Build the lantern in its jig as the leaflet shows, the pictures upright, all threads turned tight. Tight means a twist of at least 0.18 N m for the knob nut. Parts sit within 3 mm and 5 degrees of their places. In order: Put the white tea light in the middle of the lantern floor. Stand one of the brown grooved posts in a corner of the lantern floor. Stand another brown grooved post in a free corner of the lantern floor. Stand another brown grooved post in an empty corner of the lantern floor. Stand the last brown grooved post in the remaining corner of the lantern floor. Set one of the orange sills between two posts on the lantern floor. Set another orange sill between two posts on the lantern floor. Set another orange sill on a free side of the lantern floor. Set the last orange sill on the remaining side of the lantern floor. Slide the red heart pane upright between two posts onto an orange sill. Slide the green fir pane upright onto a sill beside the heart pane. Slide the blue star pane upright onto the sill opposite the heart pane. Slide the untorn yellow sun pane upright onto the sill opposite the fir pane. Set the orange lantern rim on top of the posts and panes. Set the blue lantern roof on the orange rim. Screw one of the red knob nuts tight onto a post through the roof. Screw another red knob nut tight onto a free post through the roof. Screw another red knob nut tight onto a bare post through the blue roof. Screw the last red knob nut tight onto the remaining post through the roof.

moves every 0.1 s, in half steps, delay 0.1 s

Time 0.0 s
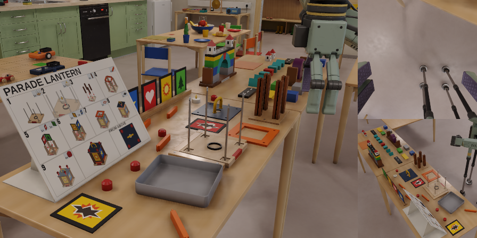C521 R565553410500600500514500599120e595520491

hold
B501499499
B504495497
B507490494
B511485491
B514480487
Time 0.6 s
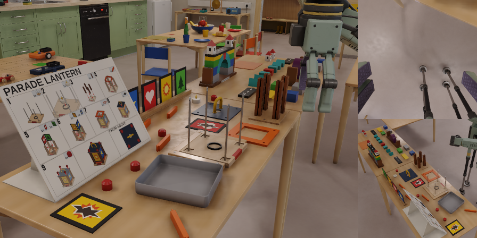C521 R564553414500600500514500599120e594520494

B517475484
B520472482
B523468480
B525465478
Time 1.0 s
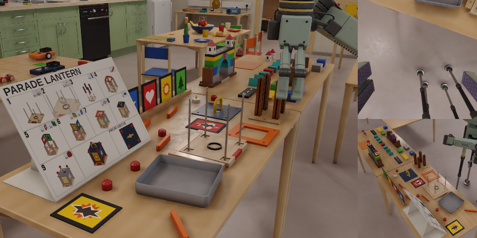C521 R557553432500600500519500598120e591520511

B527462476
B528460475
B529458474
B530456473
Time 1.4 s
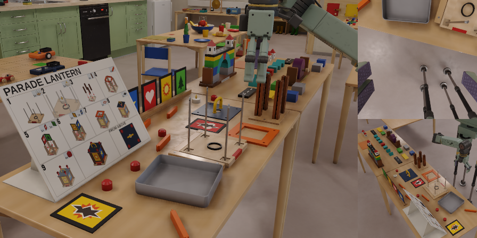C521 R547553461500600500526500597120e587520538

B531456472
B531455472
B530456473
B530457473
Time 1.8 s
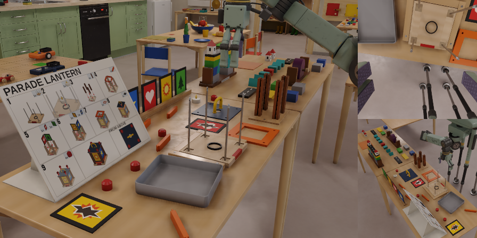C521 R539553497500600500534500594120e585520569

B529459474
B527462476
B524466478
B522468480
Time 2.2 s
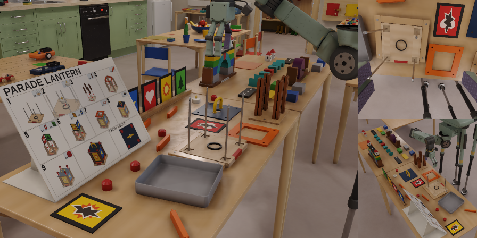C521 R534553530500600500541500591120e586520599

B520472483
B518475485
B514480487
B511485490
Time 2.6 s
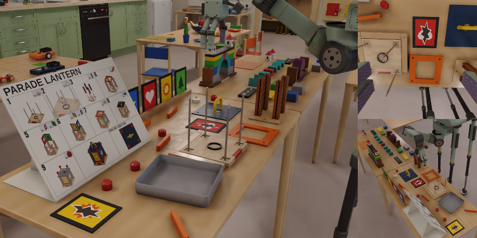C521 R532553556500600500546500589120e588520623

B507490494
B504495497
hold
hold
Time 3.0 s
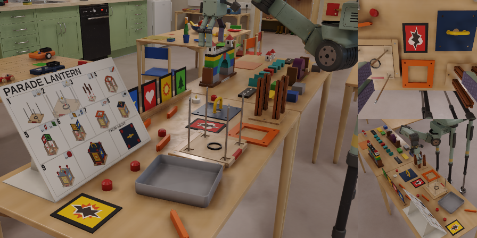C521 R532553563500600500548500588120e588520628

hold
hold
R499500502500500500460
R500504506500502500460
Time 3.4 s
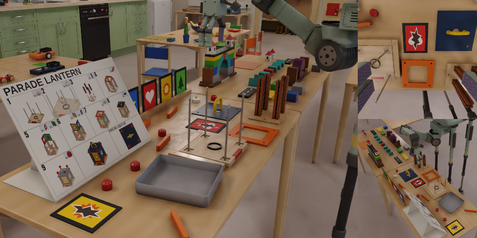C521 R532553563500600500548500588119e588520627

R499510515500506500460
R494524532500510500460
R490536550500516500460
R488548566500522500465
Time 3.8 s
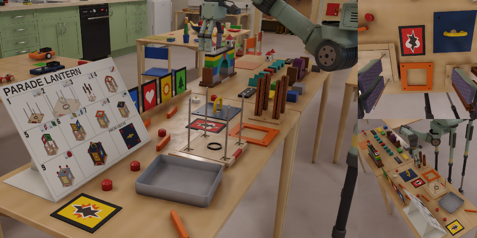C521 R531557568500600500552500585093e590521630

R489556577500526500500
R488558583500528500500
R488560585500528500500
R486560584500528500500
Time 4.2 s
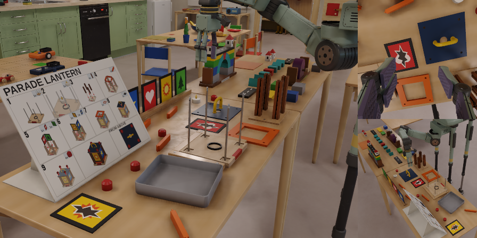C521 R529569584500600500568500573063e597528638

R486560582500528500500
R486560584502528501500
R486560584502528501500
R488560583500528500500
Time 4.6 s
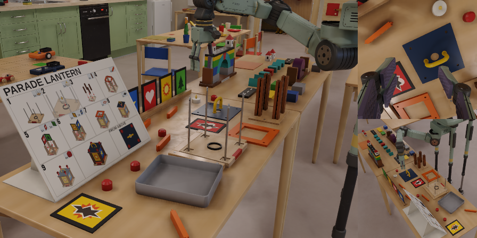C521 R525584604500600500583500555063e604536645

R488560583499528502500
R486558582502526501500
R485556580502526501500
R489550569500522500500
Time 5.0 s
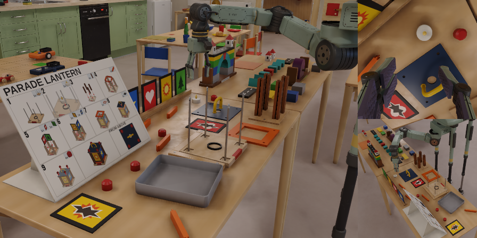C521 R523596622500600500593500538063e608543648

R493538553500518500500
R494522532502512501500
R496512516
R500504506
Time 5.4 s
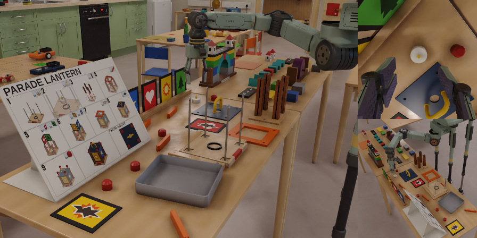C521 R521602630500600500596500529063e609546649

hold
hold
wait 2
R500506500500502500500
R501516498
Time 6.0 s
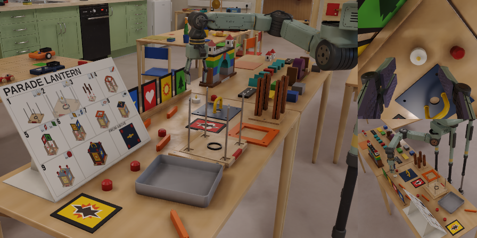C521 R522602630500600500596500529063e610546649

R503534497
R503550497
R503560497
R503560499
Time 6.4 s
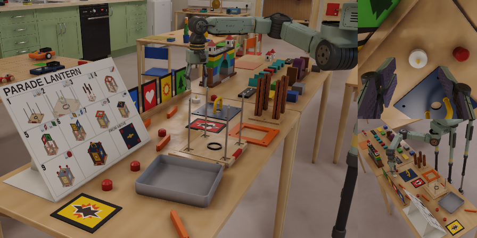C521 R522609630500600500596500528063e610549650

R502552501
R500538500
R500522500
R500512500
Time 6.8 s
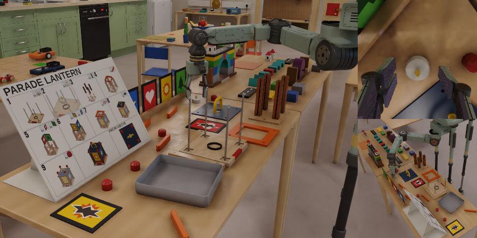C521 R522620630500600500596500528063e610554651

R500504500
hold
R500500500
hold
R500500500500500500470
hold
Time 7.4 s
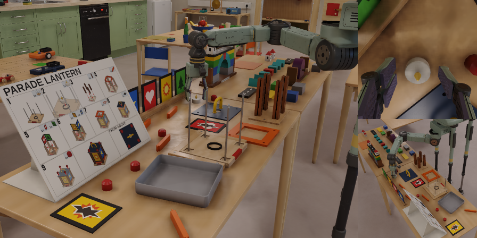C521 R522621630500600500596500528063e610555651

hold
hold
hold
hold
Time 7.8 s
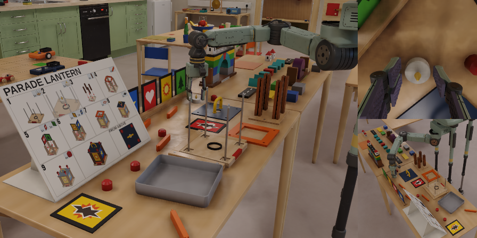C521 R522621630500600500596500528043e610555651

hold
hold
R500500500500500500494
R500494500
R500484500
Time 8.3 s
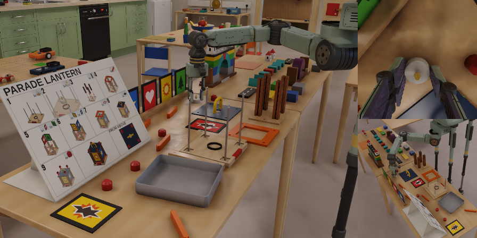C521 R522621630500600500596500528037e610555651

R500466500
R501450498
R506430496
R510418491
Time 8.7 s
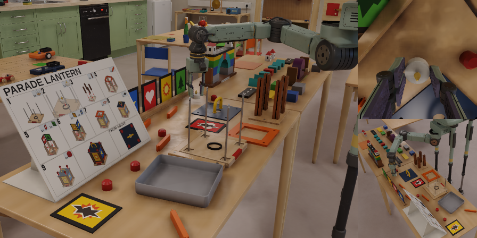C521 R522615630500600500596500528036e610552651

R516412480
R522410474
R529412468
R533416463
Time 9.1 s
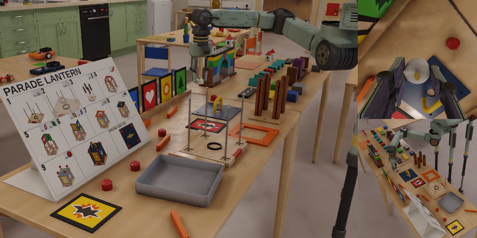C521 R526594625500600500596500528036e614540649

R534422459
R536424460
R530440466
R522452474
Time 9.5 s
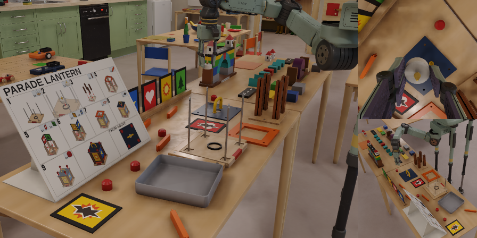C521 R534577617500600501596500528036e617531648

R514470484
R507484492
hold
hold
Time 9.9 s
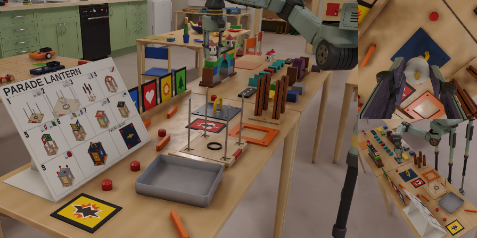C521 R537571614500600500596500528036e618529647

hold
B499501500
B497505500
B495510500
B492515500
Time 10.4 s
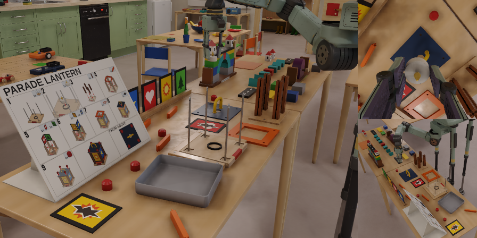C521 R537572613500600500596500528036e618529646

B489519500
B486524500
B484528500
B482531500
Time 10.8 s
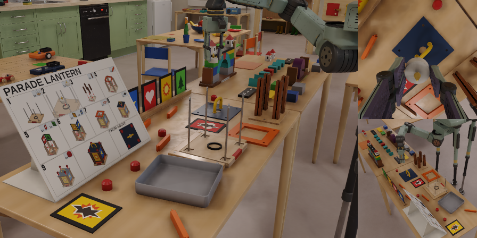C521 R537571602500600500596500528036e618529634

B480535500
B478538500
B477540500
B475542500
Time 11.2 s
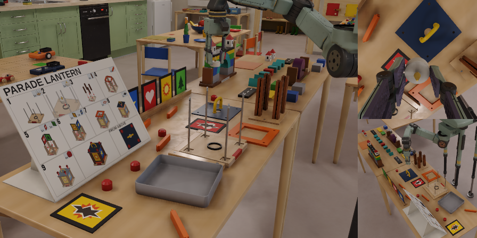C521 R537572584500600500596500528036e619529615

B475543500
B475543500
R500500500 B476543500
B475543500
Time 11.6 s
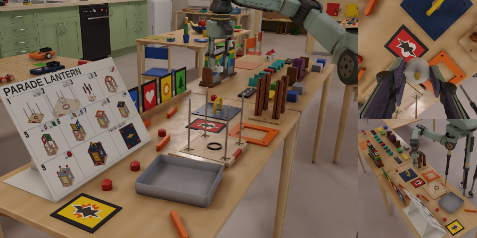C521 R538571565500600500596500528036e619529599

B475542500
B477539500
B479538500
B480535500
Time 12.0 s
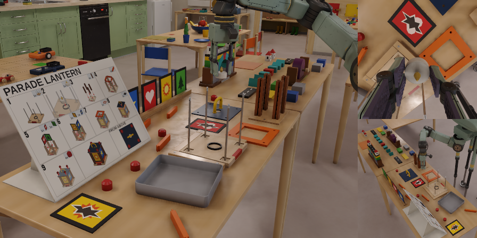C521 R539571542500600500596500528036e620529574

B482532500
B484528500
B486524500
B489519500
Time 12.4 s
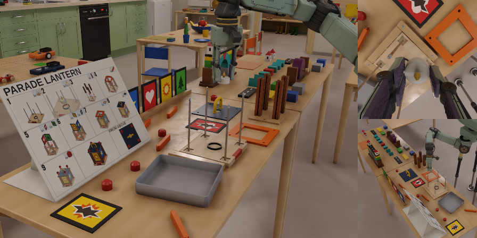C521 R539571527500600500596500528036e620529559

B492514500
B494510500
hold
hold
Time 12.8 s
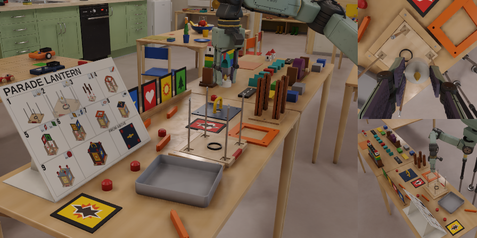C521 R539571520500600500596500528036e621529554

hold
hold
hold
R499504497500506500500
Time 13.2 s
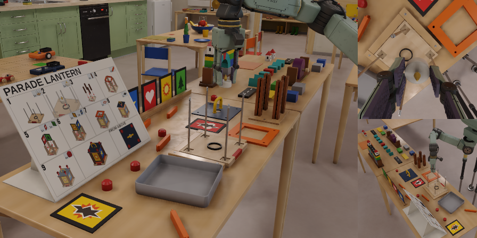C521 R539571521500600500596500528036e621529554

R496512494500514500500
R489528483500528500500
R484544473500544500500
R481562465500560500500
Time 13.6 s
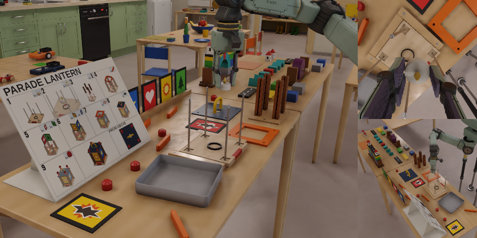C521 R538576518500600500599500513036e618529554

R478574462500570500500
R481582470499568502500
R486590475499564502500
R491590484499556502500
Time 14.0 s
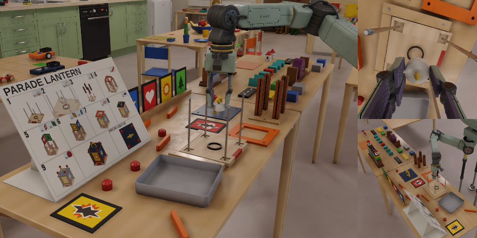C521 R533592511500600500593500464036e613531553

R495586490500550500500
R498574495500540500500
R499558497499528502500
R500536500499518502500
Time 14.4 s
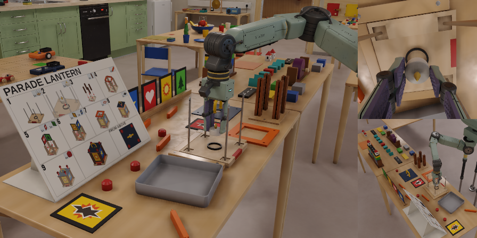C521 R532608509501600500578499438036e610535553

R500518500
R500506500502502501500
R500502500
R500500500500500500500
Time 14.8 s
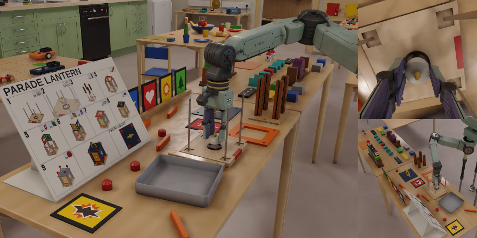C521 R532613509500600500573500431036e609537553

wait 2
R500502500
R500506500
R500512500
R502514501500502500500
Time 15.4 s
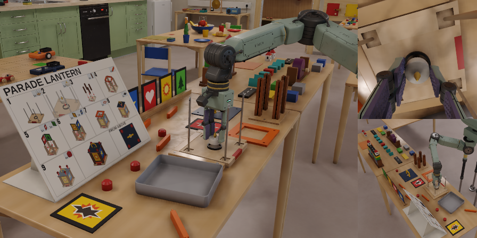C521 R532614509500600500573500431036e609537553

R502514501
R500512500
R498508499
R500506500
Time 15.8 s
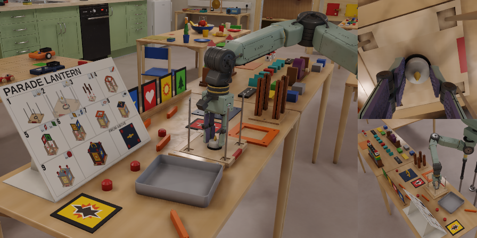C521 R532617509500600500572500431036e609539554

hold
hold
R500502500500500500516
hold
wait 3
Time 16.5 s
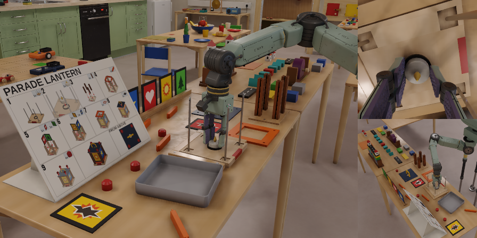C521 R532618509500600500572500431037e609539554

hold
hold
hold
R500496500
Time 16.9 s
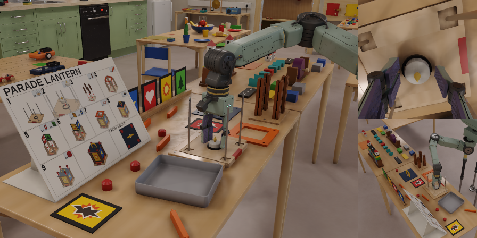C521 R532618509500600500572500431052e609539554

R500488500
R499470502
R499448502
R500424500500498500500
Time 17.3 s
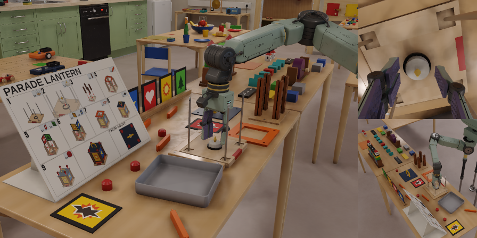C521 R532613509500600500572500431052e609538554

R500408500
R500398500e506484496
R500396500499498497500e501490496
R505400510
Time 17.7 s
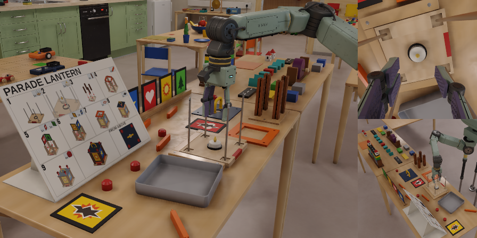C521 R532593509500600500573500432052e612531552

R516404527500496500500
R531422550500494500500
R544450570500492500500
R552474583501492498500
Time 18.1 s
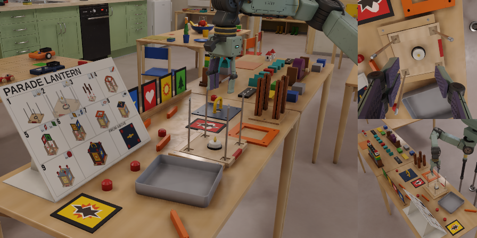C521 R538574519499600500576500435052e621526553

R555492589501492498500
R556504591501492498500
R556512589500492500500
R557512587500494500500e571514509
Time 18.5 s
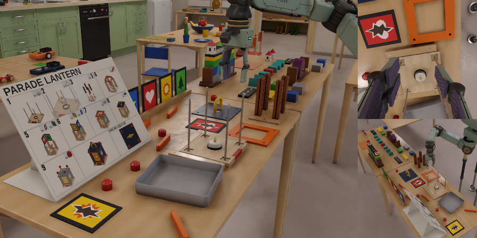C521 R550573538500600500580500440052e637530557

R556512589501494498500e570504502
R556512591501492498500
R556512589500492500500
R558514590500492500500
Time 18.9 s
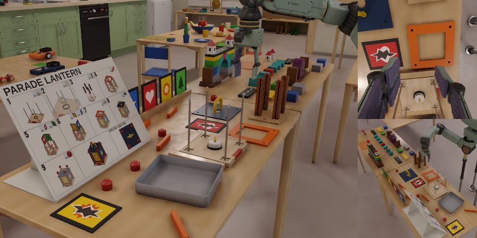C521 R561576555500600499583499444052e648531558

R556512591503492499500
R555512589503492499500
R553512586500492500500
R550510578500494500500
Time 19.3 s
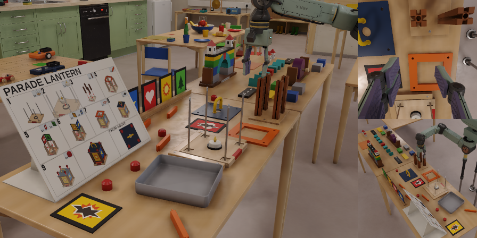C521 R573578574500600499586500449052e659536558

R543510567503494499500
R528506545503496499500
R516502527
R507502511
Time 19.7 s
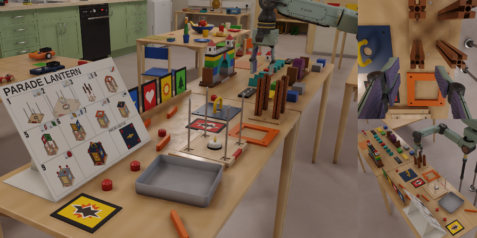C521 R581580587500600500588500452052e664539557

hold
R500500500
hold
hold
R500506500500500500494
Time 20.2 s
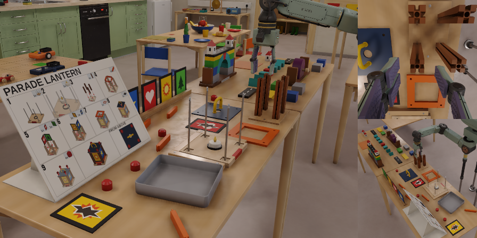C521 R582580587500600500588500452052e664539557

R500514500
R500528500500498500500
R500542500
R500550500
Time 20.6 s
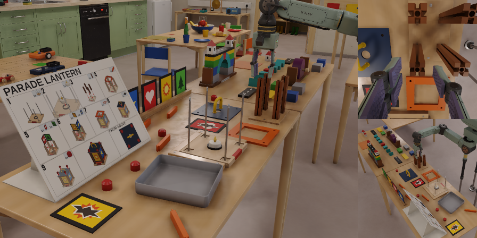C521 R582586588500600500588500453046e665542558

R500550500
R500544500
R498530499
R498518499
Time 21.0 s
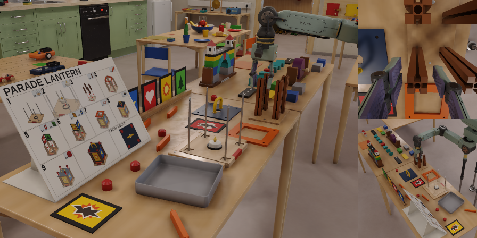C521 R582595588500600500588500452046e666547558

R500510500
hold
R500502500
hold
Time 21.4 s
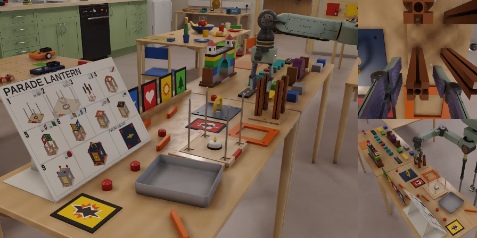C521 R582596588500600500588500452046e666547558

R500500500
R500498500500500500468
hold
R500500500
hold
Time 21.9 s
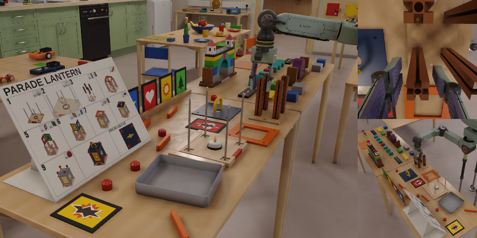C521 R582596588500600500588500452040e666547558

hold
hold
hold
hold
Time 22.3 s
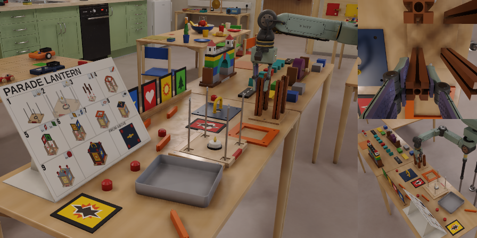C521 R582596588500600500588500452024e666547558

hold
R500492500
R500484500
R500466500
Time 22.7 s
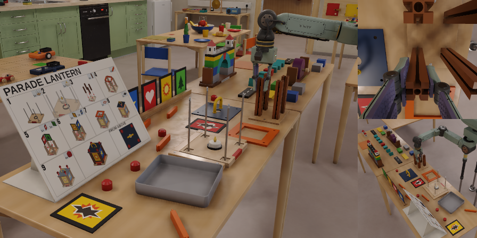C521 R582595588500600500588500452023e666546558

R500450500
R500438500
R498434495
R490436475
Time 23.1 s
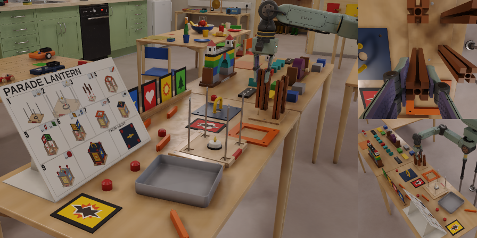C521 R582586587500600500588500453023e665542558

R480440450
R471448428
R464454412
R463458410
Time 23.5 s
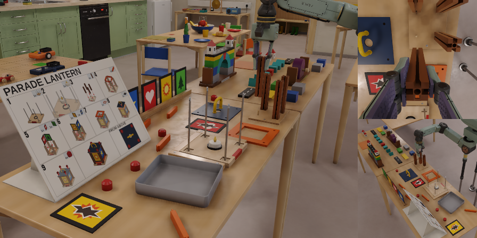C521 R578573578500600500588500453023e663535556

R462458407
R463458410
R462458407
R462458407
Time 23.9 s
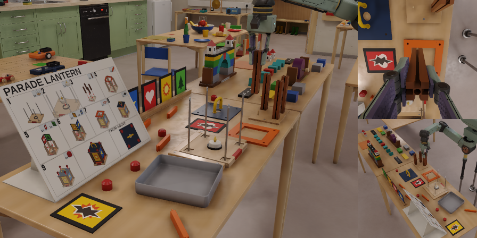C521 R569563556500600501588500452023e654526555

R462458407
R463458410
R463460410
R463458410
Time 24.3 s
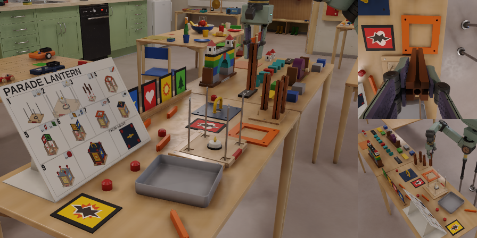C521 R562555538501600501588500452023e647520553

R466462415e440484490
R470476425e445496494
R477492442
R487502467
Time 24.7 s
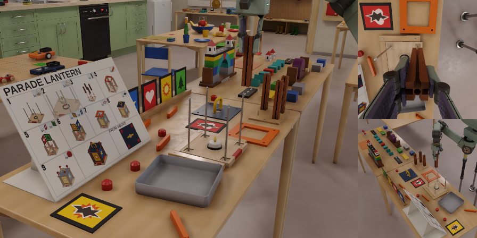C521 R555548520500600500588500453023e634515550

R495508490
R498508499
hold
hold
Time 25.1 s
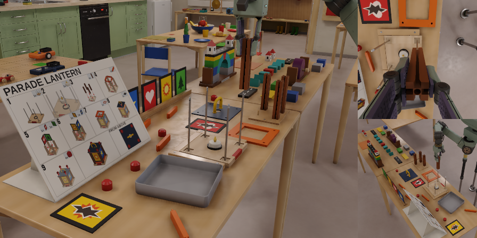C521 R553549515500600500588500452023e632515549

hold
R500502500
R500508500
R501514498499500502500
R500520500
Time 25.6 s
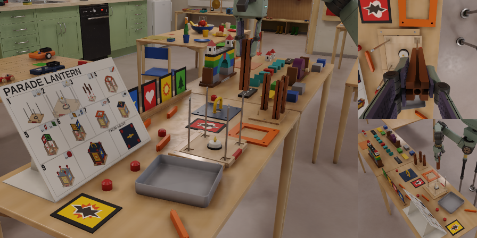C521 R553549515500600500588500453023e632515549

R500524500
R500530500
R500542500
R500556500
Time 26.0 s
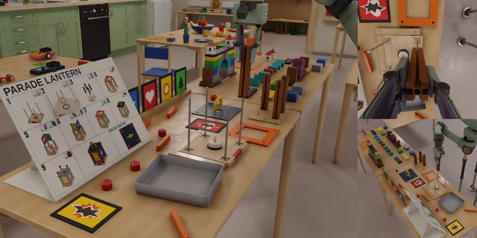C521 R553556515500600500588500452023e633518551

R500566500
R500576500
R500580500
R500584500
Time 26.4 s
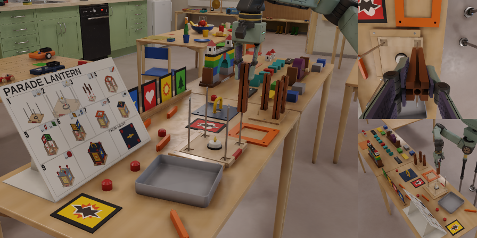C521 R553568515500600500588500452023e633523554

R500580500
R500574500
R500560500
R500544500
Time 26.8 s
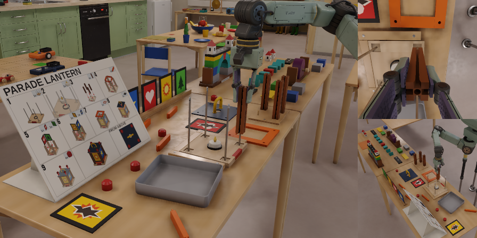C521 R553586515500600500588500452023e633531557

R500530500
R500516500
hold
R500500500
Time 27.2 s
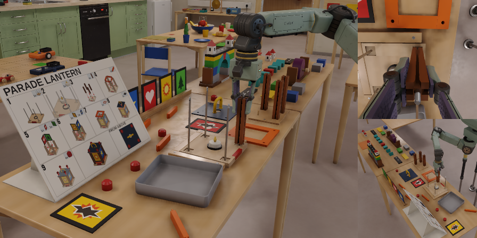C521 R553593515500600500588500452023e632534558

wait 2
R502500501
hold
R500502500
R500506500
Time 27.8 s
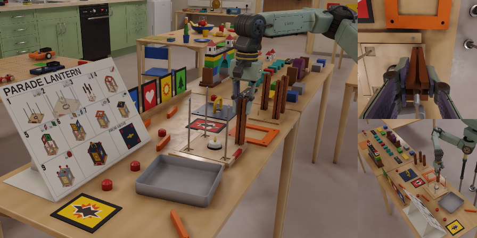C521 R553594515499600500588500452023e633534558

R500510500
R500510500
R500506500
hold
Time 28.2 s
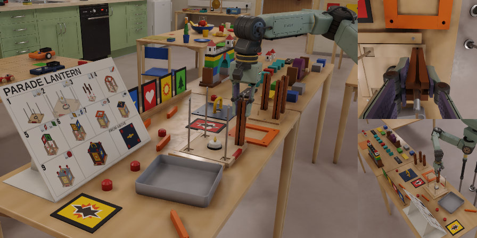C521 R553595515499600500588500452023e633534558

hold
R500502500500500500523
hold
hold
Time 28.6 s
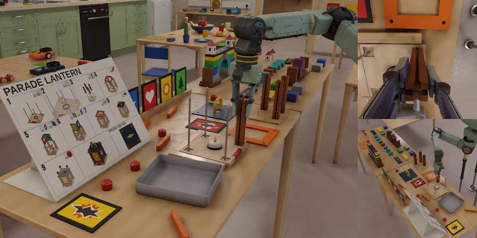C521 R553596515499600500588500452027e633535558

hold
hold
hold
R500494500
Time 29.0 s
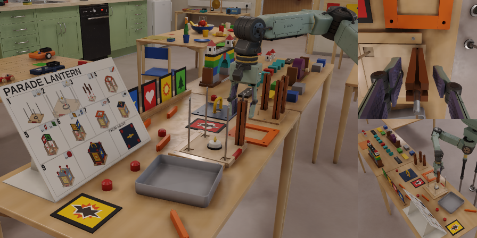C521 R553596515499600500588500452047e632535558

R500488500
R501470503
R504444506
R514426520
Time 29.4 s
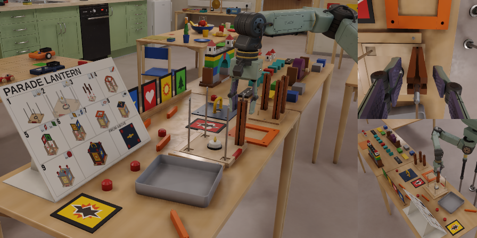C521 R553591516499600500588500452047e633533558

R528422540
R543434563
R556456578
R561480589
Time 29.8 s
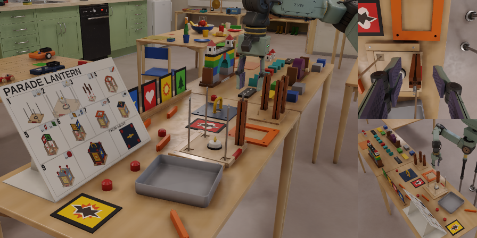C521 R562575528499600500588501453047e646529557

R563494594
R564504592
R565512595
R562514591e568520489
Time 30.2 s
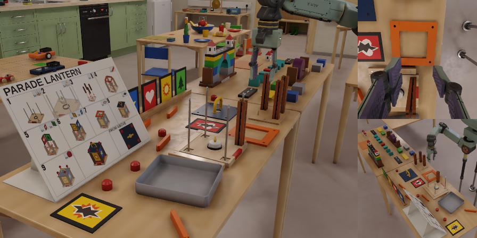C521 R575575548499600499588501453047e663535557

R563516594e569492476
R562514591e560488475
R565514590503500499500
R559514584
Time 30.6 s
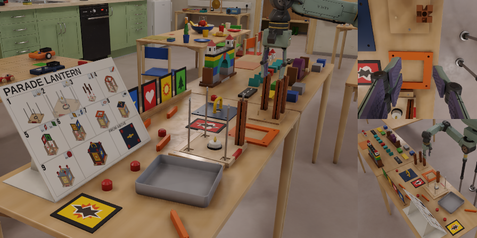C521 R587578565499600499588500453047e674535553

R547512569
R533508549
R520504531
R508502514
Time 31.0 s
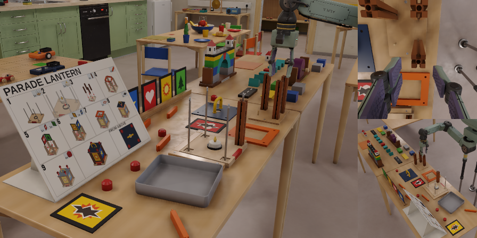C521 R597580579499600500588500453047e681539551

hold
hold
hold
R500506500
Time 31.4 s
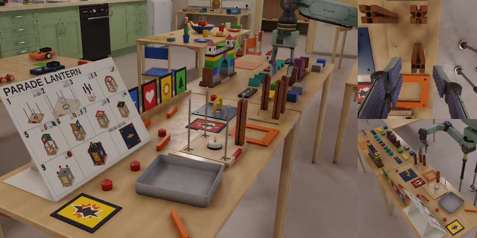C521 R597580579500600500588500453047e681539551

R500514500
R501530498
R501542498
R501550498
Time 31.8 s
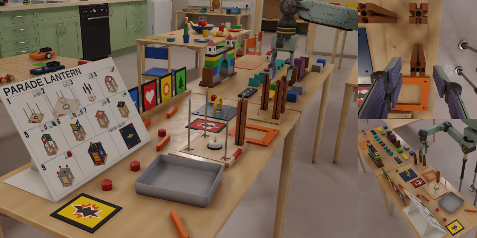C521 R597585579500600500588500453047e681540551

R500550500
R500542500
R500532500
R501520498
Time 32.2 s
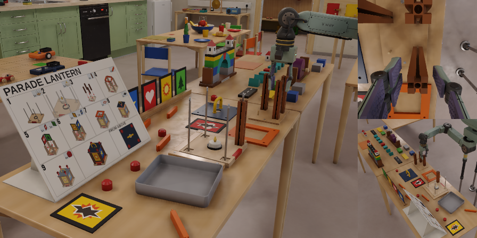C521 R597594579500600500588500453047e683545552

R500512500
hold
hold
hold
R500498500500500500468
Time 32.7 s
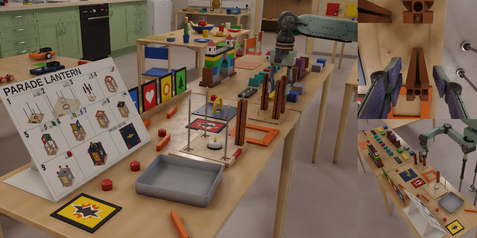C521 R597597579500600500588500453047e683547552

hold
R500500500
hold
hold
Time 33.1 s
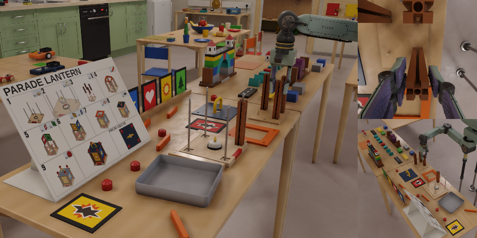C521 R597596579500600500588500453029e683547552

hold
hold
hold
R500496500
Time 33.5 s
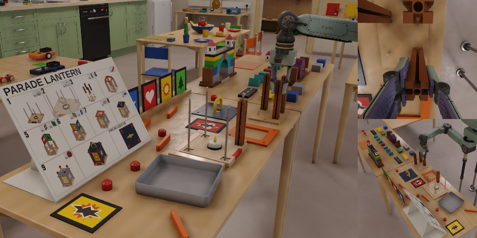C521 R597596579500600500588500453024e683547552

R500490500
R500476500
R500460500
R500446500
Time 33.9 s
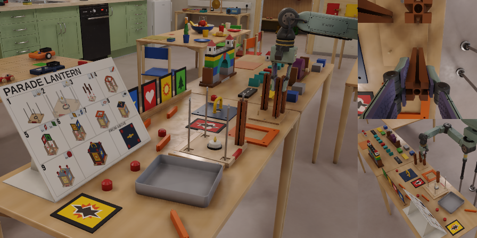C521 R597593579500600500588501453023e683546552

R500436500
R490436492
R470438478
R447444463
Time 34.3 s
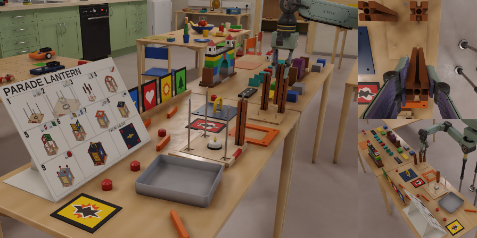C521 R595578577499600500588501453023e679537552

R430454453
R422462445
R421466443
R419464442
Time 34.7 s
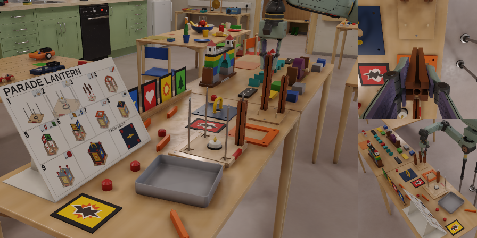C521 R579569566500600500588500453023e665530554

R420462445
R420462445
R420464445
R421464443500500500500
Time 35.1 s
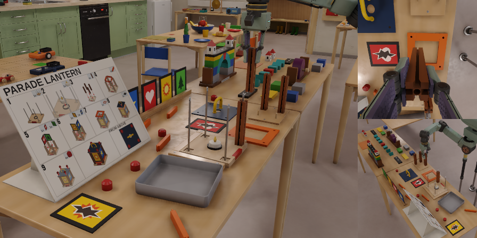C521 R563562555500600500588500453023e653525555

R421464443
R420464445
R418464444
R420464445
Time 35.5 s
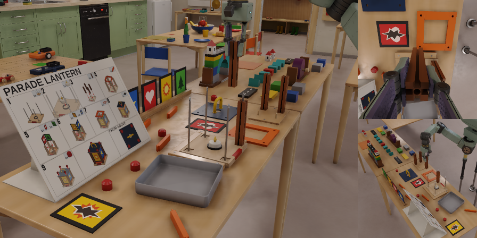C521 R546554543501600500588500453023e634519552

R423464444e414488472
R429472450e419504476
R441486459e433508479
R461500473
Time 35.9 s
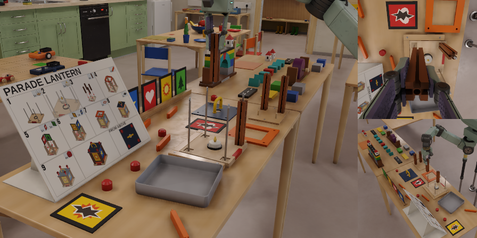C521 R529547531500600500588500453023e612517545

R483508487
R495508496
hold
hold
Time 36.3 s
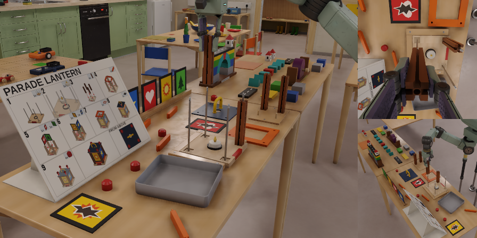C521 R526549529500600500588500453023e610517545

hold
R499504502
R499508502
R499516502499500502500
R502520501
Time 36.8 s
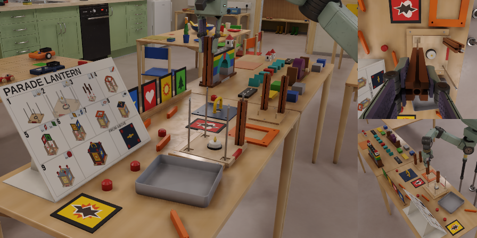C521 R526550529499600500588501453023e610518545

R502526501
R500530500
R498542499
R500554500
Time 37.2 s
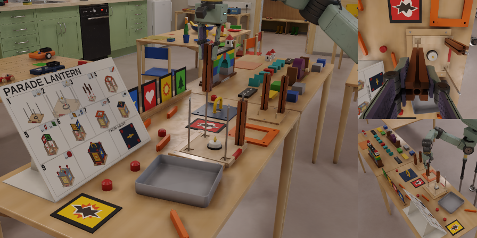C521 R526556529499600500588501452023e611520547

R500566500
R500576500
R500580500
R500582500
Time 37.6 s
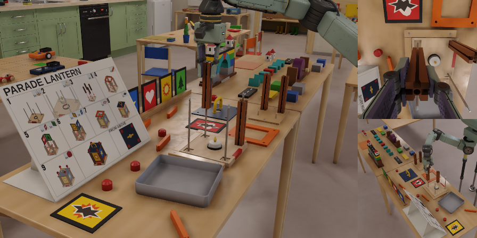C521 R526571529499600500588501453023e612526550

R500580500
R500572500
R500558500
R502546501
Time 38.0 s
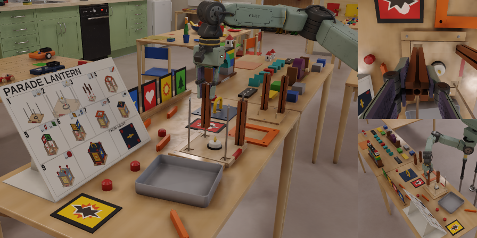C521 R526588529499600500588501453023e613534554

R502530501
R500516500
hold
hold
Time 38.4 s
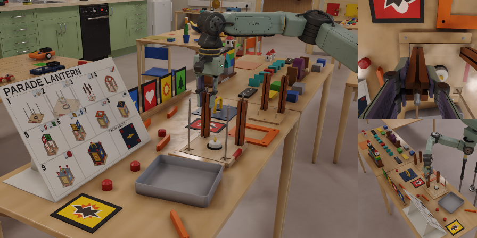C521 R526594530499600500588501453023e613537555

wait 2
R500500500
hold
R500504500
R500506500
R500508500
R500510500
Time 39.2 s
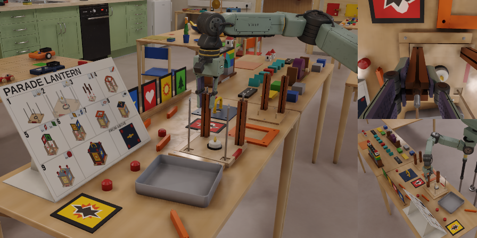C521 R526594530499600500588501453023e613538555

hold
hold
hold
R500502500500500500523
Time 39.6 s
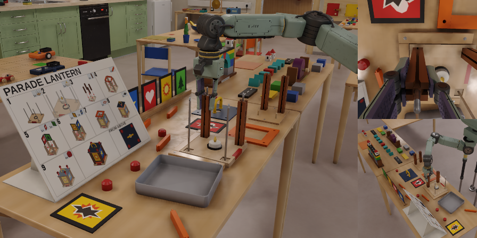C521 R526595530499600500588501453023e613538555

hold
hold
hold
hold
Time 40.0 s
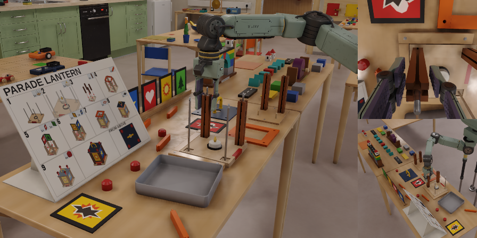C521 R526596530499600500588501453040e613538555

hold
R500496500
R500488500
R502470501
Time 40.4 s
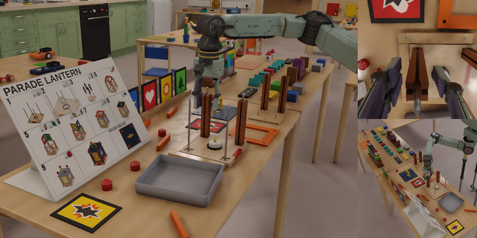C521 R526595530499600500588501453047e613538555

R503448503
R507426509
R515414518
R528412534
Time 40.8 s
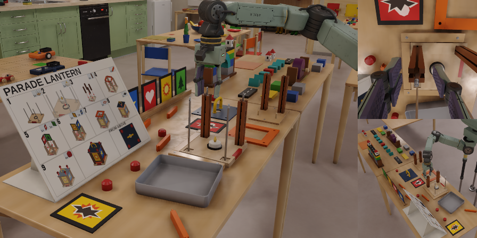C521 R527583531499600500588501453047e614534554

R543426550
R555442563
R562462574
R565480578
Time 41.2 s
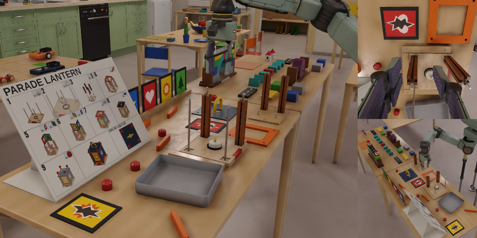C521 R539567544499600500588501453047e627527555

R570494581
R570506581
R567512578
R568518581501502498500
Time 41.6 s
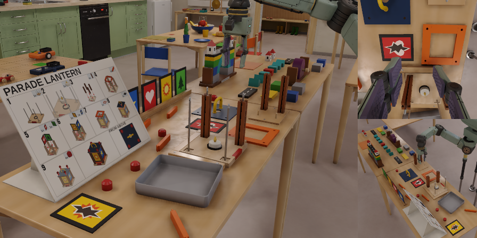C521 R552567559499600500588501453047e638529557

R568522581
R567524578
R567524578
R569524579
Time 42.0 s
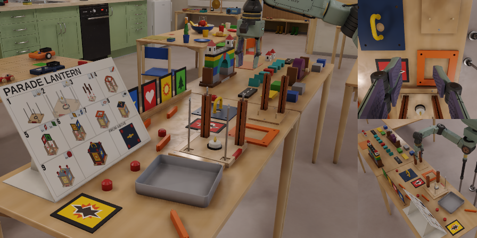C521 R569572579499600500588501452047e654535558

R567524578
R565524578
R564522575
R560520569
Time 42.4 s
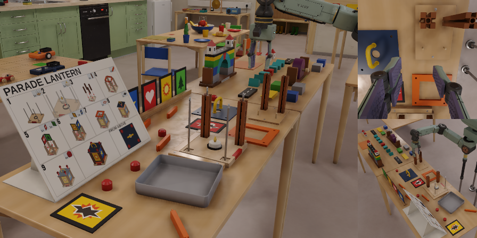C521 R581577593499600500588500452047e660538558

R549516559
R535514543
R521508525
R509502510
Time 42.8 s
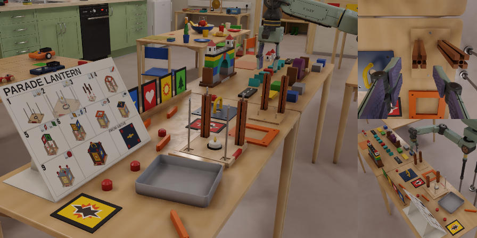C521 R591580605499600500588500452047e665541558

hold
R500500500
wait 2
R500506500
R500514500
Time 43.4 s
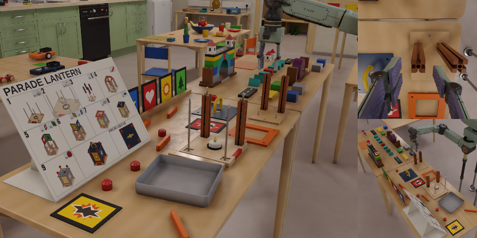C521 R591580605500600500588500452047e665541557

R501530498
R501542498499498497500
R502550501
R500550500
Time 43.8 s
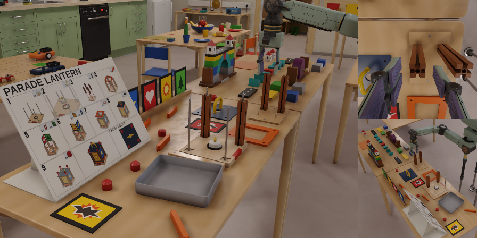C521 R591587605501600500588499453047e666545558

R501542498
R500530500
R500518500
R500510500
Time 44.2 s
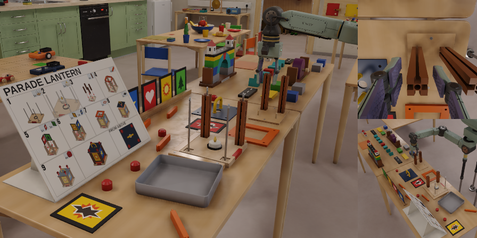C521 R591595605501600500588499453047e667548558

hold
hold
hold
R500500500500500500468
hold
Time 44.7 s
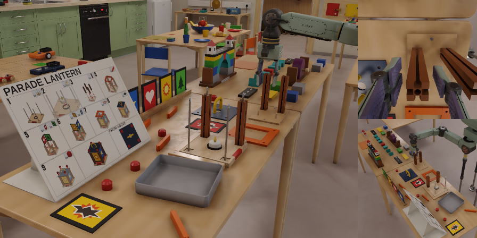C521 R591596605501600500588499453047e667549558

hold
hold
hold
hold
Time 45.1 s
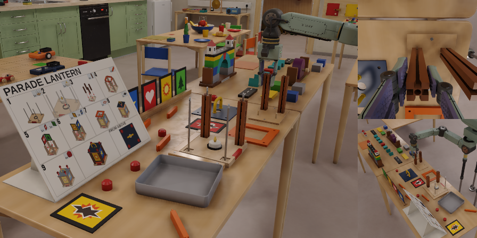C521 R591596605501600500588499453025e667549558

hold
hold
R500496500
R500488500
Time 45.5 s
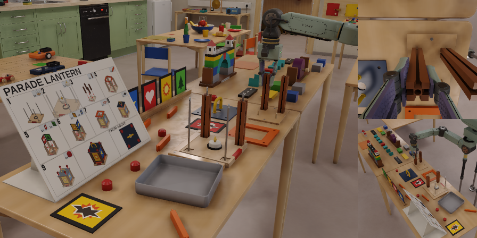C521 R591596605501600500588499453023e667549558

R500474500
R500456500
R500442500
R498430499
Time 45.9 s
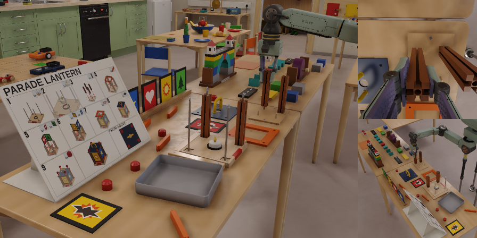C521 R592591605501600500588499453023e666546558

R492426486e492444488
R485428465e496434483
R474436439e497446484
R462450418e499462487
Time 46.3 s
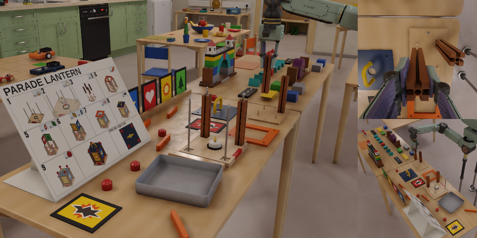C521 R589574600501600500588499453023e665532555

R456462405
R455468402
R455470402
R455470402e479486499
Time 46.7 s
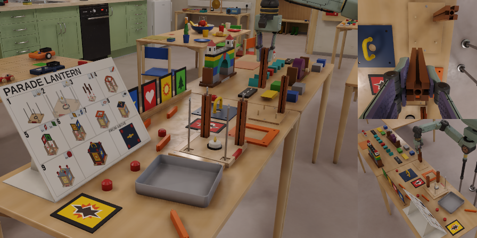C521 R581567582501600500588499453023e663527554

R454468400e472486500
R455470402
R454468400
R455470402
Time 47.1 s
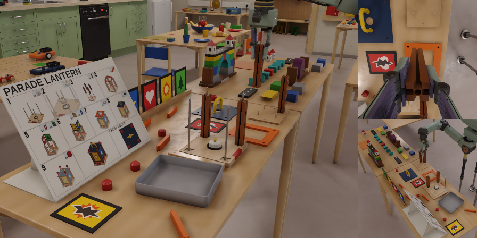C521 R570559559501600500588499453023e655521553

R453470402
R453470402e448476491
R454468400e441482493
R454468400e428498499
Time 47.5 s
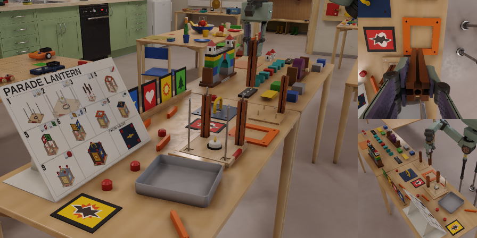C521 R562554540501600500588499453023e647517551

R453468402e426492494
R455470404e423494489
R456468400e416494484
R454470400e417488476
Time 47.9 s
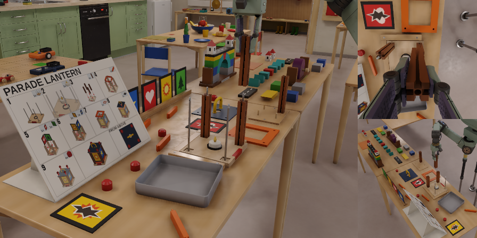C521 R552547519501600500588499453023e631514549

R455476404e414494472
R455486402e414496466
R461506415e435496469
R472530438
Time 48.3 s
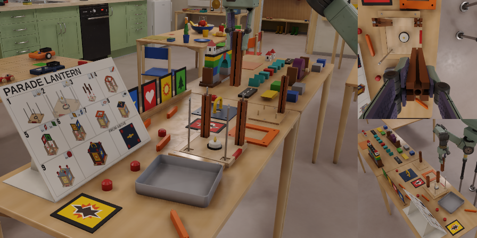C521 R541542495501600500588499453023e609512541

R487540467
R495530490
R498514499
hold
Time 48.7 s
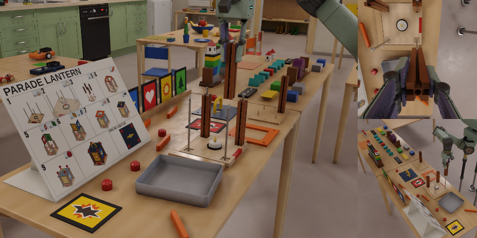C521 R538548489501600500588499453023e606514541

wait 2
R502500501
hold
R500504500
R500508500
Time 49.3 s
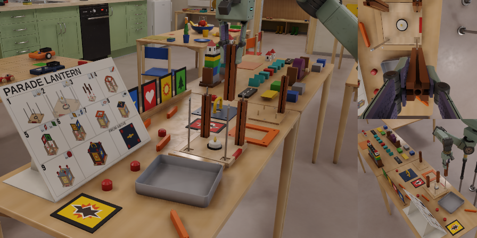C521 R538549489501600500588499453023e607514541

R500514500
R500520500
R500526500
R500532500
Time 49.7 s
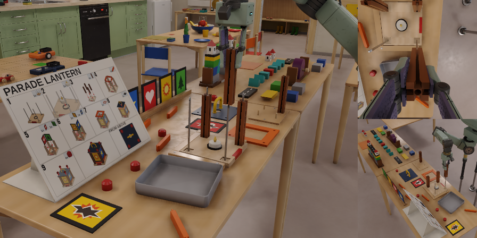C521 R538552489501600500588499453023e607515542

R500542500
R500554500
R500566500
R499576502
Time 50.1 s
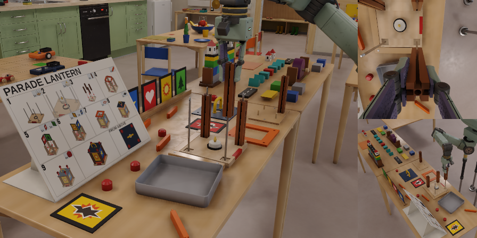C521 R538562489501600500588499453023e606519544

R500580500
R500582500
R500580500
R500576500
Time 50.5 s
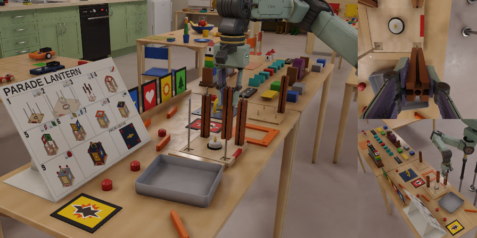C521 R538580489501600500588499453023e606526547

R500562500
R501546498
R501528498
R500516500
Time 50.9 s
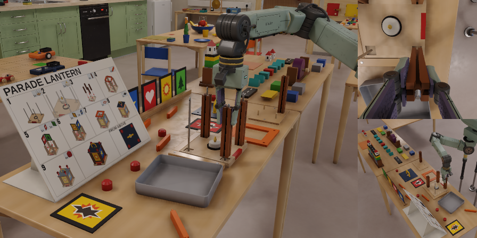C521 R538593489501600500588499453023e605532549

hold
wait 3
R500500500
hold
R502504501
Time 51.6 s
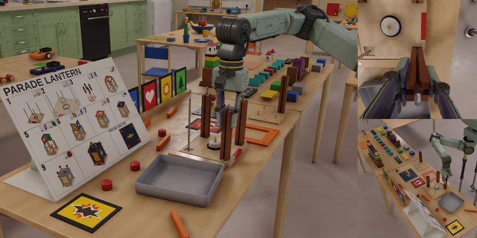C521 R538594489501600500588499453023e605533550

R502506501
R500508500
R500510500
hold
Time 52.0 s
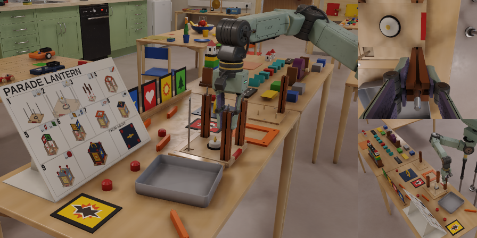C521 R538595489501600500588499453023e605534550

hold
hold
R500500500500500500523
hold
hold
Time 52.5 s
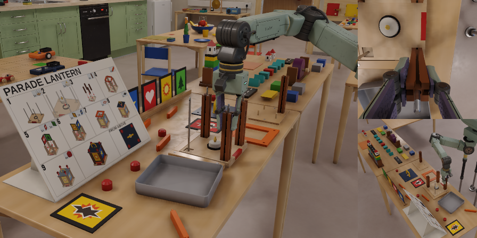C521 R538596489501600500588499453029e605534550

hold
hold
hold
R500496500
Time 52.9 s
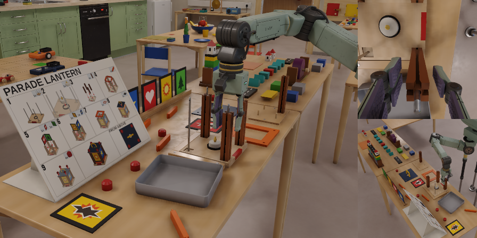C521 R538596489501600500588499453047e605534550

R500490500
R501472503
R502450505
R509432516
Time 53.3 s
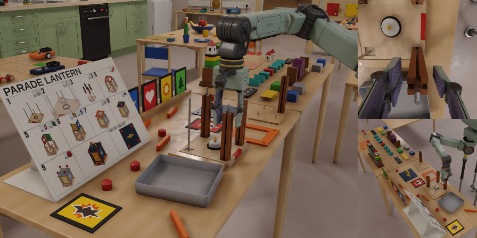C521 R539590489500600500588499453047e606531550

R521422536
R534430553
R544450570
R550468583
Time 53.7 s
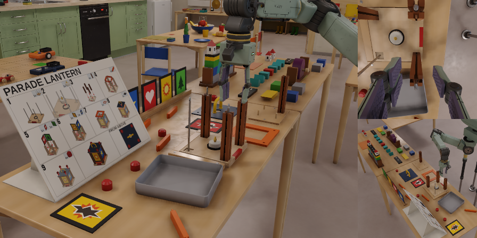C521 R545575500500600500588500453047e618527553

R555482589
R557494587
R558502590
R556506589
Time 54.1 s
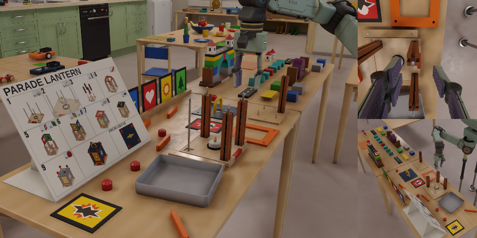C521 R557573519500600499588500453047e637531558

R555510589
R556510589e586508498
R556508589e588490488
R556508591502502501500e581500488
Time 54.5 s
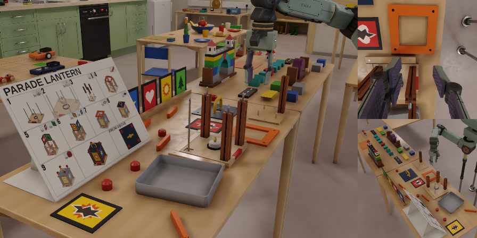C521 R568575536500600499588499453047e650535558

R556508589e570512490
R556510589e567494480
R556508589e561490478
R555508587e548508486
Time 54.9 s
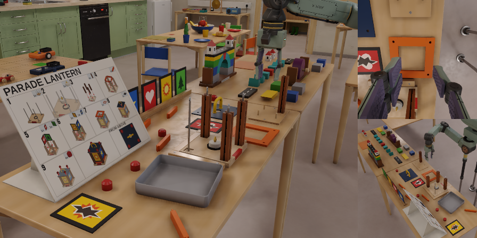C521 R580577555500600499588500452047e667535555

R556508589e542518490
R556510589e538512489
R556508589e535488481
R553508586e526482482
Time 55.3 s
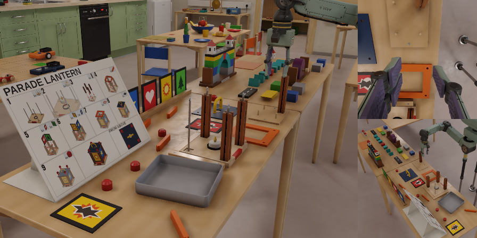C521 R594579576500600499588500452047e679536551

R555508587e521500489
R550508578
R540506566
R528504546
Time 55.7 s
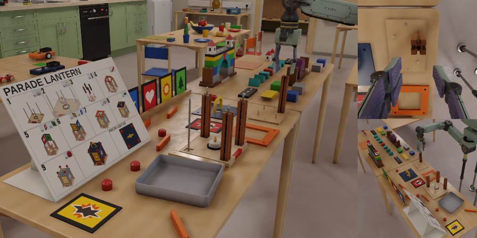C521 R604580592500600499588500452047e681536550

R516502527
R507502511
R501500503
hold
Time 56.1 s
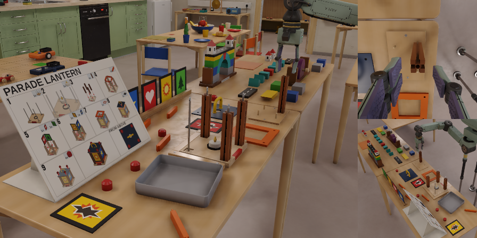C521 R607580597500600500588500452047e682537550

hold
R500506500
R500514500
R501528498502498501500
R499542497
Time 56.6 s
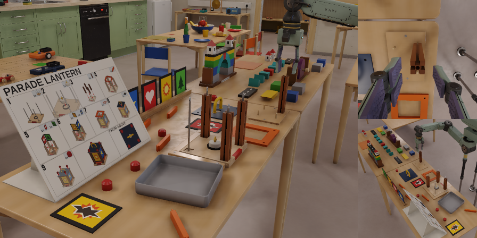C521 R607582597500600500588500452047e683539550

R501550498
R500552500
R500542500
R500530500
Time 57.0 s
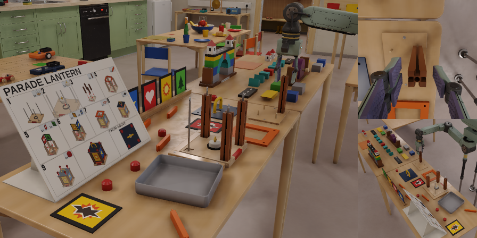C521 R607593597500600500588500453047e684544551

R500518500
R500510500
R500504500
hold
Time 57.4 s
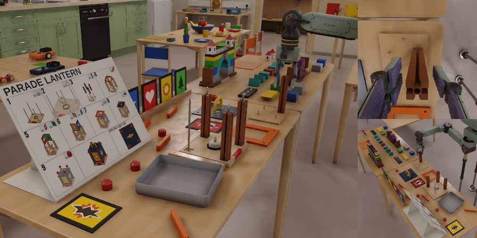C521 R607596597500600501588501453047e684545551

hold
R500500500500500500468
hold
hold
hold
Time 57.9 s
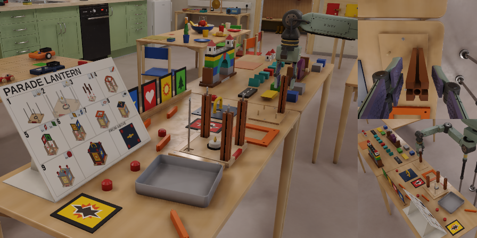C521 R607596597500600501588501453040e684545551

hold
hold
hold
hold
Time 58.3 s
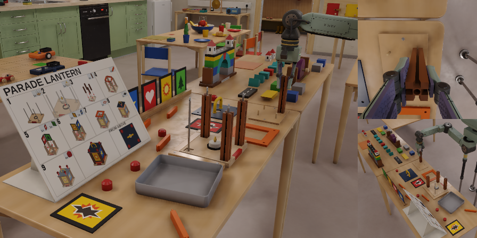C521 R607596597500600501588501453024e684545551

R500496500
R500488500
R500474500
R500456500
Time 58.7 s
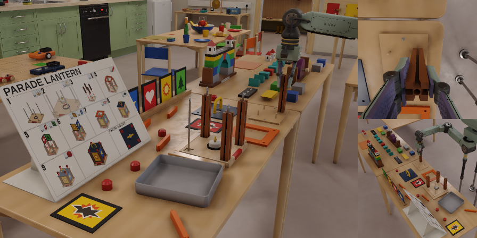C521 R607594597500600501588501453023e684544551

R498442499
R498432499
R486434486
R465442463
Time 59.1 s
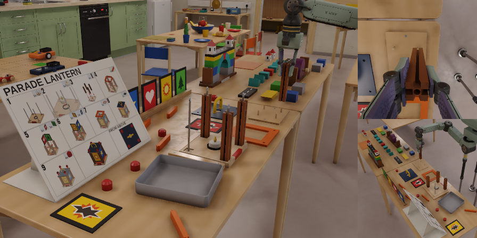C521 R606580596499600500588501453023e682537550

R442456444
R430466431
R424472423
R422474422
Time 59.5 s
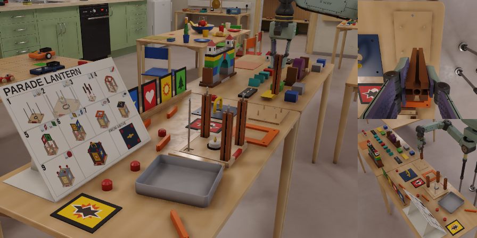C521 R594573584500600501588501453023e677533551

R422474424
R422472424
R423474425
R422474422
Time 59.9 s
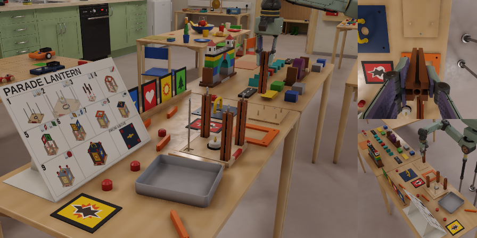C521 R577567567500600501588500453023e666527553

R422474422
R422472424e427464494
R423472425e421484500
R422472424e411500503
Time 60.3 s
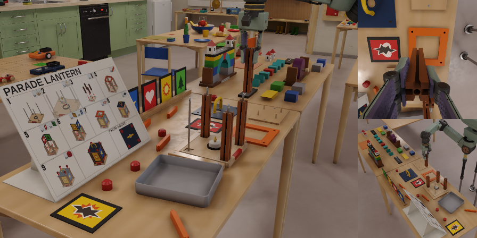C521 R560562551500600501588500453023e651520553

R422474424e410494494
R423474425
R423474425
R422474422e403502481
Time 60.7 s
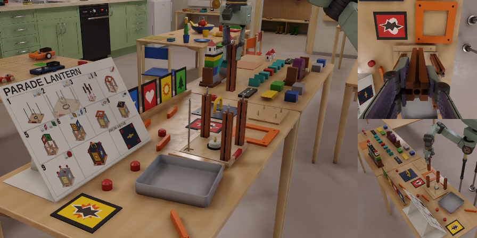C521 R543556534500600501588500453023e632518551

R425474425500500500500e402508476
R422474424
R423474425
R423474425
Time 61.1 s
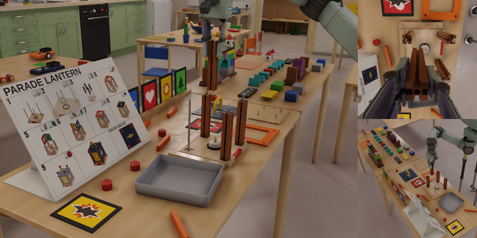C521 R527550518501600500588499453023e611517545

R431482434
R442494444
R463504463
R483510483
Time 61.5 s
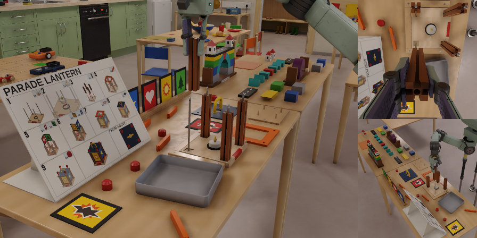C521 R513547504501600501588500453023e594515534

R495510496
hold
hold
hold
R502504501
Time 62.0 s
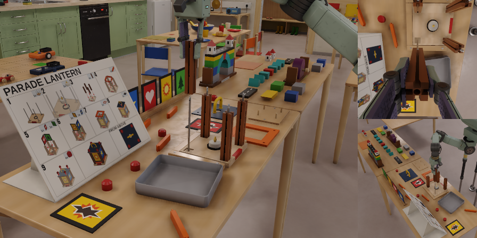C521 R512549503500600501588500453023e592516533

R500508500
R500514500
R500520500499500502500
R499526502
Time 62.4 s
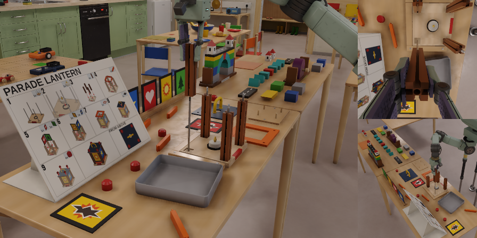C521 R512551503500600501588500453023e592516533

R500530500
R500542500
R500554500
R500566500
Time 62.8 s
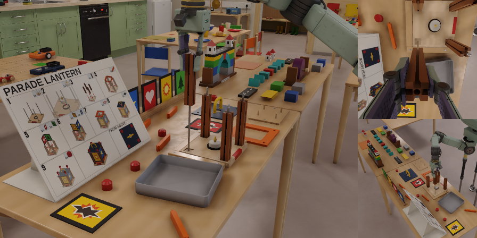C521 R512561503499600501588501453023e593521537

R500576500
R500582500
R500584500
R500580500
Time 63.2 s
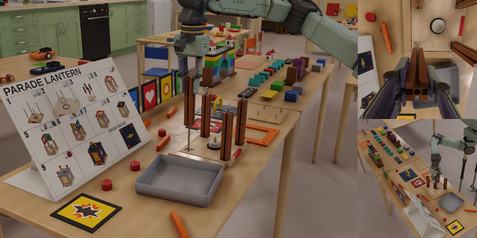C521 R512576503499600501588501453023e593526540

R500576500
R500560500
R500546500
R501528498
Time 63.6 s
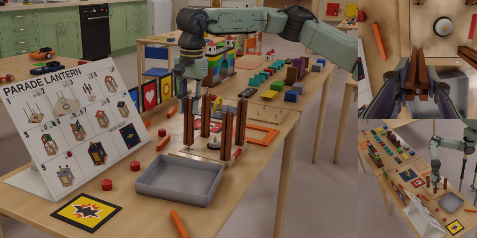C521 R512591503499600500588501453023e593533543

R500514500
R500506500
hold
hold
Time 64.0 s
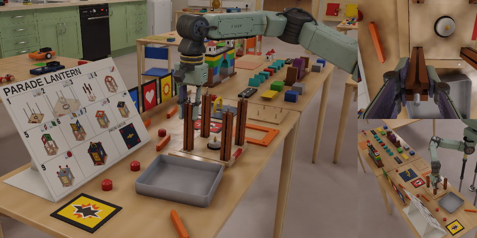C521 R512594503499600500588501453023e593535544

hold
R502500501
R501500503
R501502503
R500504500
R500508500
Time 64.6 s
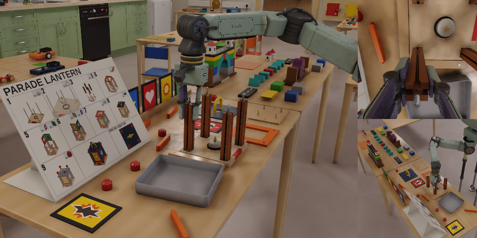C521 R512594503499600500588501453023e593535544

R500510500
hold
hold
hold
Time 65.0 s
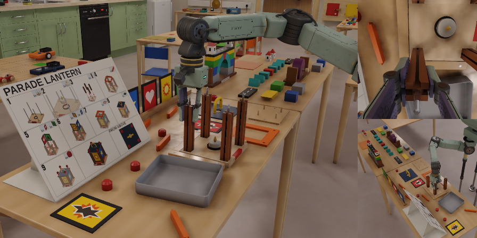C521 R512595503499600500588501453023e593536544

R500500500500500500523
hold
hold
hold
hold
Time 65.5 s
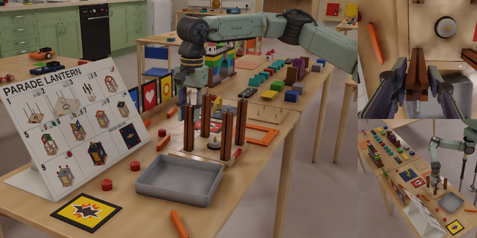C521 R512595503499600500588501453035e593536544

hold
R500496500
R500490500
R500474500
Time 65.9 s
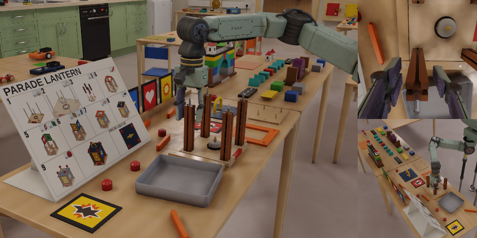C521 R512595503499600500588501453047e593536544

R500452500
R497430501500498500500
R492414504500496500500
R479414511501494498500
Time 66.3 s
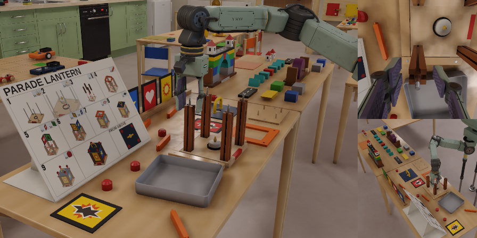C521 R512585504499600500588501453047e593532543

R462422522501492498500
R446462531500490500500
R435512538500492500500
R437558536500492500500
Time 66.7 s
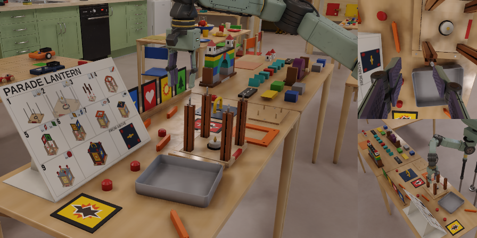C521 R503571509500600500591500459047e586528535

R449584528502494501500
R464594521502494501500
R475598514502494501500
R483602511
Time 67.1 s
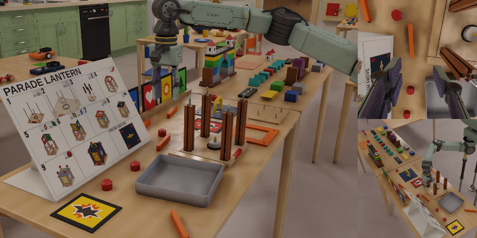C521 R493588514501600500593499463047e580539534

R490600505499496502500
R495588502499496502500
R497574501500496500500
R497552501
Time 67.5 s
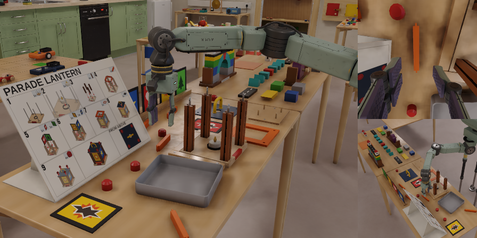C521 R491608516500600500594500466047e578548535

R498530499
R500512500
hold
hold
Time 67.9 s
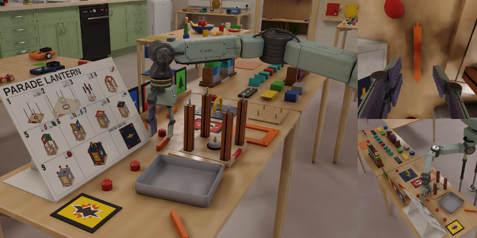C521 R490614515500600500594500467047e578550536

hold
R500504500500500500494
R500510500
R500520500
R500524500
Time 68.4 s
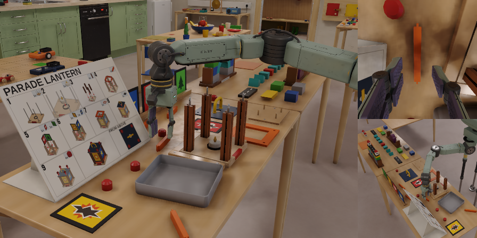C521 R490615516500600500594500467041e578551536

R500526500
R500522500501500503500
R500514500
R500508500500500500500
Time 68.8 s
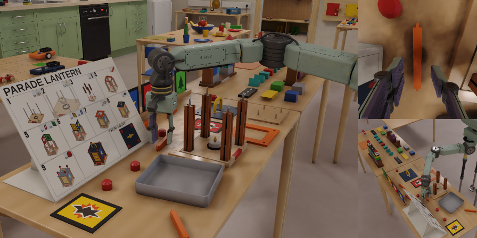C521 R491620516500600500594500467041e578553536

hold
hold
hold
R500500500500500500460
hold
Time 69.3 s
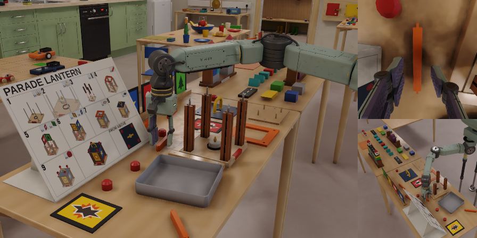C521 R491621516500600500594500467041e578554536

hold
hold
hold
hold
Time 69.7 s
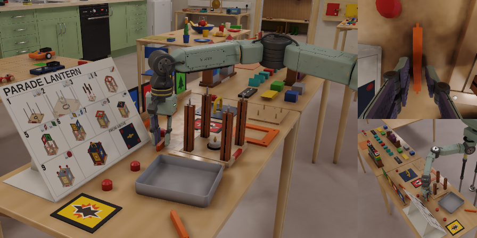C521 R491621516500600500594500467020e578554536

hold
hold
hold
R500492500
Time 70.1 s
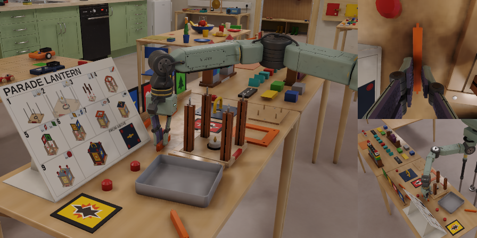C521 R491621516500600500594500467012e578554536

R500480500
R500456500500492500500
R502430501500484500500
R506408500500478500500
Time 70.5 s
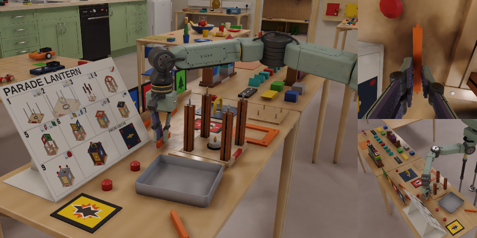C521 R490617516500600500595500469011e578551536

R510398502500472500500
R518396503500466500500
R525396503500464500500
R533406504501462498500
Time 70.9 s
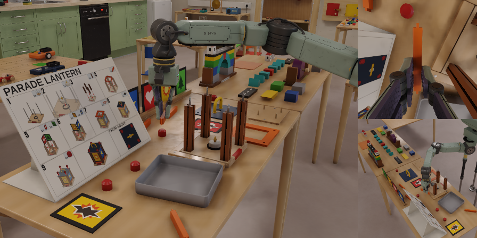C521 R493595516499600500599501489011e581541536

R539420504501462498500
R545430504499462497500
R552440504499464497500
R558452505498462499500
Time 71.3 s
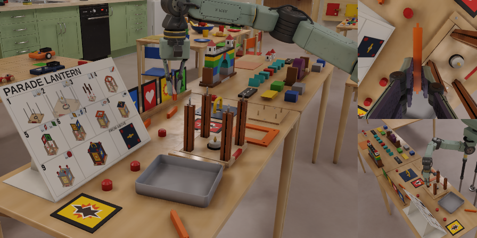C521 R501577517499600500599501517011e587533539

R562464506500462500500
R569472509501462498500
R572480508499464497500
R574486508499464497500
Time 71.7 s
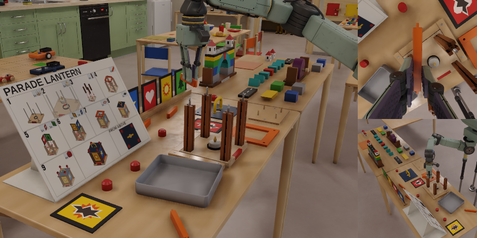C521 R515568518499600500590500544011e598529545

R572492508499462497500
R572498508500462500500
R568506506500462500500
R560518505499464497500
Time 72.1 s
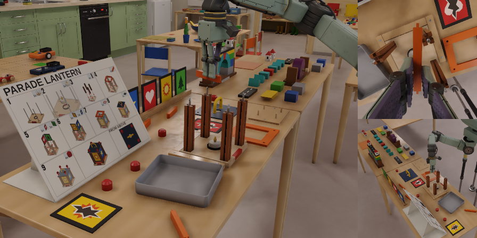C521 R532566519499600501572500570011e614531553

R554532505499464497500e545520521
R537542505499470497500e541510515
R523546502500476500500e531504509
R511538500500484500500e519502505
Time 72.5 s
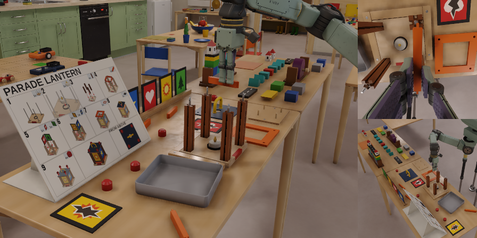C521 R542572520500600500554500584011e621533556

R504522501
R500508500
hold
hold
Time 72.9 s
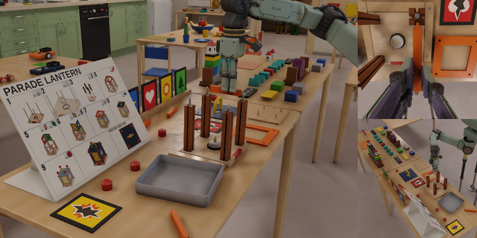C521 R543578520500600500548500588011e624534557

hold
R500500500499500497500
R500502500498498495500
R498504499495498492500
R498504499493500489500
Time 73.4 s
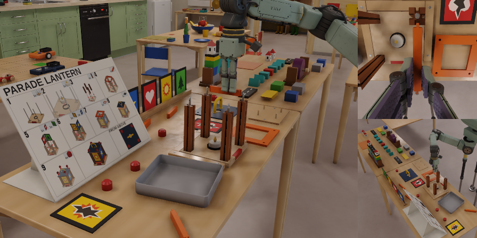C521 R543578520502600499548500588011e623534557

R497506501497500490500
R497510501498500495500
R497514501499500497500
R497514501
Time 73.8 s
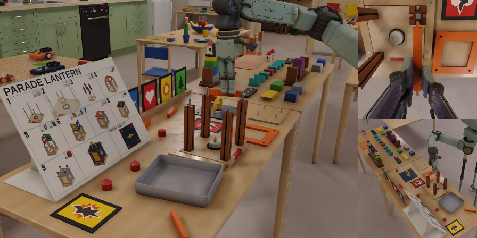C521 R542579520508600496547500588011e620535556

R497514501501500503500
R500514500504500508500
R503516499505500510500
R503514499505500510500
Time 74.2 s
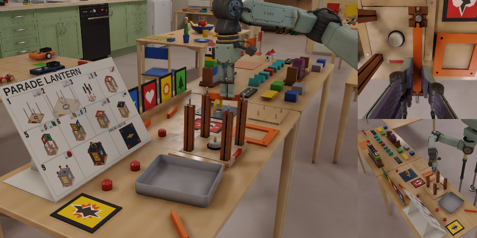C521 R542583521505600498547500588011e621537557

R503512499504500508500
R503508499502500505500
hold
hold
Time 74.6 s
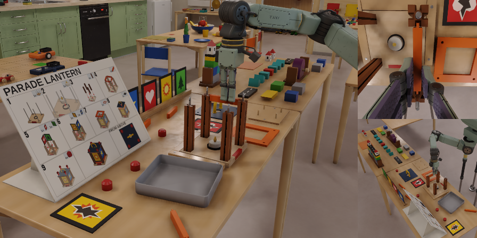C521 R543585520500600500547500588011e624538558

hold
R500506500
R500518500
R500538500
R500556500502500501500
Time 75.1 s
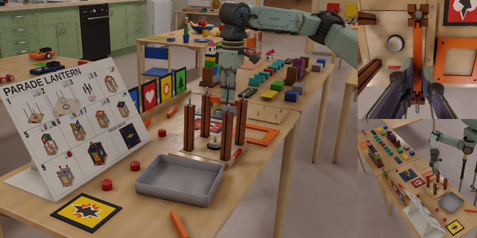C521 R543588520500600500547500588011e624540558

R500568500505500498500
R500574500508500496500
R498570499508500496500
R501564498508500496500
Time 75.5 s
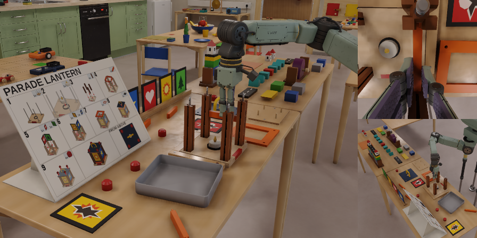C521 R543601520502600503547497588011e622544559

R501558498508500496500
R500550500
R500538500
R500524500
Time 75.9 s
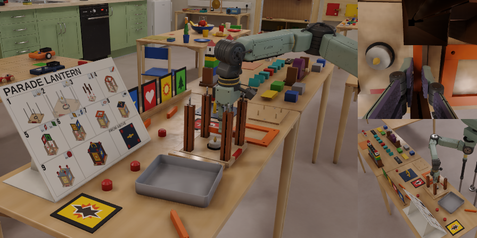C521 R543614520504600508547491588011e619549559

R500514500
R500508500
hold
hold
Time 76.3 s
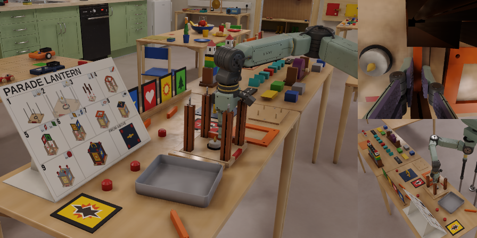C521 R543617520504600508547491588011e619550559

R500500500500500500517
hold
hold
hold
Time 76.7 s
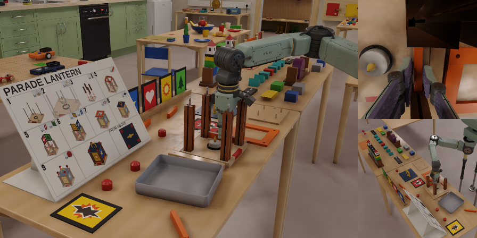C521 R543617520504600508547491588019e619550559

hold
hold
R500496500
R500490500
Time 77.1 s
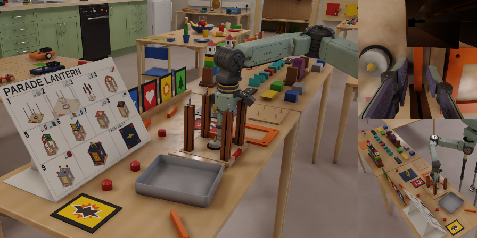C521 R543617520504600508547491588029e619550559

R500470500
R500446500495500502500
R500420500492500504500
R501402503489500507500
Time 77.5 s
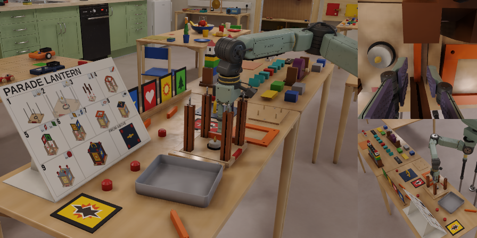C521 R543606520502600505547495588029e621546559

R501392503490500505500
R499390502
R498390495498502499500
R497388486500506500500
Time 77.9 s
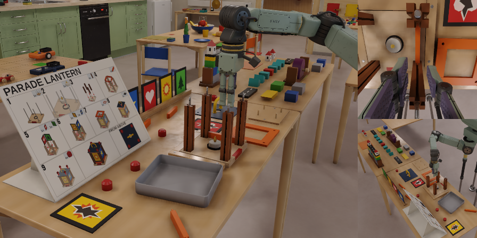C521 R543583520500600500548500588029e623536557

R488404464500512500500
R476434431500518500500
R468472407501520498500
R466502398500520500500
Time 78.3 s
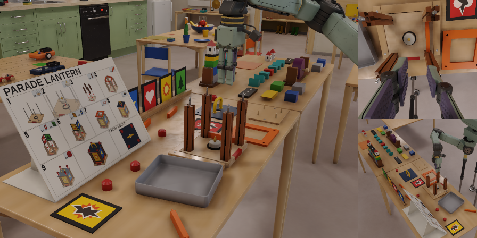C521 R539568510500600500556500583029e618528553

R465520393500520500500
R466530396500520500500e426500464
R467534398499518502500e420518464
R466536396497518501500
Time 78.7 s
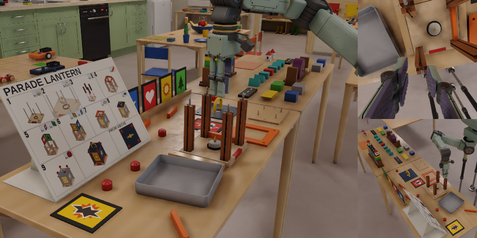C521 R531573485500600501569499573029e598526543

R466536396498518499500
R466534398499516502500
R466536398499516502500e421530443
R467536398499518502500e422538439
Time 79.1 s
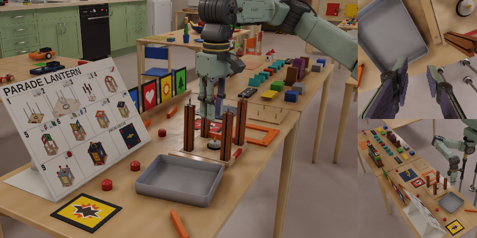C521 R525580465500600501576499565029e586526534

R466538396499518502500
R466534396499518502500
R467532400499518502500
R466536398497518501500
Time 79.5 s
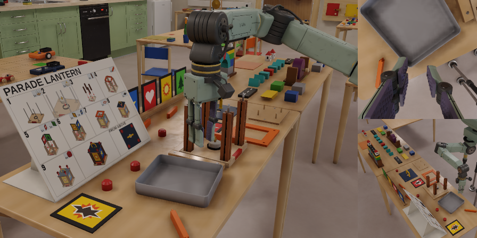C521 R518587443500600501585499553029e570532519

R467538398499516502500
R469542401499516502500
R469552405499518502500
R469566416499518502500
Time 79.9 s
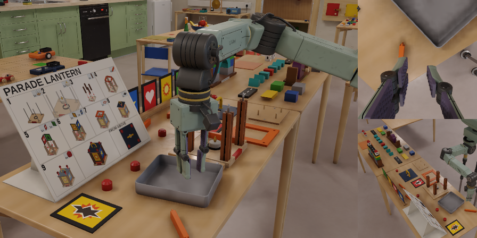C521 R511596421500600501591500542029e560536500

R477572436499514502500
R486570463497510501500
R494558483497508501500
R495534496
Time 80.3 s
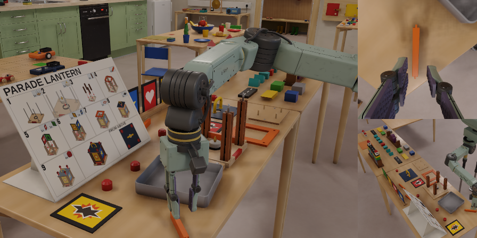C521 R507611409501600500594499533029e554544486

R498514499
hold
R499502502
hold
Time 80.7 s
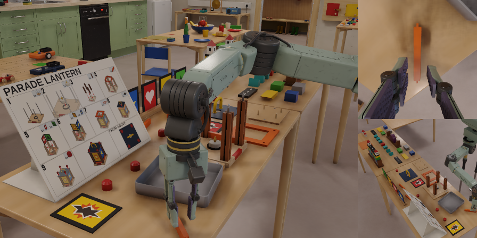C521 R506614409500600500595500532029e554546485

hold
hold
R500504500500500500512
R500510500
R501518498500502500500
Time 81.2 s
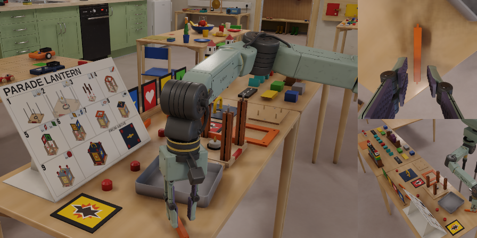C521 R506615409500600500595500532034e554547486

R501524498
R501526498
R500522500
R500516500
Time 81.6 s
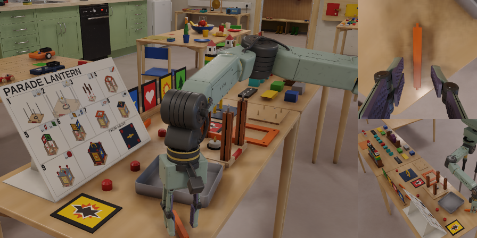C521 R506619409500600500595500531041e553548485

R500508500
R500504500
hold
hold
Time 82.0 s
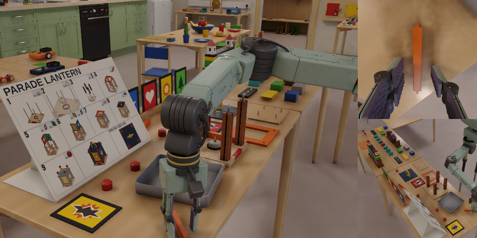C521 R506621409500600500595500531041e553550485

hold
R500498500500500500460
hold
R500500500
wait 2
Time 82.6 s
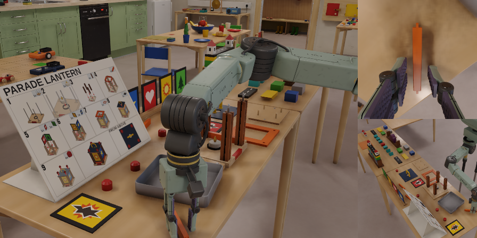C521 R506621409500600500595500531027e553550485

hold
hold
hold
hold
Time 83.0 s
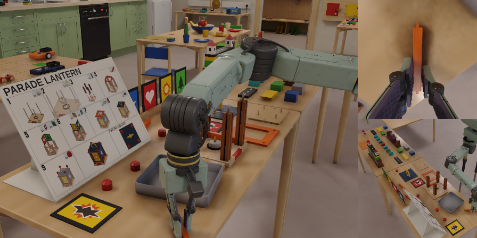C521 R506621409500600500595500531012e553550485

hold
R500496500
R500488500
R501468503500502500500
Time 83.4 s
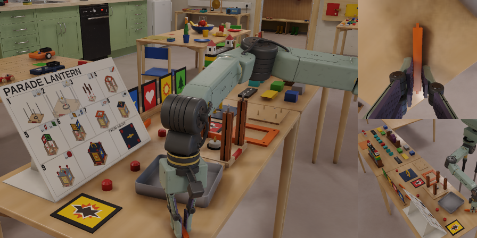C521 R506621409500600500595500531011e553550485

R502444505501506498500
R507422515501510498500
R512408532502514501500
R520410550500516500500
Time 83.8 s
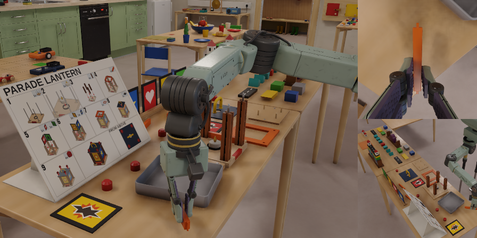C521 R507610410500600500596500527011e555544487

R528414568500520500500
R532426580501522498500
R536436588501522498500
R538446593501522498500e543478584
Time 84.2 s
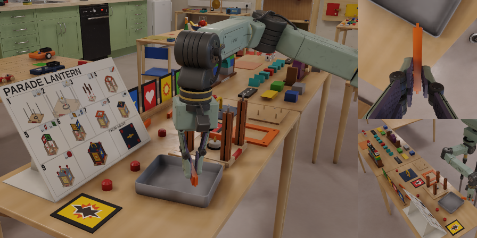C521 R512592424499600500599501514011e561533500

R541454596501522498500e545496587
R540458598501522498500e550494583
R540460598501522498500
R540460600501522498500
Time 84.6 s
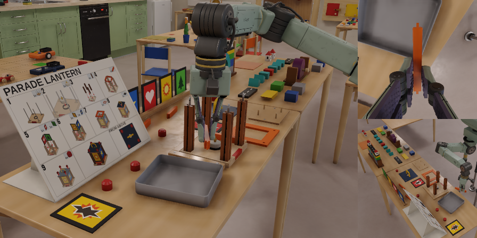C521 R522580447499600500600501495011e575528523

R538462597501520498500
R538462597501520498500
R542460601501522498500
R542464601501522498500
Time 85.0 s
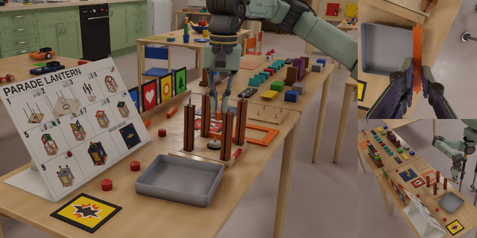C521 R531572468499600500598501480011e591525537

R541470603501524498500
R539486602501526498500
R540510598501526498500
R531534578501522498500
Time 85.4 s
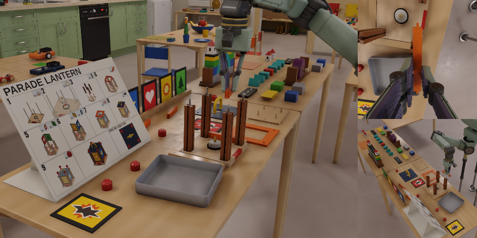C521 R540567489500600500593500463011e608525548

R518552549500518500500
R509552522500510500500
R504534508500506500500
R502516501
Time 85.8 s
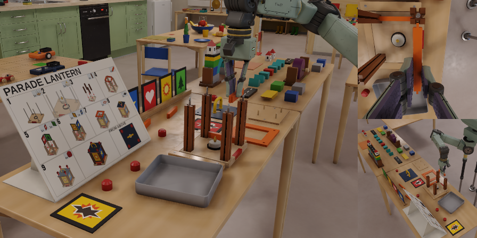C521 R543577498500600500588500453011e614530553

hold
hold
hold
R498500499497498501500
R498500499497498503500
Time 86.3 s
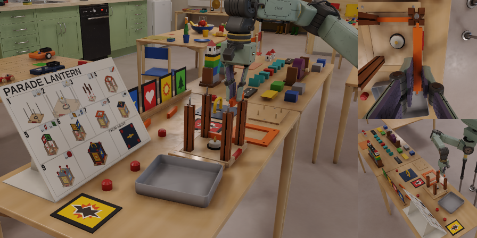C521 R544578498500600500588500452011e614530553

R499502502492498504500
R502504501490498505500
R501508503492500505500
R501512503494500504500
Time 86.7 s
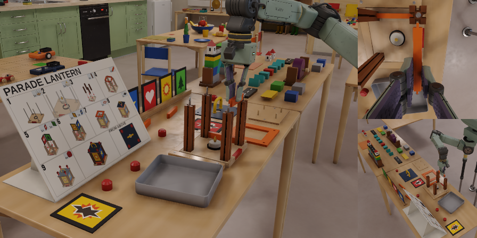C521 R543578498498600495588500453011e617533554

R501514503
R503514503
R501514503503500497500
R500514500506500496500
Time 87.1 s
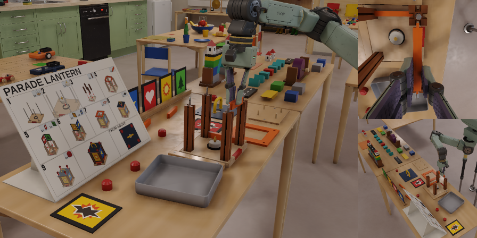C521 R544581499496600492588500453011e618536556

R499514497510500497500
R499516497510500495500
R499512497508500496500
R499506497505500498500
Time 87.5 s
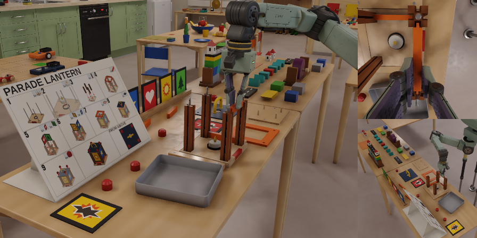C521 R544585499499600499588500453011e615534554

hold
R500502500
hold
R500500500
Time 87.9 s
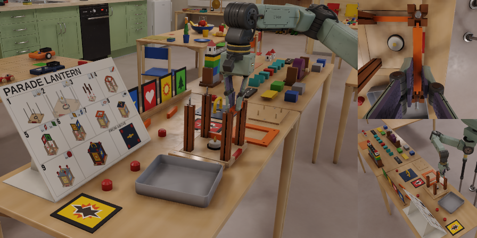C521 R544585499500600500588500453011e614533554

R500500500
R500506500
R500518500
R500538500
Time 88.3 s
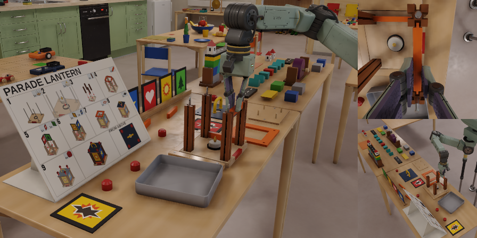C521 R544587499500600500588500453011e614534554

R500554500498500499500
R500568500497500497500
R500574500496500492500
R498570499496500492500
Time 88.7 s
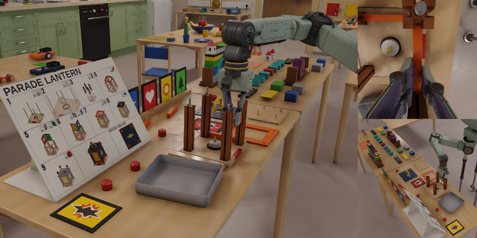C521 R543601499503600499588497453011e612541555

R497566501496500492500
R499558502496500494500
R500548500497500497500
R500536500
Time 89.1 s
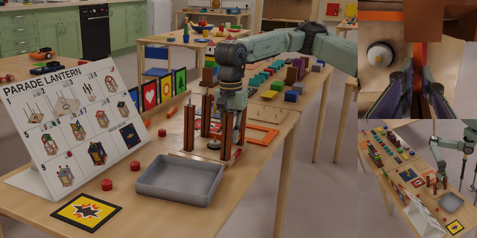C521 R543612499507600496588492453011e610546556

R500524500
R500514500
R500508500
hold
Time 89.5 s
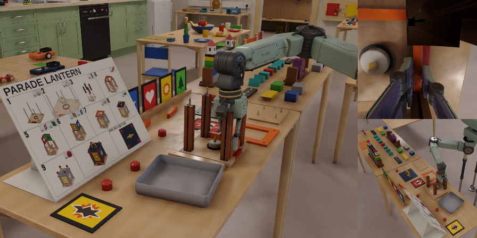C521 R543617499507600496588492453011e610549556

hold
R500500500500500500517
hold
hold
hold
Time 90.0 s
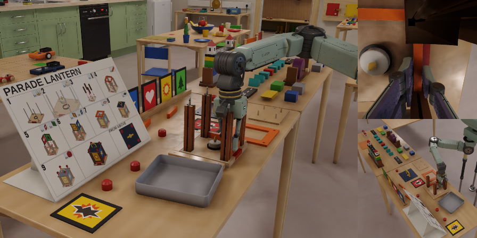C521 R543617499507600496588492453016e610549556

hold
hold
R500496500
R500490500
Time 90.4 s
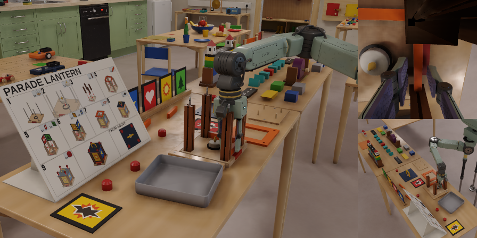C521 R543617499507600496588492453029e610549556

R500474500
R500452500501500503500
R502430501504500506500
R503414499507500511500
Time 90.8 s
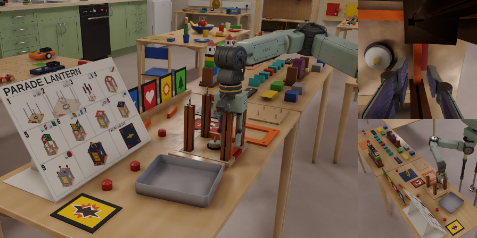C521 R543610499506600497588493453029e611544556

R501400498507500511500
R500396500
R499398504
R496400505
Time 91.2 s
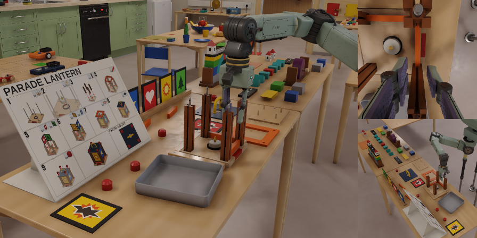C521 R544589499500600500588500453029e614533554

R489412513500500500500
R481436523
R478460526
R485478518
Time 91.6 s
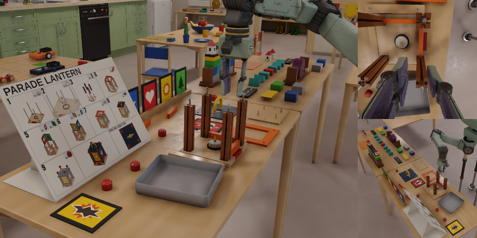C521 R541573501500600500588500453029e615528552

R495492509
hold
hold
hold
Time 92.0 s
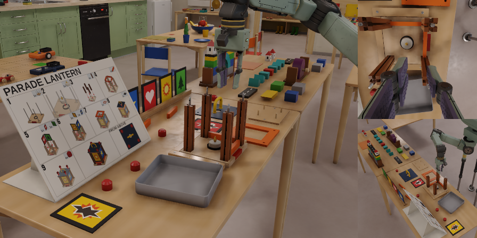C521 R539570504500600500588500453029e614527551

B502498500
B507494500
B514487500
B521480500
B528474500
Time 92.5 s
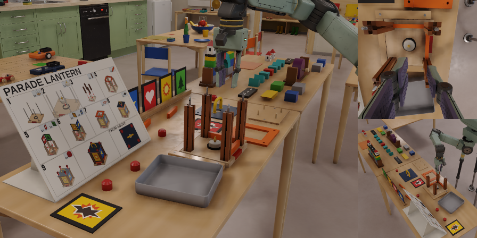C521 R538570509500600501588500453029e612527558

B534468500
B538465500
B541462500
B544460500
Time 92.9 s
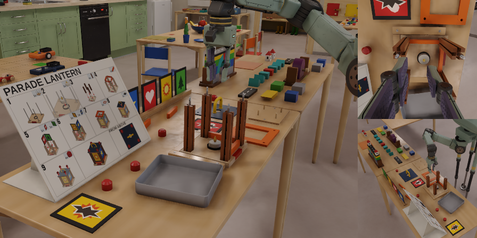C521 R531570528500600500588500453029e605527579

B544460500
B543460500
B541461500
B538464500
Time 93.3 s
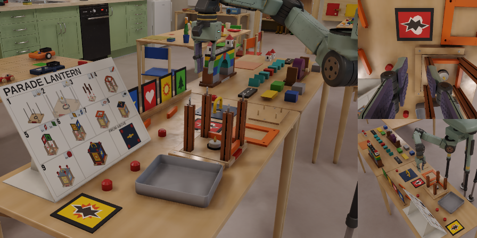C521 R523570553500600500588500453029e596527603

B533469500
B528475500
B522480500
B515486500
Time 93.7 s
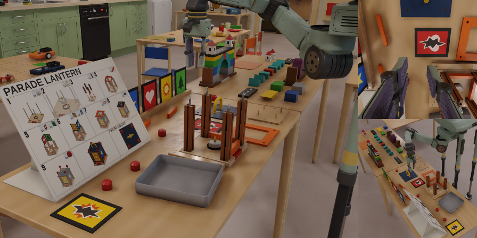C521 R517570571500600500588500453029e591527619

B508493500
hold
hold
hold
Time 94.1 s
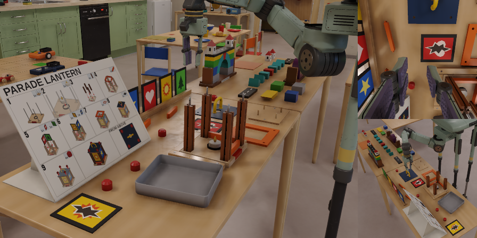C521 R515570574500600500588500453029e590527622

hold
hold
R500500500500500500512
R497506503
R492514505500498500500
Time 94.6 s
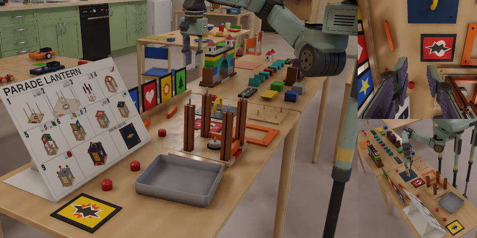C521 R515570574500600500588500453029e590527622

R481532512500496500500
R469550520500492500500
R460568528500490500500
R452578531500490500500
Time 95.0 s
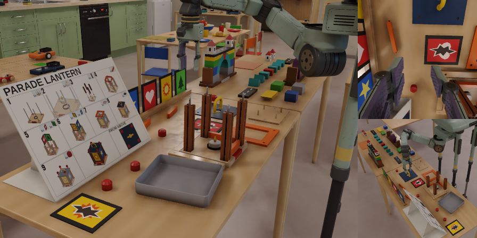C521 R512576577500600500590500456041e588531622

R452584531500490500500
R452588531499490502500
R460590528501490503500
R468586522501490503500
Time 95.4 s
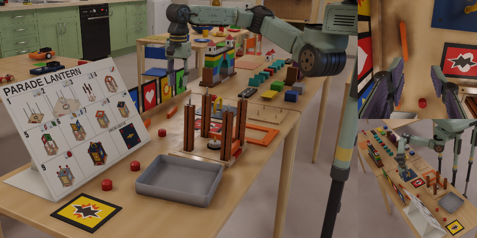C521 R500597584501600500593499464041e581543623

R477578515
R486566510500496500500
R494542504500496500500
R499520502
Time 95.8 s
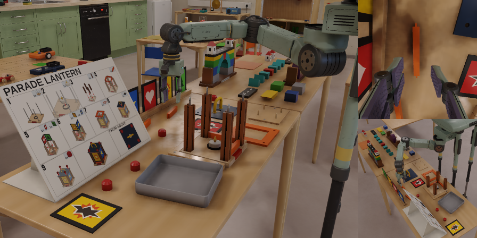C521 R496612587501600500595499468041e578550623

hold
R500502500
hold
hold
R500504500
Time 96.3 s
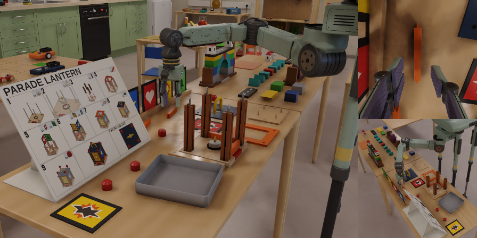C521 R496614587500600500595500469041e579551624

R500510500
R501518498
R499524497
R498524499499500502500
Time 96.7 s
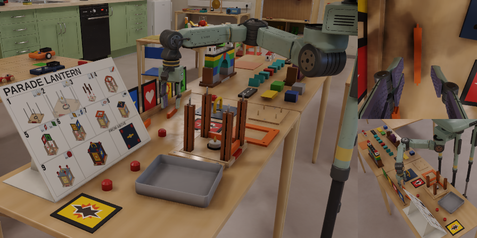C521 R496617587500600500595500469041e578553624

R500524500
R502516501
R500508500
R500502500
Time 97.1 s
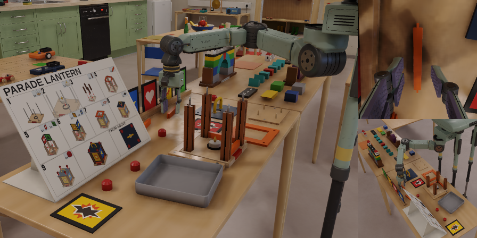C521 R496621587500600500595500469041e579554624

R500502500
hold
hold
R500498500500500500460
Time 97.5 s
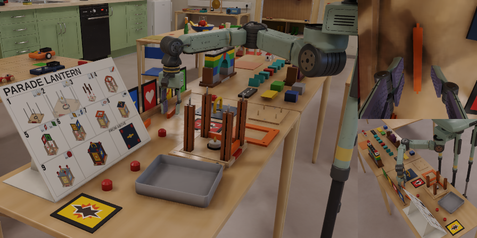C521 R496621587500600500595500469041e579555624

hold
R500500500
hold
hold
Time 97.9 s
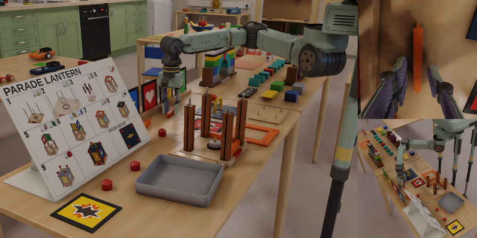C521 R496621587500600500595500469026e579555624

hold
hold
hold
R500498500
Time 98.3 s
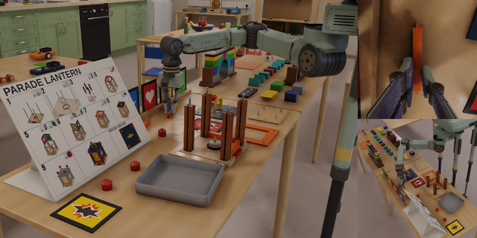C521 R496621587500600500595500469012e579555624

R500492500
R500482500
R501462496
R504442489500502500500
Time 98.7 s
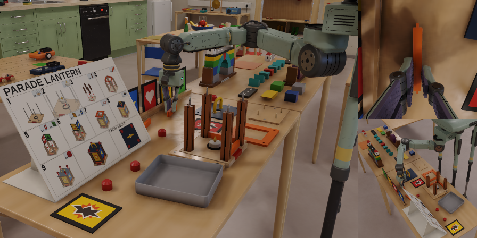C521 R496618587500600500595500469011e579554624

R509428469500504500500
R514420450501504498500
R517426432501504498500
R520436422500504500500
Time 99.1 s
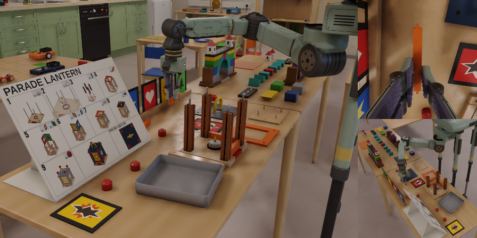C521 R498603579500600500594500466011e578546623

R525440415500506500500
R525444415
R523444415498506499500
R523446415498506499500
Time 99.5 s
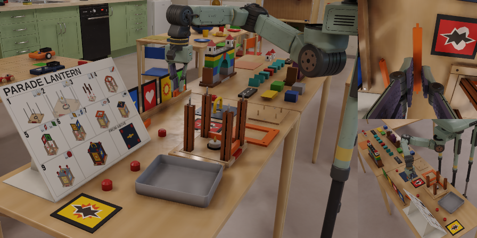C521 R504589559499600500593501462011e573535617

R526446414499504497500
R525446415499504497500
R522446417500506500500
R523448415500506500500
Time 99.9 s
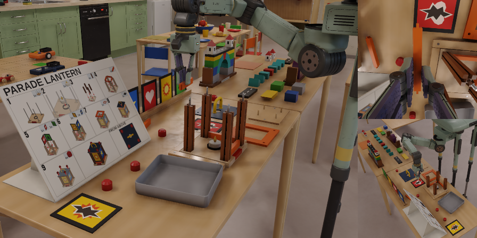C521 R509578543500600500591500459011e568529611

R525450409e458484457
R527458410498506499500e450502456
R526484414498508499500e457498454
R524508417500506500500e464492454
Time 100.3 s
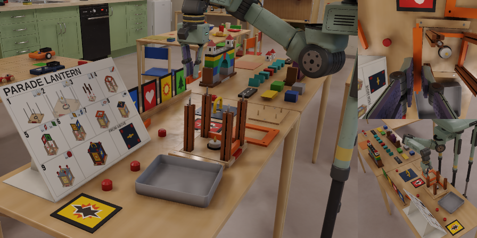C521 R515569522500600500589500455011e558524599

R516534440500504500500e473500469
R507548470e485510490
R502542490498502499500e492516504
R501522498
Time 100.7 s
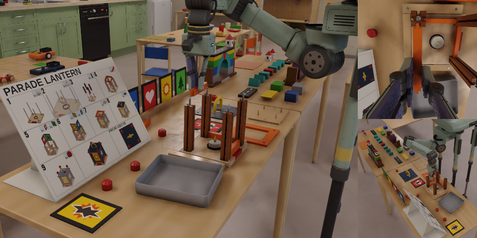C521 R517576513500600501588500453011e554524595

hold
hold
hold
R500500500497500501500
R500502500494500504500
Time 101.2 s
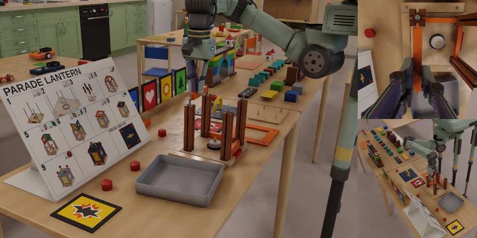C521 R517578513500600500588500452011e554526595

R500504500492500505500
R499504502491500507500
R499506502492500505500
R501510503
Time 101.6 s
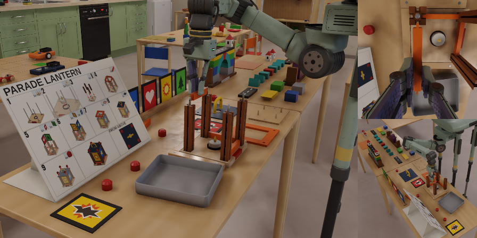C521 R517579513495600494588501452011e556528599

R503514503497500501500
R501514503
R499514502503500499500
R500514500506500496500
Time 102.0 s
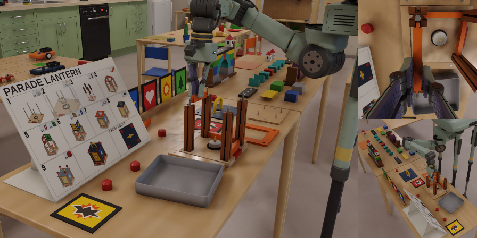C521 R517581514495600492588501452011e556529601

R499516497508500495500
R499516497508500495500
R499510497508500496500
R499506497505500498500
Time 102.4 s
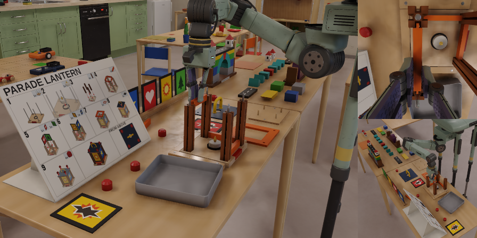C521 R517585513499600498588500452011e553529597

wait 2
R500500500
hold
R500502500
R500508500
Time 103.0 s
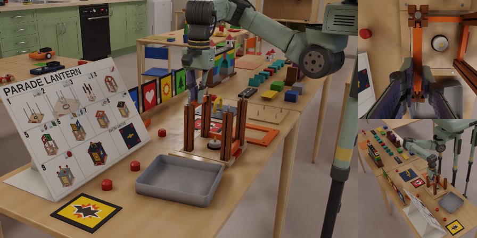C521 R517585513499600500588501452011e553529596

R500518500
R500536500501500498500
R502556501
R500570500497500497500
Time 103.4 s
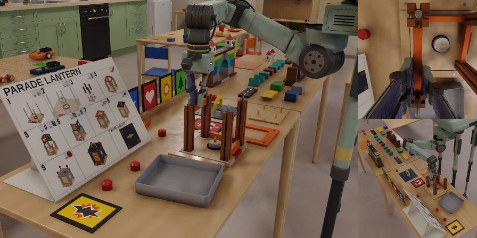C521 R517591513500600500588500452011e551532596

R500574500496500494500
R499568502495500492500
R500566500495500492500
R498558499496500494500
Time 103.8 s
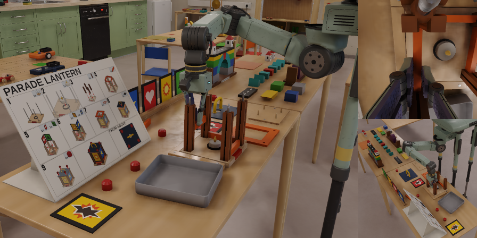C521 R517606513505600497588494452011e549541598

R500550500
R499538502
R499524502
R500514500
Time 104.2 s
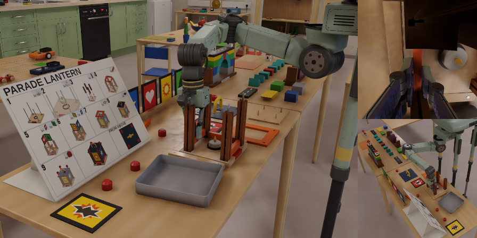C521 R517615513507600496588492453011e548545598

R500508500
hold
R500502500501500498500
hold
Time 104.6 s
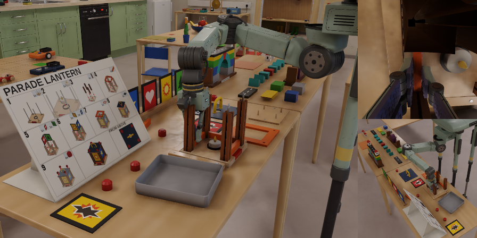C521 R517617513507600496588492453011e548546598

hold
R500502500500500500517
hold
hold
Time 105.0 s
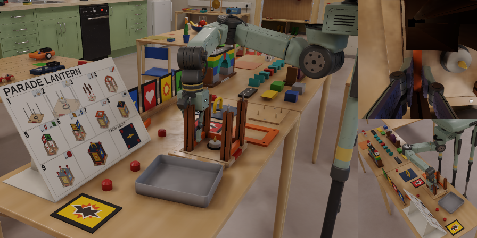C521 R517617513507600496588492453013e548546598

hold
hold
hold
R500496500
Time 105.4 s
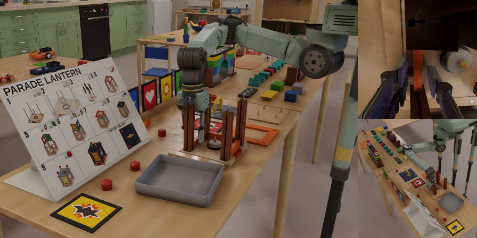C521 R517617513507600496588492453029e548546598

R500488500
R500470500
R500446500503500503500
R502422501505500508500
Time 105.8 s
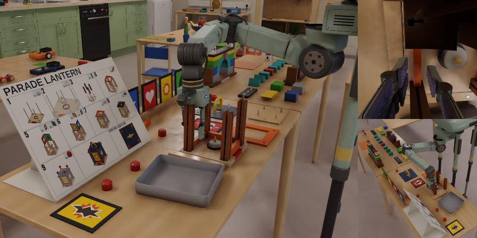C521 R517613513507600496588492453029e549544598

R503402499507500511500
R503392499505500510500
R501388498
R493402506500516500500e513464494
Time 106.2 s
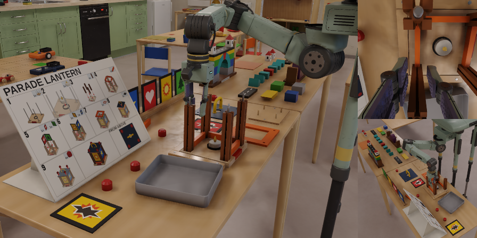C521 R517592513499600500588500452029e552532597

R483428517501542498500e503494499
R470468529501566498500e504504508
R459508542500582500500
R451534550500590500500e515504518
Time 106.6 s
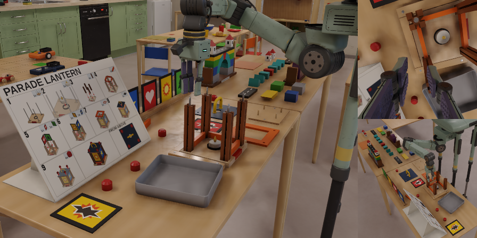C521 R513579518500600500566500425029e554528597

R450540554500592500500e504528518
R448542553500596500500e502528518
R451540552500594500500e506512513
R451538552502592501500
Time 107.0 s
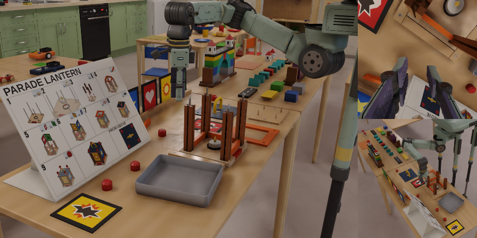C521 R502588529500600500502500400029e555532601

R451540552502592501500
R451540552500592500500
R451538552499590502500
R450538554501594503500
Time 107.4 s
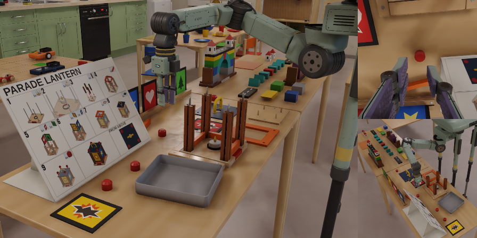C521 R490598542500600500432500427029e556533603

R451540552502594501500
R452538548500590500500
R453538551500590500500
R458538544501582503500
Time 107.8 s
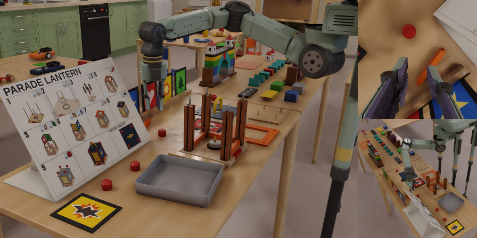C521 R481605552501600500402501479029e555534602

R468540535501570503500
R479534522502552501500
R489524511500530500500
R497512503499512502500
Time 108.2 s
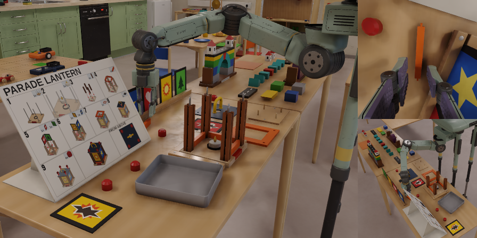C521 R474613558501600500404501526029e552537600

hold
hold
R501500498
hold
hold
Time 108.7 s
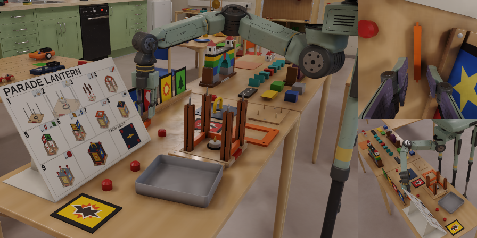C521 R474614558500600500404500528029e553538601

R500504500500500500512
R500510500
R498520499
R499526497
R500526500
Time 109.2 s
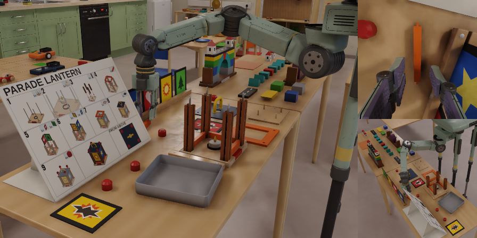C521 R474616558500600500404500528040e552539601

R500522500
R500516500
R500510500
hold
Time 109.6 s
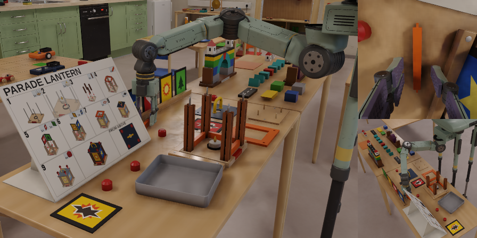C521 R474621558500600500404500528041e552541601

hold
hold
R500500500500500500460
hold
hold
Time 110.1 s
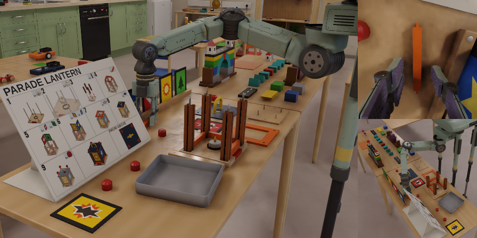C521 R474621558500600500404500528039e552541601

hold
hold
hold
hold
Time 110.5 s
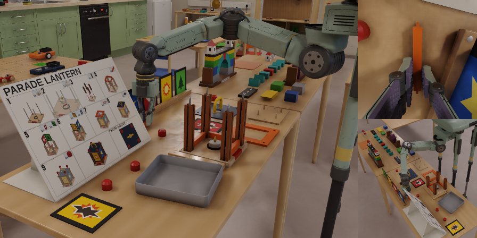C521 R474621558500600500404500528012e552541601

hold
R500496500
R500488500
R501470498500498500500
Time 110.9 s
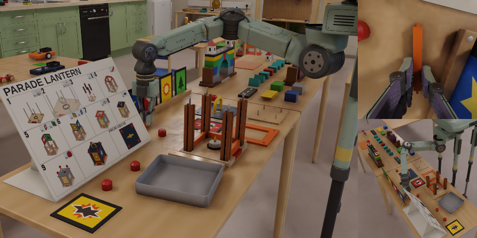C521 R474621558500600500404500528011e552541601

R501444496500492500500e506482500
R507422492501484498500
R513406483501476498500
R524402470500470500500
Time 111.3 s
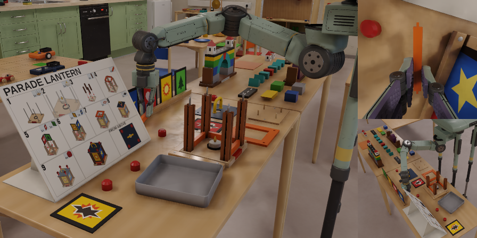C521 R475610557500600500402500522011e553537601

R532408461500466500500e510480502
R538416450500464500500e506490502
R542428443499464497500
R549436437499464497500e499486491
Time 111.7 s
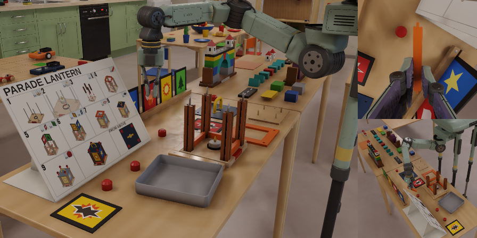C521 R482588548499600500400499494011e556529600

R552442434501462498500e494500493
R553452432500462500500e490498488
R554458428500462500500
R556462429501464498500
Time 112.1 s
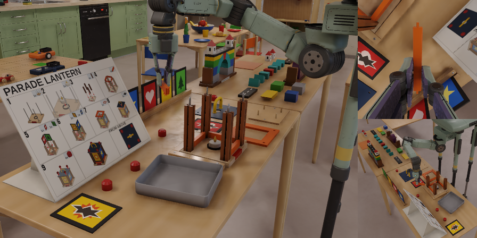C521 R494576533499600501406500467011e555527598

R558462425499464497500
R558466425499462497500
R558470425498462499500
R556478429500464500500
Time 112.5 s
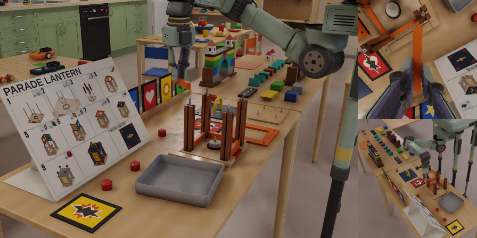C521 R504569520500600501417500445011e553524594

R553486432500464500500
R548500439498464499500e477506470
R541520447498464499500e475518476
R533538457498468499500e475524480
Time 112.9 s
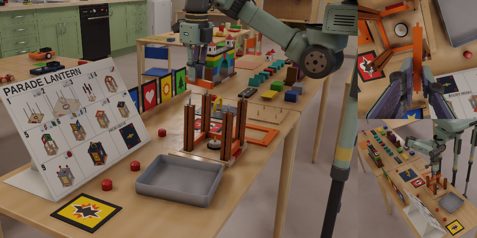C521 R516566505499600501435500424011e549522587

R521552472501476498500
R512548485500482500500
R504532495500490500500
R500514500
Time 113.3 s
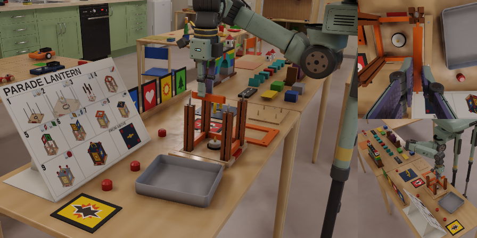C521 R521576498500600501451501413011e545527584

hold
hold
hold
R500500500499500502500
R500502500500500504500
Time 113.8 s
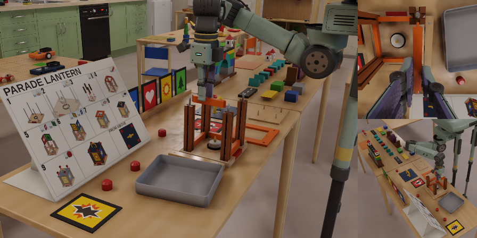C521 R521578498500600501452500412011e545528584

R502502501504500508500
R502504501505498510500
R501508498504498508500
R503512499502500505500
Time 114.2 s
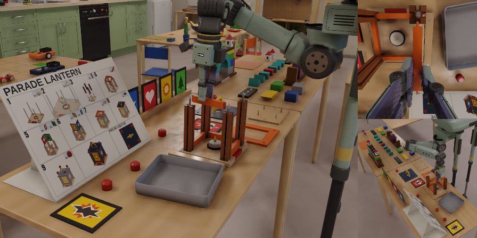C521 R521578498494600503453499412011e545526584

R503514497
R503512499
R503514499499500497500
R500516500498500495500
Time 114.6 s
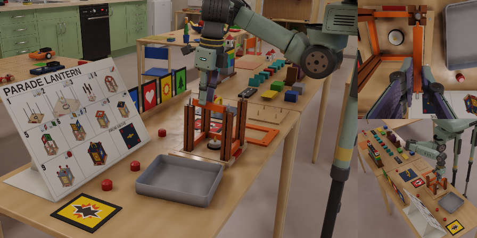C521 R522581498492600504453499412011e545527584

R497516501495500492500
R497514503495500490500
R497512503496500492500
R497508501498500495500
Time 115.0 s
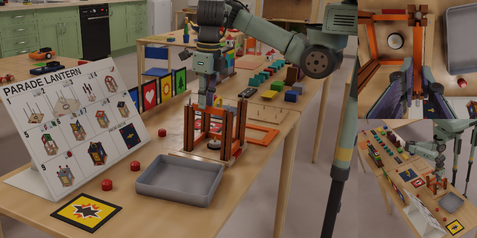C521 R522584498498600501453500412011e544530585

hold
hold
hold
hold
R501506498
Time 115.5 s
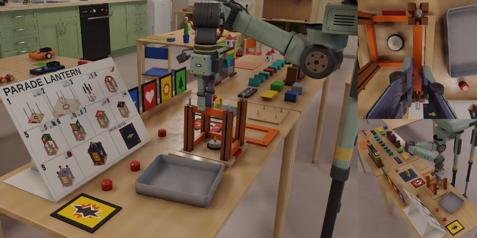C521 R521585498500600500453500412011e544531585

R501518498
R500538500
R499556502
R499568502495500502500e495540513
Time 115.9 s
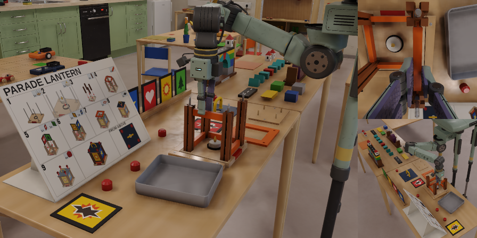C521 R521589498500600500453500412011e543533586

R500574500492500504500e497546520
R502570501492500505500e501542522
R502564501492500505500
R502558501492500504500
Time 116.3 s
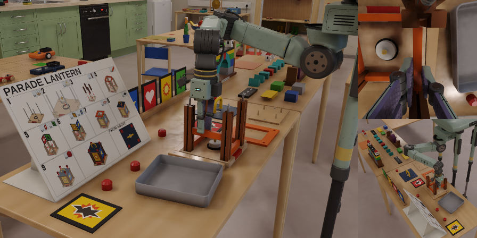C521 R521606498497600495453494412011e543544590

R499550502
R500538500
R500524500499500502500
R500514500
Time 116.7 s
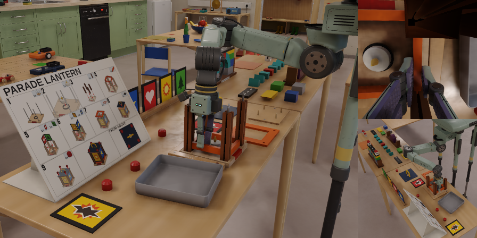C521 R521615498496600492453492412011e543548591

R500508500
hold
hold
R500502500500500500517
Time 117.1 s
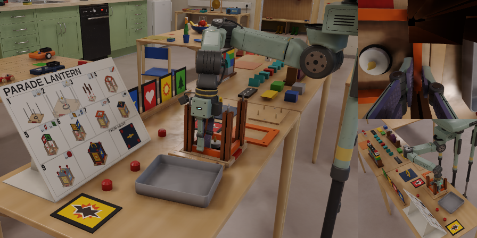C521 R521617498496600492453491412011e543548591

hold
hold
hold
hold
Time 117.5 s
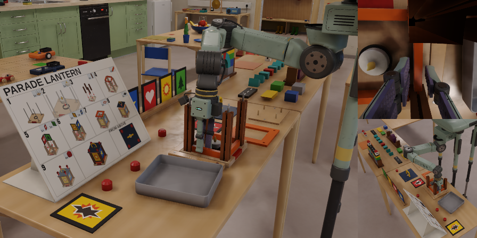C521 R521618498496600492453491412027e543548591

hold
R500496500
R500488500
R500470500501500498500
R498448499503500497500
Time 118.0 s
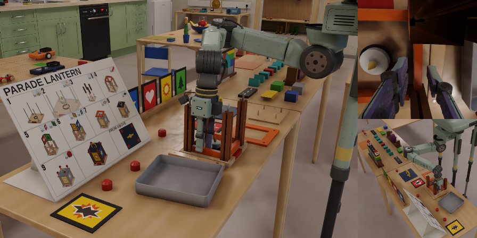C521 R522616498496600492453491412029e543547591

R498424499508500496500
R498406499513500494500
R501396498511500493500
R501394498e506452483
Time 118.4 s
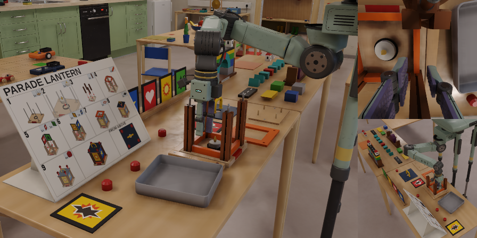C521 R521598498499600498453498412029e543536587

R499392504503496499500e510460491
R494398511500488500500
R486420527500478500500
R478448547500468500500
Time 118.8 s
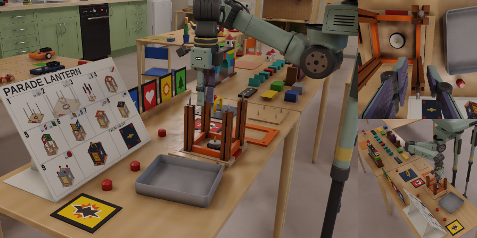C521 R521578499500600499456499410029e545530586

R471478562501464498500
R465498570501462498500
R461508575502462501500
R464514574502464501500e526516544
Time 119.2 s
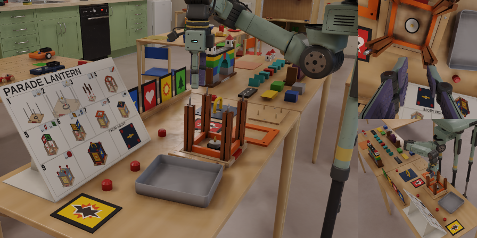C521 R515571511501600499480499402029e548532593

R463516576500464500500e531504542
R462516580500462500500e532506540
R463516578500462500500e534500536
R463516578502462501500e531500531
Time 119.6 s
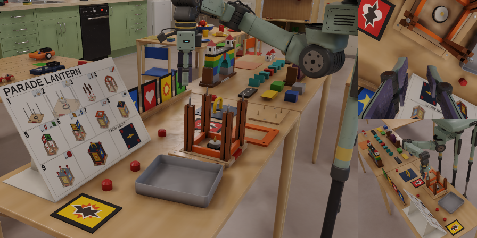C521 R506575530501600499511499401029e556535603

R463512578501462503500
R463514578499462502500
R463516578500464500500e524500522
R463516578502464501500e522492517
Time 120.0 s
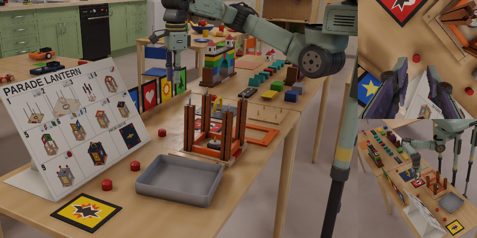C521 R499577544500600499535499406029e560537608

R464512574502462501500e514506514
R463514576500462500500
R463516578500462500500
R463516576501464503500
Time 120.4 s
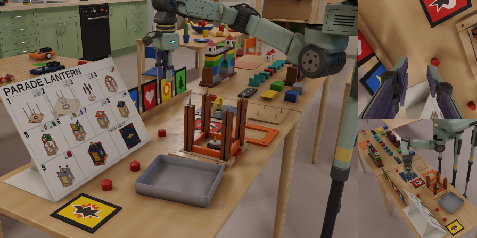C521 R490581563501600499562499421029e564540612

R464516574501464503500e504504506
R463516576502462501500e507492503
R467512567502466501500e501492498
R473510556500472500500
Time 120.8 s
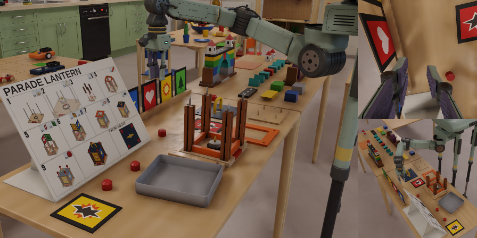C521 R482584579501600500581499441029e564540612

R479506539499480502500
R488504521501490503500
R494502511502496501500
hold
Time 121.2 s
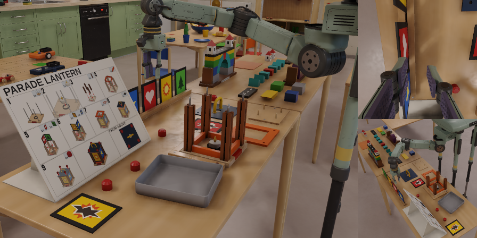C521 R479586587500600500587499451029e564541612

R500500500
hold
hold
hold
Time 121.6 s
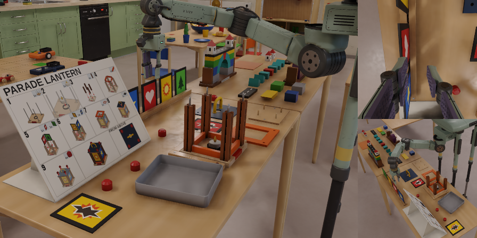C521 R479586587501600500588500452029e563541612

R497504501500498500504
R492512505
R481524510
R474536514499500502500
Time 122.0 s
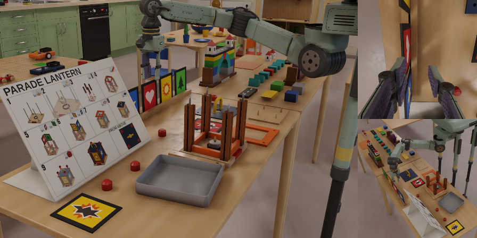C521 R477588588501600500588499452033e562542611

R475544514
R481550510
R490544505
R497532503
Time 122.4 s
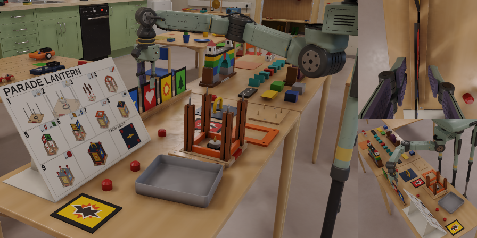C521 R472598590500600500588500453033e560547611

R500522500
R500512500
hold
hold
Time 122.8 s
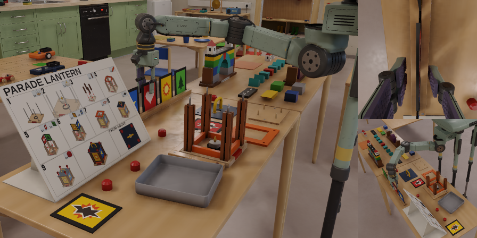C521 R472601590500600500588500453033e560549611

hold
R500500500500500500468
hold
hold
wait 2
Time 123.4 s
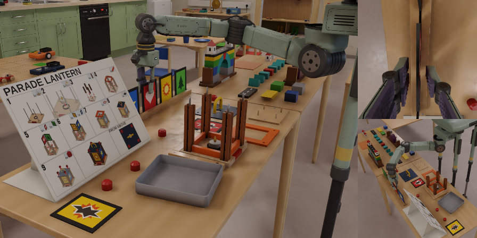C521 R472601590500600500588500453022e560549611

hold
hold
hold
hold
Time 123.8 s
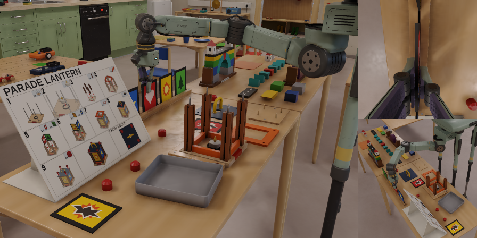C521 R473601590500600500588499452003e560549611

hold
R497496501
R497488501
R497472501
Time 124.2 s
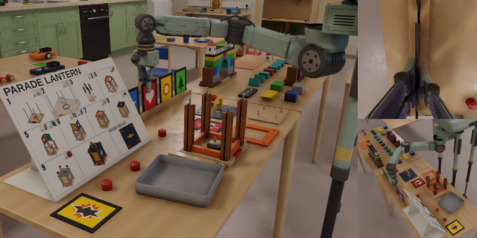C521 R473601590501600499588499452003e560549611

R499454502
R506444489501492503500
R519446466502480501500
R534452444500470500500
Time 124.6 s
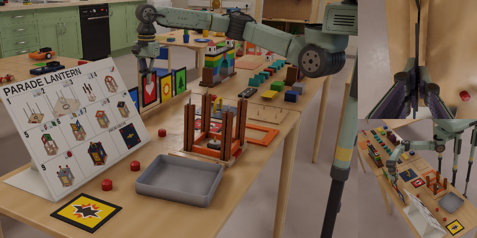C521 R474590587500600500591501459002e561543610

R541462430500466500500
R543466424500464500500
R546470423499464497500
R546470423499464497500
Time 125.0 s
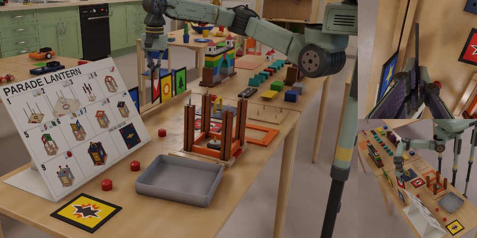C521 R482583573499600501598501481002e563539611

R546468421498464499500
R544468422498466499500
R544468422499464497500
R546470421501464498500
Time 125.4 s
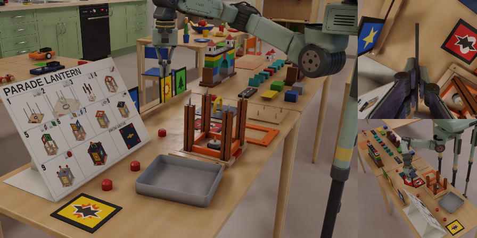C521 R492576556499600500600501507002e563536610

R546470423500464500500
R546468421498464499500
R544468422499464497500
R544468421501464498500
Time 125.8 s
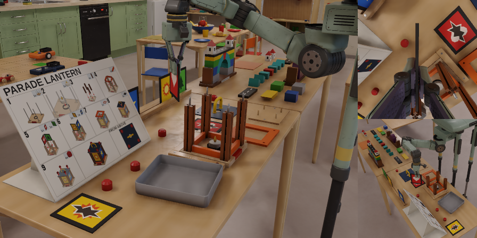C521 R503568537500600500593500537002e559532605

R544468422500464500500
R546470423498464499500
R546468421498464499500
R546468421500464500500
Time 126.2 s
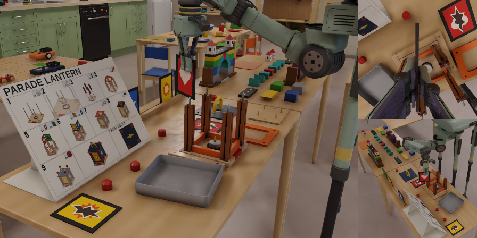C521 R513562521499600500579501561002e554528597

R546468423501464498500
R543470424499464497500
R543468424498466499500
R540472432500468500500
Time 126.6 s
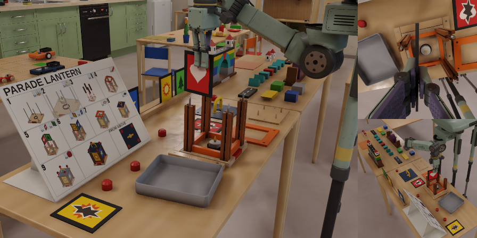C521 R522556506500600500563500578002e549525588

R534476442500474500500
R524484458498482499500
R514492475498488499500
R506496489
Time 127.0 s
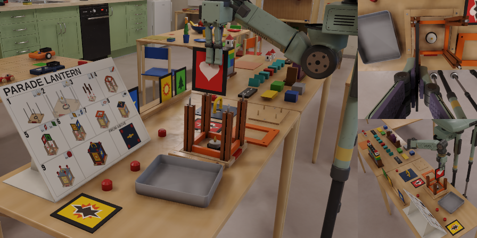C521 R528551495500600500549500587002e545521578

hold
hold
hold
R498506499
R500512500
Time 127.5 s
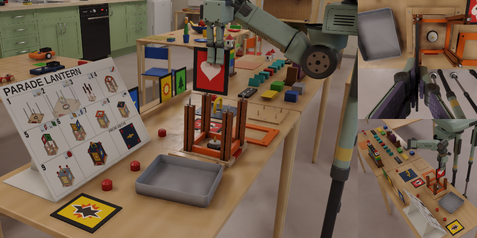C521 R529551494500600499547500588002e545521577

R499524502
R499532502499500502500
R500538500
R500536500
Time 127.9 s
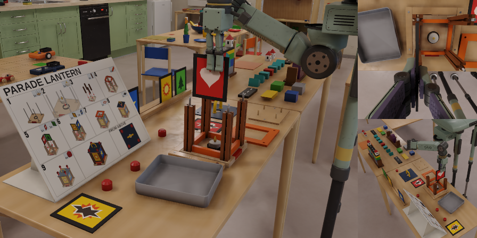C521 R528558494499600499547501588002e544524579

R500530500
R500526500
R500520500
R500514500
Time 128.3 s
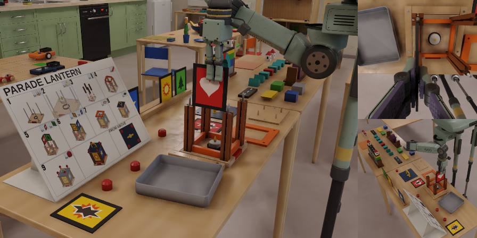C521 R528563494499600499548501588002e543527580

R500510500
R500506500
R500504500
hold
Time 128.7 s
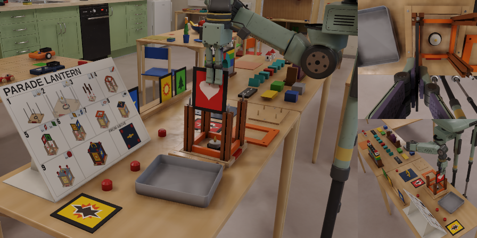C521 R528565494499600499547501588002e543528581

hold
hold
R500506500
R500516500
R500534500
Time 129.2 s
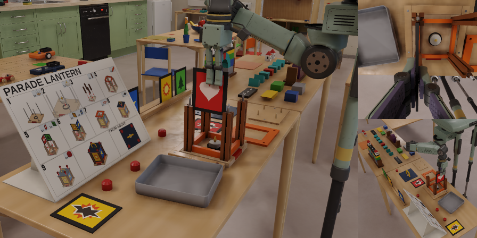C521 R528566494499600499547501588002e543528581

R500550500
R500562500
R500572500
R500572500
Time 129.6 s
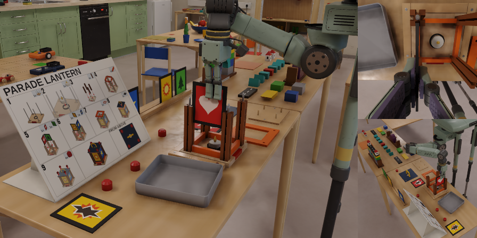C521 R528580494499600500548501588002e541535582

R500566500
R500552500
R500538500
R500526500
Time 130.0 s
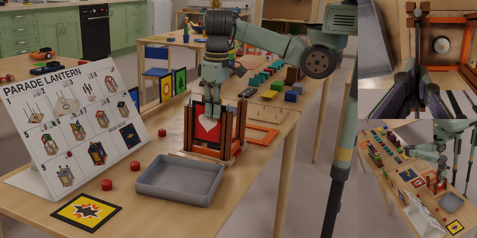C521 R528590494499600499547501588002e540539583

R500518500
R500510500
R499506502
hold
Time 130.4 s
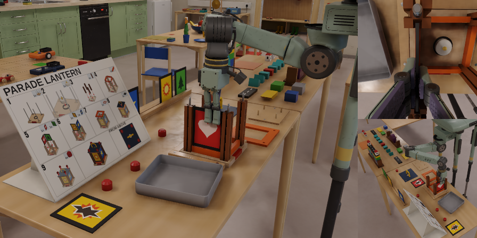C521 R528594494499600499547501588002e540541584

hold
R500502500
hold
R500502500500500500526
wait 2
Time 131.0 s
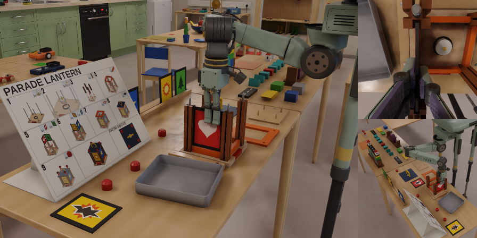C521 R528594494500600499547501588011e540542584

hold
hold
hold
R500498500
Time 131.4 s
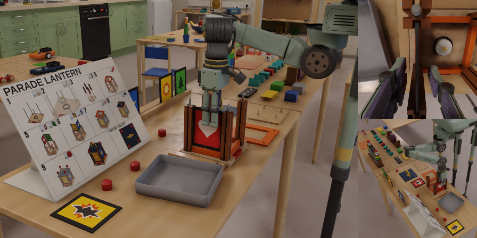C521 R528594494499600499547501588032e540542584

R500492500
R500482500
R499460502500504500500
R499438508500510500500
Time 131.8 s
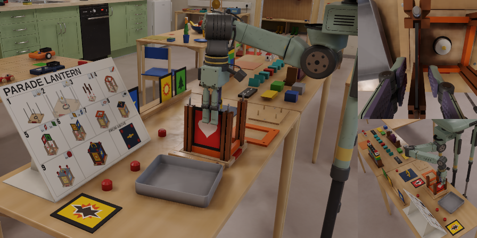C521 R528590494499600499548501587032e541539584

R498420523500516500500
R495414543500524500500
R490426567500530500500
R488444583501532498500
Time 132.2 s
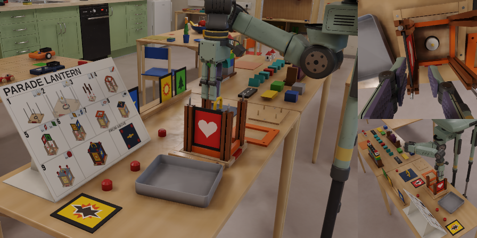C521 R527573503499600499562502578032e547531590

R485464597501534498500
R485480603501534498500
R486494606501534498500
R486502608503532499500
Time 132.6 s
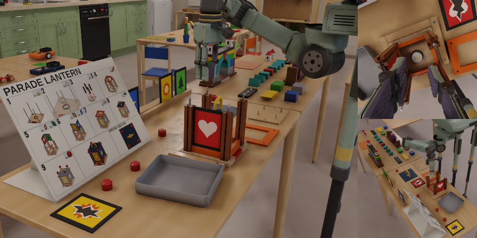C521 R525567522500600499578501563032e556531601

R486508606502530501500e576492558
R486512608500530500500e580490553
R486516608500530500500
R486518608503530499500
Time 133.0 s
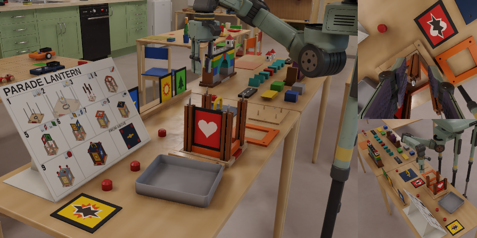C521 R522569545500600499590501543032e572531614

R486518606503530499500
R486518606502530501500
R485518603502528501500e559498524
R485518603500528500500e562482517
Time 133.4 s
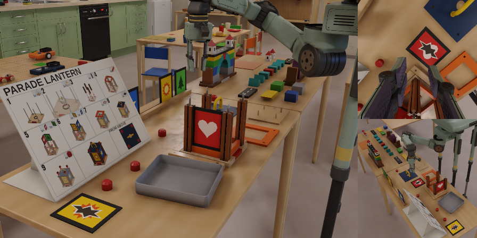C521 R519573568500600499597501522032e585535623

R486516606500530500500e553488513
R487516604502528501500
R484518605503528499500
R485518603502528501500
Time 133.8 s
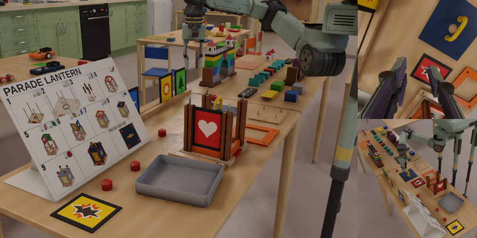C521 R516577590500600499600500501032e596534626

R485518603502530501500
R487518604502530501500
R484518605500530500500
R485516603502528501500
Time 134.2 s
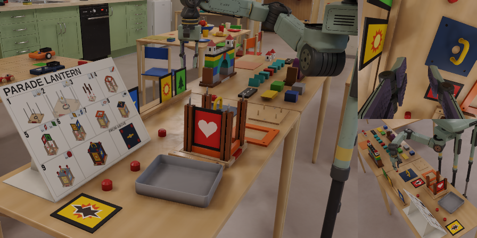C521 R512581616500600499597500476032e600537628

R485516603502528501500
R487516598502528501500
R488516585502524501500
R488512566502518501500
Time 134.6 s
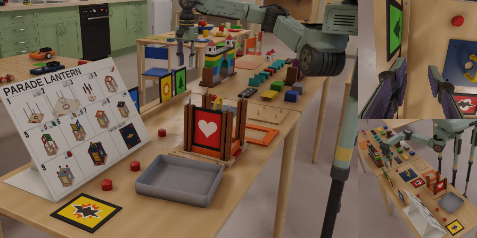C521 R510584635500600499591499459032e599539628

R491506541502512501500
R495502519
R498500506502502501500
R499500502
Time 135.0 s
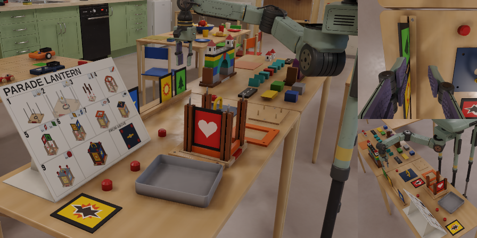C521 R509586643500600500588500452032e596540628

hold
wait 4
R499500497
hold
hold
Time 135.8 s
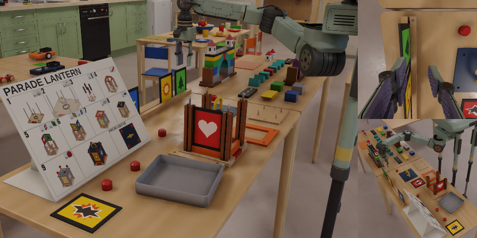C521 R509586643500600500588500452032e596540628

hold
R497504503
R492510505
R484524509
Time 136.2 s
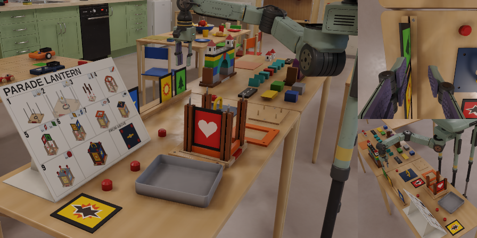C521 R508586643500600500588500452032e596540628

R476536512
R475548514
R481548510500498500500
R490544505
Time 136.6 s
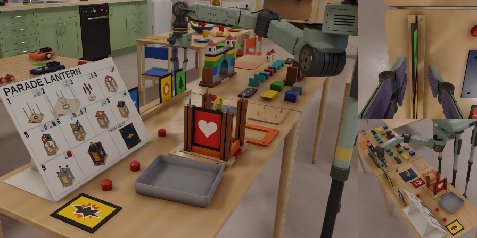C521 R504594646500600500588500452032e592544628

R497534503
R500520500
R500512500
hold
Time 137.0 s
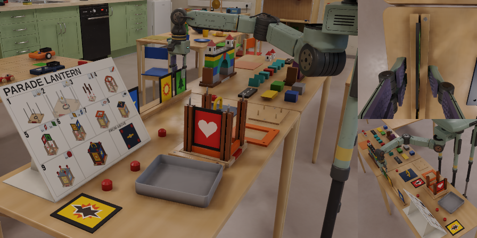C521 R503601646500600500588500453032e591548628

hold
hold
R500500500500500500468
hold
hold
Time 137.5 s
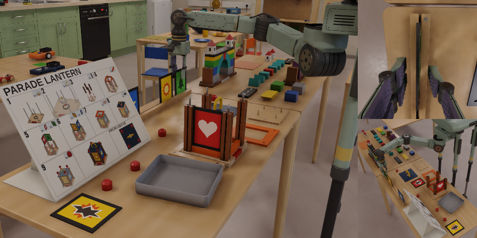C521 R503601646500600500588500453031e591548628

hold
hold
hold
hold
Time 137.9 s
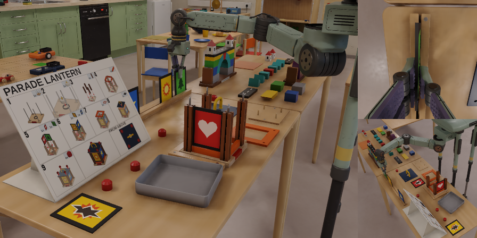C521 R503601646500600500588499453004e591548628

hold
R500496500
R500488500
R500472500
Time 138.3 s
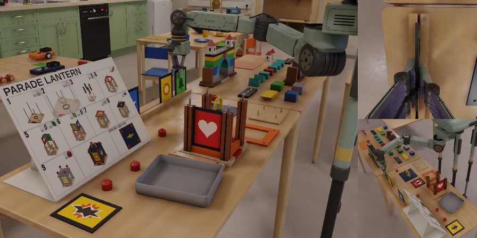C521 R503601646501600499588499453003e591548628

R503454497
R513442481
R529440455
R538444431
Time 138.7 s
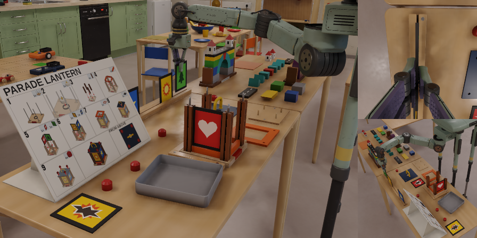C521 R504592644500600500588500453002e592543628

R536446415
R527452403
R520458394
R513464390
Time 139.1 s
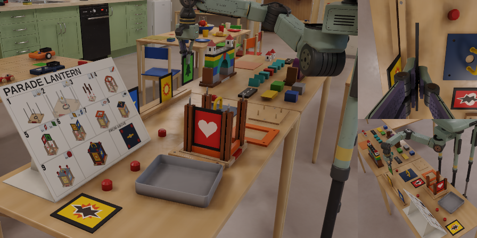C521 R512580624500600501588501453002e601535628

R507468389
R503472388
R504472386
R503472388
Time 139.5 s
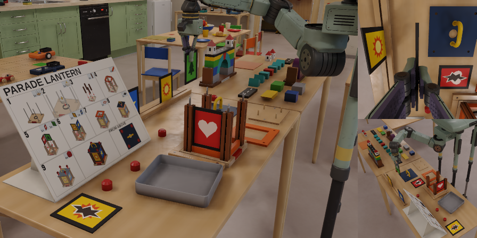C521 R514573601500600501588500453002e598529625

R502472390
R503472388
R504472391
R505472389
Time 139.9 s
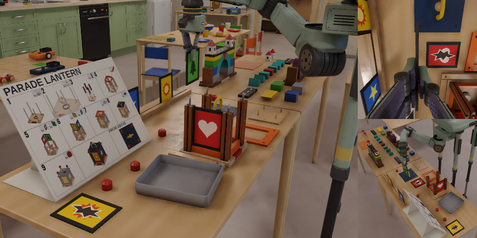C521 R514567577500600500588500453002e590522620

R504472393e442496472
R502472390e435500469
R502474390e436488459
R504472393e433494456
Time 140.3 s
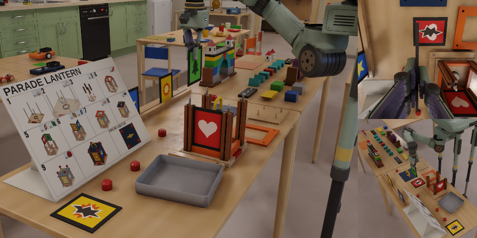C521 R515562556500600500588500453002e581521614

R504472393e433494450
R504474393e438484443
R506472393e433494439
R504476403e439498439
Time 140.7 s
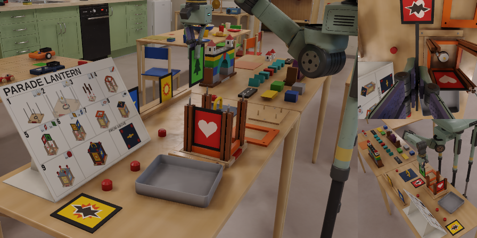C521 R516555530500600501588500453002e563517600

R503482418
R503486441
R502490467
R499496485
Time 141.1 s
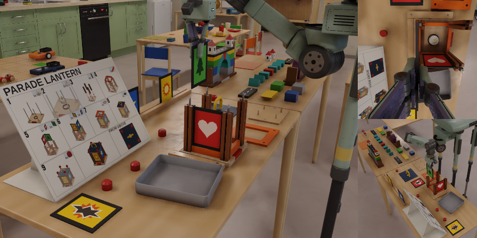C521 R517551515500600500588500453002e557516591

hold
R501500498
hold
hold
hold
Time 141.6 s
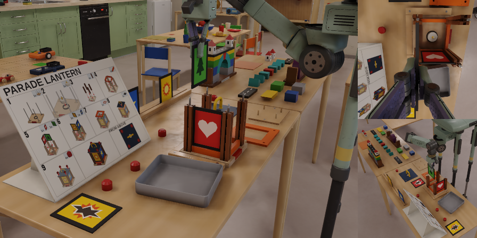C521 R517551513500600500588500453002e556515590

R500504500
R500512500
R500524500502500501500
R500532500
R500538500501500503500
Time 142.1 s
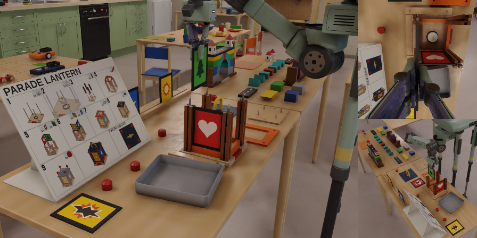C521 R517553513500600500588500453002e556516590

R502538501
R502530501
R500524500
R500520500
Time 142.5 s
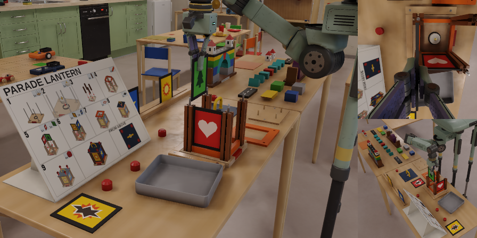C521 R517561513499600501588502453002e555518592

R500516500
R500510500
R500506500
hold
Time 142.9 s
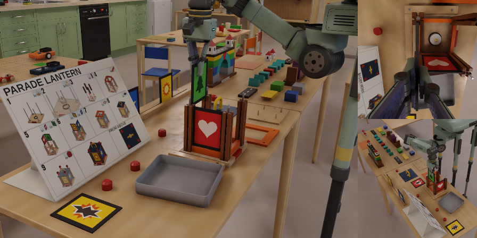C521 R517564513499600501588501453002e555520593

hold
hold
R500506500
R500516500
R500534500
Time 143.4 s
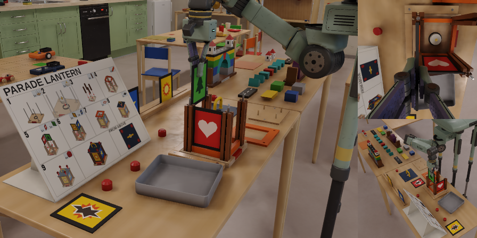C521 R517565513499600501588502453002e555520593

R500550500
R500564500
R500572500
R500572500
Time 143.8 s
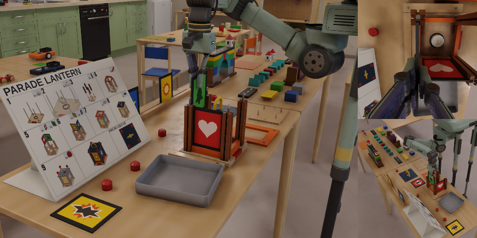C521 R517575513499600501588501453002e554524594

R500566500
R500552500
R500538500
R500524500
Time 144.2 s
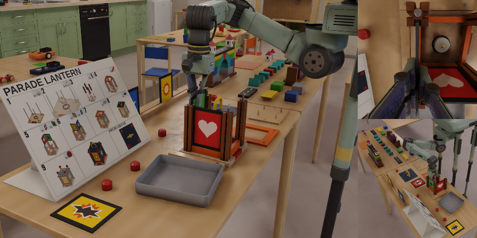C521 R517589513499600501588501453002e552530596

R500518500
R500510500
R500506500
hold
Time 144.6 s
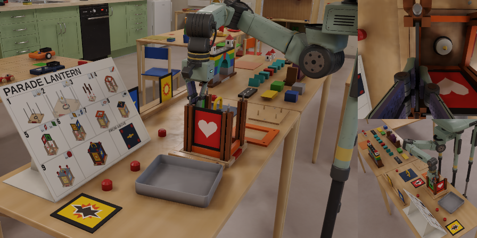C521 R517594513499600501588501453002e551532596

hold
R500500500500500500526
hold
hold
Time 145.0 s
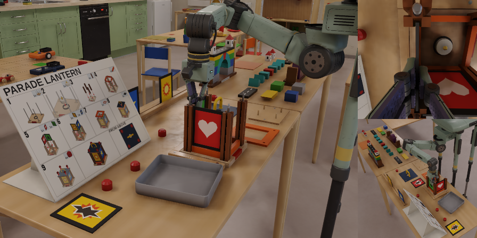C521 R517594513499600501588501453005e551532596

hold
hold
hold
hold
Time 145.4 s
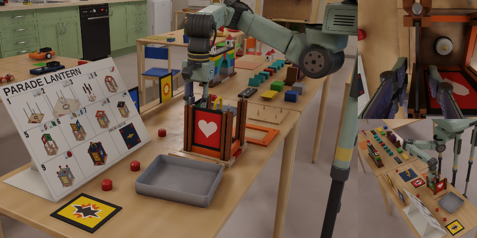C521 R517594513499600501588501453032e551532596

R500496500
R500488500
R499466502500510500500
R499442502500526500500e508478496
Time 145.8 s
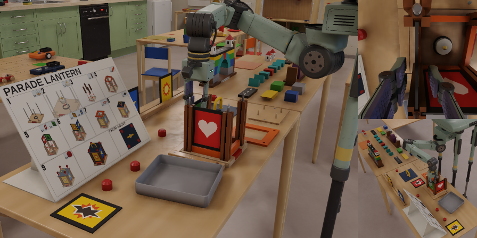C521 R517593513499600501588501453032e551531596

R493420508500548500500e503488497
R483408517498570499500e511474498
R473420526498582499500e517468500
R465434536500592500500e514480503
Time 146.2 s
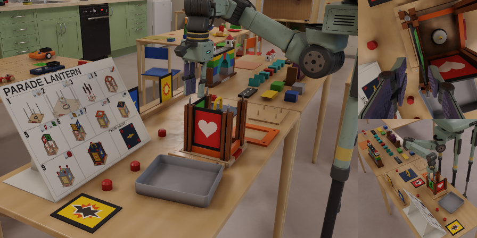C521 R515577515499600500568501426032e553527596

R458458544500594500500e515484506
R453476551500594500500e519482507
R450492554500594500500e508502512
R447504557500592500500e504510512
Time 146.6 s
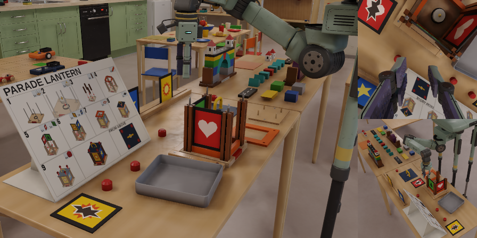C521 R507567524499600500506500400032e557522597

R441516561500594500500
R440524565500596500500
R442530564499592502500e498518510
R440536565499592502500e491532512
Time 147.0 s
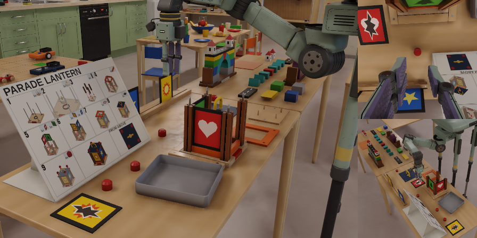C521 R495569537500600500440500420032e558523599

R437538566500592500500e490524505
R437538566500592500500
R440538565502592501500
R440538565502592501500
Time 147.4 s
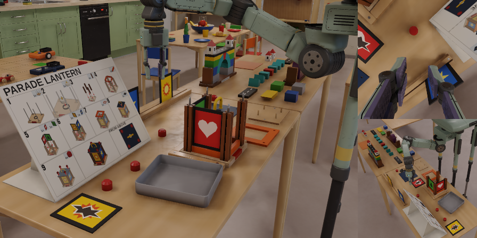C521 R481577551500600499403500476032e556528600

R447532557502580501500
R455526547501566503500
R467518532501550503500
R480510518499528502500
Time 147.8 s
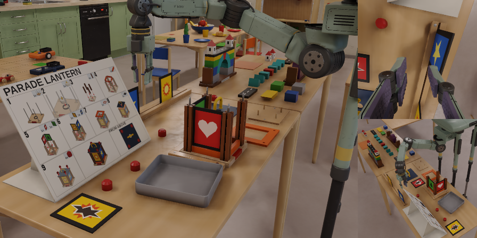C521 R469585564500600500408500540032e552531597

R491504507500512500500
R497502503
hold
hold
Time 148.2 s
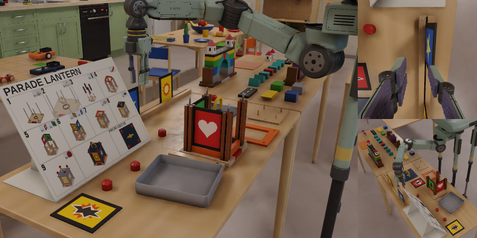C521 R467586566500600500412500548032e552531597

hold
R497504501
R492510504
R482524508
R472536513
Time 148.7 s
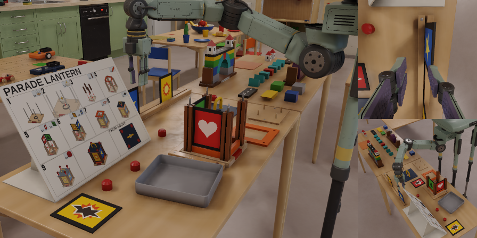C521 R466587567500600500412500548032e550533596

R474546512
R482550508501500503500
R490544505
R497532503
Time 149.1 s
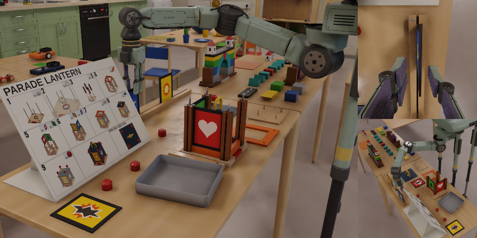C521 R461596569500600500412500548032e548537595

R499522502
R500510500
R500504500
hold
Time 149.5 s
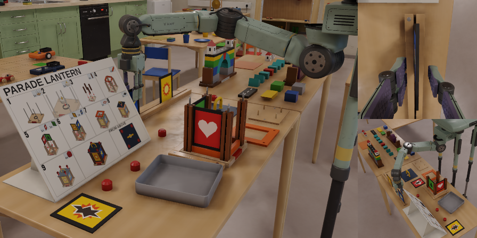C521 R461601569499600500412499548032e548540595

hold
hold
R500500500500500500468
hold
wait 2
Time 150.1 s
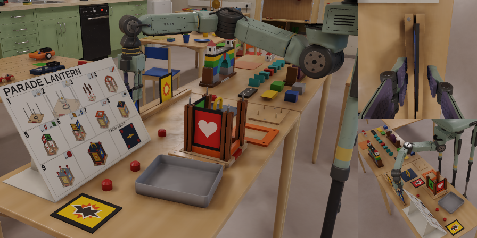C521 R461601569499600500412499548026e548540595

hold
hold
R500500500
hold
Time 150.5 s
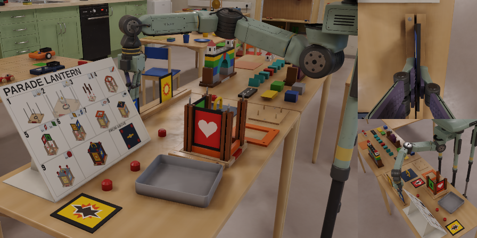C521 R461601569500600500412500548003e548540595

hold
hold
R497496501
R497488501
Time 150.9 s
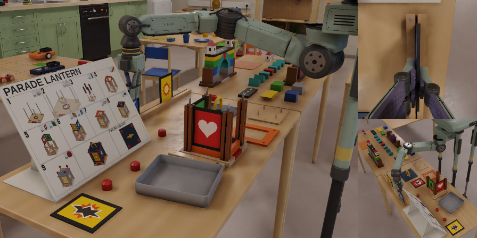C521 R461601569500600500412500548003e548540595

R497472501
R497454501501498503500
R503436499501492503500
R514422492500482500500
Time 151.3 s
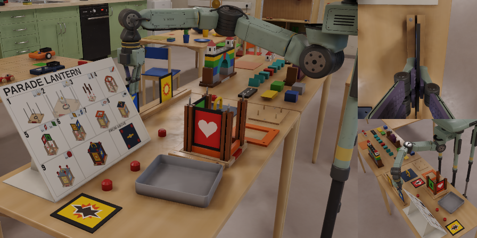C521 R461594569500600500412500547002e548537595

R527418484500472500500
R541428477500466500500
R552438468500464500500
R557448466501464498500
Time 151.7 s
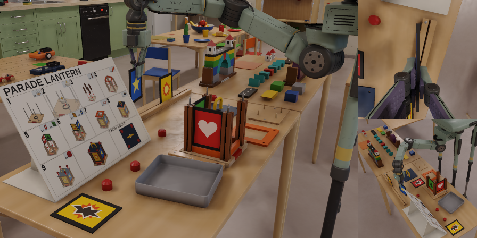C521 R470576564499600500403498524002e554527597

R563456464499464497500
R567462459499462497500
R567466459498464499500e529486519
R566468460498464499500e525490518
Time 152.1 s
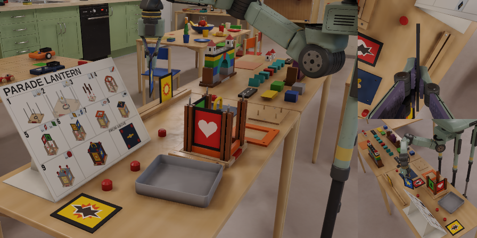C521 R482569557499600500400499500002e559522600

R568470461499464497500
R569468457501464498500e519490511
R567468457501464498500e508510514
R567468459499464497500e503516514
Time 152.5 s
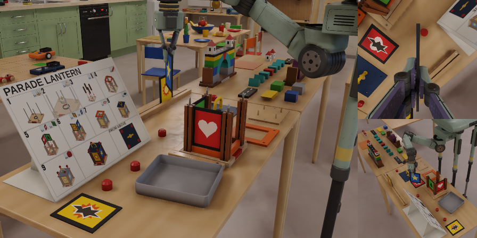C521 R496562548499600500404499473002e565520603

R568470461499464497500e507506509
R568468461499464497500
R567468459498462499500
R567468457498462499500
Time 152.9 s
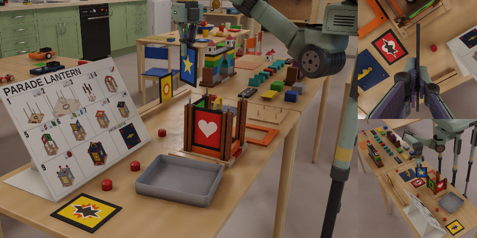C521 R511555539499600500414499448002e567521605

R568468459501464498500
R566468460501464498500
R564472460499464497500e492498493
R561480463499466497500e488502493
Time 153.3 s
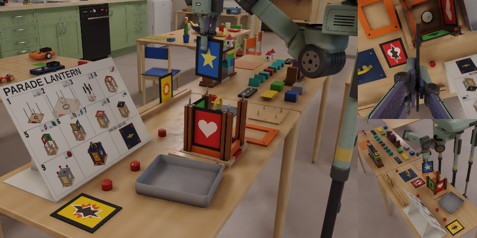C521 R525548531499600500432499427002e568518605

R553494466499468497500
R539512476500472500500
R522522487500480500500
R508520495498490499500
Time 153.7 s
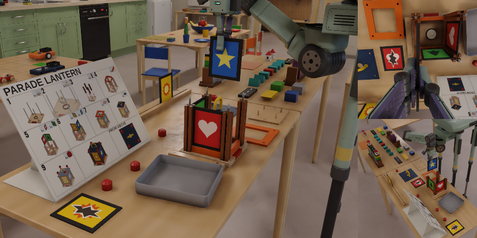C521 R535548525499600500450500414002e566519604

R503512497499496497500
R501506498
R500502500
hold
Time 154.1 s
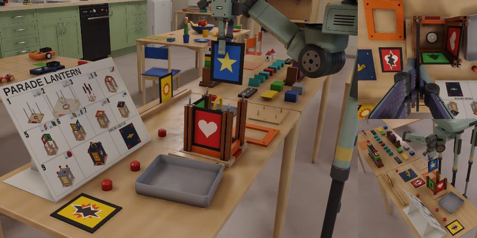C521 R536551524500600500452500412002e565521604

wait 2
R500504500
R500512500499500502500
R498524499
R498532499
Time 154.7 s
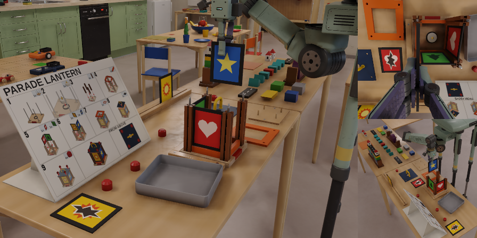C521 R536552524500600499452499412002e565521604

R500538500
R500536500499500502500
R499530502e496518505
R500524500e494518504
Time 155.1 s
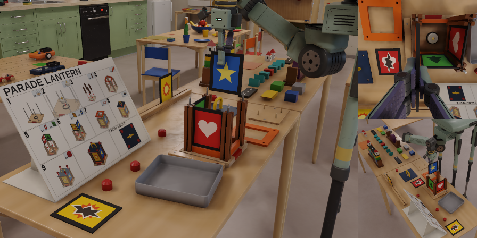C521 R536560524499600499452499412002e565525607

R502520501
R500516500
R500510500
R500506500
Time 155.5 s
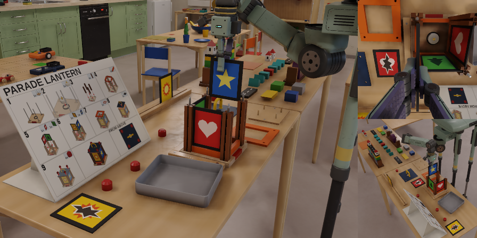C521 R536564524499600499452498412002e564527607

R500504500
hold
hold
hold
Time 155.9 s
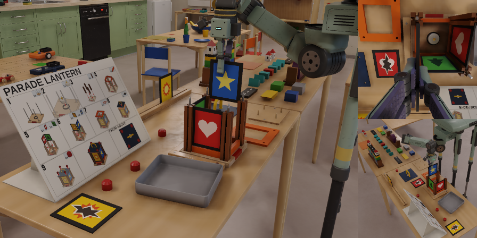C521 R536565524499600499452499412002e564528607

R500506500
R500516500
R500534500
R500550500
R500564500
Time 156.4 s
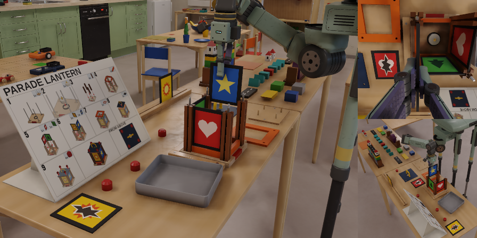C521 R536568524499600499452499412002e564529608

R500570500500500500500
R500570500e493534508
R500566500e493534508
R500550500e496524505
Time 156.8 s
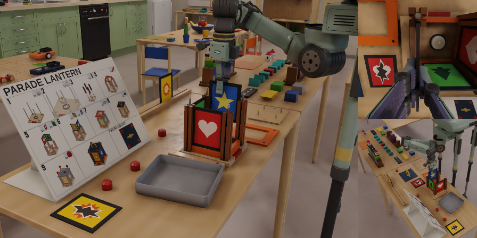C521 R536585524499600499452499412002e563537610

R500538500e499516504
R500526500e499512502
R500518500e497510501
R500510500
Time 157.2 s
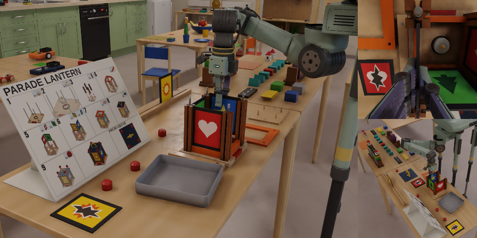C521 R536593524499600499452499412002e562540611

R500506500
hold
hold
R500500500500500500526
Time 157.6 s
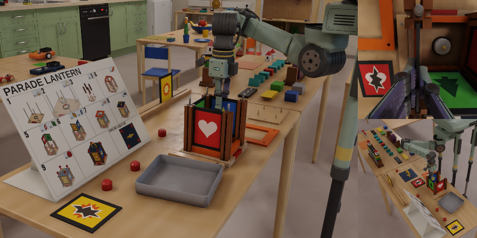C521 R536594524499600499452499412002e562541611

hold
hold
hold
hold
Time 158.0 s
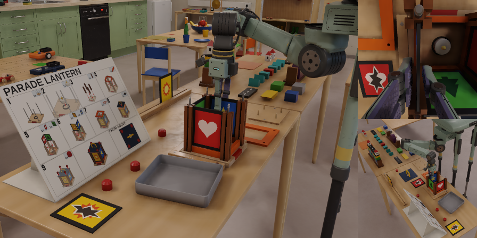C521 R536594524499600499452499412019e562541611

hold
R500496500
R500488500
R499470502500496500500
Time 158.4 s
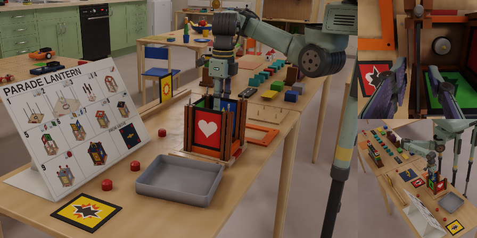C521 R536594524499600499452499412032e562540611

R499446504500490500500
R494428515502482501500
R487420529502472501500
R480428544500466500500e531476514
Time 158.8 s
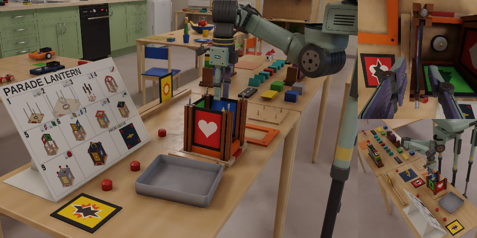C521 R535583526499600499459499409032e564536611

R475448555500462500500e537484520
R471466562500462500500e537494522
R466480568501462498500e538494523
R464490574503462499500e539492521
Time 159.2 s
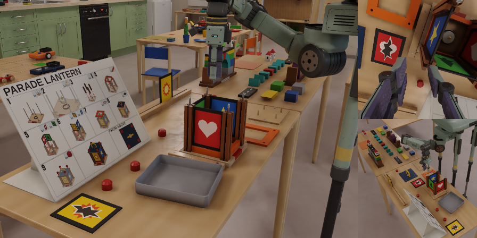C521 R530571537499600499485499401032e571533615

R465498577502462501500e543494522
R464504580501462503500e544494520
R461510582502462501500e540496519
R460516583502462501500e530510517
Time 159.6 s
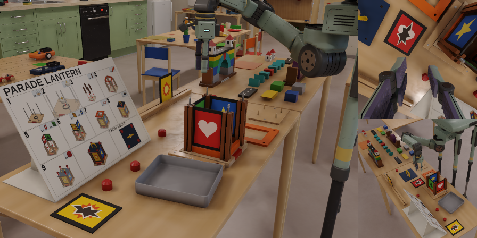C521 R521570555499600499516499401032e582532620

R460520585500462500500e529504515
R459522587500462500500e521508512
R460522583501462503500
R459526587501462503500e512514509
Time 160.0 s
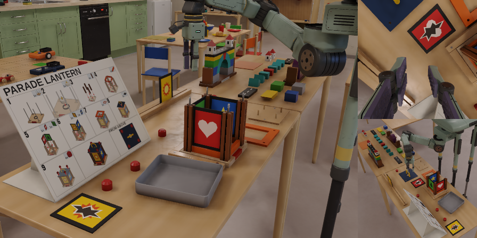C521 R514573571500600499540499408032e585534623

R459526587502462501500e509500503
R460522585502462501500e501508503
R460522585502462501500
R460524585502462501500
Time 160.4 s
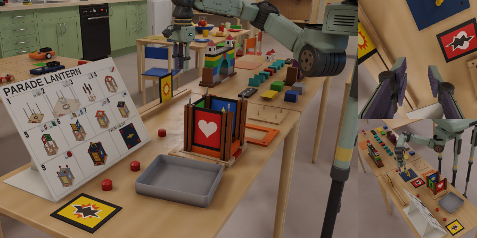C521 R505579590500600499564499423032e587537624

R461524582501462503500
R463522578501464503500
R468518563502472501500
R477512545502480501500
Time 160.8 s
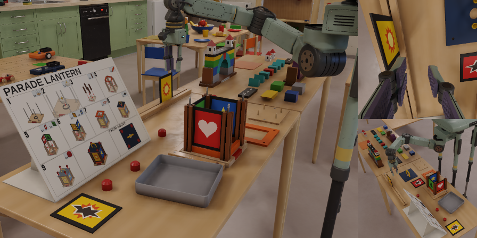C521 R497584608500600499582499443032e584542624

R486506525502488501500
R492502510502494501500
hold
hold
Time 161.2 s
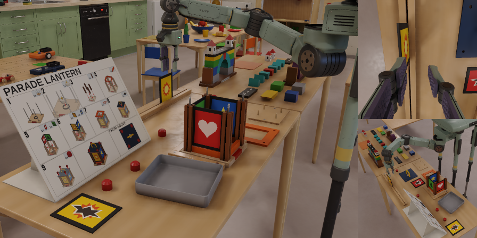C521 R494586615501600500588499452032e581543623

hold
hold
R497504503
R492510505
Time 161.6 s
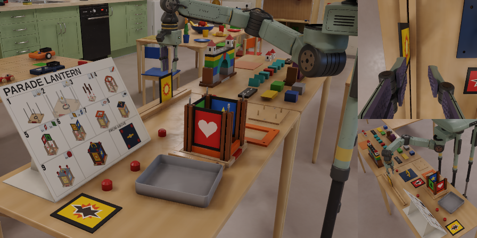C521 R494586615500600500588500452032e581543623

R481524510
R475536514499500502500
R476546512
R482550508
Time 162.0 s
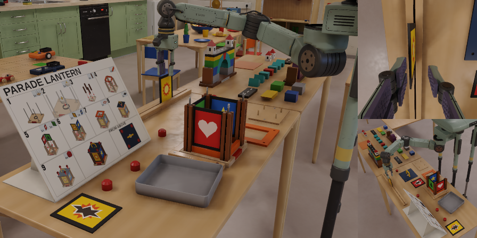C521 R490591617500600499588500452032e579545623

R490546505
R497532501
R500520500
R500512500
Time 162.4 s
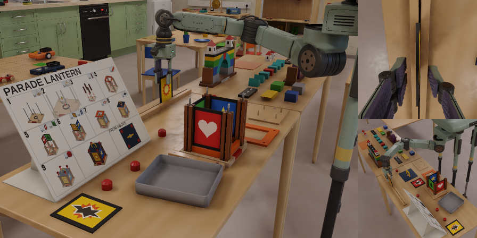C521 R488600618500600500588500452032e577550623

hold
hold
hold
R500500500500500500468
hold
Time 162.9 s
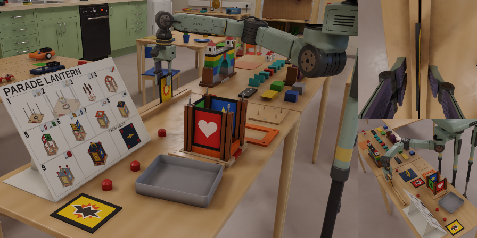C521 R488601618499600500588500452032e577551623

hold
hold
hold
hold
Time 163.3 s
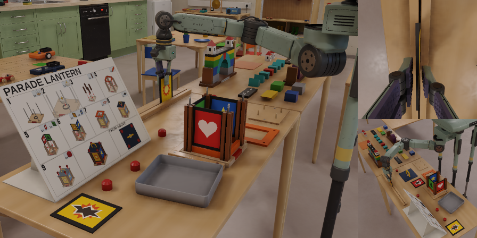C521 R488601618499600500588500452009e577551623

hold
hold
hold
hold
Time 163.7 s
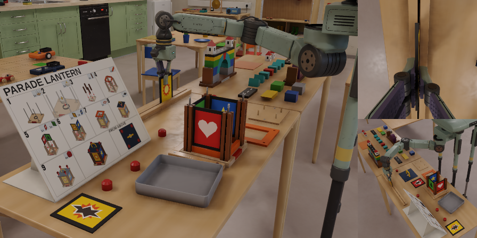C521 R488601618500600499588499452003e577551623

R497496501
R497490501
R497476501
R497458501
R506448489
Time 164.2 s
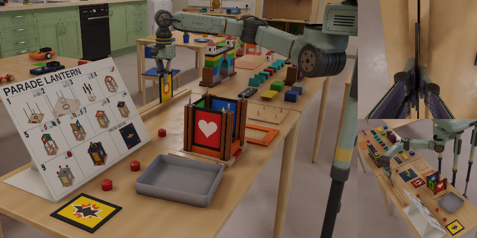C521 R488599618501600499588499452003e577550623

R523448468
R537460446
R549472431
R555480420
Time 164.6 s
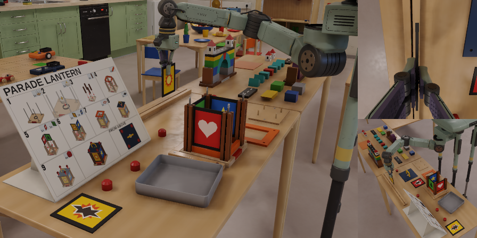C521 R492589612499600500588501452002e581544623

R555482422
R551484427
R542488439
R529492457
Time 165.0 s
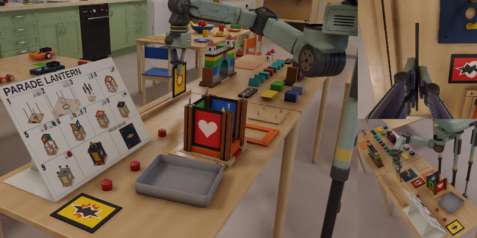C521 R503585596499600500588501452002e587541625

R515494476
R506498489
R501500496
hold
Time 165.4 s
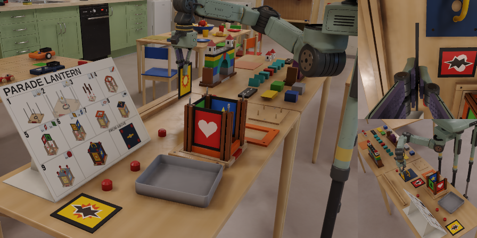C521 R507584589499600500588500452002e589540626

R500500500
hold
B498502500
B492508500
B485517500
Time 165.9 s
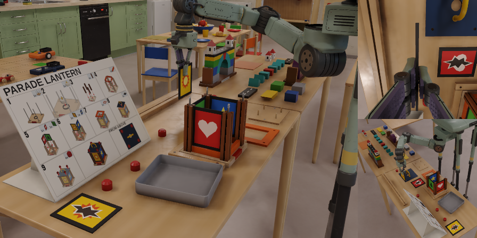C521 R508584589500600499588500452002e589540625

B477526500
B472532500
B468535499
B467536499
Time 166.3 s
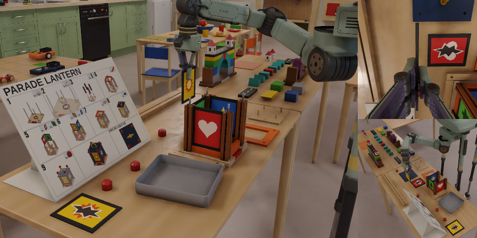C521 R511584573500600500588500452002e592540612

B468536500
B472532500
B477526500
B483519500
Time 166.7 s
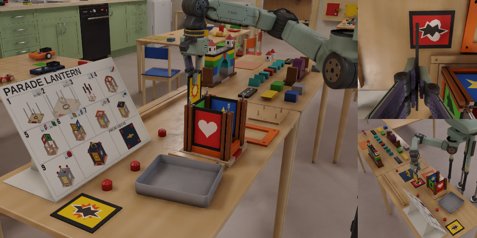C521 R516584553500600500588500452002e597540589

B491510500
hold
hold
hold
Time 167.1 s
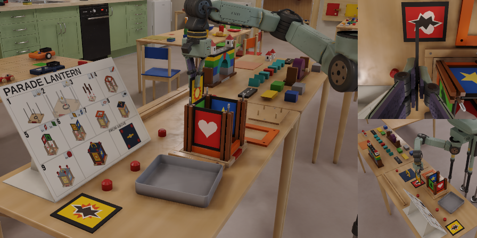C521 R517584549499600500588500452002e598540586

hold
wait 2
R500492500
R500480500
R501454498
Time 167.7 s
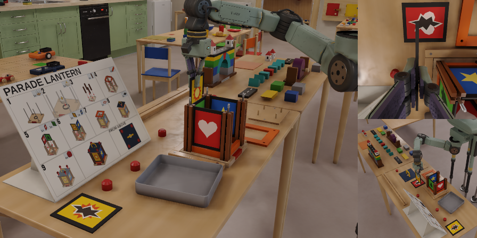C521 R517583550500600500588500452002e598540586

R505430493
R508410484
R515402471
R524406453
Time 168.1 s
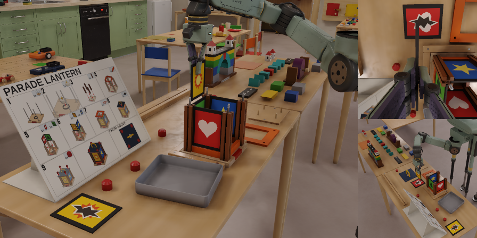C521 R518566547499600500588500452002e597530582

R532420437
R540440421
R545462408
R550482401
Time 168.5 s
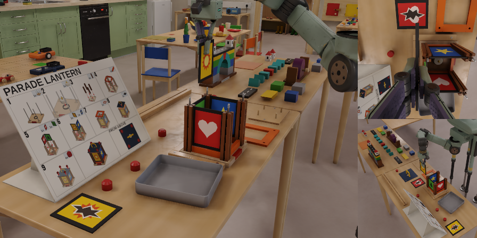C521 R526551533499600500588501452002e597521578

R550496401
R550504399
R548506405499500497500
R541504417e466500483
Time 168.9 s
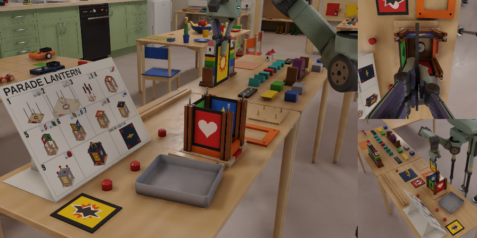C521 R536550511499600501588501452002e595515574

R534504432e460510487
R520504458
R513502477
hold
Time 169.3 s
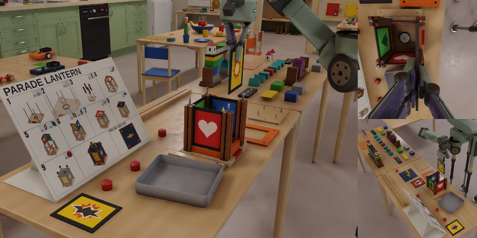C521 R543551499500600500588500452002e590516571

R501500498
hold
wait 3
R499500502
hold
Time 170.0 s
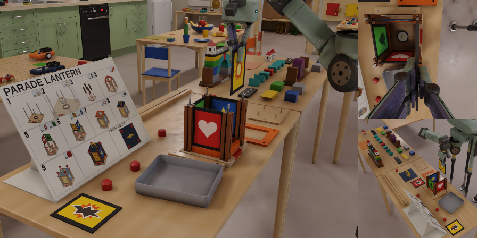C521 R543551498500600500588500452002e590516571

R499500502
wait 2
R500506500
R500512500500498500500
R503524499501498503500
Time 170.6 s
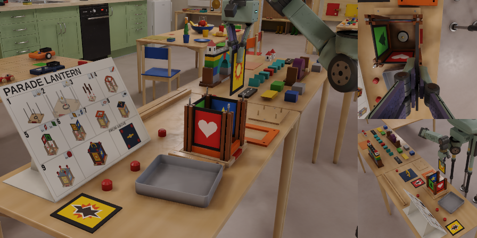C521 R543552499500600500588500452002e590516572

R503532499
R502538501
R500538500
R500530500
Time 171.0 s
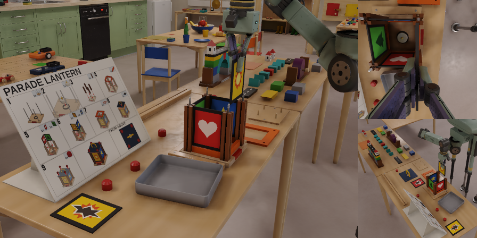C521 R543560499499600501588501453002e590519573

R500522500
R500518500
R500516500
R500512500
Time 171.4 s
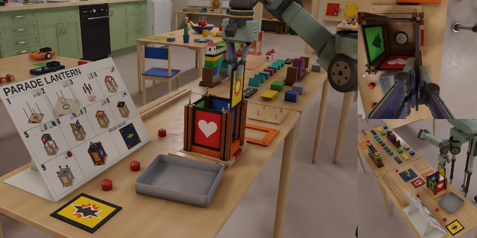C521 R543563499499600500588501453002e589520574

R500506500
R500502500
hold
hold
R500506500
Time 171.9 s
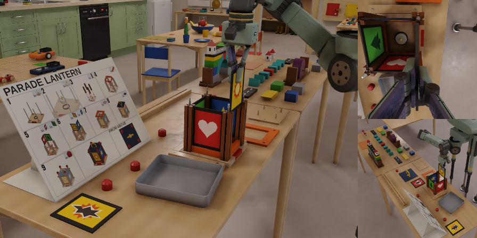C521 R543565499499600500588501453002e589521574

R500516500
R500534500
R500550500
R500564500
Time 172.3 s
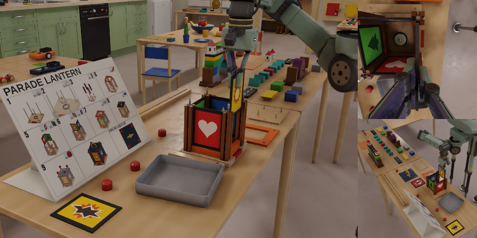C521 R543570499499600501588501453002e589523575

R500572500
R500570500
R500564500
R500552500
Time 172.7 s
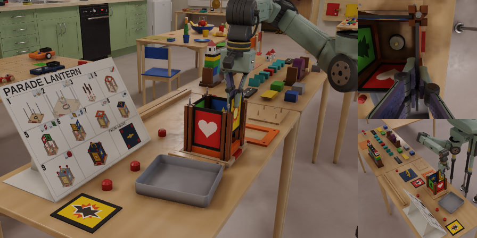C521 R543585499499600501588501453002e587528577

R500538500
R500526500
R500518500
R500510500
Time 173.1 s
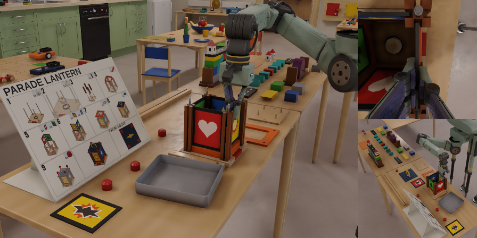C521 R543593499499600500588501453002e586532578

R500506500
hold
R500502500
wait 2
R500502500502500501540
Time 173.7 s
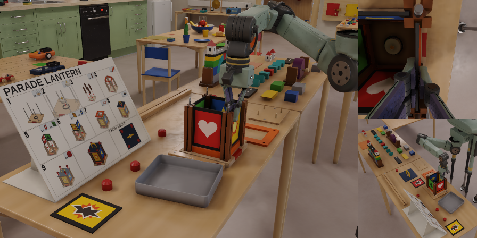C521 R543594499499600500588501453002e586532578

R500502500502500501540
R500500500500500500540
R500498500500500500540
hold
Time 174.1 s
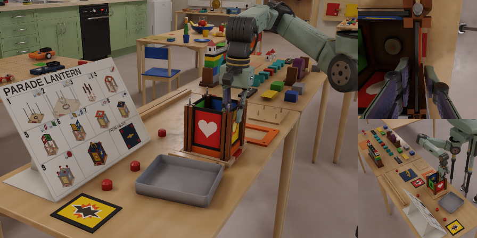C521 R543594499499600501588502453025e586532578

R500500500
hold
hold
R500496500
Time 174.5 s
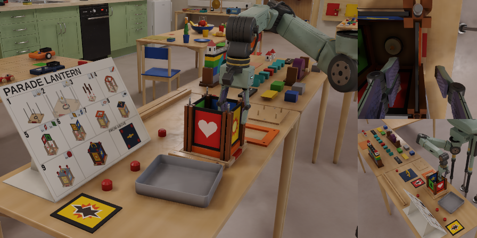C521 R543594499499600501588502453053e586532578

R500490500
R499472502
R500448504
R504428517
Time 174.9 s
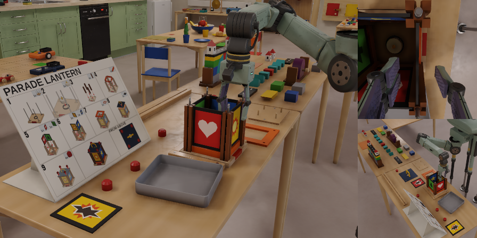C521 R543590499498600501588502453053e587531578

R510418536
R514428561
R518448584499500497500
R521472599
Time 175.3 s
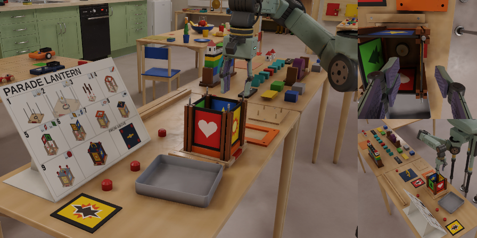C521 R546574508498600501588502453053e595527580

R524494603
R524512603501502498500e591528530
R524528603e597520521
R522546596e590526516
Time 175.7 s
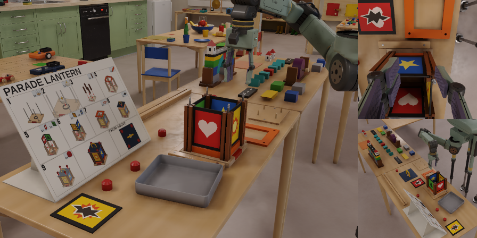C521 R550573530499600500588500452053e614533588

R518562579e578516508
R514580565e564522507
R512594554e548538509
R508598537500502500500
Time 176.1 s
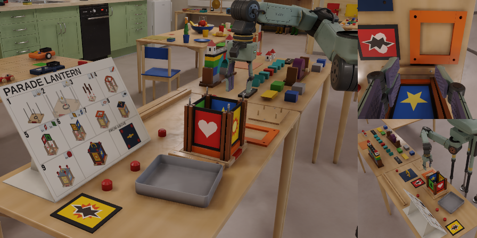C521 R554588546500600500588500452053e631538590

R506602524
R504592512
R502580507
R499558502
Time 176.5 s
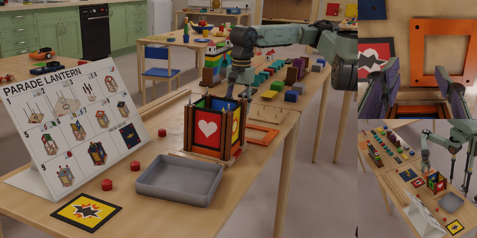C521 R555609551500600499587499451053e636549592

R500532500
R500514500
hold
hold
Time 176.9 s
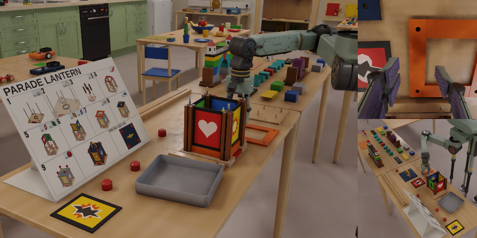C521 R555615551500600500587500451053e636553593

hold
R500506500
R500512500
R501522498
R501530498
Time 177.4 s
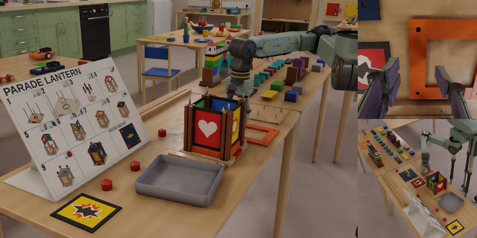C521 R555618551500600500587500451053e636554593

R500530500
R500526500
R500518500
R500510500
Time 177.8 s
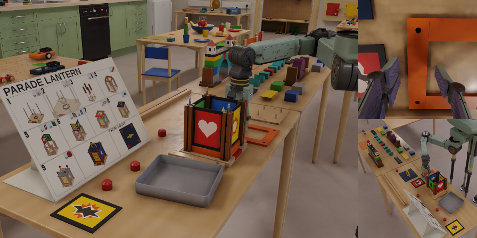C521 R555623551500600500587500451053e635557593

R500504500
hold
hold
hold
R500500500502500501466
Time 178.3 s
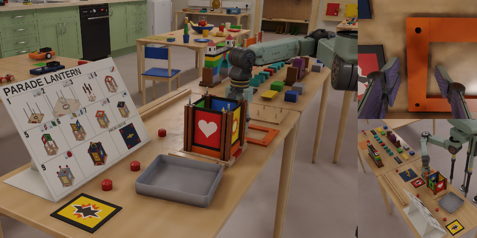C521 R555624551500600500587500451053e635557593

hold
hold
hold
hold
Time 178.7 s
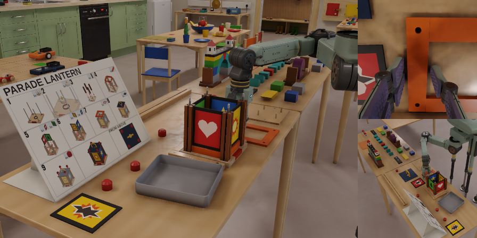C521 R555624551500600501587501451031e635557593

hold
hold
hold
R500496500
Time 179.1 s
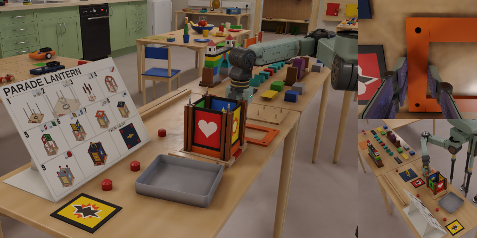C521 R555624551500600501587501451029e635557593

R500490500
R500472500
R500450500
R498430499
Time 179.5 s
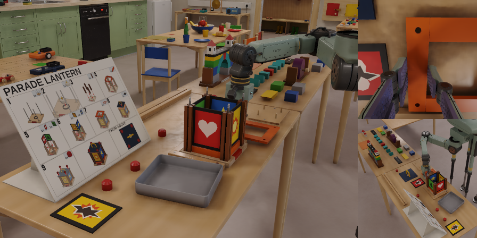C521 R555618551499600501587501451029e636554593

R496412499
R496404494
R493402491
R487400489
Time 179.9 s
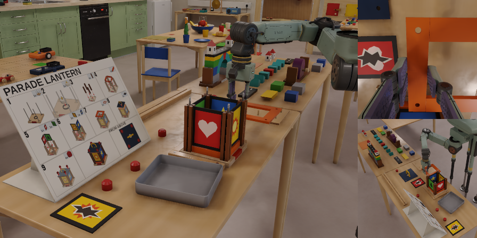C521 R554598550499600501587501451029e635544592

R482400485
R476408478
R467410468
R454426457
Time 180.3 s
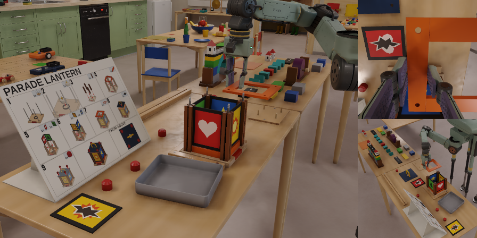C521 R549577546500600501587501451029e627533589

R442446444498498499500
R432472436
R429496433
R429510433
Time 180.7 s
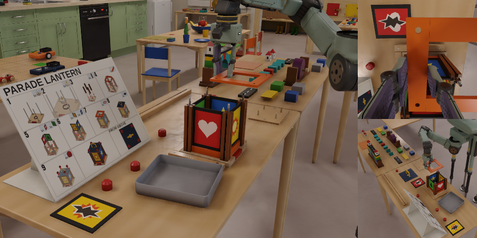C521 R536570533501600500588500452029e608525584

R428516430
R434516437
R445514447
R463510467e454508481
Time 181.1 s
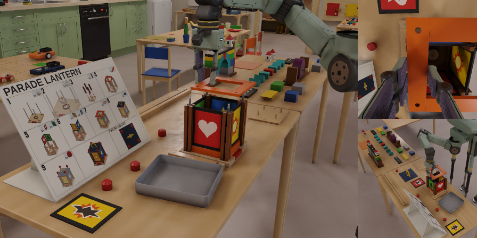C521 R523573520501600500588500452029e594523578

R479506482e469518493
R490504492500498500500e483518500
hold
R500500500500500500500
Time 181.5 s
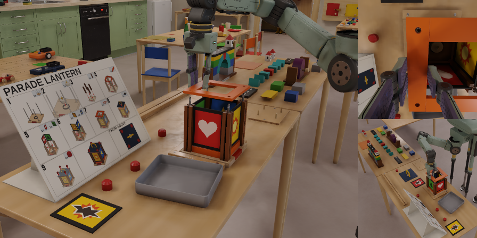C521 R519574517500600500588500453029e586526575

hold
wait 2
R501504498
R501508498
R501512498
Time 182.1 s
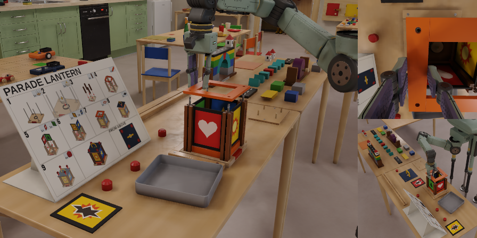C521 R519575517500600500588500452029e586526575

R500516500502500501500
R500516500
R500514500
R500510500
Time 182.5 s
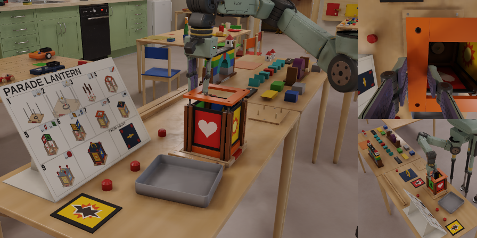C521 R519577517499600501588501452029e586527576

R500506500
hold
hold
hold
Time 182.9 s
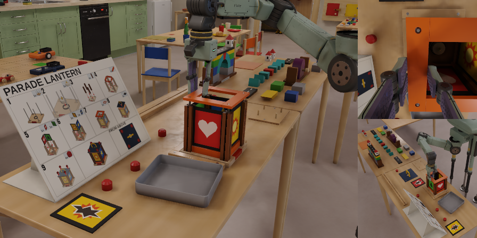C521 R519579517499600501588501452029e586528576

R500500500
R502502501
R502504501
R500506500
R500508500
R500514500
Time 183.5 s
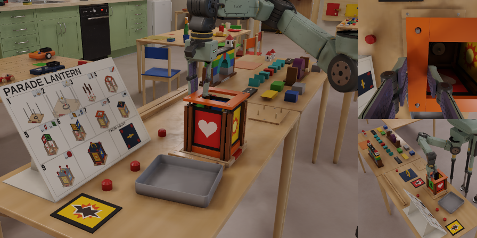C521 R519580517499600501588501452029e586528576

R500516500500498500500
R500516500
R500510500
hold
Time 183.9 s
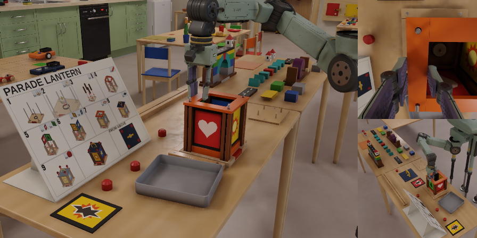C521 R519583517499600501588501453029e586530577

hold
R500502500500500500523
hold
hold
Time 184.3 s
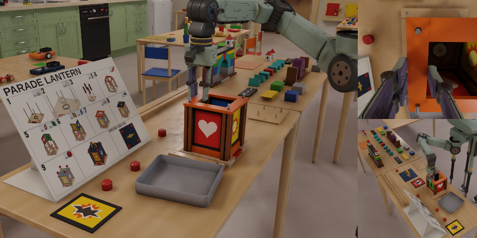C521 R519583517499600501588501453030e586530577

hold
hold
hold
R500496500
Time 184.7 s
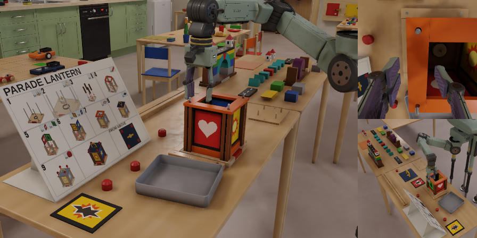C521 R519584517499600501588501453052e586530577

R500488500
R500470504
R502446511
R510444536
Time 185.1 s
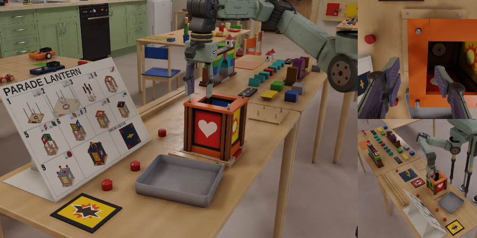C521 R519579517499600501588501453052e586528576

R519460569
R527490595
R530518603
R527536600
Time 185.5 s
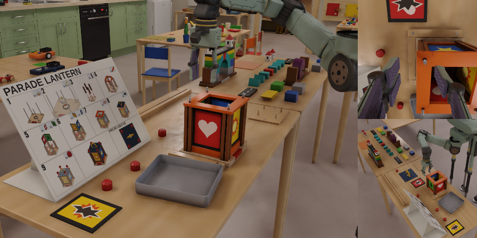C521 R524573533499600501588501453052e596527581

R528542602501500498500
R528544602
R529544600
R529544600500500500500
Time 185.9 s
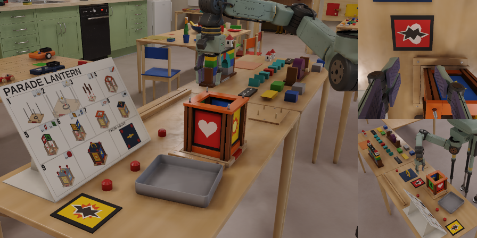C521 R530582554500600500588500453052e610535588

R528542598
R527542600
R528542602
R528542598
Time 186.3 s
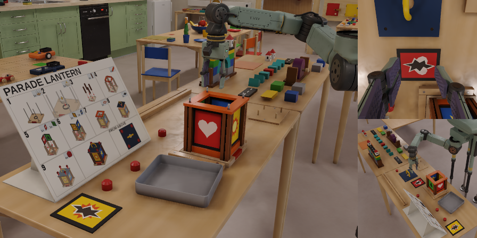C521 R536591576500600500588500453052e623543591

R528542598
R525542588
R518542566500500500500
R510536542
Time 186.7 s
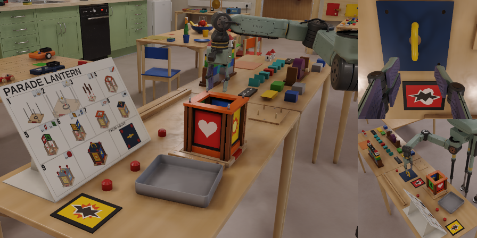C521 R542600596500600500588500453052e631549593

R506524519
R502512505
hold
hold
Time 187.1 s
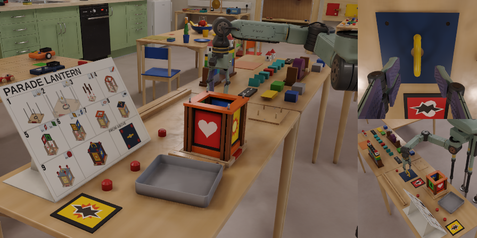C521 R543605600500600500588500453052e632552593

hold
R499506497500500500491
R499514497
R500526500
R500536500
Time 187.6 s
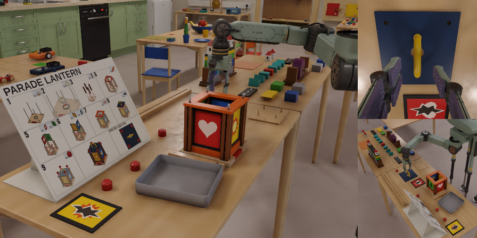C521 R542607599500600500588500453044e632553593

R500538500
R500532500
R500522500
R500512500
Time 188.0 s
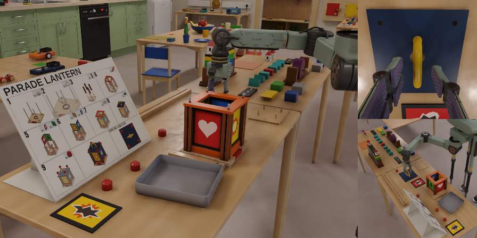C521 R542615599500600500588500453043e632557593

hold
hold
hold
R500500500503500499460
R500500500503500499460
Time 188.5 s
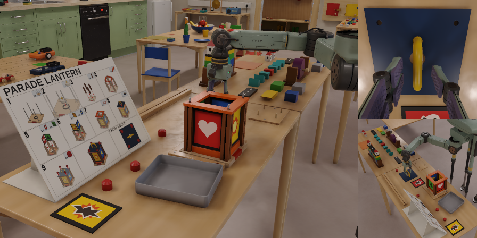C521 R542615599500600500588500453043e632557593

R500500500500500500460
hold
hold
hold
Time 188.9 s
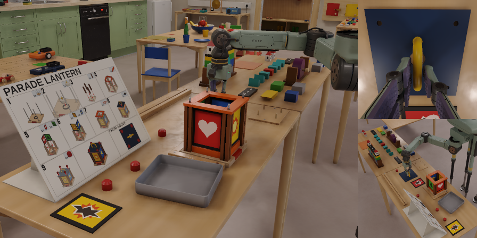C521 R542615599500600500588500453014e632557593

hold
hold
hold
hold
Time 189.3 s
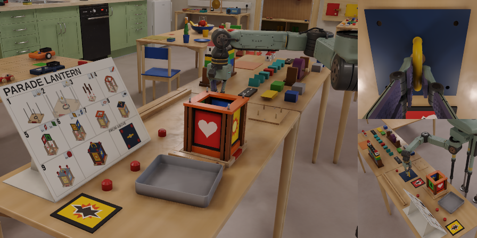C521 R542615599500600500588500453011e632557593

R500496500
R500488500
R500470500
R501446498
R498422493
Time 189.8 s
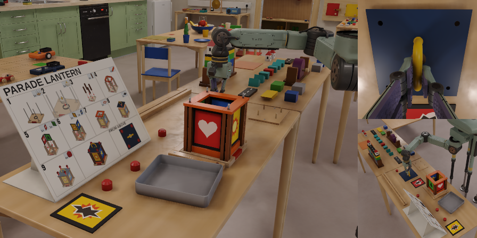C521 R543612600500600500588500453011e632555593

R499402487
R497396473
R494398457
R492406442e489428483
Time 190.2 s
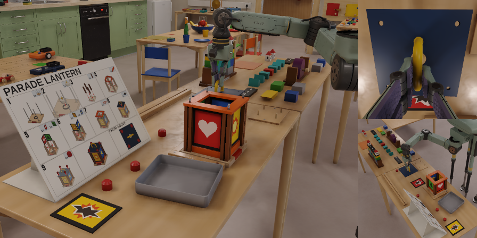C521 R542593596500600500588500453011e631545592

R492418431e488428481
R490428417e484440481
R489442409e478458485
R488452401e470472489
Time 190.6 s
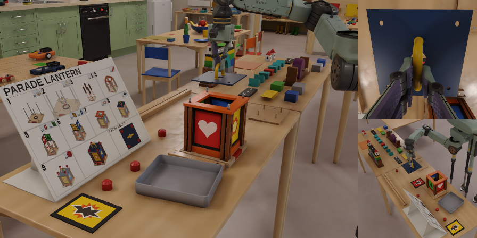C521 R540573579500600501588500453011e627529588

R486460394e462482492
R487470393e459480489
R487476391e457474484
R485482390498502499500
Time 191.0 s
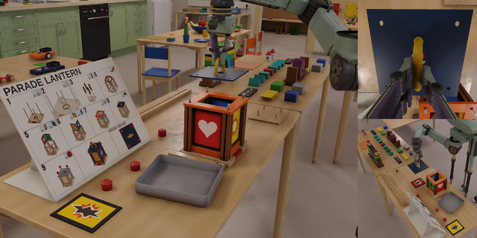C521 R537565557500600501588500453011e619524585

R486484388
R486484388e439482480
R486484388e425500483
R485486390e418506480
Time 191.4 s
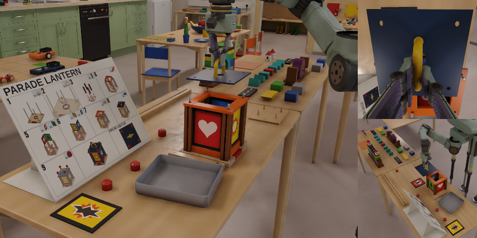C521 R535562536501600501588500452011e610520581

R487488393e421498471
R489500404e422512473
R492522429e440522484
R494532457
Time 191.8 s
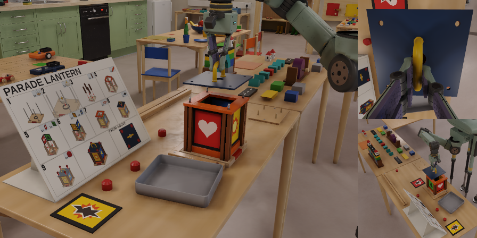C521 R532560513500600501588500452011e593521576

R496524482
R500512496
R500506500
hold
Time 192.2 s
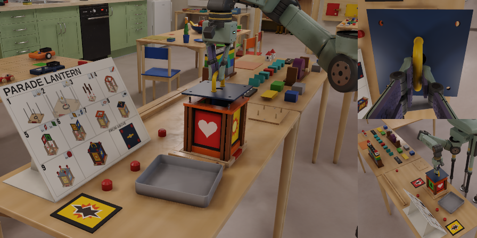C521 R531566507500600500588500452011e588523575

hold
hold
R499502502501500503500
R499506502
R500510500503500503500
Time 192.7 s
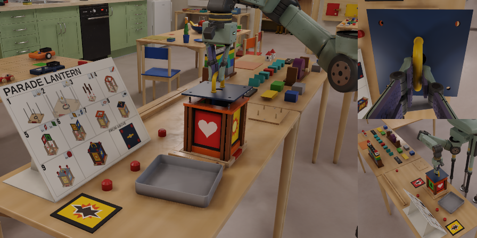C521 R531566507500600500588500452011e588523575

R500514500502500505500
R500516500
R501514503
R501510503
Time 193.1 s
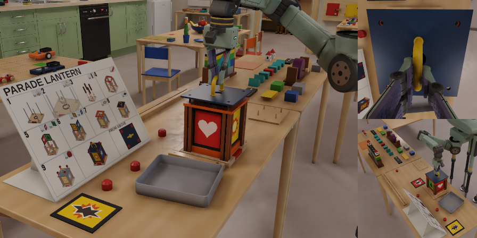C521 R531569507497600502588504452011e589524576

R500508500
hold
hold
hold
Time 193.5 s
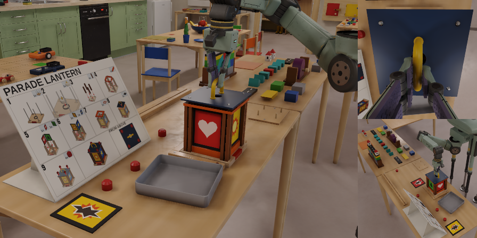C521 R531571508497600502588503452011e589525576

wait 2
R502502501
R502506501
R500510500
R498510499
R500506500
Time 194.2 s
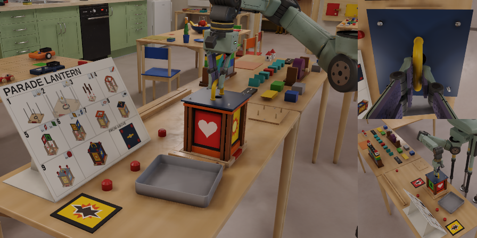C521 R531572508497600502588503452011e589526576

hold
R500500500
hold
R500500500500498500539
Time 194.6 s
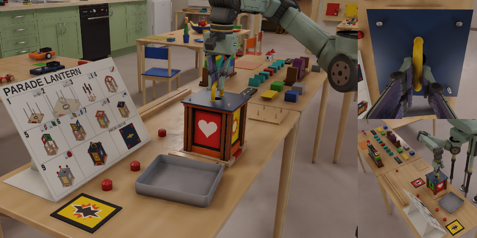C521 R531573508497600502588504452011e589526576

hold
R500500500500500500500
hold
hold
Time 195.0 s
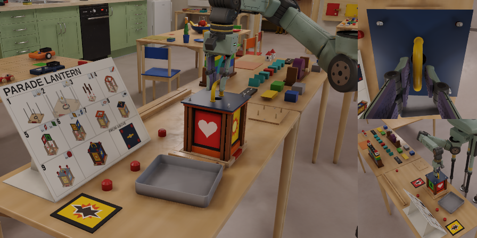C521 R531573508497600502588504453026e589526576

hold
hold
hold
hold
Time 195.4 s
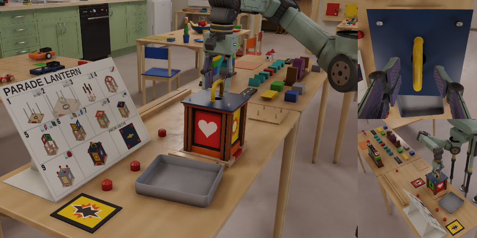C521 R531573508497600502588504453050e589526576

R500492500
R500482500500498500500
R497460503500492500500
R491442507500484500500
R479448516501474498500
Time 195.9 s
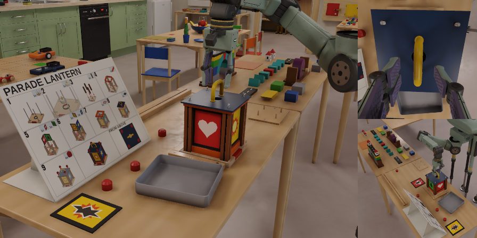C521 R531569508497600502589504455050e589524576

R470468523501466498500
R458490531501462498500
R453506536503462499500
R450524537503462499500
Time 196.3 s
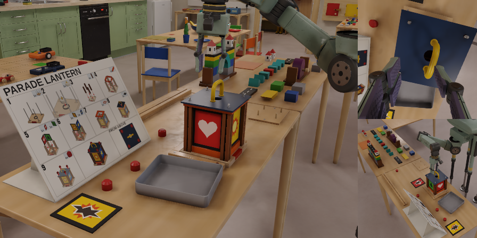C521 R525561513498600501597503477050e586526575

R447534540500462500500
R443542543500462500500e487524501
R442548542500462500500e492510499
R442552540502462501500
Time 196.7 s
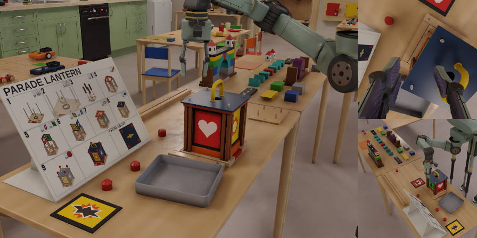C521 R513567521499600501600501505050e581532575

R444556541502462501500
R446564542500462500500
R452568538500462500500
R453576534499462502500
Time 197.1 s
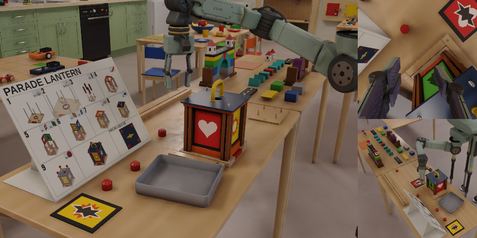C521 R500581531500600500593500536050e576541575

R458582531499464502500
R464594527500464500500
R472596519502466501500
R481590512501472503500
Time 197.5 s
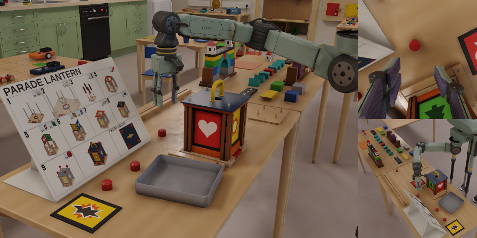C521 R492597537500600500582500557050e574549575

R492572505499480502500
R499548504500488500500
R500526500500494500500
hold
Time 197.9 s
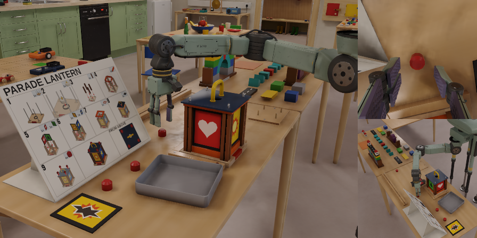C521 R490614539500600500571500570050e573557575

hold
hold
hold
R499504502
R499512502500498500500
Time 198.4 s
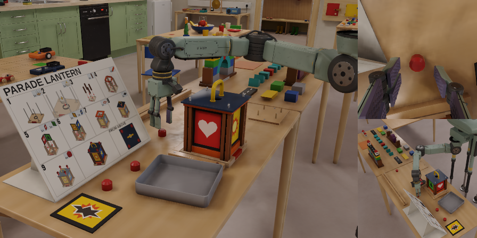C521 R490614539500600500571500570050e573558575

R498524499
R498530499500498500500
R500530500
R500526500
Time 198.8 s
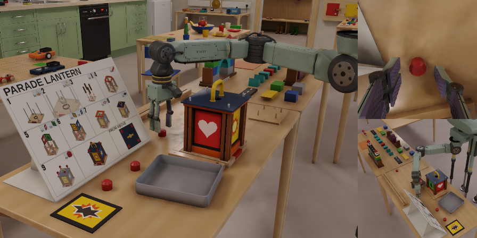C521 R490618539500600500570500571050e572560575

R500518500
R500510500
hold
hold
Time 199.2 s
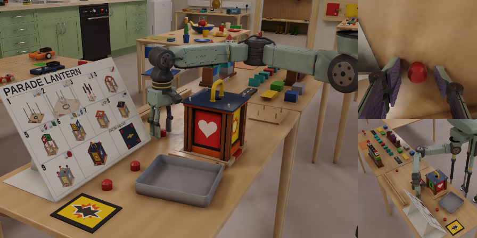C521 R490623539500600500570500571050e572562575

hold
R500500500500500500467
hold
hold
hold
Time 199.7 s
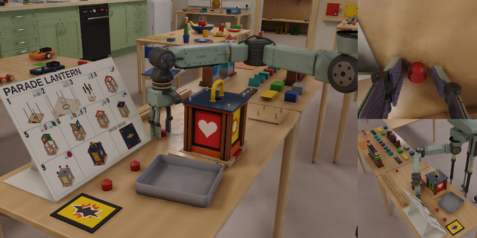C521 R490623539500600500570500571038e573562575

hold
hold
hold
hold
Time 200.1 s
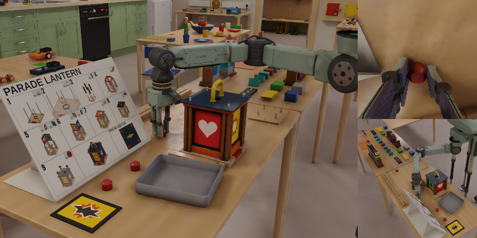C521 R490623539500600500570500571026e573562575

R500496500
R500488500
R500472500500496500500
R502450501500490500500
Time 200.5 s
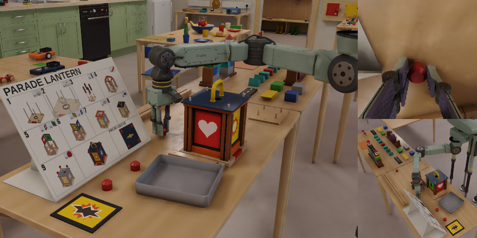C521 R490620539500600500569500572026e573560575

R504428500500482500500
R512412496500474500500
R519404494500468500500
R528410493500466500500
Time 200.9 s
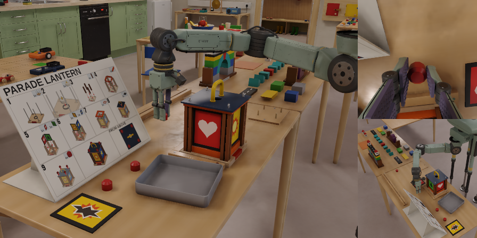C521 R492602538499600500555501583026e574551575

R535420492500464500500
R538432491501464498500
R542436490501464498500e524452505
R545444489501466498500e531452507
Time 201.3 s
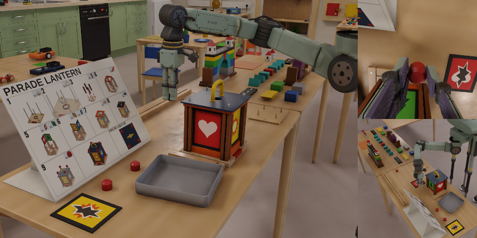C521 R499588537499600500534500594026e578545577

R547448488500466500500
R550454487498466499500
R552456487499466497500
R552456487501466498500
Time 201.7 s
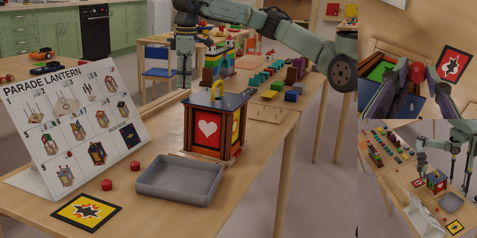C521 R511576534499600500506500600026e586537580

R552458487500466500500
R552460487498466499500
R547462488499468497500
R540468491501474498500
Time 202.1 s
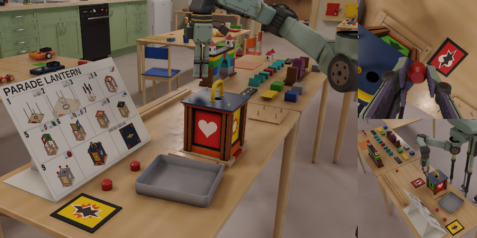C521 R522567531499600500481500598026e591535582

R528478493501482498500e514490503
R517486496500490500500e513480499
Re511482498
R500498500498498499500
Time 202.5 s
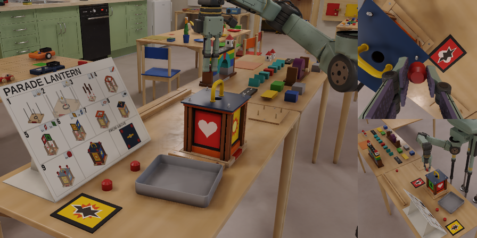C521 R526563530499600500472500596026e594533582

R500500500
R500500500500500500500
hold
hold
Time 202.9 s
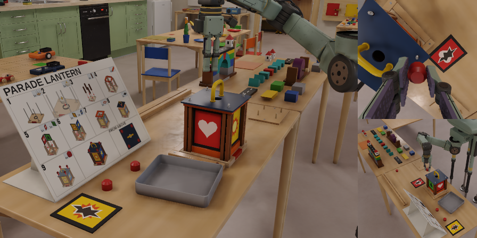C521 R526563530500600500472500596026e594532582

R500508500
R500518500
R500536500
R498548499
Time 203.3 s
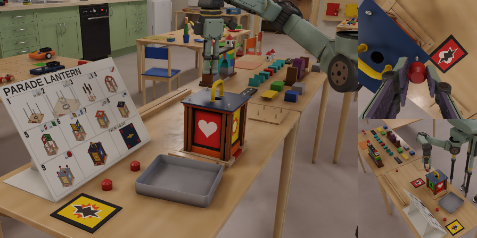C521 R526568530500600500472500596026e594534582

R498550499
R500540500
R502528501
R500520500
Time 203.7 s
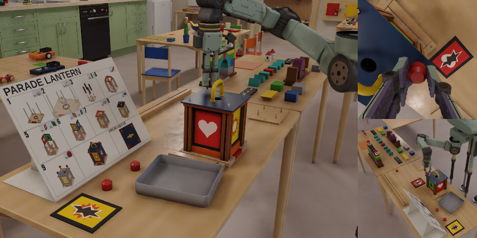C521 R526576530500600500472500596026e594538584

R500514500
R500508500
hold
hold
R500502500501528498500
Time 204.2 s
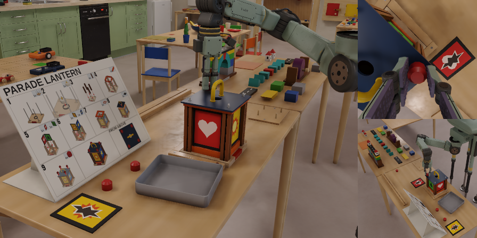C521 R526578530500600500472500596026e594539584

R500502500501560498500
R500502500500588500500
R500502500500608500500e518454492
R500502500500620500500
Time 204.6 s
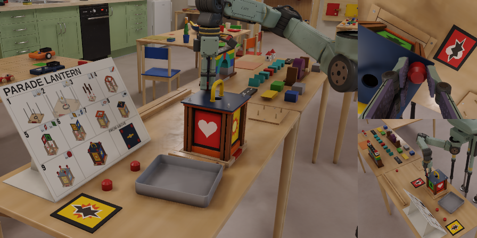C521 R526578530500600500510500600026e596536584

R500502500500618500500
R500502500501620498500e506482496
R500502500501622498500e501496498
R500502500501622498500e500500500
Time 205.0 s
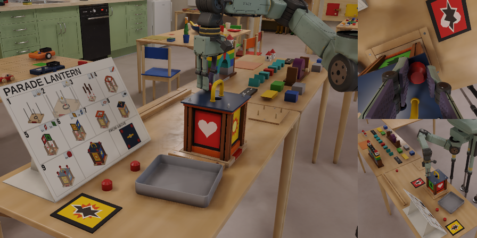C521 R526578530500600500583500556026e599527582

R500502500500620500500e497506501
R500502500500620500500e500500500
R500502500501622498500e498498499
R500502500500620500500e501494498
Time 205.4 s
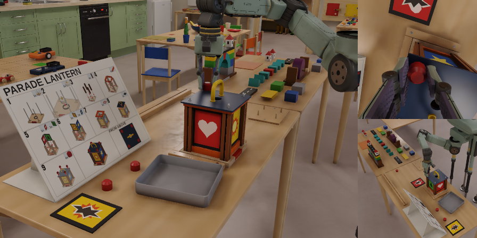C521 R526578530500600500595500470026e599528582

R500502500498620499500e497506501
R498502499498622499500e498502499
R498502499498620499500e498502499
R498502499498618499500e497504501
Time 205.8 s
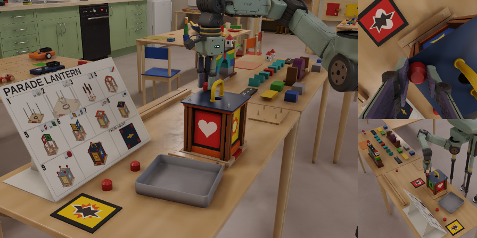C521 R526578530500600500536500407026e599527582

R498502499498620499500e499504502
R498502499498618499500e497506501
R498502499498620499500e501498498
R498500499500618500500e498500499
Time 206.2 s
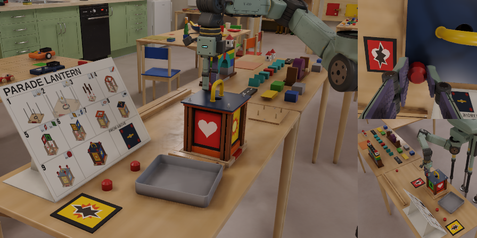C521 R526578529500600500450500413026e599528582

R500500500500622500500e499496497
R500500500500622500500e499504502
R500500500500616500500e503494499
R500500500500598500500
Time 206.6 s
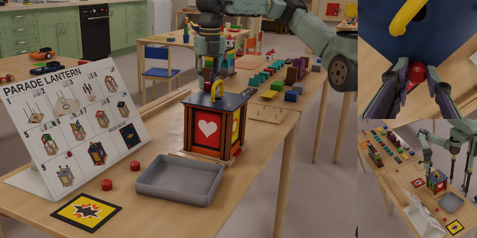C521 R526578529500600500400500494026e599527582

R500500500500576500500e506484496
R500500500500542500500
hold
hold
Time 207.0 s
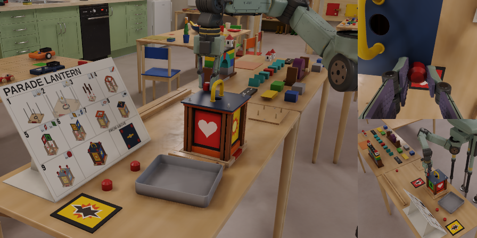C521 R526578529500600500408500538026e600525581

hold
R500500500500500500510
hold
hold
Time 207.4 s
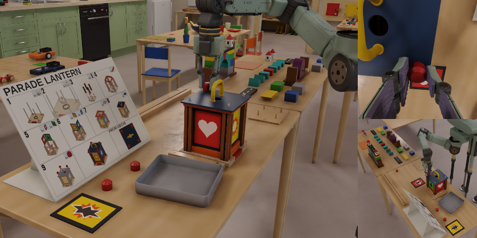C521 R526578529500600500408500539027e600524581

hold
R500500500500488500500
R500500500500468500500
R500500500500438500500e490530509
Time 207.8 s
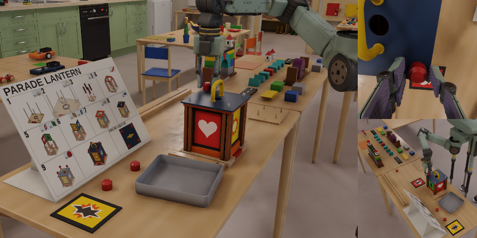C521 R526578529500600500407500536036e600525581

R500500500500406500500
R500502500500388500500
R500500500500384500500
R500500500500380500500e492524505
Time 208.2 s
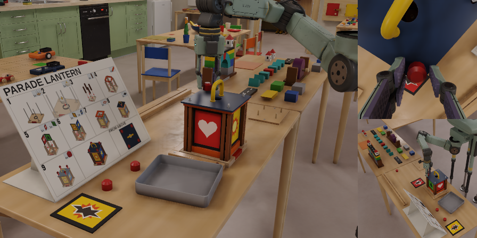C521 R526578529500600500407500464036e596534584

R500500500500382500500e495514502
R502500501500380500500e502500501
R500500500500382500500e500500500
R500500500500384500500e503494499
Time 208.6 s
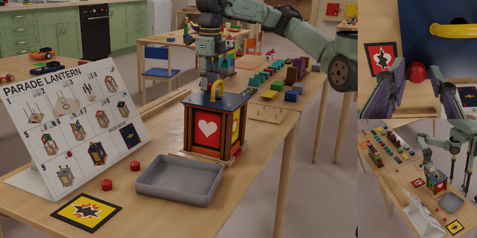C521 R526578530500600500458500409036e596536584

R500500500500384500500e499504502
R500500500500380500500e502496501
R500500500500380500500e499504502
R499500502500382500500e503496499
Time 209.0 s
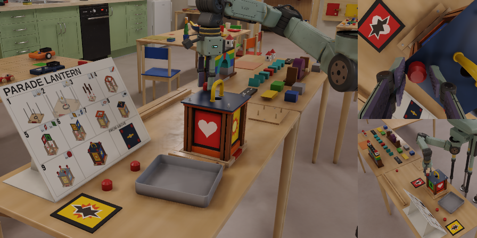C521 R526578530500600500553500415036e596536584

R500500500499382502500e500504500
R500500500499382502500e503496499
R500500500500380500500e499504502
R499500502500382500500e500498500
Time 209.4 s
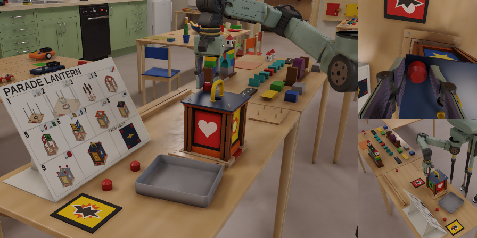C521 R526578530500600500597500476036e596536584

R500500500500380500500e498500499
R500500500502382501500e498500499
R498500499500384500500e496506500
R498500499500382500500e498500499
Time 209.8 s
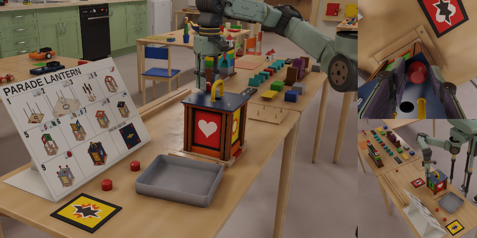C521 R526578530500600500574500567036e596536584

R500500500500380500500e500500500
R500500500500394500500
R500500500500422500500
R500500500500452500500
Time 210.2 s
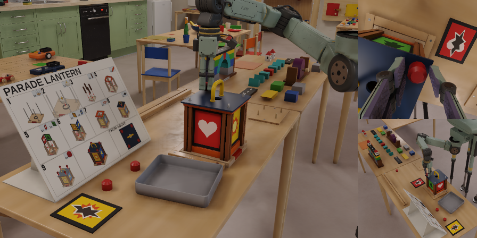C521 R526578530500600500509500600036e595537584

hold
R500500500500496500500
hold
R500500500
R500500500500500500481
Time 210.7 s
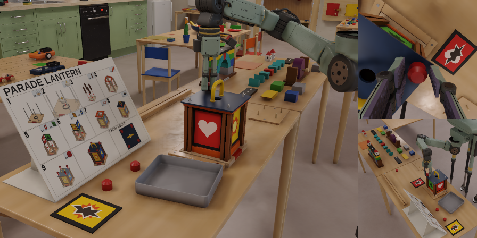C521 R526578530500600500488500599036e594540584

hold
hold
hold
hold
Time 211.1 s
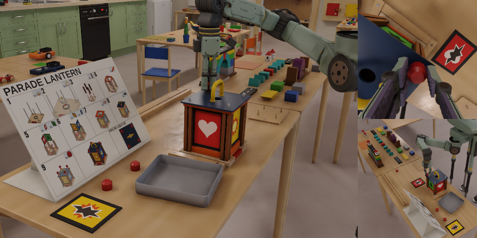C521 R526578530500600500488500599026e594540584

hold
hold
hold
R500500500500512500500
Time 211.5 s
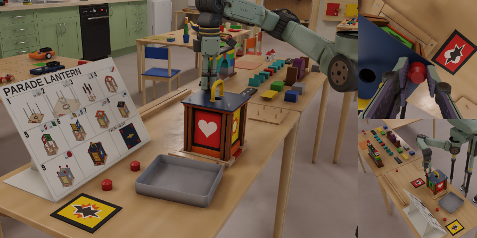C521 R526578530500600500488500599026e594540584

R500500500500534500500
R500500500500562500500
R500500500500592500500e517460494
R500500500500610500500
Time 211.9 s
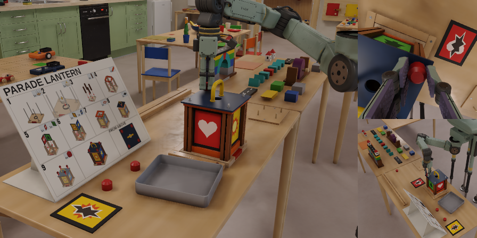C521 R526578530500600500521500598026e595537584

R500500500500620500500
R500500500500620500500
R501500498500618500500e506484496
R501500498500618500500e497504501
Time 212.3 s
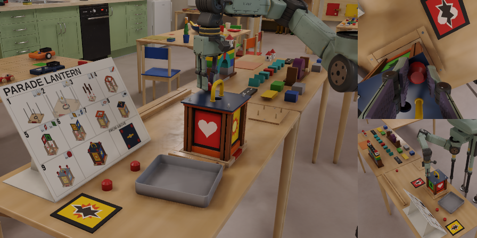C521 R526578530500600500589500546026e599527582

R501500498500618500500e497502501
R501500498500618500500e500498500
R501500498498618499500e501496498
R499500497498618499500e499506502
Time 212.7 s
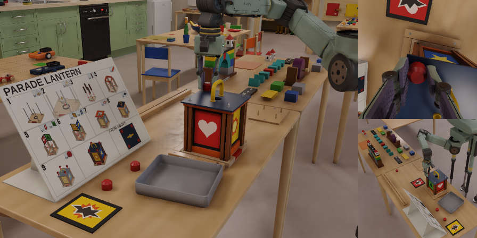C521 R526578530500600500592500461026e599527582

R498500499500618500500e500500500
R498500499500618500500e497504501
R500500500500618500500e499504502
R500500500500618500500e500502500
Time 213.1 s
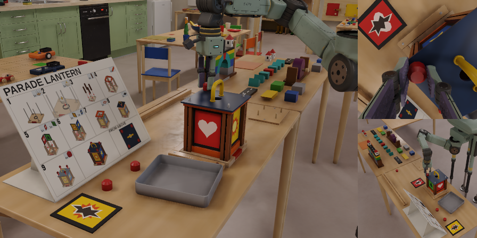C521 R526578530500600500530500405026e599528582

R500500500500620500500e501496498
R500500500500618500500e501496498
R500500500500620500500e497504501
R500500500498620499500e497498497
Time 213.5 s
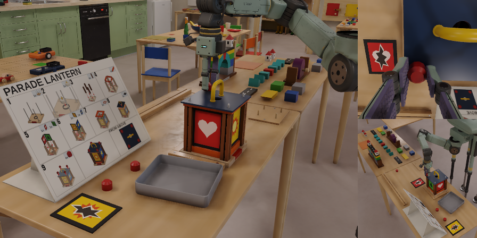C521 R526578529499600500437500423026e599528582

R500500500498620499500e497504501
R500500500500618500500e501494498
R500500500500620500500e498500499
R500500500500606500500e501496498
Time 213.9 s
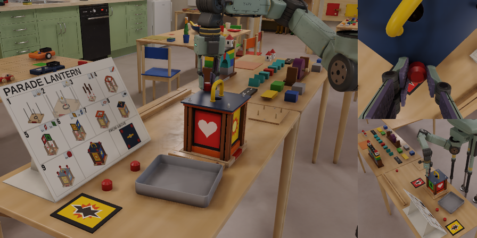C521 R526578530500600500401500488026e599527582

R500500500500580500500
R500500500500548500500
R500500500500522500500
hold
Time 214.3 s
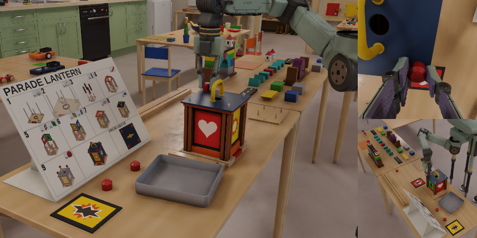C521 R526578530500600500408499539026e600525581

hold
R500500500500500500510
hold
hold
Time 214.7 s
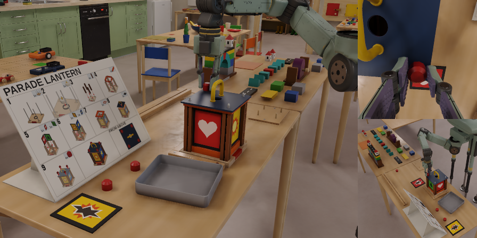C521 R526578530500600500408499540034e600524581

hold
R500500500500496500500
R500500500500476500500
R500500500500452500500
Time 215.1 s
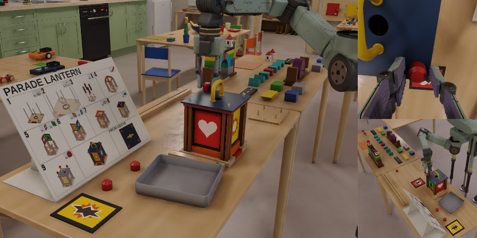C521 R526578530500600500406499533036e600525581

R500500500500422500500e488536510
R500500500500398500500
R500500500500382500500
R501502498500382500500
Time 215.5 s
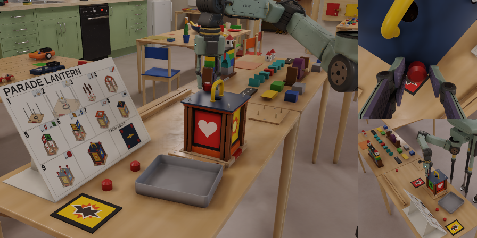C521 R526578530499600500403499475036e598531583

R500502500500382500500e492518504
R500500500500380500500
R500498500502382501500e502498501
R500500500500380500500e500500500
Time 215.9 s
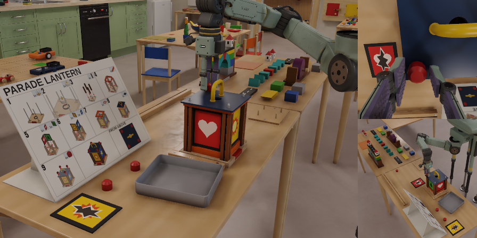C521 R526578529500600500468500405036e596537584

R502500501500384500500e506492500
R500502500500382500500e500502500
R500500500500382500500e503494499
R500500500500380500500
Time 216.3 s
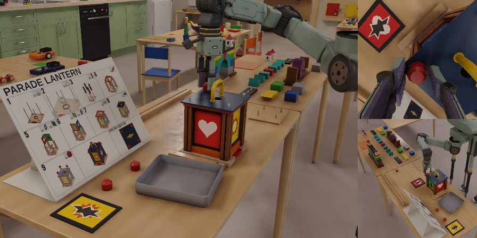C521 R526579530500600500542500409036e596536584

R499498502499380502500e501494498
R500500500500382500500e500500500
R500500500500382500500e503492499
R500502500500380500500e497506501
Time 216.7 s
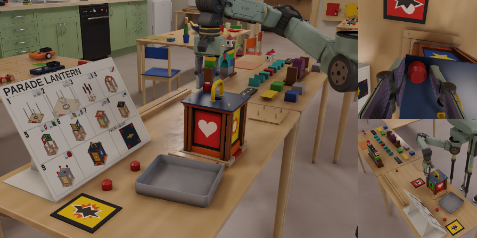C521 R526578530500600500597500476036e596536584

R499500502500384500500e503492499
R498500499500382500500
R500498500499384502500e503494499
R500500500499380502500e500502500
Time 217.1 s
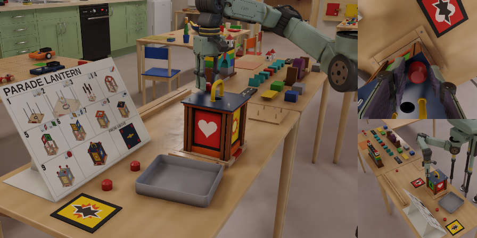C521 R526578529500600500581500558036e596536584

R500500500502380501500e503492499
R498502499500384500500e497506501
R500500500500410500500
R500500500500436500500
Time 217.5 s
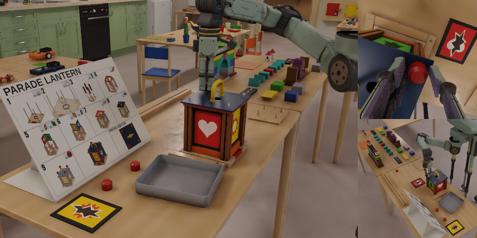C521 R526578530500600500509500600036e596536584

R500500500500466500500
R500500500500488500500
R500500500
hold
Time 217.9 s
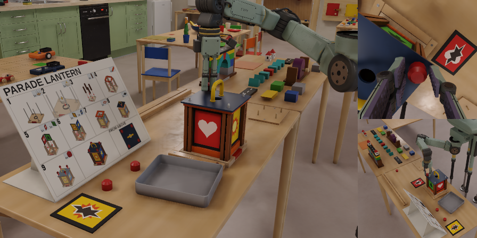C521 R526578530500600500488500599036e595539584

R500500500500502500481
hold
R500500500500500500500
hold
hold
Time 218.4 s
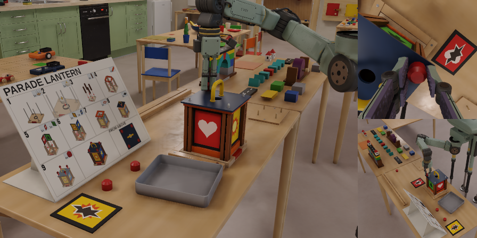C521 R526578530500600500488500599027e595539584

hold
R500500500500504500500
R500500500500522500500
R500500500500546500500
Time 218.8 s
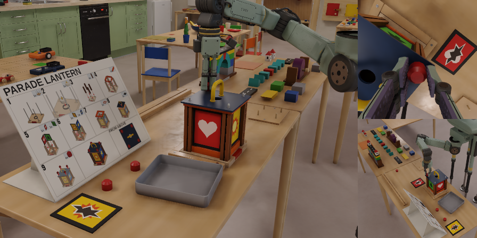C521 R526578530500600500495500600026e595538584

R500500500500578500500
R500500500500604500500
R500500500500614500500e519452490
R500500500500620500500
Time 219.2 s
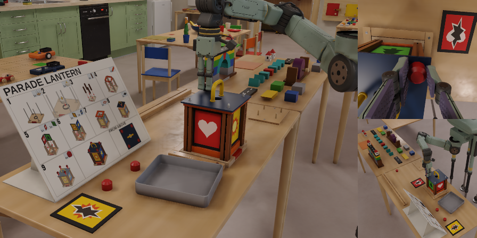C521 R526578530500600500550500586026e597534583

R500500500500622500500e508480495
R501500498500618500500
R501500498498618499500e500500500
R501500498500620500500e499504502
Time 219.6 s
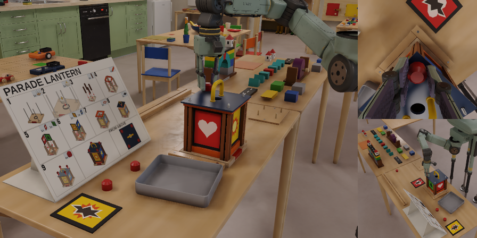C521 R526579530500600500599500516026e599527582

R500500500500620500500e499508504
R501500498500618500500e499504502
R501500498500620500500e500500500
R499500497500618500500e500500500
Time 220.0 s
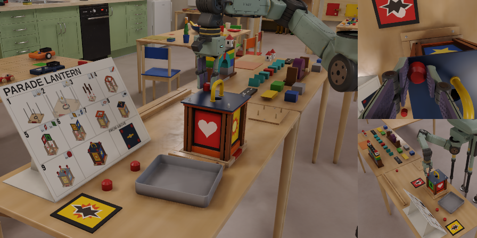C521 R526579530500600500575500434026e599528582

R498500499500620500500e503494499
R498500499500620500500e499504502
R500500500500618500500e500500500
R500500500500616500500e499504502
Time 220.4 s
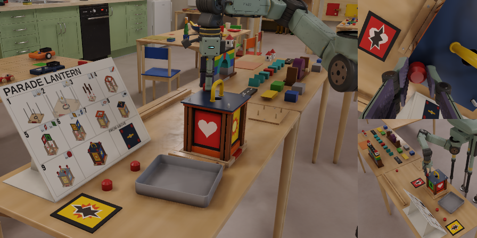C521 R526579530500600500497500400026e599528582

R500500500500620500500e503494499
R500500500500620500500e500498500
R500500500500618500500e500502500
R500500500500618500500e500500500
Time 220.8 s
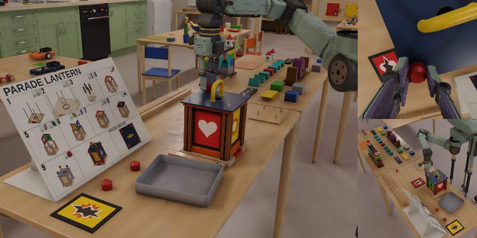C521 R526579529500600500421500439026e599527582

R500500500500620500500e497506501
R500500500500616500500e500498500
R500500500500592500500
R500500500500564500500
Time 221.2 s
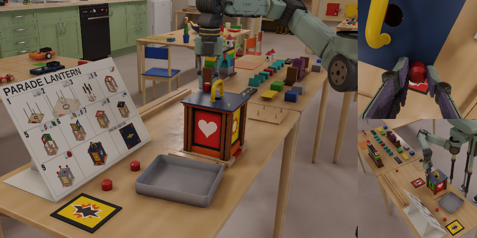C521 R526579530500600500402500519026e599528582

R500500500500534500500
R500500500500510500500
hold
hold
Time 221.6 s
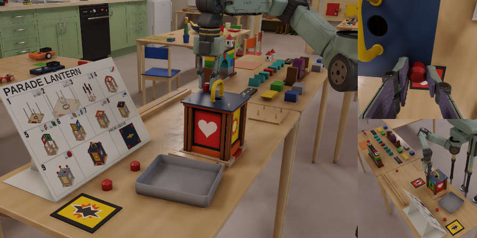C521 R526579530500600501408500540026e600524581

R500500500500500500510
hold
hold
hold
hold
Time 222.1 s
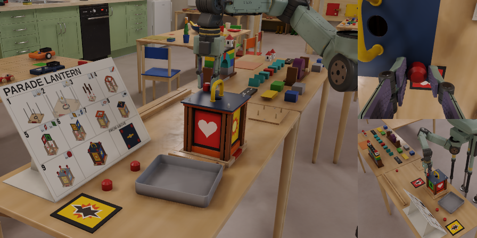C521 R526579529500600500408500540036e600524581

hold
R500500500500488500500
R500500500500468500500
R500500500500438500500e489532511
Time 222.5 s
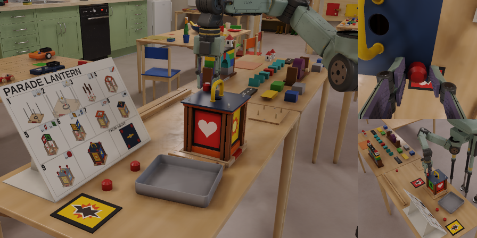C521 R526579530500600501405500530036e600525581

R501500498500406500500
R501502498500388500500
R500500500500382500500
R500500500500380500500e488528504
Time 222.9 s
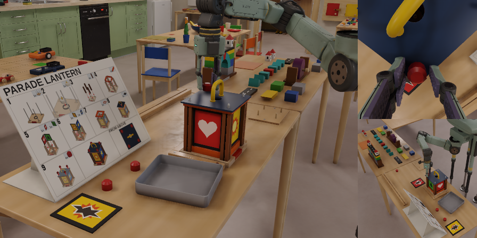C521 R526579529500600500406500465036e597532583

R500500500500382500500e495514502
R502500501500380500500e500502500
R502500501500382500500e502500501
R500500500500382500500e502498501
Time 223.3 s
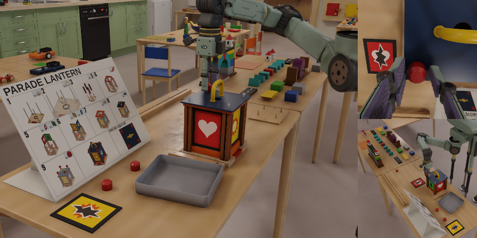C521 R526579529500600500467500405036e596536584

R500500500500382500500e500500500
R500500500500380500500e497508501
R500500500500380500500e500500500
R499500502499380502500e498502499
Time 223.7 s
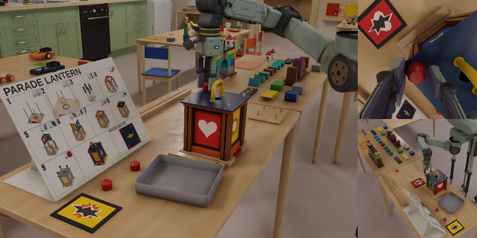C521 R526579529500600500552500414036e596537584

R499500502499380502500e502498501
R500502500500380500500e498500499
R500500500502382501500e501494498
R498500499500380500500e498502499
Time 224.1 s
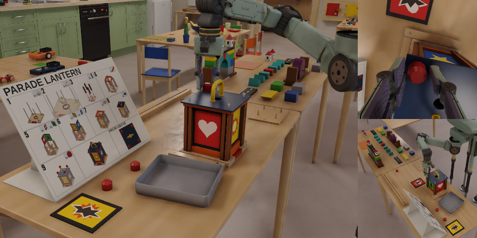C521 R526579530500600500599500486036e596536584

R500500500500382500500e500498500
R500500500500380500500e498500499
R500500500500382500500e501494498
R498500499500382500500e498502499
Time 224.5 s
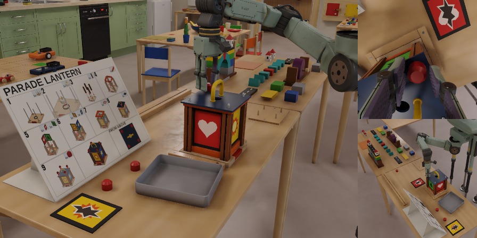C521 R526579530500600500567500575036e596536584

R500500500500380500500e500498500
R500500500500394500500
R500500500500424500500
R500500500500452500500
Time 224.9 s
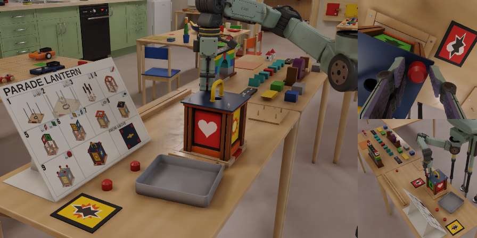C521 R526579530500600500503500600036e595537584

R500500500500480500500
hold
hold
hold
R500500500500500500481
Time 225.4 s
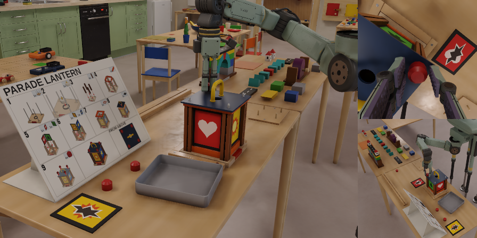C521 R526579530500600500488500599036e594539584

hold
hold
hold
hold
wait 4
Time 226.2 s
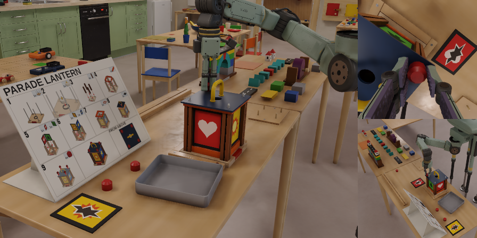C521 R526579530500600500489500599027e594539584

hold
R500500500500512500500e505488498
R500500500500532500500
R500500500500562500500
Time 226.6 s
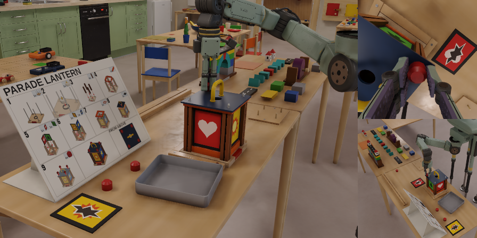C521 R526579530500600500495500600026e595537584

R500500500500592500500
R500500500500612500500
R500500500500620500500
R500500500500616500500e512468492
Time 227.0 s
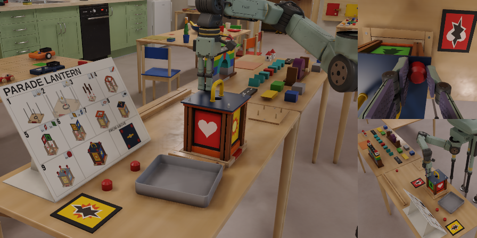C521 R526579530500600500552500585026e597532583

R500500500500618500500e506482496
R500500500500618500500e499502502
R500500500500618500500e500500500
R500500500500620500500e497506501
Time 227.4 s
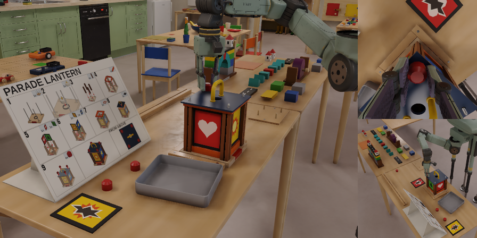C521 R526579530500600500600500505026e599528582

R500500500500620500500e503496499
R500500500500620500500e500500500
R500500500498618499500e500500500
R500500500498620499500e500502500
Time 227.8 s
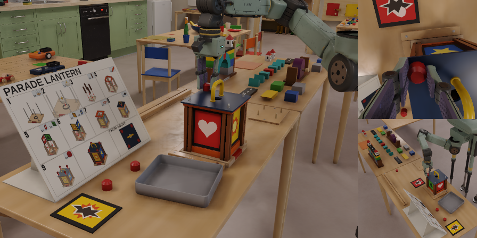C521 R526579530500600500575500434026e599528582

R500500500498620499500e497506501
R500500500499618497500e498500499
R501500498498618499500e498500499
R501500498500618500500e501496498
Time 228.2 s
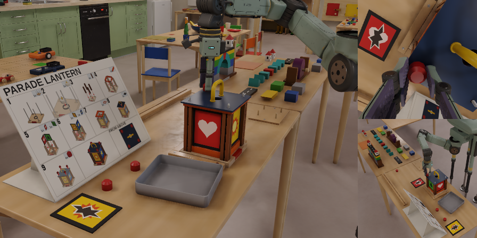C521 R526579530500600500485500401026e599528582

R500500500498618499500e497506501
R500500500498618499500e500502500
R500500500500620500500e497504501
R500500500500618500500e501496498
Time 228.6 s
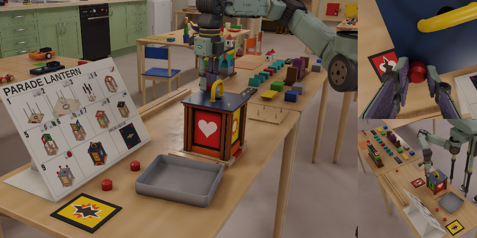C521 R526579530500600500414500448026e599528582

R500500500500618500500e500498500
R500500500500604500500
R500500500500576500500
R500500500500548500500e506486496
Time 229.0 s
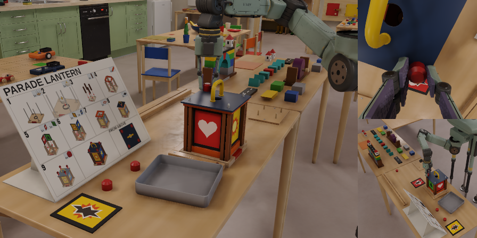C521 R526579530500600500402500518026e599526582

R500500500500522500500
hold
hold
R500500500500500500510
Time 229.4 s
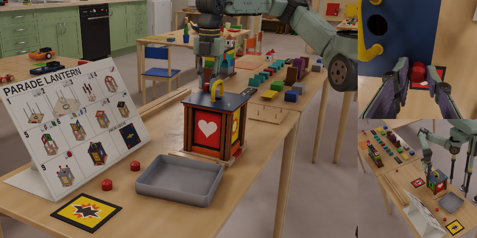C521 R526579530500600500408500539026e600524581

hold
hold
hold
R500500500500496500500
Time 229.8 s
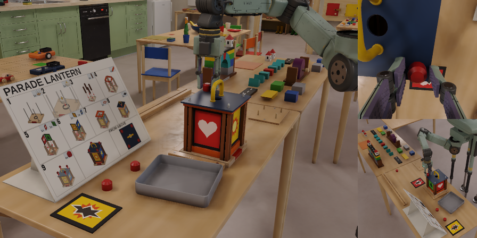C521 R526579530500600500408500539036e600524581

R500500500500478500500
R500500500500456500500
R501500498500424500500
R501500498500398500500
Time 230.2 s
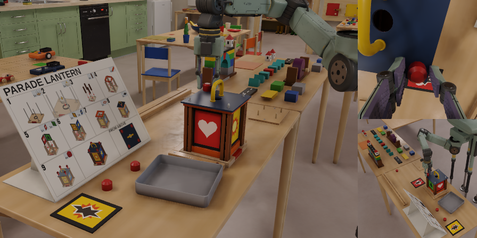C521 R526579530500600500403500523036e599526582

R500500500500384500500e482550513
R500500500500384500500
R500502500500384500500e492520504
R500500500500382500500e497508501
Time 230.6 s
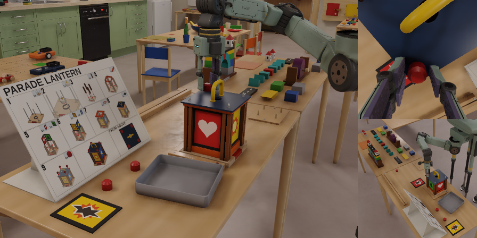C521 R526579529500600500415500447036e596536584

R500500500500382500500e503494499
R500500500500384500500
R500500500500384500500e499504502
R500500500500386500500e502498501
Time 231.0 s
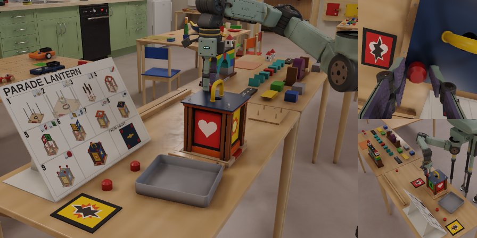C521 R526579529500600500487500401036e596537584

R499500502500384500500e504498501
R500500500499382502500e502500501
R500500500499382502500e504500501
R500500500500382500500e501494498
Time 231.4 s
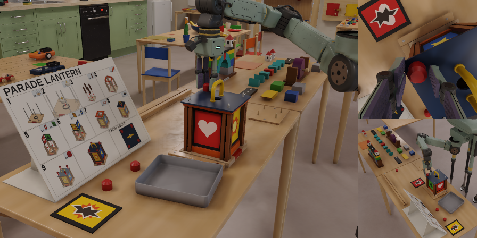C521 R526579530500600500566500425036e596536584

R500500500500384500500e501496498
R500500500500384500500e500498500
R499500502500386500500e494508500
R500500500500384500500e498500499
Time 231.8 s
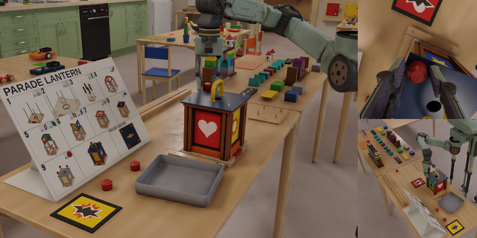C521 R526579530500600500599500513036e596536584

R500500500500384500500e500500500
R500500500501386503500e503492499
R498500499499410502500
R500500500500438500500
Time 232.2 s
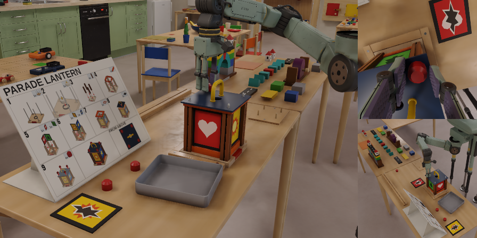C521 R526579530500600500558500582036e596536584

R500500500500466500500
R500500500
hold
hold
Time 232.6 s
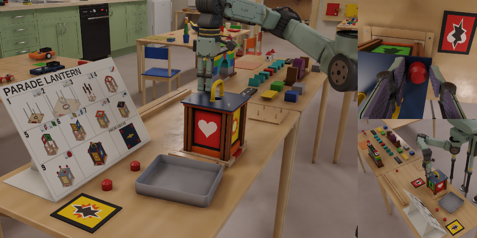C521 R526579530500600500539500592036e595538584

R500500500500500500481
hold
hold
hold
hold
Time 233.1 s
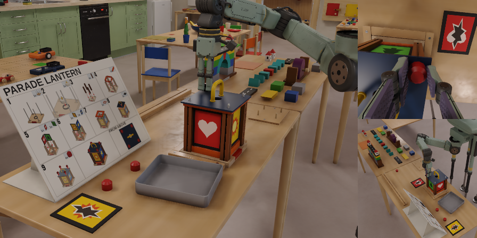C521 R526579530500600500539500592027e595538584

hold
R500500500500518500500
R500500500500552500500
R500500500500584500500e514462492
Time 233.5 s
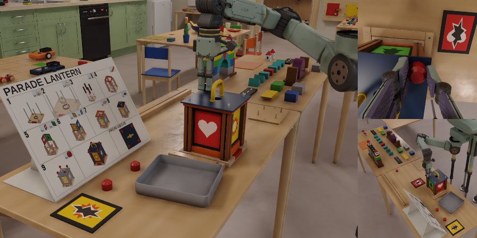C521 R526579530500600500548500588026e596536584

R500500500500606500500
R500500500500618500500
R500500500500620500500e509476493
R500500500500620500500e504488495
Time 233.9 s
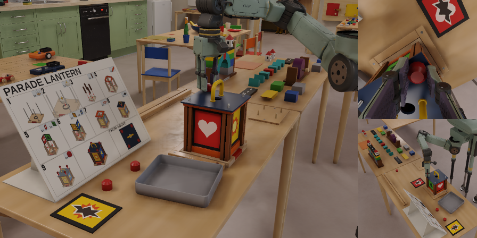C521 R526579530500600500593500538026e599529582

R500500500498622499500e500502500
R501500498498620499500e500500500
R501500498498618499500e497504501
R501500498501618498500e502496501
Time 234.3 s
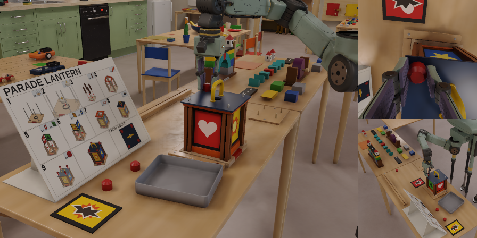C521 R526579530499600500587500451026e599528582

R500500500499620497500e498498499
R500500500498620499500e497504501
R501500498498622499500e500502500
R501500498498620499500e497506501
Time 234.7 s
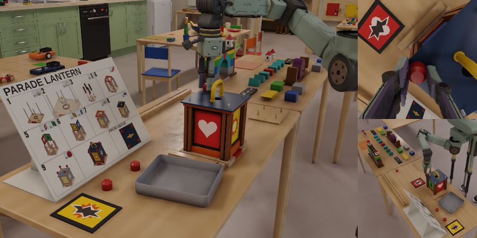C521 R526579530500600500518500402026e599528582

R501500498498618499500e500500500
R500500500498620499500e497506501
R500500500498622499500e501496498
R500500500498620499500e500502500
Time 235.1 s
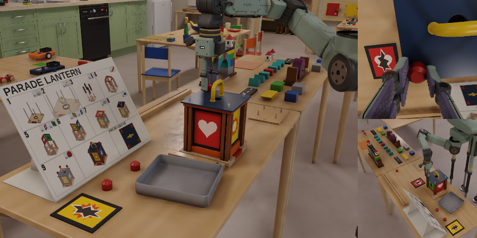C521 R526579530500600500427500431026e599527582

R500500500500622500500e500502500
R500500500500616500500e497506501
R500500500500600500500
R498500499500570500500
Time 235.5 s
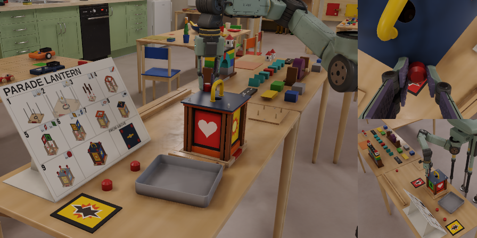C521 R526579530500600500400500500026e599528582

R499500497500534500500
hold
hold
R500500500500500500524
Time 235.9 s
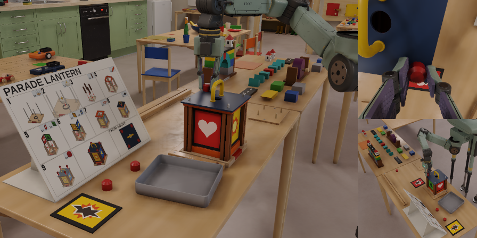C521 R526579530500600500405500532026e600525581

hold
hold
hold
R500500500
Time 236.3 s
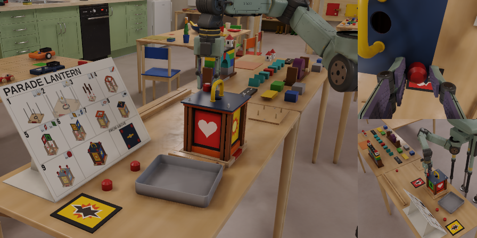C521 R526579529500600500405500532039e600525581

hold
hold
R500492500
R500482500
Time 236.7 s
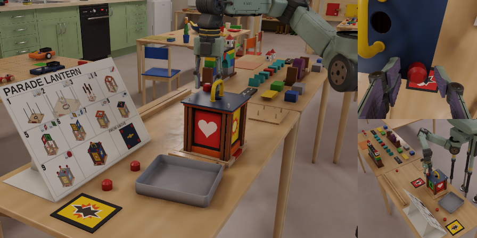C521 R526579529500600500405500532050e600525581

R502464507500494500500
R503450520500486500500e508496501
R507462543500476500500
R509486567500468500500
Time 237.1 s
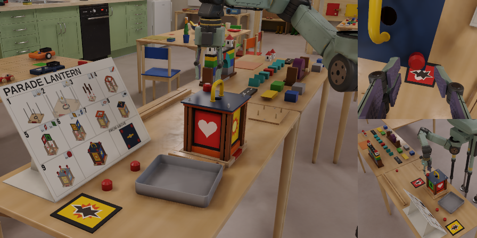C521 R527570534499600500402499522050e602524581

R513512586500466500500
R515528593500466500500
R515538597501464498500
R513540597500464500500
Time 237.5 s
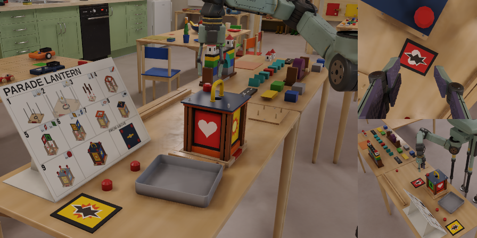C521 R529574551500600500400500499050e609530586

R514540595500466500500e543530516
R514542599502466501500e545516510
R514540595502466501500e537520509
R515540597502464501500
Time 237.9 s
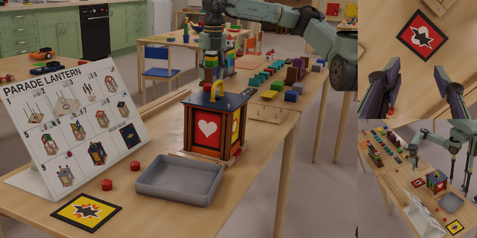C521 R533584574500600499404500471050e620539590

R515540597502464501500
R514540595502466501500
R514540595502466501500
R514540595502466501500
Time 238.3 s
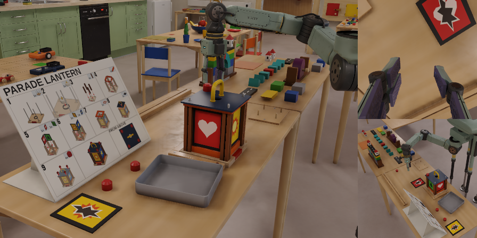C521 R536593595500600499415499447050e625546592

R514540595502466501500
R514540595502466501500
R515540597502464501500
R515540597502464501500
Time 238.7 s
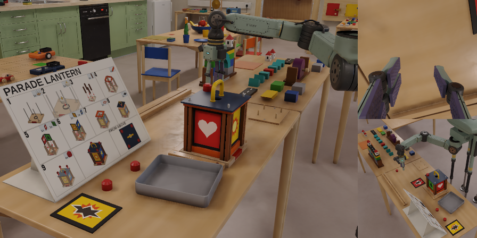C521 R539600613499600499429499429050e626550593

R514540595502466501500
R512538590502466501500
R508538571502472501500
R505538551502478501500
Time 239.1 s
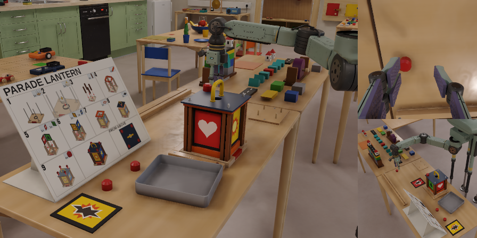C521 R542610635500600499451499413050e622556593

R502530529503486499500
R498516510
R497506501502498501500
hold
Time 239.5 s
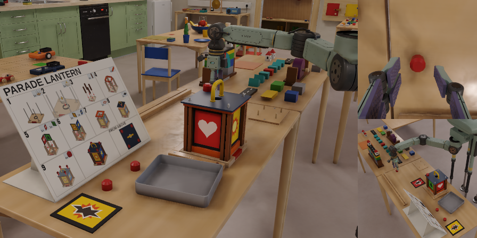C521 R543614639500600500457500410050e620558593

hold
hold
R501504498
R501510498500502500500
R501522498
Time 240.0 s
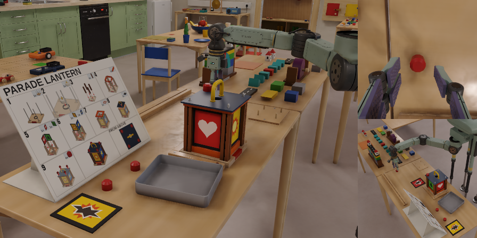C521 R543615638500600500457500410050e621559593

R501530498500502500500
R500530500
R500526500
R498518499
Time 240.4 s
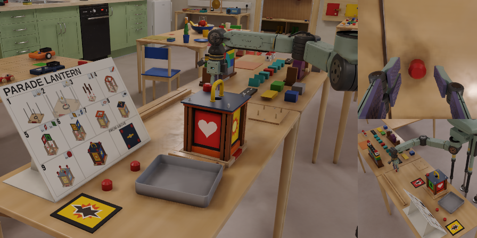C521 R543620638500600500456500410050e621561593

R500510500
hold
hold
hold
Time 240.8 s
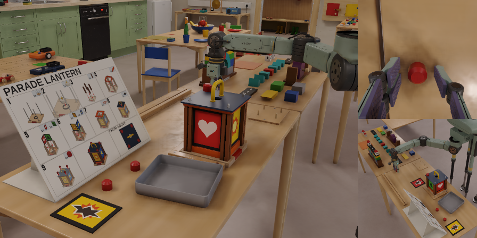C521 R543623638500600500456500410050e621562593

R500500500500500500467
hold
hold
hold
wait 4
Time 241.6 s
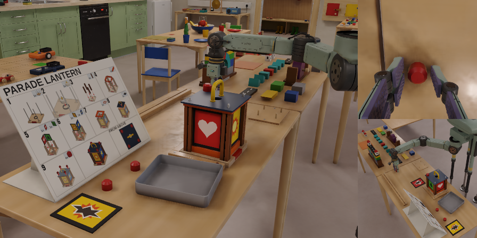C521 R543623638500600500456500410032e621562593

hold
hold
hold
hold
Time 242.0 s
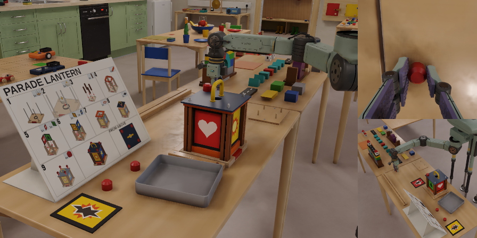C521 R543623638500600500456500410026e621562593

R498496499
R500492500
R500478500
R500458500
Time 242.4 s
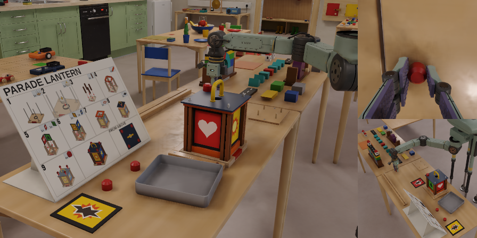C521 R543622638500600500456500410026e621562593

R500438500
R500426500
R500428500
R500440500
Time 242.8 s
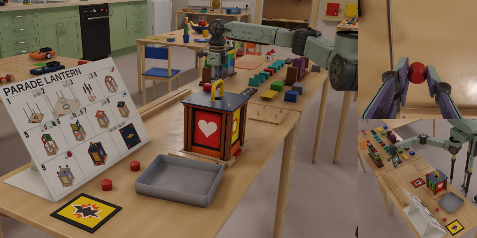C521 R543606638500600500456500410026e621554593

R500456500
R500476500
R500490500
hold
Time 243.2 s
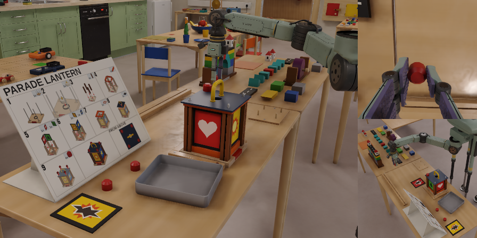C521 R543600638500600500456500410026e620551593

hold
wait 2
B500502500
B500506500
B499510500
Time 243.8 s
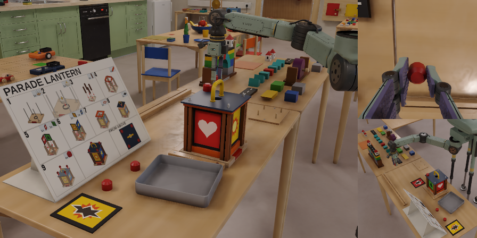C521 R542600637500600500456500410026e619550592

B498513500
B497516500
B497518500
B497521500
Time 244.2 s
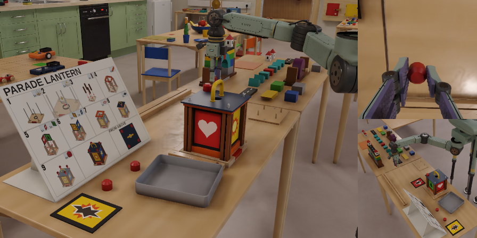C521 R541600632500600500456500410026e618550587

B497524500
B497527500
B496529500
B496532500
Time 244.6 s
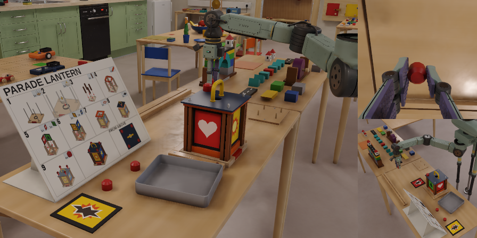C521 R536600621500600500456500410026e613550575

B495534500
B495537500
B495538500
B495540500
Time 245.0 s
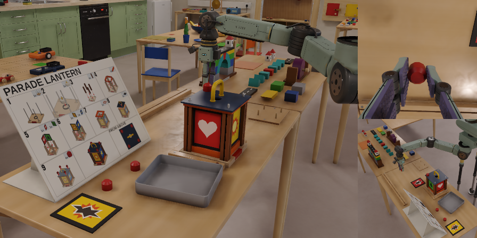C521 R530600606500600500456500410026e608550560

B495542500
B494543500
B494543500
B494544500
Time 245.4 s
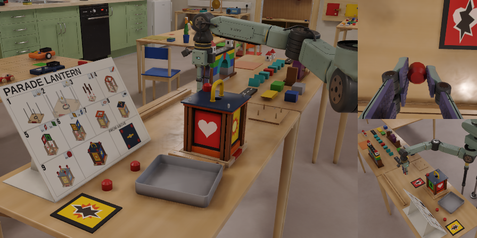C521 R524600589500600500456500410026e601550543

B494545500
B494546500
B494545500
B494546500
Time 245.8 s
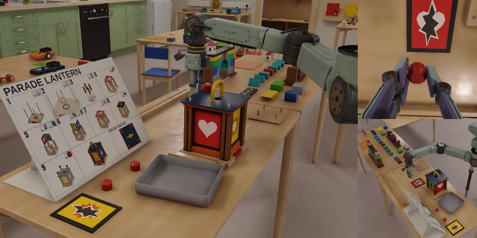C521 R517600570500600500456500410026e594550525

B494545500
B494546500
B494546500
B494543500
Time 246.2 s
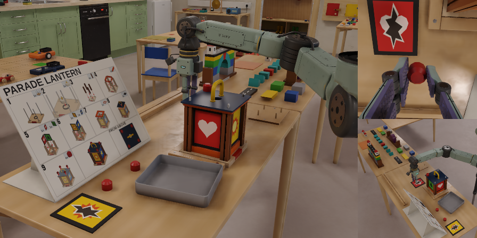C521 R511600554500600500456500410026e588550511

B494542500
B494541500
B495539500
B495538500
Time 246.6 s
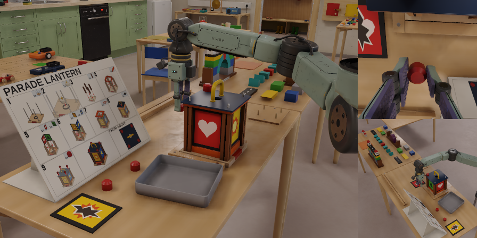C521 R504600537500600500456500410026e582550493

B495536500
B495533500
B496531500
B496530500
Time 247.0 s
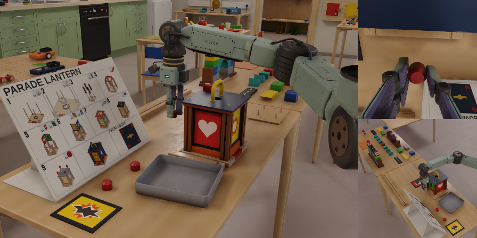C521 R498600521500600500456500410026e575550475

B497527500
B497524500
B497521500
B497518500
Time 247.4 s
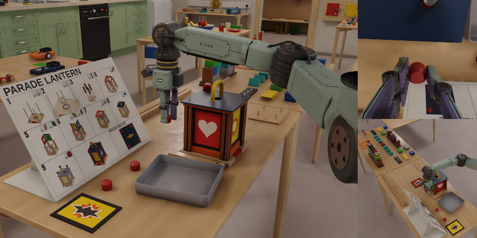C521 R495600512500600500456500410026e572550468

B498515500
B498512500
B499509500
B499506500
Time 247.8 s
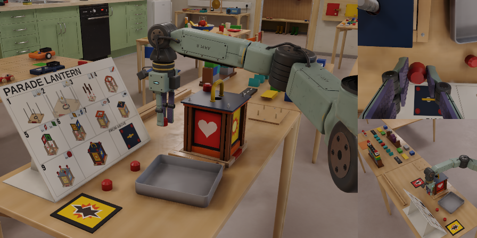C521 R492600506500600500456500410026e570550461

hold
hold
hold
hold
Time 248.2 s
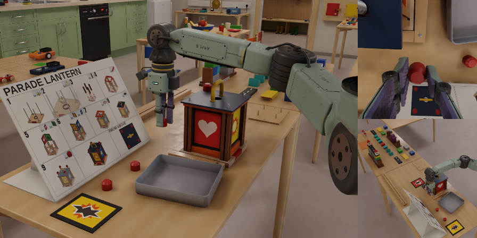C521 R492600505500600500456500410026e569550460

hold
R500492500500496500500
R500480500500492500500
R502456501500480500500
R506432500500468500500
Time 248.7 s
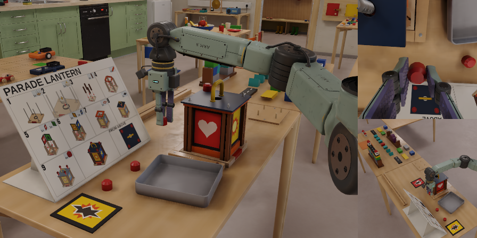C521 R492598505500600500458500409026e569549460

R518410503500452500500
R528400504500440500500
R546402509500426500500
R560412512500418500500
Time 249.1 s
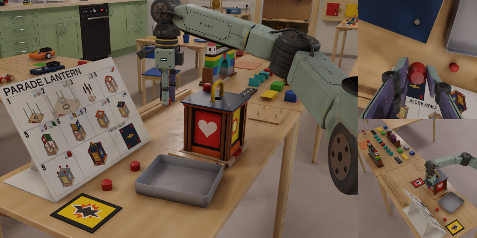C521 R497577506499600500497500400026e571538457

R578426514500412500500
R588444516501410498500
R598460517501406498500e566474490
R603472517498408499500e571478486
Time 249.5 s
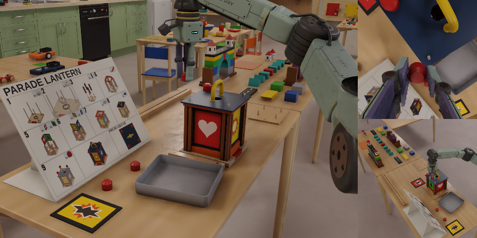C521 R512564509500600501552501415026e579534456

R608478519498410499500
R608484519500410500500
R606490518501410498500e566490482
R598496517501414498500e558488481
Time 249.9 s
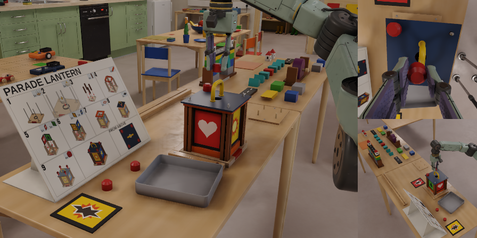C521 R537558513499600500597501474026e598530452

R576512513500426500500e550504487
R550530508498440499500
R526530505499464497500
R508520501501482498500
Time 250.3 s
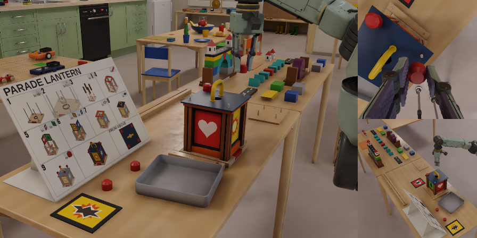C521 R551561515499600500598501521026e606532451

R502510501
hold
hold
hold
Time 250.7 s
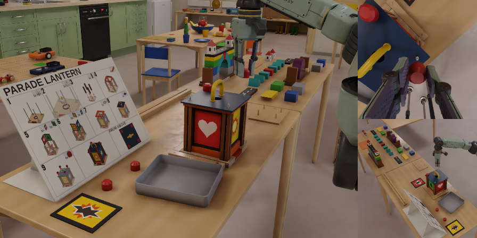C521 R553564516500600500596500528026e607533451

R498506499
R500518500
R500536500
R501550498499500502500
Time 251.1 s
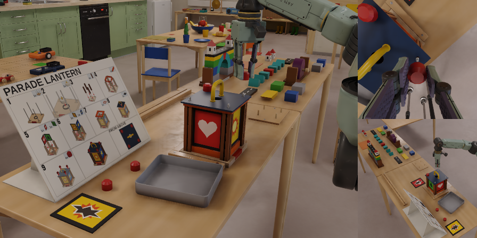C521 R552568516500600500596500528026e608535451

R501548498
R502540501
R500528500
R500520500
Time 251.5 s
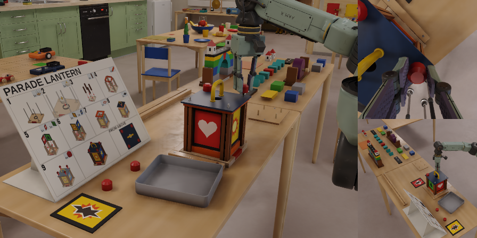C521 R553576515500600500596500528026e611539451

R500514500
R500508500
hold
hold
R500504500500524500500e501484496
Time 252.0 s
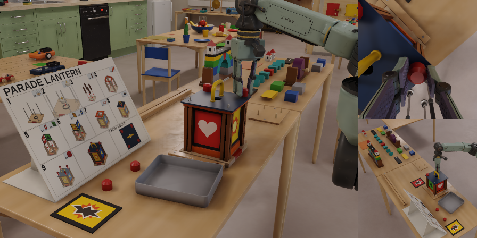C521 R553578515500600500596500528026e612541451

R500504500500552500500e501468492
R500504500500584500500
R500504500500608500500
R500504500500616500500
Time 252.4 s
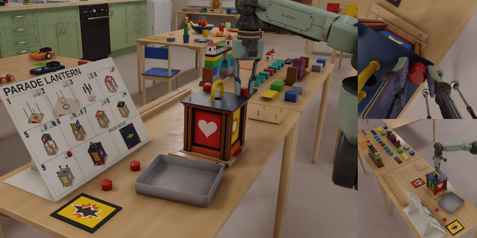C521 R553578515500600500600500493026e612536450

R500504500500620500500
R500504500500622500500
R498504499500622500500e499492497
R498504499500620500500
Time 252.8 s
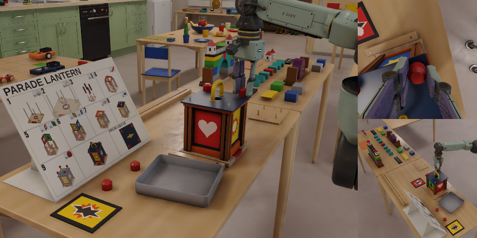C521 R553578515500600501549501413026e612533448

R498504499500622500500
R498504499500622500500
R498504499499622502500
R498504499500618500500
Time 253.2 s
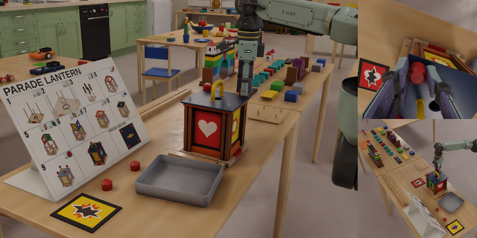C521 R553578515500600501473501404026e612530448

R497504501500622500500
R497504501498620499500e494492498
R497502501500622500500e499508504
R497502501500622500500e503512503
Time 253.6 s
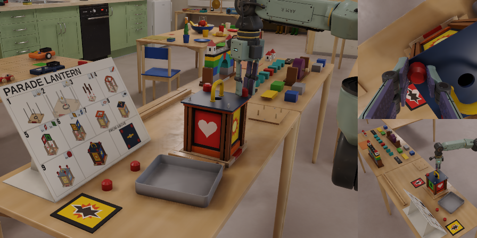C521 R553578515501600500405501469026e611527447

R497502501499624502500
R499502502499620502500e499502502
R499502502500620500500e499506504
R499502502500622500500
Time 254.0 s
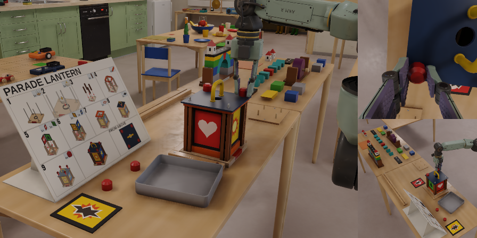C521 R553578515500600500411500545026e611528447

R499502502500620500500e503502499
R499502502500618500500
R499502502500616500500e499496497
R499502502500594500500
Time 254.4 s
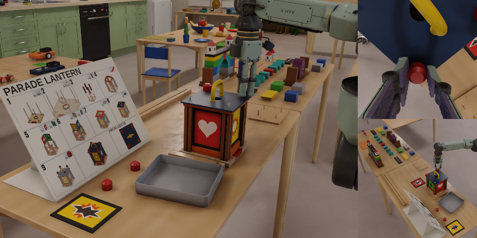C521 R552578515500600500490500600026e610527447

R499502502500568500500e503512503
R500502500500538500500
hold
R500502500500502500500
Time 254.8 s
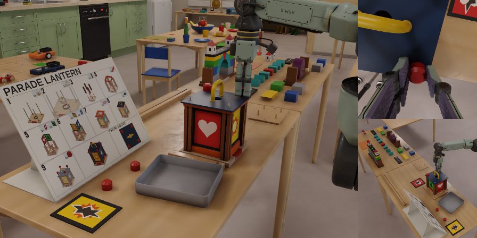C521 R552578515500600500531500595026e611528447

hold
R500502500500500500510
hold
hold
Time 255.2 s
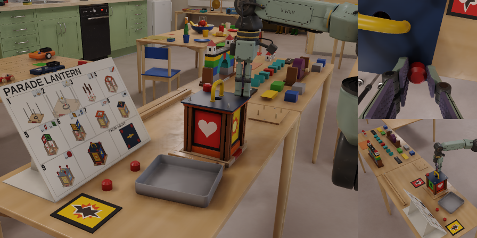C521 R552578515500600500532500595028e611528447

R500500500
R500500500500496500500
R500500500500478500500
R500500500500454500500
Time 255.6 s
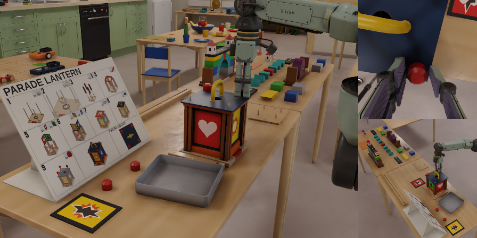C521 R552579515500600500530500595036e611528447

R500500500500422500500
R500500500500394500500
R498498499500384500500
R500500500500384500500
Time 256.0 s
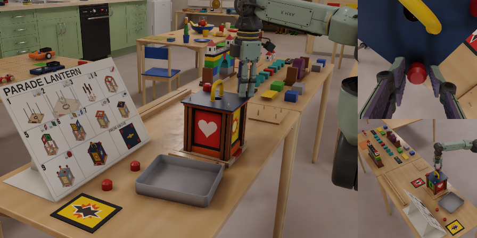C521 R552579515500600500467500594036e611531448

R500500500500384500500
R500500500500380500500
R499500497500378500500
R501500498500380500500
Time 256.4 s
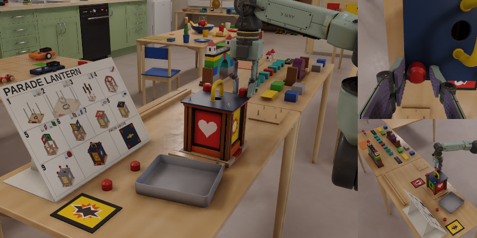C521 R552578515500600500407500536036e611534449

R502500501500380500500
R502500501500380500500
R500500500500382500500
R500500500500382500500
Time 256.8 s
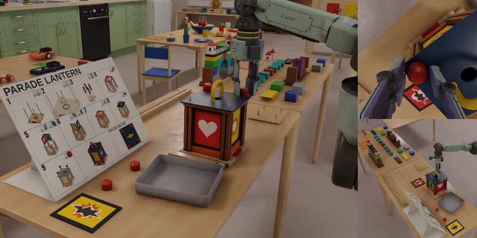C521 R553578515500600500413500451036e612537450

R500500500500382500500e503502499
R500500500500382500500
R500500500500380500500
R500502500500378500500
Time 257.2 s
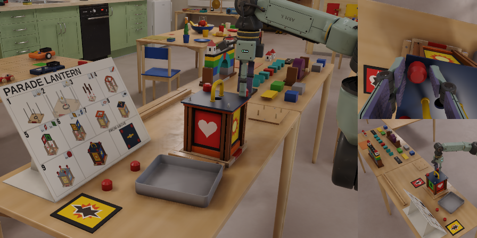C521 R553578515500600500482501402036e612538450

R500500500500382500500
R500498500500380500500e499490497
R499500502500382500500e500482496
R501500503500382500500
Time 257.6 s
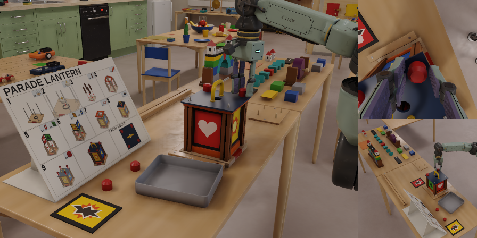C521 R553578515500600500572500431036e612538450

R502500501500380500500
R500500500500384500500
R498498499500408500500
R499500502500438500500
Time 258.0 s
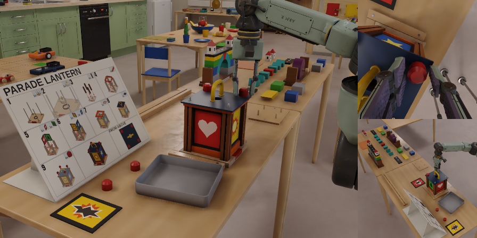C521 R553578515500600500600500504036e612540451

R499502502500466500500
hold
hold
hold
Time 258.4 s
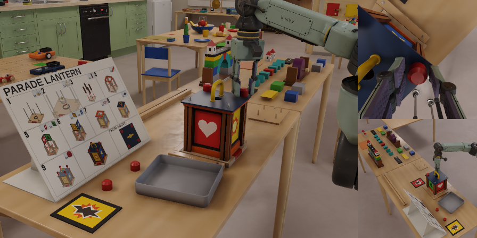C521 R553578515500600500598500519036e612540451

R500500500500500500481
hold
hold
hold
hold
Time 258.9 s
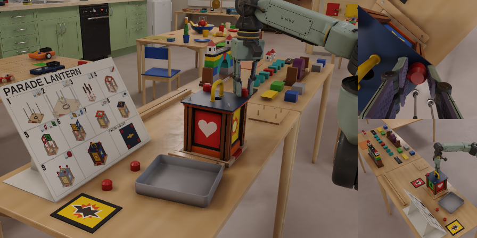C521 R553578515500600500598500519027e612540451

hold
R500500500500512500500
R501500498500532500500
R501500498500562500500
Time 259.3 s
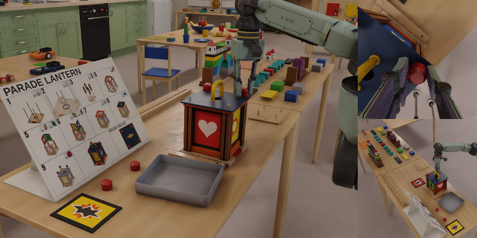C521 R553578515500600500599500516026e612540451

R501500498500594500500
R500500500500614500500
R498500499500618500500
R498500499500618500500
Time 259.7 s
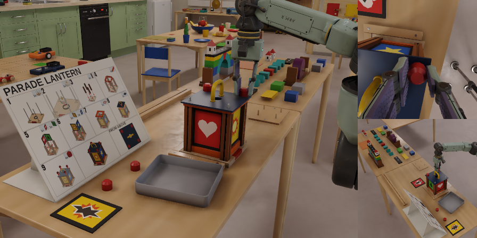C521 R553578515500600500584500445026e612538450

R498500499500618500500
R498500499500618500500
R498500499500616500500
R498500499500620500500
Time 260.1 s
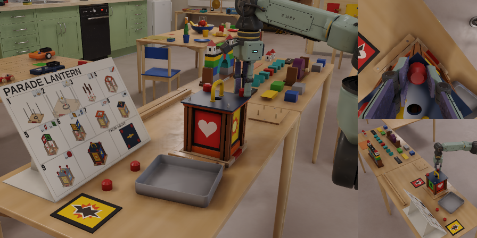C521 R553578515500600500523500403026e612536450

R498500499502620501500
R498500499502618501500
R498500499500618500500
R497500501500618500500
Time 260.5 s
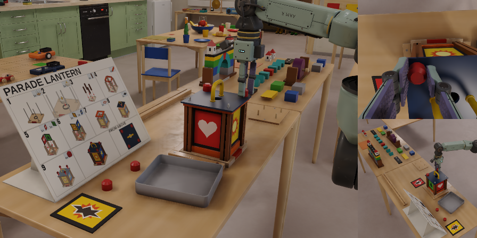C521 R553579515500600500431500428026e612531448

R497500501500618500500
R497500501500618500500
R497500501500620500500e495488496
R499500502500620500500e498498499
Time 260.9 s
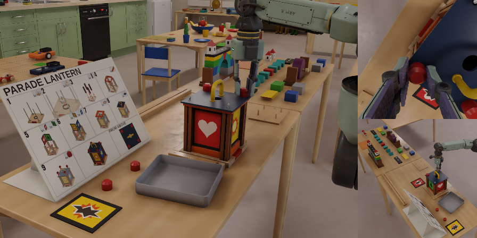C521 R553579515500600500400500507026e611528447

R500500500500620500500
R500500500500620500500e499500502
R500500500498620499500
R500500500498620499500e496496500
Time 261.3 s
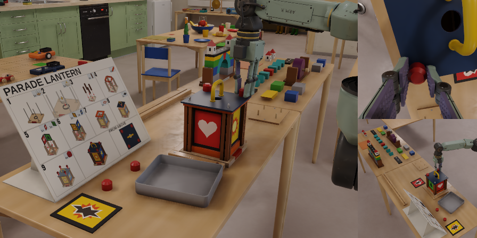C521 R552579515500600500433500574026e611528447

R500500500499618497500e499506502
R500500500498604499500
R500500500498580499500
R500500500500550500500e498498499
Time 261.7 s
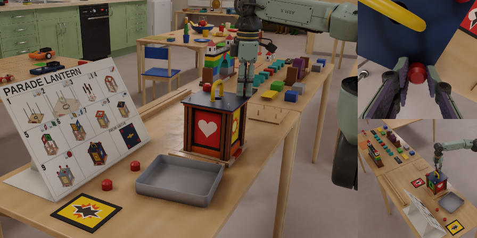C521 R552579515500600500518500598026e610527447

R500500500500522500500
hold
hold
R500500500500500500510
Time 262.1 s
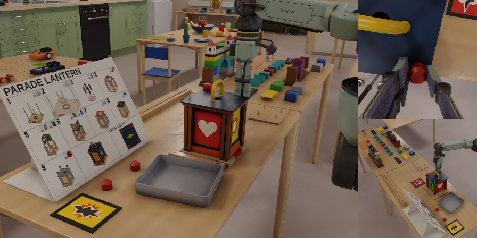C521 R552579515500600500533500594026e610527447

hold
hold
hold
R500500500500496500500
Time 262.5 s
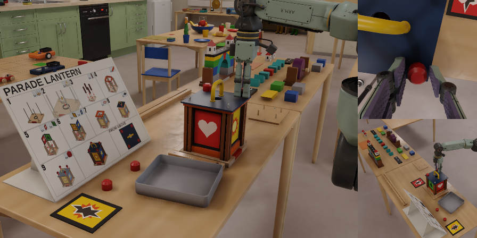C521 R552579515500600500533500594036e610527447

R500500500500478500500
R500500500500454500500
R500500500500420500500
R501500498500396500500
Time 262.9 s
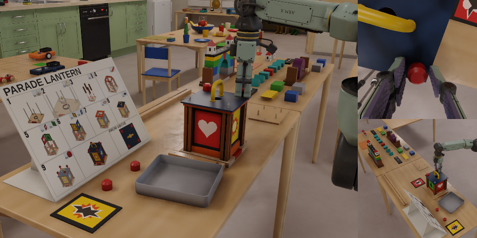C521 R552579515500600500516500599036e611528447

R501500498500384500500
R500500500500382500500
R500500500500382500500
R498500499500382500500
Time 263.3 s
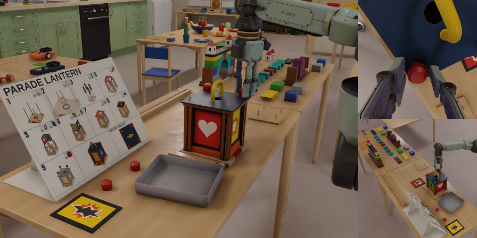C521 R552578515500600500439500579036e611532448

R500500500500382500500
R501502498500384500500
R500500500500382500500
R500500500500382500500
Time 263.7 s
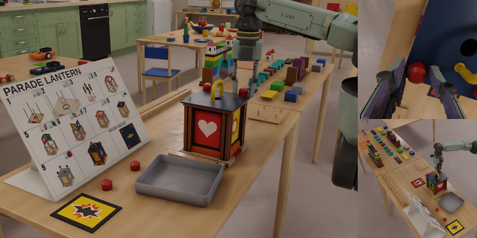C521 R552579515500600500400500503036e612535449

R500500500500380500500
R502500501502382501500
R500500500500382500500
R502502501500382500500
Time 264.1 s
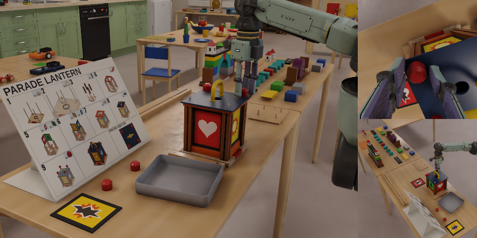C521 R553578515500600500443500418036e612539450

R500500500500382500500e501492498
R500500500500380500500
R500498500500380500500
R500502500500382500500
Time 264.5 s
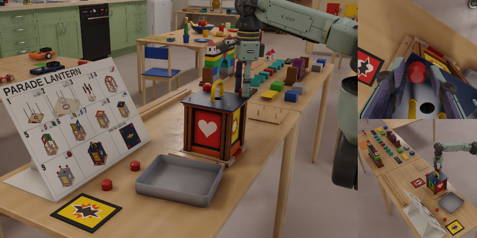C521 R553578515500600500516500401036e612538450

R500500500500380500500
R500500500500382500500e500486496
R499500502500380500500
R499498502500388500500
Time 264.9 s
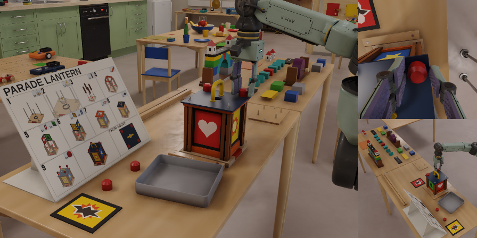C521 R553579515500600500586500449036e612539450

R500500500500410500500
R500500500500436500500
R500500500500466500500
hold
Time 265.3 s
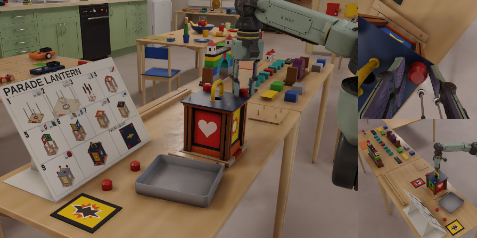C521 R553578515500600500599500514036e612539451

hold
hold
R500500500500500500481
hold
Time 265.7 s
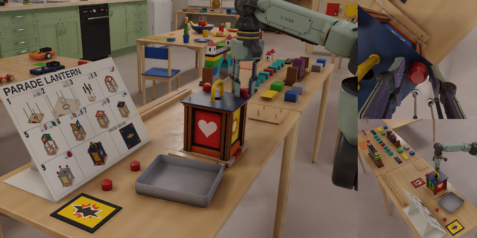C521 R553579515500600500598500519035e612540451

hold
hold
hold
hold
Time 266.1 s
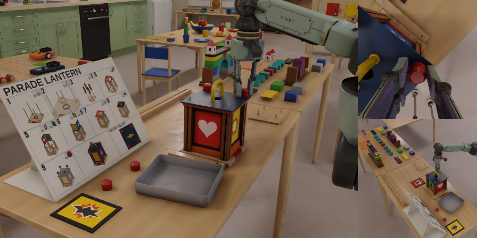C521 R553579515500600500598500519026e612540451

R500500500500512500500
R500500500500534500500
R500500500500564500500
R500500500500592500500
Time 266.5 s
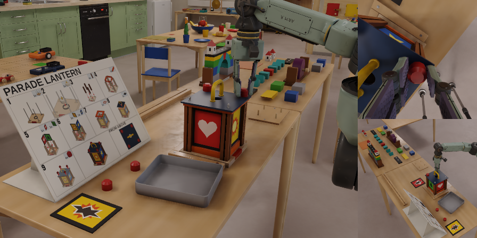C521 R553579515500600500600500494026e612539451

R500500500500610500500
R500500500500616500500
R500500500500620500500
R501500498500618500500
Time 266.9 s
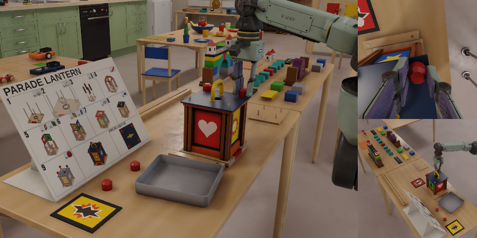C521 R553579515500600500561500421026e612536450

R501500498500618500500
R501500498500618500500
R501500498500618500500
R499500497500618500500
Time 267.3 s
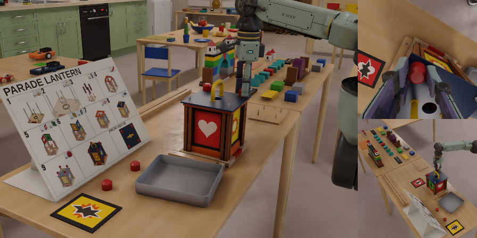C521 R553579515500600500490500401026e612534449

R498500499500620500500
R498500499500620500500
R498500499500620500500e495472492
R498500499498620499500
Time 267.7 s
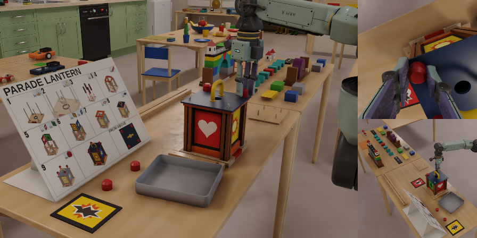C521 R553579515500600500411500454026e611529447

R498500499498618499500e498500499
R498500499500618500500
R498500499500618500500e498498499
R498500499500620500500e501506503
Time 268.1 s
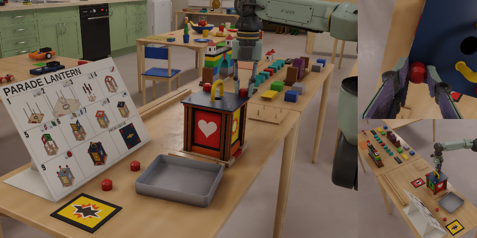C521 R553579515500600500404500529026e611528447

R497500501500618500500
R499500502500618500500e497498501
R499500502500620500500e499506502
R499500502500618500500
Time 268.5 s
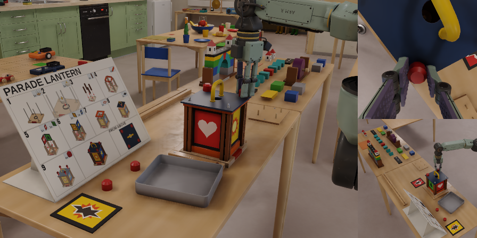C521 R552579515500600500461500592026e611528447

R499500502500604500500
R499500502500578500500e501506503
R499500502500548500500e504520508
R500500500500522500500
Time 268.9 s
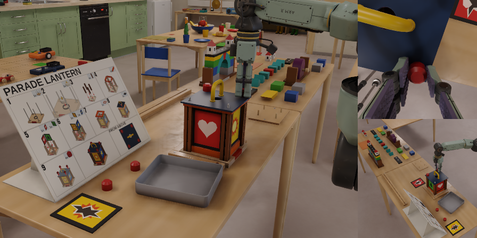C521 R552579515500600500528500596026e610528447

hold
hold
R500500500500500500510
hold
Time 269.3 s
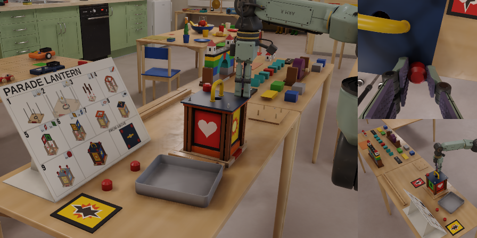C521 R552579515500600500533500594026e611529447

hold
R500500500
R500500500500496500500
R500500500500478500500
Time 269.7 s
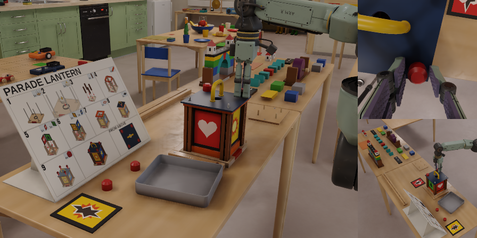C521 R552579515500600500532500595036e611529448

R500500500500454500500
R500500500500422500500
R498500499500394500500
R500500500500384500500
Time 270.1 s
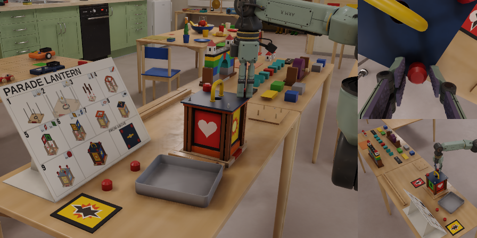C521 R552579515500600500490500599036e611531448

R500500500500380500500
R500500500500382500500
R501502498500384500500
R501500498500384500500
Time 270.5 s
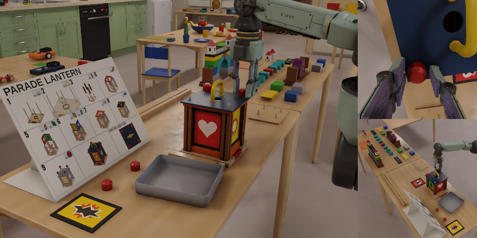C521 R552579515500600500411500546036e612535449

R500500500500382500500
R500500500500382500500
R500502500500384500500
R500500500500380500500
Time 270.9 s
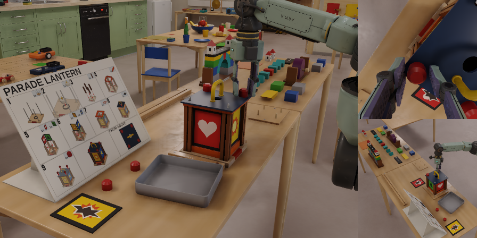C521 R552579515500600500404501472036e612537450

R500500500500380500500
R502500501500382500500e503500499
R500500500500382500500
R500498500500382500500e500500500
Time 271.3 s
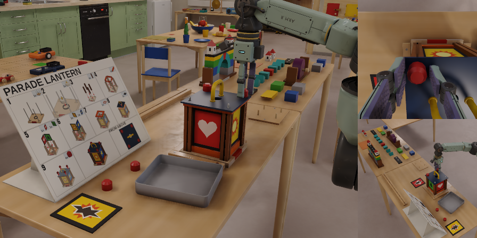C521 R553579515500600500460500408036e612539450

R500500500500380500500
R502500501500382500500
R500500500500382500500e501496498
R499500502500382500500e500486496
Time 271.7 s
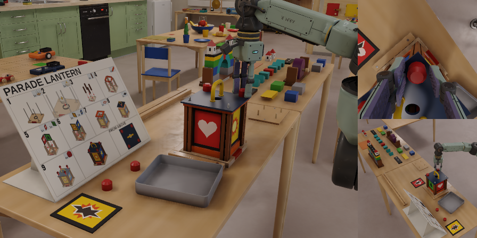C521 R553579515500600500547500412036e612540451

R500500500500384500500
R500500500500384500500
R500502500500384500500
R499500502500406500500
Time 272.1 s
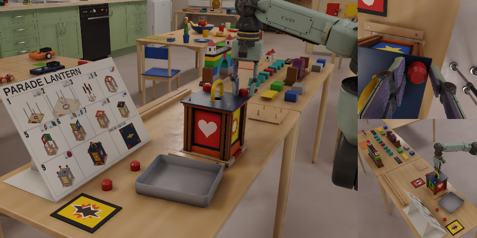C521 R553579515500600500599500490036e612540451

R499500502500438500500
R500500500500468500500
R500500500500488500500
hold
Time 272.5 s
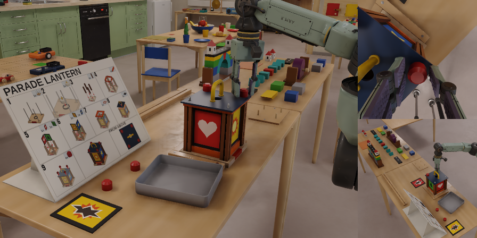C521 R553579515500600500598500519036e612540451

hold
R500500500500502500481
hold
R500500500500500500500
hold
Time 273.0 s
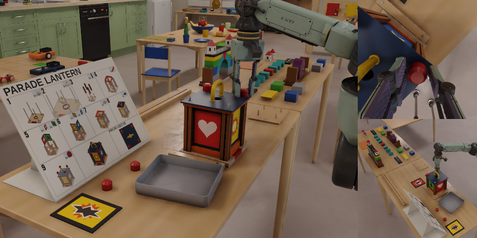C521 R553579515500600500598500519031e612540451

hold
hold
R500500500500504500500
R500500500500522500500
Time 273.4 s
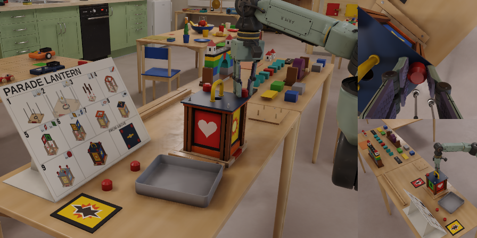C521 R553579515500600500598500518026e612540451

R500500500500546500500
R500500500500578500500
R501500498500604500500
R501500498500616500500
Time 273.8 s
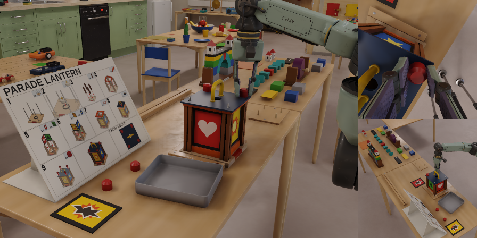C521 R553579515500600500599500485026e612540451

R501500498500618500500
R501500498500620500500
R501500498500618500500
R499500497500620500500
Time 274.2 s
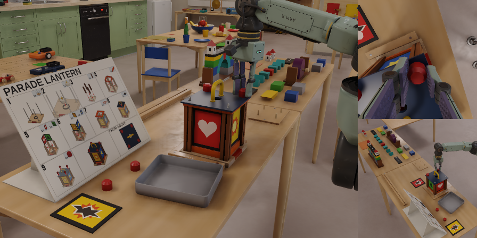C521 R553579515500600501543501410026e612536449

R499500497500618500500
R498500499500618500500
R498500499500618500500
R498500499500620500500
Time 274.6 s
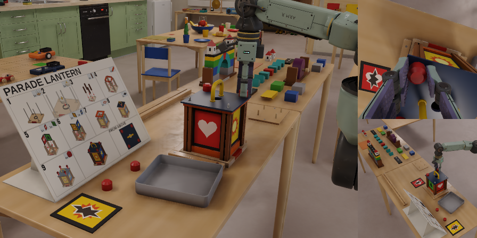C521 R553579515500600501468501405026e612534449

R498500499500620500500
R498500499500618500500
R498500499500618500500
R498500499500618500500
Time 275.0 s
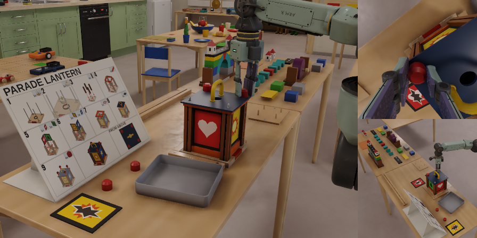C521 R553579515501600500403501475026e611529447

R498500499500618500500e498498499
R500500500500618500500
R500500500499620502500
R500500500499618502500e501504503
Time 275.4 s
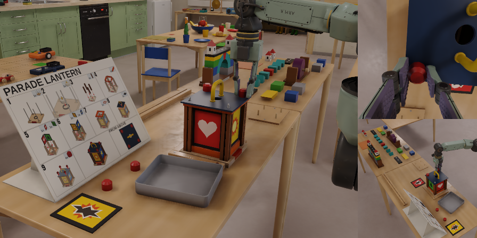C521 R552579515500600500419500558026e610527447

R500500500500620500500
R499500502500618500500e497498501
R499500502500614500500e500508504
R500500500500594500500
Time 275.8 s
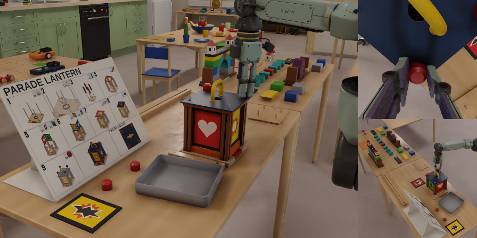C521 R552579515500600500482500598026e611527447

R500500500500564500500
R500500500500534500500
hold
hold
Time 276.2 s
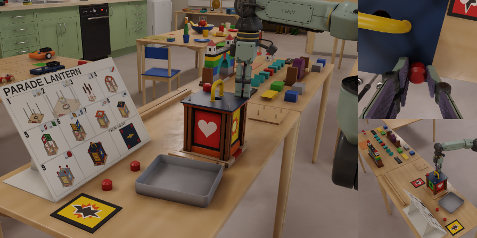C521 R552579515500600500533500594026e611527447

R500500500500500500510
hold
hold
hold
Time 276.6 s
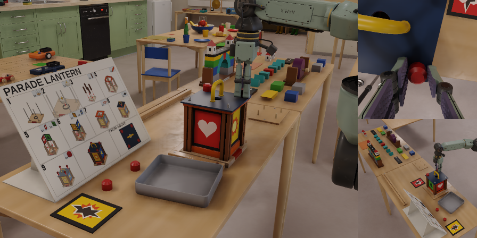C521 R552579515500600500533500594036e611527447

R500500500500496500500
R500500500500478500500
R500500500500454500500
R500500500500424500500
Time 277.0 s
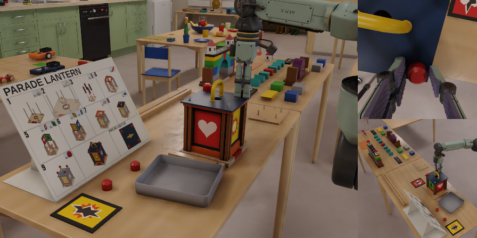C521 R552579515500600500526500596036e611527447

R498500499500400500500
R500502500500386500500
R500502500500384500500
R500500500500384500500
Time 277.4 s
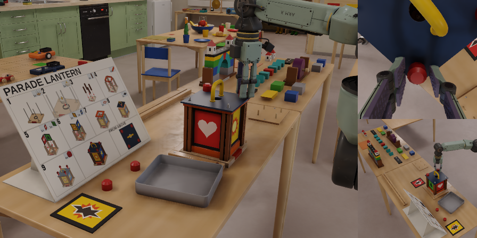C521 R552579515500600500450500587036e611531448

R501500498500382500500
R501500498500384500500
R500500500500382500500
R500500500500384500500e500522506
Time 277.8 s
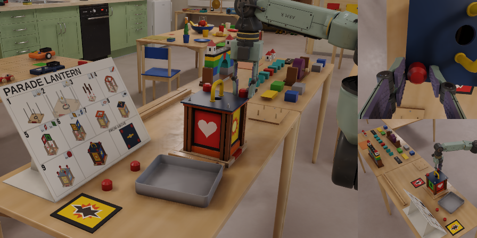C521 R552579515500600500404500528036e612534449

R500500500500382500500
R500500500500384500500
R500500500500382500500
R500502500500382500500
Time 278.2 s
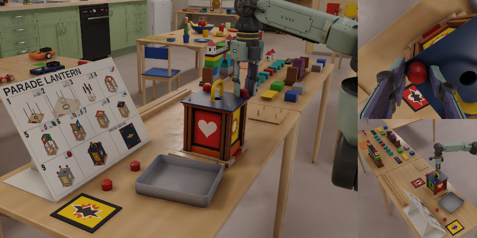C521 R552579515500600500422500437036e612539450

R502500501500384500500
R500498500500382500500e501490496
R500500500500384500500
R500500500500382500500
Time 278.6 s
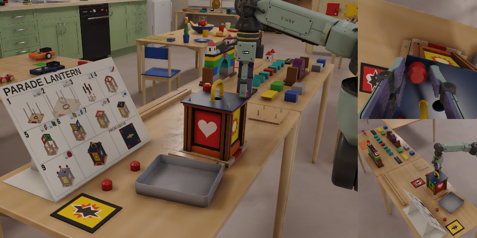C521 R553579515500600500487500401036e612539450

R502502501500382500500
R500500500500384500500
R500500500500388500500e501488496
R499500502500408500500
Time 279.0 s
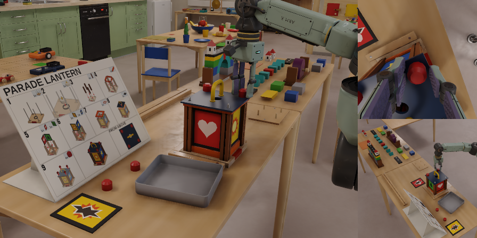C521 R553579515500600500574500433036e612539450

R499498502500436500500
R500500500500466500500
hold
hold
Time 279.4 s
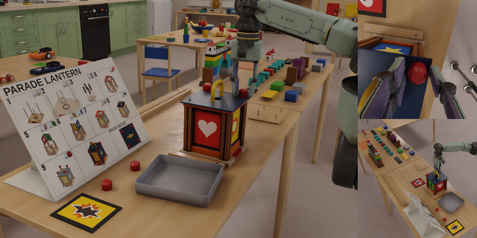C521 R553579515500600500595500468036e612539450

R500500500
R500500500500500500481
hold
R500500500
hold
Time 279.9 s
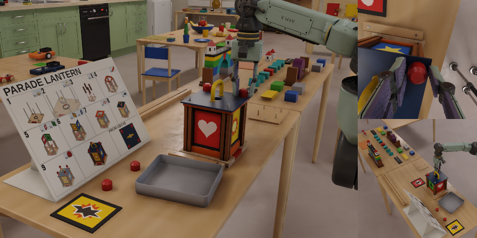C521 R553579515500600500595500468027e612539450

hold
hold
R500500500500504500500
R500500500500522500500
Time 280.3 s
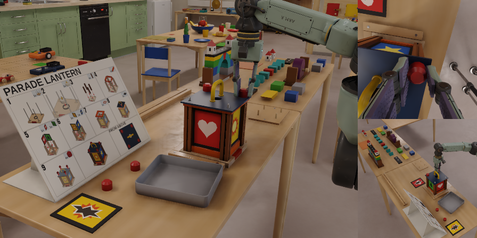C521 R553579515500600500595500467026e612539450

R500500500499546502500
R500500500500578500500e500484494
R500500500500602500500
R500500500500614500500
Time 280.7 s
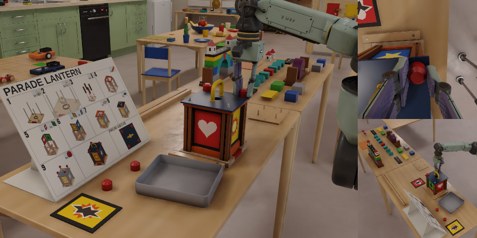C521 R553579515500600500572500431026e612536450

R500500500500616500500
R500500500500618500500
R500500500500618500500
R498500499500616500500
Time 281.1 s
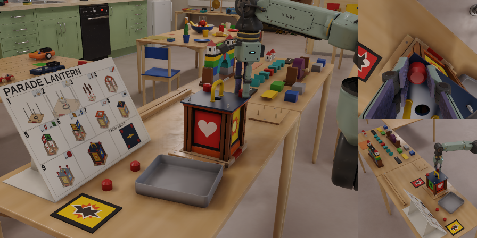C521 R553579515500600500495500400026e612533448

R498500499500616500500
R498500499500614500500
R498500499500616500500
R498500499500616500500
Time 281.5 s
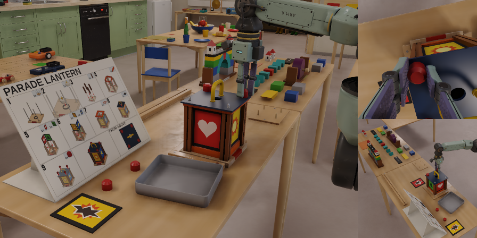C521 R553579515500600500421500439026e611529447

R498500499500616500500e496492499
R498500499500616500500e499502502
R498500499500616500500
R498500499498618499500e497502501
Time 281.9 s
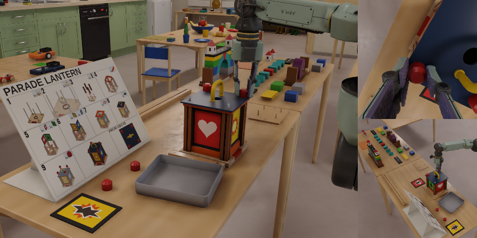C521 R552579515500600500402500521026e611527447

R498500499498614499500e499506502
R499500502500616500500
R499502502500618500500e499504502
R499502502500618500500
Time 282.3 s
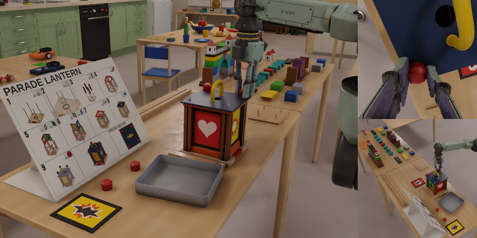C521 R552579515500600500442500582026e611527447

R499502502500612500500
R497500501500592500500e497492497
R497500501500566500500e501506503
R499500502499536502500
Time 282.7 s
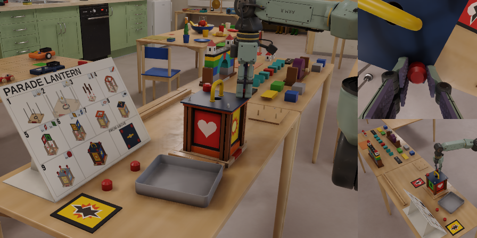C521 R552579515500600500517500599026e610527447

hold
hold
R499500502500528500500
R499500502500550500500
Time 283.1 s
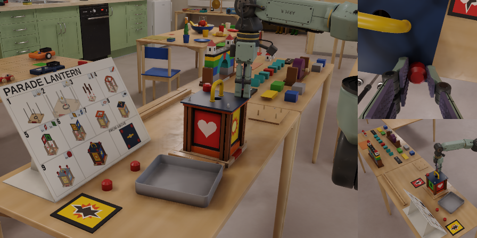C521 R552579515500600500534500594026e611527447

R497500501500538500500
R499500502500516500500
hold
hold
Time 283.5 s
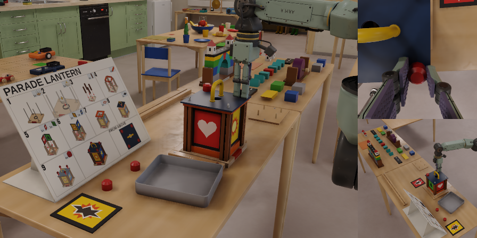C521 R552579515500600499553500585026e610526447

R500500500500500500524
hold
hold
hold
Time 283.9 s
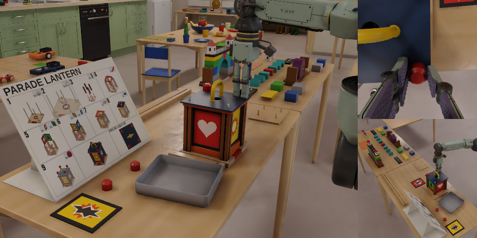C521 R552579515500600499553500585035e610526447

hold
hold
R500498500
R500492500e502506501
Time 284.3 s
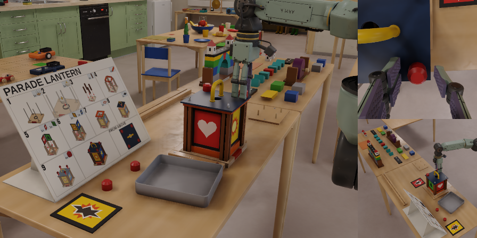C521 R552579515500600499554500584050e610526447

R498480499500498500500e501510503
R496458499500484500500e494506504
R487436495500464500500e483496504
R465428485500440500500e472492507
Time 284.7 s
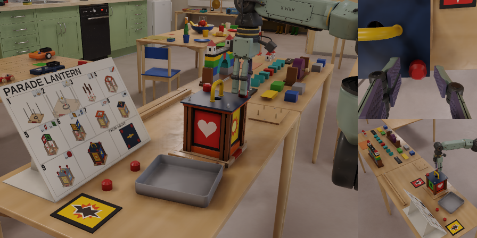C521 R552573515500600500546500589050e609527447

R443436475500420500500e462488509
R427456467500410500500e460492511
R418474461500408500500
R411490458500408500500
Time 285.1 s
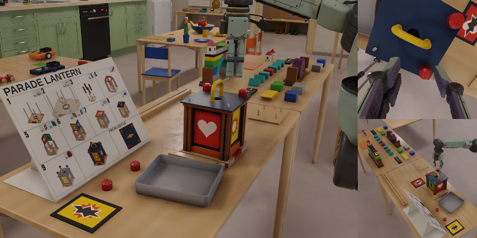C521 R539561509500600499488500599050e600525450

R407498457500408500500
R402504455500406500500
R403508456500408500500
R403512456500408500500
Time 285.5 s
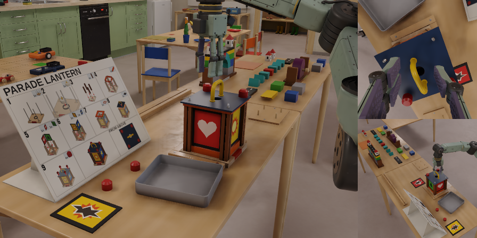C521 R521560501500600500433501575050e592526452

R403516456499406502500
R407524457499406502500
R412532461501408503500
R418544463499408502500
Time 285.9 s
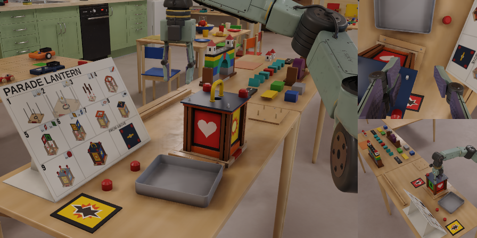C521 R501564491501600500401501515050e578530455

R424556463500406500500
R431572468500406500500
R438584471501406503500
R449594477499412502500
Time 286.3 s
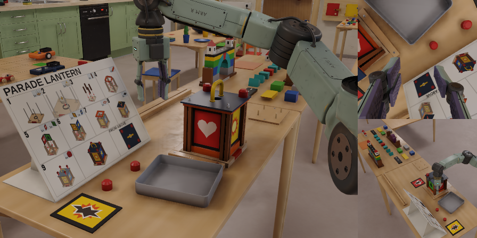C521 R484575484501600500414501448050e567537457

R460602481500420500500
R473604488500430500500
R482604491501438503500
R491594497501450503500e502558507
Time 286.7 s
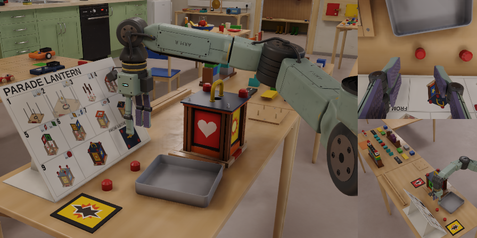C521 R475600479501600500464500407050e561551459

R496576499499464502500
R498544499500478500500
R500524500500488500500
R500508500
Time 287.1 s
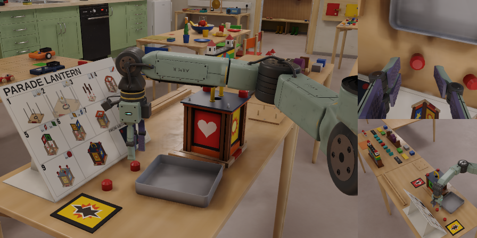C521 R474613479500600500487500401050e561558459

hold
hold
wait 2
R500506500500498500500
R501512498
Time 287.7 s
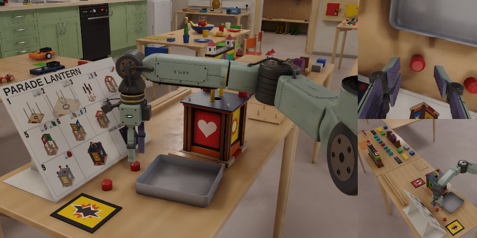C521 R474614479500600500488500401050e561558459

R501522498500496500500
R500528500500494500500
R500530500
R500526500500498500500
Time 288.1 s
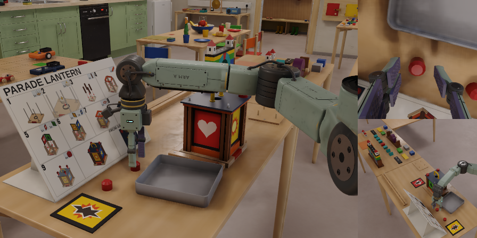C521 R474618479500600500491500400050e562561459

R500518500
R500510500
R500504500
hold
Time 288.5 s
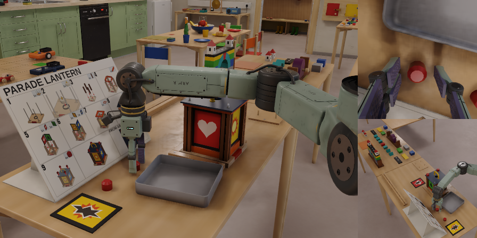C521 R474623479500600500492500400050e562563459

hold
R500500500500500500467
hold
hold
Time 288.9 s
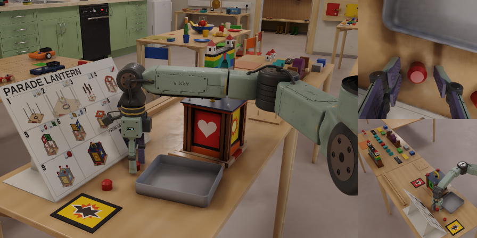C521 R474623479500600500492500400043e562563459

hold
hold
hold
hold
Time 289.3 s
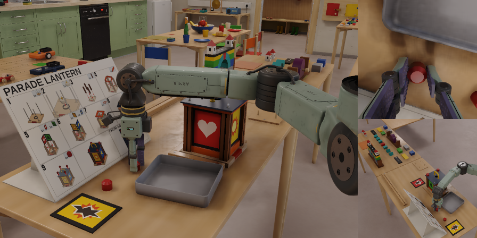C521 R474623479500600500492500400026e562563459

hold
R500498500
R500492500
R500482500500498500500
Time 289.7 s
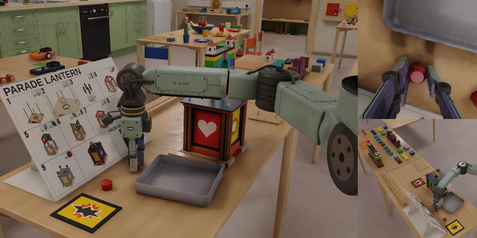C521 R474622479500600500492500400026e562562459

R502462501500486500500
R507440505500472500500
R517424511500452500500
R528414517500434500500
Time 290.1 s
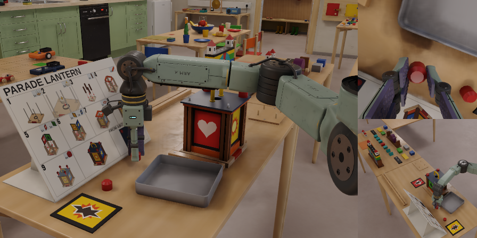C521 R476610480500600501514501401026e563556460

R540416524498424499500
R548420531498418499500
R551426534500414500500
R553432535500414500500e536462496
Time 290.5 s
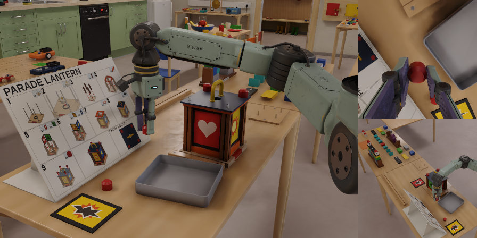C521 R484595485500600500560500420026e568550460

R557436536500414500500e536456494
R557438536501416498500e533462493
R557440536501416498500e529454490
R556440538500414500500e528456489
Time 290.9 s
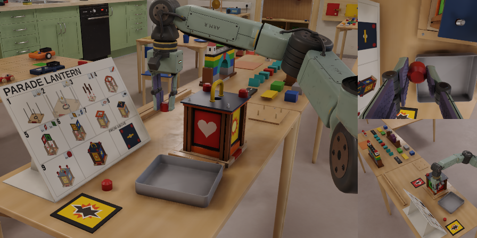C521 R496581493500600500596500472026e576542459

R555440535500416500500e525468490
R551444534500420500500
R546450530501430498500
R537462522501446498500
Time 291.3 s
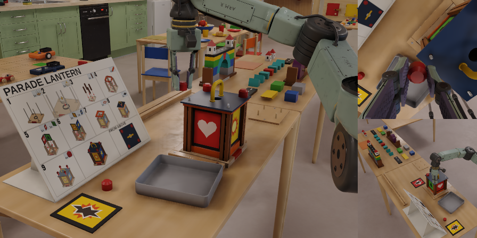C521 R508568500499600500595501531026e582534456

R522476515500464500500
R512488509500482500500
hold
hold
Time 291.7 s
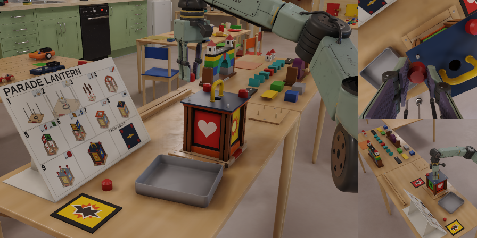C521 R512564503500600500586500552026e583533456

hold
R500508500500498500500
R500518500
R499536502
R497550501
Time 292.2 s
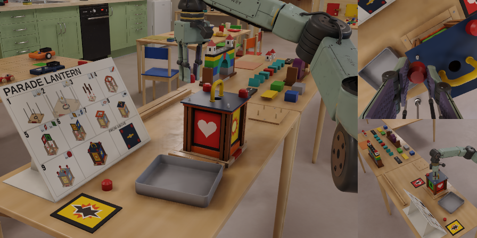C521 R512566503500600500585500552026e584534456

R497550501
R500542500
R500530500
R500520500
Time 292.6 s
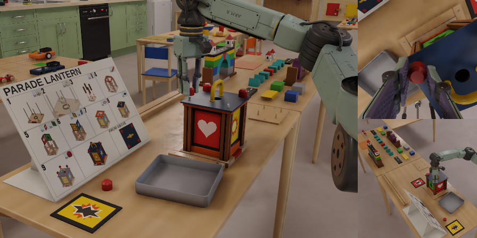C521 R512575503500600500585500552026e585538457

R500512500
R500508500
hold
hold
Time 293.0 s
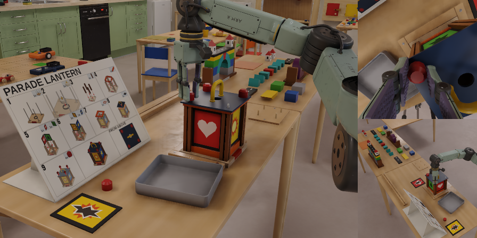C521 R512578503500600500585500552026e586540458

R498504499500522500500
R498504499500550500500
R498504499500582500500
R498504499500606500500
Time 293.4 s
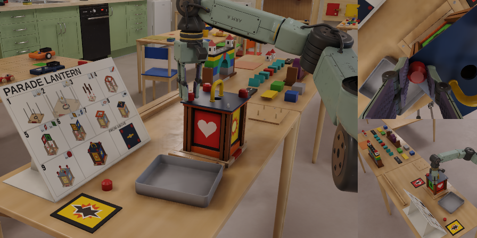C521 R512578503500600500595500530026e586539457

R498504499500620500500
R498504499500622500500
R498504499500620500500
R498504499500620500500
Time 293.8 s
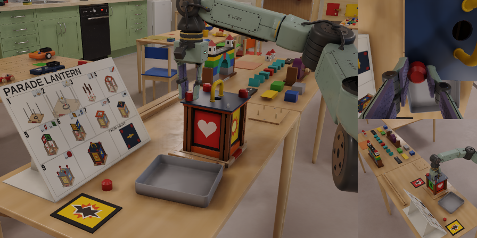C521 R512578503500600500578500437026e587536457

R498504499500620500500
R498504499498620499500
R497504501498622499500
R497504501500622500500
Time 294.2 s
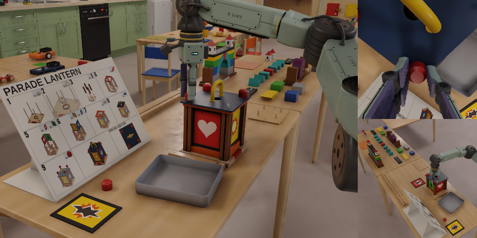C521 R512578503500600500502500400026e586533456

R497504501500624500500
R497504501500620500500
R497504501500620500500
R497504501500622500500
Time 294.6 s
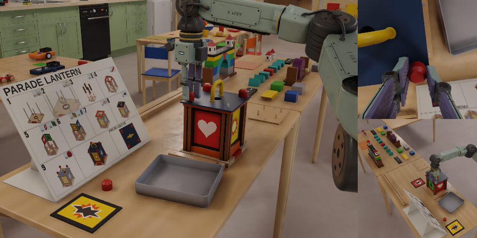C521 R512578503500600500423500436026e586530454

R497504501500622500500
R499504502500622500500e500490496
R499504502500622500500e500500500
R499504502500622500500
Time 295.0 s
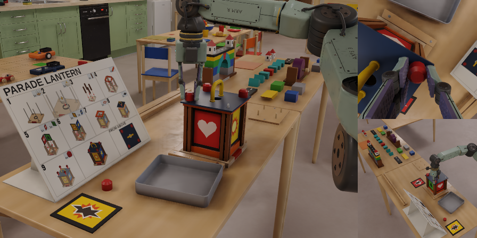C521 R512578503500600500402500519026e586527453

R500504500500622500500e499502502
R500504500500622500500
R500504500500624500500e501496498
R500502500500616500500
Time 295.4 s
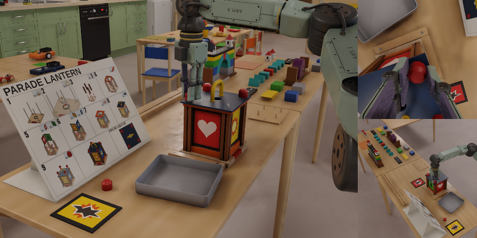C521 R512578503500600500454500589026e586526453

R500502500500594500500
R500502500500566500500
R500502500500536500500
R500502500500512500500
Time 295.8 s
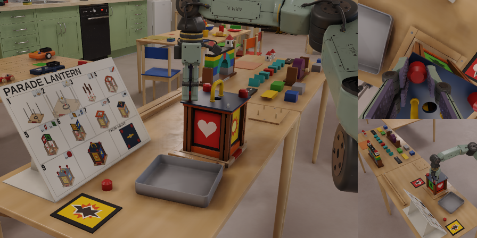C521 R512578503500600500502500600026e586524452

hold
hold
R500502500500500500510
hold
hold
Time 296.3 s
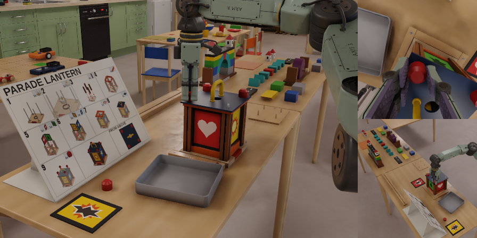C521 R512578503500600500505500600027e586524452

hold
hold
hold
R498500499500488500500
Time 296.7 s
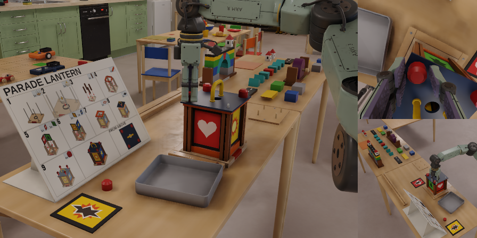C521 R512579503500600500505500600036e586524452

R498500499500468500500
R499500502500438500500
R499500502500408500500
R500500500500388500500
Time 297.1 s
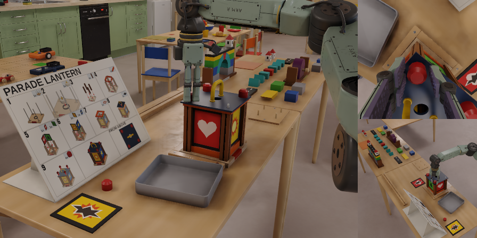C521 R512579503500600500462500592036e586526453

R500500500500382500500
R500500500500380500500
R498500499500380500500
R498500499500382500500
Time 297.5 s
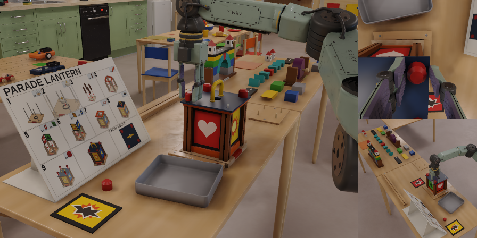C521 R512579503500600500404500529036e586530455

R500500500500382500500
R500502500500382500500
R500500500500382500500
R500500500500380500500
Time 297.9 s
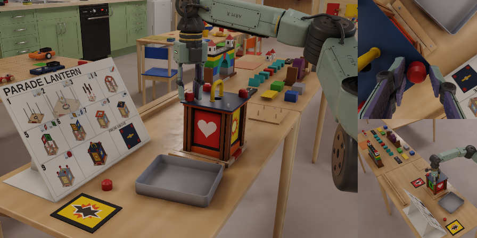C521 R511579503500600500411500455036e586533456

R500500500500382500500
R500500500500384500500
R501500498500380500500
R501500498500380500500
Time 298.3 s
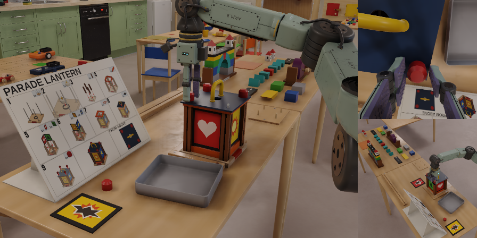C521 R511578503500600500478500402036e586536457

R500500500500382500500
R500500500500382500500
R500500500500382500500
R500500500500382500500e501492498
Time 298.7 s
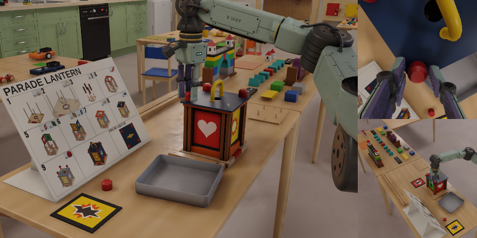C521 R511579503500600500561500421036e586539457

R500500500500382500500
R502498501500382500500
R502500501500380500500
R500500500500394500500
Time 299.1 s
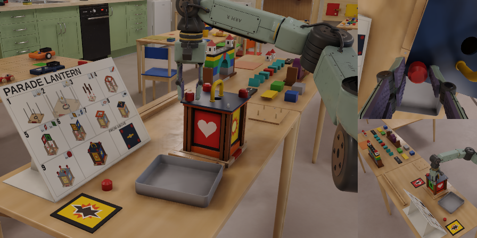C521 R512578503500600500600500509036e586539457

R500500500500424500500
R500500500500452500500
R500500500500480500500
hold
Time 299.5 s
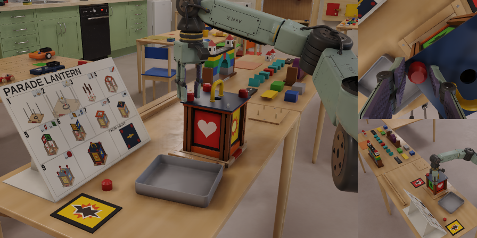C521 R512578503500600500589500546036e586540458

hold
R500502500500500500481
hold
R500500500
hold
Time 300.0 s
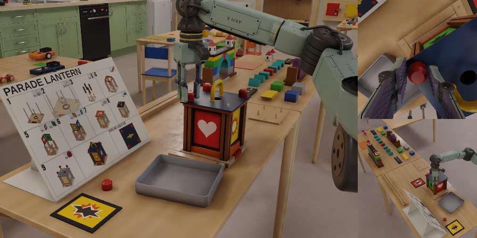C521 R512579503500600500589500546029e586540458

hold
hold
R500498500500504500500
R500498500500522500500
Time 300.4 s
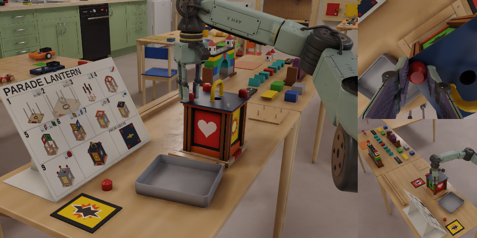C521 R512579503500600500589500546026e586540458

R498498499500546500500
R498498499500580500500
R498498499500604500500
R498500499500616500500
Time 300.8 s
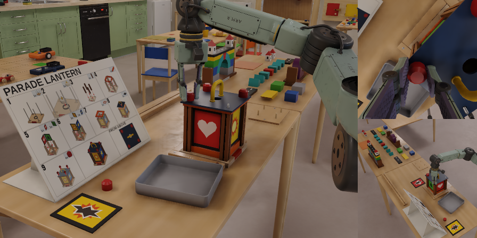C521 R512579503500600500600500503026e586539457

R498500499500616500500
R498500499500620500500
R498500499500618500500
R498500499500620500500
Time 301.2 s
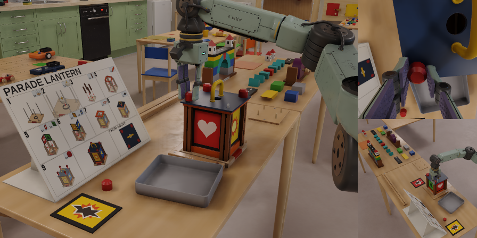C521 R512579503500600500567500426026e587536457

R498500499500620500500
R498500499500620500500
R498500499500620500500
R497500501500616500500
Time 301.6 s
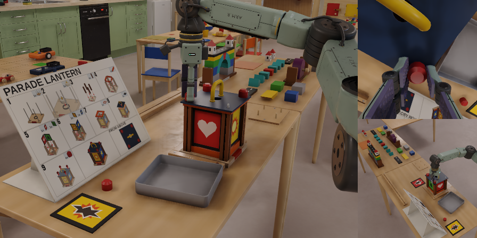C521 R512579503500600500495500400026e587534456

R497500501500618500500
R497500501500620500500
R497500501500618500500
R497500501500618500500
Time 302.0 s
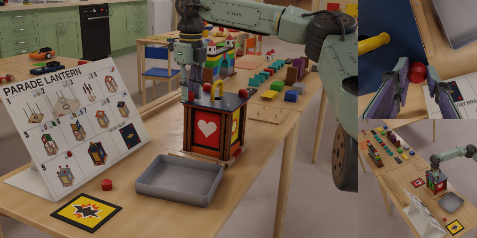C521 R512579503500600500414500449026e586530454

R497500501500620500500
R499500502500618500500e501494496
R499500502500620500500
R499500502500620500500e501494496
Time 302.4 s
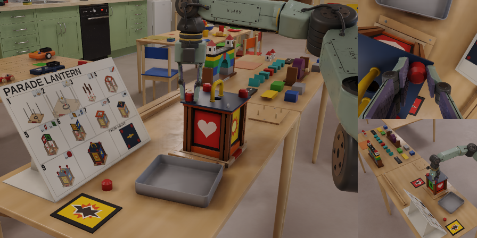C521 R512579503500600500403500522026e586528454

R500500500502620501500e504504501
R500500500500616500500
R500500500500614500500
R500500500500592500500
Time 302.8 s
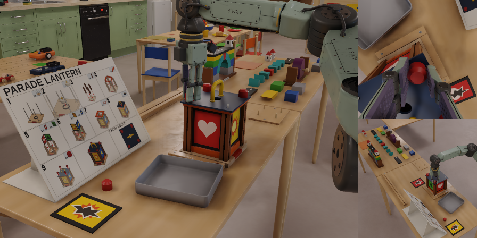C521 R512579503500600500455500590026e586527453

R500500500500566500500
R500500500500534500500
hold
hold
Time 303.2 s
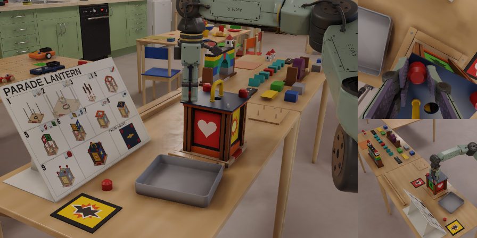C521 R512579503500600500504500600026e586524452

R500500500500500500510
hold
hold
hold
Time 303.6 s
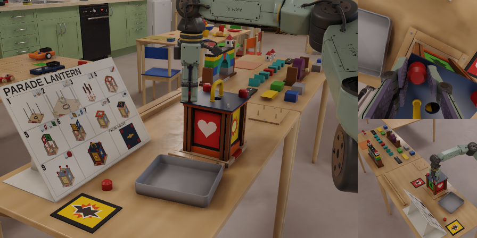C521 R512579503500600500505500600032e586524452

R500500500500496500500
R500500500500478500500
R500500500500454500500
R500500500500422500500
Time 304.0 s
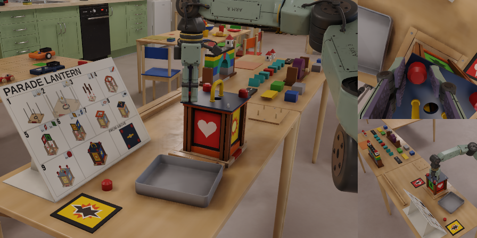C521 R512579503500600500498500600036e586525452

R499500502500396500500
R499500502500384500500
R498500499500382500500
R498500499502380501500
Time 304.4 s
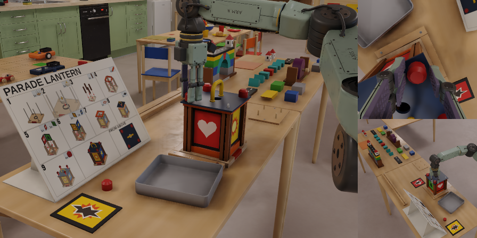C521 R512579503500600500427500568036e586529454

R500500500500380500500
R500500500500382500500
R498500499500384500500
R498500499500382500500
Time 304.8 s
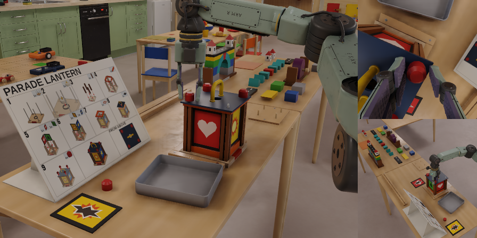C521 R511579503500600500400500497036e586532455

R500500500500380500500
R501500498500380500500
R500500500500382500500
R500500500500382500500
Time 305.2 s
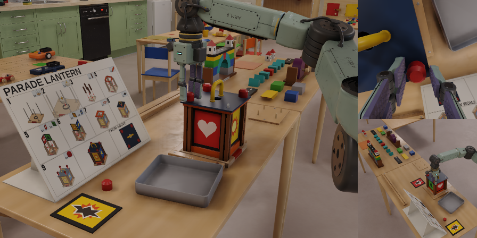C521 R511579503500600500447500415036e586536456

R500502500500380500500
R503500499500382500500
R501500498500380500500
R500500500500382500500
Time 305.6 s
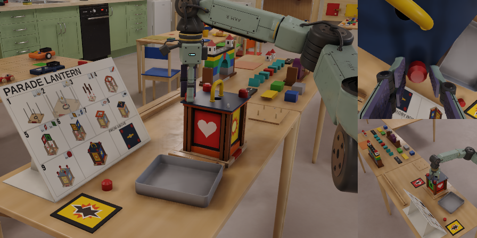C521 R511579503500600500521500402036e586538457

R500500500500380500500e503492497
R500500500500380500500
R502500501500382500500
R500502500500380500500
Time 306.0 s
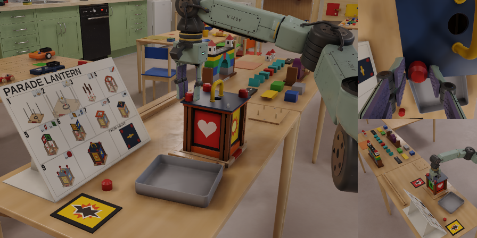C521 R511579503500600500593500464036e586539457

R500500500500386500500
R500498500500406500500
R500500500500436500500
R500502500500468500500
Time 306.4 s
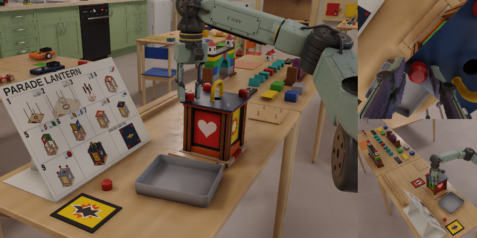C521 R512579503500600500595500532036e586540458

R500500500500488500500
hold
hold
R500500500500502500481
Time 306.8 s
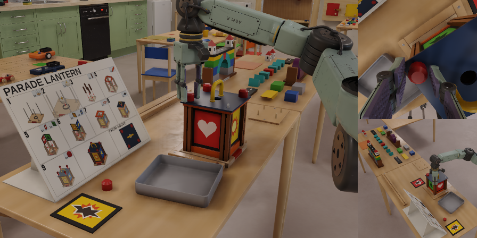C521 R512579503500600500589500546036e586540458

hold
hold
hold
hold
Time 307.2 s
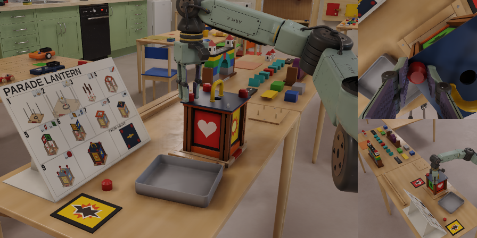C521 R512579503500600500589500545026e586540458

hold
R498500499500502500500
R498500499500522500500
R498500499500546500500
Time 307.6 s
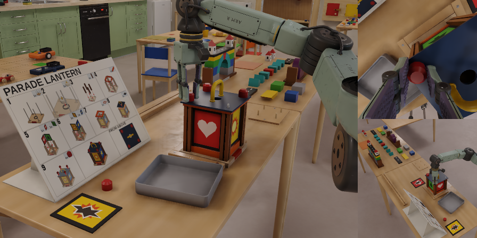C521 R512579503500600500590500543026e586540458

R498500499500578500500
R498500499500606500500
R498500499500616500500
R498500499500620500500
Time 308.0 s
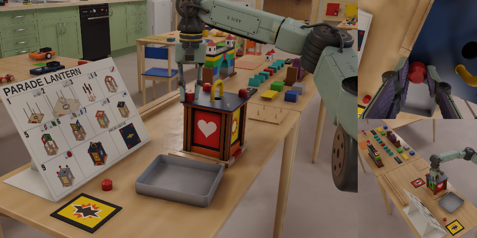C521 R512579503500600500596500473026e586538457

R498500499500622500500
R498500499500618500500
R498500499500620500500
R498500499500620500500
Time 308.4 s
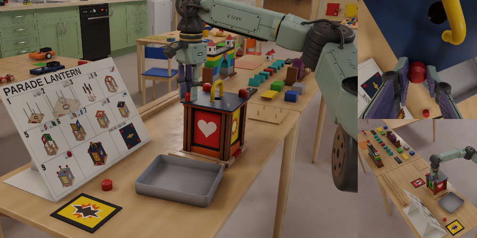C521 R512579503500600500549500413026e586536457

R498500499500620500500
R498500499500620500500
R498500499500620500500
R497500501500620500500
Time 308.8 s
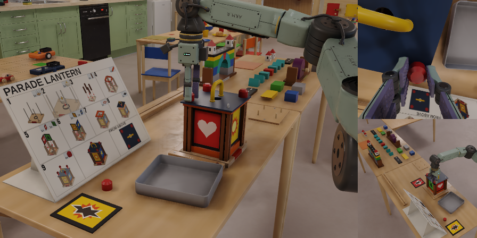C521 R512579503500600500453500412026e587533455

R497500501500618500500
R497500501500618500500
R498500499500618500500
R498500499500618500500
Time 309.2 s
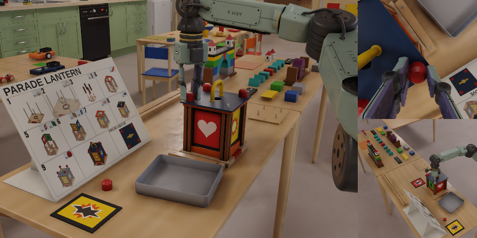C521 R512579503500600500402500479026e586529454

R500500500500618500500e500488496
R500500500500620500500e497498501
R500500500500620500500
R500500500500620500500e497500501
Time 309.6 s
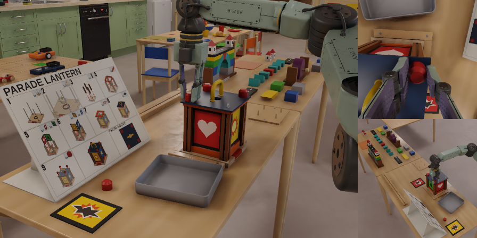C521 R512579503499600500415500553026e587527453

R500500500500618500500e499506504
R500500500498616499500
R500500500498592499500
R500500500500562500500
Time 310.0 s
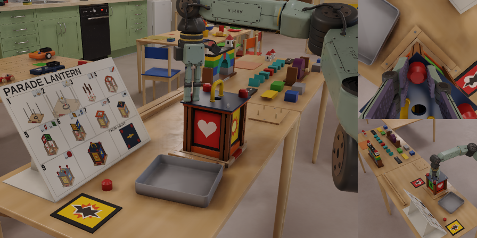C521 R512579503500600500483500599026e587527453

R498500499500534500500
hold
hold
R500500500500500500510
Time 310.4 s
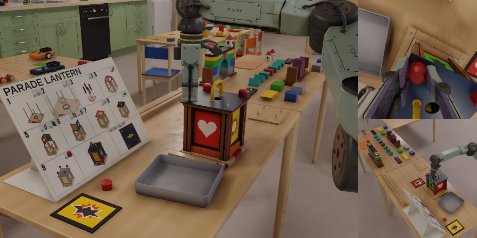C521 R512579503500600501505499600026e586525453

hold
R500500500
hold
R500500500498496499500
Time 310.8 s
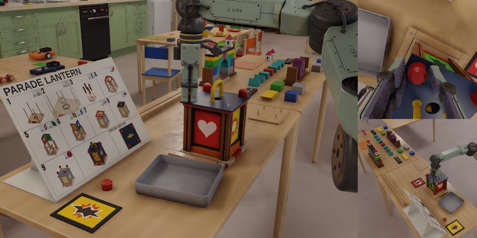C521 R512579503500600501505499600036e586525452

R500500500500478500500
R500500500500454500500
R500500500500422500500
R500502500500396500500
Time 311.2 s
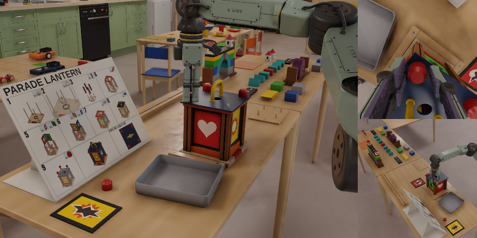C521 R512579503500600500481500598036e586526453

R500502500500384500500
R499500502500382500500
R498500499500382500500
R498500499500380500500
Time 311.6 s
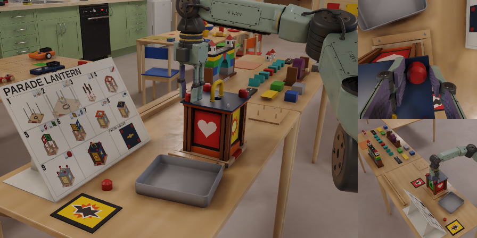C521 R512579503500600500413500550036e587530454

R500500500500384500500
R500500500500380500500
R500500500500382500500
R500500500500382500500
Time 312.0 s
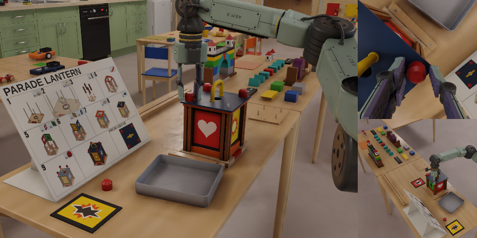C521 R511579503500600500406500465036e586534456

R500500500500380500500
R500500500500382500500
R501500498500380500500
R501500498500382500500
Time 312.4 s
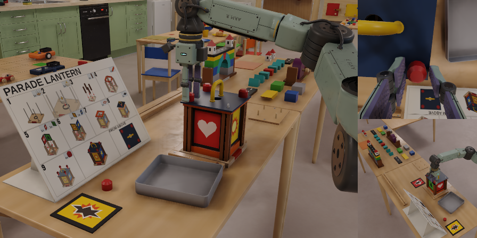C521 R511579503500600500467500405036e586537457

R500500500500382500500
R500502500500380500500
R500502500500382500500e503500499
R500500500500380500500
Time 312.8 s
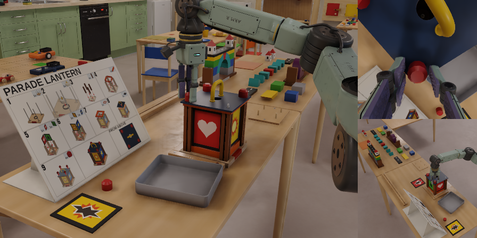C521 R511579503500600500552500415036e586539457

R502498501500382500500e503498499
R500500500500384500500
R500500500500382500500
R501500498500384500500
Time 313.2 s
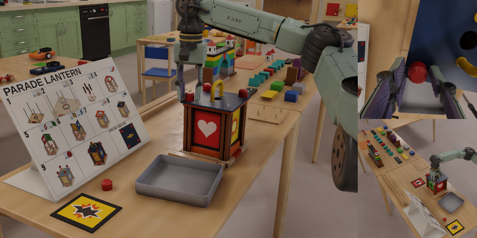C521 R511579503500600500599500485036e586539457

R502500501500408500500
R502500501500438500500
R500500500500466500500
hold
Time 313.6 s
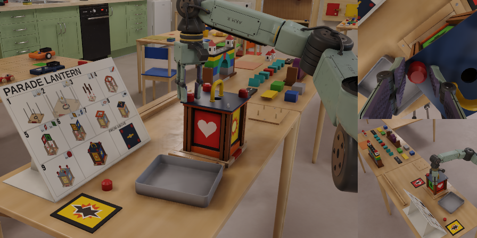C521 R512579503500600500590500544036e587541458

hold
R500500500500502500481
hold
R500500500500500500500
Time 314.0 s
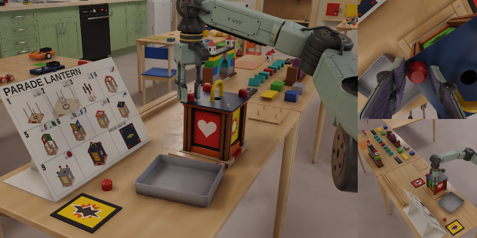C521 R512579503500600500589500546035e587541458

hold
hold
hold
R498500499500504500500
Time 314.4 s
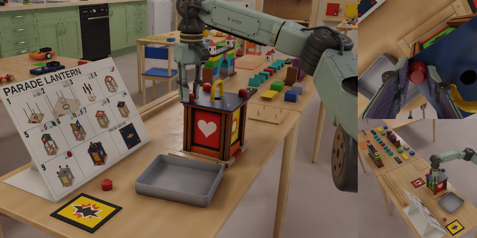C521 R512579503500600500589500546026e587541458

R498500499500522500500e500480496
R498500499500546500500e501468492
R498500499500578500500
R498500499500604500500
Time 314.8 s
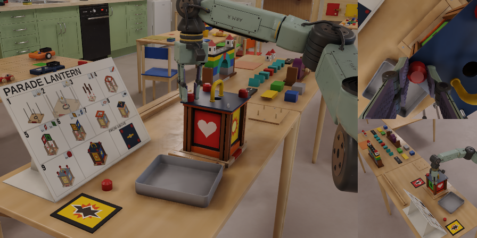C521 R512579503500600500597500523026e587537457

R498500499500618500500
R498500499500616500500
R498500499500616500500
R498500499500620500500
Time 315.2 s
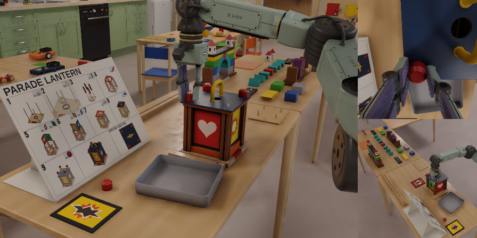C521 R512579503500600500582500442026e587534456

R498500499500620500500e498496499
R498500499500620500500
R498500499500616500500
R500500500500620500500
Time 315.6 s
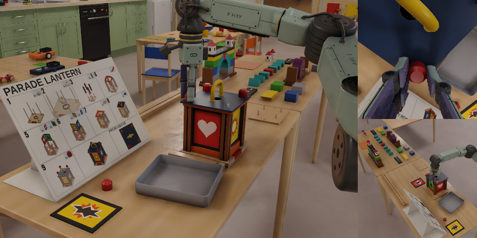C521 R511579503500600500497500400026e587531455

R500500500500620500500
R500500500500620500500
R498500499500618500500
R498500499500620500500
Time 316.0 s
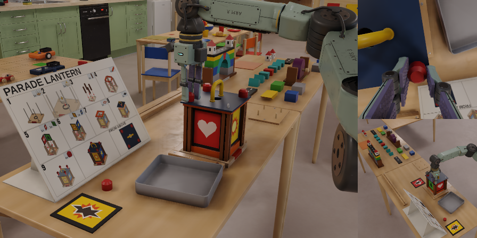C521 R511579503500600500427500431026e586529454

R498500499500618500500e499494497
R500500500500620500500e503510503
R500500500500618500500
R498500499500616500500e501496498
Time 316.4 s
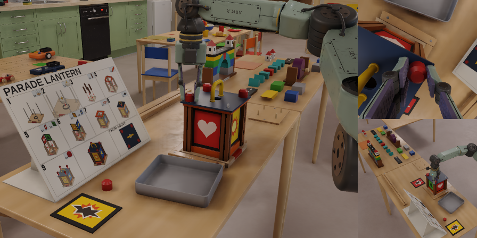C521 R512579503500600500403500523026e586527453

R498500499500618500500e501506503
R498500499500618500500
R498500499500618500500e503504499
R498500499500616500500e502506501
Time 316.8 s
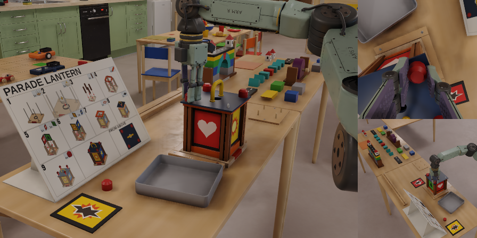C521 R512579503500600500456500590026e586527453

R498500499500590500500
R498500499500562500500
R498500499500534500500
hold
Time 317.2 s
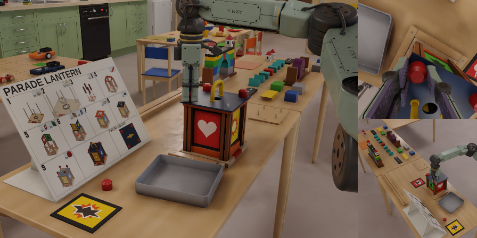C521 R512579503500600500503500600026e586527453

hold
R498500499500500500510
hold
hold
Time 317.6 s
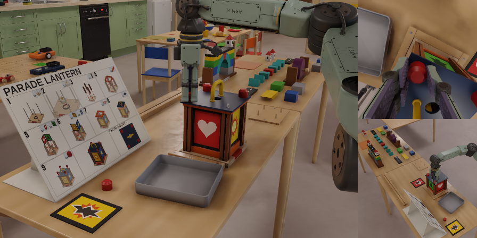C521 R512579503500600500505500600028e586526453

hold
R502500501500496500500
R500502500500478500500
R500502500500454500500
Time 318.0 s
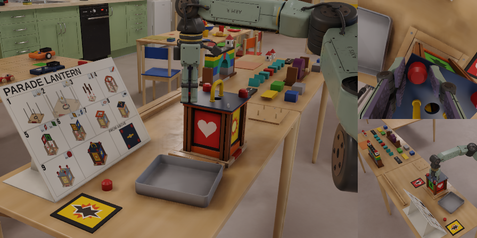C521 R512579503500600500502500600036e586526453

R500500500499422502500
R499498502499398502500
R499500502500386500500
R498500499502384501500
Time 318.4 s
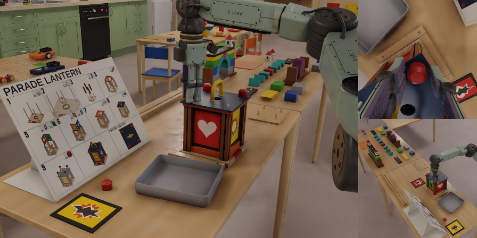C521 R511579503500600499444500583036e587529454

R500500500502384501500
R500500500500384500500
R498502499500384500500
R498500499500382500500
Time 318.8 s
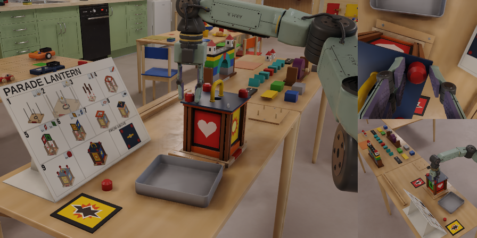C521 R511579503500600500401500511036e587533455

R500500500500382500500
R500500500500384500500
R500502500500382500500
R501500498500382500500
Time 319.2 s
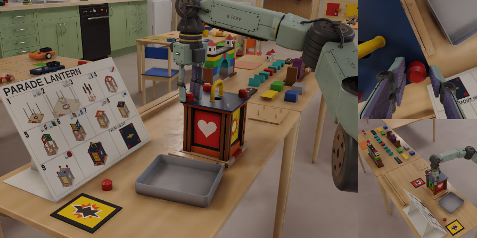C521 R511579503500600500427500431036e586536456

R501500498500382500500
R500500500500386500500
R500500500500384500500
R502500501500386500500
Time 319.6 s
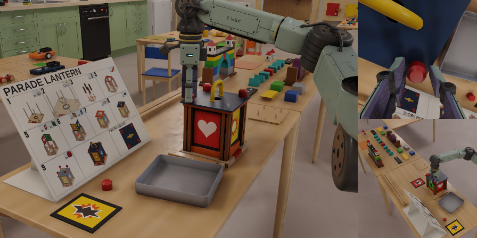C521 R511579503500600500505500400036e586538457

R500500500500382500500e503494497
R500500500500382500500
R501498498500382500500
R500500500500388500500
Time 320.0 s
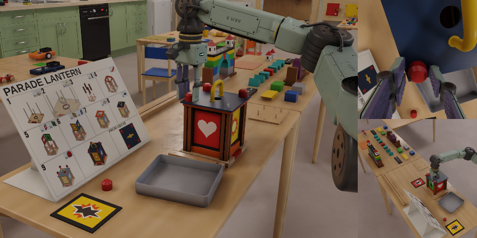C521 R511579503500600500585500448036e586539457

R502500501500410500500
R500500500500436500500
R500502500500468500500
hold
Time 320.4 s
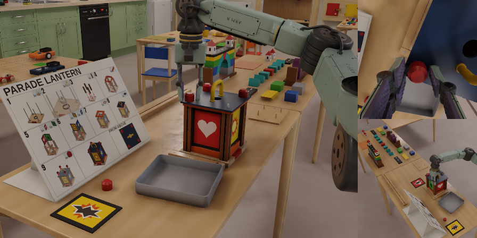C521 R511579503500600500600500494036e586540458

hold
R500500500500500500500
hold
R500500500500500500481
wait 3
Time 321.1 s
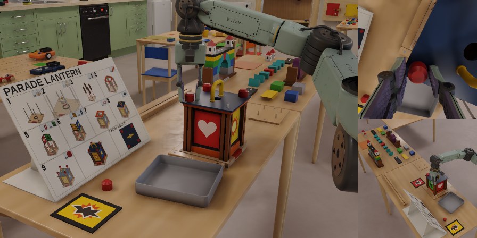C521 R511579503500600500600500495031e586540458

hold
hold
R500500500500504500500
R498500499500522500500
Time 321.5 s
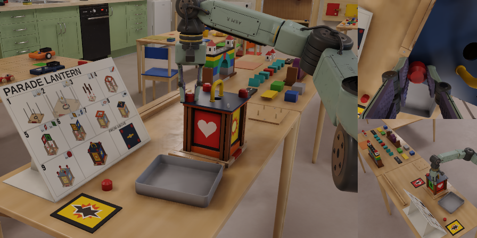C521 R512579503500600500600500495026e586540458

R498500499500546500500
R498500499500576500500
R498500499500600500500
R500500500500614500500
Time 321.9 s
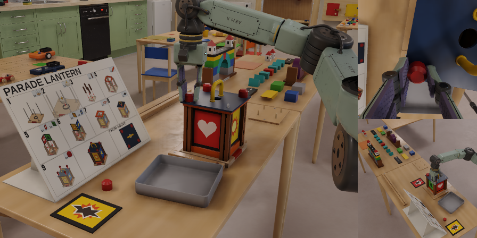C521 R512579503500600500593500463026e586539457

R500500500500618500500
R500500500500618500500
R500500500500616500500
R500500500500616500500
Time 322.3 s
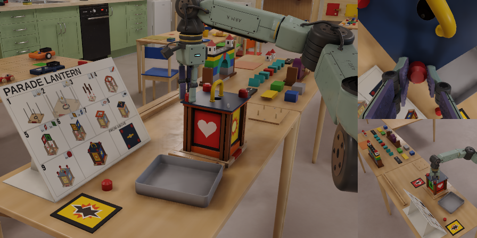C521 R511579503500600500533500406026e586537457

R500500500500618500500
R500500500500618500500
R500500500500618500500
R501500498500616500500
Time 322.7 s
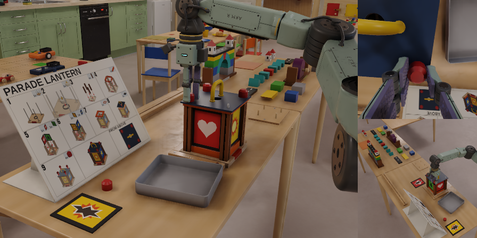C521 R511579503500600500440500420026e587533456

R499500497500616500500
R498500499500618500500
R498500499498618499500
R498500499498616499500
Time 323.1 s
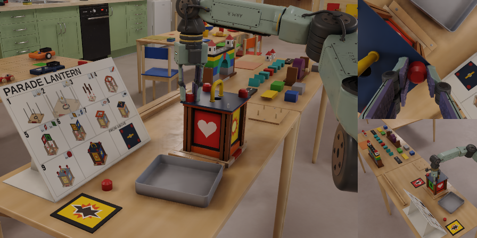C521 R512579503500600500401500483026e587530455

R498500499500616500500
R498500499500616500500e501496498
R498500499500618500500
R498500499500616500500
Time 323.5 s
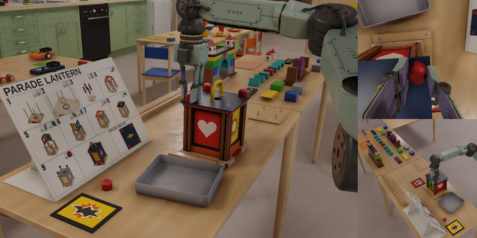C521 R512580503500600500431500572026e587527453

R498500499500612500500e496486494
R498500499500590500500
R500500500500566500500
R500500500500536500500
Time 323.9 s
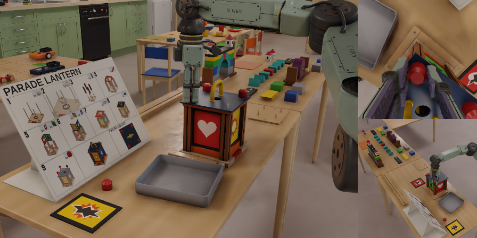C521 R512580503500600500490500599026e586525452

hold
hold
R500500500498502499510
hold
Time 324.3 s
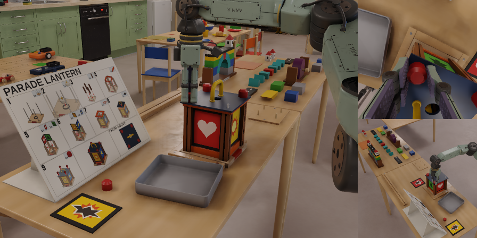C521 R512580503500600501505499600026e586524452

hold
R500500500500500500500
R500500500500496500500
R500500500500480500500
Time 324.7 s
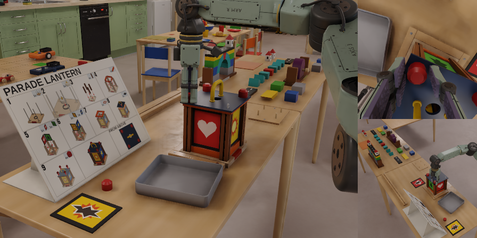C521 R512580503500600500506500600036e586524452

R500500500500458500500
R500500500500428500500
R500500500500404500500
R499500502500392500500
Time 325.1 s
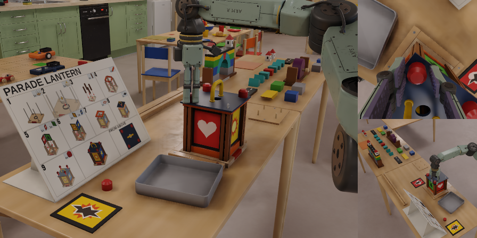C521 R512580503500600500466500594036e586527453

R500500500500394500500
R498500499500392500500
R498500499500396500500
R500500500500418500500
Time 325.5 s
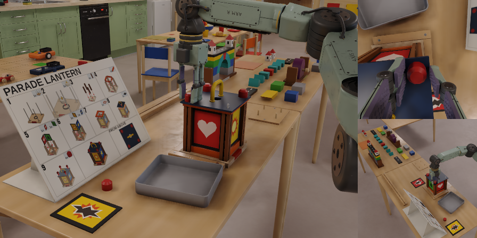C521 R511579503500600500413500550036e586530454

R500500500500442500500
R500500500500468500500
hold
hold
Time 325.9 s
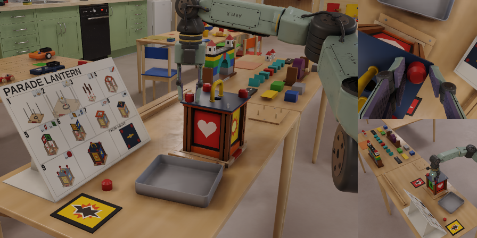C521 R511579503500600500400500505036e586532455

R500500500500500500481
hold
hold
hold
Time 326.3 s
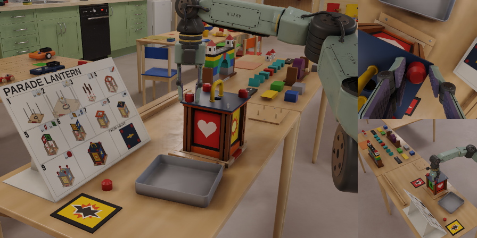C521 R511579503500600500400500505032e586532455

hold
hold
R500500500500506500500
R500500500500534500500
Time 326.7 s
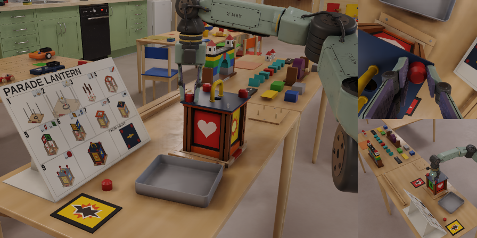C521 R511579503500600500400500505026e586532455

R500500500500558500500
R500500500500544500500
R498500499500518500500
hold
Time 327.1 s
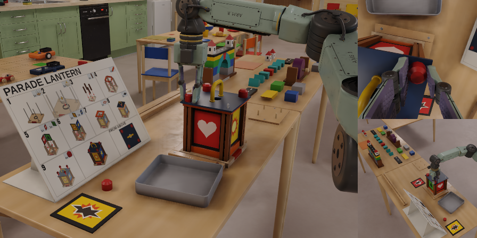C521 R512580503500600500406500533026e587530455

R497500501500502500500
hold
R499500502500500500524
hold
hold
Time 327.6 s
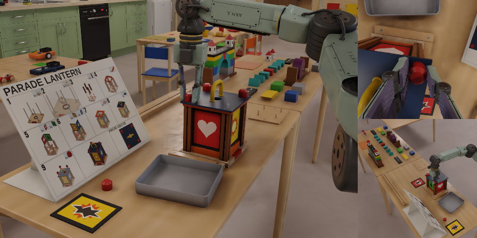C521 R511580503500600500406500534026e586530454

hold
hold
hold
R500498500
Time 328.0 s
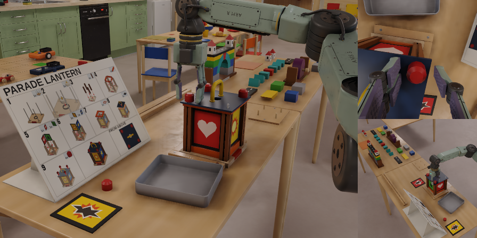C521 R511580503500600500406500534050e586530455

R500492500
R499482497500498500500
R496460494500486500500
R487444489500470500500
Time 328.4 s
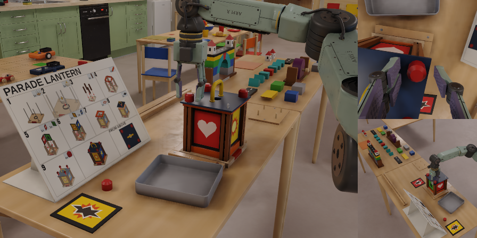C521 R511577503500600500406500533050e586529454

R465456468500446500500
R443482447500424500500
R431514434500418500500
R429538433500422500500
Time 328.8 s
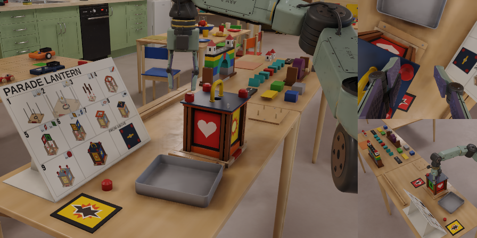C521 R502570495500600500401500488050e580528454

R433550434500428500500
R429556433500428500500
R431554434500430500500
R433554434499432502500
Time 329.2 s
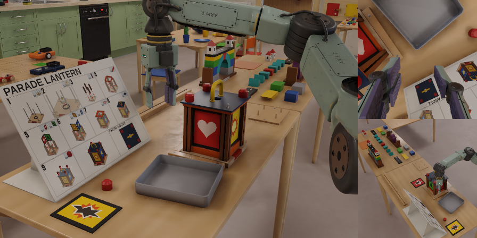C521 R487581480501600500421501439050e571534456

R433554434499432502500
R431554434499432502500
R432554436500432500500
R434560437500430500500
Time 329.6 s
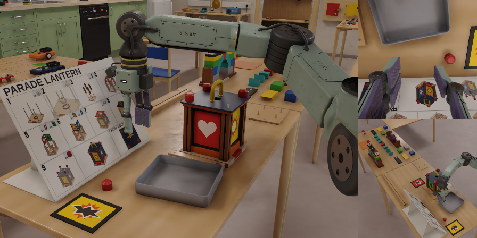C521 R475590468500600500455500411050e564539457

R440564444500434500500
R448570451499438502500
R466568466499450502500
R480564480499462502500
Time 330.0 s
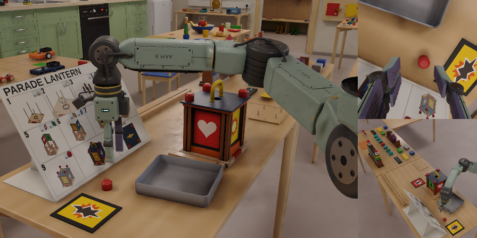C521 R461604456501600500503500400050e551547456

R490544492500480500500
R497522497500492500500
hold
hold
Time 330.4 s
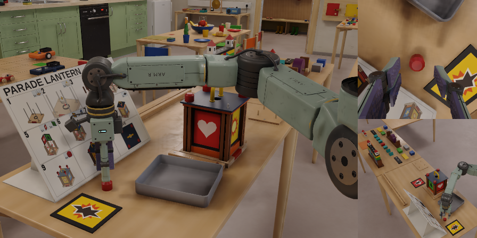C521 R458614453501600500522500402050e548552456

hold
hold
R500506500
R501512503
R501522503500502500500
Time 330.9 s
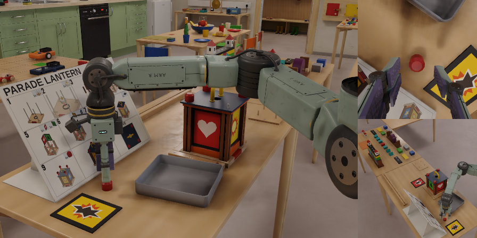C521 R459615453500600500522500402050e549552456

R501528503500504500500
R502530501
R501526498
R500516500
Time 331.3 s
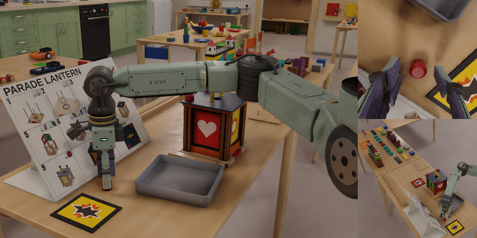C521 R459620454500600500520500402050e549555456

R500510500
hold
R500502500
hold
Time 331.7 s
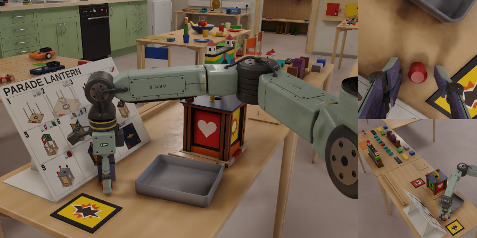C521 R459623453500600500520500402050e549556456

hold
R500500500500500500467
hold
hold
hold
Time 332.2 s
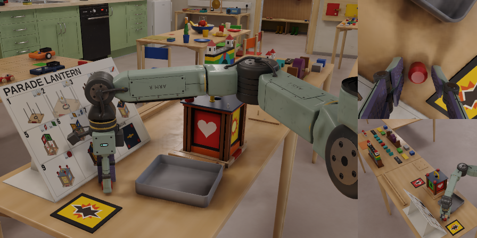C521 R459623454500600500520500402038e549556456

hold
hold
hold
hold
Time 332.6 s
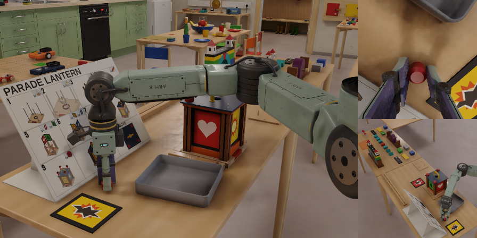C521 R459623454500600500520500402026e549556456

R500496500
R500488500
R502472501502496501500
R507450503500488500500e510484502
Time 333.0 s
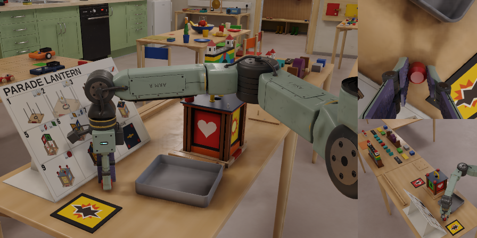C521 R459621453500600500521500402026e549556456

R522432510500474500500
R544422520500460500500
R562428527500450500500
R575436534498444499500
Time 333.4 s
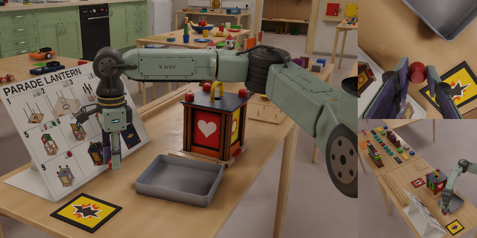C521 R465606456499600501542501409026e554550457

R582444537498442499500
R585450540498444499500
R585452540501444498500
R587450541501442498500
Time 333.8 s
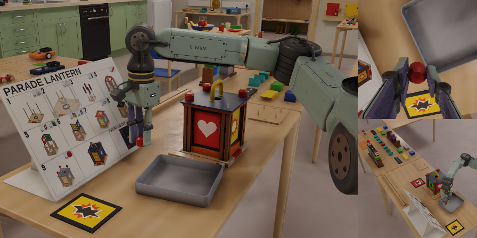C521 R483595464499600500576501434026e571546459

R586450538501442498500
R586452538499442497500e573466487
R586454538499444497500e568462483
R587450541500444500500e566472482
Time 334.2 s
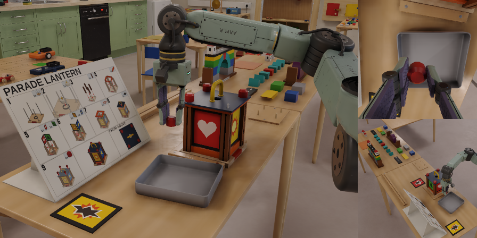C521 R504583474500600500597500477026e591539457

R585452540500444500500e566472478
R585452540501442498500e560470475
R586452538501442498500e555482478
R582454537500444500500e550480476
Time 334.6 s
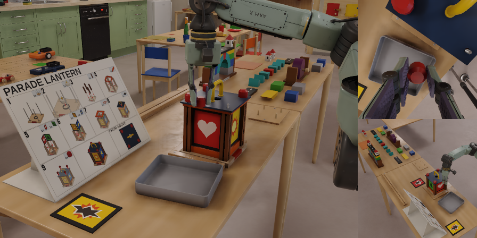C521 R523572482500600500598500519026e605534452

R577458535500448500500e542472473
R562464529501458498500e531480480
R545474521501468498500e519492488
R527486512501482498500
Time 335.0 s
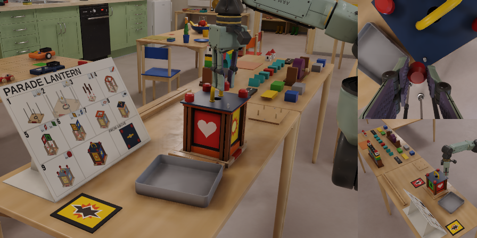C521 R536565488500600500588500547026e611531448

R511494504500492500500
hold
hold
hold
R500508500
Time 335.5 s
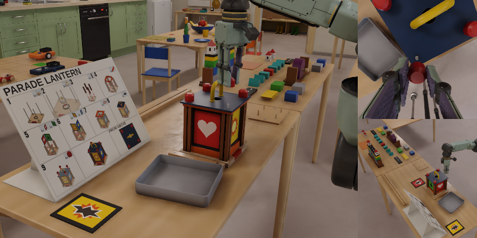C521 R538563489500600500585500552026e613531447

R500520500
R500538500
R500550500501500498500
R500550500
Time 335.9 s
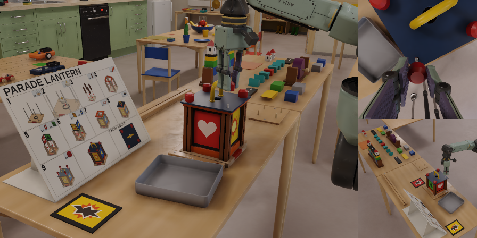C521 R538569489500600500585500552026e614534448

R501540498
R500530500
R500520500
R500514500
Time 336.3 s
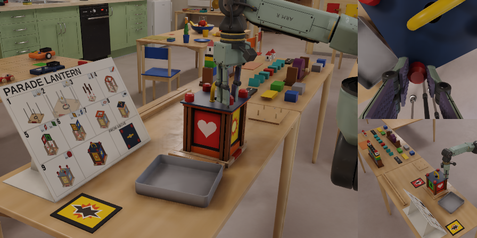C521 R538577489500600500585499552026e616537448

R500508500
hold
hold
R500504500498522499500
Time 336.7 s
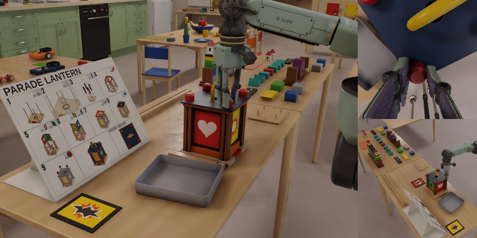C521 R538578489501600500585499552026e616538448

R500504500500548500500
R500504500500580500500
R500504500499606502500
R500504500500616500500
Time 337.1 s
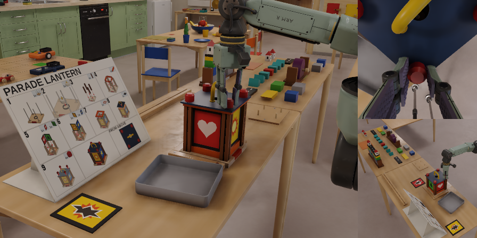C521 R538578489501600500599499511026e616535447

R500504500500620500500e500466487
R500504500500620500500
R500504500500618500500
R498504499500618500500e500490496
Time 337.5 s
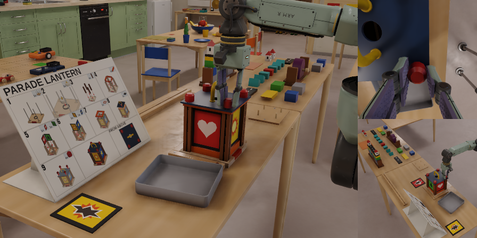C521 R538578489500600500579500439026e616529445

R498504499500620500500
R498504499500620500500e501508503
R498504499500622500500
R497504501499622502500e501508503
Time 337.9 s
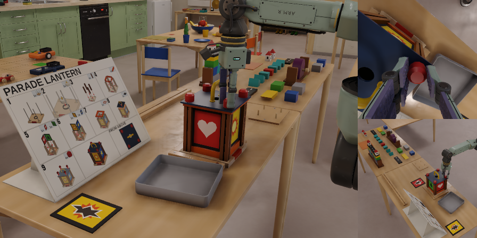C521 R538578488500600500492500400026e616527444

R497502501500620500500e501504503
R497502501500618500500e499502502
R497502501500620500500e500500500
R497502501500620500500e499504502
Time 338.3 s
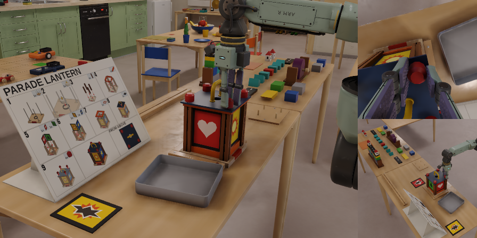C521 R538578488500600500425500434026e616528444

R497502501500622500500e499504502
R499502502500620500500e498496499
R499502502500622500500e499504502
R499502502500620500500
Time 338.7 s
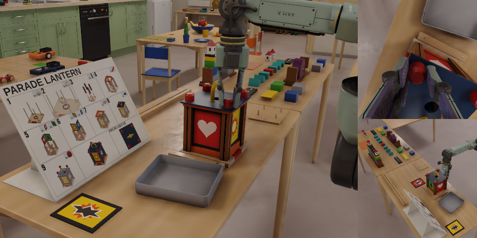C521 R538578488500600500404500527026e616528444

R499502502500618500500e499504502
R499502502500618500500e499502502
R499502502500616500500
R499502502500594500500e500500500
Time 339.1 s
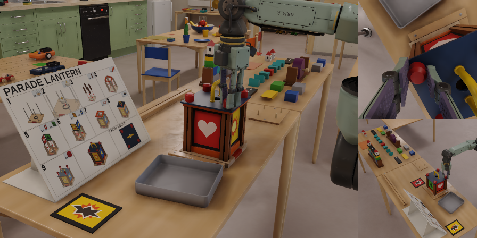C521 R538578489500600500449500586026e616528444

R499502502500562500500e502516507
R499502502500534500500
R499502502500512500500
hold
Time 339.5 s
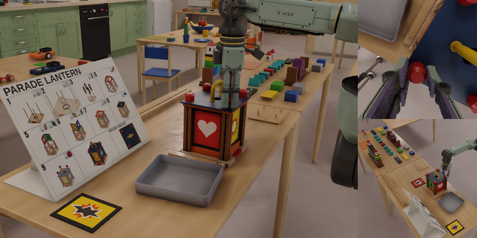C521 R538578489500600500497500600026e616528445

hold
R499502502500498500510
hold
hold
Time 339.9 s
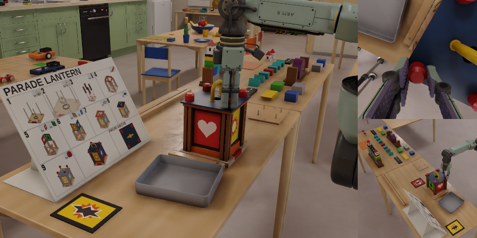C521 R538578489500600500499500600026e616528445

R500500500
R501498498500496500500
R500500500500478500500
R500500500500454500500
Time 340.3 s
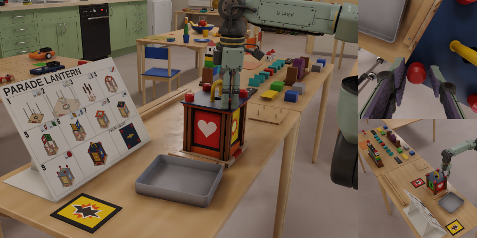C521 R538579489500600500496500600036e616528445

R500500500500422500500
R500500500500396500500
R500500500500384500500
R498500499500382500500e502536511
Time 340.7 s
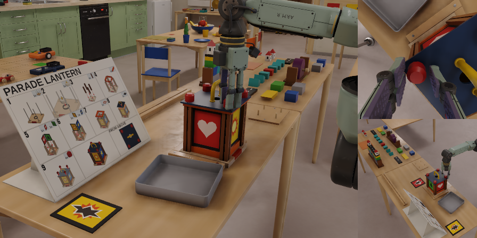C521 R538579489500600500437500578036e616533447

R499500497502382501500
R500500500500380500500e502508501
R500500500500382500500e501496498
R500500500500382500500
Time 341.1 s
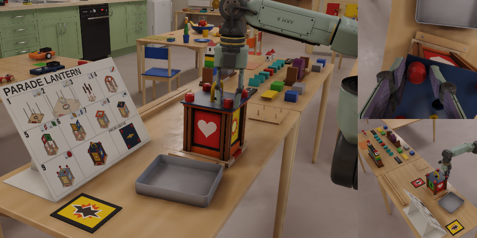C521 R538578489500600500400500501036e616537448

R500500500500384500500e501496498
R500500500500380500500
R501500498500380500500e502506501
R500500500500382500500e501494498
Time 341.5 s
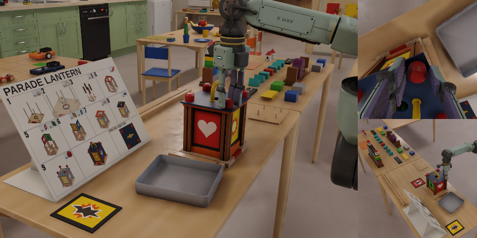C521 R538578489500600500427500431036e616537448

R500500500500380500500
R502500501500382500500e501496498
R502500501500380500500e501496498
R500498500500380500500
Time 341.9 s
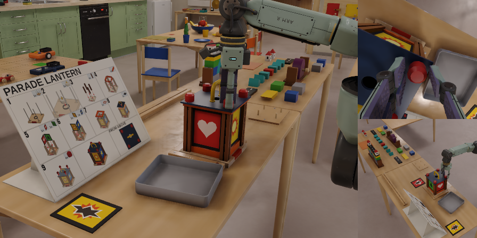C521 R538579489500600500517500401036e616536448

R500500500500382500500e500500500
R499502502500382500500e499492497
R500500500500382500500
R500498500500380500500e498494499
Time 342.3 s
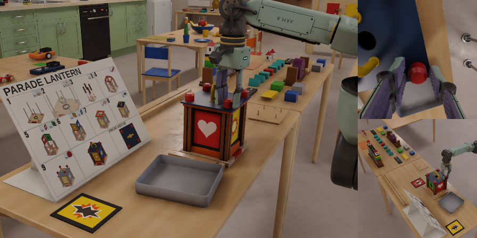C521 R538579489500600500581500441036e616536448

R499500502500382500500
R500500500500386500500e499508504
R500500500500410500500
R500500500500436500500
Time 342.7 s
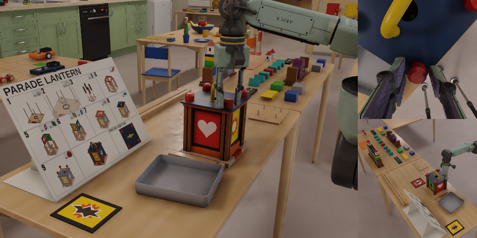C521 R538578489500600500597500523036e616538448

R500500500500466500500
R500500500500488500500
hold
R500500500
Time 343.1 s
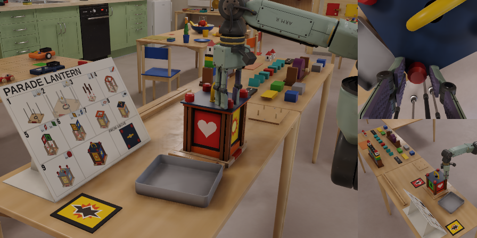C521 R538578489500600500586500552036e616539449

R500500500500502500481
hold
R500500500500500500500
hold
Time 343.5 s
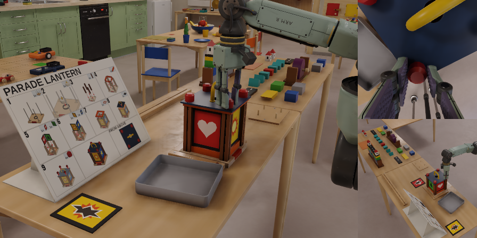C521 R538578489500600500586500551027e616539449

hold
hold
R500500500500504500500
R500500500500522500500e502470490
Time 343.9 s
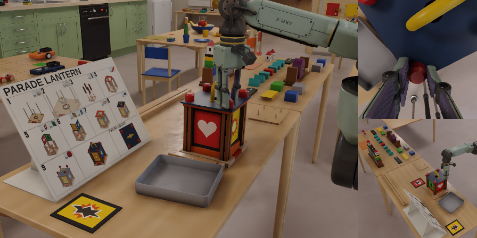C521 R538578489501600500586500550026e616539449

R500500500500546500500e504458484
R500500500500578500500
R500500500500604500500
R500500500500616500500e501480492
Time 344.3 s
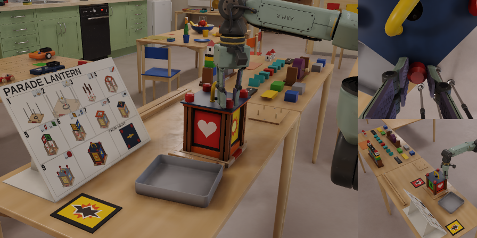C521 R538578489500600500600500500026e616532446

R500500500500620500500
R500500500500620500500
R498500499500618500500e499478491
R498500499500620500500e500500500
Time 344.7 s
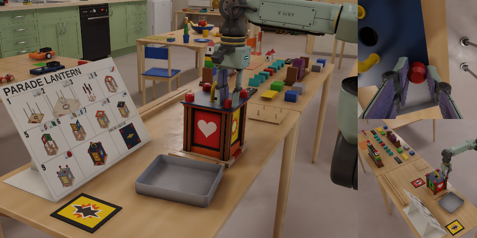C521 R538578489500600499564500423026e616527444

R498500499500620500500e501506503
R499500502500620500500e502504501
R499500502500618500500e500502500
R499500502500616500500
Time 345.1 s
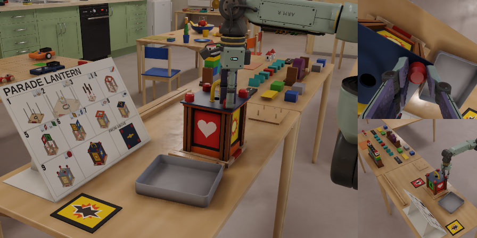C521 R538578488500600500481500402026e616528444

R497500501500618500500e500500500
R499500502500620500500
R499500502500622500500e501506503
R499500502500620500500e499504502
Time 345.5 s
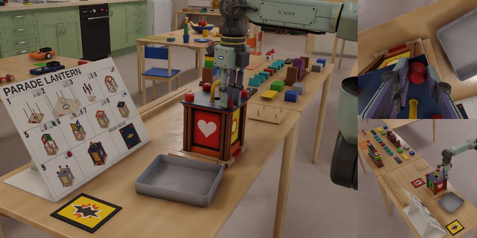C521 R538578488499600500412499452026e616527444

R497500501500620500500e500510504
R497500501501620498500e497500501
R499500502500620500500e497502503
R499500502500616500500e497500501
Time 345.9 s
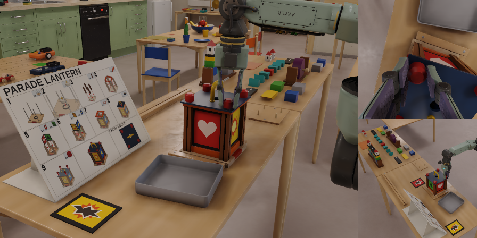C521 R538578489500600500407499538026e616528444

R499500502500618500500e498494499
R499500502500618500500e497500501
R499500502500614500500
R499500502500592500500e496494499
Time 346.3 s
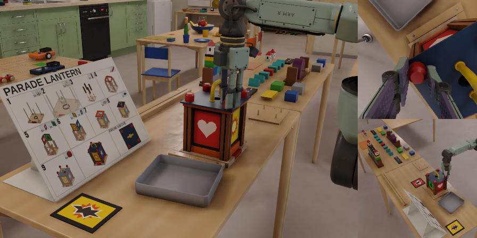C521 R538579489500600501458499591026e616528444

R499500502500566500500e499514508
R500500500498534499500
R500500500498512499500
hold
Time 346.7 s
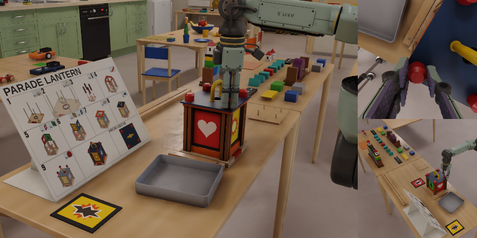C521 R538579489500600500498500600026e616529445

hold
R500500500500498500510
hold
hold
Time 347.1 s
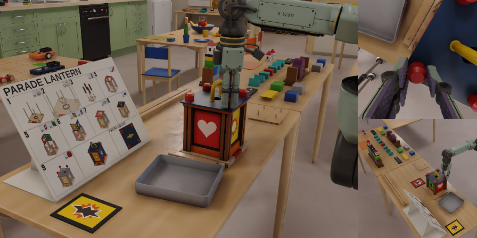C521 R538579489500600501498499600030e616528445

hold
R500502500500496500500
R500500500500478500500
R500500500500454500500
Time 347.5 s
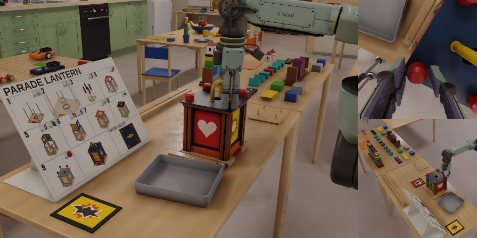C521 R538579489500600501495499600036e616529445

R500500500500424500500
R500502500500396500500e500534513
R500500500500382500500
R500500500500380500500
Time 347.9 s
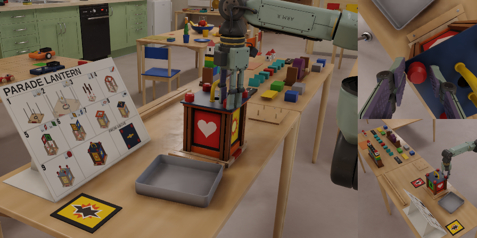C521 R538579489500600500437500578036e616533447

R500500500500384500500e498512506
R500500500500382500500e500498500
R501500498500380500500
R501500498502382501500e500500500
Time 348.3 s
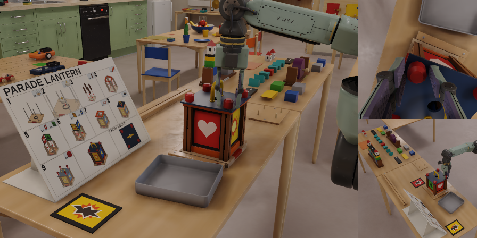C521 R538579489500600500400500491036e616537448

R500500500502380501500e501496498
R500500500500380500500
R500500500500380500500e500500500
R500502500500382500500e501494498
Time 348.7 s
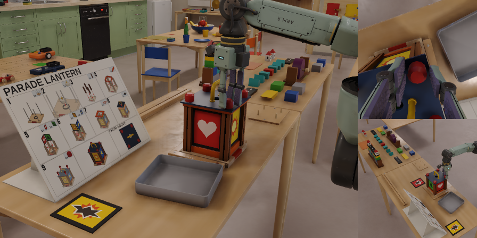C521 R538579489499600500436500424036e616537448

R502500501500382500500
R500500500500382500500e497500501
R500500500500380500500e498496499
R500498500500380500500e501496498
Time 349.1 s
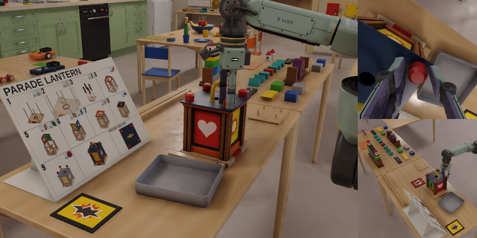C521 R538579489500600500528500404036e616537448

R499500502500382500500e499492497
R499500502500382500500
R500500500500382500500e500500500
R500500500500380500500e501494498
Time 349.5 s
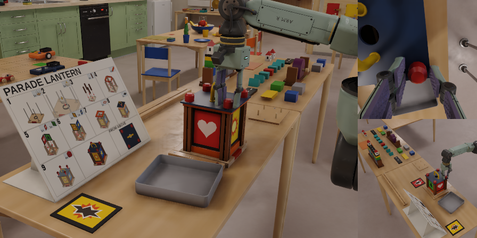C521 R538579489500600499587499450036e616537448

R500500500500380500500
R500500500500386500500e502506501
R499500502500408500500e502488494
R500500500500436500500
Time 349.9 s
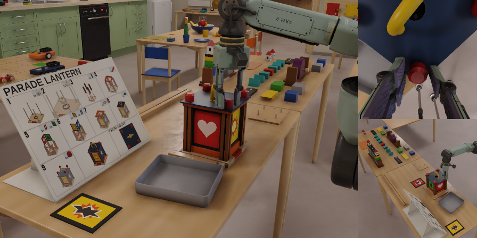C521 R538579489501600500595500532036e616537448

R500500500500466500500
hold
hold
hold
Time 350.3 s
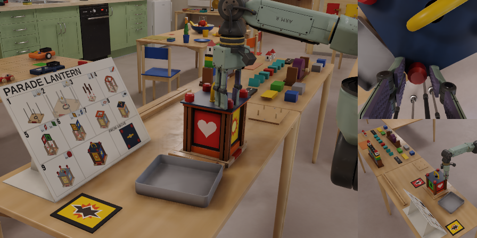C521 R538579489501600500586500552036e616536448

R500500500500500500481
hold
hold
hold
hold
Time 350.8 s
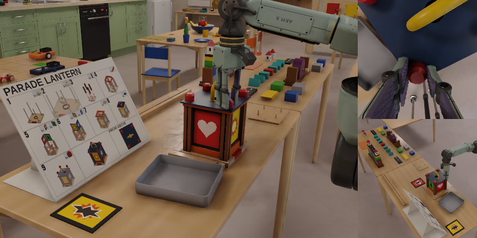C521 R538579489501600500586500552027e616536448

hold
R500500500500512500500
R500500500500532500500
R500500500500562500500
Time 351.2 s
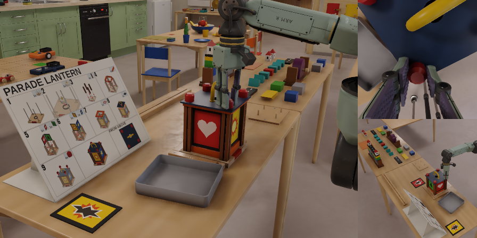C521 R538579489501600500589500546026e616536448

R500500500500594500500
R500500500500614500500e500466487
R500500500500618500500
R500500500500618500500
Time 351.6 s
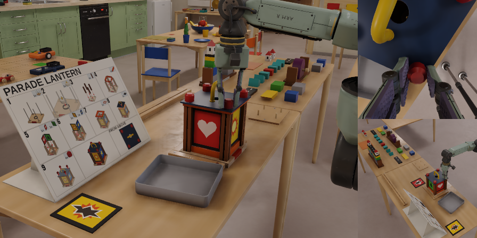C521 R538579489500600500599500488026e616531446

R500500500500620500500e500490496
R500500500500620500500
R498500499500618500500e500500500
R498500499500618500500e499502502
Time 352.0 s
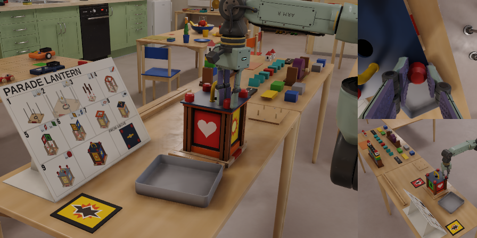C521 R538579489500600500545500411026e616527444

R498500499500620500500e500500500
R498500499500618500500e499502502
R497500501500620500500e499504502
R497500501500618500500e499506504
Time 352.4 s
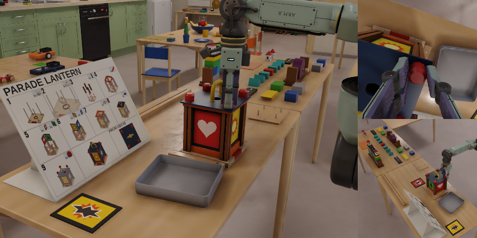C521 R538579489500600500470500405026e616528444

R497500501500620500500
R497500501500618500500e499502502
R497500501500620500500
R497500501500618500500e499506502
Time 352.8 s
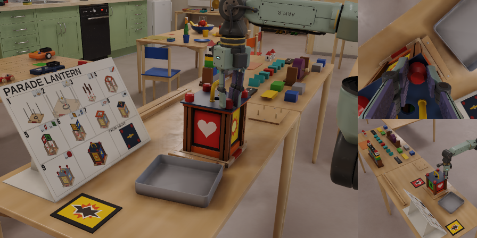C521 R538579488500600500404500473026e616527444

R499500502500620500500e499504502
R499500502500620500500e499502502
R499500502500618500500e500498500
R499500502500618500500e499496497
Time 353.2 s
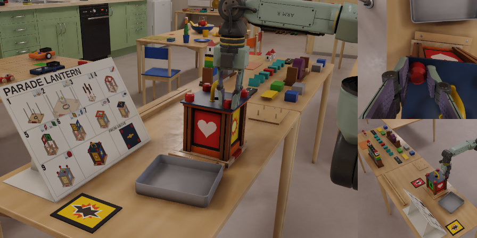C521 R538579489500600500412500548026e616528444

R499500502500618500500e500502500
R499500502500604500500
R501500503500578500500e500490496
R501500503500548500500
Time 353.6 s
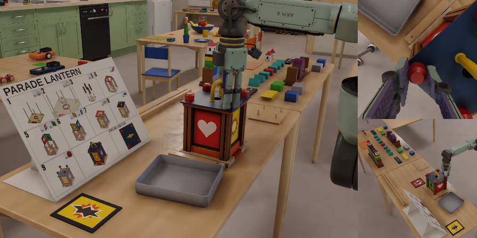C521 R538579489500600500477500597026e616527444

R501500503500520500500
R499500502500506500500
hold
hold
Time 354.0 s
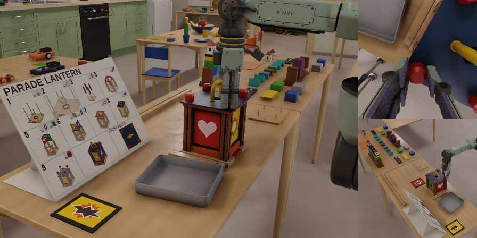C521 R538579489500600500499500600026e615526444

R499500502500500500510
hold
hold
R501500498500498500500
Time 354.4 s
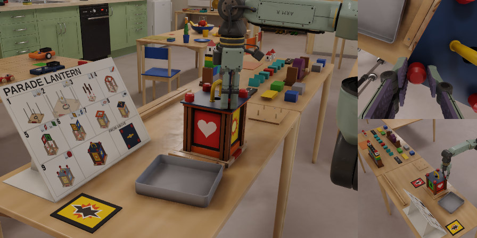C521 R538579489500600500500500600032e615526444

R503500499500486500500
R500500500500466500500
R500500500500438500500
R500500500500408500500
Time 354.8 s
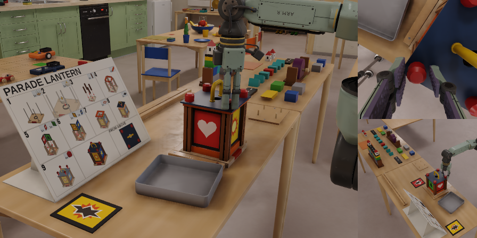C521 R538579489500600500488500599036e616527444

R500500500500388500500
R500500500500382500500
R500500500502382501500
R501500498502382501500
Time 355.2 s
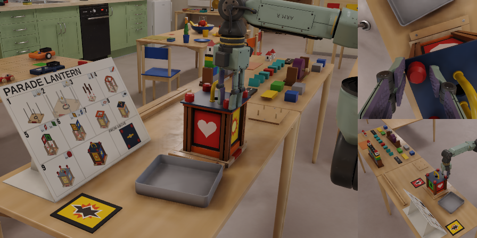C521 R538579489500600500416500554036e616534447

R501500498500380500500
R500502500500380500500e498512506
R500500500500382500500e499502502
R501500498500380500500
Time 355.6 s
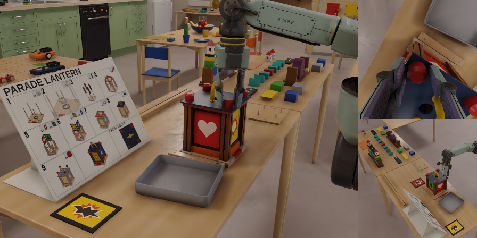C521 R538579489499600500402499481036e616537448

R500500500500380500500e498496499
R500502500500382500500
R500498500500384500500e501496498
R500500500500380500500e501490496
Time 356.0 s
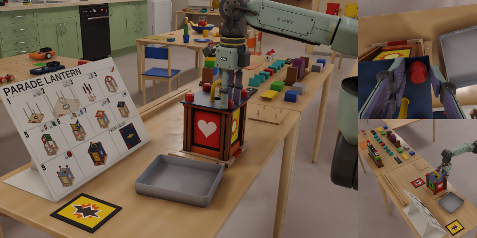C521 R538579489500600500452500412036e616537448

R500500500500382500500
R500500500500382500500e500500500
R499500502500382500500e501496498
R502500501500382500500
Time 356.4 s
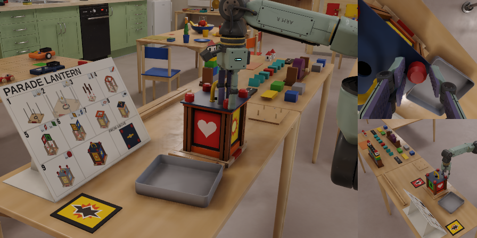C521 R538579489500600499548499412036e616536448

R500500500500382500500e501496498
R499500502500382500500
R500498500500380500500e499506502
R500502500500380500500e501494498
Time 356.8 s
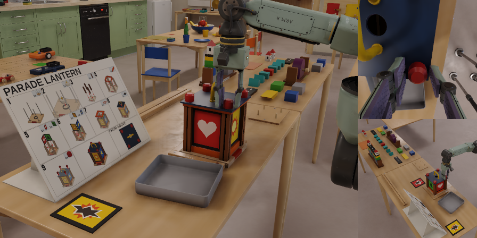C521 R538579489501600500595499470036e616537448

R500500500500396500500
R500498500500424500500e500502500
R499500502500450500500
R499500502500478500500
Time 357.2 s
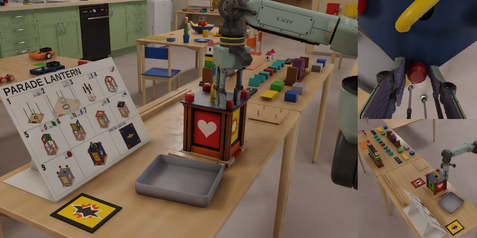C521 R538579489501600500591499542036e616537448

R498500499
hold
hold
R500500500500500500481
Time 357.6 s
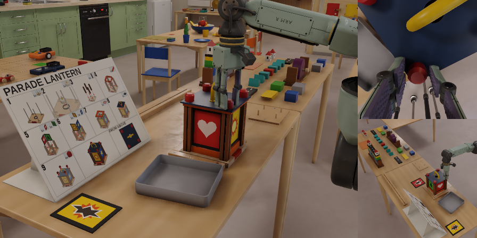C521 R538579489501600500586499551036e615537448

hold
hold
hold
hold
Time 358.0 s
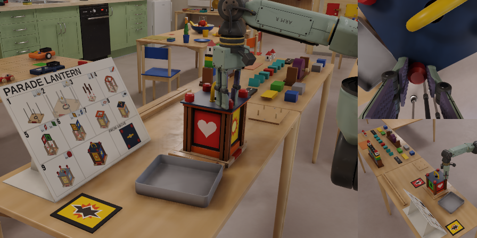C521 R538579489501600500586499551026e615537448

hold
R500500500500512500500
R500500500500534500500
R500500500500562500500
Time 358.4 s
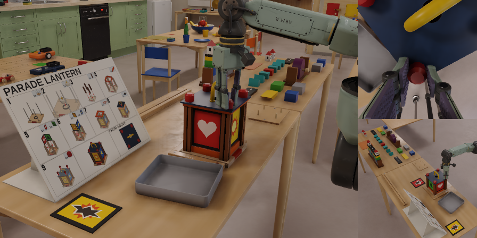C521 R538579489501600500589499546026e616537448

R500500500500594500500
R500500500500612500500
R500500500500618500500
R500500500500620500500e501464485
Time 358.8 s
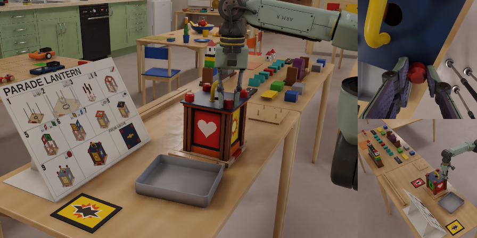C521 R538579489500600499595499467026e616532446

R498500499500620500500
R498500499500618500500e502490494
R498500499500620500500
R498500499500620500500e502504501
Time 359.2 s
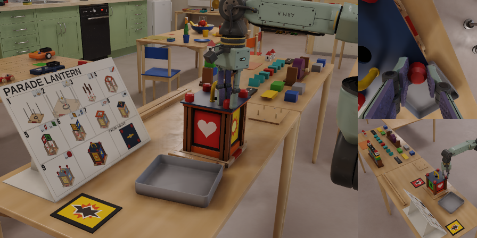C521 R538579489500600499544499410026e616528445

R498500499500618500500e501506503
R497500501500618500500e502504501
R497500501500616500500e500500500
R497500501500620500500e498496499
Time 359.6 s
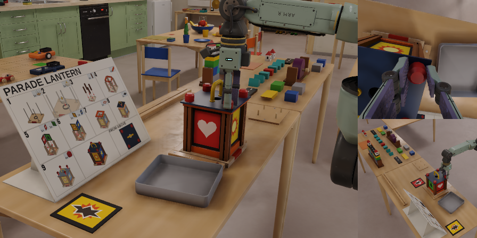C521 R538579489500600500459499409026e616528444

R497500501500618500500e499504502
R497500501500618500500
R497500501500618500500e499504502
R499502502501620498500e499502502
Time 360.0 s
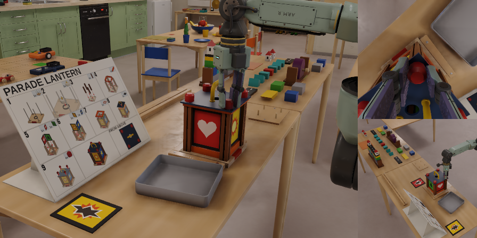C521 R538579489499600500404499473026e616527444

R499502502501620498500e498510506
R499502502500620500500
R499500502500618500500e499504502
R499502502500620500500e499504504
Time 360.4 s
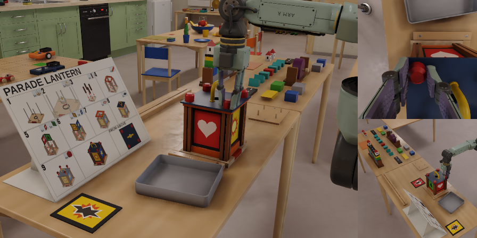C521 R538579489500600500418500557026e616528444

R499502502500618500500
R499502502500606500500e497500501
R499500502500580500500e498512506
R499500502500548500500
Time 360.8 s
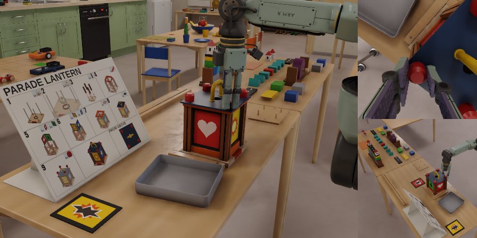C521 R538579489500600500490500599026e616528445

R499500502500520500500
hold
hold
R499500502500498500510
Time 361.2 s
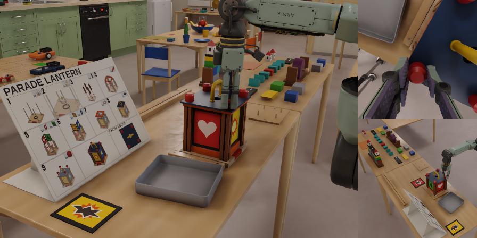C521 R538579489500600501499499600026e616528444

hold
hold
hold
R500500500500496500500
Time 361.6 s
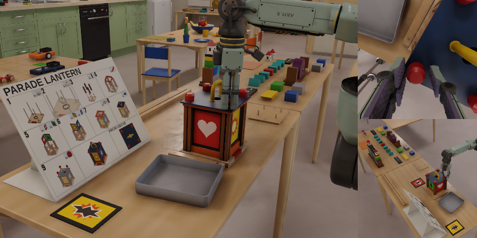C521 R538579489500600501499499600036e616528445

R500500500500478500500
R500500500500454500500
R501500498500422500500
R501500498500396500500
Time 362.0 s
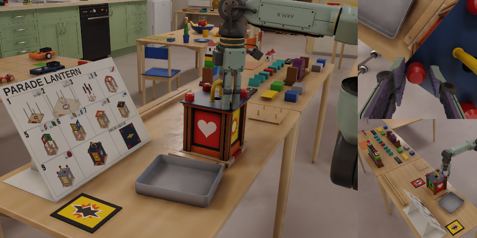C521 R538579489500600501475499597036e616529445

R500502500500384500500
R500500500500384500500
R500500500501384498500
R500500500500380500500e500518506
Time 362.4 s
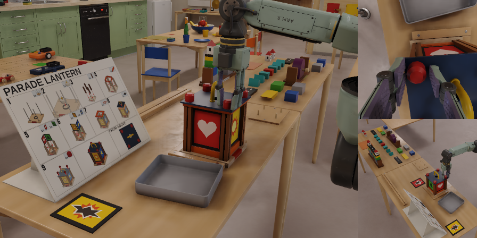C521 R538579489500600500406500534036e616536448

R500502500500382500500e502504501
R501500498500382500500
R501500498500382500500e501498498
R500500500500380500500e501496498
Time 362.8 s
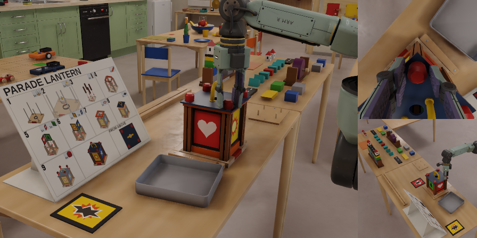C521 R538579489500600500413500450036e616537448

R500500500500380500500
R500500500500380500500e503500499
R500500500500380500500e501494498
R502498501500380500500
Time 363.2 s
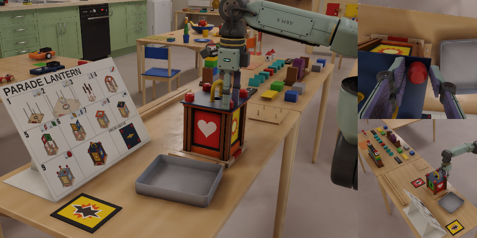C521 R538579489500600500472500404036e616538448

R500500500499380502500e501496498
R499502502499382502500
R500498500500382500500e499506502
R500500500500380500500e498494499
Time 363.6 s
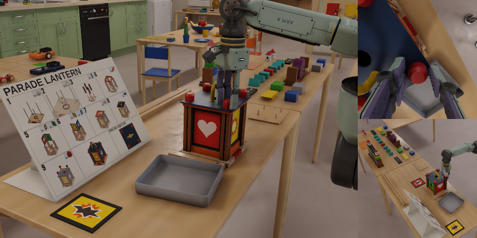C521 R538579489500600499557500418036e616537448

R499500502500380500500
R500500500502382501500e500500500
R500502500500380500500e501492496
R500500500500386500500
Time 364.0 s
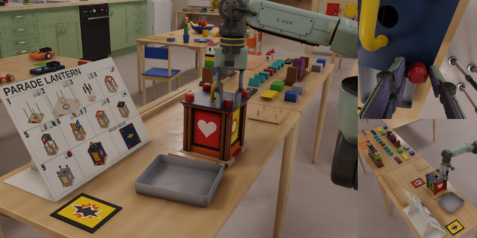C521 R538579489500600500600500492036e616538448

R499500502500408500500
R499500502500436500500
R500500500500466500500
hold
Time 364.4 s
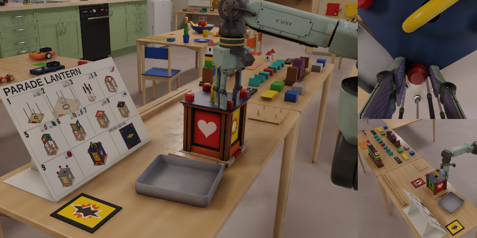C521 R538579489500600500586500551036e616539449

hold
hold
hold
R500500500500500500481
hold
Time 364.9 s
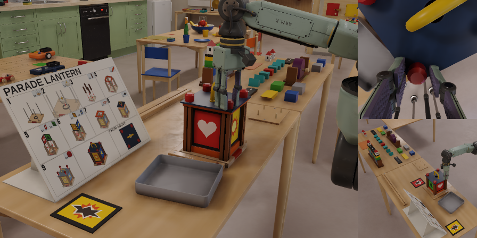C521 R538579489500600500586500551036e616539449

hold
hold
hold
hold
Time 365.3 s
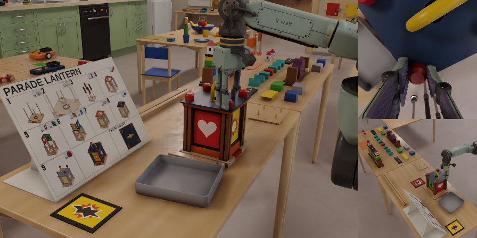C521 R538579489500600500586500551026e616539449

R500500500500512500500
R500500500500534500500
R500500500500562500500
R500500500500592500500
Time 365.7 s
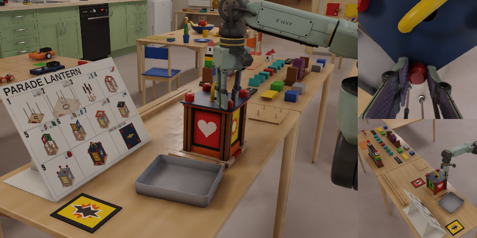C521 R538579489500600500593500536026e616539449

R500500500500612500500e502468488
R500500500500616500500
R500500500500618500500
R498500499500618500500
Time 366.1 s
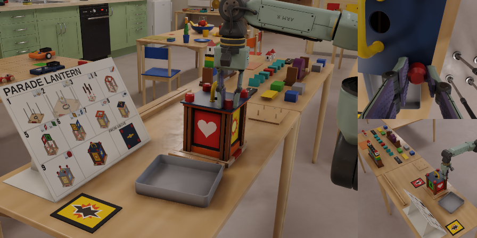C521 R538579489500600500590500456026e616533447

R498500499500618500500
R498500499500620500500e500488496
R498500499500620500500
R497500501500618500500e500500500
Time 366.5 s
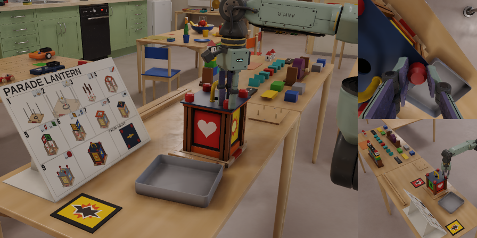C521 R538579489500600500525500403026e616528444

R497500501500620500500e499502502
R497500501500620500500e500510504
R497500501500618500500e499504502
R497500501500618500500e497500501
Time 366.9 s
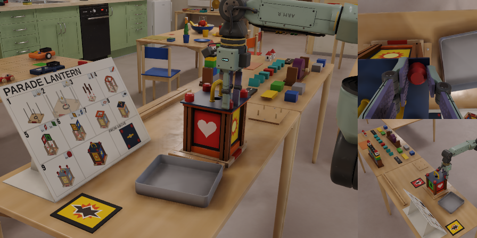C521 R538579488500600500441500419026e616528444

R497500503500620500500e499502502
R497500503500620500500
R497500503502616501500e499504502
R499500504502620501500
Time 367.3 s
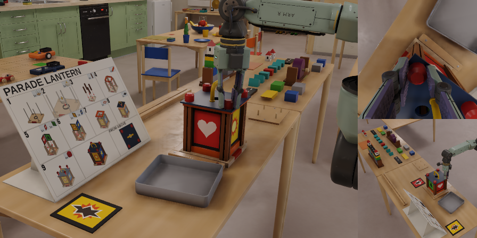C521 R538579489500600500400500495026e616527444

R499502502500618500500e499506502
R499500502500620500500e497502503
R499500502500604500500
R499500502500580500500e497502503
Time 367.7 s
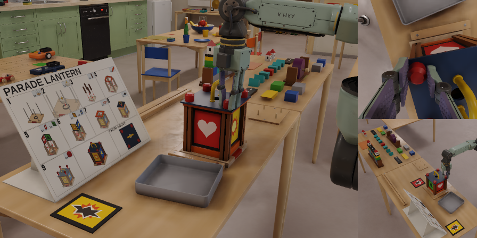C521 R538579489500600501436500577026e616527444

R497500501500550500500e499518508
R497500501500522500500
hold
hold
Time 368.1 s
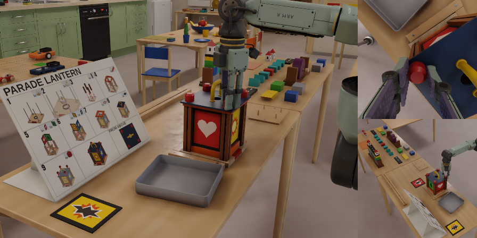C521 R538579489501600500455500589026e616529445

R497500501499502502524
hold
hold
hold
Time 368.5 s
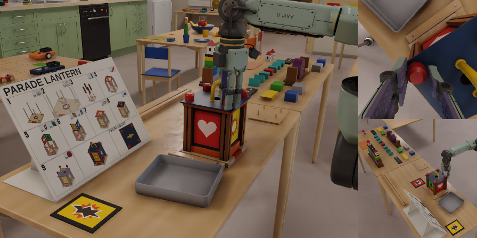C521 R538579489500600500456500590037e616529445

hold
hold
R500498500
R500492500
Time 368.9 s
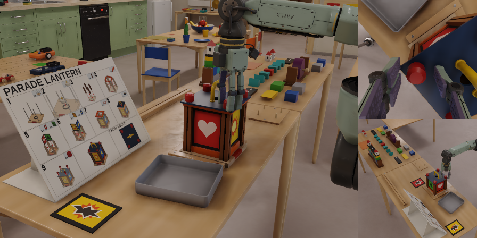C521 R538579489500600500456500590050e616529445

R501482498
R507462486
R514446469e514482484
R523440443e530500483
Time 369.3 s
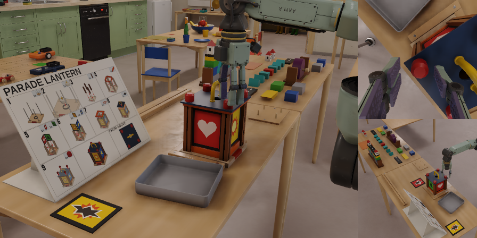C521 R539574487500600500456500590050e616527444

R531444422e541500475
R536446413e547492466
R536448415e540492468
R532456425e535494470
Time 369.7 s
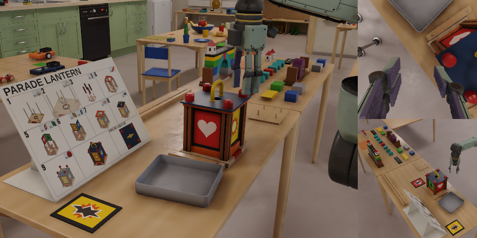C521 R545561470500600501456499590050e624526438

R524466441e523502483
R515476461e513506494
R508488479
R503498493
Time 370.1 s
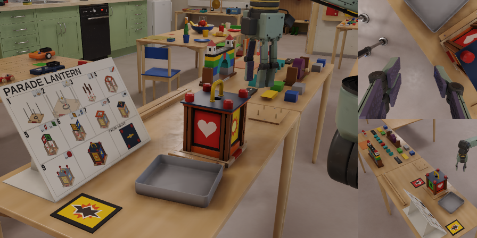C521 R550555459500600501456499590050e630526434

hold
hold
R500500500
hold
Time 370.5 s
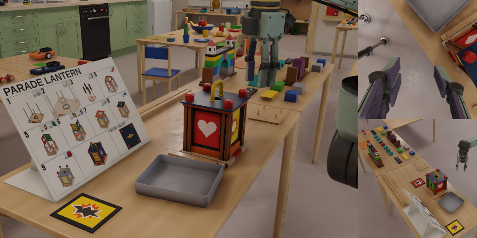C521 R550554459500600500456500590050e631526434

hold
hold
hold
hold
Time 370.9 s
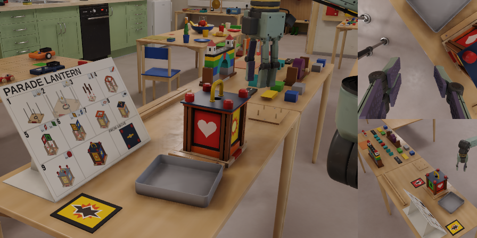C521 R550554459500600500456500590050e630526434

done
